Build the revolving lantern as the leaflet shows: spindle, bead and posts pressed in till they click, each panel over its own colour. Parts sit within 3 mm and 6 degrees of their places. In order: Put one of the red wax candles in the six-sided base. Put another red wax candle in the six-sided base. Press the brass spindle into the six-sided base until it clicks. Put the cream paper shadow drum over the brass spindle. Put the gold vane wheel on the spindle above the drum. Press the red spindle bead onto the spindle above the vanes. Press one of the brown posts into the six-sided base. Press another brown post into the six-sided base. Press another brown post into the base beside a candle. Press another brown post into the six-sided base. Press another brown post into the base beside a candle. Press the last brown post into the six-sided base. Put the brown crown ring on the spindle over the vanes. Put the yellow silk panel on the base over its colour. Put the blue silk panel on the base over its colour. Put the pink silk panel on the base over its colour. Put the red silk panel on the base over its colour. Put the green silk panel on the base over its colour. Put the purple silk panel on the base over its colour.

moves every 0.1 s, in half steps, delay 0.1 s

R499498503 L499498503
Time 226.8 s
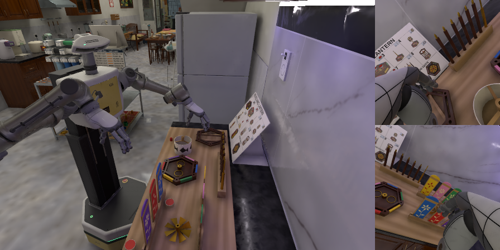C530 R427616411499600500592500460104t509490633i525612635m507613635r489613631e340595371 L510656510500600500408500540104t509510633i525388635m506387635r489387631e481643601

R499494503 L499494503
R497482502e503486501 L498482501e501484497
R497464502e502468499 L498466501e499466498
R497450502e504454500 L497450502e500452500
R498442504e507450500 L498442504e503448498
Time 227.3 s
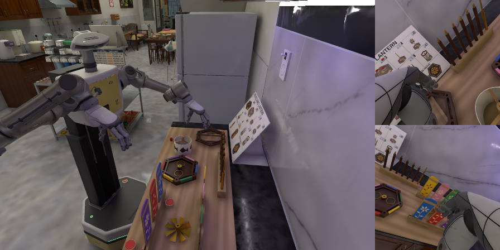C530 R427608411499600500592500460104t509490633i525612635m507613635r489613631e340589371 L510648510500600500408500540104t509510633i525388635m506387635r489387631e481637601

R499444503e507452500 L499444503e504452495
R499452503e506458499 L499452503e501456497
R498454501e504460500 L499454503e499456498
R497452502e504456500 L498452501e500454500
R498452504e504456500 L497452502e502454499
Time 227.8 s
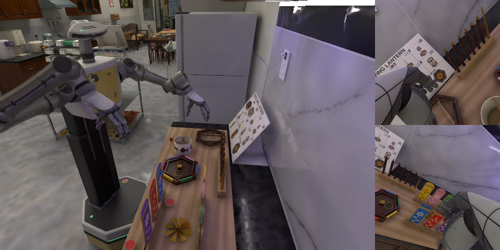C530 R427596411499600500592501460104t509490633i525612635m507613635r489613631e340577371 L510636510500600500408500540104t509510633i525388635m506387635r489387631e482624600

R498462504e502462499 L498462504e498460501
R499476503e500472500 L499476503e495470503
Re500486500
hold
hold
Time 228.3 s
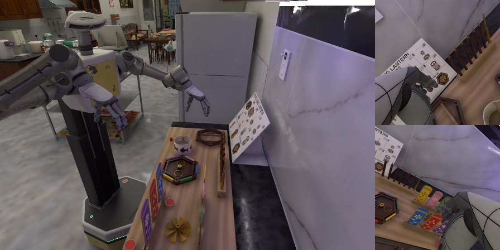C530 R427592411499600500592501460104t509490633i525612635m507613635r489613631e340571371 L510632510500600500408500540104t509510633i525388635m506387635r489387631e481618601

hold
hold
B500497502
B501489507
B502477515
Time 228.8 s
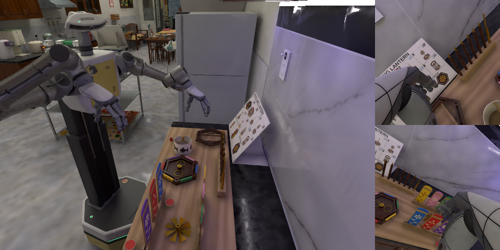C530 R428591410499600499592500461104t509490633i525612635m507613635r489613631e340571370 L510631510500600500408500539104t509510633i525388635m506387635r489387631e480618600

B504465523
B505454530
B506445535
B506439539
B507436541
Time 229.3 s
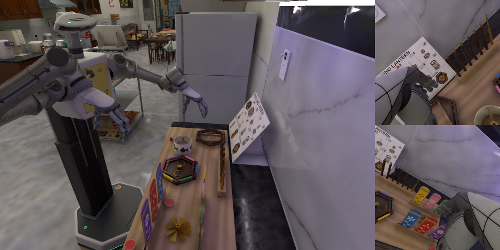C530 R434591393499600500596500473104t509490633i525612635m507613635r489613631e351571346 L504631502500600500404500528104t509510633i525388635m506387635r489387631e465618590

B507436542
B507437541
R499498503 B507442538
B506448533
B505458527
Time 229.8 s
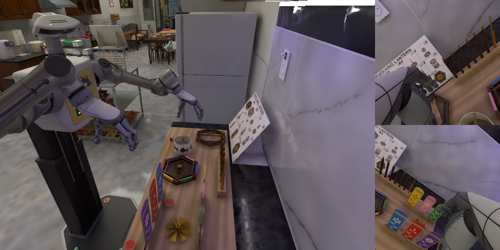C530 R444591375499600500599501486104t509490633i525612635m507613635r489613631e369571317 L498631492500600500401500514104t509510633i525388635m506387635r489387631e448618575

B503469520
B501482512
hold
hold
hold
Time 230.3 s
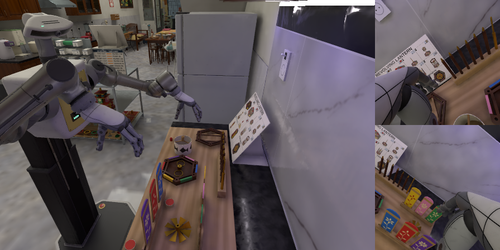C530 R446591373500600500599500489104t509490633i525612635m507613635r489613631e375571309 L497631491500600500401500511104t509510633i525388635m506387635r489387631e443618570

hold
hold
hold
hold
hold
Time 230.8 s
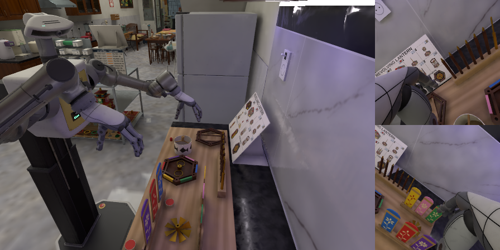C530 R447591372499600500599501489104t509490633i525612635m507613635r489613631e374571309 L497631491500600500401500512104t509510633i525388635m506387635r489387631e443618570

hold
L498496501500504500500
L502490493504514499500e510474508
L505478486506528500500e521440517
L507466486509540502500e526406528
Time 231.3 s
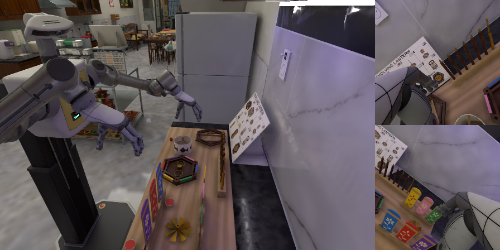C530 R447591372499600500599501489104t509490633i525612635m507613635r489613631e374571309 L498629489500600504403499525104t509510633i525388635m506387635r489387631e445613571

L506456490511550503500e524376537
L504446499510554506500e514358544
L503434510504552507500e500350546
L501424518497546505500e484348548
L498420525490536503500e467356546
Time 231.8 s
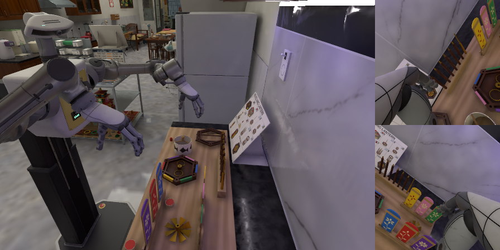C530 R447591372499600500599501489104t509490633i525612635m507613635r489613631e374570309 L499614490499599510423493563104t509510633i525388635m506387635r489387631e447578582

L498420530486526502500e457378542
L497426528484518500500e455404535
L497442521485512500500e466432521
L497466513492506500500e480464511
Le495490503
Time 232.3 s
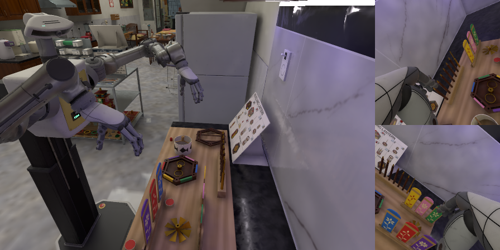C530 R446591373500600500599500489104t509490633i525612635m507613635r489613631e374571309 L499600494500600501431499573104t509510633i525388635m506387635r489387631e438556590

hold
hold
hold
hold
hold
L497496503
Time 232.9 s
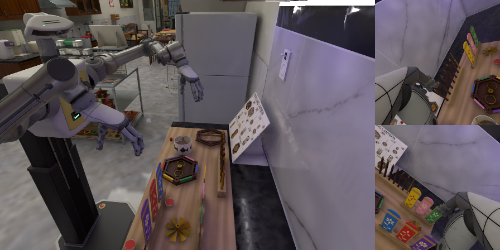C530 R447591373499600500599500489104t509490633i525612635m507613635r489613631e374571309 L499600494500600500431500573104t509510633i525388635m506387635r489387631e438555590

L497496503
L496496501
hold
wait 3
Lr499511501
Lr499545493
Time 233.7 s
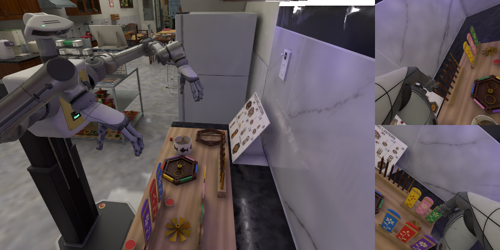C530 R447591373499600500599501489104t509490633i525612635m507613635r489613631e374571309 L499600494500600501431499573104t509510633i525388635m506387635r488389632e438555590

Li501500500r500563468
Lr501553444
Lr502523451
Lr501504474
Lr500500492
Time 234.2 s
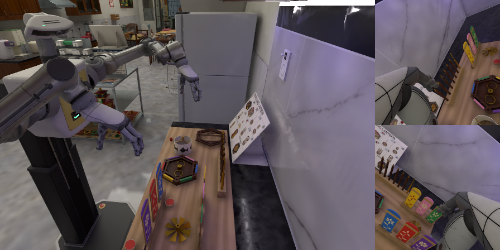C530 R447591373499600500599501489104t509490633i525612635m507613635r489613631e374571309 L499600494500600500431499573104t509510633i526388635m506387635r489457573e438555590

Lr500500497
R497500503
R498502509507500502500
R497506521516500504500e509512502
R499510535527502507500e511516501
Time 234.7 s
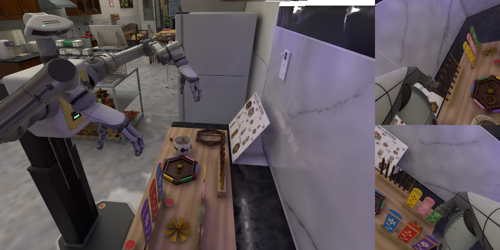C530 R447592375498600505599503489104t509490633i525612635m507613635r489613631e374572309 L499600495500600500431499573104t509510633i526388635m506387635r489457571e438555590

R497510552537502513500e515520502 Le503500497
R499510566548504518500e521526503
R500506577560508523500e521538503
R500494587572512529500e522544505
R504482592582516536500e525548508
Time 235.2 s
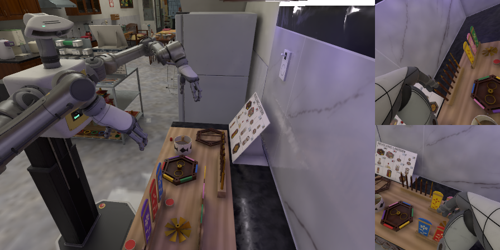C530 R446593396481582554595529490104t509490633i525612635m506613635r489613631e379579310 L499600495500600500431499573104t509510633i526388635m506387635r489457571e438555590

R510466593589522547500e530550511
R523454585596528557500e530556513
R540440574603534568500e529560515
R562430554606538579500e530560519
R583428532605542590500e530556521
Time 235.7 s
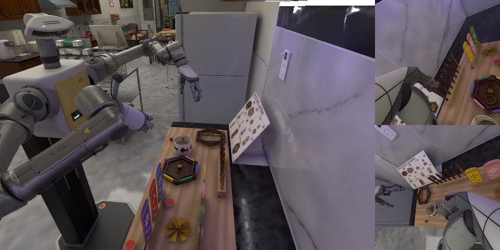C530 R454578416477508597568573510104t509490633i525612635m506613635r489613631e386591313 L499600495500600501431499573104t509510633i526388635m506387635r489457571e437555590

R603436508601544599500e525538516
R617446488592548606500e519506507
R614452470579552603500e504456493
R588454456557556588500e480402478
R553456442535558569500e454366473
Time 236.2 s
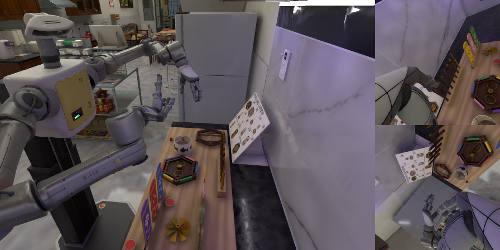C530 R484561411542446573510583556104t509490633i525612635m506613635r489613631e389586313 L499600494500600501431499573104t509510633i526388635m506387635r489457571e437555590

R522458428521560555500e432354479
R503464410516562545500e414360488
R494468386521570546500
R488474354539584554500
R485486343572594562500
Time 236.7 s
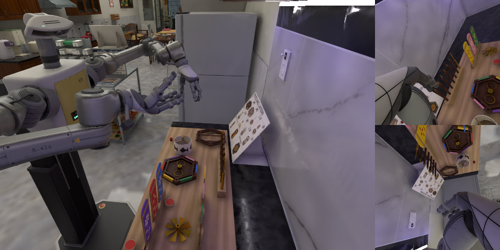C530 R489553379595470511513568572104t509490633i525612635m506613635r489613631e366552311 L499600495500600500431499573104t509510633i526388635m506387635r489457571e437555590

R488504371597588561500
R499520419608574556500e495484503
R511528462608562550500
R517536493607554546500
R518546514607552546500
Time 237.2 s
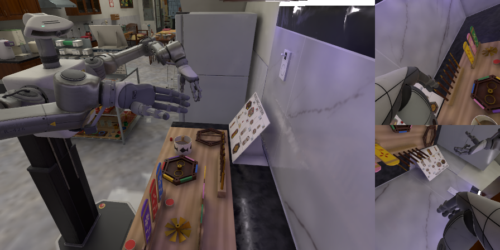C530 R491563362582537457546499589104t509490633i525612635m506613635r489613631e364547312 L499600494500600501431499573104t509510633i526388635m506387635r489457571e438555590

R518556528605550551500
R514568538591546554500
R507574544573536555500
R501576541554526554500
R494570539540516549500e558520509
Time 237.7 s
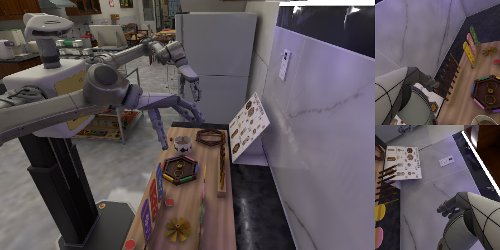C530 R492582370542588477578478559104t509490633i525612635m506613635r489613631e381551313 L499600494500600501431499573104t509510633i526388635m506387635r489457571e438555590

R489564536530508544500
R486554533522502538500
R485546531517500533500
R485538529514498527500
R486530524511496524500
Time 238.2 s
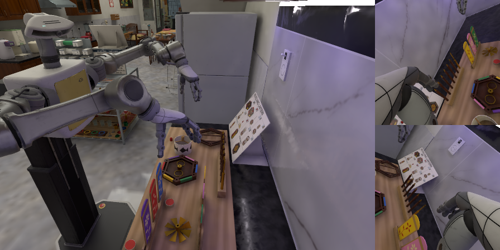C530 R488597380508600496584495554104t509490633i525612635m506613635r489613631e391555315 L499600495500600501431499573104t509510633i526388635m506387635r489457571e437555590

R489520520507498519500
R490512515505498511500
R492506508503498505500
R495500503 L496498501
hold
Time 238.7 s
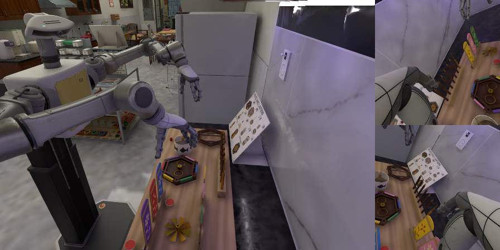C530 R486600383500600500583500555104t509490633i525612635m506613635r489613631e394556316 L499600495500600500431499573104t509510633i526388635m506387635r489457571e437555590

hold
hold
hold
hold
R496496501
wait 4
Rr500491501
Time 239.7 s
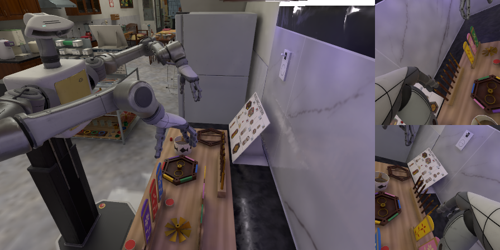C530 R486600383500600500584500555104t509490633i525612635m506613635r489613631e394556316 L499600495500600500431499573104t509510633i526388635m506387635r489457571e437555590

Rr499460495
R496498501i501500500r500434467
Rr500445446
Rr502474452
Rr501497474
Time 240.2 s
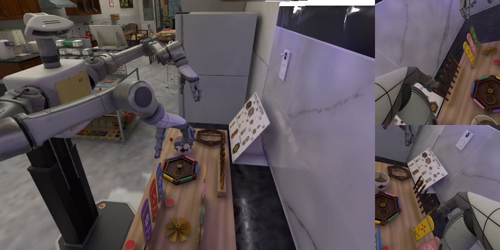C530 R486600383500600500584500555104t509490633i526612635m506613635r489543578e393556316 L499600495500600500431499573104t509510633i526388635m506387635r489457571e437555590

Rr501500491
Rr500500495
R491504498500498500500t501505501i500496501m500496500 L501502510t501495501i500504501m500503500
R477516492500494500500t501509501i500493501m500493500r500500499 L507508525t501491501i500508501m500507500
R459532484499486498500t502511500i500490500m500490500 L514514546t502489500i500510500m500510500
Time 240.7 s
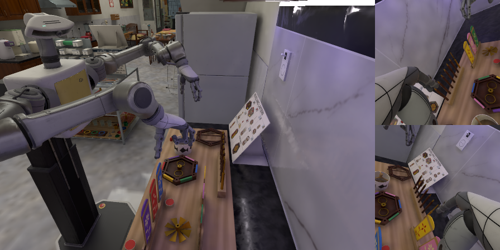C530 R484601382500600500583500556097t509495634i526608636m506609635r489543571e392556316 L500601497500600501431499573097t509505634i526392636m506391635r489457571e436555591

R440546477497480497500t502510500i500490500m500490500 L521522565t502490500i500510500m500511500
R428554471497476497500t502509500i500491499m500490500 L525528578498500499500t502491500i500509500m500511500
R421560469497474497500t502509500i500491500m500489500 L529530587t502491500i500510500m500511500
R421562469497472497500t502510500i500490500m500489500 L529530587t502490500i500510500m500510500
R423564469497472497500t501504500i500495500m500494500 L530530583t502489500i500510500m500510500
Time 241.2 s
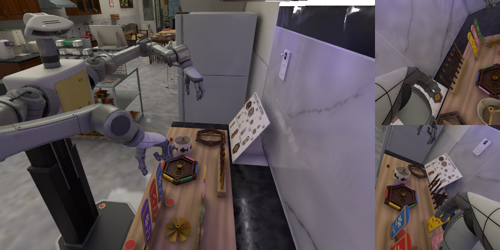C530 R465617374505600498567499574062t512512634i526590636m506590635r489543571e374555311 L508608518500600499432501573061t512488634i526410636m506410635r489457571e428558598

R425566466497474497500t501504500i500496500m500495500 L525526570t502490500i500510500m500511500
R426568464498474499500t499500500i500499500m500499500 L518518551t501496500i500506500m500507500
R430570463499474498500t500505500i500497500m500498500r500500499 L508508531t500497500m500502500r500500499
R437574459499472496500t500501500i500499500r500501500 L504502514t500501500i500502500m500501500r501500500
R452578453497470497500r500501500 L499500502t500498500i500504500m500503500
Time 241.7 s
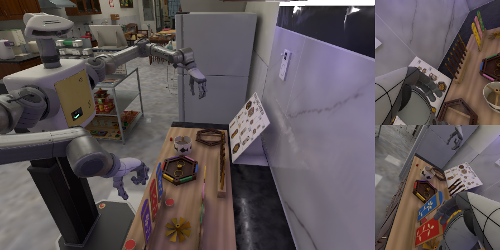C530 R449633366509600498550498587056t513515634i526587636m506588635r489543571e360551311 L511612528500600499431501573047t513481634i526418636m506418635r489457571e425559601

R468582449495468497500t500505500i500497500m500496500r500500499 Lt500499500i500502500m500501500r500500501
R484586448495468497500t500501500i500499500m500499500r500499500 Lt500492499i500504499m500504499r499500499
R495590452497470495500t500504500i500498500m500498500 Lt500498500i500501500m500501500r499500500
R502590460497472495500t500498500i500500499m500501500r500500501e542550493 L498498501t500498500i500502500m500502500
R502588470497474497500i500500499e542550495 Li500499500m500500501
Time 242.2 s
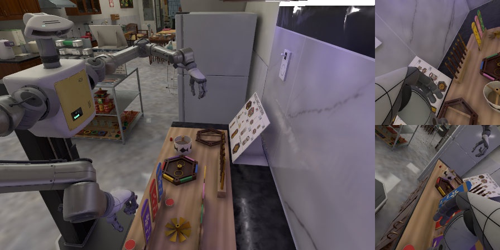C530 R446656353513599498525498597051t513518634i526585635m506585635r489543571e365560309 L511612527500600499431501573039t514477634i526422636m506421635r489457571e425559601

R501576481495478497500i500501500
R496560493496484499500
R498534499498490499500
R498512501
hold
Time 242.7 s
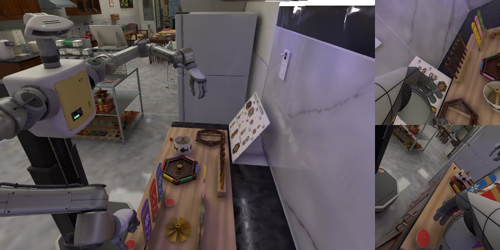C530 R446670351515599498512500599054t513516634i526586635m506586635r489543572e370568309 L511612527500600499431501573039t514477634i526421635m506421636r489457571e425559601

hold
R498498501
hold
L498500501
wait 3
R496510501 L498498501
R496524501
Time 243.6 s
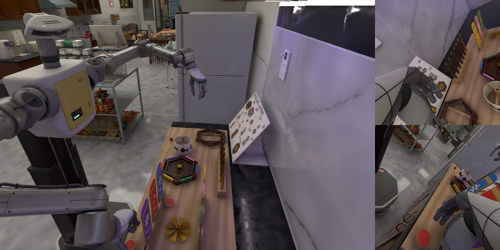C530 R446670351515599498512500599054t513516634i526586635m506586635r489543572e370569309 L511612527500600499431501573039t514477634i526421635m506421636r489457571e425559601

R496538501
R497544503
R497540503
R496528501
R498514501
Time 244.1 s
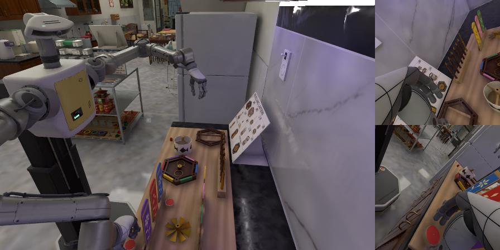C530 R446680351515599498512500599054t513516634i526586635m506586635r489543572e373575309 L512612527500600499431501573039t514477634i526421635m506421636r489457571e425559601

hold
hold
hold
Rt501504500i500497500m500496500
Rt501505500i500495500m500495500
Rt501505500i500495500m500495500
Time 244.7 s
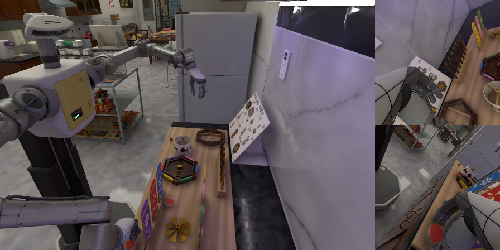C530 R446681351515599498512500599047t513520634i526583635m506582635r489543572e373575309 L511612527500600499431501573039t514477634i526421635m506421636r489457571e425559601

Rt501504500i500495500m500495500
Rt501504500i500495500m500495500
Ri500495500m500495500
Rt501504500i500495500m500495500
Rt501504500i500495500m501495500
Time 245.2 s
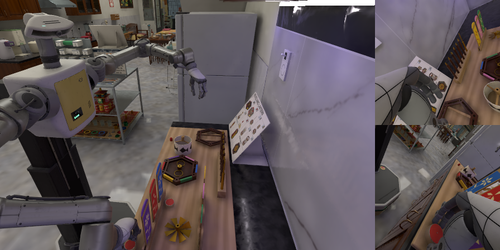C530 R446681351515599498512500599035t514524634i526576635m506575635r489543572e373575309 L511612527500600499431501573039t514477634i526421635m506421636r489457571e425559601

Ri500495500m501495500
Rt500500499i500499500m500499500
Rt500506499i500498500m500497499r500500499
Rt501512498i499496499m499495498r500500497
Rt501516497i499494498m500493497
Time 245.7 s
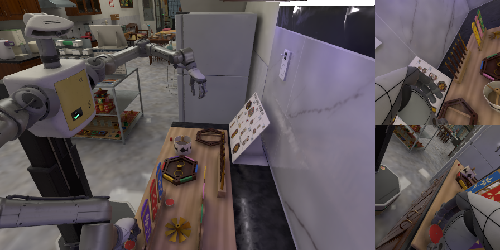C530 R446681351515599498512500599032t514526634i526573636m507574636r489544570e373575309 L511612527500600499431501573039t514477634i526421635m506421636r489457571e425559601

Rt501514497r500500497
Rt501515497i499493498m500492497r500500497
Rt501515497r500500497
R499490502499502498500t501515497r500500497
R499476502499506498500t501515497r500501497
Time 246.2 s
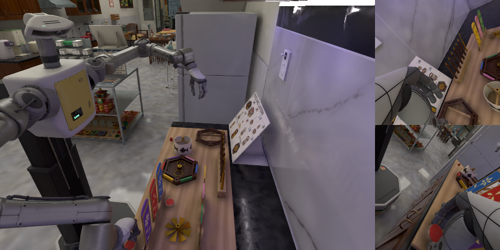C530 R446680351515599498513500599031t515526634i526573635m507573635r489544566e373575309 L511612527500600499431501573039t514477634i526421635m506421636r489457571e425559601

R496470516500514500500t501515497r500501497
R495472536500526500500t501515497r500501497
R495480559500532500500t501515497
R495486574500528500500t501515497r500501498
R493492585500524500500t501515497
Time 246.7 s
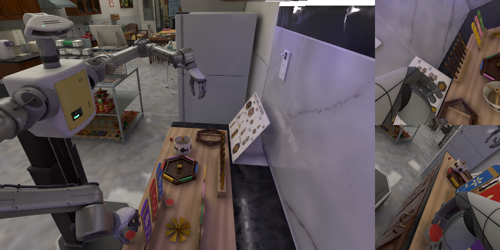C530 R445675363513599494534501594031t515526634i526573635m507573635r489545561e371570309 L511612528500600499431501573039t514477634i526421635m506421636r489457571e425559601

R492494593501524498500t501515497r500501499
R489496600501526498500t501515497r500501499
R490498604501530498500t501515497
R498498608501536498500t501515497
R505496611501540496500t501515497
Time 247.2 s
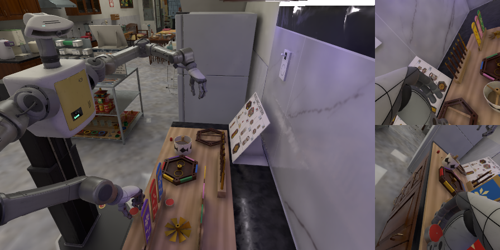C530 R444674388511599491558501582031t515526634i526573635m507573635r489546560e370590310 L511612527500600499431501573039t514477634i526421635m506421636r489457571e425559601

R516492607501542496500t501515496
R529490602499542498500t501515496
R542490596499542498500t501515496
R555488591499542498500t501515497
R568486583499540498500t501515497
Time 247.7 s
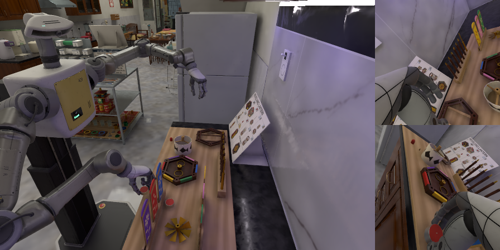C530 R454672413508599488583500555031t515526634i526573635m507573635r489546560e384625325 L512612527500600499431501573039t514477634i526421635m506421636r489457571e425559601

R577482581498540499500t501515497 L498498501
R585480577498538499500t501515497
R588482576500536500500t501515497e606536610
R590484573500534500500t501515496e600520610
R583488569498534499500t501515496e587514607
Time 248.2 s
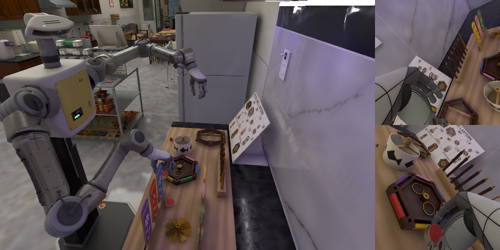C530 R476668432503599486597501526031t515526634i526573635m507573635r489546560e410638352 L512612528500600499431501573039t514477634i526421635m506421636r489457571e425559601

R569496556498534499500t501515496
R548506539499532498500t501515497
R524514519499524498500t501515497
R505516505499514498500t501515497
R499510498499506498500t501515497
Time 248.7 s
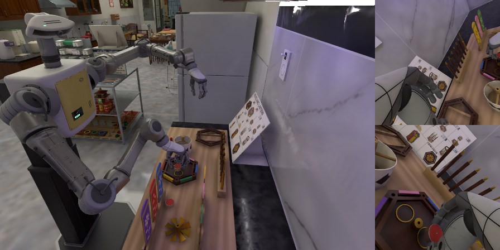C530 R485670439500599485600500505031t515526634i526573635m507573635r489546560e418641369 L512612528500600499431501573039t514477634i526421635m506421636r489457571e425559601

Rt501515496
Rt501515496
Rt501515496
Rt501515497
Rt501515497
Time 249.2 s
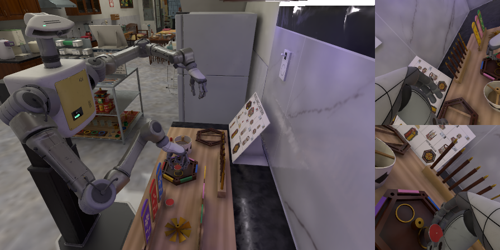C530 R485671439501599485600500505031t515526634i526573635m507573635r489546560e418642369 L512612528500600499431501573039t514477634i526421635m506421636r489457571e425559601

Rt501515497
Rt501515497
R497500497t501515496
Rt501515496
Rt501515496
Rt501515497
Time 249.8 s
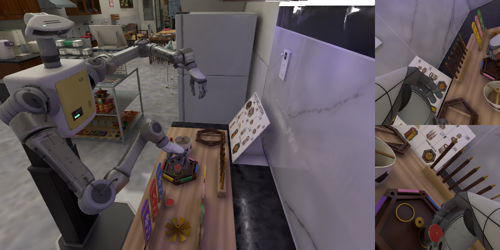C530 R485671439501599485600500505031t515526634i526573635m507573635r489546560e418642369 L512612528500600499431501573039t514477634i526421635m506421636r489457571e425559601

Rt501515497
Rt501515497
R499504498t501515497
R501514498t501515496
R501520498t501515496
R501518498t501515496
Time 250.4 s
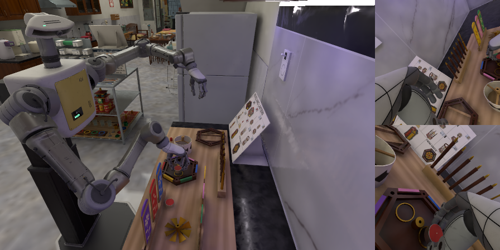C530 R485674439501599485600500505031t515526634i526573635m507573635r489546560e417642369 L512612528500600499431501573039t514477634i526421635m506421636r489457571e425559601

R499510498t501515497
Rt501515497
Rt501515497
Rt501515497m500492498
Rt501515496
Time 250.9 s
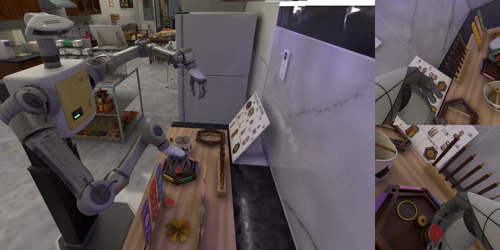C530 R486675439501599485600500505031t515526634i526573635m507573635r489546560e417643369 L512612528500600499431501573039t514477634i526421635m506421636r489457571e425559601

R498502499t501515496
R498506499t501515497
R496510499t501515497
R498508499t501515497
R498504499t501515497
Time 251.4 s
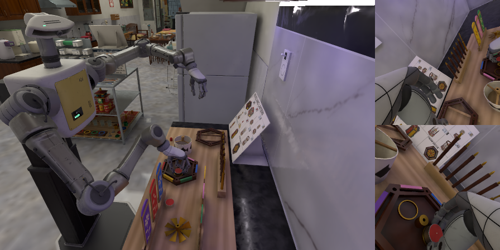C530 R485677439501599485600500505031t515526634i526573635m507573636r489546560e416644370 L512612528500600499431501573039t514477634i526421635m506421636r489457571e425559601

Rt501515497
Rt501516496
Rt501515496
R498500499t501513497i500495499m499494498
Rt500505499i500498500m500497499
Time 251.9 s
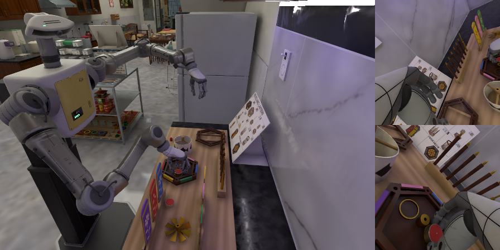C530 R485677439501599485600500505031t515526634i526573635m507573636r489546560e416644370 L512612528500600499431501573039t514477634i526421635m506421636r489457571e425559601

Rt500499500i499500500m501500500
Ri499501500m500501500
Ri500501500m500501500
Rt500499500i500501500m500502500
Rt500498500i500502500m500503501
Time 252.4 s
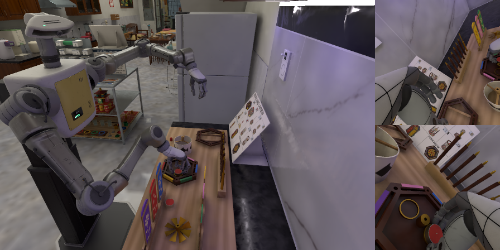C530 R485677439501599485600500505035t514524634i526574635m507574635r489546560e416644370 L512612528500600499431501573039t514477634i526421635m506421636r489457571e425559601

Rt499495500i500506500m500509500r500499502
Rt499495500i500507500m500511500r500499506
Rt500497500m500506500r500499507
Rm500501500r500499506
Rm500498500r500499505
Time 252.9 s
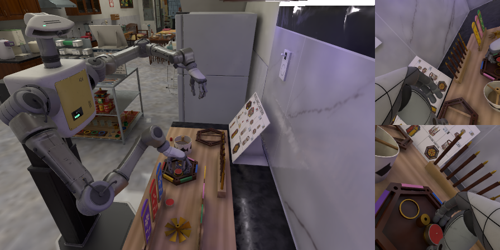C530 R485677439501599485600500505047t513519634i525582635m507584636r489545567e416644370 L512612528500600499431501573039t514477634i526421635m506421636r489457571e425559601

Rr500499504
hold
hold
R498488499
R498476499
R498470499
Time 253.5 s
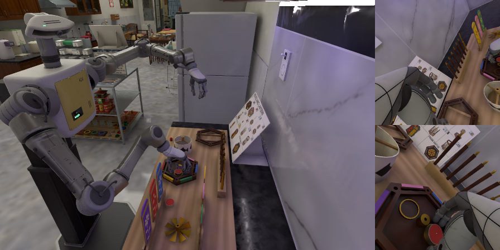C530 R485676439501599485600500505047t513519634i525582635m507582635r489544571e417643370 L512612528500600499431501573039t514477634i526421635m506421636r489457571e425559601

R498470499
R499480498e514488498
R499490498
hold
hold
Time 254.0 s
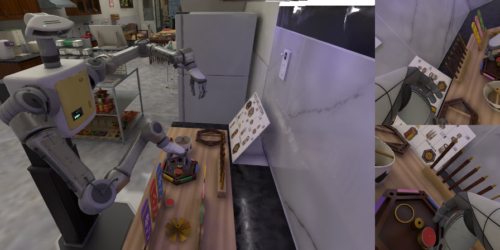C530 R486671439501599485600500505047t513519634i525582635m507582635r489544571e419641369 L512612528500600499431501573039t514477634i526421635m506421636r489457571e425559601

R497486482t500501500i500499500m500499500 L494504477500504500500t500501500i500499500m500499499e516500490
R499472465502500499500 L493512452500508500500t499505500i500495500m500495499
R503456441504500501500t500506499i500497499m500497499 L492522423502514499500t499507500i500493500m500493500
R503446427504500501500t500501500i500499500m500499500 L491528405502516499500
R505436416504500501500t500502500m500499500 L491532395500518500500
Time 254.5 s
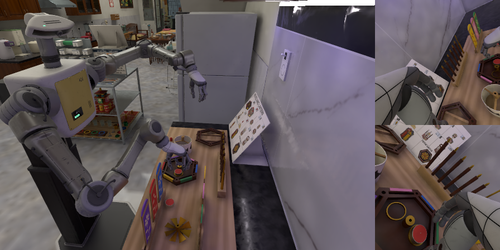C530 R486665431501599486600500505042t514522634i525580635m507580635r489544571e417638361 L511616517500600500437500577050t513482634i526416635m506416635r489457571e432562596

R504434414504500501500t500506499i500497500m500497499r500500499 L490534391500518500500
R506432414504500501500t500499500i500501500m500500501r500499500e487456435 L490534391499520498500e562532444
R506432414504500501500t500505500i500497500m500498500e485452436 L489534389499520498500e562530438
R506430414504500501500t500498500i500500501m500500501r500500501e484452438 L489534389498520499500e559532435
R504432414506502500500t500499500i500499500e480452441 L489534389498518501500
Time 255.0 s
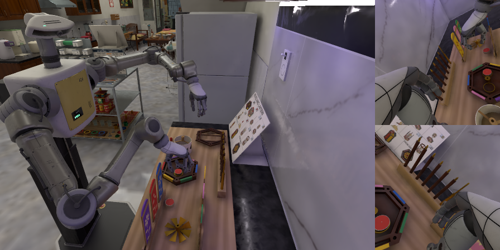C530 R488648409500600491600500505037t514525634i525578635m507579635r489543571e412627344 L509625489500600500451500587053t513484634i526414635m506414635r489457571e448570582

R504432414 L488534392500518500500
R504432414504500501500 L484536393499518498500
R506432414504500501500 L478538394499520498500
R505432416506500500500 L473540398498520499500
R505432416 L469540399498520499500
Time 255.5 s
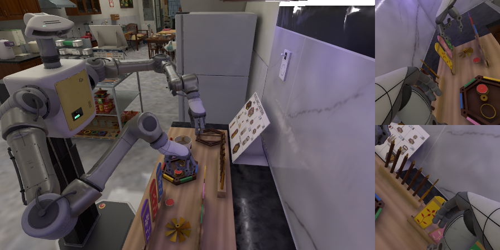C530 R490629385500600496600501505039t514523634i525578635m507579636r489544571e405615330 L505636459500600500468500595053t513484634i526414635m506414635r489457571e460579562

R505432416504500499500 L466542402498518499500e530532420
R506434420504500499500 L460542403499518498500
R503440427504500501500 L456542406500518500500
R502452444504500501500 L454544407500520500500
R502464460 L453544407498520499500
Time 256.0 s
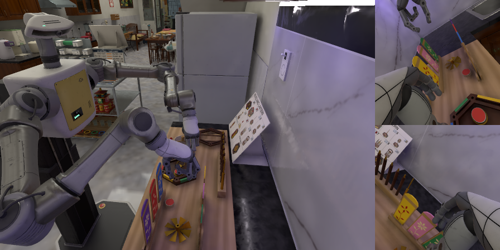C530 R491614366499600500600501505039t514523634i525578635m507579636r489544571e399603322 L495647433499600500485499599053t513484634i526414635m506414635r489457571e466587542

R501480481 L453544407498518499500
L455544408498518499500
L455546408499516498500
L453546409499514498500e496528406
L456548412498516501500
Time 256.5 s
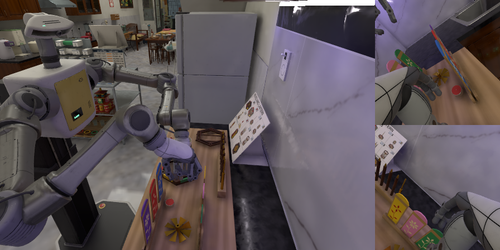C530 R492612363499600500600501505039t514523634i525578635m507579636r489544571e399602321 L484660409500600500500500600053t513484634i526414635m506414635r489457571e467596519

L461548423498516501500
L472542449498516499500
L483534476499512498500
L494518493498508499500
hold
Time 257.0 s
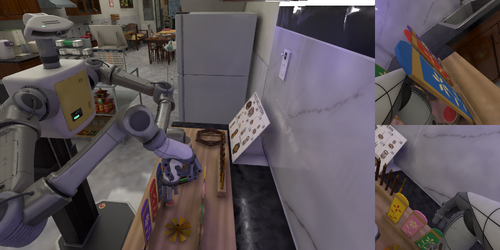C530 R492612363499600500600501505039t514523634i525578635m507579636r489544571e399602321 L478670396499600500512500599053t513484634i526414635m506414635r489457571e464601505

L499498502
hold
hold
hold
R497498505
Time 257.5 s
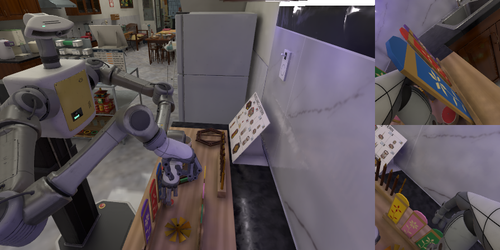C530 R492612363499600500600501505039t514523634i525578635m507579636r489544571e399602321 L478670396500600499513501599053t513484634i526414635m506414635r489457571e464602505

R498498507 L499496504
hold
hold
hold
L496510501
L494524502
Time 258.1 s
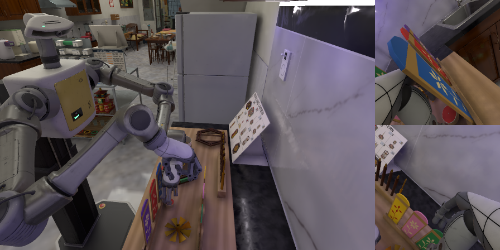C530 R492612364499600500600501505039t514523634i525578635m507579636r489544571e399602321 L478670396500600499513501599053t513484634i526414635m506414635r489457571e464602505

L495538503
L497542503
L497538503
L496528501
L497514503
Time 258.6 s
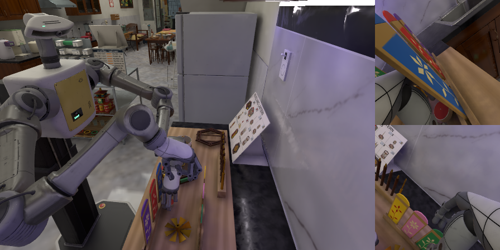C530 R492612364499600500600501505039t514523634i525578635m507579636r489544571e399602321 L477680396499600499513501599053t513484634i526414635m506414635r489457571e461608504

L499504502
hold
hold
Lt500498500i500502500m500502500
Lt501495500i500505500m500505500
Lt501495500
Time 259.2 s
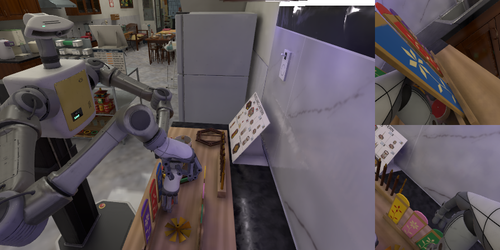C530 R492612363499600500600501505039t514523634i525578635m507579636r489544571e399602321 L478681396500600499512501599049t513482634i526417635m506417635r489457571e461608504

Lt501496500i500505500m500505500
Lt501496500i500505500m500505500
Li500505500m501505500
Lt501497500i500505500m501505500
Lt501497500i500505500m500505500
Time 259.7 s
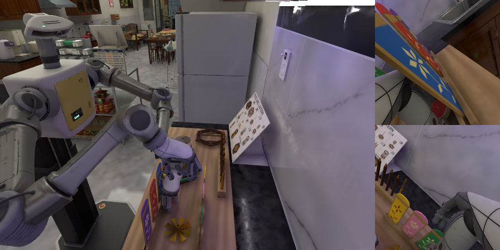C530 R492612364499600500600501505039t514523634i525578635m507579636r489544571e399602321 L478681396500600499512501599036t514476634i526424635m507424635r489457571e461608504

Lt501497500i500505500m500505500
Lt499500500i500501500m500501500
Lt500494499i499502499m500502499r500500499
Lt501488498i499504499m500505498r500500497
Lt501485496i499506498m499507497
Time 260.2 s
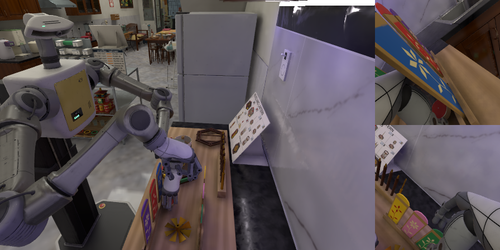C530 R492612364499600500600501505039t514523634i525578635m507579636r489544571e399602321 L478681396500600499512501599032t514475634i525427635m507427636r489456570e461608504

L497498503t501486497r500500497
L497496503t501486497i499508498m500508497r500500497
L499482502500496500500t501486498r500500497
L501468504500492500500t501486497r500499497
L511460510500482500500t501485497r500499497
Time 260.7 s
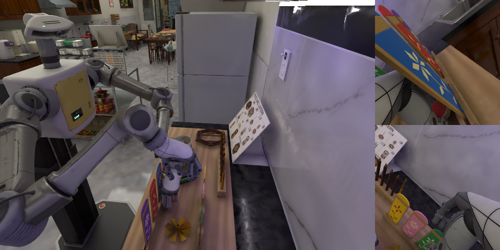C530 R492612363499600500600501505039t514523634i525578635m507579636r489544571e399602321 L478678396500600499510501600031t514475634i525427635m507427635r489456565e462607505

L523460517500472500500t501485497m499507498r500499497e510482520
L535464524500466500500t501485497r500499497
L543470530500464500500t501485497
L536478536500462500500t500486497r500499498
L525482541500462500500t500486497r500499499
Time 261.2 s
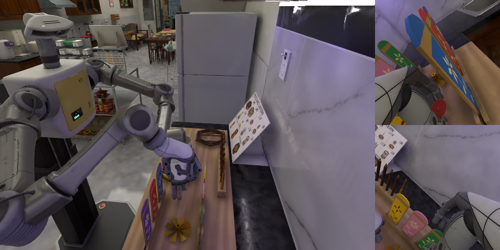C530 R492612364499600500600501505039t514523634i525578635m507579636r489544571e399602321 L487670403499600499477500597031t514474634i525427635m506427635r489454561e463605512

L516486552499462498500t500486497r500499499
L512488559499462498500t500486497
L507490573500462500500t500486497
L501494582500462500500t500486497
L496494588500462500500t500486497
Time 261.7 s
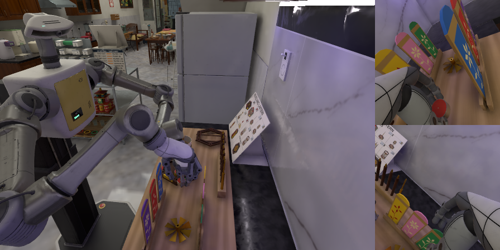C530 R492612364499600500600501505039t514523634i525578635m507579636r489544571e399602321 L490667418500600499449501586031t514474634i525427635m506427635r489454560e461612528

L493496589502464499500t500486497e483518567
L493496589502464499500t500486497e482514565
L493496589502464501500t500486497
L491500591501464502500t500486497
L490502594502462501500t499486497
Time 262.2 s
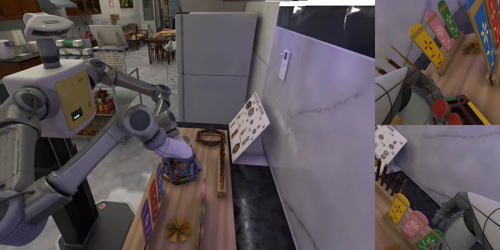C530 R492612363499600500600501505039t514523634i525578635m507579636r489544571e399602321 L489666441500600499424501564031t514474634i525427635m506427635r489454560e455617546

L490504586502462499500t499486497
L492506570502464499500t499486497
L494510549502466501500t499486497e483518515
L496514532502468501500t499485497e490516501
L496516518502476501500t499485497i499507499
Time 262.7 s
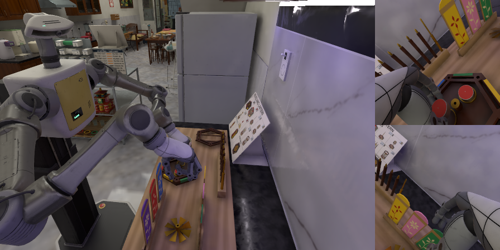C530 R492612364499600500600501505039t514523634i525578635m507579636r489544571e399602321 L488669457500600499406501535031t514474634i525427635m506427635r489454560e449623555

L498518507502484499500t499485497
Lt499486496
L496504501t499486496
Lt499486496
Lt498486497
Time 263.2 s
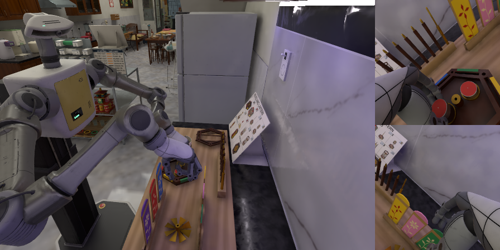C530 R492612364499600500600501505039t514523634i525578635m507579636r489544571e399602321 L487671457501600500405501530031t514474634i525427636m506427635r489454560e448625553

L499498502t498486497
Lt498486497
L499500502t498486497m501507498
L500508500t498485497
L500516500t498485497
L501518502t498485497
L501516502t498485497
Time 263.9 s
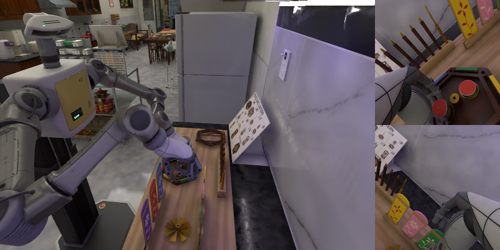C530 R492612363499600500600501505039t514523634i525578635m507579636r489544571e399602321 L488674457500600500405500530031t514474634i525427636m508427636r489454560e447627553

L499508502t498485496m499507498
Lt498485496
Lt498486496
Lt498486497
Lt498486497
L499504502t498486497
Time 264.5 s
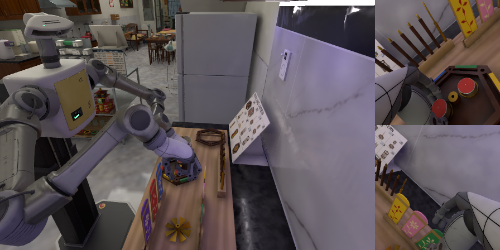C530 R492612364499600500600501505039t514523634i525578635m507579636r489544571e399602321 L488675457501600500405501530031t514474634i525427636m507427636r489454560e446627553

L499508502t498486497
L496510501t498486497
L496508501t498486497
Lt498486497
Lt497485497
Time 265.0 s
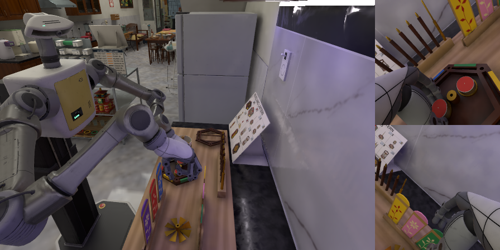C530 R492612364499600500600501505039t514523634i525578635m507579636r489544571e399602321 L488677457501600500405501530031t514475634i525427636m507427635r489454560e446628553

Lt497485496
Lt497485496
L499498502500500500500t497485496m500506498
Lt497485496
Lt497486497
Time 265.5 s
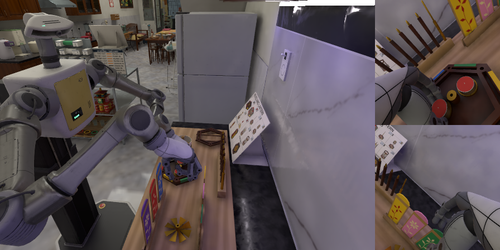C530 R492612364499600500600501505039t514523634i525578635m507579636r489544571e399602321 L488677457501600500405501530031t514475634i525427636m507427635r489454560e446628553

Lt497486497
Lt497488497i499506498m500505498
L498500501t499495499i500502499m500502499
L498502501t500500499i500499500m500499500
Lt500501500
L497502503499500502500i500499500
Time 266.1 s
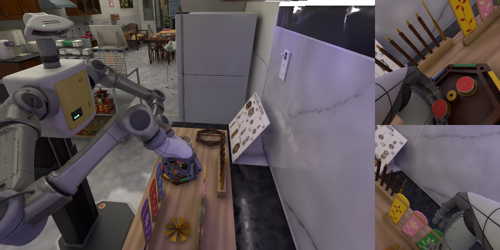C530 R492612364499600500600501505039t514523634i525578635m507579636r489544571e399602321 L488677457501600500405501530034t514477634i526426636m507427635r489454560e446628553

Li500499500m500498500
Lt500501500i500497500m500497501
L499500502500500500500t499505500i500493500m500491501r500501502
Lt499507500i500492500m500488501r500501506
Lt499504500i500495500m500488501r500501506
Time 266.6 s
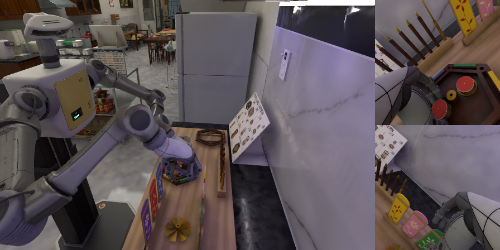C530 R492612364499600500600501505039t514523634i525578635m507579636r489544571e399602321 L488677457500600500405501530045t514480634i526420635m507419635r489455562e446628553

Lt500502500m500497500r500501506
Lm500502500r500501505
Lr500502504
Lm500502500
Lr500500502
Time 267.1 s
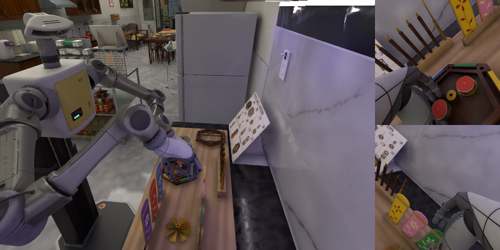C530 R492612363499600500600501505039t514523634i525578635m507579636r489544571e399602321 L488677457500600500405500530047t513481634i526418635m507418635r489457571e446628553

L497488503t500502501
L497478503
L499470502
L499470502t500499500
L498478501t500498500
hold
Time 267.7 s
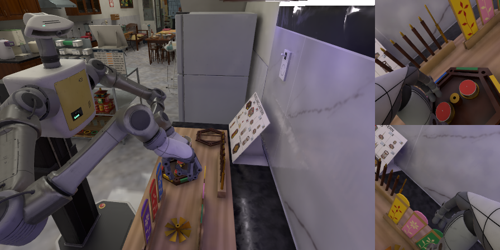C530 R492612364499600500600501505039t514523634i525578635m507579636r489544571e399602321 L488671457500600499405501530048t513482635i526418635m507418635r489456572e447626553

hold
hold
R513498519500498500500t500502500i500498500m500496499 L505486517t501496500i500503500m500503500
R531500537500494500500t501504500i500496500m500494499 L509472535t500496499i500502499m500502499r500500499
R551502561499490498500i500496500m500495500 L516456554t501492498i500504499m500504499r500500497e504460547
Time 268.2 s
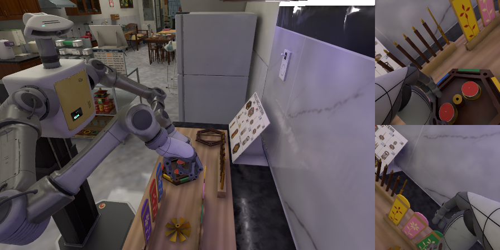C530 R496613368499600500600501508033t515526634i525575635m507574635r489544571e403602323 L489668461500600500405501530041t514477634i526420635m507420635r489456571e447624556

R566504576499486498500t501503500i500496500m500496500 L520446569t500499500i500499500m501500500r501500500
R574504584499484498500t500503500i500496500 L524436576t500497500i500501500m500501500r501500500
R577504587499484498500m500498500 L523434579t499503501i500500501m500500501r500500502
R577504587499484498500t500499500i500501500 L524432581
R577506587499484498500t500504499i500498499m500497499r500500498 L524432581
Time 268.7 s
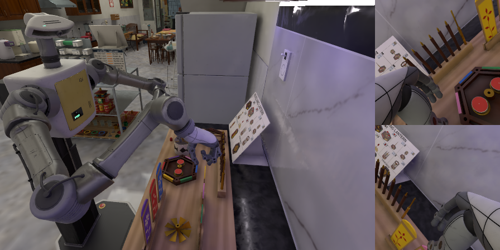C530 R514614387499600500598501520026t515529634i525571635m507571635r489544571e423603338 L495653478501600499405501530039t514476634i526421636m507421636r489456571e445611572

R576510585499484498500t500500501i500499500m500500501r500499500 L525432580t500501500e483434560
R574518584501484498500t500499500i500501500m500500501r500500501 L525432580e481430559
R568534575501484498500t500503499i500499500m500499499r500500499 L525430580e478428556
R556550562501482498500t500501500i500500501m500500499r500501500 L523432579
R533554539501484496500m500501500 L523430579
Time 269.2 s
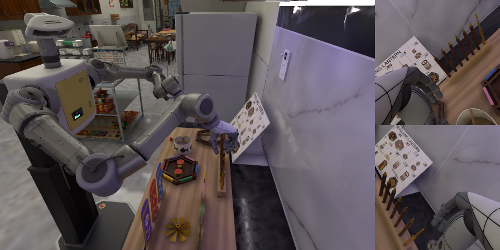C530 R533621407498600500594502534023t515531633i525571635m507569635r489544570e438602356 L502636499500600499405501530040t514477634i526421636m507421636r489456572e439594588

R512548515501488496500r500500501 L522432577
R500528500 L524430576
Ri500500499 L524430576
R498500499 L524434574
R498500499500500500500 L520442569
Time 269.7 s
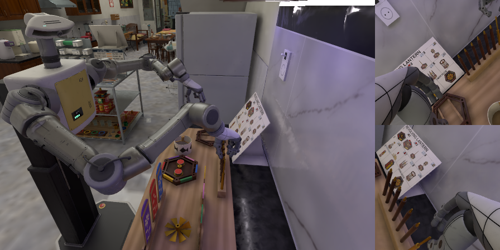C530 R535628409500600500592500539025t515530634i525571635m507571635r489544571e438605358 L509619519500600499405501530040t514477634i526421636m507421636r489456572e430578599

L516454554
R498498499 L510466537
L505480517
hold
hold
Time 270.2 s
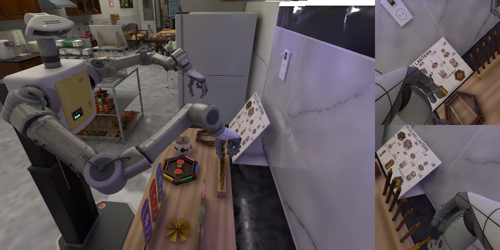C530 R535628409500600500592500539025t515530634i526571635m507571635r489544571e438605358 L512612528500600499405500530040t514477634i526421636m507421636r489456572e426573601

hold
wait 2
R497498497 L495498495
R497498495
hold
hold
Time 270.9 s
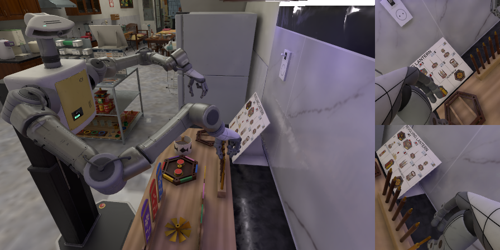C530 R535628408500600500592500539025t515530634i526571635m507571635r489544571e438605358 L511612528500600499405500530040t514477634i526421636m507421636r489456572e426573601

hold
R496518499
R494542500
R494564500
R496572499
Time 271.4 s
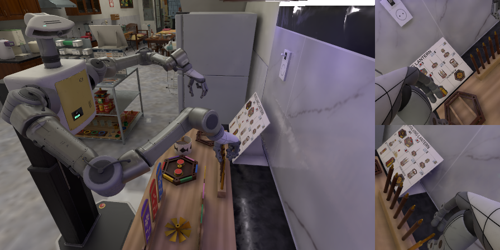C530 R534636409500600500592500539025t515530634i526571635m507571635r489544571e436609358 L511612528500600499405500530040t514477634i526421636m507421636r489456572e426573601

R498576499
R498574499
R496564499
R498550499
R497528497
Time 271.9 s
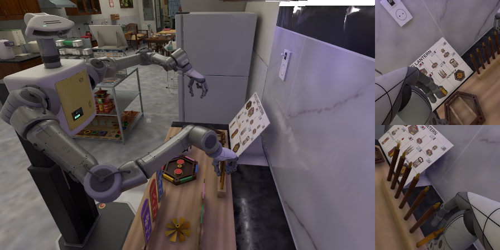C530 R534654409499600500592500539025t515530634i526571635m507571635r489544571e433618360 L511612528500600499405500530040t514477634i526421636m507421636r489456572e426573601

hold
hold
hold
Rt500503500i501498500m500496499
Ri500496499
Rt500503500i500496499
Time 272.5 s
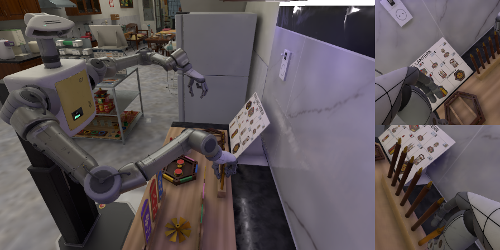C530 R534655409500600500592500539020t516532634i526569635m507568635r489544571e432618361 L511612528500600499405500530040t514477634i526421636m507421636r489456572e426573601

Rt501504500i500496499m500496498 L497498497
Ri500496499
Rt501504500i499496499m499496498
Rt501504500i499496499m499496498 L498498499
Rt501504500i499496499
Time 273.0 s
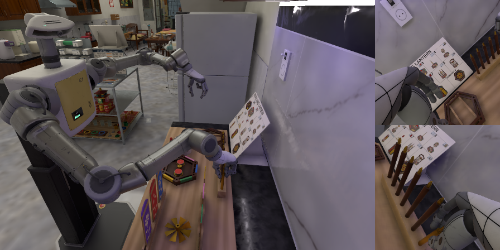C530 R534655409500600500592500539009t516537634i525563633m506562632r489544571e432618361 L511612527500600499405500530040t514477634i526421636m507421636r489456572e426573601

Rt501504499i500496498m500496498
Rt501505499i499496498
Rt501506499m500497498
Ri499496498m500497498
Rt501506498
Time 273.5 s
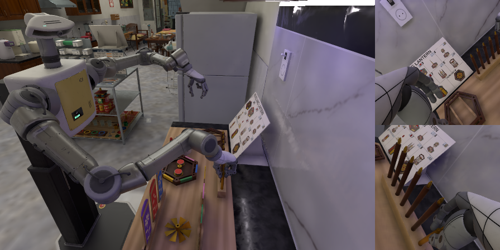C530 R534655409500600500592500539004t517540634i525560632m506560631r489544571e432618361 L511612527500600499405500530040t514477634i526421636m507421636r489456572e426573601

Rt501507498
R498494499i500497499
R498478499
R498458499
R498442501
R498436499
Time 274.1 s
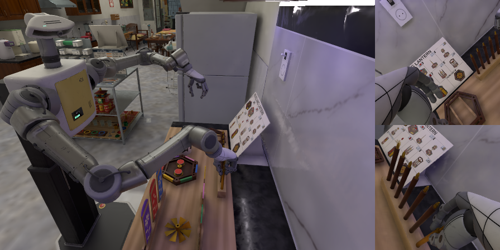C530 R534648409500600500592500539004t517540634i525560632m506560631r489544571e434616360 L511612527500600499405500530040t514477634i526421636m507421636r489456572e426573601

R498430499500496500500
R498424499500490500500
R496416499500480500500
R490416503500470500500
R468438521500464500500
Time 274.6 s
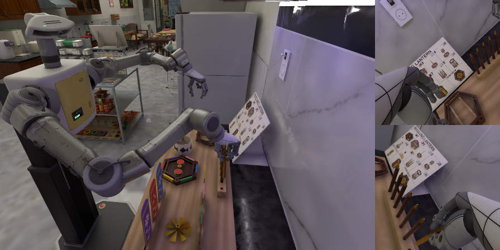C530 R533627409500600500584500554004t517540634i525560632m506560630r489544571e437605358 L512612527500600499405500530040t514477634i526421636m507421636r489456572e426573601

R443470542501464502500e497486488
R422492558501468502500
R414500566501474502500
R407508572501474502500
R407510572501472502500
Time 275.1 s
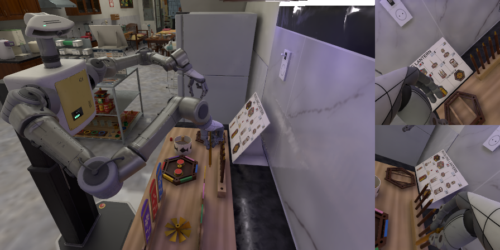C530 R513626426500600499567500574004t517540634i525560632m506560630r489544571e435606354 L511612527500600499405500530040t514477634i526421636m507421636r489456572e426573601

R409510572502470501500
R409514570502470501500
R409520570501468502500
R414530566501468502500
R430544556501466502500
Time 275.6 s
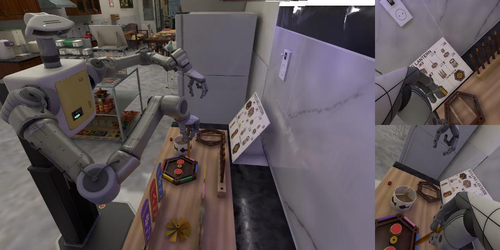C530 R493630442501600499548500588004t517540634i525560632m506560630r489544571e432613356 L511612527500600499405500530040t514477634i526421636m507421636r489456572e426573601

R447556541501466502500
R467554523501474502500
R486542508502484501500
R494524500502492501500
hold
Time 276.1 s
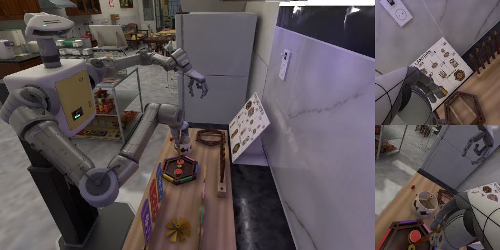C530 R486642448500600500529500596004t517540634i525560632m506560630r489544571e430619357 L512612527500600499405500530040t514477634i526421636m507421636r489456572e427573601

hold
R498498499
hold
R499498498496500499500
R499498498492500500500
R500502500492500500500
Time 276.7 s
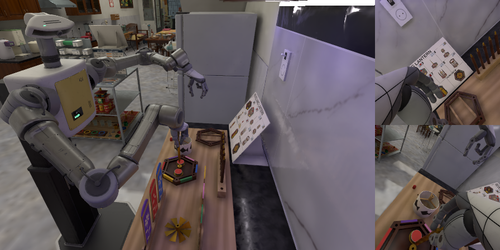C530 R486642447500600497529503596004t517540634i525560632m506560630r489544571e431618358 L511612527500600499405500530040t514477634i526421636m507421636r489456572e426573601

R498508499494500500500
R498510499
R498510499
R498508499
hold
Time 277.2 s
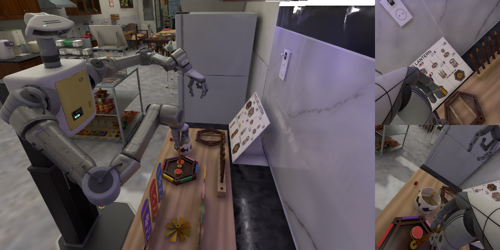C530 R487645448500600494529505595004t517540634i525560632m506560630r489544571e431618359 L511612527500600499405500530040t514477634i526421636m507421636r489456572e426573601

hold
hold
R504500501
R511504501
R508506500
R502508499
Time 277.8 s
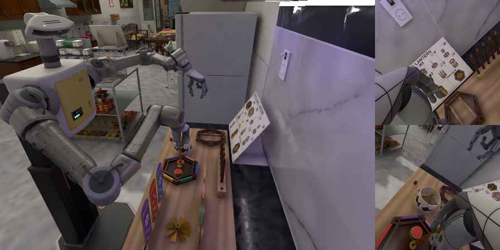C530 R488646448500600495529505595004t517540634i525560632m506560630r489544571e432618360 L511612527500600499405500530040t514477634i526421636m507421636r489456572e426573601

R498510499
R497514497
hold
hold
hold
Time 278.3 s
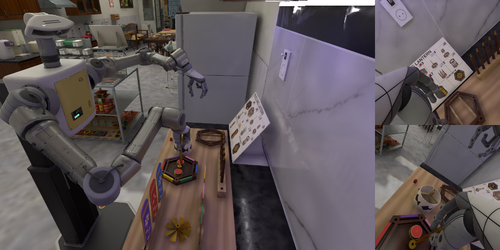C530 R489647448500600495529505596003t517540634i525559631m506559629r489544571e432619360 L511612527500600499405501530040t514477634i526421636m507421636r489456572e427573601

R495492497
R491480496502500501500
R486474495508500500500
R484478494510500499500i499498499m500499499
R486486495
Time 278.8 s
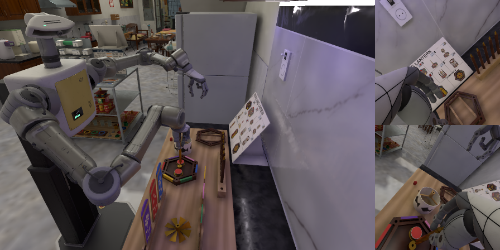C530 R487644448500600498529502596003t517540634i525560632m506559630r489544571e430619358 L512613528500600499405500530040t514477634i526421636m507421636r489456572e426573601

R493494498
hold
hold
hold
hold
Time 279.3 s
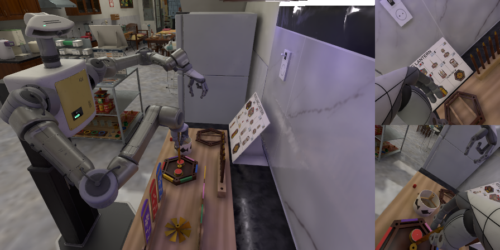C530 R486643448500600499529501596003t517541634i525560632m506560630r489544571e430619358 L512613528500600499405500530040t514477634i526421636m507421636r489456572e426573601

R498498499496500499500
R498498499494500500500
R498500499494500500500
R498506499496500501500
R497510497
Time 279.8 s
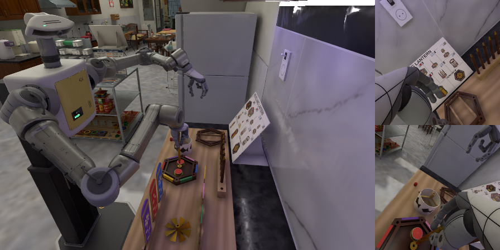C530 R486644447500600495529505596003t517541634i525560632m506560630r489544571e431618358 L511612528500600499405500530040t514477634i526421636m507421636r489456572e426573601

R497512497
hold
R498502499
hold
hold
R499502498
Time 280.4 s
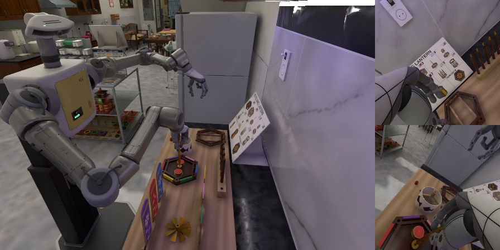C530 R486646447499600495529505596003t517541634i525560632m506560630r489544571e431619358 L511612527500600499405500530040t514477634i526421636m507421636r489456572e426573601

R499504496
R499508496
R497508497
R498510499
R498512499
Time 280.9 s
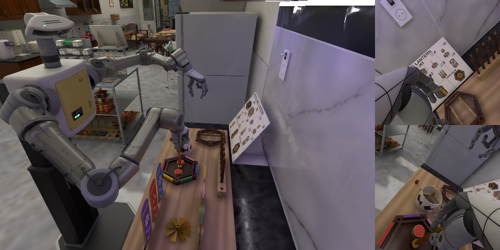C530 R487648447499600495529505596003t517541634i525560632m506560630r489544571e430620358 L511612527500600499405500530040t514477634i526421636m507421636r489456572e426573601

hold
hold
R498498499499500498500
hold
hold
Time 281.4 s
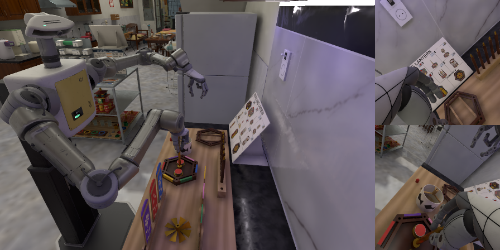C530 R487650447500600495529505596003t517541634i525560632m506560630r489544571e430621359 L511612527500600499405500530040t514477634i526421636m507421636r489456572e426573601

R498506499
R498514499
R498518499
R498518499
R497524497
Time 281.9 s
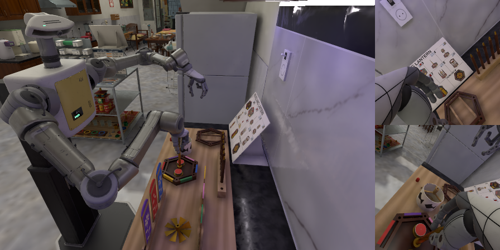C530 R487652447500600495529505596003t517541634i525560632m506559629r489544571e429622359 L511612527500600499405501530040t514477634i526421636m507421636r489456572e427573601

R497522497
R496516499
R496510499
R497500497
R497490497
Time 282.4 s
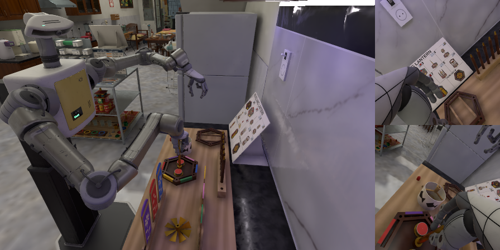C530 R487654447500600495529505596003t517540634i525560632m506559629r489544571e429623359 L511612528500600499405500530040t514477634i526421636m507421636r489456572e427573601

R497488497
hold
R498492499m500498499
hold
Rt501504499i499497499
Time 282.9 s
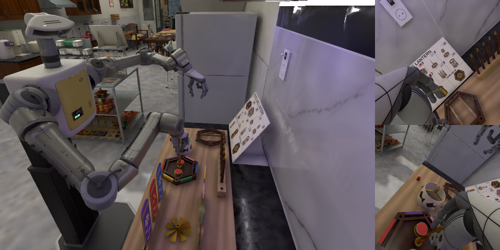C530 R487653447500600495529505596004t517541634i525561632m506560630r489544571e429622359 L511612527500600499405500530040t514477634i526421636m507421636r489456572e426573601

Rt500501500i500499500m500499500
Rt500499500i500501500m500501500
hold
Ri500501500m500502500
Rt500499500i500501500
Rt500497499i500503500m500503500
Rt499492499i500508501m500508502
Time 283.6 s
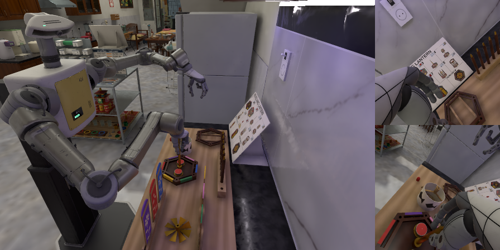C530 R487652447500600495529505596008t517539634i525563632m506562630r489544571e429622359 L511612527500600499405500530040t514477634i526421636m507421636r489456572e426573601

Rt498491500i500510502m500510504
Ri500508503m501508504
hold
hold
R498494499t500499500i500499500m500500501
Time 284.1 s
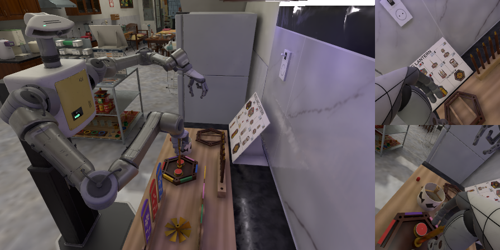C530 R487652447500600495529505596028t515529634i525574636m507573635r489544571e429622359 L511612527500600499405500530040t514477634i526421636m507421636r489456572e426573601

R498478499
R498456499
R497428497i500499500
R498408499
R498394499
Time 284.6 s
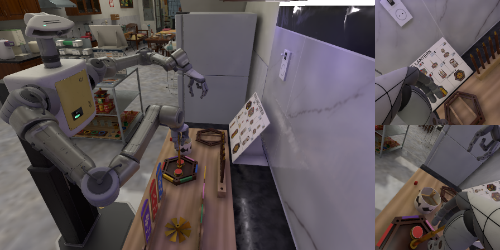C530 R487639447500600495529505596028t515529634i525573635m507572635r489544571e433615358 L511612527500600499405500530040t514477634i526421636m507421636r489456572e426573601

R499394502
R499416529501496502500
R501450558502492501500
R504488584502490501500
R505518596502490499500
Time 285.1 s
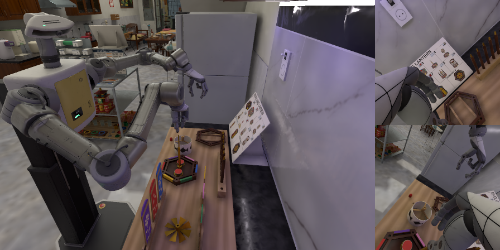C530 R487623458499600496525504597028t515529634i525573635m507572635r489544571e442605366 L511612527500600499405500530040t514477634i526421636m507421636r489456572e426573601

R505542598504490499500
R504554592504492499500
R503564582504492499500
R502572578504492499500
R503576572504492499500
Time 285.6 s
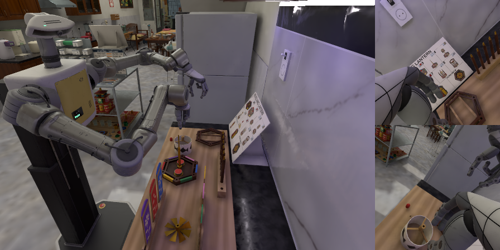C530 R489637481499600498517502599028t515529634i525573635m507572635r489544571e446611385 L511612527500600499405500530040t514477634i526421636m507421636r489456572e427573601

R502574562503494497500
R501562541503494497500
R497548521503494497500
R497526505
hold
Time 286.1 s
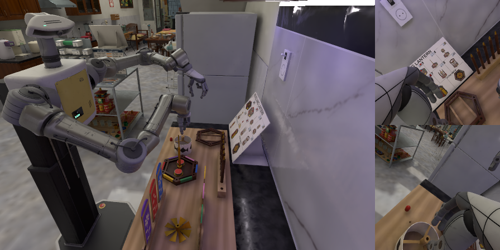C530 R490651491500600499512501599028t515529634i525573635m507572635r489544571e444617393 L511612527500600499405500530040t514477634i526421636m507421636r489456572e427573601

hold
hold
R498520499
R499542498
R499552498
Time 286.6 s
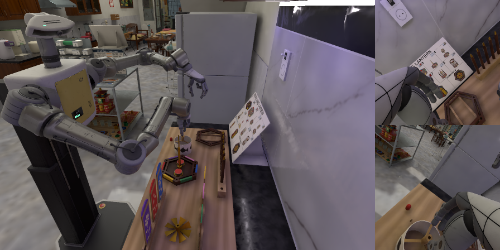C530 R490657491500600500512500599028t515529634i525573635m507572635r489544571e443620394 L511612528500600499405500530040t514477634i526421636m507421636r489456572e427573601

R497546497
R495528497
R498510499
hold
R498498499
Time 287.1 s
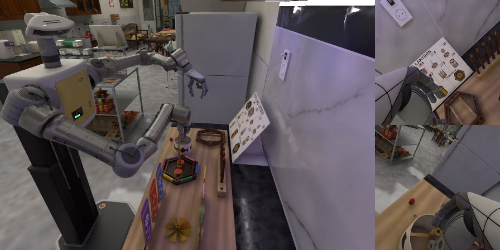C530 R490662491500600500512500599028t515529634i525573635m507572635r489544571e441623394 L511612527500600499405500530040t514477634i526421636m507421636r489456572e427573601

Rt500502500i500498500m500498500
Rt501505500i500495500m500495500
Ri500495500m500495500
Rt501504500i500495500m500495500
Rt501504500i500495500m500495500
Ri500495500m500495500
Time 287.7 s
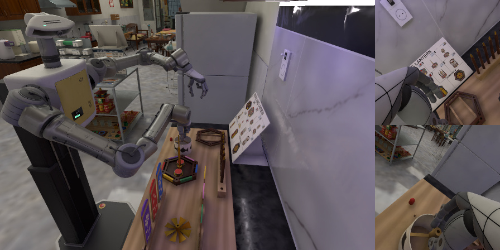C530 R490662491500600500512500599015t516535634i525566636m507565635r489544571e441623394 L511612527500600499405500530040t514477634i526421636m507421636r489456572e427573601

Rt501504500i500494500m500495500
Rt501504500i500494500m500495500
Rt500499500i500496500m500499500
Rt500504499i499498499m500498499
Rt501509497i499497498m500496498r500500497
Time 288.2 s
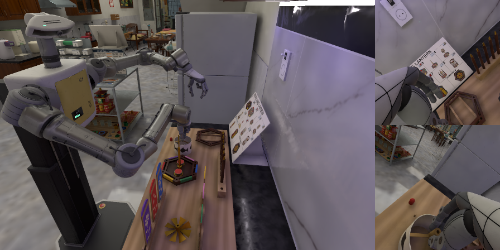C530 R490662491500600500512500599010t516535635i526560636m507561636r489544571e441623394 L511612528500600499405500530040t514477634i526421636m507421636r489456572e427573601

Rt501514496i499496498m500495497
Rt501512496i499495498r500500497
Rt501512497i499494498m499494498r500500497
R498494499t501511497m499494498r500500497
R497480497500502500500t501511497r500500497
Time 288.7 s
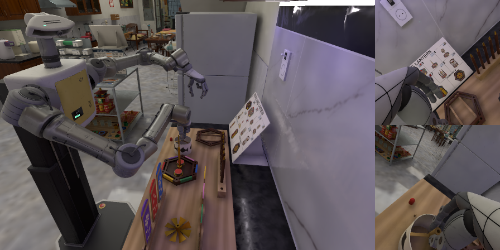C530 R490661491500600500512500599007t516538634i526561636m507561636r489544566e441623394 L511612527500600499405500530040t514477634i526421636m507421636r489456572e427573601

R497462495500506500500t501511497m500494497r500501497
R490436486500516500500t501511497r500501497
R481416476500524500500t501511497r500501497
R472404466500524500500t501511496r500501497
R468398459500520500500t501510497
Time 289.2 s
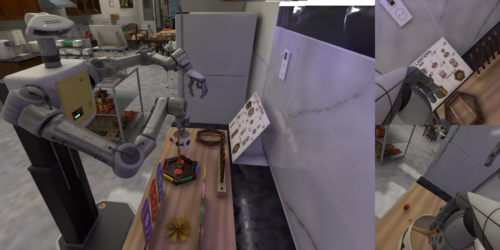C530 R486643486500600500528500596005t517539634i526561636m507560635r489545561e443619388 L511612527500600499405500530040t514477634i526421636m507421636r489456572e427573601

R468396457501520502500t500510497i498494498r500501499
R470396456501522502500t500509497
R471398454499522502500t500509497e510464475
R472400449498524501500t500509497
R478404442498526501500t500509497m500496498
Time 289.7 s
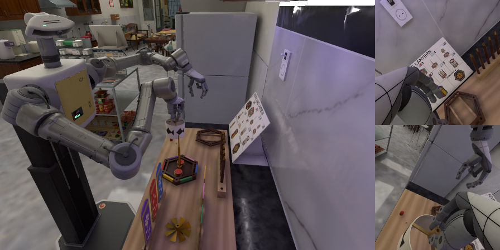C530 R480617474501600500547500588005t517539634i526561636m507560635r489546561e444610379 L511612528500600499405500530040t514477634i526421636m507421636r489456572e427573601

R488408433499526502500t500509497
R504422420501528502500t500509497
R519440408501530502500t500509497
R530464403498530501500t500509497
R534488410498528501500t500509497
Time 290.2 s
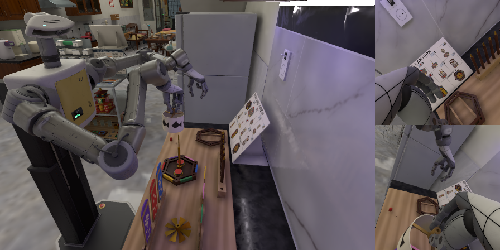C530 R484602453500600500568500574005t517539634i526561636m507560635r489546561e443601366 L511612527500600499405500530040t514477634i526421636m507421636r489456572e427573601

R523520440498520501500t500509497
R509546473500512500500t500509497i499493497
R500564494t500509497
R498568501t500509497
R498560499t500510497i498494498
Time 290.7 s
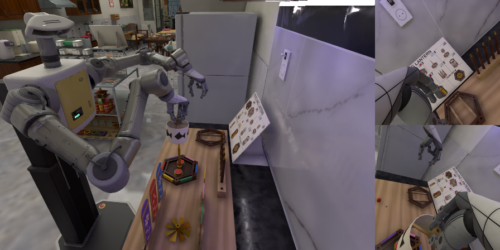C530 R486614448500600500573500568005t517539634i526560635m507560635r489546561e437609361 L511612528500600499405500530040t514477634i526421636m507421636r489456572e426573601

R497548497t500510497
R497526497500500500500t500510497
R496508499t500510497
Rt500509497
Rt500509497
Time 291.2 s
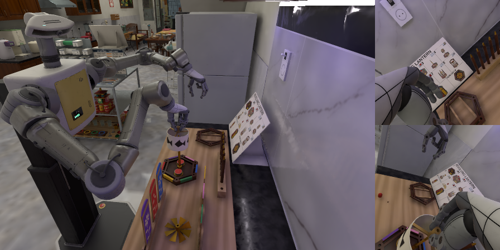C530 R486620448500600500573500568005t517539634i526560635m507560635r489546561e435613360 L511612527500600499405500530040t514477634i526421636m507421636r489456572e426573601

Rt499509497
Rt499509497
R497500497t499510497
R499504496505500495500t499510497m500497499
R499510496508500492500t499510497
R498512494508500492500t499509497
R497514497t499509497m500496498
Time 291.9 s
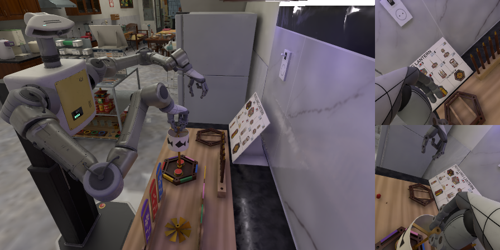C530 R486622447504600504573494568005t517539634i526561635m507560635r489546561e432616359 L511612527500600499405500530040t514477634i526421636m507421636r489456572e426573601

R497516497t499509497
R498516499t499509497
R498510499t499509497
Rt499509497
Rt499509497
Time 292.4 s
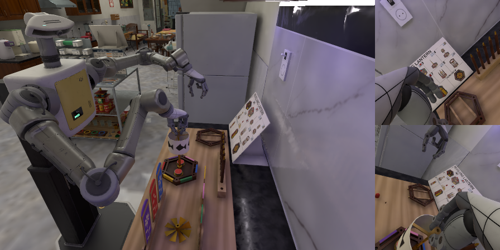C530 R486626447504600505573494568005t517539634i526560635m507560635r489546561e431619358 L512613528500600499405500530040t514477634i526421636m507421636r489456572e426573601

Rt499509497
R498500499t499509497
R498516499t499509497
R498534499t499509497
R497550497t499509497
R497556497t499509497
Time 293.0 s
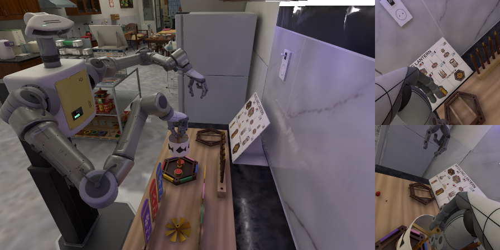C530 R486632447504600505573494568005t517539634i526560635m507560635r489546561e428622358 L511612527500600499405500530040t514477634i526421636m507421636r489456572e426573601

R497550497t499509497m500497499
R498538499t499509497
R498526499t499509497
R498518499t499509497
Rt499509497i498493497
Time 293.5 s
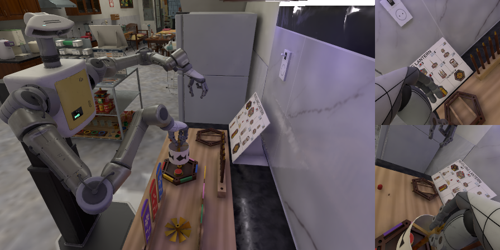C530 R486642447504600505573494568005t517539634i526560635m507560635r489546561e424628358 L511612527500600499405500530040t514477634i526421636m507421636r489456572e426573601

Rt499509497
Rt499509497
Rt499509497i498493498
Rt499507498i499495499
Rt500502499i500498499m500499499
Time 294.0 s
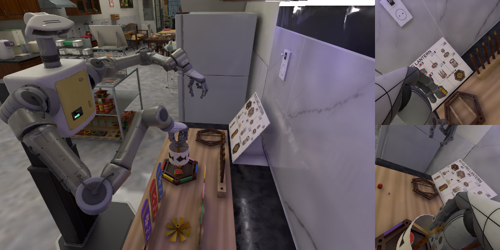C530 R486642447504600505573494568005t517539634i526561636m507560635r489546561e424628358 L511612527500600499405500530040t514477634i526421636m507421636r489456572e427573601

Rt500499500i500500499m500501500
Ri500501500
Rt500499500m500501500
Ri499501500m500502500
Rt500497500i499503499m500504500
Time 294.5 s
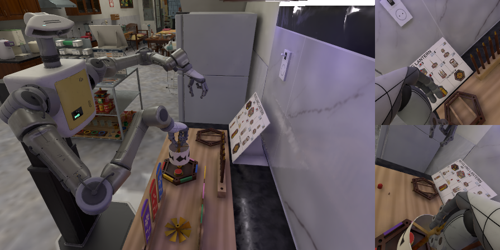C530 R486642447504600505573494568009t516537634i526562636m507562635r489546561e424628358 L511612527500600499405500530040t514477634i526421636m507421636r489456572e427573601

Rt499494500i500508499m500510500r500499503
Rt499491500i500512499m500514500r500499506
Ri500508500m500508500r500499506
Rt499497500i500503501r500499506
Ri500500501m500499500r500499505
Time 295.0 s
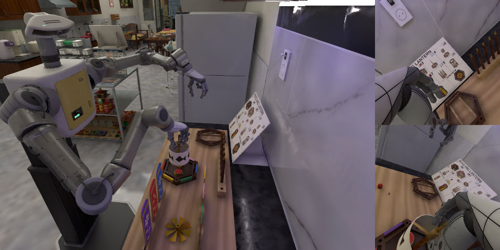C530 R486642447504600505573494568030t515528634i526574635m507574635r489544568e424628358 L511612527500600499405500530040t514477634i526421636m507421636r489456572e427573601

hold
hold
R498494499
R498478499
R498454499
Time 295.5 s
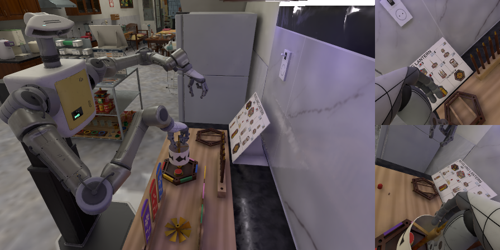C530 R486639447504600505573494568029t515529634i526573635m507574635r489544571e425627358 L511612527500600499405500530040t514477634i526421636m507421636r489456572e427573601

R498424499
R497406497500498500500
R498412484499486496500
R498432468497472495500e511454472
R498468436497464495500
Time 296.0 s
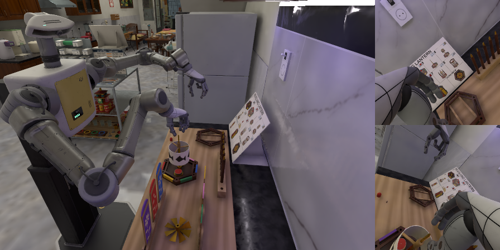C530 R486620443507600504563493577029t515529634i526573635m507574635r489544571e431615355 L511613528500600499405500530040t514477634i526421636m507421636r489456572e427573601

R497502412497464495500
R497530395497468495500
R496544393497472495500
R497552397497472495500
R498554399497470495500
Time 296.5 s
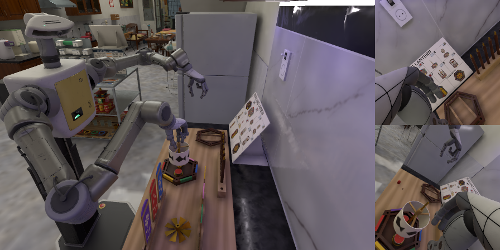C530 R486628420511599503542493591029t515529634i526573635m507574635r489544571e416613338 L511612527500600499405500530040t514477634i526421636m507421636r489456572e426573601

R500552399495470497500
R500552399495472495500
R498552399495472495500
R498552399497470495500e466502480
R498552399497472495500
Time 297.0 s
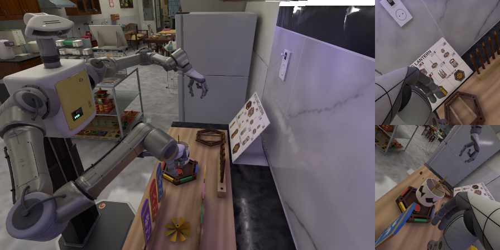C530 R487642394515599503516494599029t515529634i526573635m507574635r489544571e403613328 L511612527500600499405501530040t514477634i526421636m507421636r489456572e426573601

R499554401495472495500
R498560405495472495500
R499564411495472495500
R496572424495470495500
R497574443495470495500
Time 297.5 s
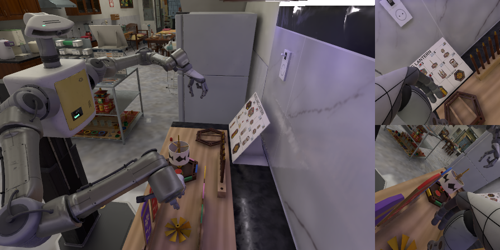C530 R487660369519598505488497599029t515529634i526573635m507574635r489544571e399614326 L511612527500600499405500530040t514477634i526421636m507421636r489456572e426573601

R498564468495476495500
R499548488495484497500
R498524499495492497500
R498506501498496499500
hold
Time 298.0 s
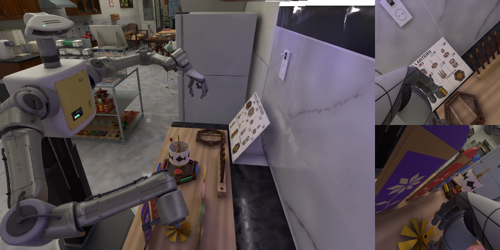C530 R487669366520598505477500597029t515529634i526573635m507574635r489544571e400617328 L511612527500600499405500530040t514477634i526421636m507421636r489456572e426573601

hold
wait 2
R499498502
hold
R499498502
hold
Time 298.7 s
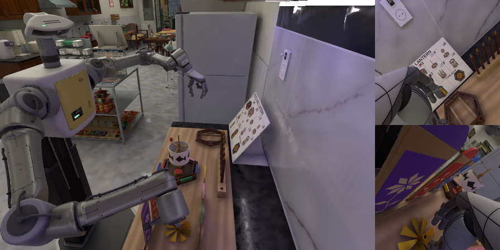C530 R487669367520598505477500597029t515529634i526573635m507574635r489544571e400617329 L511612527500600499405500530040t514477634i526421636m507421636r489456572e427573601

hold
hold
R497518497
R497538495
R497546497
R497540497
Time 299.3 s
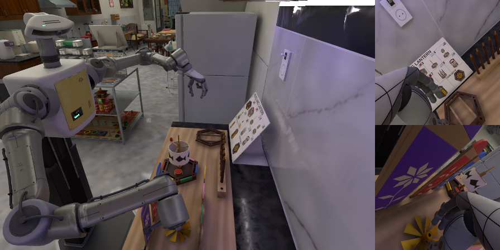C530 R487675366520598505477500597029t515529634i526573635m507574635r489544571e400620330 L511612527500600499405500530040t514477634i526421636m507421636r489456572e426573601

R496526499
hold
hold
hold
hold
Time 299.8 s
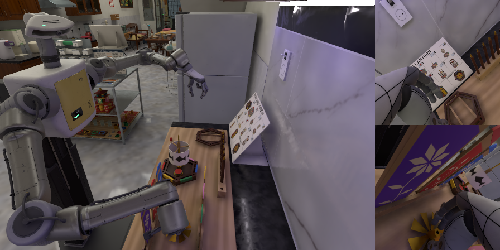C530 R487678366520598505477500597029t515529634i526573635m507574635r489544571e400621331 L511612527500600499405500530040t514477634i526421636m507421636r489456572e426573601

Ri500498500m500499500
Rt501504500i500495500m500496500
Ri500495500m500496500
Ri500495500m500495500
Rt500503500i500495500m500495500
Ri500495500m500495500
Rt500503500i500495500m500495500
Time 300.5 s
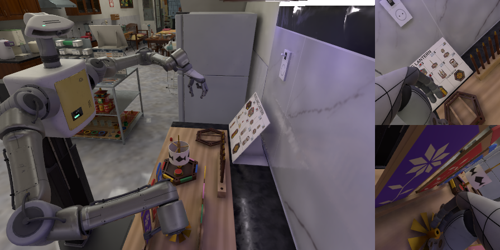C530 R487678366520598505477500597016t516534634i526565636m507566635r489544571e400621331 L511612527500600499405500530040t514477634i526421636m507421636r489456572e426573601

Rt500503500i500494500m500495500
R498498501t500503501i500494500m500495500
Rt500503501i500494500m500495500
Rt500501499i499499499m500499499
Rt501506497i499498498m500498498r500500499
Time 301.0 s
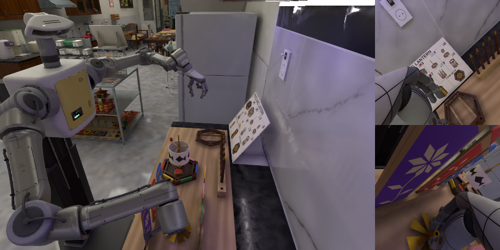C530 R487678366520598505477500597008t516535635i526558636m507561636r489544571e400621331 L511612527500600499405500530040t514477634i526421636m507421636r489456572e426573601

Rt501511496i499497498m500496497r500500497
Rt501510497m500496498
Rt500506499m500497499r500500497
Rt500506499i499497499r500500497
R498494501t500506498r500500497
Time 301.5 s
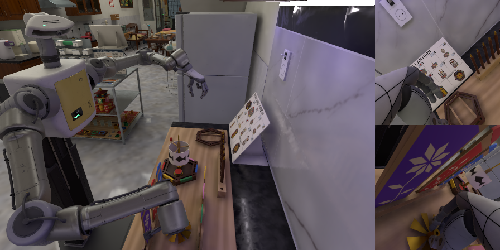C530 R487678366520598505477500597007t516537634i526558635m507562635r489544567e400621331 L511612527500600499405500530040t514477634i526421636m507421636r489456572e427573601

R498476501500502500500t500506498r500500497
R498452501500504500500
R498424501500510500500t500506498r500501497
R496404501500514500500
R496390501500516500500t500507498m499496498
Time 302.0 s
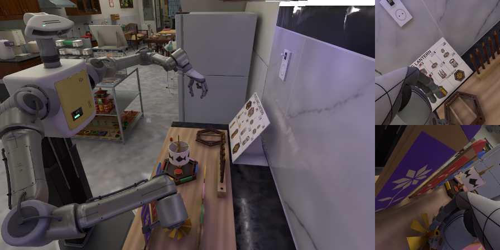C530 R487667366520598503482500598007t516537634i526559635m507562635r489545563e399616327 L511612527500600499405500530040t514477634i526421636m507421636r489456572e426573601

R498388507500518500500t500508498m499495498r500501498
R499394527500520500500t500509498i499496499
R498404554502522499500t500509498r499501499
R498418577502520501500t500510497i499495498m500494498
R497432592502516501500t500510497i499494498r500501500e529484509
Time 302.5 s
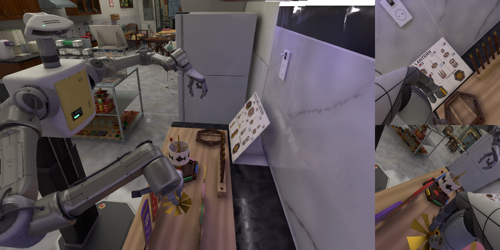C530 R487639376521598499501501600006t516537634i526558635m506561635r489546560e399607323 L511612527500600499405500530040t514477634i526421636m507421636r489456572e427573601

R496444600500516500500t500510497
R497450604502516499500t500510497
R495452607502516499500t500510497
R497454606502516499500t500511497
R495454607501516498500t500511497i498496499m500494497
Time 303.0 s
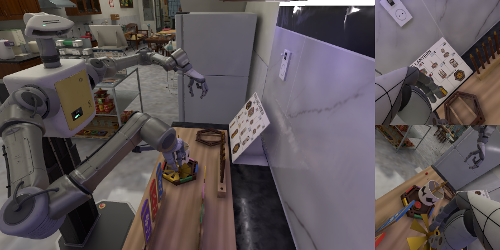C530 R486627399520598497514501599006t516537634i526558635m507561635r489547560e410605329 L511612527500600500405500530040t514477634i526421636m507421636r489456572e427573601

R495454605501516498500t500511497
R495452605502516499500t500510497
R497454604502518499500t500510497i499495498
R497456606500516500500t500510497
R495464607500516500500t500510497
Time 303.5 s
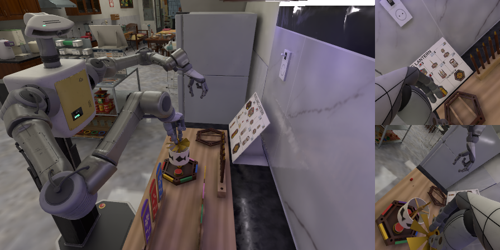C530 R486616426519598494529501596006t516537634i526558636m507561635r489547560e427602343 L511612527500600500405500530040t514477634i526421636m507421636r489456572e427573601

R496486602501520498500t500511497
R495510590501522498500t500511496
R495530557502518499500t500511496
R496538524502512499500t500511496
R496528501t500510497
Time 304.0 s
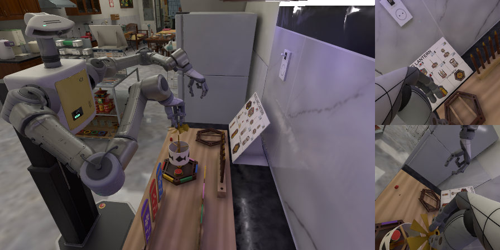C530 R486617448518598491544501590006t516538634i526558636m507561635r489547560e437606357 L512613528500600499405500530040t514477634i526421636m507421636r489456572e427573601

R497510495t500510497
Rt500510497
Rt500511497
Rt500511497
Rt500511497
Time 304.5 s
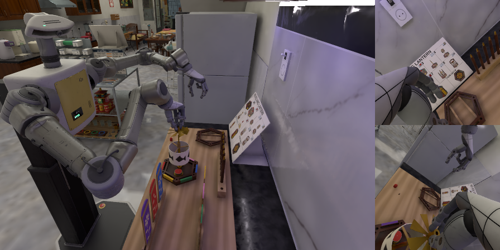C530 R486619448518598491545500589006t516537634i526558636m507561635r489547560e436607357 L511612528500600499405500530040t514477634i526421636m507421636r489456572e426573601

Rt500511497
Rt500511497
Rt500511496
Rt499511496
R497498497t499511496
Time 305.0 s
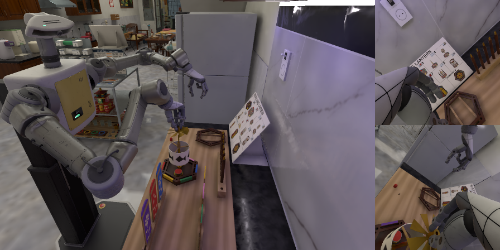C530 R486619448518598491545500589006t516537634i526558636m507561635r489547560e436607357 L511612527500600499405500530040t514477634i526421636m507421636r489456572e426573601

R497500495t499510497
Rt499510497
R497498497t499510497
Rt499511497
Rt499511497
R499502498502500501500t499511497
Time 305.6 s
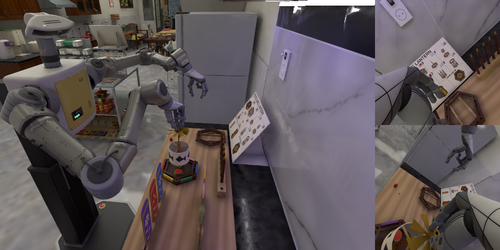C530 R486619448518598491545500589006t516537634i526558635m507561635r489547560e436607356 L511612527500600499405500530040t514477634i526421636m507421636r489456572e426573601

R502506499508500506500t499511497e495518503
R504512499510500508500t499511496
R502514499508500506500t499511496
R499516498t499511496
R498516499502500499500t499510497
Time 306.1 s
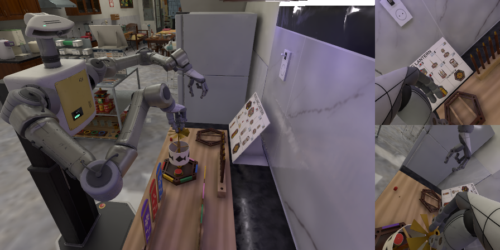C530 R487623448513599496545497589006t516537634i526558635m507561635r489547560e434611357 L512612527500600499405500530040t514477634i526421636m507421636r489456572e427573601

R496514499t499510497
Rt499510497
R498500499t499511497i499496499
Rt499511497
Rt499511497
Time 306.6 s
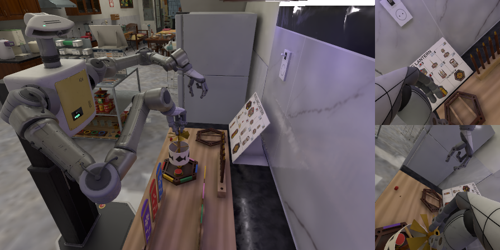C530 R487625448514599497545497589006t516537634i526558636m507561635r489547560e433612356 L511612527500600499405500530040t514477634i526421636m507421636r489456572e426573601

R498506499t499510497i499496498
R498522499t499511497
R498532499t499511497
R497532497t499511497
R497526497t499511497
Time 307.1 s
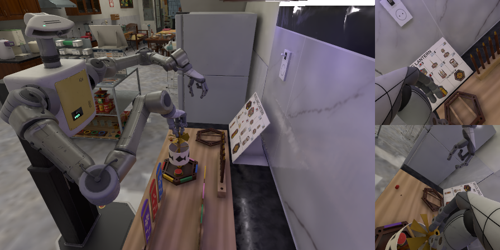C530 R487629448514599497545497589006t516537634i526558635m507561635r489547560e431616356 L511612527500600499405500530040t514477634i526421636m507421636r489456572e427573601

R498520499t499511497
R498512499t499511497
R498506499t499511496
Rt499511496
R498498499t499510496
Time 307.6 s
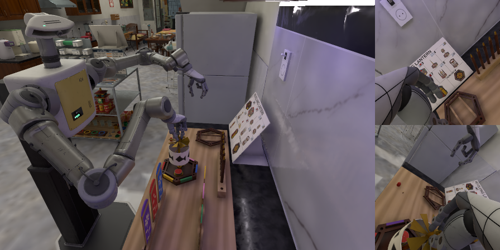C530 R487633448514599497545497589006t516537634i526558635m507561635r489547560e430618356 L511612527500600499405500530040t514477634i526421636m507421636r489456572e426573601

Rt499510497
Rt499505499i499498500m500497499 L491504496500504500500t501496500i500504500m500504500
Rt500500501i500501500m500500501 L482514494500510500500t500495499i500503499m500503499r500500499
Rt500499500m500501500 L469528494500520500500t500499500i500502500m500502500
L456542491500530500500t500499500i500501500m500501500
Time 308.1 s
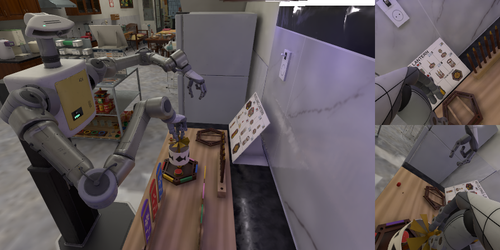C530 R487633448514599497545497589009t516536635i526559636m507562636r489547560e430618356 L508616527500600499407500537033t515474634i526424635m507424635r489456571e424574602

R498488499t500500499i500501500m500501499 L447554489500536500500t500496500i500503500m500503500
R498468499t500499500i500502500m500501500 L443558486500538500500t500499500i500501500m500501500r500500501
R498442492501502502500t499496500i500506500m500506500 L443558486500538500500e473504515
R499420482501504504500t499492500i500512500m500509500r500498505 L443558486500538500500
R501420458501506504500t499492500i500512500m500509500r500497507 L443558486500540500500
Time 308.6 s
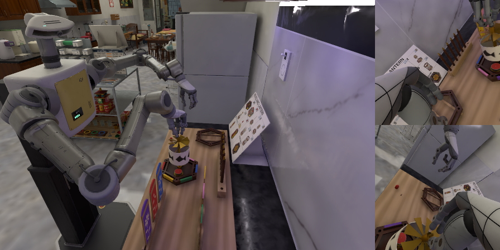C530 R487621446512599497547497588023t515530634i526568635m507570635r489545563e433611355 L494632524501600500427501568032t515473634i526425635m507425635r489456572e417575607

R503434427502506506500t499496500r500497507 L443560486500540500500
R503458402502506506500r500499506 L441562487501540502500
R504476389502506506500t500501500 L438566485501538502500
R505490387501506504500i499500500 L438570485498538501500
R506494389501506504500r500500501 L441572487498538501500
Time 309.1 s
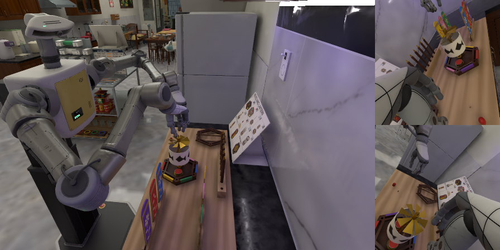C530 R488613421508600498551497586029t515528634i526574635m507573636r489544571e425603340 L479649520501600499455501589032t515473634i526425635m507425635r489456572e413578609

R506496389502506506500 L450570491501540502500
R506498389502506506500 L458566490501540502500
R507498386502506506500 L469562492500538500500
R506496389499506504500 L478558494500536500500
R504496389499506504500e459490470 L487548497500530500500
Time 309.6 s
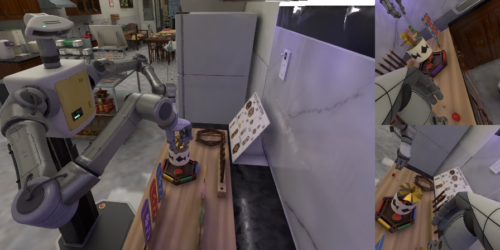C530 R490613395504600499556498583029t515528634i525573635m507573636r489543571e411599327 L471665519500600499484501599032t515473634i526425635m507425635r489456572e415586607

R504498389501506504500e464488474 L491536498500522500500
R505498393502504506500e469484477 L496522501500512500500
R504496398500504506500e476482481
R504496412499504504500 L498500501
R501498434499504502500
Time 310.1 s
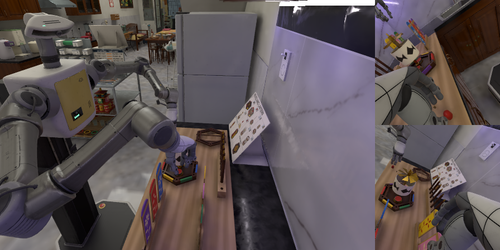C530 R491612367500600500559500581029t515528634i525573635m507573636r489543571e402596321 L470670518500600499494501600032t515473634i526425635m507425635r489456572e417589606

R499498459
R500498484500502500500
R499498498
hold
hold
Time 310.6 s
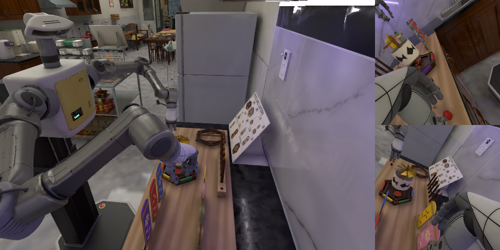C530 R492612363500600500560500580029t515528634i525573635m507573636r489543571e401595320 L470670519500600499494501600032t515473634i526425635m507425635r489456572e417589606

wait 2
R497498503 L501498502
L501498502502502499500
L499498502
L498498501500500500500
hold
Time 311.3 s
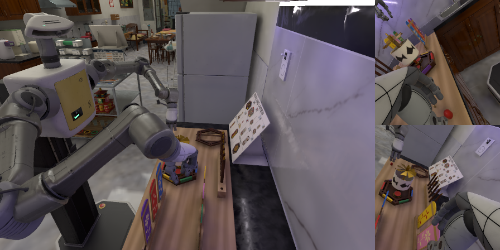C530 R492612364500600500560500580029t515528634i525573635m507573636r489543571e401595320 L470670519500600499495501600032t515473634i526425635m507425635r489456572e417589606

L498502501
L499520498
L502538493
L502546493
L501542498
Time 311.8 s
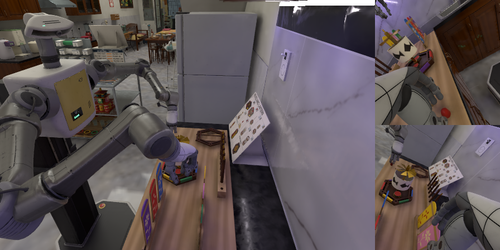C530 R492612364500600500560500580029t515528634i525573635m507573636r489543571e401595320 L471677518500600499495501600032t515473634i526425635m507425635r489456572e418594604

L496526501
L497510503
hold
L498498499
Lt500499500i500502500m500502500
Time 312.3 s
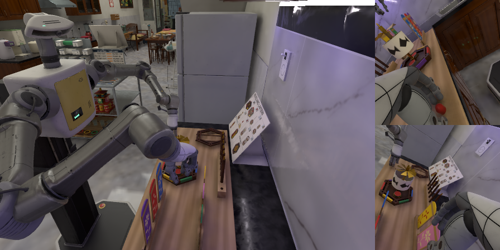C530 R491612364500600500560500580029t515528634i525573635m507573636r489543571e401595320 L471680518500600499495501600032t515473634i526425635m507425635r489456572e418596604

Lt501496500i500505500m500505500
Li500505500m500505500
Lt501496500i500505500m500505500
Lt501496500i500505500m500505500
Li500505500m500505500
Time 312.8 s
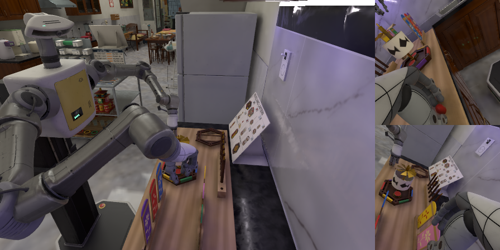C530 R492612364500600500560500580029t515528634i525573635m507573636r489543571e401595320 L471680518500600499495501600020t515468634i526432636m507432636r489456572e418596603

Lt501497500i500506500m500505500
Lt501496500i500506500m500506500
Li500506500m500506500
Lt500501500m500501499
Lt500496499i499502499m500502498r500500499
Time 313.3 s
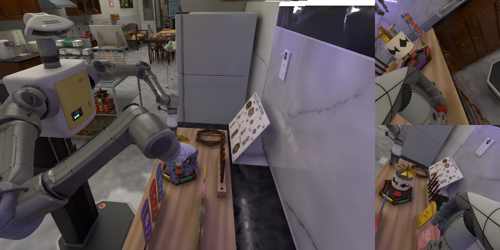C530 R492612363500600500560500580029t515528634i525573635m507573636r489543571e401595320 L471680518500600499495501600012t516467635i526440636m507438636r489456572e418596603

Lt501490497i499503498m500504497r500500497
Lt501488497i499503498
Lt501491498m500503499r500500497
L498494501t501492498r500500497
L498478499500498500500t501492498m499504499r500500497
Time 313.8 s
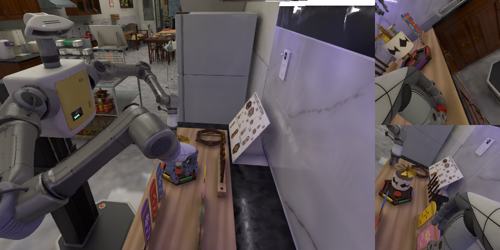C530 R492612364500600500560500580029t515528634i525573635m507573636r489543571e401595320 L471680518500600499495501600011t516465634i526439635m507438635r489456567e418596604

L500456494500494500500t501492498r500500497
L504432476500486500500
L507418457500482500500t501492498r500499497
L512416437500478500500t501491498m500504498r500499497
L515420424500474500500t501490497i499505498m500505498r500499497e538500478
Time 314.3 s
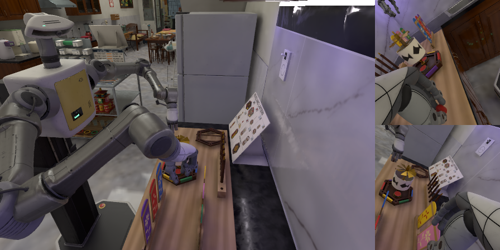C530 R491612364500600500560500580029t515528634i525573635m507573636r489543571e401595320 L473662508500600500480500598010t516465634i526439635m506438635r489455562e420591603

L517424415500474500500t501489497i499506498r500499498
L516426413500478500500t501489497r500499498
L516430413498480499500t500490497r500499499
L518432412498480499500t500490497
L518434410499480498500t500490497
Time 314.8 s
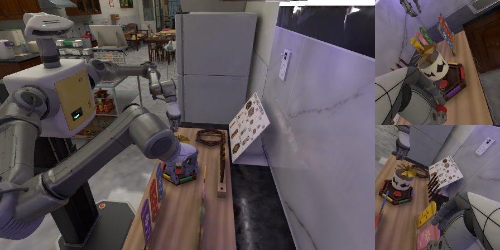C530 R492612364500600500560500580029t515528634i525573635m507573636r489543571e401595320 L478644486500600500461500592010t516464634i526439635m507438636r489454560e434594593

L517434409500478500500t500490497
L517432409500478500500t500490497
L518432410499478498500t500490497
L518434410499480498500t500490497
L516436411498482499500t500490497
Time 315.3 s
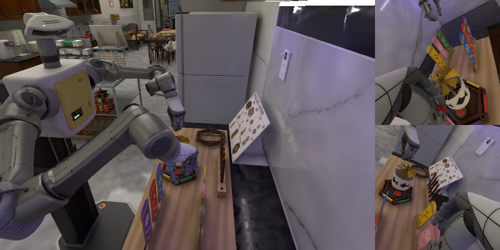C530 R492612363500600500560500580029t515528634i525573635m507573636r489543571e401595320 L483627462500600500445500583010t516464634i526439635m507438636r489454560e452595572

L516442413499480498500t500491498i499504499
L514454422499478498500t500493498i499503499m500504498
L509482448500480500500t500492498i499504499
L503504479499486498500t500491497i499505498m500505498
L498510499t500489497
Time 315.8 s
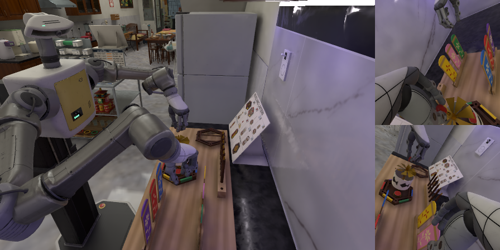C530 R492612363500600500560500580029t515528634i525573635m507573636r489543571e401595320 L486621448500600500433500574010t516465634i526439636m507438635r489454560e462593553

L497504505498498499500t500489497
Lt500489497
Lt500490497
Lt500490497i498505498m500506497
Lt500490497
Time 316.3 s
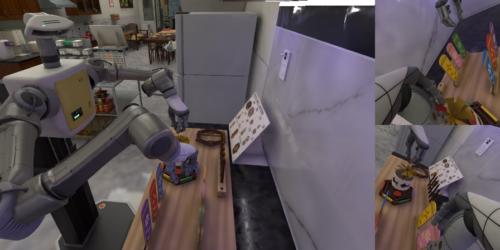C530 R492612363500600500560500580029t515528634i525573635m507573636r489543571e401595320 L486622448500600499432501573010t516464634i526439635m507438635r489454560e461594553

Lt500490497
Lt500489497m499505498
Lt500489497
Lt500489497m500505498
Lt500490497
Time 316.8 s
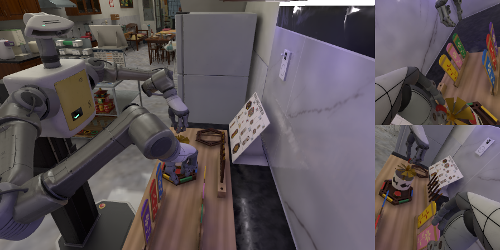C530 R492612363500600500560500580029t515528634i525573635m507573636r489543571e401595320 L486622448500600499432501573010t516464634i525439635m507438635r489454560e461594553

L499498504t499491497i499505499m500504498
Lt499491497
Lt499491497
Lt499491497
Lt499491497
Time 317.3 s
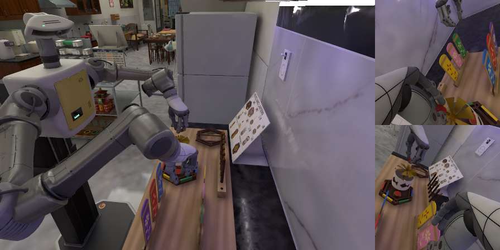C530 R492612363500600500560500580029t515528634i525573635m507573636r489543571e401595320 L486622448500600499432501573010t516464634i525439636m506438635r489454560e461594554

L497504503t499493498i499504498
L499510502t499493499m500503499
L499514502t499493498
L499514502t499492498i500503499
L499514502t499492498
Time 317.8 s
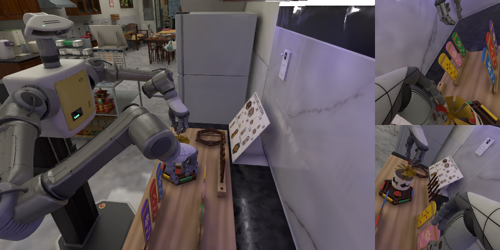C530 R492612363500600500560500580029t515528634i525573635m507573636r489543571e401595320 L487625448500600499432501573010t516465634i526439635m507438635r489454560e461595554

L499512502t499493498
L497510503t499493498
Lt499493498m500504498
Lt499493498
Lt499493498i499504499
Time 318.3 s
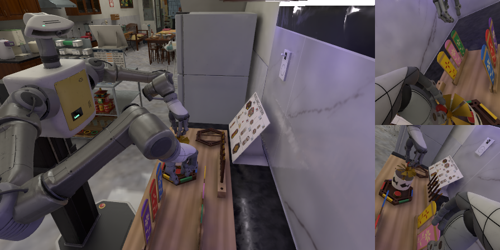C530 R492612363500600500560500580029t515528634i525573635m507573636r489543571e401595320 L487627448500600499432501573010t516464634i526439635m507438635r489454560e460597554

Lt499493498
Lt499497499i499502499m500502499
Lt500501500i500500499m500501500
L499500502i500499500m500499500
hold
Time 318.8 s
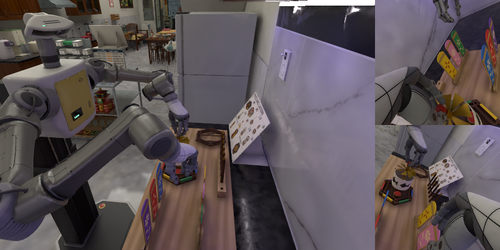C530 R492612363500600500560500580029t515528634i525573635m507573636r489543571e401595320 L487627448500600499432501573013t516466634i526438635m507437636r489454560e460597554

Lt500501500i500499500m500499500
Li500499500m500499500
Lt499505500i500494500m500494500
Lt499506500i500492500m500492500r500502505
Lt499504500r500501506
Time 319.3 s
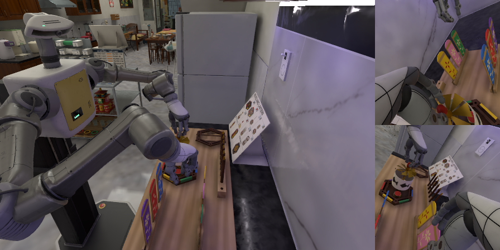C530 R492612363500600500560500580029t515528634i525573635m507573636r489543571e401595320 L487627448500600499432501573023t515470634i526432635m507431636r489454561e460597554

Lt500501500m500497500r500501506
Lt500499500r500501506
Li499499500
Lr500501503
L497500503
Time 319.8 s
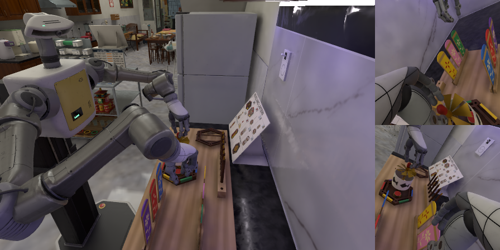C530 R492612363500600500560500580029t515528634i525573635m507573636r489543571e401595320 L487627448500600499432501573027t515471634i525428635m507428636r489456571e460597554

L497496503r500500501
L497488503
L499478502
L499474502e507476496
L498480501
L499488502
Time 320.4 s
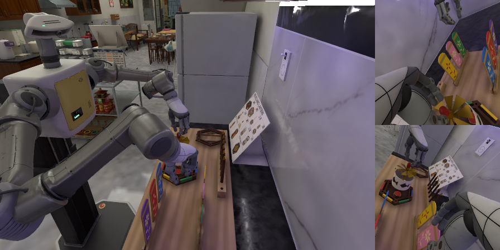C530 R492612363500600500560500580029t515528634i525573635m507573636r489543571e401595320 L487623448501600499432501573027t515471634i525428635m507428636r489456571e461593554

L499496502
hold
hold
Lt501497500i500503500m500504500
Lt501495500i500504500m500506500
Li500505500
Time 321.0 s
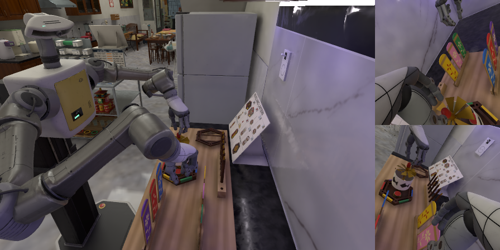C530 R492612363500600500560500580029t515528634i525573635m507573636r489543571e401595320 L487622448500600499432501573021t515468634i525430635m507431636r489456571e461593554

Lt501496500i500505500m500506500
Lt501496500i500505500m500506500
Li500505500m500506500
Lt501497500i500505500m500506499
Lt501497500i500505500m500506499
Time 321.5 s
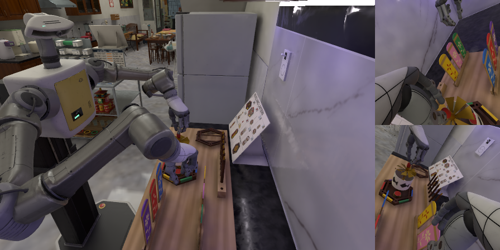C530 R492612363500600500560500580029t515528634i525573635m507573636r489543571e401595320 L487623448500600499432501573007t516463634i525438636m507440635r489456571e461593554

Lt501496500i500505500m500505500
Li500505500
Lt501496500i500504500
hold
L499500502t501496501
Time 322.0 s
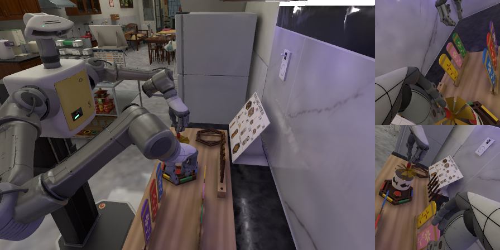C530 R492612363500600500560500580029t515528634i525573635m507573636r489543571e401595320 L487623448500600499432501573000t517457634i526444636m507445636r489456571e461593554

L499504502t499500500i500502500
L499510502t500495498i499504498m500503498r500500499
L497510503t501493497r500500497
L497510503t501491497i499506498m500506498
L497514503t501493498i499505499r500500497
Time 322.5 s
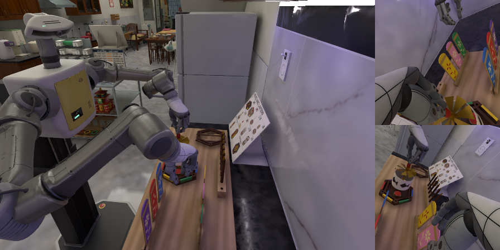C530 R492612363500600500560500580029t515528634i525573635m507573636r489543571e401595320 L487624448501600499432501573000t517456634i525446635m507446634r489456569e461594554

Lt500493498r500500497
L496514501t501493498m499503499r500500497
Lt501493498r500499498
hold
hold
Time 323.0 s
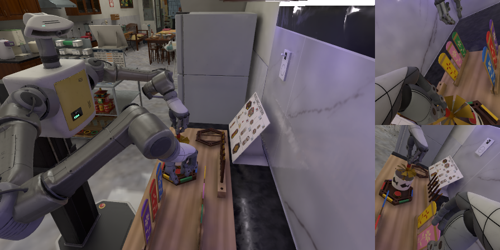C530 R491612363500600500560500580029t515528634i525573635m507573636r489543571e401595320 L487625448501600499432501573000t517456634i526447635m506449634r489456565e461595554

L499498502t500495498i499502499m501500500
L499484502t499503500i501492502m501492501r500501502
L498466501t498511500i501486501m500488501r500501505
L496454501t498513500i501481501m500485501r500501506
L495456503m500486500
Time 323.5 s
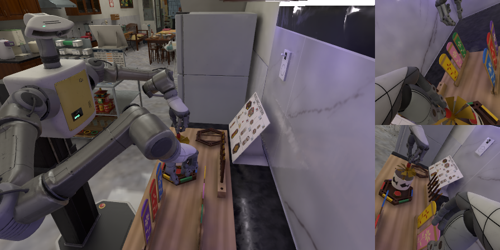C530 R492612363500600500560500580029t515528634i525573635m507573636r489543571e401595320 L487619448500600499432501573013t516465634i526435637m507437635r489457570e462591553

L497466503i499493499m500491500
L499482502
Li500500499
L499498502
hold
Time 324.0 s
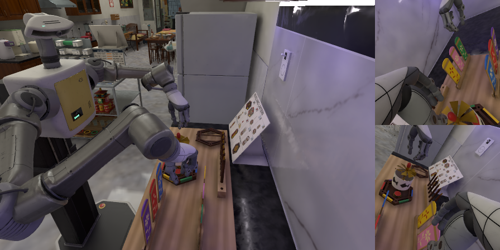C530 R492612363500600500560500580029t515528634i525573635m507573636r489543571e401595320 L487615448500600499432501573026t515471634i526429635m507428635r489457571e462589553

hold
Re498468492
Re489436482
Re487422481
R497496503e486424485
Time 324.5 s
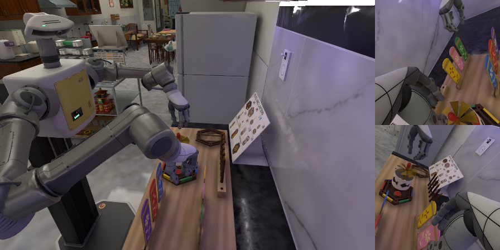C530 R492612363499600500560500580029t515528634i525573635m507573636r489543571e398585317 L487615448500600499432501573026t515471634i526429635m507428635r489457571e462589553

Re492426492 Le500500500
Re495430495 Le500500500
Re496434499
Re496442501
hold
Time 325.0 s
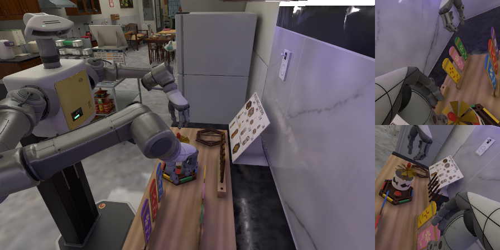C530 R492612363500600500560500580029t515528634i525573635m507573636r489543571e395567315 L487615448500600499432501573026t515471634i526429635m507428635r489457571e462588553

hold
hold
hold
hold
L517500510500498500500
L541502520500496500500
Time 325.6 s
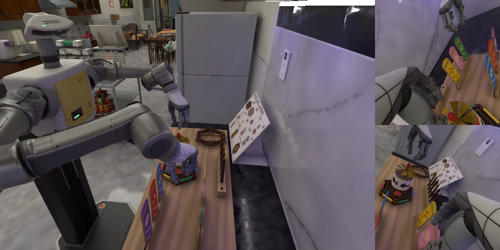C530 R492612363500600500560500580029t515528634i525573635m507573636r489543571e395566315 L487615448500600499432501573026t515471634i526429635m507428635r489457571e462588554

L568506530500494500500
R499498502 L584508538500494500500
L596508541500492500500
L601508544499492498500
L603508543499492498500
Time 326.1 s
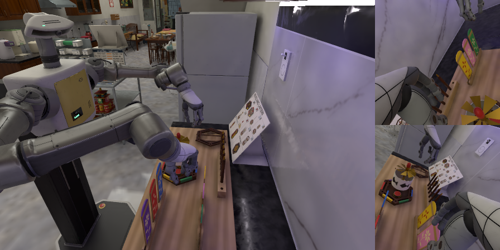C530 R492612363500600500560500580029t515528634i525573635m507573636r489543571e395566315 L510617457500600500428500569026t515471634i526429635m507428635r489457571e461588556

L603510543499492498500
L600514542499492498500
L598524540499492498500
L586540537499490498500
L570554531499490498500
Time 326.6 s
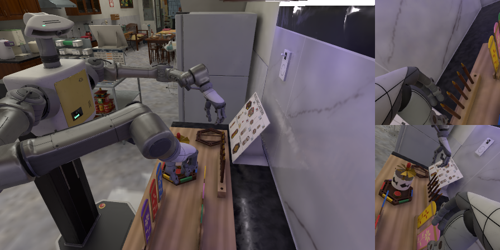C530 R492612363500600500560500580029t515528634i525573635m507573636r489543571e395566315 L534622466499600500424500565026t515471634i526429635m507428635r489457571e463588552

L543554520501492496500
L517546510501494496500
L501526504e500512494
hold
hold
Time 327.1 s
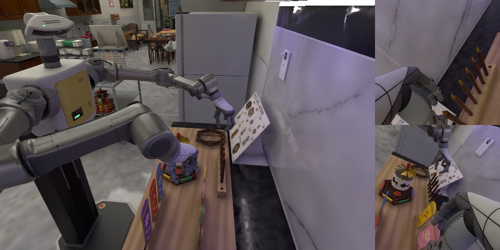C530 R492612363500600500560500580029t515528634i525573635m507573636r489543571e395566315 L542633469500600500420500560026t515471634i526429635m507428635r489457571e462592551

hold
L499512502
L499526504
L499540504
L499544504
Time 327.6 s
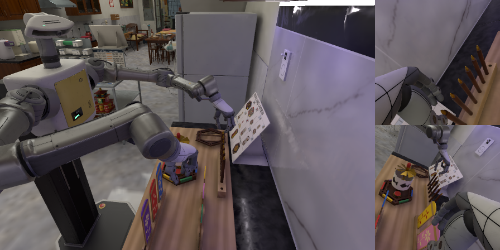C530 R492612363500600500560500580029t515528634i525573635m507573636r489543571e395566315 L542637469501600500420500560026t515471634i526429635m507428635r489457571e462595551

L499540502
L497528503
L496516501
hold
hold
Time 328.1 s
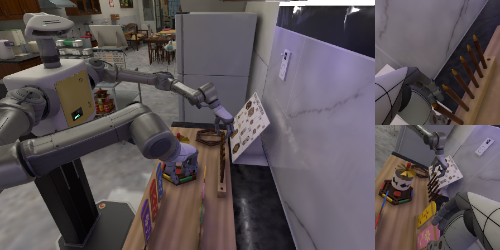C530 R492612363500600500560500580029t515528634i525573635m507573636r489543571e395566315 L542644469501600500420500560026t515471634i526429635m507428635r489457571e461599550

hold
Lt500497500i501502500m500502500
Li500504499m500504498
Li500504499m500504498
Lt500497500i499504499m500504498
Lt500497501m500504499
Lt501497500i500503499
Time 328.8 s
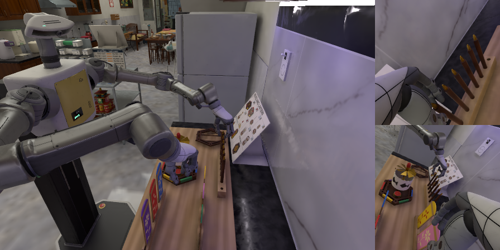C530 R492612363500600500560500580029t515528634i525573635m507573636r489543571e395566315 L542644469501600500420501560016t516466634i526434634m507434633r489457571e461599550

Lt501496500i500503499m500503499
Lt501495500m500503499
Lt501495500i499502500m500503499
Lt501494499i499502500m499503499
Lt501492498i500502500m499503499
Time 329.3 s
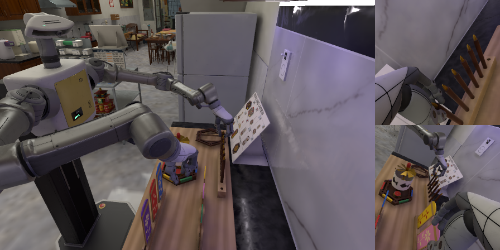C530 R492612363500600500560500580029t515528634i525573635m507573636r489543571e395566315 L542644469501600500420500560008t517461635i525437633m507437632r489457571e461599550

Li500503499
Lt501492498i500503499
Li499504499
L497494503
L497478503t501492498
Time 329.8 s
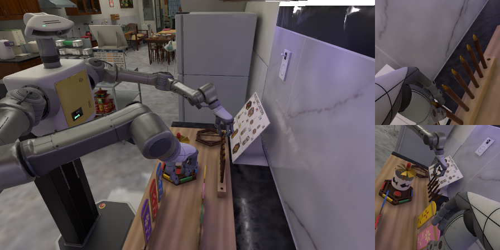C530 R492612363500600500560500580029t515528634i525573635m507573636r489543571e395566315 L542644470501600500420500560006t517460635i525439633m506437632r489457571e461599550

L499460502
L499448502
L497444503
L495448503498506501500
L491458505498512501500
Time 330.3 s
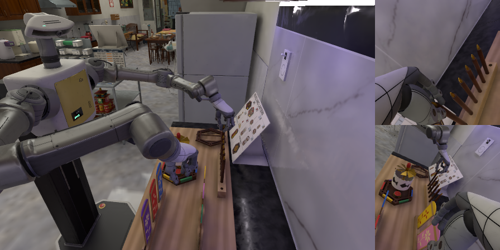C530 R492612363500600500560500580029t515528634i525573635m507573636r489543571e395566315 L542632469501600499421501561005t517459635i525439634m506437632r489457571e462593551

L472470510500524500500
L448478514500532500500e492482533
L423488521501534502500
L403494524501534502500
L395498526501534502500
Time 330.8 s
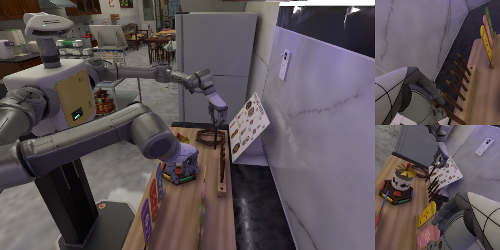C530 R492612363500600501560500580029t515528634i525573635m507573636r489543571e395566315 L527628473501600500439501579005t517459635i525439634m506437632r489457571e458590563

L395502524501534502500
L397504517499536502500
L399504510499536502500
L404502503501538502500
L402502497501538504500
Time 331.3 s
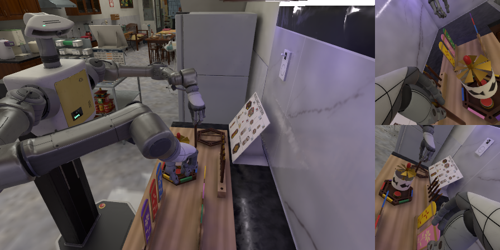C530 R492612363500600500560500580029t515528634i525573635m507573636r489543571e395566315 L500628476502600500470501595005t517459635i525439634m506437632r489457571e450590576

L401502487501538504500e491494515
L402502481501538502500
L402500474499536502500
L401500468499534502500
L398504465501534502500
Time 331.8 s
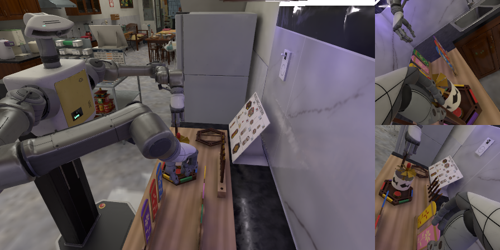C530 R492612363500600500560500580029t515528634i525573635m507573636r489543571e395566315 L475629470501600499501501600005t517459635i525439634m506437632r489457571e449590578

L401508464501534502500
L420512472501534502500
L443514480499534502500
L468516490499526502500
L487516497501516502500
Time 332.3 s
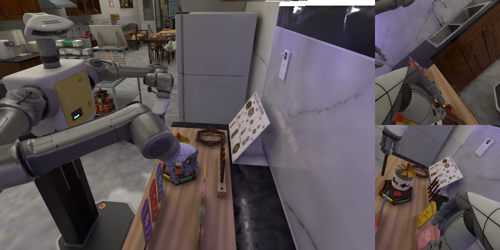C530 R492612363500600500560500580029t515528634i525573635m507573636r489543571e395566315 L460632464500600499527501596005t517459635i525439634m506437632r489457571e452593573

L494510502501508502500
hold
hold
hold
L518500497
L538500494501500498500
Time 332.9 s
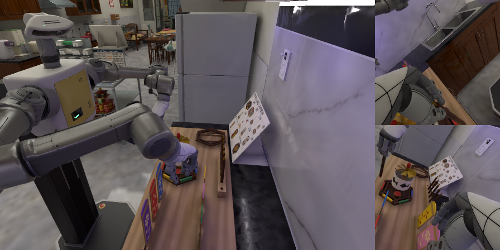C530 R492612363500600500560500580029t515528634i525573635m507573636r489543571e395566315 L460633464499600500529501596005t517459635i525439634m506437632r489457571e452594572

L545502492
L539504492
L522510496
L506514500
L497510503
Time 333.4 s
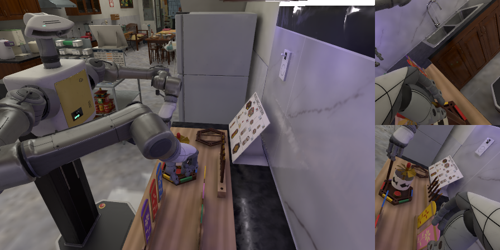C530 R492612363500600500560500580029t515528634i525573635m507573636r489543571e395566315 L469636462500600500530500596005t517459635i525439634m506437632r489457571e454595568

hold
hold
hold
L499502502
L499504504
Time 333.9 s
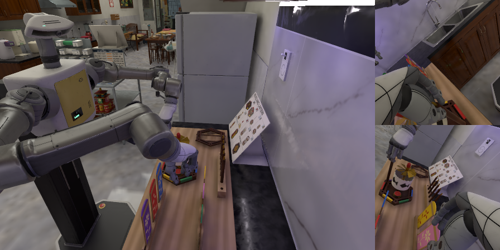C530 R492612363500600500560500580029t515528634i525573635m507573636r489543571e395566315 L469637462500600500530500596005t517459635i525439634m506437632r489457571e454595568

L499506504
L499508502
L499510502
L497510503
hold
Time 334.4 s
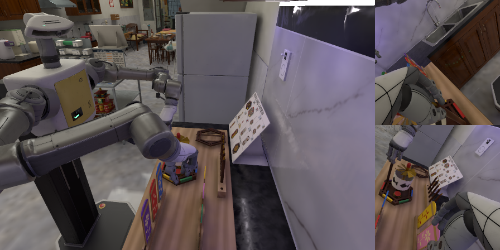C530 R492612363500600500560500580029t515528634i525573635m507573636r489543571e395566315 L469639462500600500529500596005t517459635i525439634m506437632r489457571e453596568

hold
hold
L498500501t501497499i500502499m500502499
Lt500499500i500501500m500501500
L498502501t500501500i500499500m500499500
L499500502
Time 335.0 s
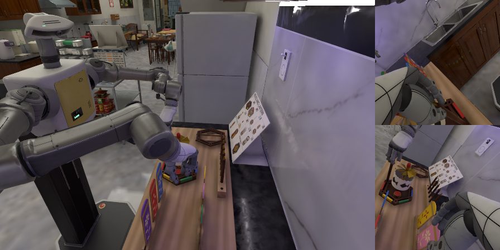C530 R492612363500600500560500580029t515528634i525573635m507573636r489543571e395566315 L469640462500600500530500596008t517461635i525438634m506436633r489457571e453597568

L499492502t500501500i500498500m500498500
L499482502i500498500
L498474499t500501500i500498500m500498500
L499472496499500502500i500499500m500499500
L499480498t499504499i500498501m500498501
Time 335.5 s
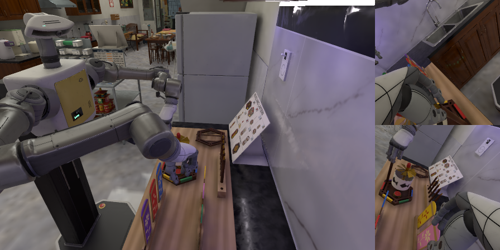C530 R492612363500600500560500580029t515528634i525573635m507573636r489543571e395566315 L469636461500600500530500596011t516462635i525435634m506434633r489457571e454595568

Lm501498502
Li500499501
Lm501500501
Lm500501501
Lt501497500i500501500m500502500
Lt501496500i500503500m500504500
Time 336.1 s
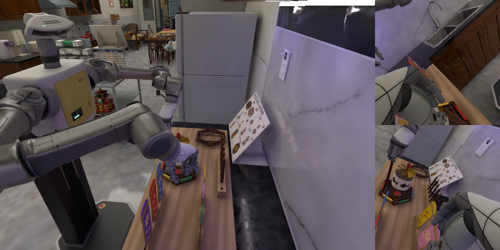C530 R492612363500600500560500580029t515528634i525573635m507573636r489543571e395566315 L469635461499600500530501596014t516464634i525434635m507433635r489457571e454594568

Lm500505500
Lt501497500i500503500
Lt500497500i500504500m500505500
Lt500497500m500505500
Lt500497500i500504500m500505500
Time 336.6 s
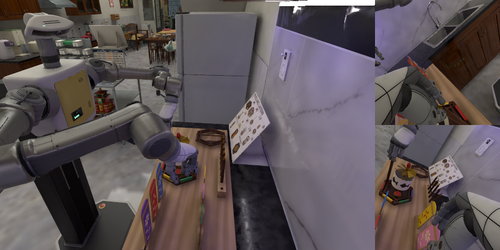C530 R492612363500600500560500580029t515528634i525573635m507573636r489543571e395566315 L469635461499600500529501596004t517459634i526439635m507440635r489457571e454594568

Lt501497500i500504500m500505500
Lt500501500i500504500
Lt500498499i499500500m500501499
Lt501492498i499501499m500502498r500500498
Lt501487496i499502498m500503497r500500497
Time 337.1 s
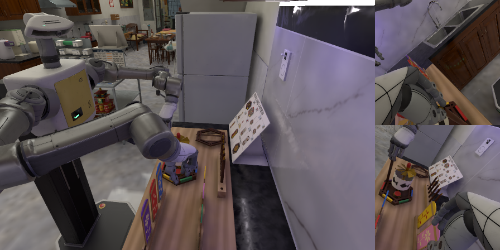C530 R492612363500600500560500580029t515528634i525573635m507573636r489543571e395566315 L469635461499600500530501596001t517459634i525441635m507443635r489457571e454594568

L498502501t501488496i499505498m499505497r500500497
L498506501t501490497i499506498r500500497
L497510503t500491497r500500497
L497512503t500494498i498507497m500501500r500500497
L499514504t500492497i498506498m500502499r500499497
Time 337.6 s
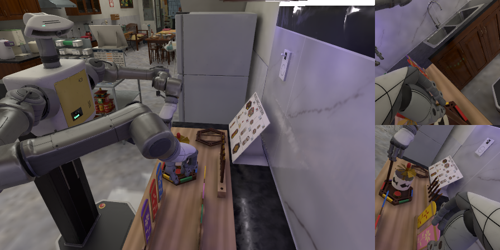C530 R491612363500600500560500580029t515528634i525573635m507573636r489543571e395566315 L469636461499600499529501596000t518455633i526441635m506446633r489457566e454595568

L499518504t500492497r500499497
L499518504t500492497r500499497
L499518502t500492497r500499497
hold
hold
R513502519498504501500t500501500i500499500m500498500 L499498504t500493498i499504499r500499499
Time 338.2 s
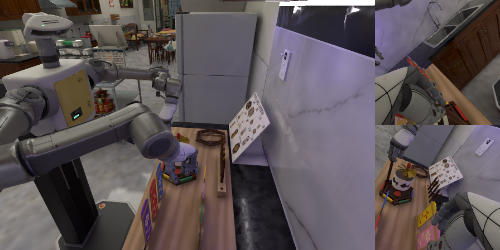C530 R491612363500600500560500580029t515528634i525573635m507573636r489543571e395566316 L469636461499600499529501596000t518456633i525442635m506447633r489455561e454596568

R529504540498508501500t500503499m500498499e535502515 L499476504502498499500t500498500i500501500r500499500
R546508564500514500500t501507498i500497499m500496498r500500497 L502444508499492498500t500501500i500500499m500500499r500500501
R556508580500518500500t499500500i501500500m500499500r500500501 L507416517499484498500m500499500r500501501
R561510591499520498500t500502500i500498500m500498500r500500499 L519418540500476500500t500502500i500497500m500496501r500501502e489442536
R566510594499520498500t500504500i500497500m500498500r500501497 L535436563500472500500t499507501i500493501m500490502r500502505
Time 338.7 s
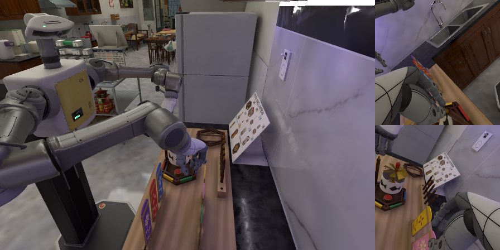C530 R504615379499600500570501572024t515531633i526572635m507570635r489543571e409568322 L472623465500600500519500598000t517457633i525441634m506445633r489455562e454587572

R569514596499522498500t500498501i500500501m500502500r500500501 L549456582500474500500t498511501i500490501m501486502r500501506
R569514597499522498500 L553474589500478500500t498512501i500490501m501487502r500501506
R569514595499522496500i500502500 L555486591500478500500m501492501r500500505
R568516594499520496500 L553490589500478500500i500497500m500496500
R567522590499520496500 L553490589500476500500m500498500r500500502
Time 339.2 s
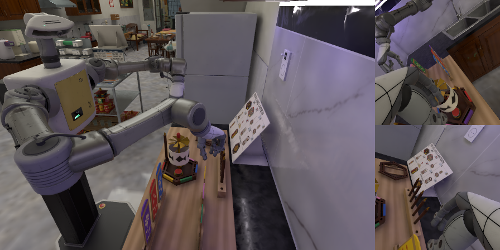C530 R520618400499600500581501559026t515530634i526571636m507572635r489543571e429574338 L484616484500600499500501600024t515470635i525429636m507430635r489456570e443580586

R564534586499522498500e570522585 L553490589500476500500
R554552572499524498500e553532575 L555492589502476499500
R540570556499526498500 L555490589502476499500
R521578532499520496500 L554490587502476499500
R505576509 L552492586502478499500
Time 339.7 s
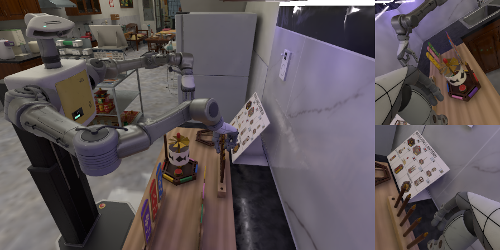C530 R535633419498600499591502541027t515529634i526572635m507572635r489543571e441582355 L500614510499600499477501597026t515471635i525428635m507428635r489456571e434576595

R497566497501504498500 L548490580502478499500e483486515
R497552495 L544490573501480498500
R498530499 L536492559501484498500
L525496541502488499500
L511496520
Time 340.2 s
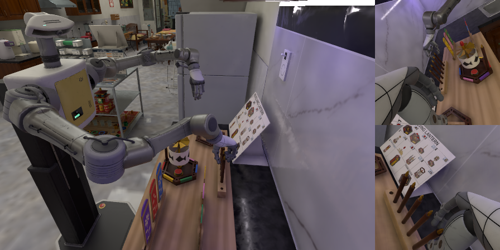C530 R535644419499600500592501539027t515529634i526572635m507572635r489543571e441589356 L511613527500600499462501592026t515471635i525428635m507428635r489456571e430574598

L502496506
hold
hold
hold
hold
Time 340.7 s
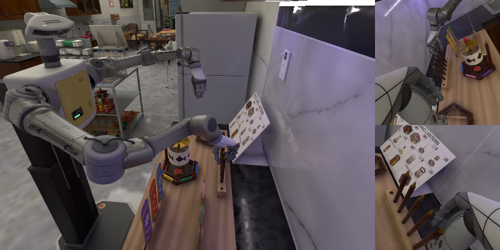C530 R535644419499600500592501539027t515529634i526572635m507572635r489543571e441589356 L512612528500600500461500592026t515471635i525428635m507428635r489456571e430573598

R497498497 L497498497
L496498493
hold
L497496495
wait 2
Rt500502501i501498500m500498500
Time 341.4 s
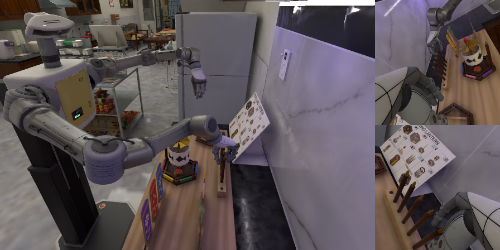C530 R535644419499600500592501539026t515530635i526571635m507572635r489543571e441589355 L512612528500600500461500592026t515471635i525428635m507428635r489456571e431573598

Rt500503500i500496499m500496498
Rt501504500i500496499m500496498
Rt501506500i500496499m499496499
Ri500497499m499497499
Rt501506499i500497499m500497499
Rt501507499i500497500m500497499
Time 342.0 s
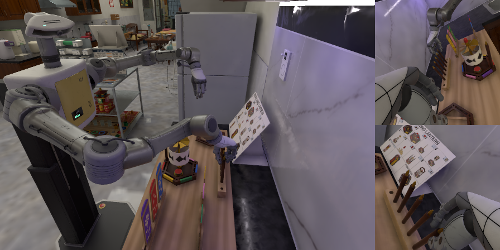C530 R535644419499600500592501539014t516536635i526566634m506566633r489543571e441589355 L512612528500600500461500592026t515471635i525428635m507428635r489456571e431573598

Rt501506499m500497500
Rt501506499i499497500
Rt501507498i499496499m500497499
Rt501508498i499496499
Ri499496499
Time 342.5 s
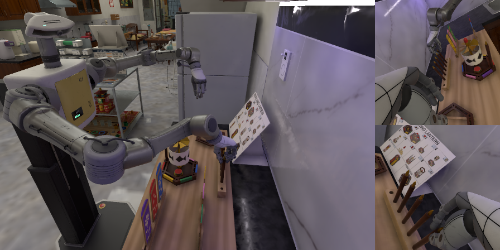C530 R535644419499600500592501539006t517541634i525561634m506565633r489543571e441589355 L511612528500600500461500592026t515471635i525428635m507428635r489456571e431573598

Rt501508498i499496499
hold
R498496499
R498480499
R498460499
R497446497
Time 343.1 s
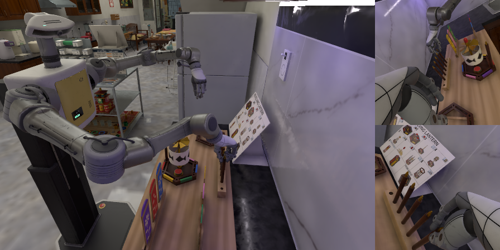C530 R535639419500600500592501539005t517542634i525561634m506566633r489543571e441587355 L512612527500600500461500592026t515471635i525428635m507428635r489456571e431573598

R495442497
R495448497500494500500
R489458499500486500500
R470472498500476500500
R449478495500470500500e479482466
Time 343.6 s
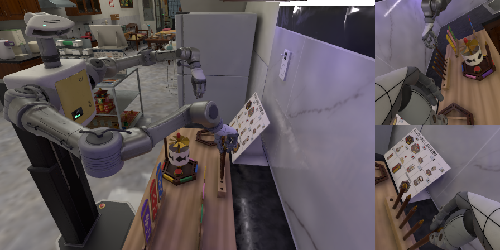C530 R533629419500600500588500548005t517542634i525561634m506565633r489543571e440581352 L512612528500600500461500592026t515471635i525428635m507428635r489456571e431573598

R422486494500466500500e469488454
R401492493500466500500e461490446
R391498494501466502500
R391504496501466502500
R399504502501464502500
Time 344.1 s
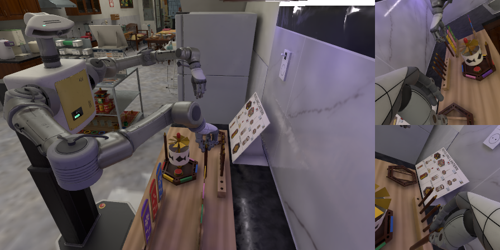C530 R510628418501600499570500571005t517542634i525561634m506565633r489543571e429578338 L511612527500600500461500592026t515471635i525428635m507428635r489456571e431573598

R403504509501462504500
R405502517501462504500
R404502521501462502500
R406502529501462502500e486490487 L498498499
R408502535501462502500e495492495
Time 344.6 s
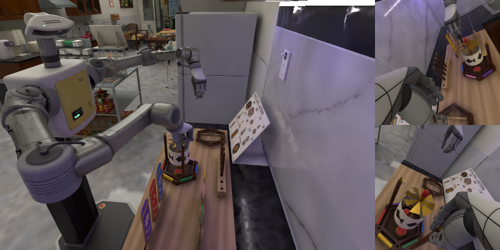C530 R484629424501600499540500592005t517542634i525561634m506565633r489543571e421577331 L511612527500600500461500592026t515471635i525428635m507428635r489456571e431574598

R408500545501464504500
R408500549501466504500
R409504553501466502500
R412508552501466502500
R426512542501466502500
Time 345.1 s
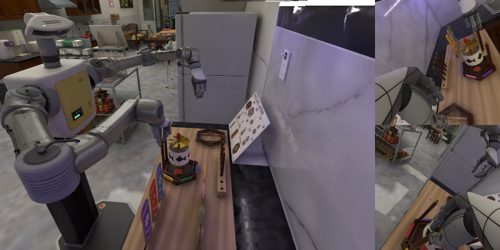C530 R462630437501600500511500599005t517542634i525561634m506565633r489543571e423578332 L512612527500600500461500592026t515471635i525428635m507428635r489456571e431574598

R448514528501468502500
R471516516501474502500
R487516507501482502500
R494510502
R496504499
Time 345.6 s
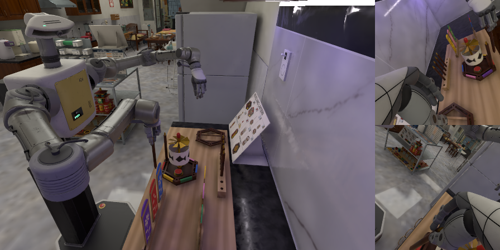C530 R457633440500600500494500600005t517542634i525561634m506565633r489543571e425580335 L512612527500600500461500592026t515471635i525428635m507428635r489456571e431574598

hold
hold
R517498495
R537498492
R544500493499500498500
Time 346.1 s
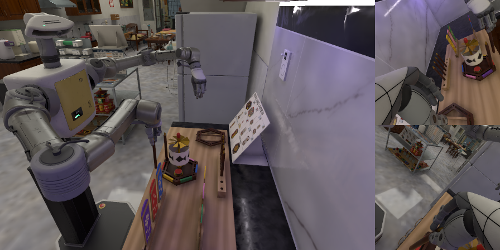C530 R462634439500600500494500600005t517542634i525561634m506565633r489543571e426581336 L512612527500600500461500592026t515471635i525428635m507428635r489456571e431574598

R536502495
R522508496
R506512498
R498510499
hold
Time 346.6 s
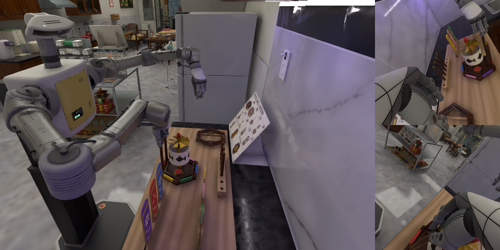C530 R466636438500600499494501600005t517542634i525561634m506565633r489543571e428582337 L512612527500600500461500592026t515471635i525428635m507428635r489456571e431574598

hold
hold
R496502499
R495506497
R495508497
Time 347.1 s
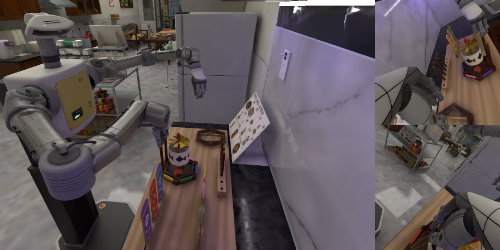C530 R466637438500600499494501600005t517542634i525561634m506565633r489543571e427583337 L512612527500600500461500592026t515471635i525428635m507428635r489456571e431574598

R498508499
R498510499
R498510499e503500503
hold
hold
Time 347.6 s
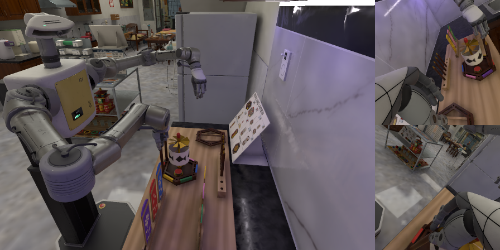C530 R466639438500600499494501600005t517542634i525561634m506565633r489543571e427583337 L512612527500600500461500592026t515471635i525428635m507428635r489456571e431574598

hold
R498500499t500502499i500498499m500498499
Rt500499500i500499500m500499500
R500502500i500501500m500501500
hold
R498492499t500500499i500502500m500502500
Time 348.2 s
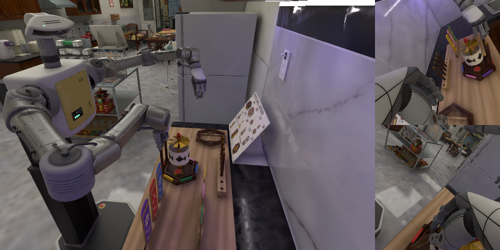C530 R466640439500600499494501600008t517540635i525561634m506566633r489543571e428583337 L512612527500600500461500592026t515471635i525428635m507428635r489456571e431574598

R498482499t500499500i500502500
R499476502i500502500m500502500
R502476506m500501500
R501482504t499496500i500502501m500501501
Rt499495500m500501501
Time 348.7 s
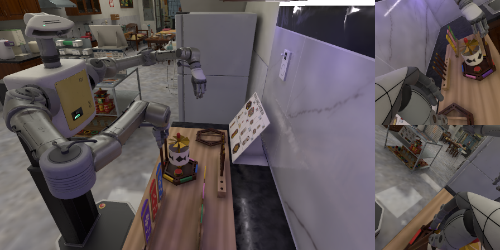C530 R466635439500600499494501600011t517539635i525564634m506569633r489543571e429581338 L512612527500600500461500592026t515471635i525428635m507428635r489456571e431574598

Ri500502501m500501501
Rm500500501
Rm500499501
Rt501504500i501499501
Rt501506500i501497500m500495500
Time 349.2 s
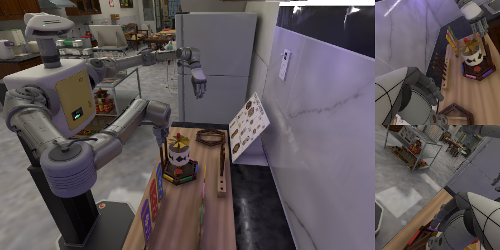C530 R466635439500600499494501600016t516535635i525566635m506569635r489543571e428581338 L512612527500600500461500592026t515471635i525428635m507428635r489456571e431574598

Ri500496500
Rt501505500i500495500m500495500
Rt501505500i500496500m500495500
Ri500495500m500495500
Rt501504500i500495500m500495500
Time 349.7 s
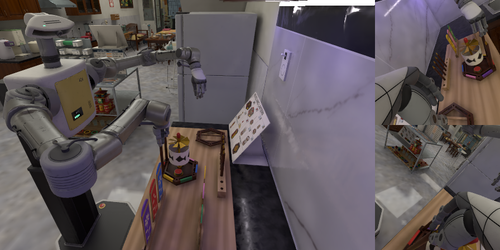C530 R466635439500600499494501600002t517543635i526560635m506562635r489543571e428581338 L512612527500600500461500592026t515471635i525428635m507428635r489456571e431574598

Rt500502499i499499499m500499499
Rt501507497i499499499m500498498r500500498
Rt501511495i499498498m500496497r500500497
R498500499t501508497m500496498r500500497
R498504499t500506498r500500497
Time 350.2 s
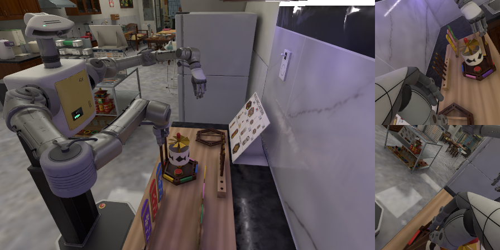C530 R466635439500600500494500600000t518545634i526559635m507562635r489543569e428581338 L512612527500600500461500592026t515471635i525428635m507428635r489456571e431574598

R498508499t500506498r500500497
R498512499t500506498r500500497
R498514499t500507498m500495498r500500497
R497518497t500508497i499497499r500501497
R497520497t501510497i499496499r500501497
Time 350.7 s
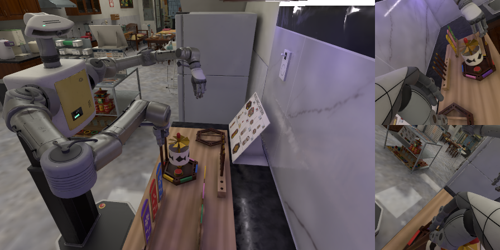C530 R466636440501600500494500600000t518544634i526558634m507561635r489544564e428582338 L511612528500600500461500592026t515471635i525428635m507428635r489456571e431574598

Rt501510497r500501497
Rt501510497r500501498
R497518497499500502500t501511496
Rt501510496r500502499
Rt501510496
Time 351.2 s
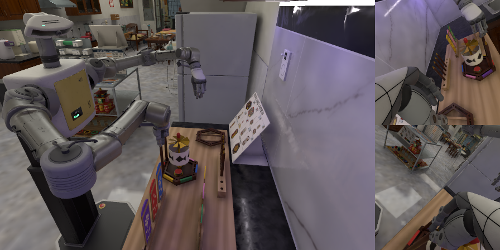C530 R466636440501600500494500600000t518544634i526557634m507561635r489546561e429582338 L511612527500600500461500592026t515471635i525428635m507428635r489456571e431574598

R497508495t500506498i499498499m500497499r500501500 L502500491500498500500
R497490495t500501500i499500500m500499500r500499501 L509502473500494500500
R498464494500504500500t500500501i500501500m500501500 L520504449500492500500
R501430489500512500500t500499500 L528506426499488498500
R505414472500520500500i500501500m500502500 L532506411499484498500
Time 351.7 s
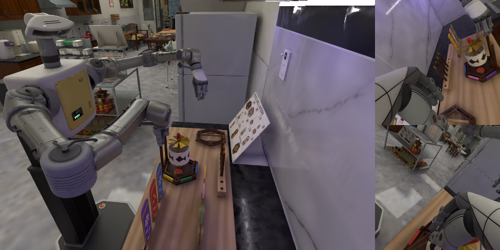C530 R467629439500600500498500600000t517543634i525558634m506561635r489546561e428578337 L516614519499600500456500590026t515471635i525428635m507428635r489456571e437576593

R512424443500524500500t499495499i500505500m500504500r500499503 L534508404499480498500e559518441
R522446418500526500500t499491500i500509500m500508500r500499506 L537510399499480498500e563516432
R530466403500524500500t498488501i500511501m500510501r500499506 L539512397499480498500e563516425
R532482401500524500500i500509501r500499506 L541514396499482498500
R532488401500522500500t499495500m500503500r500499504e450480466 L542512400499482498500
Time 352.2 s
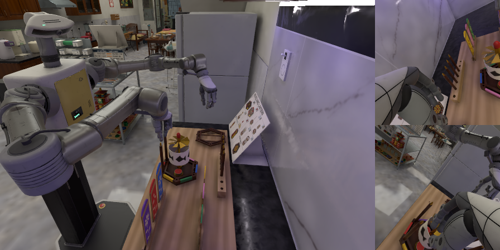C530 R473617419500600500519500598023t515532635i525570635m507572636r489544568e415569326 L526617493499600499441500581026t515471635i525428635m507428635r489456571e451580577

R533488400500522500500 L540512400501482498500
R532490401498522501500m500499500r500500501 L538512403501482498500
R529492399498524501500r500500501 L538520403499480496500
R531492399498524501500 L539530405499480496500
R532490401500524500500 L534544417499478498500
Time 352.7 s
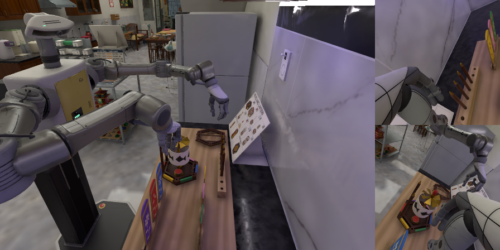C530 R481615395500600500537500593026t515530634i525571635m507572635r489543571e402565319 L536621471499600500430500572026t515471635i525428635m507428635r489456571e463584554

R532490403499524498500 L525560438499476498500
R531490405498524499500 L515572463499480496500
R530490409498522501500e486490495 L505574486499488496500
R526490425498518501500 L498566501
R518492443498514499500 L498556507
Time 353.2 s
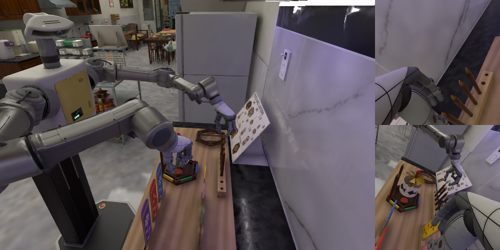C530 R490613370499600501555500583026t515530634i525571635m507572636r489543571e396563316 L541637458500600500420500560026t515471635i525428635m507428635r489456571e464594543

R510494466498510499500 L497538505e498518492
R504496484 L497518503
hold
hold
R497498505 L499498502
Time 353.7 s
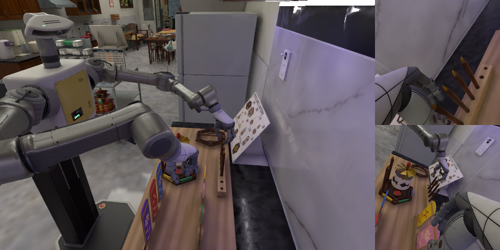C530 R492612363500600500560500580026t515530634i525572635m507572636r489543571e395562316 L541644459500600500420501560026t515471635i525428635m507428635r489456571e464597543

hold
hold
R497498505
R498498507
hold
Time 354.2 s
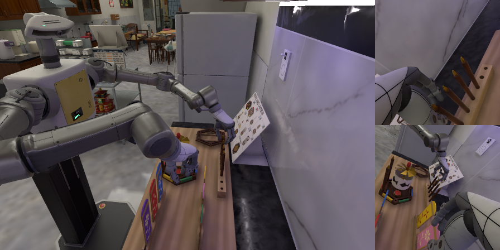C530 R492612364500600499560500580026t515530634i525572635m507572636r489543571e395562316 L541644459501600499420501560026t515471635i525428635m507428635r489456571e464597543

hold
hold
L495500503
L493500506
hold
hold
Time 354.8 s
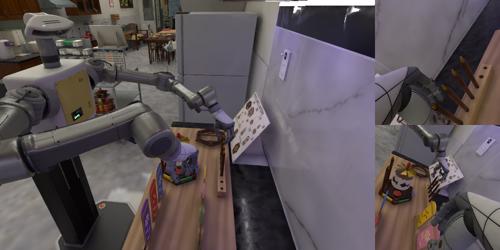C530 R492612364500600499560500580026t515530634i525572635m507572636r489543571e395562316 L541644459501600499420501560026t515471635i525428635m507428635r489456571e463597544

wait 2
L497498503
L498498507
hold
L497498505
hold
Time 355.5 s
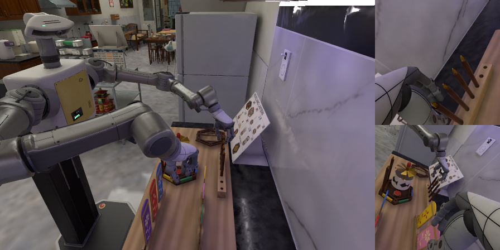C530 R492612364500600499560500580026t515530634i525572635m507572636r489543571e395562316 L540644460501600499420501560026t515471635i525428635m507428635r489456571e463597544

hold
Lt501495500i500502500m500502500
Lt501496500i500505499m500504498
Lt501496500m500504498
Lt501495500i500504499m500504498
Lt501495500i500504499m500504499
Lt501495500i500504499
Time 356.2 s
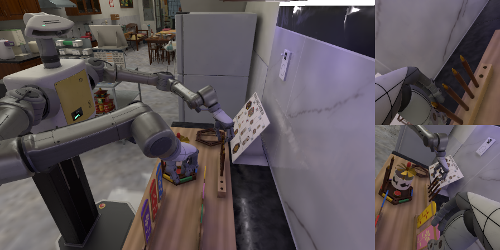C530 R492612364500600499560500580026t515530634i525572635m507572636r489543571e395562316 L541644460501600499420501560013t516463635i525435634m507434633r489456571e463597544

Lt501494499i500504499m500503499
Lt501494499i500503499m499503499
Lt501493498i499503499
Lt501492498i499503499m499504498
hold
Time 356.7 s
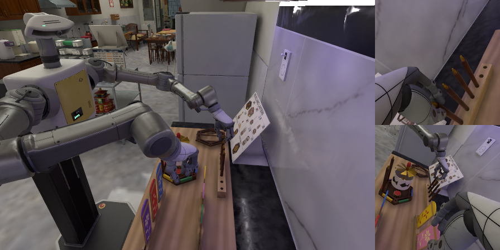C530 R492612364500600499560500580026t515530634i525572635m507572636r489543571e395562316 L541644460500600499420501560006t517459634i525437633m506436632r489456571e463597544

Lt501492498m500504498
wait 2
L499494502
L497478503
L497460503
L497446503
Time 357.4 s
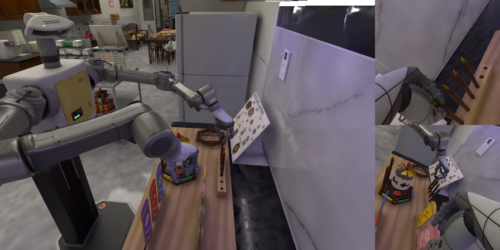C530 R492612364500600499560500580026t515530634i525572635m507572636r489543571e395562316 L540639460501600499420501560006t517459634i525437634m506437632r489456571e464595545

L497440503
L483444507500496500500
L464452512500492500500
L435468521500492500500
L411484530501492502500e480502557
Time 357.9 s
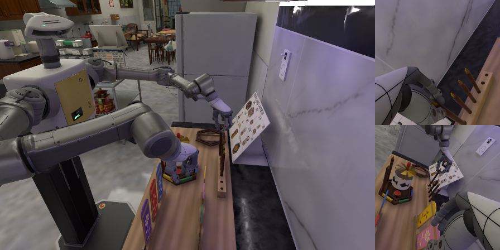C530 R492612364500600500560500580026t515530634i525572635m507572636r489543571e395562316 L534628462501600499418501557006t517459634i525437634m506437632r489456571e463590551

L395496534501492502500e475506562
L391500533501492502500e473508561
L391504533501492502500e471514555
L393506533501494502500e470512551
L397512532501494502500e471510547
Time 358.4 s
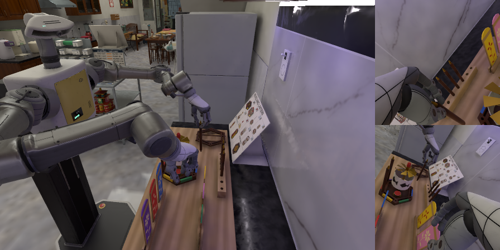C530 R492612364500600500560500580026t515530634i525572635m507572636r489543571e395563316 L507628470502600499414502551006t517459634i525437634m506437632r489456571e455593567

L404516530501492504500e475514538
L430522523501492504500
L458524513501492502500
R499498502 L481518507
L492508502
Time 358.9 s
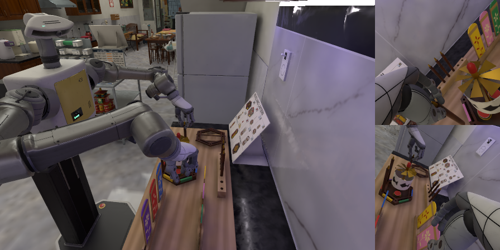C530 R492612364500600499560500580026t515530634i525572635m507572636r489543571e396563316 L492633474501600500411501545006t517459634i525437634m506437632r489456571e450597573

L496500501501500502500
hold
L499498502
L498498501
L490498492501500502500
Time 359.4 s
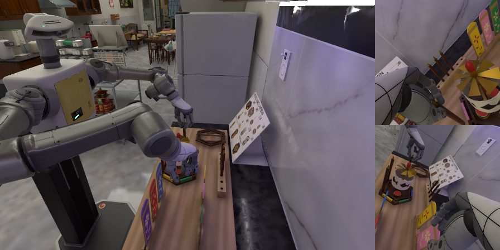C530 R492612364500600499560500580026t515530634i525572635m507572636r489543571e395563316 L492633474500600500411500545006t517459634i525437634m506437632r489456571e451597573

L483498482499500504500
L480502480
L485506483499500502500
L490510494
L496512499
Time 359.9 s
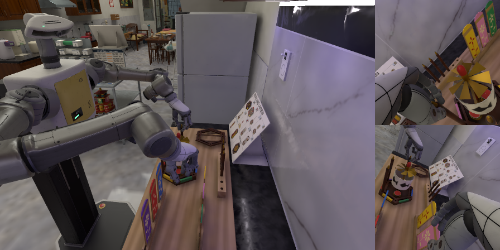C530 R492612364500600499560500580026t515530634i525572635m507572636r489543571e395563316 L489635470498600499411498545006t517459634i525437634m506437632r489456571e452599570

L497508503
hold
L499500502
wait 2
L498500501
L498504501
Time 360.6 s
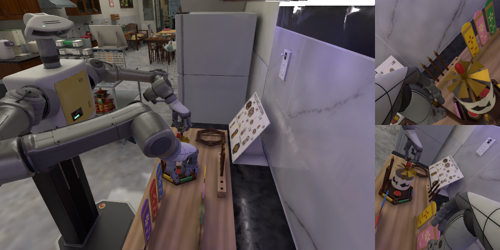C530 R492612364500600499560500580026t515530634i525572635m507572636r489543571e395563316 L489636470498600499411498545006t517459634i525437634m506437632r489456571e452600569

L499508502
L499510502
L499510502
L499508502
hold
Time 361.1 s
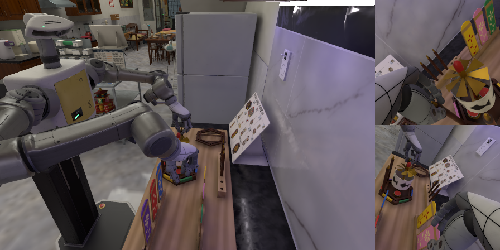C530 R492612364500600499560500580026t515530634i525572635m507572636r489543571e395563316 L489639470498600499411498545006t517459634i525437634m506437632r489456571e451602570

hold
hold
L496500501t501497499i500502499m500502499
Lt500499500i500501500m500501500
L496502501t500501500i500499500m500499500
L499500502
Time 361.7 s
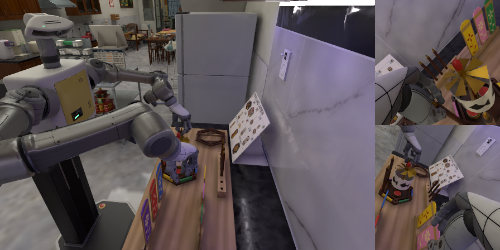C530 R492612364500600499560500580026t515530634i525572635m507572636r489543571e395563316 L489640470498600499411498545008t517460635i526436634m506436632r489456571e451602569

L499492502t500501500i500498500m500498500
L499482502m500499500
L501474502501500498500
L502474499501500496500
L502482499501500496500t499504500i500499501m500498502
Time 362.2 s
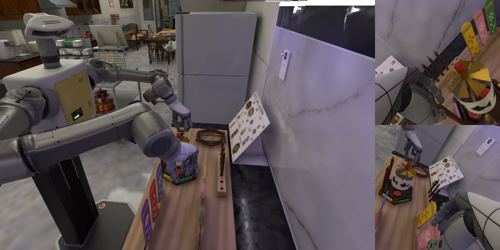C530 R492612364500600499560500580026t515530634i525572635m507572636r489543571e395563316 L489635470500600500411500545010t517461635i526435634m506434632r489456571e452600569

Li500498501m501498502
Lt499504500m501498502
Li500500501m501500501
hold
Lt501495500m500502501
Lt501493500i500504500m500504500
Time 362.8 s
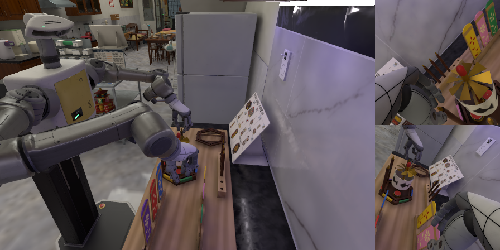C530 R492612364500600499560500580026t515530634i525572635m507572636r489543571e395563316 L490635470500600500411500545015t516465635i526433636m507433635r489456571e452600569

Li500505500m500505500
Lt501494500i500506500m500505500
Lt501495500i500506500m500505500
Lt501496500i500506500m500505500
L497500503i500503499m500502499
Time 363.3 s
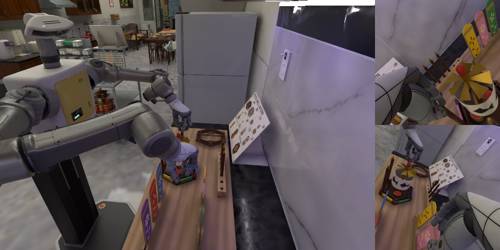C530 R492612364500600499560500580026t515530634i525572635m507572636r489543571e395563316 L490635470500600500411500545001t517457635i526441636m507439636r489456571e452599569

L499506502t501493497m500503498r500500499
L499510502t501488495i499503498m499505497r500500497
L499512502t502486495i498504498m499506497
L497514503t501488496i498505498r500500497
L497518503t501489496r500500497
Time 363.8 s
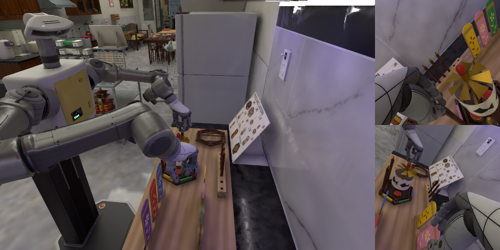C530 R492612364500600499560500580026t515530634i525572635m507572636r489543571e396563316 L490636470501600500411501545000t518455634i526441635m506439635r489456568e452600569

L497520503t501489496r500500497
hold
Lt501489496r500499497
hold
hold
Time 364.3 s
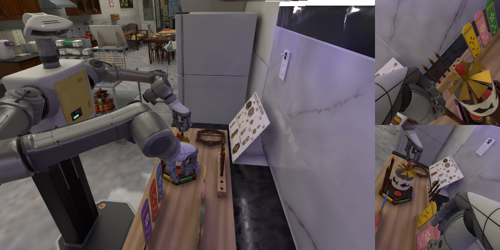C530 R492612364500600499560500580026t515530634i525572635m507572636r489543571e396563316 L490636470501600500411501545000t518455634i526441635m506439635r489455564e452601569

L497496505t501491497i499504499m500505498r500500499
L502474501t499500499i500498500m501499500r500501502
L525452491500504500500t498511500i501491500m501492500r500501506e518462489
L551442480499508498500t498514500i501489501m500488501r500502507e525452479
L577464469500510500500t498511499i500490500r500500506
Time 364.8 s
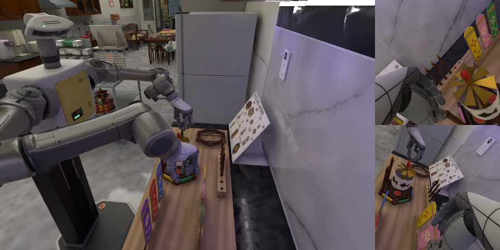C530 R492612364500600499560501580026t515530634i525572635m507572636r489543571e396563316 L497628467501600500413500549020t516467634i527432636m507431636r489457569e455595567

L593492461498508501500t499507500i499495500m500496500
L605506458498508501500t500502500
L607508459499510498500
L605504460499510496500
L603502460497508497500
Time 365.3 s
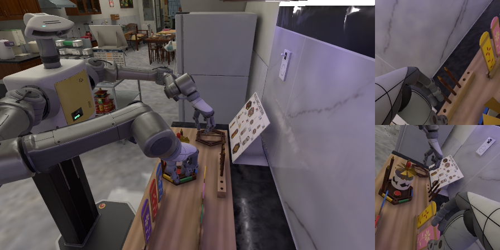C530 R492612364500600499560501580026t515530634i525572635m507572636r489543571e395563316 L524629456499600500417499556026t515471634i525429635m507429635r489456571e462592551

L599508459497508497500
L590520464499508496500e520492420
L558542478499506496500
L525556493499504496500
L502562501
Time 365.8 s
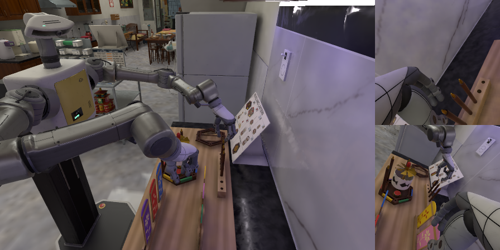C530 R492613364500600499560500580026t515530634i525572635m507572636r489543571e395562316 L540639449499600500420499560026t515471634i525429635m507429635r489456571e466592536

L497550505
L497528503
L496510501
hold
hold
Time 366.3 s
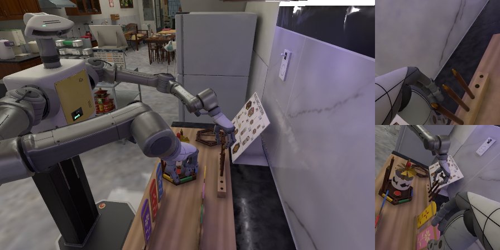C530 R492612364500600499560500580026t515530634i525572635m507572636r489543571e395562316 L539644449500600500420501560026t515471634i525429635m507429635r489456571e465597536

Lt500497500i500502500m500502500
Lt500498501i500505499m500504499
Lt500497501
Lt501496500i500504499m500504498
Lt501494500i500504499m500504499
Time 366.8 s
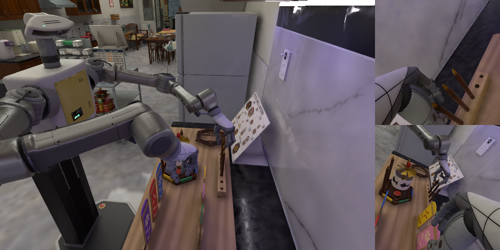C530 R492612364500600499560500580026t515530634i525572635m507572636r489543571e395562316 L539644449500600500420501560018t516467635i525433634m507433634r489456571e465597536

Lt501494499i500504499m500504498
Lt501494499i500504499m499504498
Lt501494499i499504499m499504498
hold
Lt501495499i499504499m500503499
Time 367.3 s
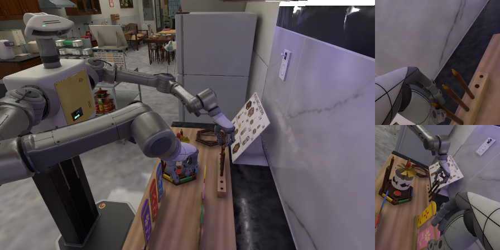C530 R492612364500600499560500580026t515530634i525572635m507572636r489543571e395562316 L539644449500600500420501560007t517461634i525438633m506437632r489456571e465597536

Lt501494499m500503499
Lt501493499
Lt501492498i500504498
hold
L499496502t502492498
L499478502
L499458502
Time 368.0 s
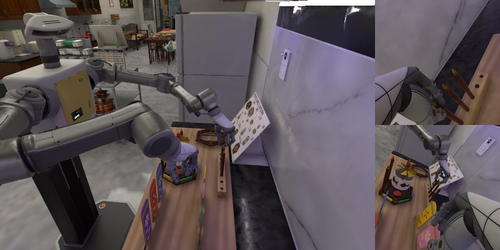C530 R492612364500600499560500580026t515530634i525572635m507572636r489543571e395562316 L539644449500600500420500560005t517460635i526439633m506437632r489456571e465596536

L497440503
L497438503500502500500
L495448503500508500500
L491462505500518500500
L473474509500528500500
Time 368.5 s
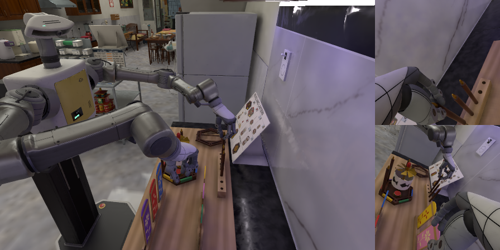C530 R492612364500600499560500580026t515530634i525572635m507572636r489543571e395562316 L539631449501600500423501563005t517460635i526440633m506437632r489456571e466589538

L456482514500536500500
L433492520500540500500e491492546
L415498525499542502500
L410504526499542502500
L417510524499542502500
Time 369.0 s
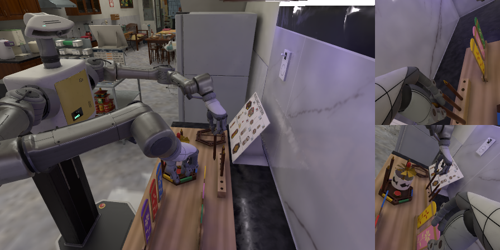C530 R492612364500600499560500580026t515530634i525572635m507572636r489543571e395562316 L522628454501600499450501587005t517460635i526440633m506437632r489456571e463588551

L436516517501540502500
L456518512501536502500
L475520507501528502500
L489518505501518502500
L495510503501510502500
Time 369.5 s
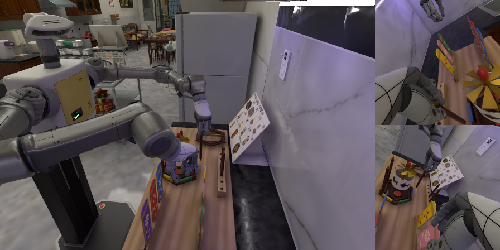C530 R492612364500600499560500580026t515530634i525572635m507572636r489543571e395563316 L512633456501600499475501597005t517460635i526440633m506437632r489456571e461590556

hold
hold
hold
L483498505502500501500
L470498504504500501500
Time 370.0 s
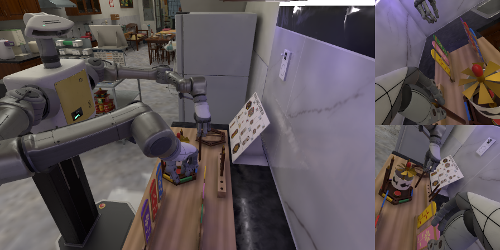C530 R492612364500600499560500580026t515530634i525572635m507572636r489543571e395563316 L512633456500600500478500597005t517460635i526440633m506437632r489456571e461590556

L468500504504500499500
L474504505504500499500
L485510504
L495512503
L499508502
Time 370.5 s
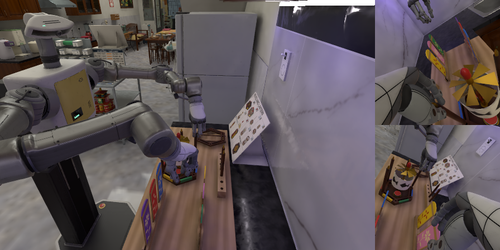C530 R492612364500600499560500580026t515530634i525572635m507572636r489543571e395563316 L506635457500600503478497597005t517460635i526440633m506437632r489456571e460591557

hold
hold
L496498501
hold
L499502502
L501506504
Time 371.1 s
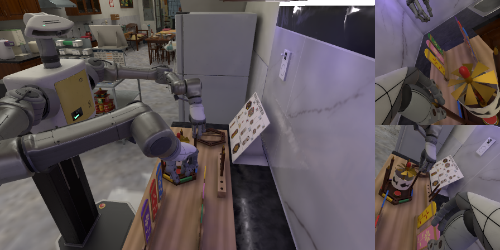C530 R492612364500600499560500580026t515530634i525572635m507572636r489543571e395563316 L506636457500600503478497597005t517460635i526440633m506437632r489456571e460591557

L499508502
L499508502
L499508502
L499508502
hold
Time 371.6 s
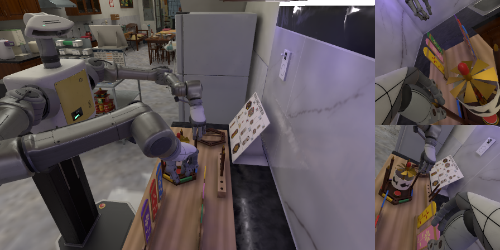C530 R492612364500600499560500580026t515530634i525572635m507572636r489543571e395563316 L507639457500600503478497597005t517460635i526440633m506437632r489456571e460593557

L497500503
hold
hold
L497500503t501495499i499502500m500502499
Lt500498500i500501500m500501500
L496500501t500501500i500500499m500499500
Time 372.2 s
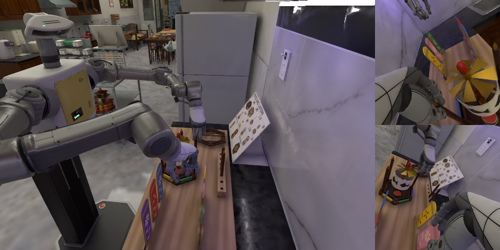C530 R492612364500600499560500580026t515530634i525572635m507572636r489543571e395563316 L506639457500600503478497597006t517460635i526439633m506437633r489456571e460593557

Li500499500
L496492501i500499500m500499500
L499482502t500501500i500499500m500499500
L500476500496500499500t500502500i500498500m500498500
L499476498492500500500
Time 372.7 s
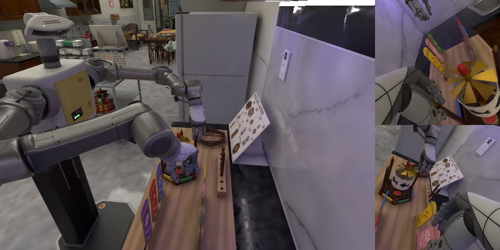C530 R492612364500600499560500580026t515530634i525572635m507572636r489543571e395563316 L507636456500600501478499597011t516463635i526437633m506435633r489456571e460592557

L498484501
Lt500503499i500497501m500498501
Li500497502m501498502
hold
Li500500501m501500501
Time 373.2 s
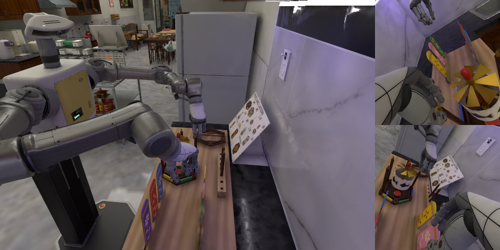C530 R492612364500600499560500580026t515530634i525572635m507572636r489543571e395563316 L507635456500600500478500598017t516466634i526433635m507432635r489456571e460592558

Lt501497500
Lt501495500i500504500m500504500
Li500505500
Lt501496500i500505500m500504500
Lt501497500i500505500m500504500
Lt501497500i500505500m500504500
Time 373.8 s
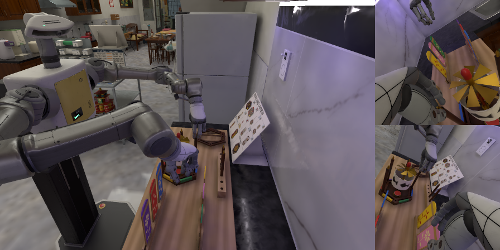C530 R492612364500600499560500580026t515530634i525572635m507572636r489543571e395563316 L507635456500600500478500598005t517459634i526439635m507437635r489456571e460592558

Lt501497500i500505500m500504500
Lt500501500i499502500m499500500
Lt500496498i499501499m500501499r500500499
Lt501492497i499502498m500503498r500500497
L499500502t500495498i500501499m500502499
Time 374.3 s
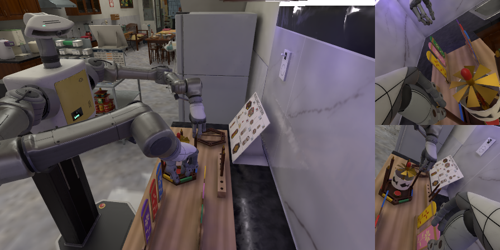C530 R492612364500600499560500580026t515530634i525572635m507572636r489543571e395563316 L507635456500600500478500598001t517458634i525443635m507438635r489456570e460592558

L498504501t500495499m500504499r500500497
L496508501t500494499i499501500m500503499r500500497
L497512503t500494498i499502499m500504498r500500497
L499514504t500493498r500500497
L499516504t500492497i499503499m499505498r500499497
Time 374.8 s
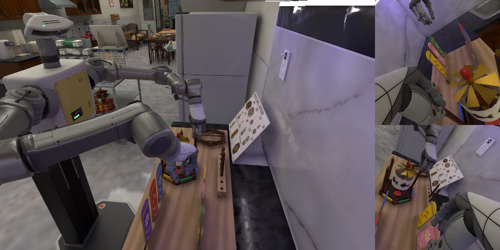C530 R492612364500600499560500580026t515530634i525572635m507572636r489543571e395563316 L507636456500600499478501598000t517457634i525444634m507438635r489456565e460593558

L499518502t501491497r500499497
L499518504t500492497r500499497
Lt500496499i501500500m500503499r500499498
hold
Lt500496499r500500502
R505498509 L497508503t500497499m500501499r500500501e501498498
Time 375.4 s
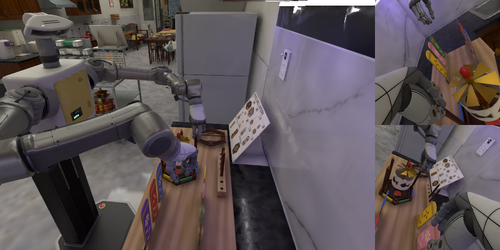C530 R492612364500600499560500580026t515530634i525572635m507572636r489543571e396563316 L507636456501600499478501598000t517457633i526444634m506439635r489455562e460593558

R515500525500504500500 L497490503t500499500i499500500m500501500e504486499
R529504546500508500500 L498462507501498502500t500501500m500499500r500500499
R543508569500514500500 L500428515500496500500t500501500i500499500
R552508586500516500500 L498412532500494500500t500501500
R556508595499518498500 L500422562500492500500t499505500i501493500m500496500r500501503
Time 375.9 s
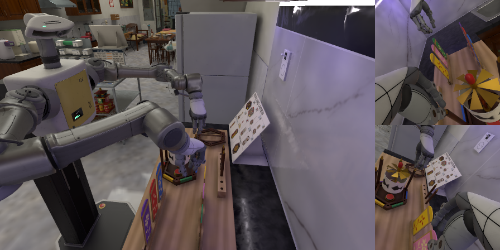C530 R501614376499600500566501575026t515530634i525572635m507572636r489543571e406566321 L507625459500600500475500597002t517458634i525443634m506437635r489455562e460586560

R559510596499520498500 L503444590500492500500t499509500i500489501m500492500r500501506
R561510598499520498500e578514554 L505464606500494500500t498511500i500487501m500491500r500501506
R563512597499518498500 L507478610500494500500r500501505
R563510597499518498500 L507488610501494502500m500498500r500501504
R563514595499518498500 L505490611501494502500i500498500
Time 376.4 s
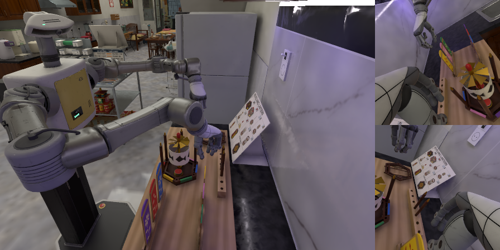C530 R517617400498600500578502563026t515530634i525572635m507572636r489543571e426569335 L509616484501600499469501595025t515470634i526429635m506428635r489457570e450579578

R562512593501518496500 L505490611501494502500
R560516592501518496500 L505490611500494500500
R559524590499520498500 L506490608500494500500
R555538583499522498500e559526590 L505490606500494500500
R545560567499524496500e545534577 L504490602502494501500e462480535
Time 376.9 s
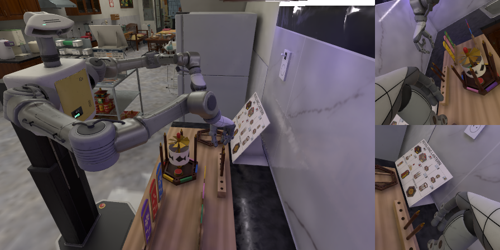C530 R534625425498600500588502547026t515530634i525572635m507572636r489543571e442575355 L511614515501600498464502593026t515470634i525428635m506428635r489457571e437575593

R529572546499522496500 L503490590502494501500
R511576520 L503490565
R502570501501506498500 L500494539500496500500
R498560494 L498496517
R497544495
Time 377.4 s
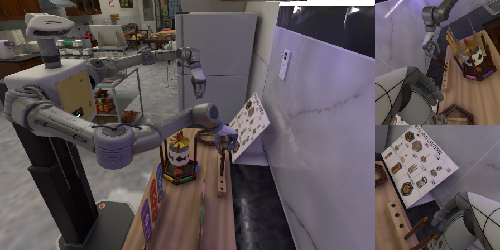C530 R537642430499600500592501539026t515530634i525572635m507572636r489543571e445585363 L512612528500600499461501592026t515470634i525428635m506428635r489457571e430572599

R495522497
hold
hold
R498498499
hold
hold
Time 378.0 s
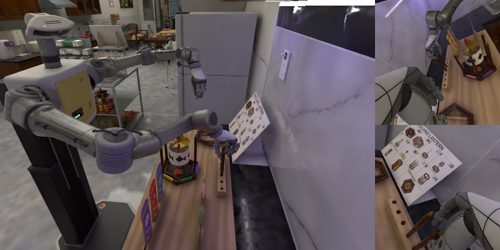C530 R537644430500600500592500539026t515530634i525572635m507572636r489543571e445587363 L512612528500600499461501592026t515470634i525428635m506428635r489457571e430572599

R497498495 L497498495
R496498493 L498498492
hold
L497496497
hold
R498498499
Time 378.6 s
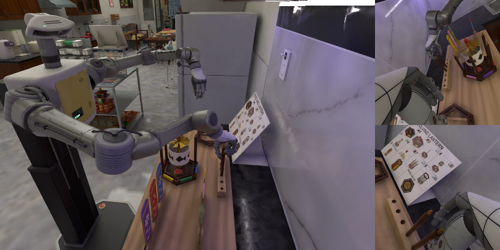C530 R537644429500600500592500539026t515530634i525572635m507572636r489543571e445587362 L512612527500600499461501592026t515470634i525428635m506428635r489457571e430572598

Rt500502501i501498500m500498500
Ri500496499m500496499
Rt500503501i500495499
Rt501505500i500496499m500496499
Rt501506499i500496499m500496498
Rt501507499i500496499m500496498
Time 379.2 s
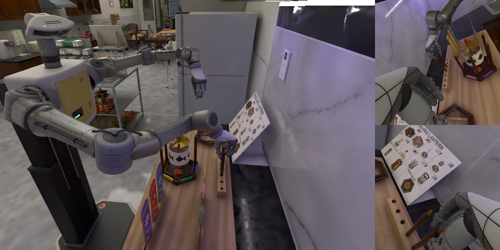C530 R537644429500600500592500539014t516535635i526566634m506566634r489543571e445587362 L512612527500600499461501592026t515470634i525428635m506428635r489457571e430572598

Rt501506499m500496498
Rt501505499i499497499m500496498
Rt501506499i499497499m500496498
Rt501506499
Rt501506499
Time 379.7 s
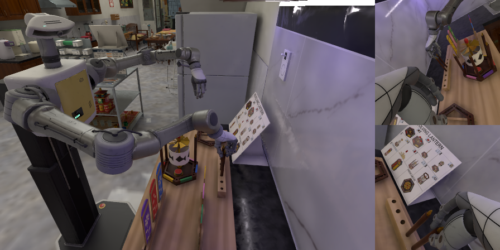C530 R537644429500600500592500539007t517540634i525563633m507563632r489543571e445587362 L512612527500600499461501592026t515470634i525428635m506428635r489457571e430572598

Rt501508498
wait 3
R498490499
R498472499
R498454499
R496442499
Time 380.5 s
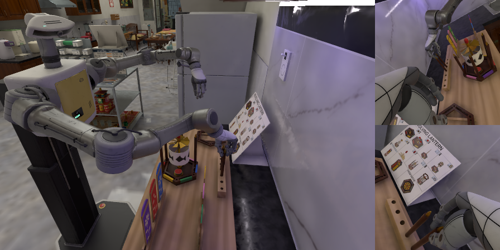C530 R537639429500600500592500539006t517541634i525563633m507563632r489543571e445585362 L512612527500600499461501592026t515470634i525428635m506428635r489457571e430572598

R489440497e503462497
R473444493500504500500
R449458489500508500500
R419476484500510500500
R396488482500508500500
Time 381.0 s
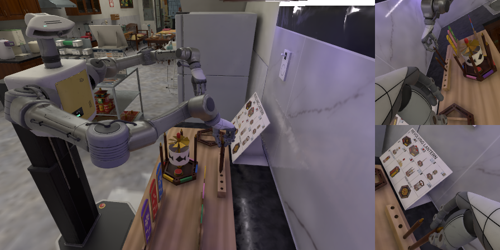C530 R531628428500600500593500536006t517541635i525563633m507563632r489543571e441578354 L512612527500600499461501592026t515470634i525428635m506428635r489457571e430572598

R385498481501508502500
R385502481501508502500e458502445
R385506481501508502500e457498447
R387510480499506504500e456500450
R392514481499506504500
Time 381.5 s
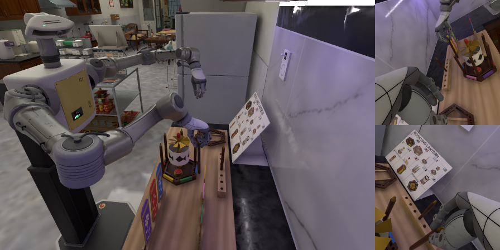C530 R500629423501600500596499528006t517541635i525563633m507563632r489543571e429579338 L511612527500600499461501592026t515470634i525428635m506428635r489457571e430573598

R407516485501508502500
R433524489501508502500
R461526494499506504500
R482516496
hold
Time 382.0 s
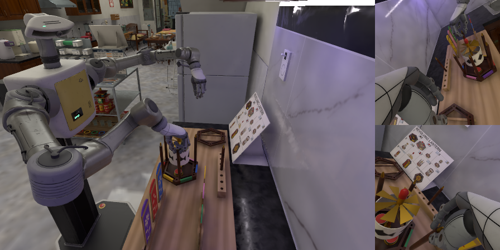C530 R485633421500600500597500523006t517541635i525563633m507563632r489543571e423582333 L511612527500600499461501592026t515470634i525428635m506428635r489457571e430573598

R498498501500500500500
R498498501
hold
R495498503
R491498515501500502500
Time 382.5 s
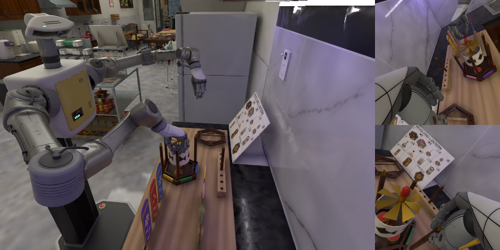C530 R485633421500600500597501523006t517541635i525563633m507563632r489543571e424583333 L512612527500600499461501592026t515470634i525428635m506428635r489457571e430572598

R489500522
R489504520
R490508515
R493512506502500501500
R496512499
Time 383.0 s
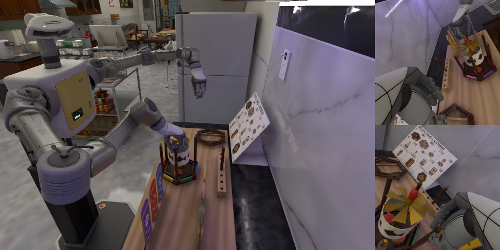C530 R483635426498600500597502523006t517541635i525563633m507563632r489543571e426585336 L512612527500600499461501592026t515470634i525428635m506428635r489457571e430572598

hold
R498500499
hold
hold
R499502498
R499504498
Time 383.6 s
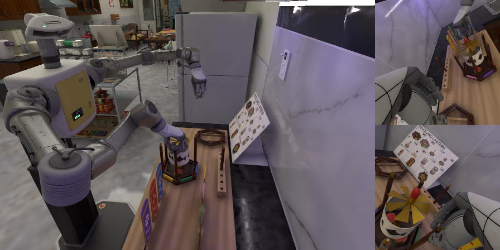C530 R483636426498600501597502523006t517541635i525563633m507563632r489543571e426585336 L512612527500600499461501592026t515470634i525428635m506428635r489457571e430572598

R499508498
R498508499
R498510499499500498500
R498508499
hold
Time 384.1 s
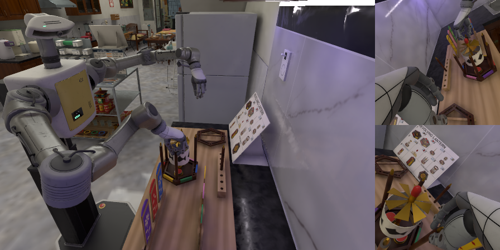C530 R484639426498600501597501523006t517541635i525563633m507563632r489543571e426587336 L512612527500600499461501592026t515470634i525428635m506428635r489457571e430572598

R498500499
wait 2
R496500499t501503499i500499499m500498499
Rt500499500i500499500m500499500
R496502501i500501500m500501500
R498500501
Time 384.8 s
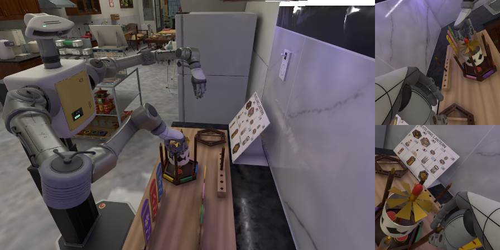C530 R483640426499600501597501523009t517539635i525563633m507564633r489543571e426588336 L512612527500600499461501592026t515470634i525428635m506428635r489457571e430572598

R498492499t500499500i500502500m500502500
R498482499
R500474500
R502474499498500499500t500498500i500501501m500501501
R502482499t499496499i500502501m500502501
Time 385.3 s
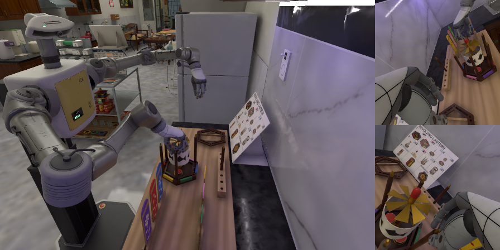C530 R484635426499600500597501523013t516537635i526566634m507566633r489543571e426585336 L512612527500600499461501592026t515470634i525428635m506428635r489457571e430572598

R500492500499500498500m500502502
Rt500498500i500501501m500501502 L498498499
Ri500500501m500499501
Rt500501501i500501501m500500501
Rt501504500i500497500m500497500
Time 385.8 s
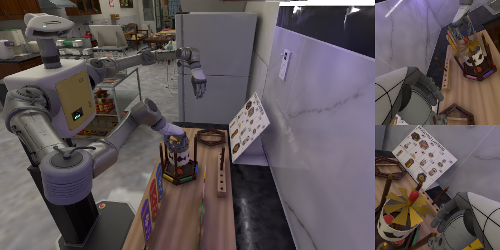C530 R484635426500600500597500523016t516535635i526567636m507567635r489543571e427585336 L512612527500600499461501592026t515470634i525428635m506428635r489457571e430572598

Rt501506500i500495500m500495500
Rt501506500i500495500m500495500
Rt501505500i500495500m500495500
Rt501505500i500495500m500495500
Rt501505500i500494500m500495500
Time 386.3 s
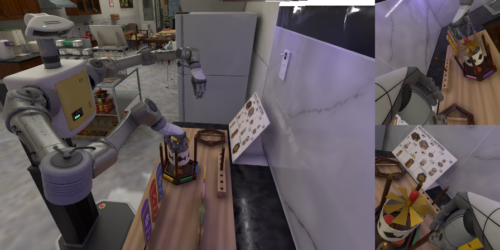C530 R484635426500600500597500523002t517542635i526560636m507560636r489543571e427585336 L512612527500600499461501592026t515470634i525428635m506428635r489457571e430572598

Rt500500499i500494500m500499500
Rt501505498i499498499m500498499
Rt501510496i499498498m500496497r500500497
R498500499t501512496i499498498
R498504499t501509497r500500497e500498500
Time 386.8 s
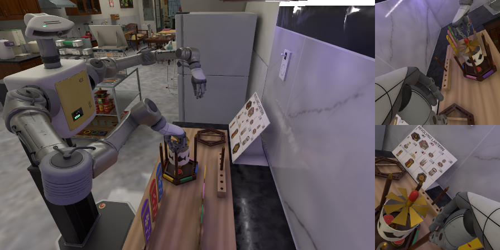C530 R484635426500600500597500523000t517544634i526559636m507560635r489544569e427585336 L512612527500600499461501592026t515470634i525428635m506428635r489457571e430572598

R498508499t501508497r500500497
R498510499t501508497r500500497
R496514499t501508498i498495498r500500497
R498516499t500508498i498494498r500501497
R497520497t501509497r500501497
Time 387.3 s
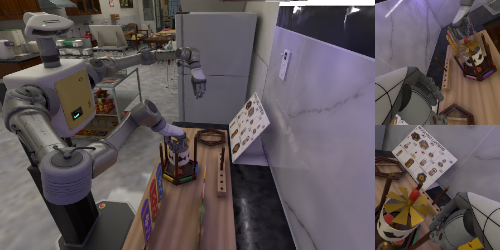C530 R484636426501600500597499523000t518545634i526559636m507558634r489544564e427585337 L511612527500600499461501592026t515470634i525428635m506428635r489457571e430572598

Rt501510497r500501497
Rt501510497m500497499
Rt501510497r500501498
Rt501510497
R497514497t501507497i499496498
R497496497t500503499i500499500m500499500
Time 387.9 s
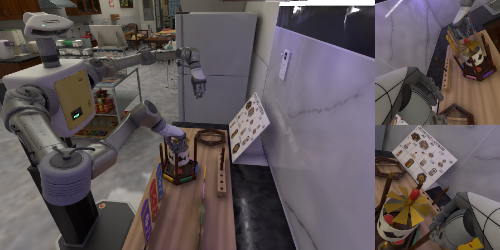C530 R484636426500600500597500523000t518545634i526560635m507557634r489546561e426586336 L511612527500600499461501592026t515470634i525428635m506428635r489457571e431572598

R499474498499498502500t500499500i500501500m500501500r500499501
R509454502500490500500
R522444506500482500500i499500500m500502500
R553464513500474500500t500499500i500502500m500502500
R586486519500470500500t499494500i500504500m500506501r500499504
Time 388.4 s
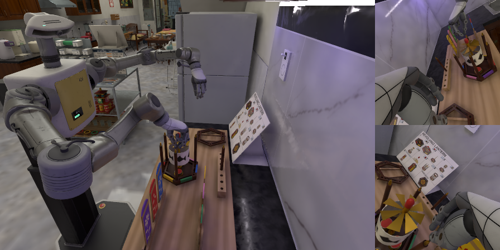C530 R490628427500600499594501534000t517543634i526561636m507559634r489545562e428579338 L511612527500600499461501592026t515470634i525428635m506428635r489457571e430572598

R606502524502468499500t498491500i500507500m500509501r500499506e541492545
R610506525502466499500t498489500i500509500m500512501r500499506e545488552
R608506525501464498500t499491500i500507500r500500505
R606504526501464498500m500504500r500500504
R606500526501466498500
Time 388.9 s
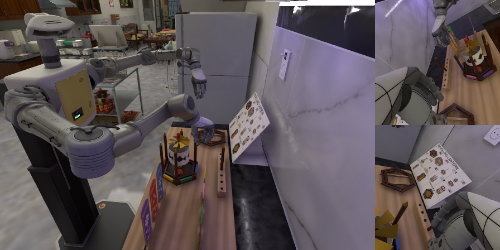C530 R521629435498600499577502564025t515530634i526571636m507572635r489543570e440576352 L512612527500600499461501592026t515470634i525428635m506428635r489457571e430572598

R604502524501470498500
R590512520501470496500
R568524515501470496500
R537542507501478498500
R511554501499490498500
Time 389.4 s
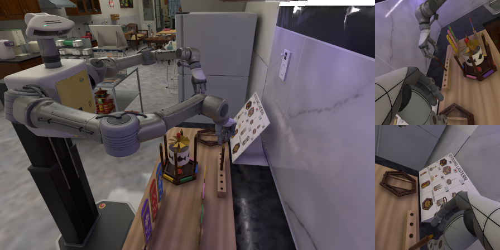C530 R539636439499600500560501580026t515530634i526571636m507572635r489543571e450579372 L512612527500600499461501592026t515470634i525428635m506428635r489457571e430572598

R497556497
R495546497
R496530499
hold
hold
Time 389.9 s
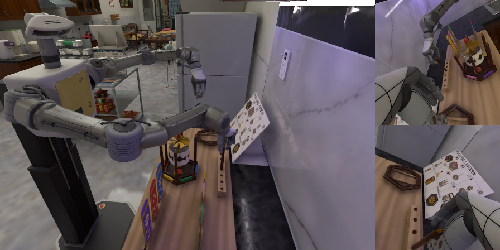C530 R539644439500600499560501580026t515530634i526571636m507572635r489543571e450585373 L512612527500600499461501592026t515470634i525428635m506428635r489457571e430572598

hold
hold
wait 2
R495496497
hold
hold
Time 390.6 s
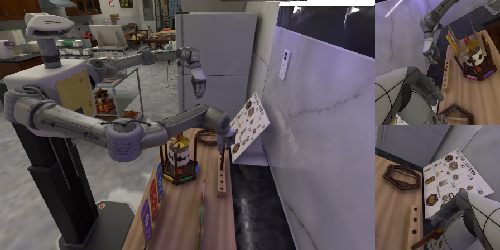C530 R538644439500600499560501580026t515530634i526571636m507572635r489543571e450585373 L512612527500600499461501592026t515470634i525428635m506428635r489457571e430572598

hold
Rt500502501i501498500m500498500
Ri500495499m500496499
Rt500503501
Rt501505500i499496499m500496499
Rt501506499i499496498m500496498
Rt501507499i499496499m500496498
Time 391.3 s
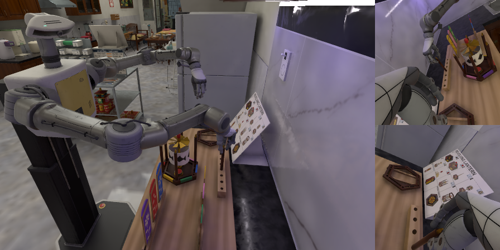C530 R538644439500600499560501580014t516535635i526565634m507566634r489543571e450585373 L512612527500600499461501592026t515470634i525428635m506428635r489457571e430572598

Rt501506499i500496499m500496498
Rt501505499m500497499
Rt501506499i500496499m500497499
Rt501507499i499496499
Rt501507498
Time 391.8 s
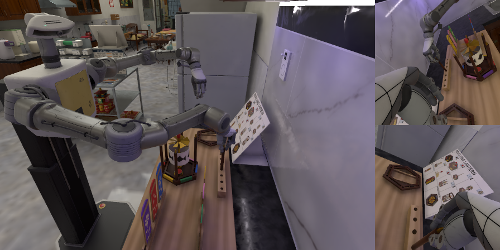C530 R538644439500600499560501580007t517540634i526561633m507563632r489543571e450585373 L512612527500600499461501592026t515470634i525428635m506428635r489457571e430572598

Rt501508498
Rm499497499
Ri499497499
R498496499
R496478499e506486509
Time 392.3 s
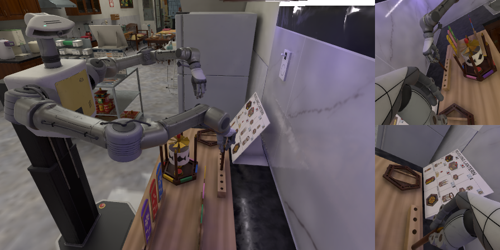C530 R538644439500600499560501580006t517541635i525562634m506563632r489543571e450585373 L512612527500600499461501592026t515470634i525428635m506428635r489457571e430572598

R496458499e505474505
R498442499
R493438498502498499500
R478442494500494500500
R456452489500490500500
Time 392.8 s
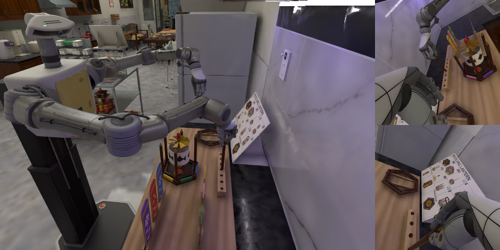C530 R537631439500600499559500581006t517541635i525562634m506563632r489543571e449578370 L512612527500600499461501592026t515470634i525428635m506428635r489457571e430572598

R426472485500488500500
R401492477501486502500e463494425
R392506475501486502500e459496424
R397514478501488502500
R426524485501488502500
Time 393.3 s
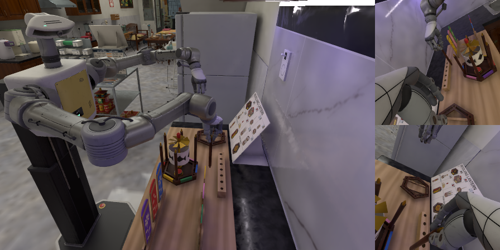C530 R517629435501600499550500586006t517541635i525562634m506563632r489543571e440575351 L511612527500600499461501592026t515470634i525428635m506428635r489457571e430572598

R456530491501490502500
R480522495501492504500
R491508498
R496500499
hold
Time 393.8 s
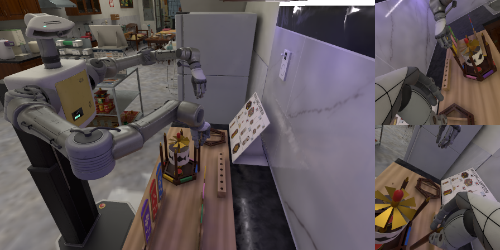C530 R509633433500600500545500589006t517541635i525562634m506563632r489543571e437578348 L512612527500600499461501592026t515470634i525428635m506428635r489457571e430572598

hold
hold
R484498500
R471498501498500501500
R469500502
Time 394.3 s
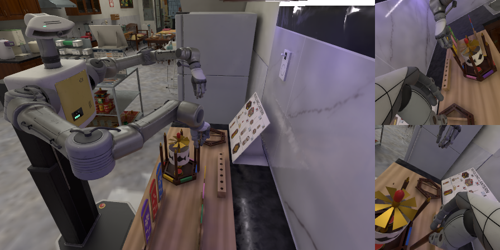C530 R506633434499600499545501589006t517541635i525562634m506563632r489543571e436577347 L512612527500600499461501592026t515470634i525428635m506428635r489457571e430572598

R477504500
R487510499
R494512500
R498508501501500502500
hold
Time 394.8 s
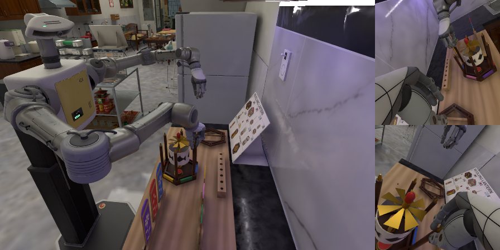C530 R504636434499600499545502589006t517541635i525562634m506563632r489543571e436579346 L512612527500600499461501592026t515470634i525428635m506428635r489457571e430572598

R498498499
hold
hold
R497500497
R497504497
R498508499
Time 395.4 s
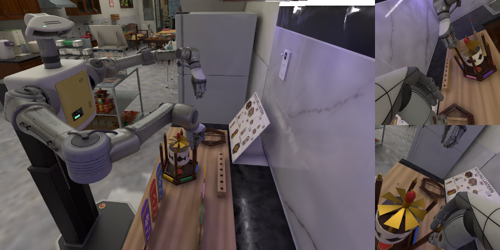C530 R504636434498600499545502589006t517541635i525562634m506563632r489543571e436579346 L512612527500600499461501592026t515470634i525428635m506428635r489457571e430572598

R498508499
R498508499
R498508499
R496506499
hold
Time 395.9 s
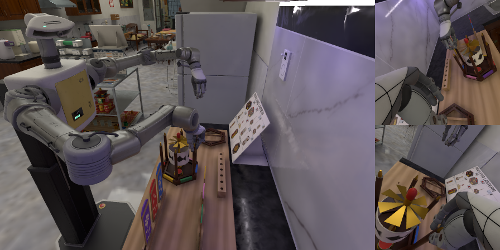C530 R504639434498600499545502589006t517541635i525562634m506563632r489543571e436580346 L512612527500600499461501592026t515470634i525428635m506428635r489457571e430572598

hold
hold
Rt501503499i500498499m500499499
R498500499t500499500i500499500m500499500
Ri500501500m500501500
hold
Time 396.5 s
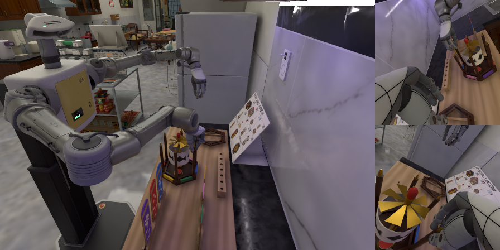C530 R504639434498600499545502589008t517539635i525562634m506564633r489543571e436581346 L512612527500600499461501592026t515470634i525428635m506428635r489457571e430572598

R498492499t500500499i500502500m500502500
R498484499t500499500i500502500m500502500
R498476501501500498500
R499474502
R499482502501500498500t499497500i500501501m500502502
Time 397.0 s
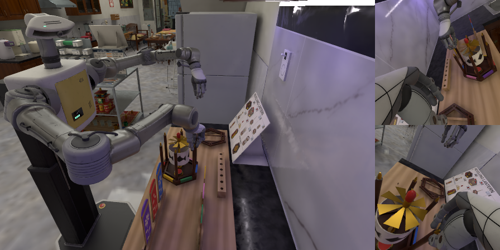C530 R504635434499600499545501589011t516538635i525565634m506566632r489543571e436579346 L512612527500600499461501592026t515470634i525428635m506428635r489457571e430572598

Rt499496500i500501501m501502502
hold
Rm501500501
Ri500501501m500499501
hold
Rt501505499i500498500m500498500
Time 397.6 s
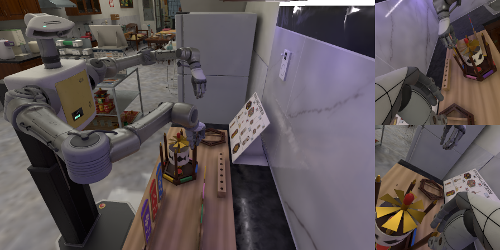C530 R504635435500600500545500589017t516534635i525567636m507567635r489543571e436579346 L512612527500600499461501592026t515470634i525428635m506428635r489457571e430572598

Rt501506500i500494500m500495500
Rm500495500
Rt501504500i500495500m500495500
Rt501505500i500494500m500495500
Rt501505500i500494500m500495500
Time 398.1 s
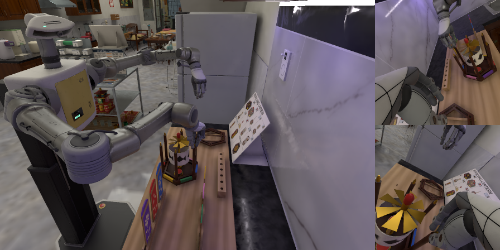C530 R504635435500600500545500589003t517541635i526559636m507561636r489543571e436579346 L512612527500600499461501592026t515470634i525428635m506428635r489457571e430572598

Rt500501500m500497500
Rt500504498i499498498m500498498
Rt501508496i499498498m500497497r500500497
Rt501512495i499497498m500495497
R498500499t501510497r500500497
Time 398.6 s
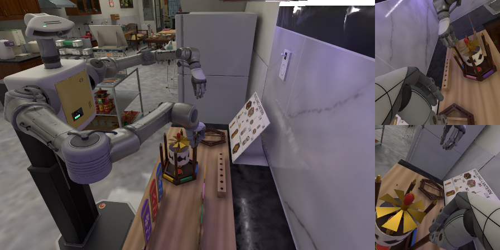C530 R504635435500600500545500589000t518544633i525555635m507560635r489543568e436579346 L512612527500600499461501592026t515470634i525428635m506428635r489457571e430572598

R498504499t500507498i499498499m500495498r500500497
R497508497t500505499i500499500m499496499r500500497
R497512497t500505498r500500497
R497516497t500507498m500496499r500501497
R497520497t500509497i499499499m500496499r500501497
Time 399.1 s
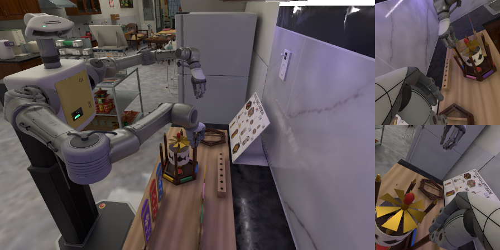C530 R504635435501600500545500589000t517543634i525554635m506558634r489544564e436580346 L511612527500600499461501592026t515470634i525428635m506428635r489457571e430572598

R497522497t500510497r500501497
Rt500510496r500501498
Rt501510496i500498499r500501498
Rt501511497m500497500r500501499
Rt501511497r500501499
R497506495t500506498i499500500m500499500 L504508493502504499500t499505500i500495500m501495500
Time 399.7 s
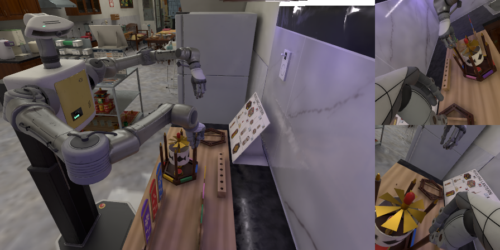C530 R504636435501600500545500590000t517543634i525553633m506558633r489546560e436580346 L511612527500600499461501592026t515470634i525428635m506428635r489457571e431573598

R497488495t500500499i500501500m500500501r500499501 L510524483502508499500t499508500i500492500m501492500
R498458492501502502500i500501500m500501500r500499501e502470499 L521546470500514500500
R496422485500504500500t500499500i500501500 L528566457500518500500
R488412464500506500500t500499500m500501499 L530578451500522500500e554552446
R482426432500508500500t499495500i501508501m500506501r500499504 L533586446500524500500e559552435
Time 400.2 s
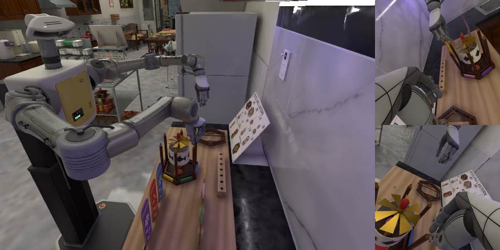C530 R503622430500600500547500588000t517541634i525555634m506559633r489545561e434572343 L519628518499600499475501597041t514478634i526420635m507420635r489457571e439581590

R482448408500508500500t499492500i501512501m500510501r500499506 L535588445499526498500
R480470394501506502500t498490500i501514501m500512502r500499506 L537590443501524498500
R479482392501506502500r500499506 L536592447501522498500
R479488390501506502500m501503501 L534594450502522499500
R478490392498506501500t500498500i500502500r500500503 L529596459499524498500
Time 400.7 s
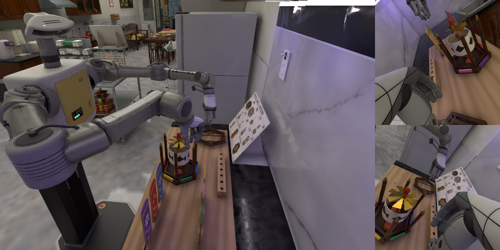C530 R499615403500600500553500585024t515531634i526571635m507571635r489543570e418566329 L528652505499600499497501600042t514478634i526420635m507420635r489457571e452595572

R478490392498506501500 L522594467501526498500
R478490392501508502500e443484465 L513584478501524498500
R479488392501508502500m500501500 L505564488501518498500e521522439
R481490396500506500500 L499540498501510498500
R480490402498506501500
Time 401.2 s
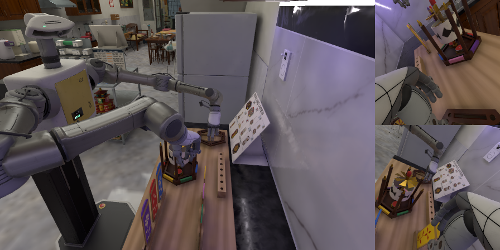C530 R494613378500600500557499582026t515530634i526571635m507572635r489544571e402562319 L531669501500600499512501599042t514478634i526420635m507420635r489457571e458603556

R482492416 L496502501
R487492437498504501500 L498498501500500500500
R492496463
R496498485
hold
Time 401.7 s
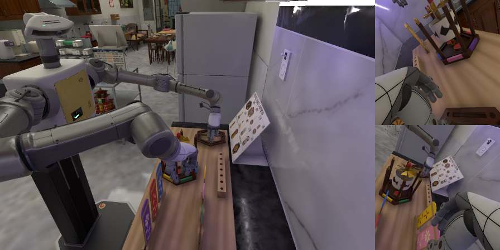C530 R492612363500600500560500580026t515530634i526571635m507572635r489544571e395561316 L531669501500600500513500599042t514478634i526420635m507420635r489457571e458603555

hold
hold
hold
R499498502 L497498503
R500498506 L497498505
L498498507
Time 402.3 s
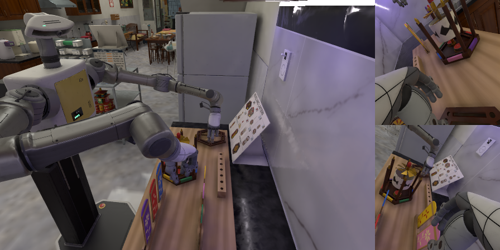C530 R492612363500600499560500580026t515530634i526571635m507572635r489544571e395561316 L531669501500600500513500599042t514478634i526420635m507420635r489457571e458603555

hold
hold
L496498501
hold
L496514499
L496536499
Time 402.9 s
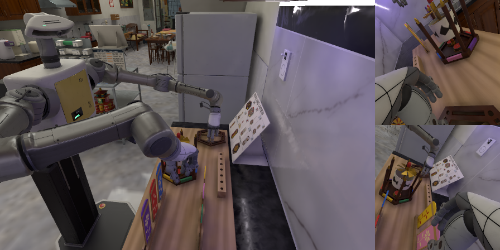C530 R492612364500600499560500580026t515530634i526571635m507572635r489544571e395561316 L531671501500600500513500599042t514478634i526420635m507420635r489457571e458604555

L496550499
L496548501
L496532501
L496512501
hold
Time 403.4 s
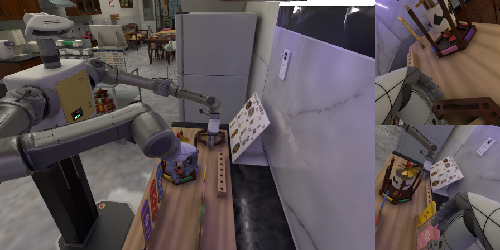C530 R492612364500600499560500580026t515530634i526571635m507572635r489544571e395561316 L531680501499600500513500599042t514478634i526420635m507420635r489457571e457608551

hold
hold
Lt500497500i500503500m500504500
Lt501496500i500504500
Li500504500m500504500
Lt500497500i500504500m500504500
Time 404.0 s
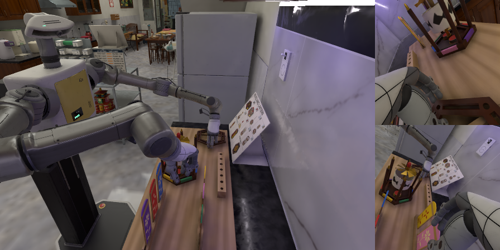C530 R492612364500600499560500580026t515530634i526571635m507572635r489544571e395561316 L531680501500600500513500599035t514475634i525424635m507424635r489457571e457608551

Lt500497500i500504500m500504500
Li500504500m500504500
Lt500497500i500504500m500504500
Li500504500m500505500
Lt500502500i500504500m500499500
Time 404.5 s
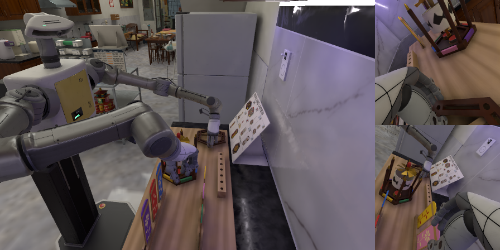C530 R492612364500600499560500580026t515530634i526571635m507572635r489544571e395561316 L531680501500600500513500599027t515472634i526430635m507429635r489457571e457608551

Lt500499500i500501500m499501500
Lt501490498i499503499m499504498r500499498
Lt501485497i499504499m499507498r500500497
Lt501491498i500503499m500504499r500500497
Lt500490498i500504499m500505499r500500497
L496484501t501488497i499505498m500506498r500500497
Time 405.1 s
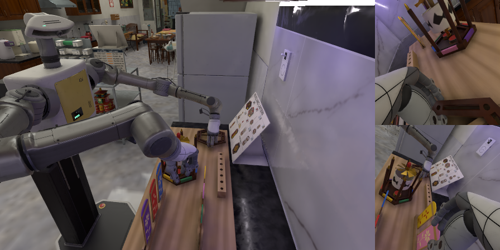C530 R492612364500600499560500580026t515530634i526571635m507572635r489544571e395561316 L531680501500600500513500599024t515471634i526431635m506430635r489457568e457608551

L498464499500496500500t501487497i499506498r500500497
L497438490500486500500t501485496i499507498m500508497r500499497
L497416480500476500500t501484496r500499497e498466538
L495404464500472500500t501482495i499508498m500509497r500499497e497460536
L493404452499472498500t501480495i498509498r500499497e502460524
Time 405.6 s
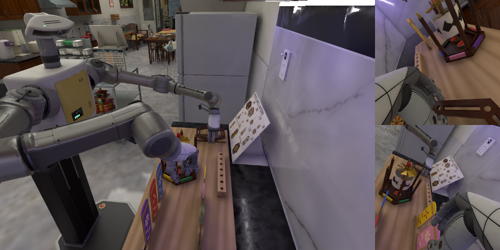C530 R492612364500600499560500580026t515530634i526571635m507572635r489544571e395561316 L531667498500600500501500600023t515471634i526432635m507431635r489456563e456602560

L492410440498474501500t501480494m500510496e506462509
L493412434498476501500t501480494r500499499e513466494
L494416429500476500500t501480494r500498499e516468483
L493416425500474500500t501480494e517466479
L488418424500472500500t501480494i499509497
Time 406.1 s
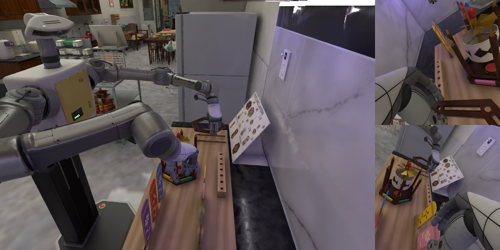C530 R492612364500600499560500580026t515530634i526571635m507572635r489544571e395561316 L530642479500600500476500597023t515470634i525432635m507431635r489453560e459592560

R497498503 L484420426498472499500t501480494
L476424424498472499500t501480494
L467430424500472500500t501480494
L457438423500470500500t501480494m499509497
L448444421500470500500t501480494
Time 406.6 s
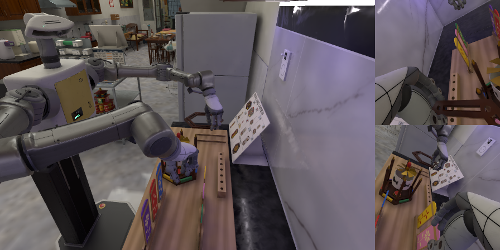C530 R492612364500600499560500580026t515530634i526571635m507572635r489544571e395561316 L525625462500600500454500589023t515470634i526432635m507431635r489453560e463585554

L440450421498470501500t501480494
L434460422500472500500t501480494
L430478425500472500500t501480494
L432496429500468500500t501480494
L447522448500468500500t501480494
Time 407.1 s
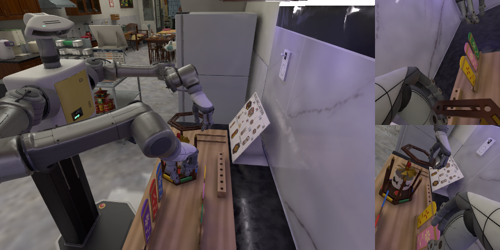C530 R492612364500600499560500580026t515530634i526571635m507572635r489544571e395561316 L508616439500600500430501572023t515470634i526432635m506431635r489453560e466583542

L467546469500472500500t501480494
L485556490500482500500t501480494e499534480
L496550499t501480494e496528493
L497532503t501480494
L497512503t501480494
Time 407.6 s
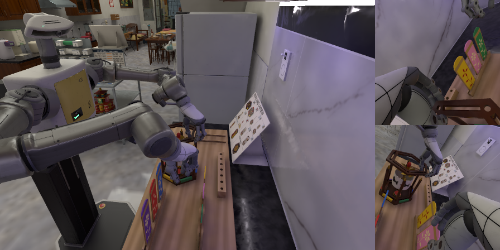C530 R492612364500600499560500580026t515530634i526571635m507572635r489544571e395561316 L504627435501600500421501561023t515470634i526432635m506431635r489453560e466591538

Lt501480494
L499498502t501480494
Lt501480494
Lt501480494
Lt501480494
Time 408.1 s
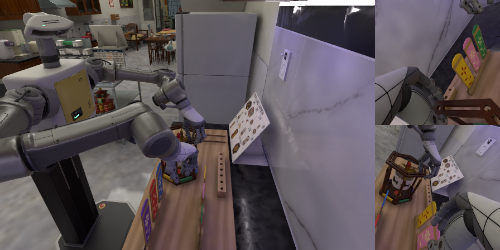C530 R492612364500600499560500580026t515530634i526571635m507572635r489544571e395561316 L504628435501600500421501561023t515470634i526432635m506431635r489453560e466591538

Lt501480494
Lt501480494
L498504501501498504500t501480494
L498512501504496507500t500480494
L498516501506496507500t500480494
L501516502t500480494
L499514502t500480494
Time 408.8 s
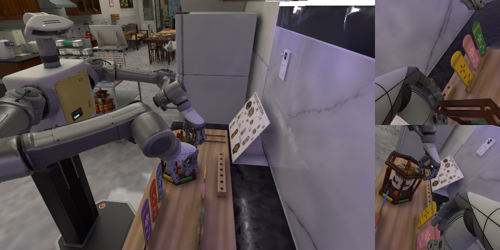C530 R492612364500600499560500580026t515530634i526571635m507572635r489544571e395561316 L504631435497600503420496560023t515470634i526432635m506431635r489453560e466592536

L497514503t500480494
L497508503t500480494
Lt500480494
L499498502t500480494
Lt500480494
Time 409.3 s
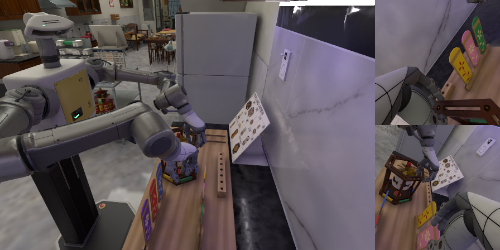C530 R492612364500600499560500580026t515530634i526571635m507572635r489544571e395561316 L504634435497600503420496560023t515470634i526432635m506431635r489453560e466593536

Lt500480494
L497500503t500480494
L497506503t500480494
L499508502t500480494
L499510502t500480494
Lt500480494
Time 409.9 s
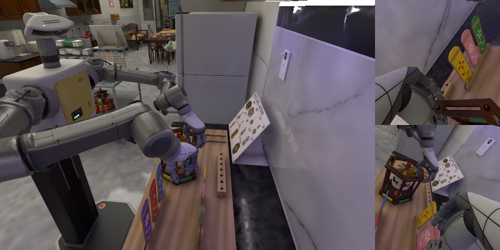C530 R492612364500600499560500580026t515530634i526571635m507572635r489544571e395561316 L504636435497600503420496560023t515470634i526432635m506431635r489453560e466594536

Lt500480494
Lt500480494
Lt500480494
Lt500482495i498508498m500508497
Lt500492498i499504499m500504499
Lt500501500i501500500m500500501
Li500499500m500499500
Li500499500
Lt500500499i500499500m500499499
Lt500501500i500498500m500498500
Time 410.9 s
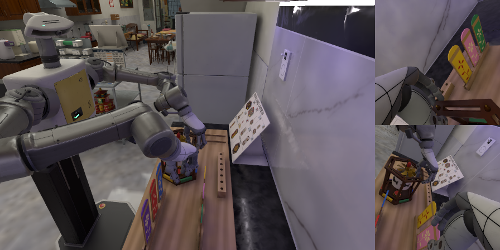C530 R492612364500600499560500580026t515530634i526571635m507572635r489544571e395561316 L504636435497600503420496560028t515473634i526429635m506428635r489453560e466594536

Lt500502500i500497500m500497500
Lt500502500i500498500m500498500
Lt500501500i500498500m500498500r500501502
Lt500499500r500503506
L496486501r500503507
L497470503r500502507
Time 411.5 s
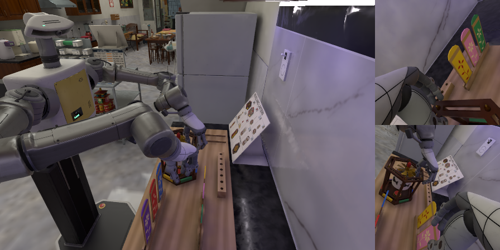C530 R492612364500600499560500580026t515530634i526571635m507572635r489544571e395561316 L504635435497600503420496560031t515473634i526426635m506426636r489456566e466594536

L499452502r500501505
L499438502
L499440502r500500502
L497452503
L497472503e504476499
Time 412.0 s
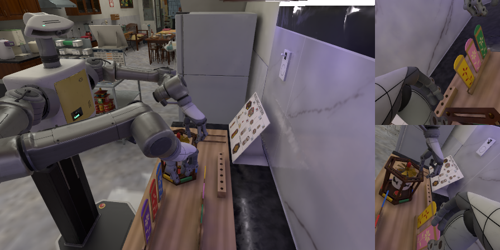C530 R492612364500600499560500580026t515530634i526571635m507572635r489544571e395561316 L504622435497600503420496560031t515473634i526426635m506426636r489457571e467587536

L499486502e503488495
Le501498496
hold
hold
hold
B498499500
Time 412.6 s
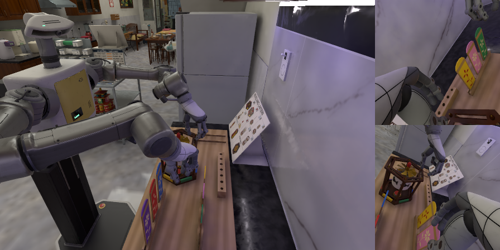C530 R492612364500600499560500580026t515530634i526571635m507572635r489544571e395561316 L504621435497600503420496560031t515473634i526426635m506426636r489457571e467585536

B488497499
B473493499
B460489499
B456487498
B461489498
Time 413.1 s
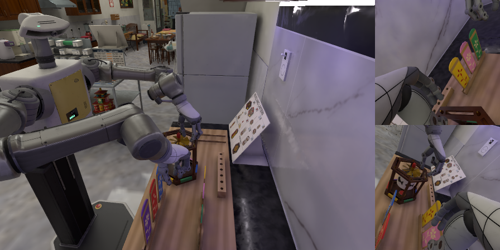C530 R476612361500600499560500580026t515530634i526571635m507572635r489544571e379561313 L489621432497600503420496560031t515473634i526426635m506426636r489457571e453585533

B474493499
hold
hold
hold
hold
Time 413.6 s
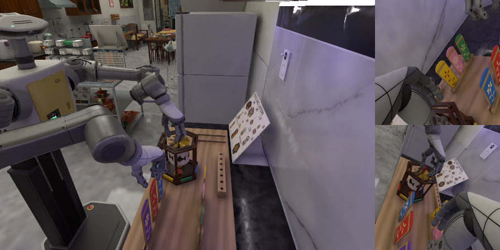C530 R472613360499600499560501580026t515530634i526571635m507572635r489544571e375562313 L485622431496600503420495560031t515473634i526426635m506426636r489457571e447585532

hold
L485490500499500498500
hold
hold
hold
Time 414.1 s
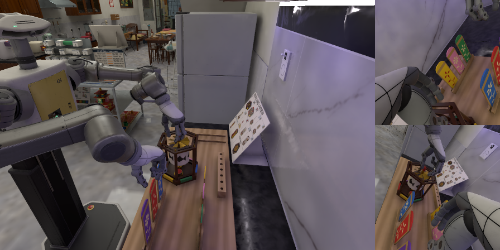C530 R470612360500600499560500580026t515530634i526571635m507572635r489544571e373561312 L482621430497600502420496560031t515473634i526426635m506426636r489457571e447585532

hold
R508496512500508500500m500498500 L500494523
R521498523500516500500m500499500 L506492546
R540500539499524498500t500505499i500498500m499497499r500500499 L518490576
R555502549499532498500t500500501i500500501m500498500r500499500 L528490596
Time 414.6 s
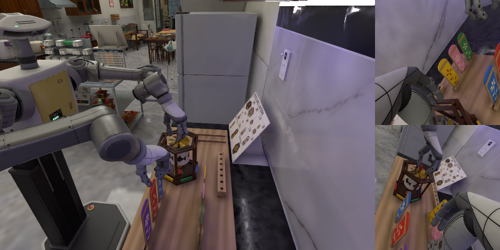C530 R475613363500600500568500574024t515531634i526571635m507571635r489544571e377562314 L485620438497600502420496560031t515473634i526426635m506426636r489457571e445585539

R563502555499536498500m500499500r500500501 L533490607499500498500
R563502555499538498500t500507498i499496499m500496499r500500499 L529490608
R563500555499538498500t500501500i500497500m500499500r500501500 L530488610e469484583
R563502555499540498500t500505499i500496499m500498499 L527486609498500501500
R568504558499540498500t500509498i500495499m500496499r500500498 L530486610
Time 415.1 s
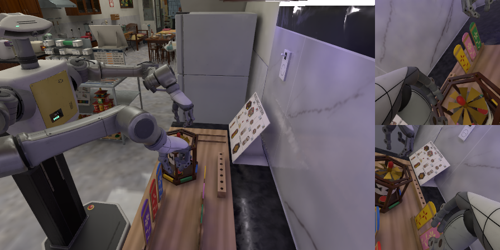C530 R492614377499600500588501547018t516534634i526568635m507567635r489544571e392565322 L493618466498600501420498560031t515473634i526426635m506426636r489457571e438582561

R570506560499540498500t500499501i500501500m500501501r500499500 L530488610
R568512558499538498500e575516562 L532488611499500498500
R562518554499538496500r500500502e566516561 L530490610
R551522544499540496500 L529488608
R539528537499540496500t500499500 L529488608
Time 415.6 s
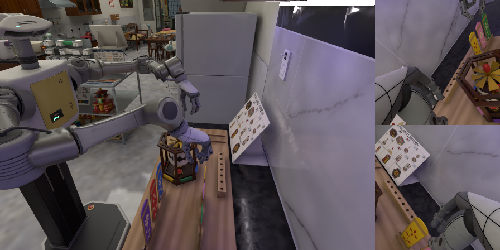C530 R508618390499600500599501515019t516533635i526569635m507568636r489543571e409569336 L502616494499600501420499560031t515473634i526426635m506426636r489457571e427578578

R527536524499538498500 L529488608499498498500
R518538514499534498500 L529488606
R508534506499526498500 L528488602
R501528502498516499500 L526488595500500500500
R498518501498508499500 L520490575
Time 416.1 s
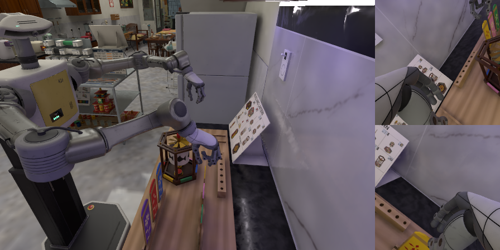C530 R513626394500600500599500490020t516533635i526569635m507568636r489544572e415575343 L509613518500600500420500560031t515473634i526426635m506426636r489457571e419575587

L514492552e493490506
L505494526
hold
hold
L497498497
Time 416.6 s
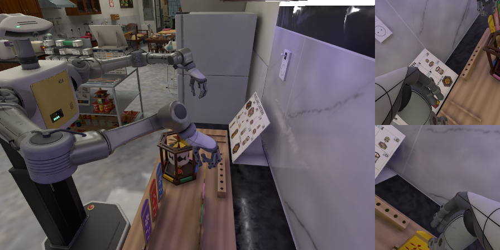C530 R513627394500600499599500488020t516533635i526569635m507568636r489544572e415576344 L512612528500600500420500560031t515473634i526426635m506426636r489457571e417573589

hold
L498498499499500498500
R495498497
R495498495
R496498495
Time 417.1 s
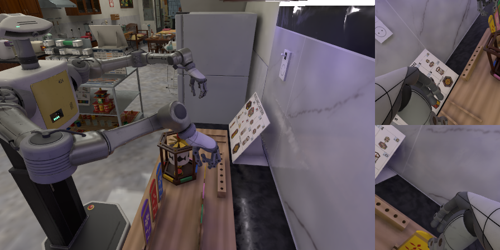C530 R513627394500600499599500488020t516533635i526569635m507568636r489544572e415576343 L512612528500600500420501560031t515473634i526426635m506426636r489457571e417573589

hold
hold
hold
R496514499501500504500
R494528500
R496536499501500504500
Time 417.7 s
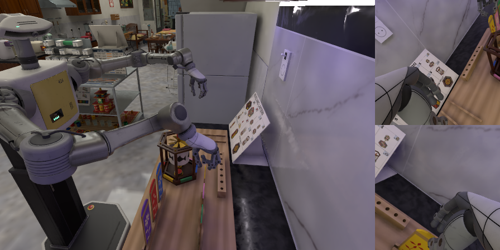C530 R513630394498600500599502488020t516533635i526569635m507568636r489544572e415577344 L512612528500600500420500560031t515473634i526426635m506426636r489457571e417573589

R497532497e502514506
R497520497
R496506499
hold
hold
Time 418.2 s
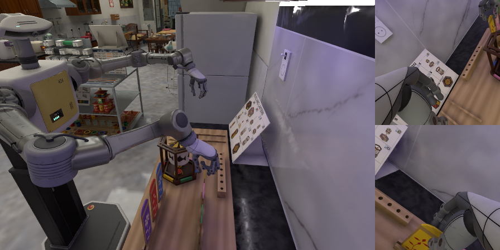C530 R513635394497600500599502488020t516533635i526569635m507568636r489544572e415579344 L512612528500600500420500560031t515473634i526426635m506426636r489457571e417573589

Rt501508500i500495500m500494500
Rt503515498i499490497m499490496 L498498499
Rt503516497i499490497m499490496
Rt502513496i498490496m499491495
Rt503515495i498491496m500491495
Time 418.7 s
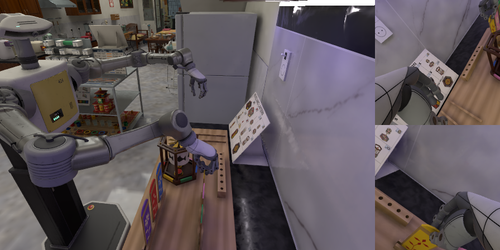C530 R513635394497600500599502488000t518544634i524560633m506559632r489544572e415579344 L512612528500600500420500560031t515473634i526426635m506426636r489457571e417573589

Rt504521491i498491496
hold
hold
Ri499491496
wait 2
R496498499
R494494500
R496478499
R498460499
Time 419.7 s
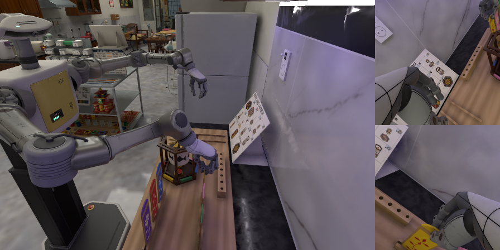C530 R512634394498600500599502488000t518545633i524560633m507560633r489544572e415578344 L512612528500600500420500560031t515473634i526426635m506426636r489457571e417573589

R498446499
R496440499
R494444502500490500500
R489450505500480500500
R481436513502472499500e494462493
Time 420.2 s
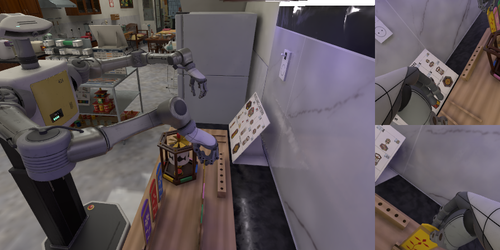C530 R512621395498600499600502494000t518545633i525560633m507560632r489544572e414572342 L512612528500600500420500560031t515473634i526426635m506426636r489457571e417573589

R473416524502468499500
R465402532500468500500
R460400536500470500500
R459398538502468499500
R460402536502466499500
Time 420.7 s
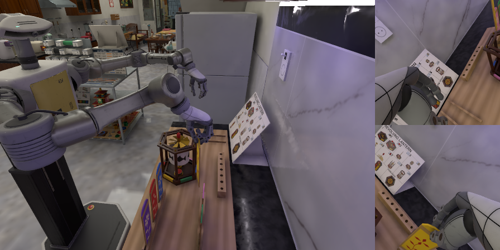C530 R505600402499600499598501519000t518545633i525560633m507560632r489544572e411559340 L512612528500600500420500560031t515473634i526426635m506426636r489457571e417573589

R459406538500462500500e498452509
R455414541500462500500
R450426547500462500500
R445440550501462502500
R441456557502460501500
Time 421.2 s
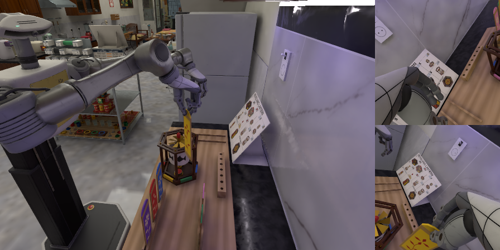C530 R492578414500600499585501553000t518545633i525560633m507560632r489544572e410549341 L512612528500600500420500560031t515473634i526426635m506426636r489457571e417573589

R436470561502460501500
R432486564500462500500
R434496562500466500500
R446504552501474502500e509502510
R461506538502482501500
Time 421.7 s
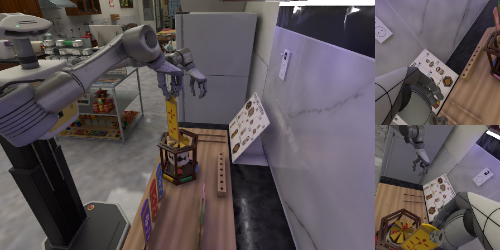C530 R478574429501600499566500575000t518545633i525560633m507560632r489544572e411548342 L512612528500600500420500560031t515473634i526426635m506426636r489457571e417573589

R476504519502490501500
hold
R498500499501498502500
hold
hold
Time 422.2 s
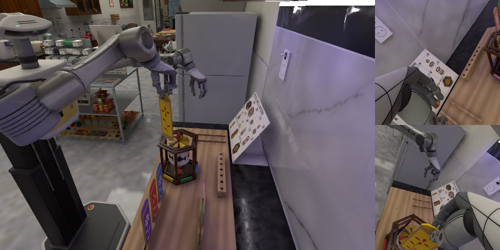C530 R475575433500600500561500579000t518545633i525560633m507560632r489544572e411548343 L512612528500600500420500560031t515473634i526426635m506426636r489457571e417573589

R495508497500496500500
R495520497499492502500
R497528497499492502500
R498530499499494502500
R497530497
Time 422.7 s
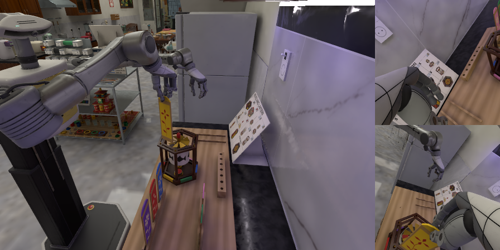C530 R475579433499600499557502582000t518545633i525560633m507560632r489544572e412551343 L512612528500600500420500560031t515473634i526426635m506426636r489457571e417573589

R495526497
R495514497
hold
hold
R499504498500498500500
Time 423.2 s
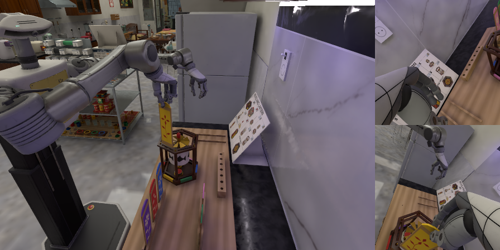C530 R475584432498600499557502582000t518545633i525560633m507560632r489544572e412553342 L512612528500600500420500560031t515473634i526426635m506426636r489457571e417573589

R499512498
R499514498
R498512499
R496512499
R496510499
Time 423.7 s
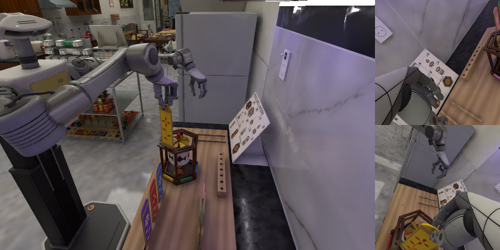C530 R475587432498600498556503583000t518545633i525560633m507560632r489544572e412556342 L512612528500600500420500560031t515473634i526426635m506426636r489457571e417573589

R497506497
hold
hold
hold
R496518499
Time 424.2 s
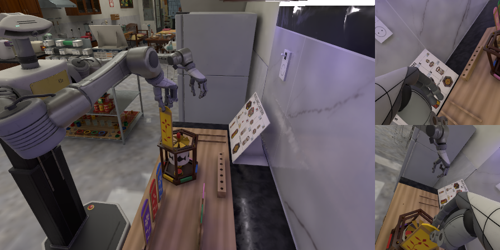C530 R475588432498600499556502583000t518545633i525560633m507560632r489544572e412556342 L512612528500600500420500560031t515473634i526426635m506426636r489457571e417573589

R496538499
R498558499e500532494
R498568499e500536494
R495580497e500544494
R495588497e501548496
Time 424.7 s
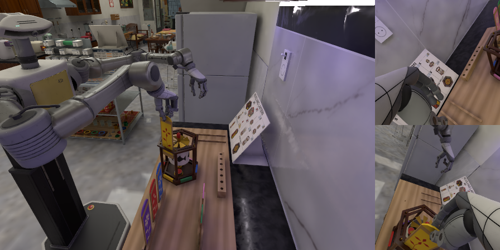C530 R475603432498600498556503583000t518545633i525560633m507560632r489544572e412564340 L512612528500600500420500560031t515473634i526426635m506426636r489457571e417573589

R496592499
R498590499
R498576499
R498560499
R498540499
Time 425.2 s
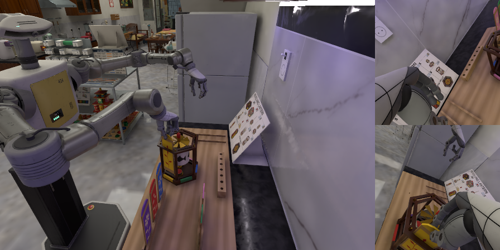C530 R475624432498600498556503583000t518545633i525560633m507560632r489544572e412576339 L512612528500600500420500560031t515473634i526426635m506426636r489457571e417573589

R496528499
R498520499
R498520499
R497512497
hold
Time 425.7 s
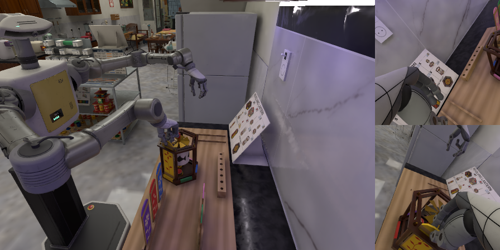C530 R475631432498600499556503583000t518545633i525560633m507560632r489544572e412580339 L512612528500600500420500560031t515473634i526426635m506426636r489457571e417573589

hold
hold
R498502499t502510496i499495498m500496498
R498506499t500499500i500499500m500499500
Ri500501500m500501500
hold
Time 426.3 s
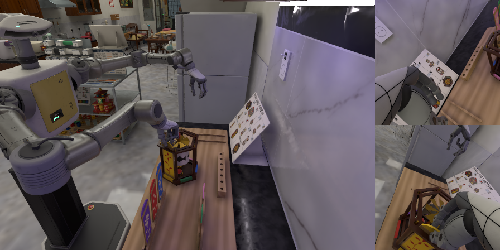C530 R475632432498600498556502583002t517543634i525561633m507560633r489544572e412580339 L512612528500600500420500560031t515473634i526426635m506426636r489457571e417573589

Rt500500499i500501500m500501500
Ri500501500m500501500
Rt499495500i500506500m500506500
R498494499t498488500i501510501m500509501
R498474499t498489501i501509502m500508502
R498454499500502500500
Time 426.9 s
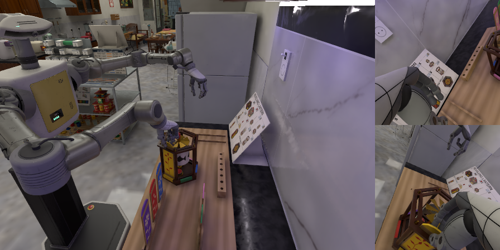C530 R475631432498600499556502583018t516535633i525570634m507568633r489544572e412579339 L512612528500600500420500560031t515473634i526426635m506426636r489457571e417573589

R497448497500510500500m500501501
R495458495502520499500i500499500
R494472487501530498500i500498500
R494484479499536498500
R489492468500538500500
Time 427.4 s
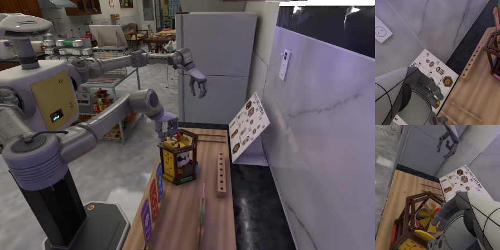C530 R474621431499600499569501573024t515531634i526571635m507571635r489544572e410575337 L512612528500600500420500560031t515473634i526426635m506426636r489457571e417573589

R487496460500538500500
R486500448499538498500e477500475
R484504442499536498500e472500472
R482508432500536500500
R481510429500538500500
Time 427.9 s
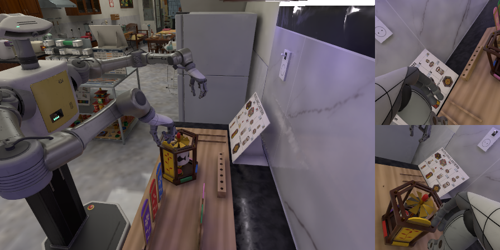C530 R472621419499600500589501546024t515531634i526571635m507570635r489544572e402576329 L512612528500600500420500560031t515473634i526426635m506426636r489457571e417573589

R482512432500538500500
R486510440498538499500
R488512449498536499500
R489514459499536498500
R490514470500538500500
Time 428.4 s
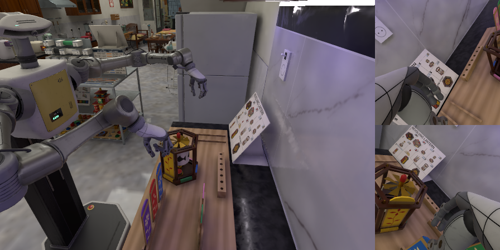C530 R468625403500600500599500511024t515531634i526571635m507570635r489544572e394578323 L512612528500600500420500560031t515473634i526426635m506426636r489457571e417573589

R492514479498536501500
R495522489498530501500e516512512
R496532495498520501500
R498538499500510500500
R498538501500504500500
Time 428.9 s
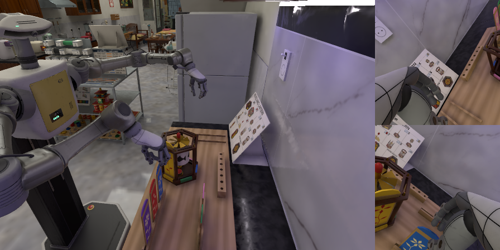C530 R467632400500600500599500488024t515531634i526571635m507570635r489544572e396583325 L512612528500600500420500560031t515473634i526426635m506426636r489457571e417573589

R498526499
hold
hold
hold
R501498502501500502500
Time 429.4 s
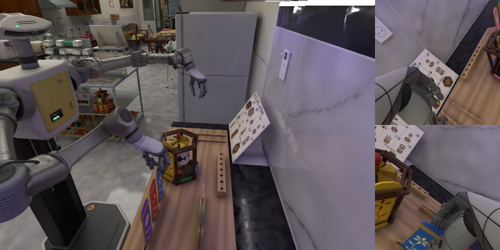C530 R467635399500600500599500487024t515531634i526571635m507570635r489544572e396585325 L512612528500600500420500560031t515473634i526426635m506426636r489457571e417573589

R505498503
R502498501501500502500
R500498500
hold
hold
Rt501506500i500495500m500495500
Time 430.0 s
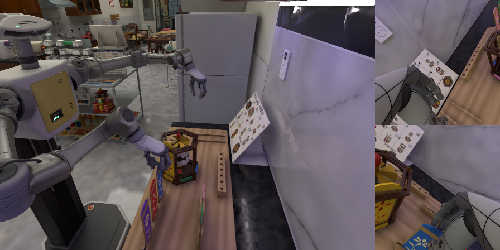C530 R468635400498600500599502487024t515531634i526571635m507570635r489544572e397585326 L512612528500600500420500560031t515473634i526426635m506426636r489457571e417573589

Rt502513499i499490497m499490496
Rt502513499i499490497
Rt503514497i499490496m499491495
Rt502511497i499491496m500491495
Rt503516495i499491496m500491495
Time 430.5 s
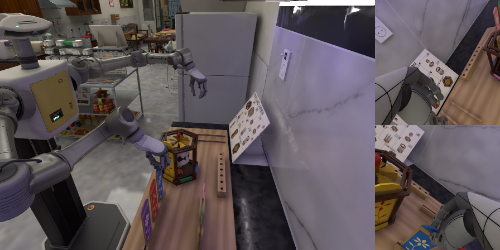C530 R468635400498600500599502487000t517543633i525559632m506559630r489544572e397585326 L512612528500600500420500560031t515473634i526426635m506426636r489457571e417573589

Rt503517494i498491496m500491495
Rt504519493i498491496m499491495
Rt504518493
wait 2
R496498499
R494496500
R496480499
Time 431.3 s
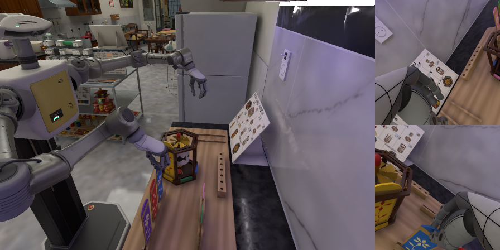C530 R468635400498600500599502487000t518544634i525559632m506559630r489544572e397585326 L512612528500600500420500560031t515473634i526426635m506426636r489457571e417573589

R496460499
R498444501
R500440500
R513434501
R526430503500498500500
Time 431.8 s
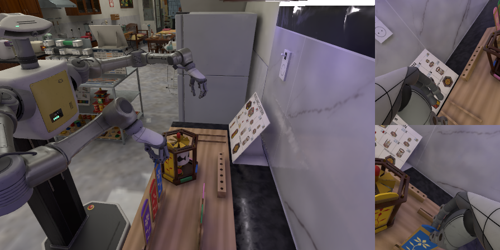C530 R468624400498600500599502487000t517544634i525559632m506558630r489544572e398578326 L512612528500600500420500560031t515473634i526426635m506426636r489457571e417573589

R546422508e532454525 Le507504496
R561420512
R570416514500498500500
R573418515
R572418514
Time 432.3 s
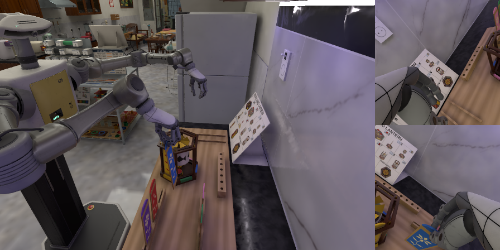C530 R483604403497600500599503489000t517544634i525559632m506558630r489544572e407566334 L512612528500600500420500560031t515473634i526426635m506426636r489457571e417573589

R571420518
R568422529499498498500
R562426545
R551436565501498498500e549464580
R537446583501498498500e546466585
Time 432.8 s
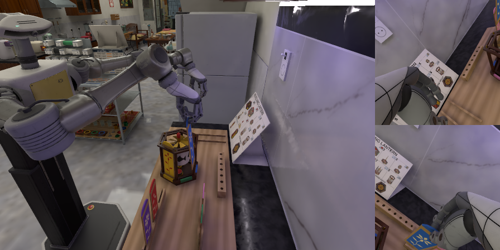C530 R502583413497600501600503491000t517544634i525559632m506558630r489544572e419556351 L512612528500600500420500560031t515473634i526426635m506426636r489457571e417573589

R522458596e543474588
R509470601499498498500e535480584
R500480599499498498500
R496484592
R495488574501498498500
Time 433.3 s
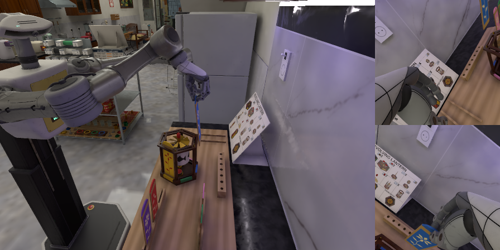C530 R505576438497600501600503492000t517544634i525559632m506558630r489544572e427550372 L512612528500600500420500560031t515473634i526426635m506426636r489457571e417573589

R495490551
R496494524
hold
hold
hold
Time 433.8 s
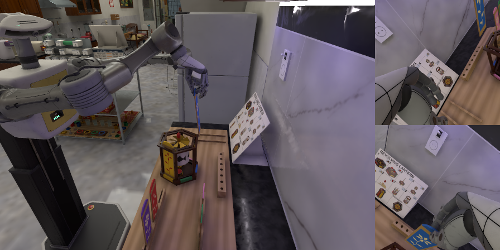C530 R505575445498600501600502493000t517544634i525559632m506558630r489544572e429550377 L512612528500600500420500560031t515473634i526426635m506426636r489457571e417573589

R498506499502500506500
R500514500503498512500
R501520498504498515500
R501526498504498515500
R499530496
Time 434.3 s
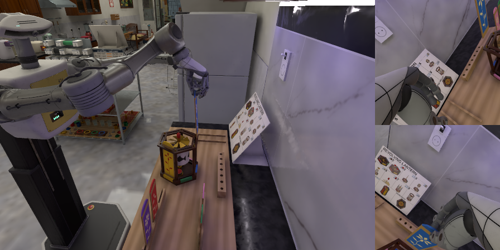C530 R506579446489599503599511494000t517544634i525559632m506558630r489544572e430552379 L512612528500600500420500560031t515473634i526426635m506426636r489457571e417573589

R497528497
R495516497500500500500
hold
hold
hold
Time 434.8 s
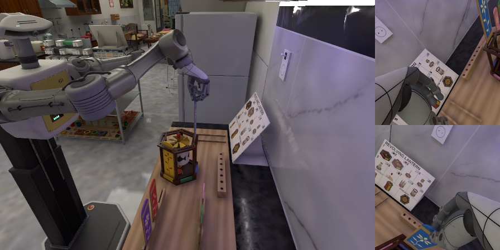C530 R506583446486599504599514494000t517544634i525559632m506558630r489544572e430554379 L512612528500600500420500560031t515473634i526426635m506426636r489457571e417573589

R498506499
R497514497
R497516497
R497512497
R498510499
R496510499
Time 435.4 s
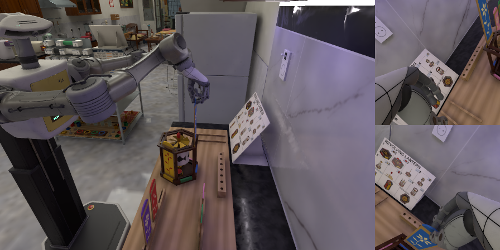C530 R506587445487599504599514494000t517544634i525559632m506558630r489544572e431556378 L512612528500600500420500560031t515473634i526426635m506426636r489457571e417573589

R496506499
hold
hold
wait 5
R497516497
R497538497499500502500e499518498
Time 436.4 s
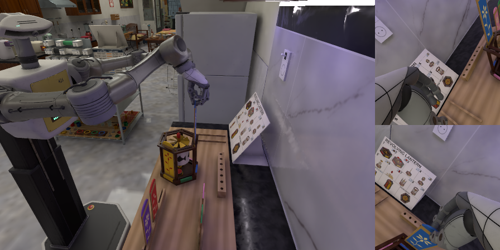C530 R506588446487599504599514494000t517544634i525559632m506558630r489544572e431557378 L512612528500600500420500560031t515473634i526426635m506426636r489457571e417573589

R497558497
R497566497
R495580497
R495588497
R496592499
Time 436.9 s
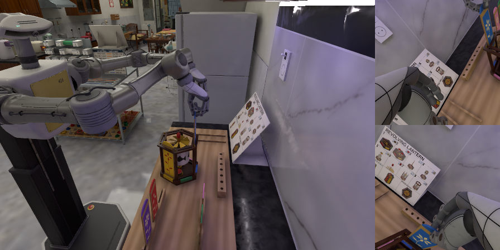C530 R506606445485599503599515494000t517544634i525559632m506558630r489544572e431568376 L512612528500600500420500560031t515473634i526426635m506426636r489457571e417573589

R496588499e500552500
R498576499e498544501
R497558497e498532501
R497540497
R495528497
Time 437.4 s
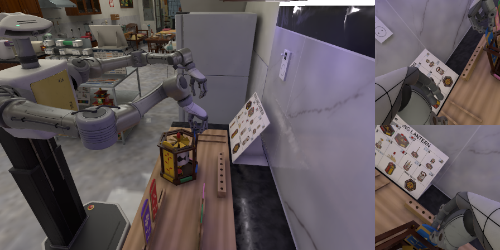C530 R506626445485599503599515494000t517544634i525559632m506558630r489544572e431577375 L512613528500600500420500560031t515473634i526426635m506426636r489457571e417573589

R498520499
R498518499
R498510499
hold
hold
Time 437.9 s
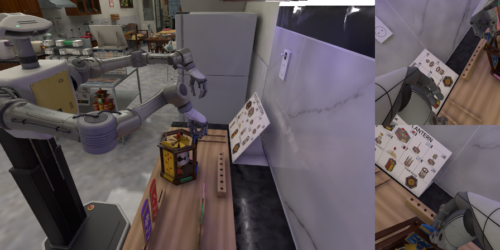C530 R506630445485599503599515494000t517544634i525559632m506558630r489544572e431580375 L512612528500600500420500560031t515473634i526426635m506426636r489457571e417573589

hold
R497502497t502509497i499495498m500496498
R497506497t500499500i500499500m500499500
Ri500501500m500501500
hold
Rt500500499i500502500m500502500
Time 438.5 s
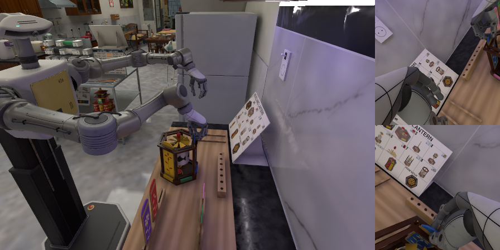C530 R506631445485599503599515494002t517542634i525560632m506559630r489544572e430580375 L512612528500600500420500560031t515473634i526426635m506426636r489457571e417573589

hold
Rt500497500i500504500m500504500
R498494499i500503500m500503500
R498474499t499497500i500503501m500502501
R496454495t499494500i501504502m500504503
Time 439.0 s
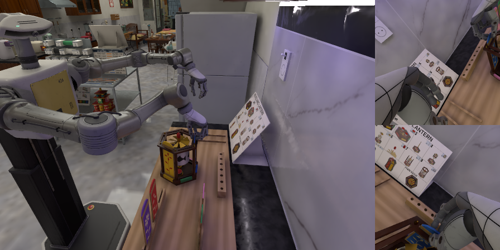C530 R506628445485599503599515494010t517538634i525565633m506563631r489544572e431580375 L512612528500600500420500560031t515473634i526426635m506426636r489457571e417573589

R497444474499500496500t499494501i501505503m500504504
R497448451498502494500
R501466421m500502502
R502486402499502496500t500499500i500499500e477490438
R504500393499502496500m500501501
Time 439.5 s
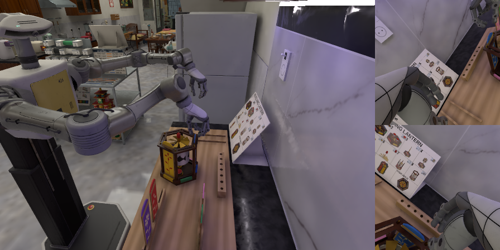C530 R507620429490599502599511493020t516533635i526569635m506568635r489544572e427575364 L512612528500600500420500560031t515473634i526426635m506426636r489457571e417573589

R502504394499502496500
R502506394499504498500
R502504394499504496500
R502506394499504496500
R502506394499502496500e465502449
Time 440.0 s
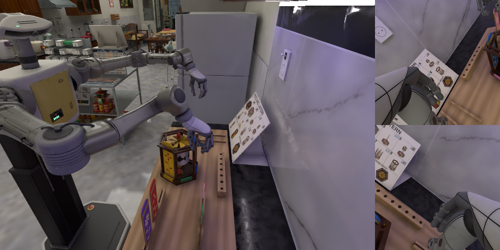C530 R508622404492600501599508490020t516532634i526569635m506569636r489544572e418576347 L512612528500600500420501560031t515473634i526426635m506426636r489457571e417573589

R502508394499502496500e464498452
R502506394499502496500
R503512396499502496500
R502516402498504494500
R500532425
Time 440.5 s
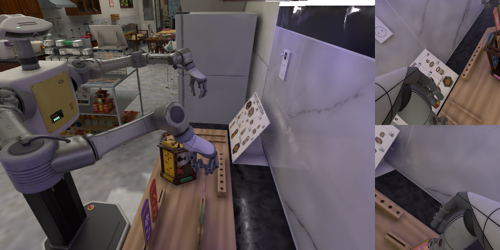C530 R509626376496600500599504488020t516532634i526569635m506569636r489544572e408577335 L512612528500600500420500560031t515473634i526426635m506426636r489457571e417574589

R498544453499502496500
R499546480
R498540492
R498524499
hold
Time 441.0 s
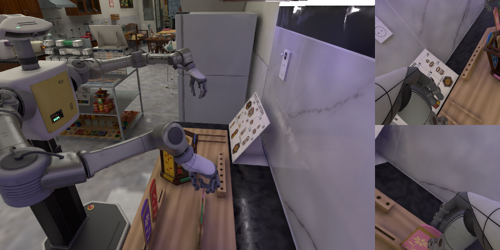C530 R510635371497600500599503487020t516532634i526569635m506569636r489544572e405582333 L512612528500600500420500560031t515473634i526426635m506426636r489457571e417574589

hold
R496498501
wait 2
R498500501
R499500502
hold
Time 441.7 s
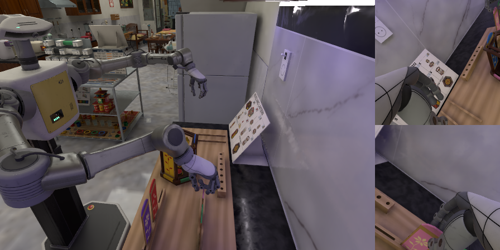C530 R510635372497600500599503487020t516532634i526568635m506569636r489544572e405583333 L512612528500600500420500560031t515473634i526426635m506426636r489457571e417574589

hold
hold
Rt503514498i499491498m500490496
Ri499490497
Rt503514497i499490496m500491495
Rt502512497i498491496m499491495
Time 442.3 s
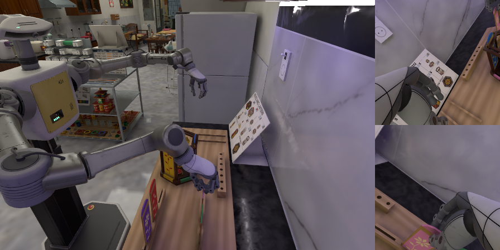C530 R510635372497600500599503487002t517543633i525561633m506560632r489544572e406583333 L512612528500600500420500560031t515473634i526426635m506426636r489457571e417574589

Rt503516495i498491496m499491495
Rt503517494i498491496m499491495
Rt504519493i499491496m500491495
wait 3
R496494499
R496478499
R496458499
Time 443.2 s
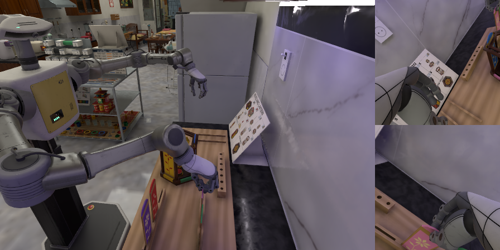C530 R510634372497600500599503487000t518544634i525559632m506559631r489544572e405582333 L512612528500600500420500560031t515473634i526426635m506426636r489457571e417574589

R498442501
R498436501
R499438511500490500500
R500440523499478502500
R504432545499472504500
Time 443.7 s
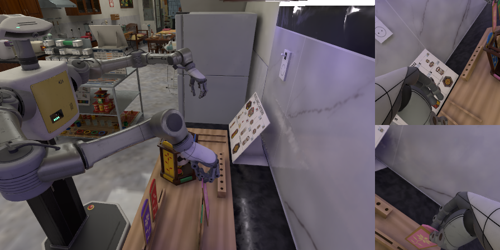C530 R510621373497600500600503492000t517544634i525559632m506558631r489544572e406575333 L512612528500600500420500560031t515473634i526426635m506426636r489457571e417574589

R507418564499472502500
R508412576499474502500e540450547
R507414579501476502500
R509414578501474504500
R509416578499472504500
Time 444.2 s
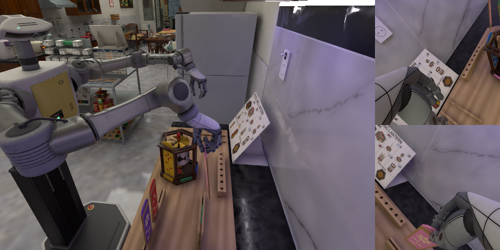C530 R512598393494600498598506518000t517544634i525559632m506558631r489544572e415563344 L512612528500600500420500560031t515473634i526426635m506426636r489457571e417574589

R509416578499470502500
R507418579501470502500
R502424582501468502500
R496430590499468502500
R487444597499466502500
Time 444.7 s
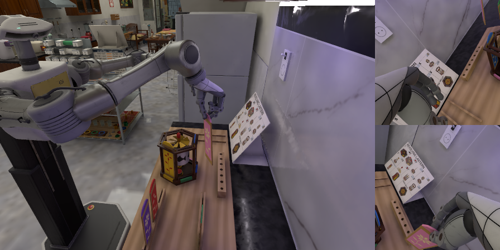C530 R514579414492600495589509544000t517544634i525559632m506558631r489544572e423553361 L512612528500600500420500560031t515473634i526426635m506426636r489457571e417574589

R480456601499466504500e525470578
R470472603501466504500e523476570
R464484605501468504500
R457498603501468502500
R456504603499470502500
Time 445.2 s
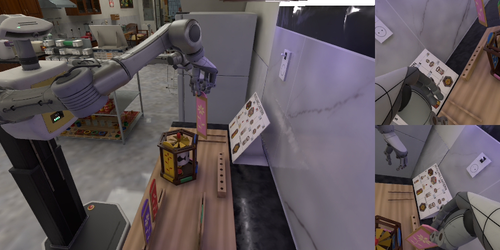C530 R509573439491599493574512566000t517544634i525559632m506558631r489544572e428548377 L512612528500600500420500560031t515473634i526426635m506426636r489457571e417574589

R454508599499470504500
R457508593501472504500
R466506572501478502500
R476504548501486502500
R485500523
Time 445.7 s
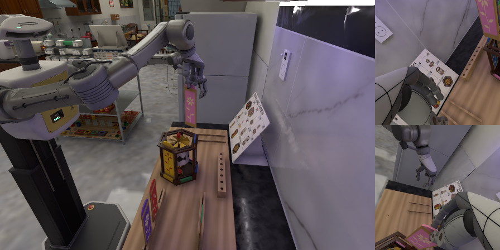C530 R499575461491599489556514582000t517544634i525559632m506558631r489544572e431549388 L512612528500600500420500560031t515473634i526426635m506426636r489457571e417574589

R491498506502498501500
hold
hold
hold
hold
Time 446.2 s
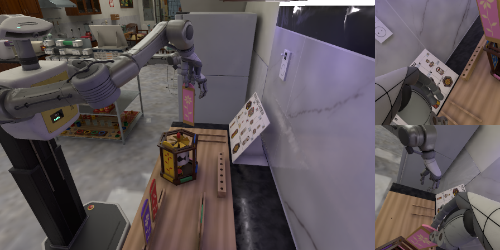C530 R498575464490599490554514583000t517544634i525559632m506558631r489544572e431549389 L512612528500600500420500560031t515473634i526426635m506426636r489457571e417574589

R497498497
R496498495
hold
hold
R495498497
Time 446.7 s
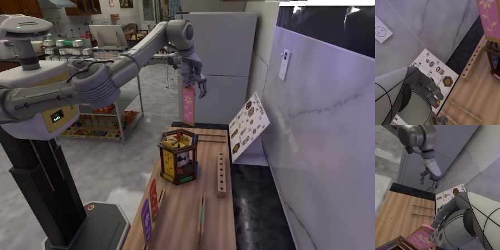C530 R498575463490599490554514583000t517544634i525559632m506558631r489544572e431550389 L512612528500600500420500560031t515473634i526426635m506426636r489457571e417574589

hold
R495508497498500499500
R496524499496502499500e501508504
R494540500e504516499
R495546497500502500500
R495542497
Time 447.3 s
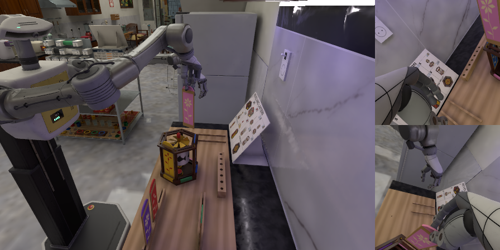C530 R498582463490599488555516582000t517544634i525559632m506558631r489544572e431552387 L512612528500600500420500560031t515473634i526426635m506426636r489457571e417574589

R495528497
R496518499
R498514499
R496510499
hold
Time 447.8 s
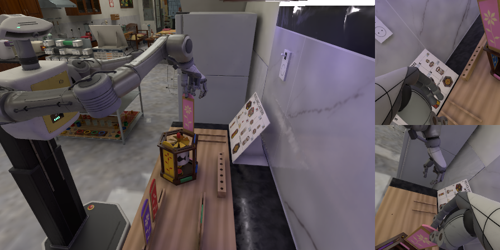C530 R498588464490599488556515582000t517544634i525559632m506558631r489544572e432556385 L512612528500600500420500560031t515473634i526426635m506426636r489457571e417574589

R497500497
hold
hold
R496518499
R496538499
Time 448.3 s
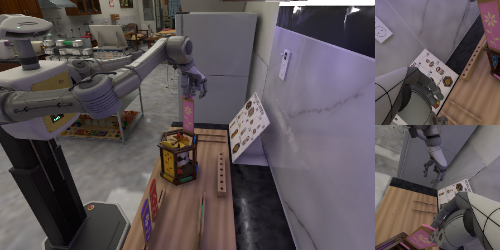C530 R498589464490599488556515582000t517544634i525559632m506558631r489544572e432557385 L512612528500600500420500560031t515473634i526426635m506426636r489457571e417574589

R497558497
R499566496500502500500
R497580497
R495588497e503550495
R495592497e500552494
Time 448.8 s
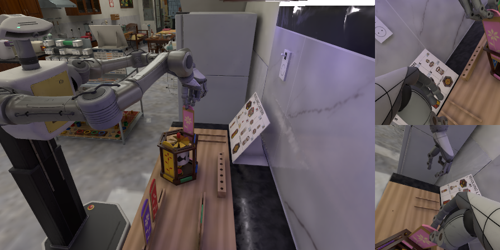C530 R498608463489599488556516581000t517544634i525559632m506558631r489544572e433568383 L512612528500600500420500560031t515473634i526426635m506426636r489457571e417574589

R498588499e500552500
R498576499e501544504
R495560497
R495540497
R495528497
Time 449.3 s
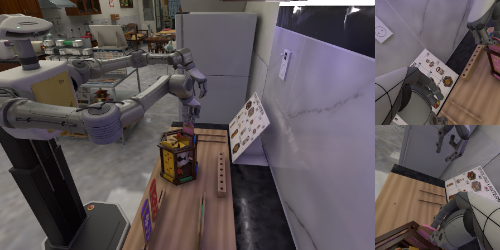C530 R498627463489599488556516581000t517544634i525559632m506558631r489544572e432578381 L512612528500600500420500560031t515473634i526426635m506426636r489457571e417574589

R498520499
R498518499
R498512499
hold
hold
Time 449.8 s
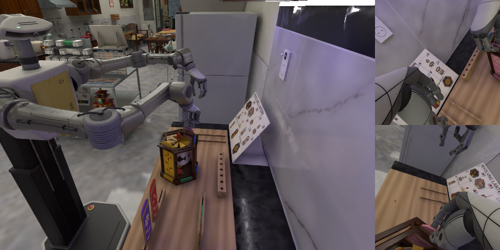C530 R498631463490599488556516581000t517544634i525559632m506558631r489544572e432580381 L512612528500600500420500560031t515473634i526426635m506426636r489457571e417574589

hold
hold
R496500499t503514495i499493497m500494497
R498504499t501505499i500498499m500498499
R497504497t500499500i500501500m500501500
R497500497
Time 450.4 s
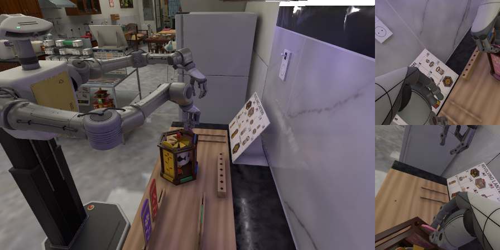C530 R498631463490599488556516581001t517542634i525560632m506559631r489544572e432581381 L512612528500600500420500560031t515473634i526426635m506426636r489457571e417574589

Rt500500499i500501500m500501500
Rt500500499i500501500m500501500
Rt500498499i500503500m500503500
R498492499t499491500i500509502m500509502
R496472499t498489500i500511502m500510503
R495450495500502500500t499492501i500508502
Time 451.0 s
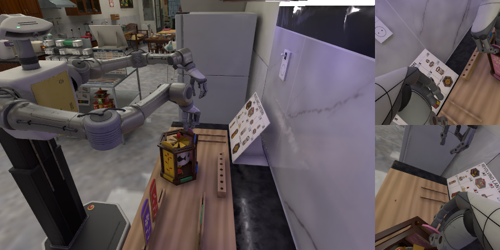C530 R498631463490599488556516581014t516536634i525567634m506566632r489544572e432580381 L512612528500600500420500560031t515473634i526426635m506426636r489457571e417574589

R491438482500510500500m501503502
R484440463501520498500
R475456440501530496500i500499501
R468480422501534496500
R465496408501534498500i500498500e466500412
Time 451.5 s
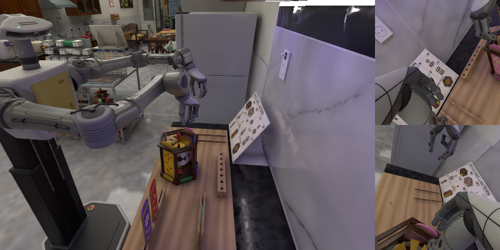C530 R494618453491599491571513569024t515531634i525572636m507571635r489544572e429575368 L512612528500600500420501560031t515473634i526426635m506426636r489457571e417574589

R463502400501534498500e461502411
R459504395501530498500e455506411
R457508396501528498500e447510411
R457508394501530498500e444504416
R457510394499532498500e442504423
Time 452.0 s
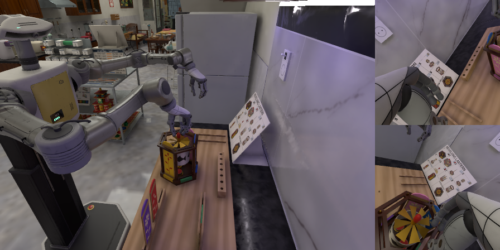C530 R485619430492600495586509550024t515531634i525570635m507571635r489544572e415575344 L512612528500600500420501560031t515473634i526426635m506426636r489457571e417574589

R459508393499534498500
R459508393499534498500
R459510393501534498500
R459510393501534498500
R459510395499530498500
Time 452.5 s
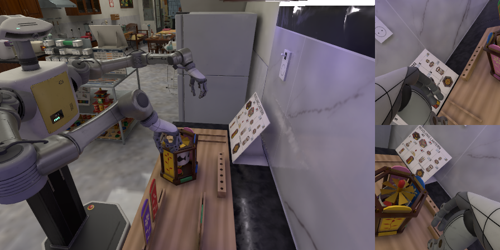C530 R475622403494600498597506521024t515531634i525570635m507571635r489544572e397576325 L512612528500600500420500560031t515473634i526426635m506426636r489457571e417574589

R460512397499526498500
R461518403499528498500
R465522416499532496500e441494466
R477530446499530496500e466506482 Le505500496
R489536474499522498500
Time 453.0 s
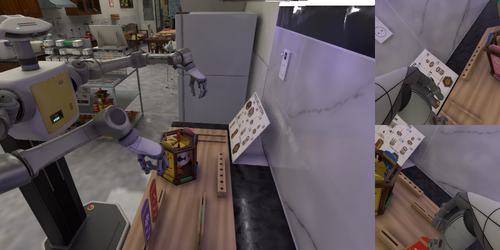C530 R465627378498600500600502493024t515531634i525570635m507571635r489544572e380576314 L512612528500600500420501560031t515473634i526426635m506426636r489457571e417574589

R496544493
R498540499500504500500
R496526501
R496508501
hold
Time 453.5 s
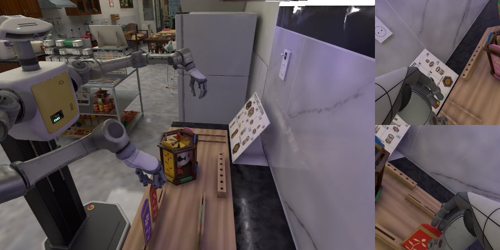C530 R465635377498600500599502487024t515531634i525570635m507571635r489544572e379581314 L512612528500600500420500560031t515473634i526426635m506426636r489457571e417574589

hold
hold
hold
R500500500
hold
R499498502
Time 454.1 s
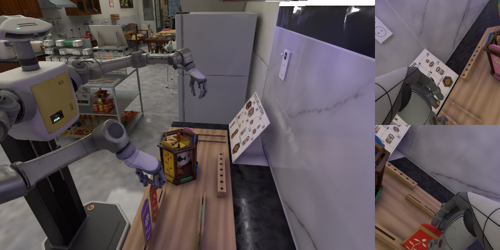C530 R465635377498600500599502487024t515531634i525570635m507571635r489544572e380581314 L512612528500600500420500560031t515473634i526426635m506426636r489457571e417574589

hold
R498498501
hold
Rt502512499i501494499m499493498
Rt502514498i500490497m499490496
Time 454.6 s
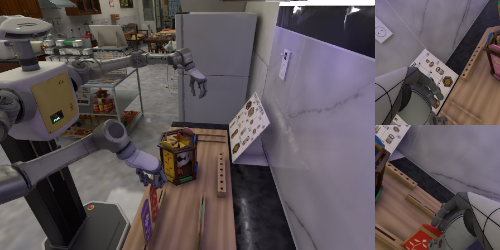C530 R465635378498600500599502487014t516537634i526567635m506567634r489544572e380581315 L512612528500600500420500560031t515473634i526426635m506426636r489457571e417574589

Rt503514498i499490497m499491496
Rt502513497i498490496m500491495
Rt502513497i498491496m500491495
Rt503516495i498491496m500491495
Rt504520492m499491495
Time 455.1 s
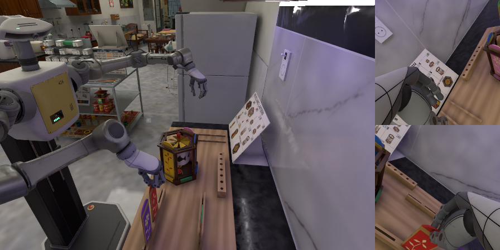C530 R465635378498600500599502487000t518545634i524560632m507560630r489544572e380581315 L512612528500600500420500560031t515473634i526426635m506426636r489457571e417574589

Rt505522490i499491496
Rt505523489
hold
Rt505523489
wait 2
R494498500
R490494501
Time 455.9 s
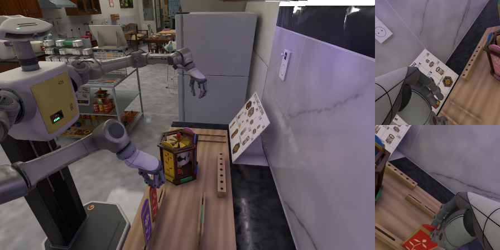C530 R465635378497600500599503488000t518546633i525561632m506560630r489544572e380581314 L512612528500600500420500560031t515473634i526426635m506426636r489457571e417574589

R492478500
R494460502
R498444501
R498436501
R498428507501500502500
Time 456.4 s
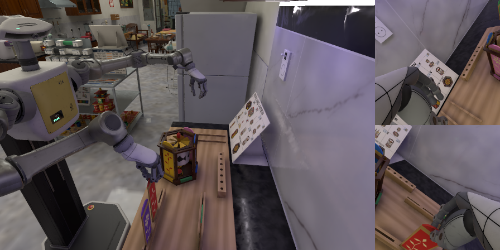C530 R464623378498600500599502487000t518546633i525561632m506560630r489544572e379575314 L512612528500600500420500560031t515473634i526426635m506426636r489457571e417574589

R498420517501498504500
R500412537501498504500e537456521
R501408556501498504500e552456531
R502410570501498504500e563458541
R503416578502498506500
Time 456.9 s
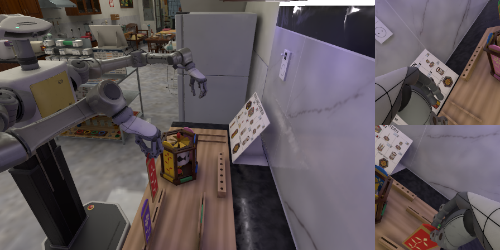C530 R465602390494600501599506489000t518546633i525561632m506560630r489544572e388565319 L512612528500600500420500560031t515473634i526426635m506426636r489457571e417573589

R502422584
R503426586501498504500
R502432591499498504500
R501438595502498506500
R502446599
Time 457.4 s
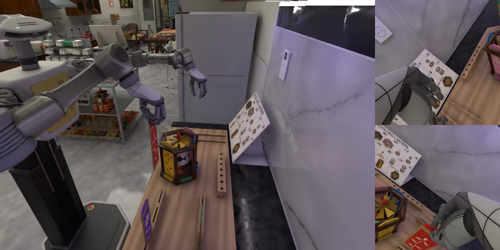C530 R466586411490600502599510490000t518546633i525561632m506560630r489544572e406555335 L512612528500600500420500560031t515473634i526426635m506426636r489457571e417573589

R503454603501498504500
R504462605501498504500
R502470605501498504500
R501478603503498503500e547474589
R502482597
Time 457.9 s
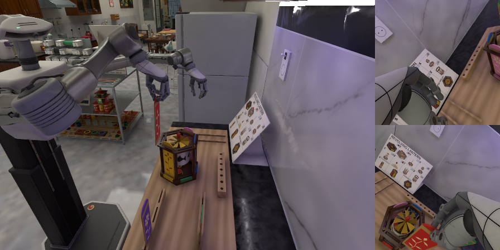C530 R467576441486599503599514492000t518546633i525561632m506560630r489544572e420547357 L512612528500600500420500560031t515473634i526426635m506426636r489457571e417573589

R502486576502500501500
R500490552
R499494525
hold
hold
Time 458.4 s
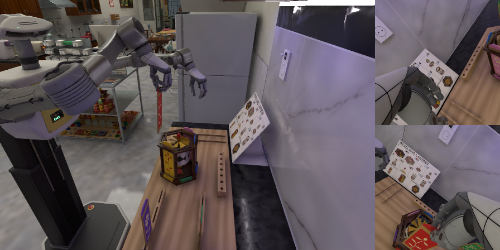C530 R468575451485599503599515492000t518546633i525561632m506560630r489544572e424545368 L512612528500600500420500560031t515473634i526426635m506426636r489457571e417573589

hold
hold
hold
R495498497
hold
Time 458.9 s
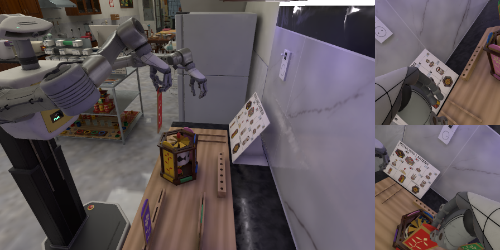C530 R468575451485599503599515492000t518546633i525561632m506560630r489544572e424545368 L512612528500600500420500560031t515473634i526426635m506426636r489457571e417573589

hold
hold
hold
hold
R495508497499498496500
R493518498498498492500
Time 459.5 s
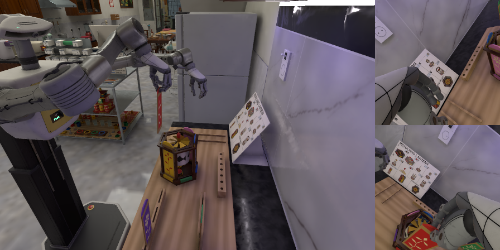C530 R468575451486599503599514492000t518546633i525561632m506560630r489544572e424545368 L512612528500600500420500560031t515473634i526426635m506426636r489457571e417573589

R493526496499498490500
R493528498500498492500
R493528498
R495524497
R498514499
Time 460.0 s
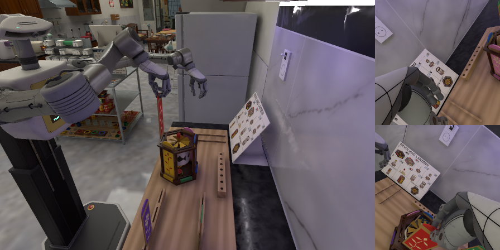C530 R467583451491600502599509493000t518546633i525561632m506560630r489544572e425549366 L512612528500600500420500560031t515473634i526426635m506426636r489457571e417573589

R498504499
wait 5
R497498497
hold
R497498497
hold
hold
R498506499499500498500
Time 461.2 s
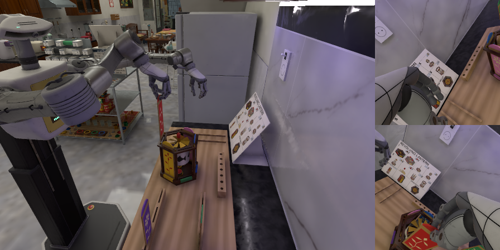C530 R467583451491600502599509493000t518546633i525561632m506560630r489544572e425550365 L512612528500600500420500560031t515473634i526426635m506426636r489457571e417573589

R498512499
R498514499
R497514497
R497512497
R497510497
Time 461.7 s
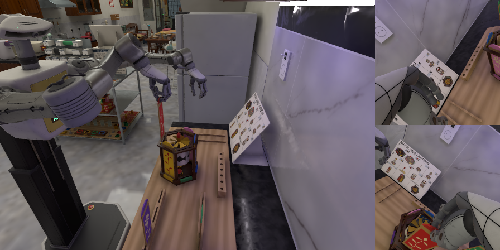C530 R467587450492600502599508493000t518546633i525561632m506560630r489544572e425552365 L512612528500600500420500560031t515473634i526426635m506426636r489457571e417573589

R496506499
R496502499
hold
hold
R497518497502502499500
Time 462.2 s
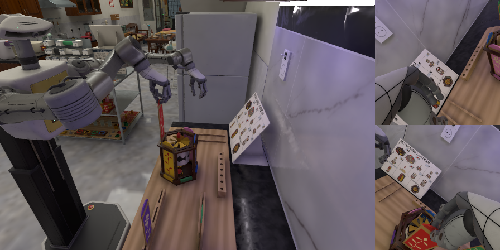C530 R467588451492600502599508493000t518546633i525561632m506560630r489544572e425553365 L512612528500600500420500560031t515473634i526426635m506426636r489457571e417573589

R497540497
R496558499
R498566499
R498580499
R498588499e503550497
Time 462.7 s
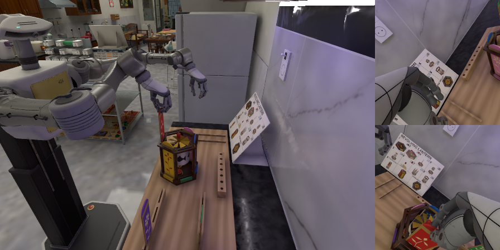C530 R467603451492600502599508493000t518546633i525561632m506560630r489544572e426563364 L512612528500600500420500560031t515473634i526426635m506426636r489457571e417573589

R495592497e502556493
R497588497e503560495 Le507506496
R495576497e502552499
R495562497
R498538499
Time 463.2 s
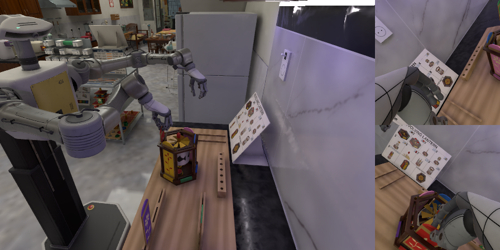C530 R467624451492600502599508493000t518546633i525561632m506560630r489544572e427575363 L512612528500600500420500560031t515473634i526426635m506426636r489457571e417574589

R498528499
R498522499
R497518497
R497512497
hold
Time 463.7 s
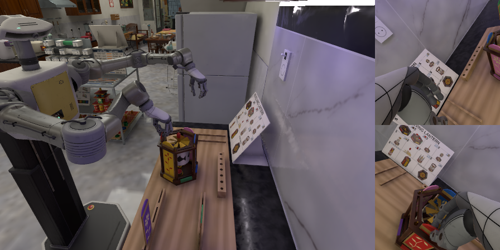C530 R467631451492600502599508493000t518546633i525561632m506560630r489544572e426579363 L512612528500600500420500560031t515473634i526426635m506426636r489457571e417574589

hold
hold
hold
R498502499t501505498i499492497m500493497
R498504499t500502499i500497499m500498499
R498504499t500501500i500501500m500501500
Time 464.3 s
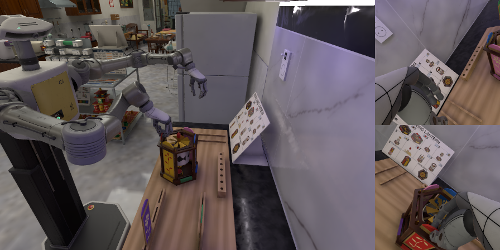C530 R467631451492600503599508493000t517544634i526560632m506560630r489544572e426580363 L512612528500600500420500560031t515473634i526426635m506426636r489457571e417574589

Rt500501499
Ri500502500m500502500
Rt500500499
Rt500498500i500503500m500503500
R498492499t500497500i500503500m500503500
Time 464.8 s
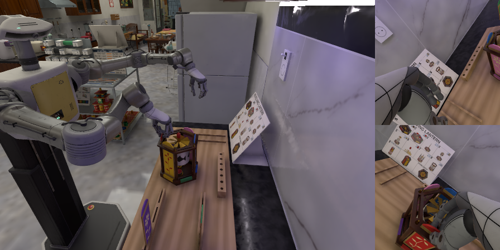C530 R467631451492600503599508493005t517543633i526564632m506563630r489544572e426580363 L512612528500600500420500560031t515473634i526426635m506426636r489457571e417574589

R498470499
R500448494499500498500t499494501i500504502m500504503
R508442469t499492501i500504502m501505504
R519452439499502498500i500504502m501504504e481466453
R530470411i500501501
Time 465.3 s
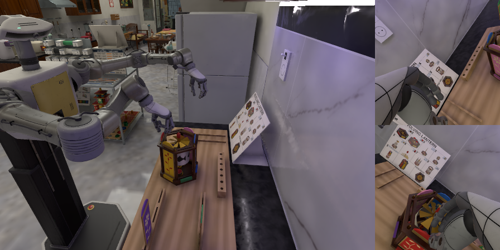C530 R470620443494600502599507492020t516534634i526570635m506569634r489544572e424574358 L512612528500600499420501560031t515473634i526426635m506426636r489457571e417574589

R538488396499502498500t500498500
R540500390i500499500m500499500
R540502390i500499500
R539504392499502498500e455496440
R539504392
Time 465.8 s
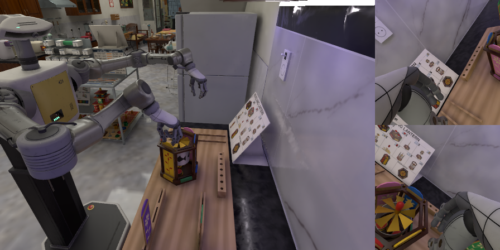C530 R481621415494600502599506491020t516533634i526569635m507569635r489544572e413572341 L512612528500600500420500560031t515473634i526426635m506426636r489457571e417574589

R539504390
R539504390499502498500
R539504390
R541502391499502496500
R539504392497502497500e472500474
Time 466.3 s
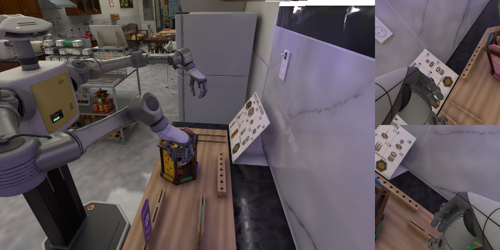C530 R491622390495600502599505490020t516533634i526569635m507569635r489544572e402572329 L512612528500600500420501560031t515473634i526426635m506426636r489457571e417574589

R539504392e478498481
R539504392499502498500e481496484
R540506394499502498500
R539506392499502496500
R538512396499502496500
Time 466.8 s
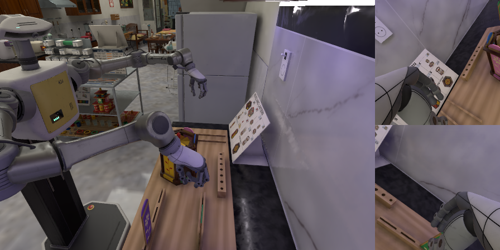C530 R502624362496600501599504488020t516533634i526569635m507569635r489544572e397571325 L512612528500600500420500560031t515473634i526426635m506426636r489457571e417574589

R529526417
R520540443499502496500
R509548473
R502546491
R498530501
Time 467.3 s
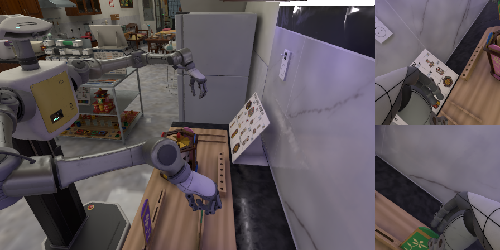C530 R507635349498600501599502488020t516533634i526569635m507569635r489544572e397577325 L512612528500600500420500560031t515473634i526426635m506426636r489457571e417574589

hold
hold
R496498501
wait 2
R496498501
R497498503
hold
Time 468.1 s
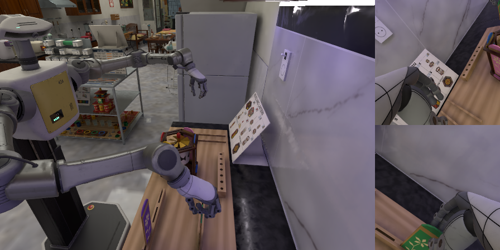C530 R507635349498600500599502487020t516533634i526569635m507569635r489544572e397578325 L512612528500600500420500560031t515473634i526426635m506426636r489457571e417574589

hold
hold
Rt502512499i499492498m500491496
Rt502513499i499490497
Rt502513498i499490497m499491496
Rt502511497i499491496m499491495
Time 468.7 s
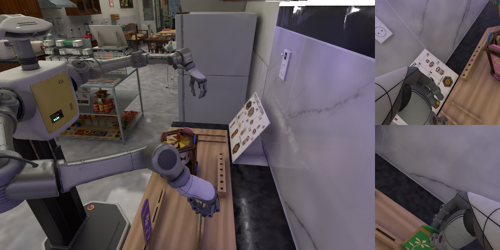C530 R507635350498600500599502487001t517543633i525560633m506560631r489544572e397578325 L512612528500600500420500560031t515473634i526426635m506426636r489457571e417574589

Rt503517495i498491496m499491495
Rt504518494i498491496m500491495
Rt504520493i498491496m500491495
Rt504519492
hold
Rm500491494
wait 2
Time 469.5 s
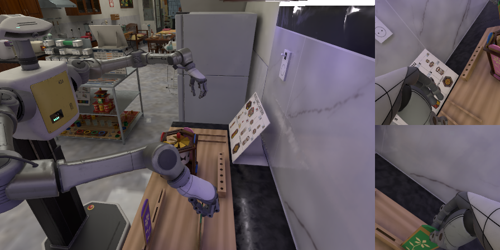C530 R507635350498600500599502487000t518544634i524559632m507559630r489544572e397578325 L512612528500600500420500560031t515473634i526426635m506426636r489457571e417574589

R496498499
R494494500
R494478500
R496458501e507476504 Le507504496
R496442501
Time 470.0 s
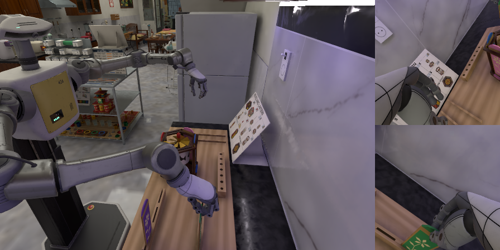C530 R506633349498600500599502487000t518544634i524559632m507559630r489544572e396576325 L512612528500600500420500560031t515473634i526426635m506426636r489457571e417574589

R497438503500498500500
R497446503498488501500
R499454504498478501500
R496460509501468502500
R496458516501462502500
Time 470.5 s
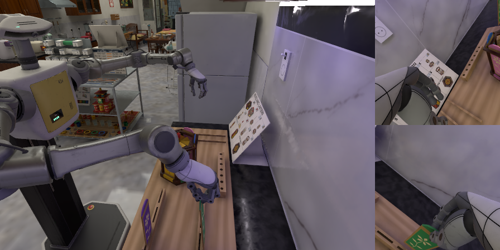C530 R506620350498600499600502498000t518544634i524559632m507559629r489544572e396569325 L512612528500600500420500560031t515473634i526426635m506426636r489457571e417574589

R492456525500460500500
R492456533498460501500
R490458540499460502500
R490460548501460502500
R489460557501460502500
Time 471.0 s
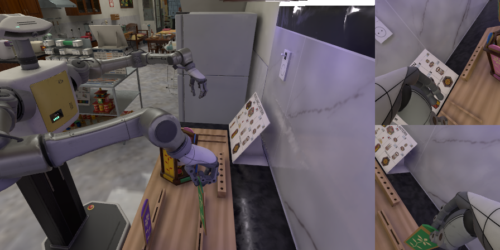C530 R505610358497600497594504533000t518544634i524559632m507559629r489544572e398565327 L512612528500600500420500560031t515473634i526426635m506426636r489457571e417574589

R488460561501462502500
R486464564501462502500e526484526
R486466564499460502500
R488470563499460502500
R488470561501460502500
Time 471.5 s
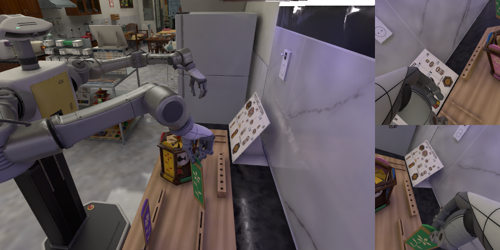C530 R503601374497600495577505564000t518544634i524559632m507559629r489544572e404561332 L512612528500600500420500560031t515473634i526426635m506426636r489457571e417574589

R489472557501460502500
R489472557501460502500
R487472558501460502500
R487470558498462501500
R487470558498462501500
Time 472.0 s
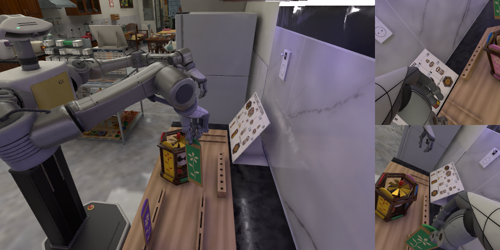C530 R500594389498600495549506587000t518544634i524559632m507559629r489544572e411560340 L512612528500600500420500560031t515473634i526426635m506426636r489457571e417574589

R487472559499460502500
R489472559501460502500
R489472557501460502500e537484560
R489472557501460502500e534480563
R487472558499460502500
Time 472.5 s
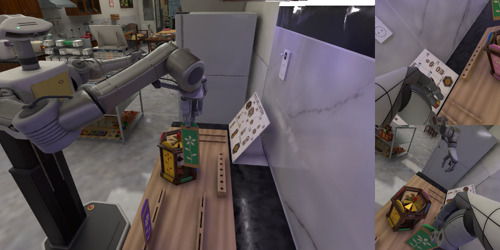C530 R498587404499600493516507598000t518544634i524559632m507559629r489544572e420556353 L512612528500600500420500560031t515473634i526426635m506426636r489457571e417574589

R487472558498462501500
R487470558498462501500
R486472556499460502500
R486472556499460502500
R487474553500462500500
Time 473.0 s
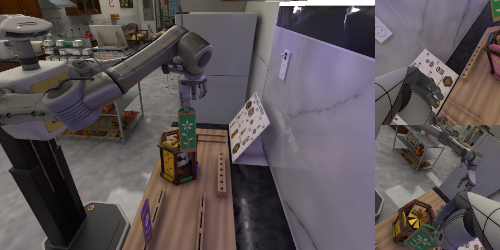C530 R496579421501600492477508597000t518544634i524559632m507559629r489544572e427551371 L512612528500600500420500560031t515473634i526426635m506426636r489457571e417574589

R486474549500466500500
R488480539498472501500
R491486527498480501500
R493492512
R494496502500496500500
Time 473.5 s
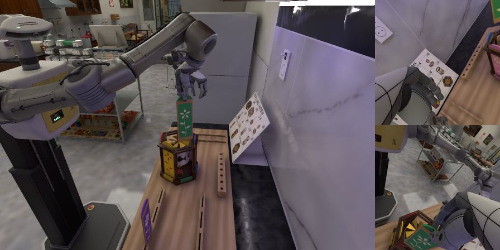C530 R494575430502600492457508590000t518544634i524559632m507559629r489544572e430548384 L512612528500600500420500560031t515473634i526426635m506426636r489457571e417574589

hold
R495498497500500500500
hold
R494502500
R494516500496500501500
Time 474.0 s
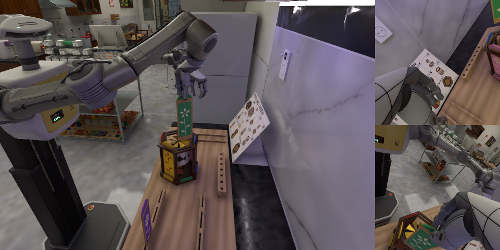C530 R494575430502600492456508589000t518544634i524559632m507559629r489544572e430548385 L512612528500600500420500560031t515473634i526426635m506426636r489457571e417574589

R491534498494498502500
R491544498e505522496
R493546498e504522491
R495534497e503518497
R495524497
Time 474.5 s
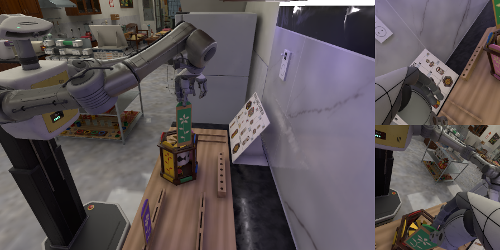C530 R494584430501599489455510589000t518544634i524559632m507559629r489544572e430553381 L512612528500600500420500560031t515473634i526426635m506426636r489457571e417574589

R495514497
R495514497
hold
hold
hold
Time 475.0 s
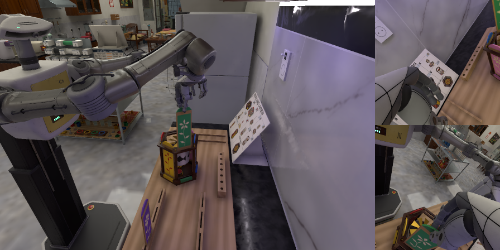C530 R494588430501599489455510589000t518544634i524559632m507559629r489544572e431555380 L512612528500600500420500560031t515473634i526426635m506426636r489457571e417574589

R496498499
R496502499
R496518499499500498500
R495538497
R495556497499500498500
R495568497
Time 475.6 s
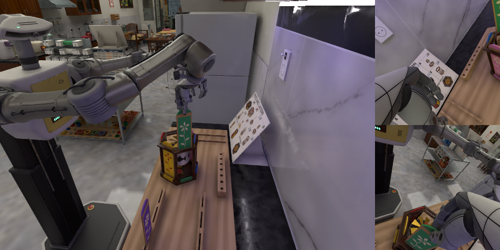C530 R494595430502599489455511589000t518544634i524559632m507559629r489544572e431559378 L512612528500600500420500560031t515473634i526426635m506426636r489457571e417574589

R495578497
R496586499e503550497
R496592499e501552498
R496590499e502550499
R495574497e500540500
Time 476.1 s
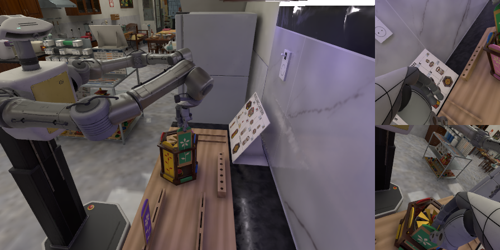C530 R494615430502599488455511589000t518544634i524559632m507559629r489544572e431572375 L512612528500600500420500560031t515473634i526426635m506426636r489457571e417574589

R495560497
R497540497
R498528499
R498520499
R495518497
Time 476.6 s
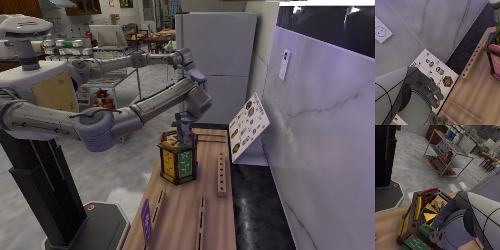C530 R494628430502599489455511589000t518544634i524559632m507559629r489544572e431578374 L512612528500600500420500560031t515473634i526426635m506426636r489457571e417574589

R495510497
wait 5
R497498497
hold
hold
R495498497
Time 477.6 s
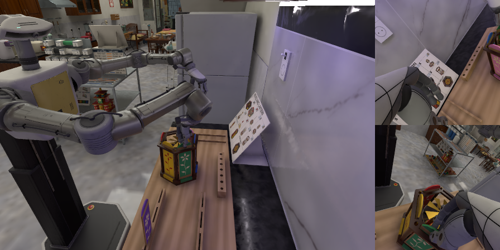C530 R494630430502599489455511589000t518544634i524559632m507559629r489544572e430579374 L512612528500600500420500560031t515473634i526426635m506426636r489457571e417574589

hold
Rt503514494i499493497m499493496
R498502499t501505498i500498499m500498499
R498506499t500499500i500501500m500501500
hold
R495500497i500501500m500501500
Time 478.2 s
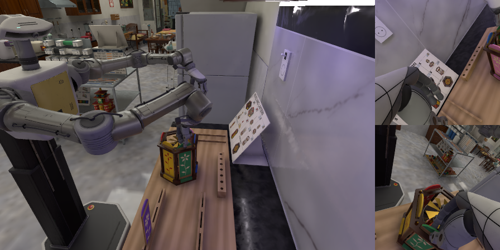C530 R494631430502599489455511589002t517542634i524561632m507559630r489544572e430580374 L512612528500600500420500560031t515473634i526426635m506426636r489457571e417574589

Rt500499500i500501500m500501500
Rt500498499i500503500m500503500
Rt499492499i500508501m500509502
R498492499t498490500i501510502m500510504
R496472499i501508502m500508504
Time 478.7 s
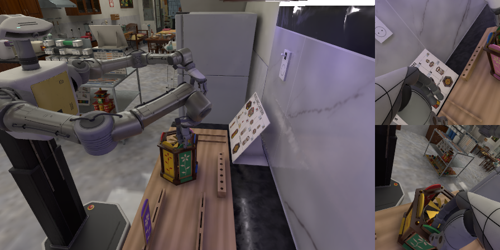C530 R494631430502599489455511589013t516538633i524567633m507566631r489544572e430579374 L512612528500600500420500560031t515473634i526426635m506426636r489457571e417574589

R496450499500502500500i501504502m500504503
R495448495500512500500t500498501i501501501
R494458493501524498500i500499501m500500501
R491474484501532498500i500498500m500499500
R489484474501536498500m500499500e480494448
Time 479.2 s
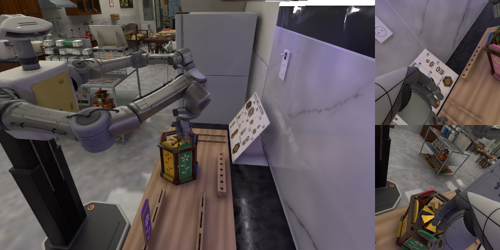C530 R493621430502599489466511593025t515531634i525572636m507572635r489544572e429575368 L512612528500600500420501560031t515473634i526426635m506426636r489457571e417574589

R484492465502538499500e473496437
R480494458504540499500
R475496447504540499500
R473496437501540498500
R468500430501540498500
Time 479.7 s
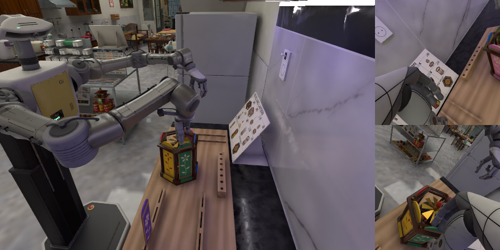C530 R489620419499599489500511599024t515531634i525571635m507571635r489544572e419574349 L512612528500600500420500560031t515473634i526426635m506426636r489457571e417574589

R468502428502538499500
R469502432502538499500
R474502441501538498500
R475502447501540498500e449492450
R478502448502540499500e452492453
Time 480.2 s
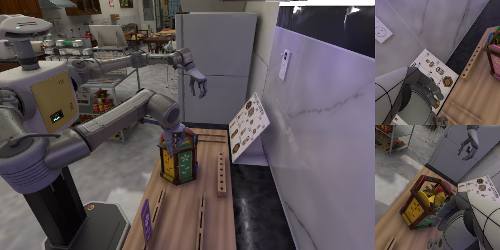C530 R482621403498600491534509594024t515531634i525571635m507571635r489544572e404574331 L512612528500600500420500560031t515473634i526426635m506426636r489457571e417574589

R478502448502540499500e453494457
R475504447501538498500e450496460
R475504447501538498500e453494465
R476502449501538498500e454494469
R476502449501540498500e452496469
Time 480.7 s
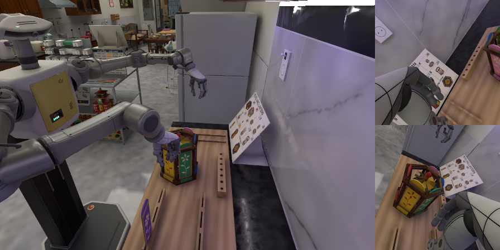C530 R476622388496600494567507574024t515531634i525571635m507571635r489544572e390571320 L512612528500600500420500560031t515473634i526426635m506426636r489457571e417574589

R476502449501540498500e453496471
R478502448501538498500e456490477
R475504447502538499500e457492479
R471506438502540499500e448500475
R468502428501540498500e441492475
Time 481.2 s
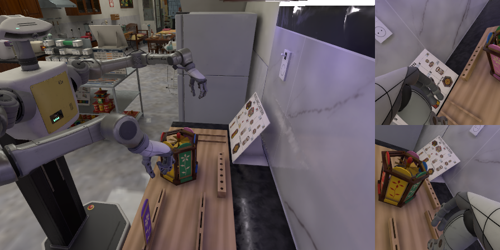C530 R470623374496600497589505546024t515531634i525571635m507571635r489544572e376569313 L512612528500600500420500560031t515473634i526426635m506426636r489457571e417574589

R466508428499538498500
R470508436499538498500
R478508448501540498500
R482510457502540499500
R485512469500538500500
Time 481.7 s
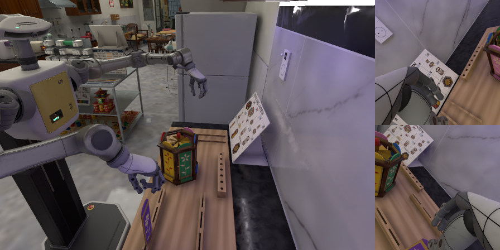C530 R464625360497600499599503515024t515531634i525571635m507571635r489544572e364568309 L512612528500600500420500560031t515473634i526426635m506426636r489457571e417574589

R487512476499538498500
R491520488499532498500
R495528495500522500500
R498538499500512500500
R498540499
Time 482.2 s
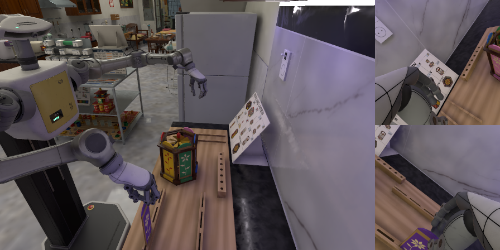C530 R462630355497600500599503488024t515531634i525571635m507571635r489544572e363572308 L512612528500600500420500560031t515473634i526426635m506426636r489457571e417574589

R496528501
hold
hold
hold
hold
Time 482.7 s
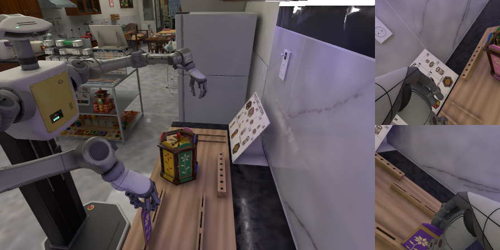C530 R462635355497600500599503487024t515531634i525571635m507571635r489544572e363574308 L512612528500600500420500560031t515473634i526426635m506426636r489457571e417574589

hold
R501498502
hold
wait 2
Rt502513499i500494500m499493499
Rt503515498i500490497m499490496
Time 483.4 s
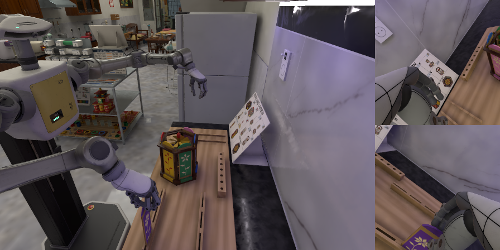C530 R462635355497600500599503487020t516533634i525570635m507569635r489544572e364574308 L512612528500600500420500560031t515473634i526426635m506426636r489457571e417574589

Rt503515497i499490497m499491496
Rt502512497i499490497m499491496
Rt502513496i498491496m500491495
Rt503516495i498491496
Rt504519493
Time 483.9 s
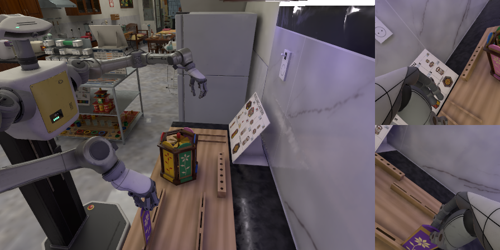C530 R462635355497600500599503487000t518545633i525560633m506560631r489544572e364574308 L512612528500600500420500560031t515473634i526426635m506426636r489457571e417574589

Rt504521491m499493496
Rt505523489
hold
hold
R494498502
R492494502
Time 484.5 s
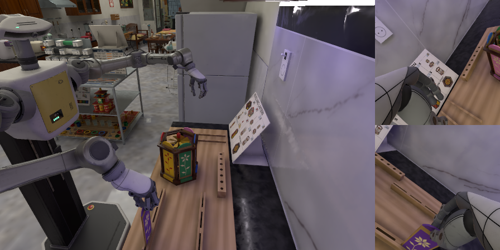C530 R462635355497600500599503488000t518547633i524562633m506561631r489544572e364574308 L512612528500600500420500560031t515473634i526426635m506426636r489457571e417574589

R492478502
R496458501
R498444501
R498438501500498500500
R497438503500488500500
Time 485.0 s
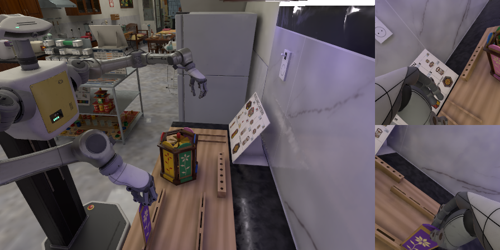C530 R462625356498600500599502488000t518547633i524562633m506561631r489544572e362569308 L512612528500600500420500560031t515473634i526426635m506426636r489457571e417574589

R496444509500476500500
R497444519499468502500e505468505
R497438528499462502500
R497432542499460502500
R494432555501460502500
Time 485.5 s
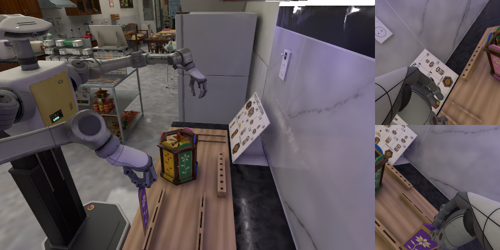C530 R461612360497600498599504513000t518547633i524562633m506561631r489544572e363561309 L512612528500600500420500560031t515473634i526426635m506426636r489457571e417574589

R492432571501460502500
R492432579499460502500
R493436581499460502500
R494442578501460502500
R493446574501460502500
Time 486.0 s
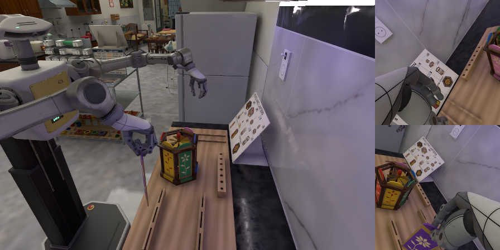C530 R460595378496600496588505547000t518547633i524562633m506561631r489544572e373557313 L512612528500600500420500560031t515473634i526426635m506426636r489457571e417574589

R493446572501460502500
R493446572499460502500
R493446572499460502500e561484535
R495450574499460502500e565484540
R499456573501460502500e566488544
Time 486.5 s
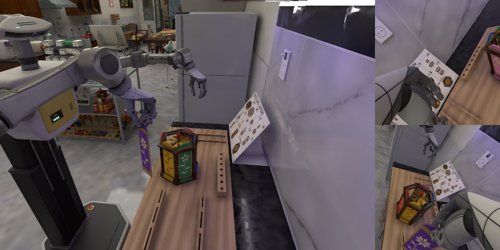C530 R459581399496600493563508577000t518547633i524562633m506561631r489544572e387553321 L512612528500600500420500560031t515473634i526426635m506426636r489457571e417574589

R504462576501460502500
R506466575501462502500
R508472576501462502500
R513478577501460502500
R517486578499460502500
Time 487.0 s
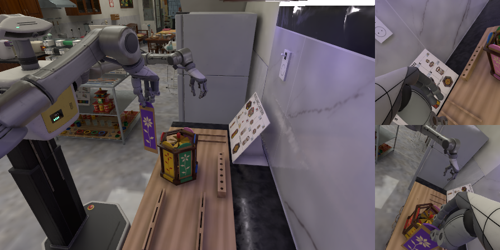C530 R461573417497600492536508593000t518547633i524562633m506561631r489544572e405551335 L512612528500600500420500560031t515473634i526426635m506426636r489457571e417574589

R520492580498460501500
R524496581500460500500
R526500582500462500500
R528504581501462502500e558498598
R528506581498460501500
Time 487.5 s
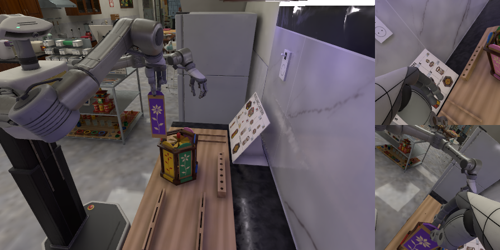C530 R469573440498600490497509600000t518547633i524562633m506561631r489544572e421552358 L512612528500600500420500560031t515473634i526426635m506426636r489457571e417574589

R528504581498460501500
R528504581500460500500
R527504578500462500500
R525504570500466500500
R518502557499472498500
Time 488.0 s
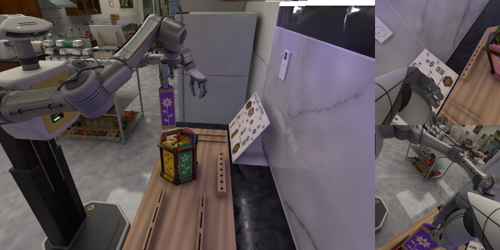C530 R477574461500599490463510593000t518547633i524562633m506561631r489544572e431551387 L512612528500600500420500560031t515473634i526426635m506426636r489457571e417574589

R510502539499480498500
R505500517499490498500
hold
hold
hold
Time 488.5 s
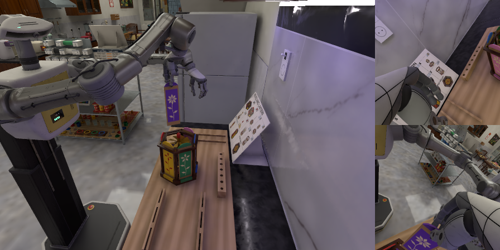C530 R479575466502599489455510589000t518547633i524562633m506561631r489544572e432550396 L512612528500600500420500560031t515473634i526426635m506426636r489457571e417574589

hold
hold
R494498500
hold
R495498495500500500500
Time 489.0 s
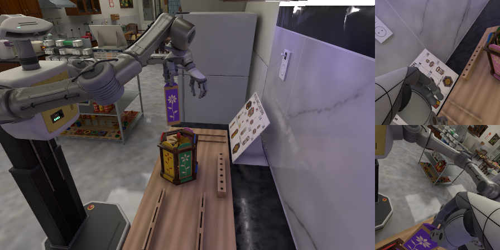C530 R479575466502599489455510589000t518547633i524562633m506561631r489544572e432550396 L512612528500600500420500560031t515473634i526426635m506426636r489457571e417574589

hold
hold
hold
R496506495504498501500
R498516492509498504500
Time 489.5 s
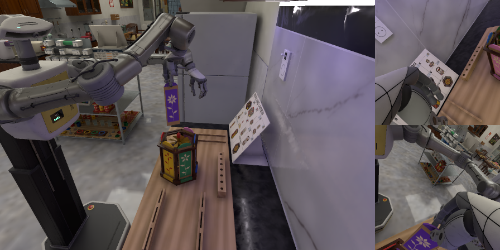C530 R479575466502599490455510589000t518547633i524562633m506561631r489544572e432551395 L512612528500600500420500560031t515473634i526426635m506426636r489457571e417574589

R499526488512498505500
R499530488509498504500
R498530492505498503500e500520492
R495526497
R496514499
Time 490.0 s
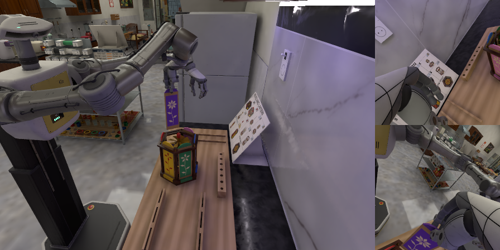C530 R479583465498600496453503588000t518547633i524562633m506561631r489544572e433557391 L512612528500600500420500560031t515473634i526426635m506426636r489457571e417574589

hold
hold
hold
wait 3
R496498495
hold
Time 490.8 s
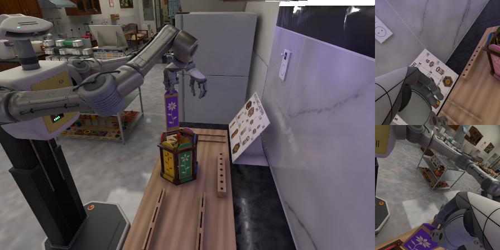C530 R479583465498600496453503588000t518547633i524562633m506561631r489544572e433557391 L512612528500600500420500560031t515473634i526426635m506426636r489457571e417574589

hold
hold
R494506500502500499500
R494512502
R496514499
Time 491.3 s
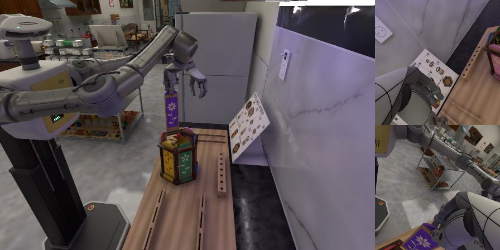C530 R479585465499600497453502588000t518547633i524562633m506561631r489544572e433558390 L512612528500600500420500560031t515473634i526426635m506426636r489457571e417574589

R498512499
R495512497
R495512497
hold
hold
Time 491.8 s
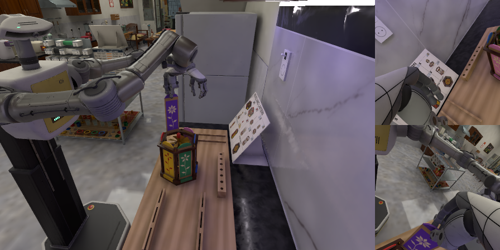C530 R479588465499600497453502588000t518547633i524562633m506561631r489544572e433561389 L512612528500600500420500560031t515473634i526426635m506426636r489457571e417574589

hold
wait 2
R496518499
R498540499499502498500
R497558497
R497566497
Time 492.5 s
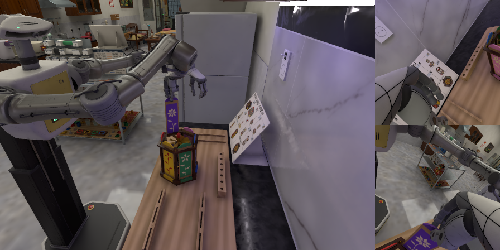C530 R479597465499600496454503589000t518547633i524562633m506561631r489544572e433565388 L512612528500600500420500560031t515473634i526426635m506426636r489457571e417574589

R495578497e500548494
R498588499e500548492
R497592497
R495588497
R495574497
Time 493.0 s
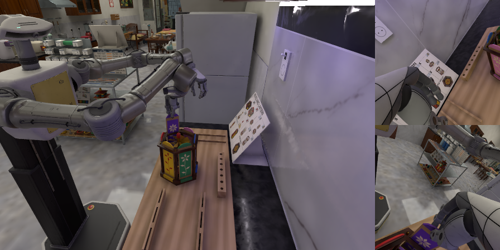C530 R479618465499600496454503589000t518547633i524562633m506561631r489544572e433578385 L512612528500600500420500560031t515473634i526426635m506426636r489457571e417574589

R498558499
R498540499501500498500
R496528499
R495522497
R497518497
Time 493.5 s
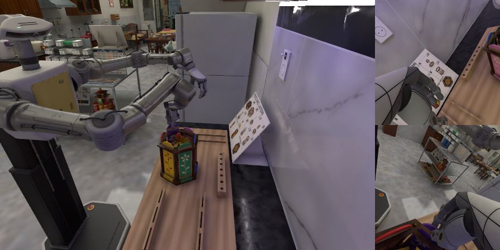C530 R479629465500600497454503589000t518547633i524562633m506561631r489544572e432585385 L512612528500600500420500560031t515473634i526426635m506426636r489457571e417574589

R498510499
hold
hold
R495498497
Rt501505498i499492497m500494497
R498502499t500502499i500497499m500498499
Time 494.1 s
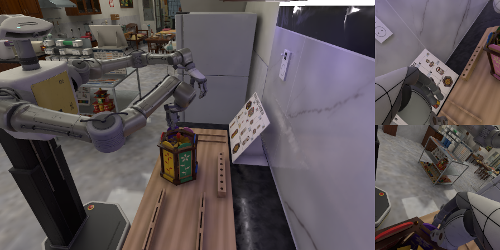C530 R479630465500600497454503589000t518546633i524562633m506561631r489544572e432586385 L512612528500600500420500560031t515473634i526426635m506426636r489457571e417574589

R498506499t500501500i500501500m500501500
Rt500501499
Ri500502500m500501500
Rt500500499i500501500m500501500
Rt500498500i500503500m500503500
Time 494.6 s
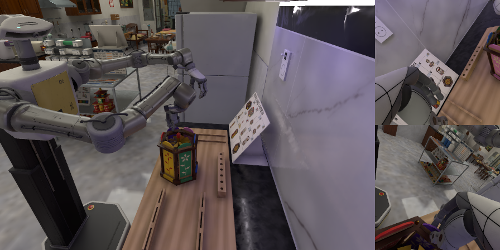C530 R479631465500600497454503589003t518544633i525564633m506563631r489544572e432587385 L512612528500600500420500560031t515473634i526426635m506426636r489457571e417574589

Rm500503500
R497492497t500498500
R497474497t499494501i500502501m500503502
R497450497t498491501i501503502m500504503e503468503
R496430493500510500500m501504503
R497420482500520500500t499495501m501502502
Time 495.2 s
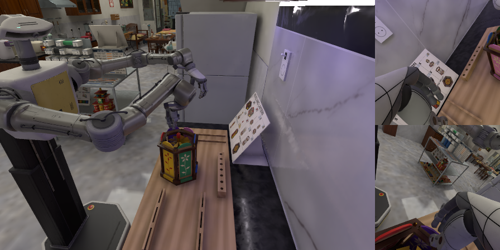C530 R479625465500600497454503589016t516536634i525569635m506568633r489544572e432581383 L512612528500600500420500560031t515473634i526426635m506426636r489457571e417574589

R500426454502530499500i500499500m500500501
R503434429502534499500t500498500m500499501
R506448407502532499500
R508458398502528499500e473480422
R509470394502528501500e468482420
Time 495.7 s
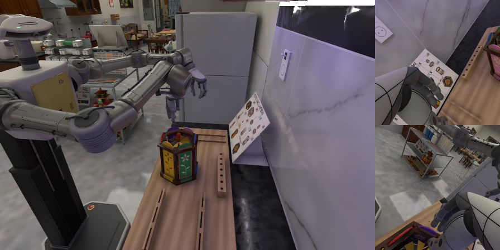C530 R481608449500600498479502598020t516532634i525569635m507569635r489544572e427575365 L512612528500600500420500560031t515473634i526426635m506426636r489457571e417574589

R507476395502528501500
R506478393500530500500
R508476392500530500500
R506476393500530500500
R506478393502530499500
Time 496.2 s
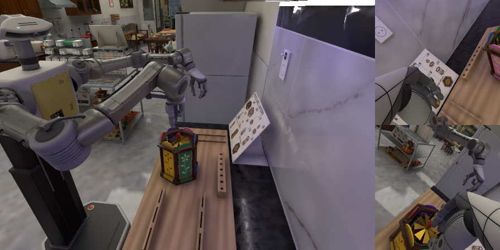C530 R483602422500600499505501600020t516532634i525569635m507569635r489544572e416572345 L512612528500600500420501560031t515473634i526426635m506426636r489457571e417574589

R508476398502528499500
R505480405500526500500e464486458
R505484426500520500500e471486471
R502488448500516500500 Le509502494
R499494473
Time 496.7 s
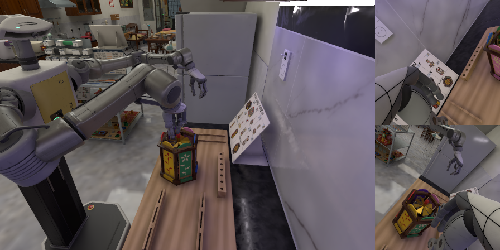C530 R485598400500600501527499596021t516532634i525568635m507569635r489544572e406569334 L512612528500600500420500560031t515473634i526426635m506426636r489457571e417575589

hold
hold
hold
R498498499
hold
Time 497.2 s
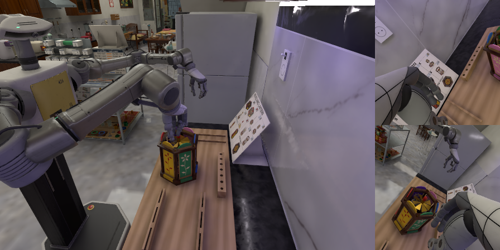C530 R485597397500600500529500596021t516532634i525568635m507569635r489544572e406568333 L512612528500600500420500560031t515473634i526426635m506426636r489457571e417574589

hold
hold
hold
hold
hold
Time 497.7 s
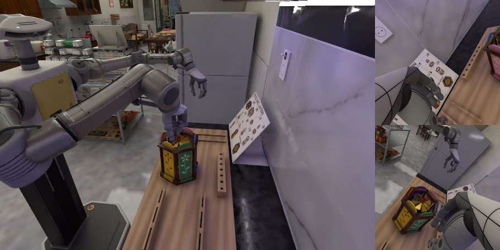C530 R485597397500600500529500596021t516532634i525568635m507569635r489544572e406568333 L512612528500600500420500560031t515473634i526426635m506426636r489457571e417574589

hold
hold
hold
hold
hold
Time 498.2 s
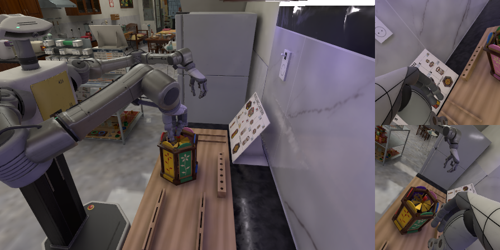C530 R485597397500600500529500596021t516532634i525568635m507569635r489544572e406568333 L512612528500600500420500560031t515473634i526426635m506426636r489457571e417574589

done
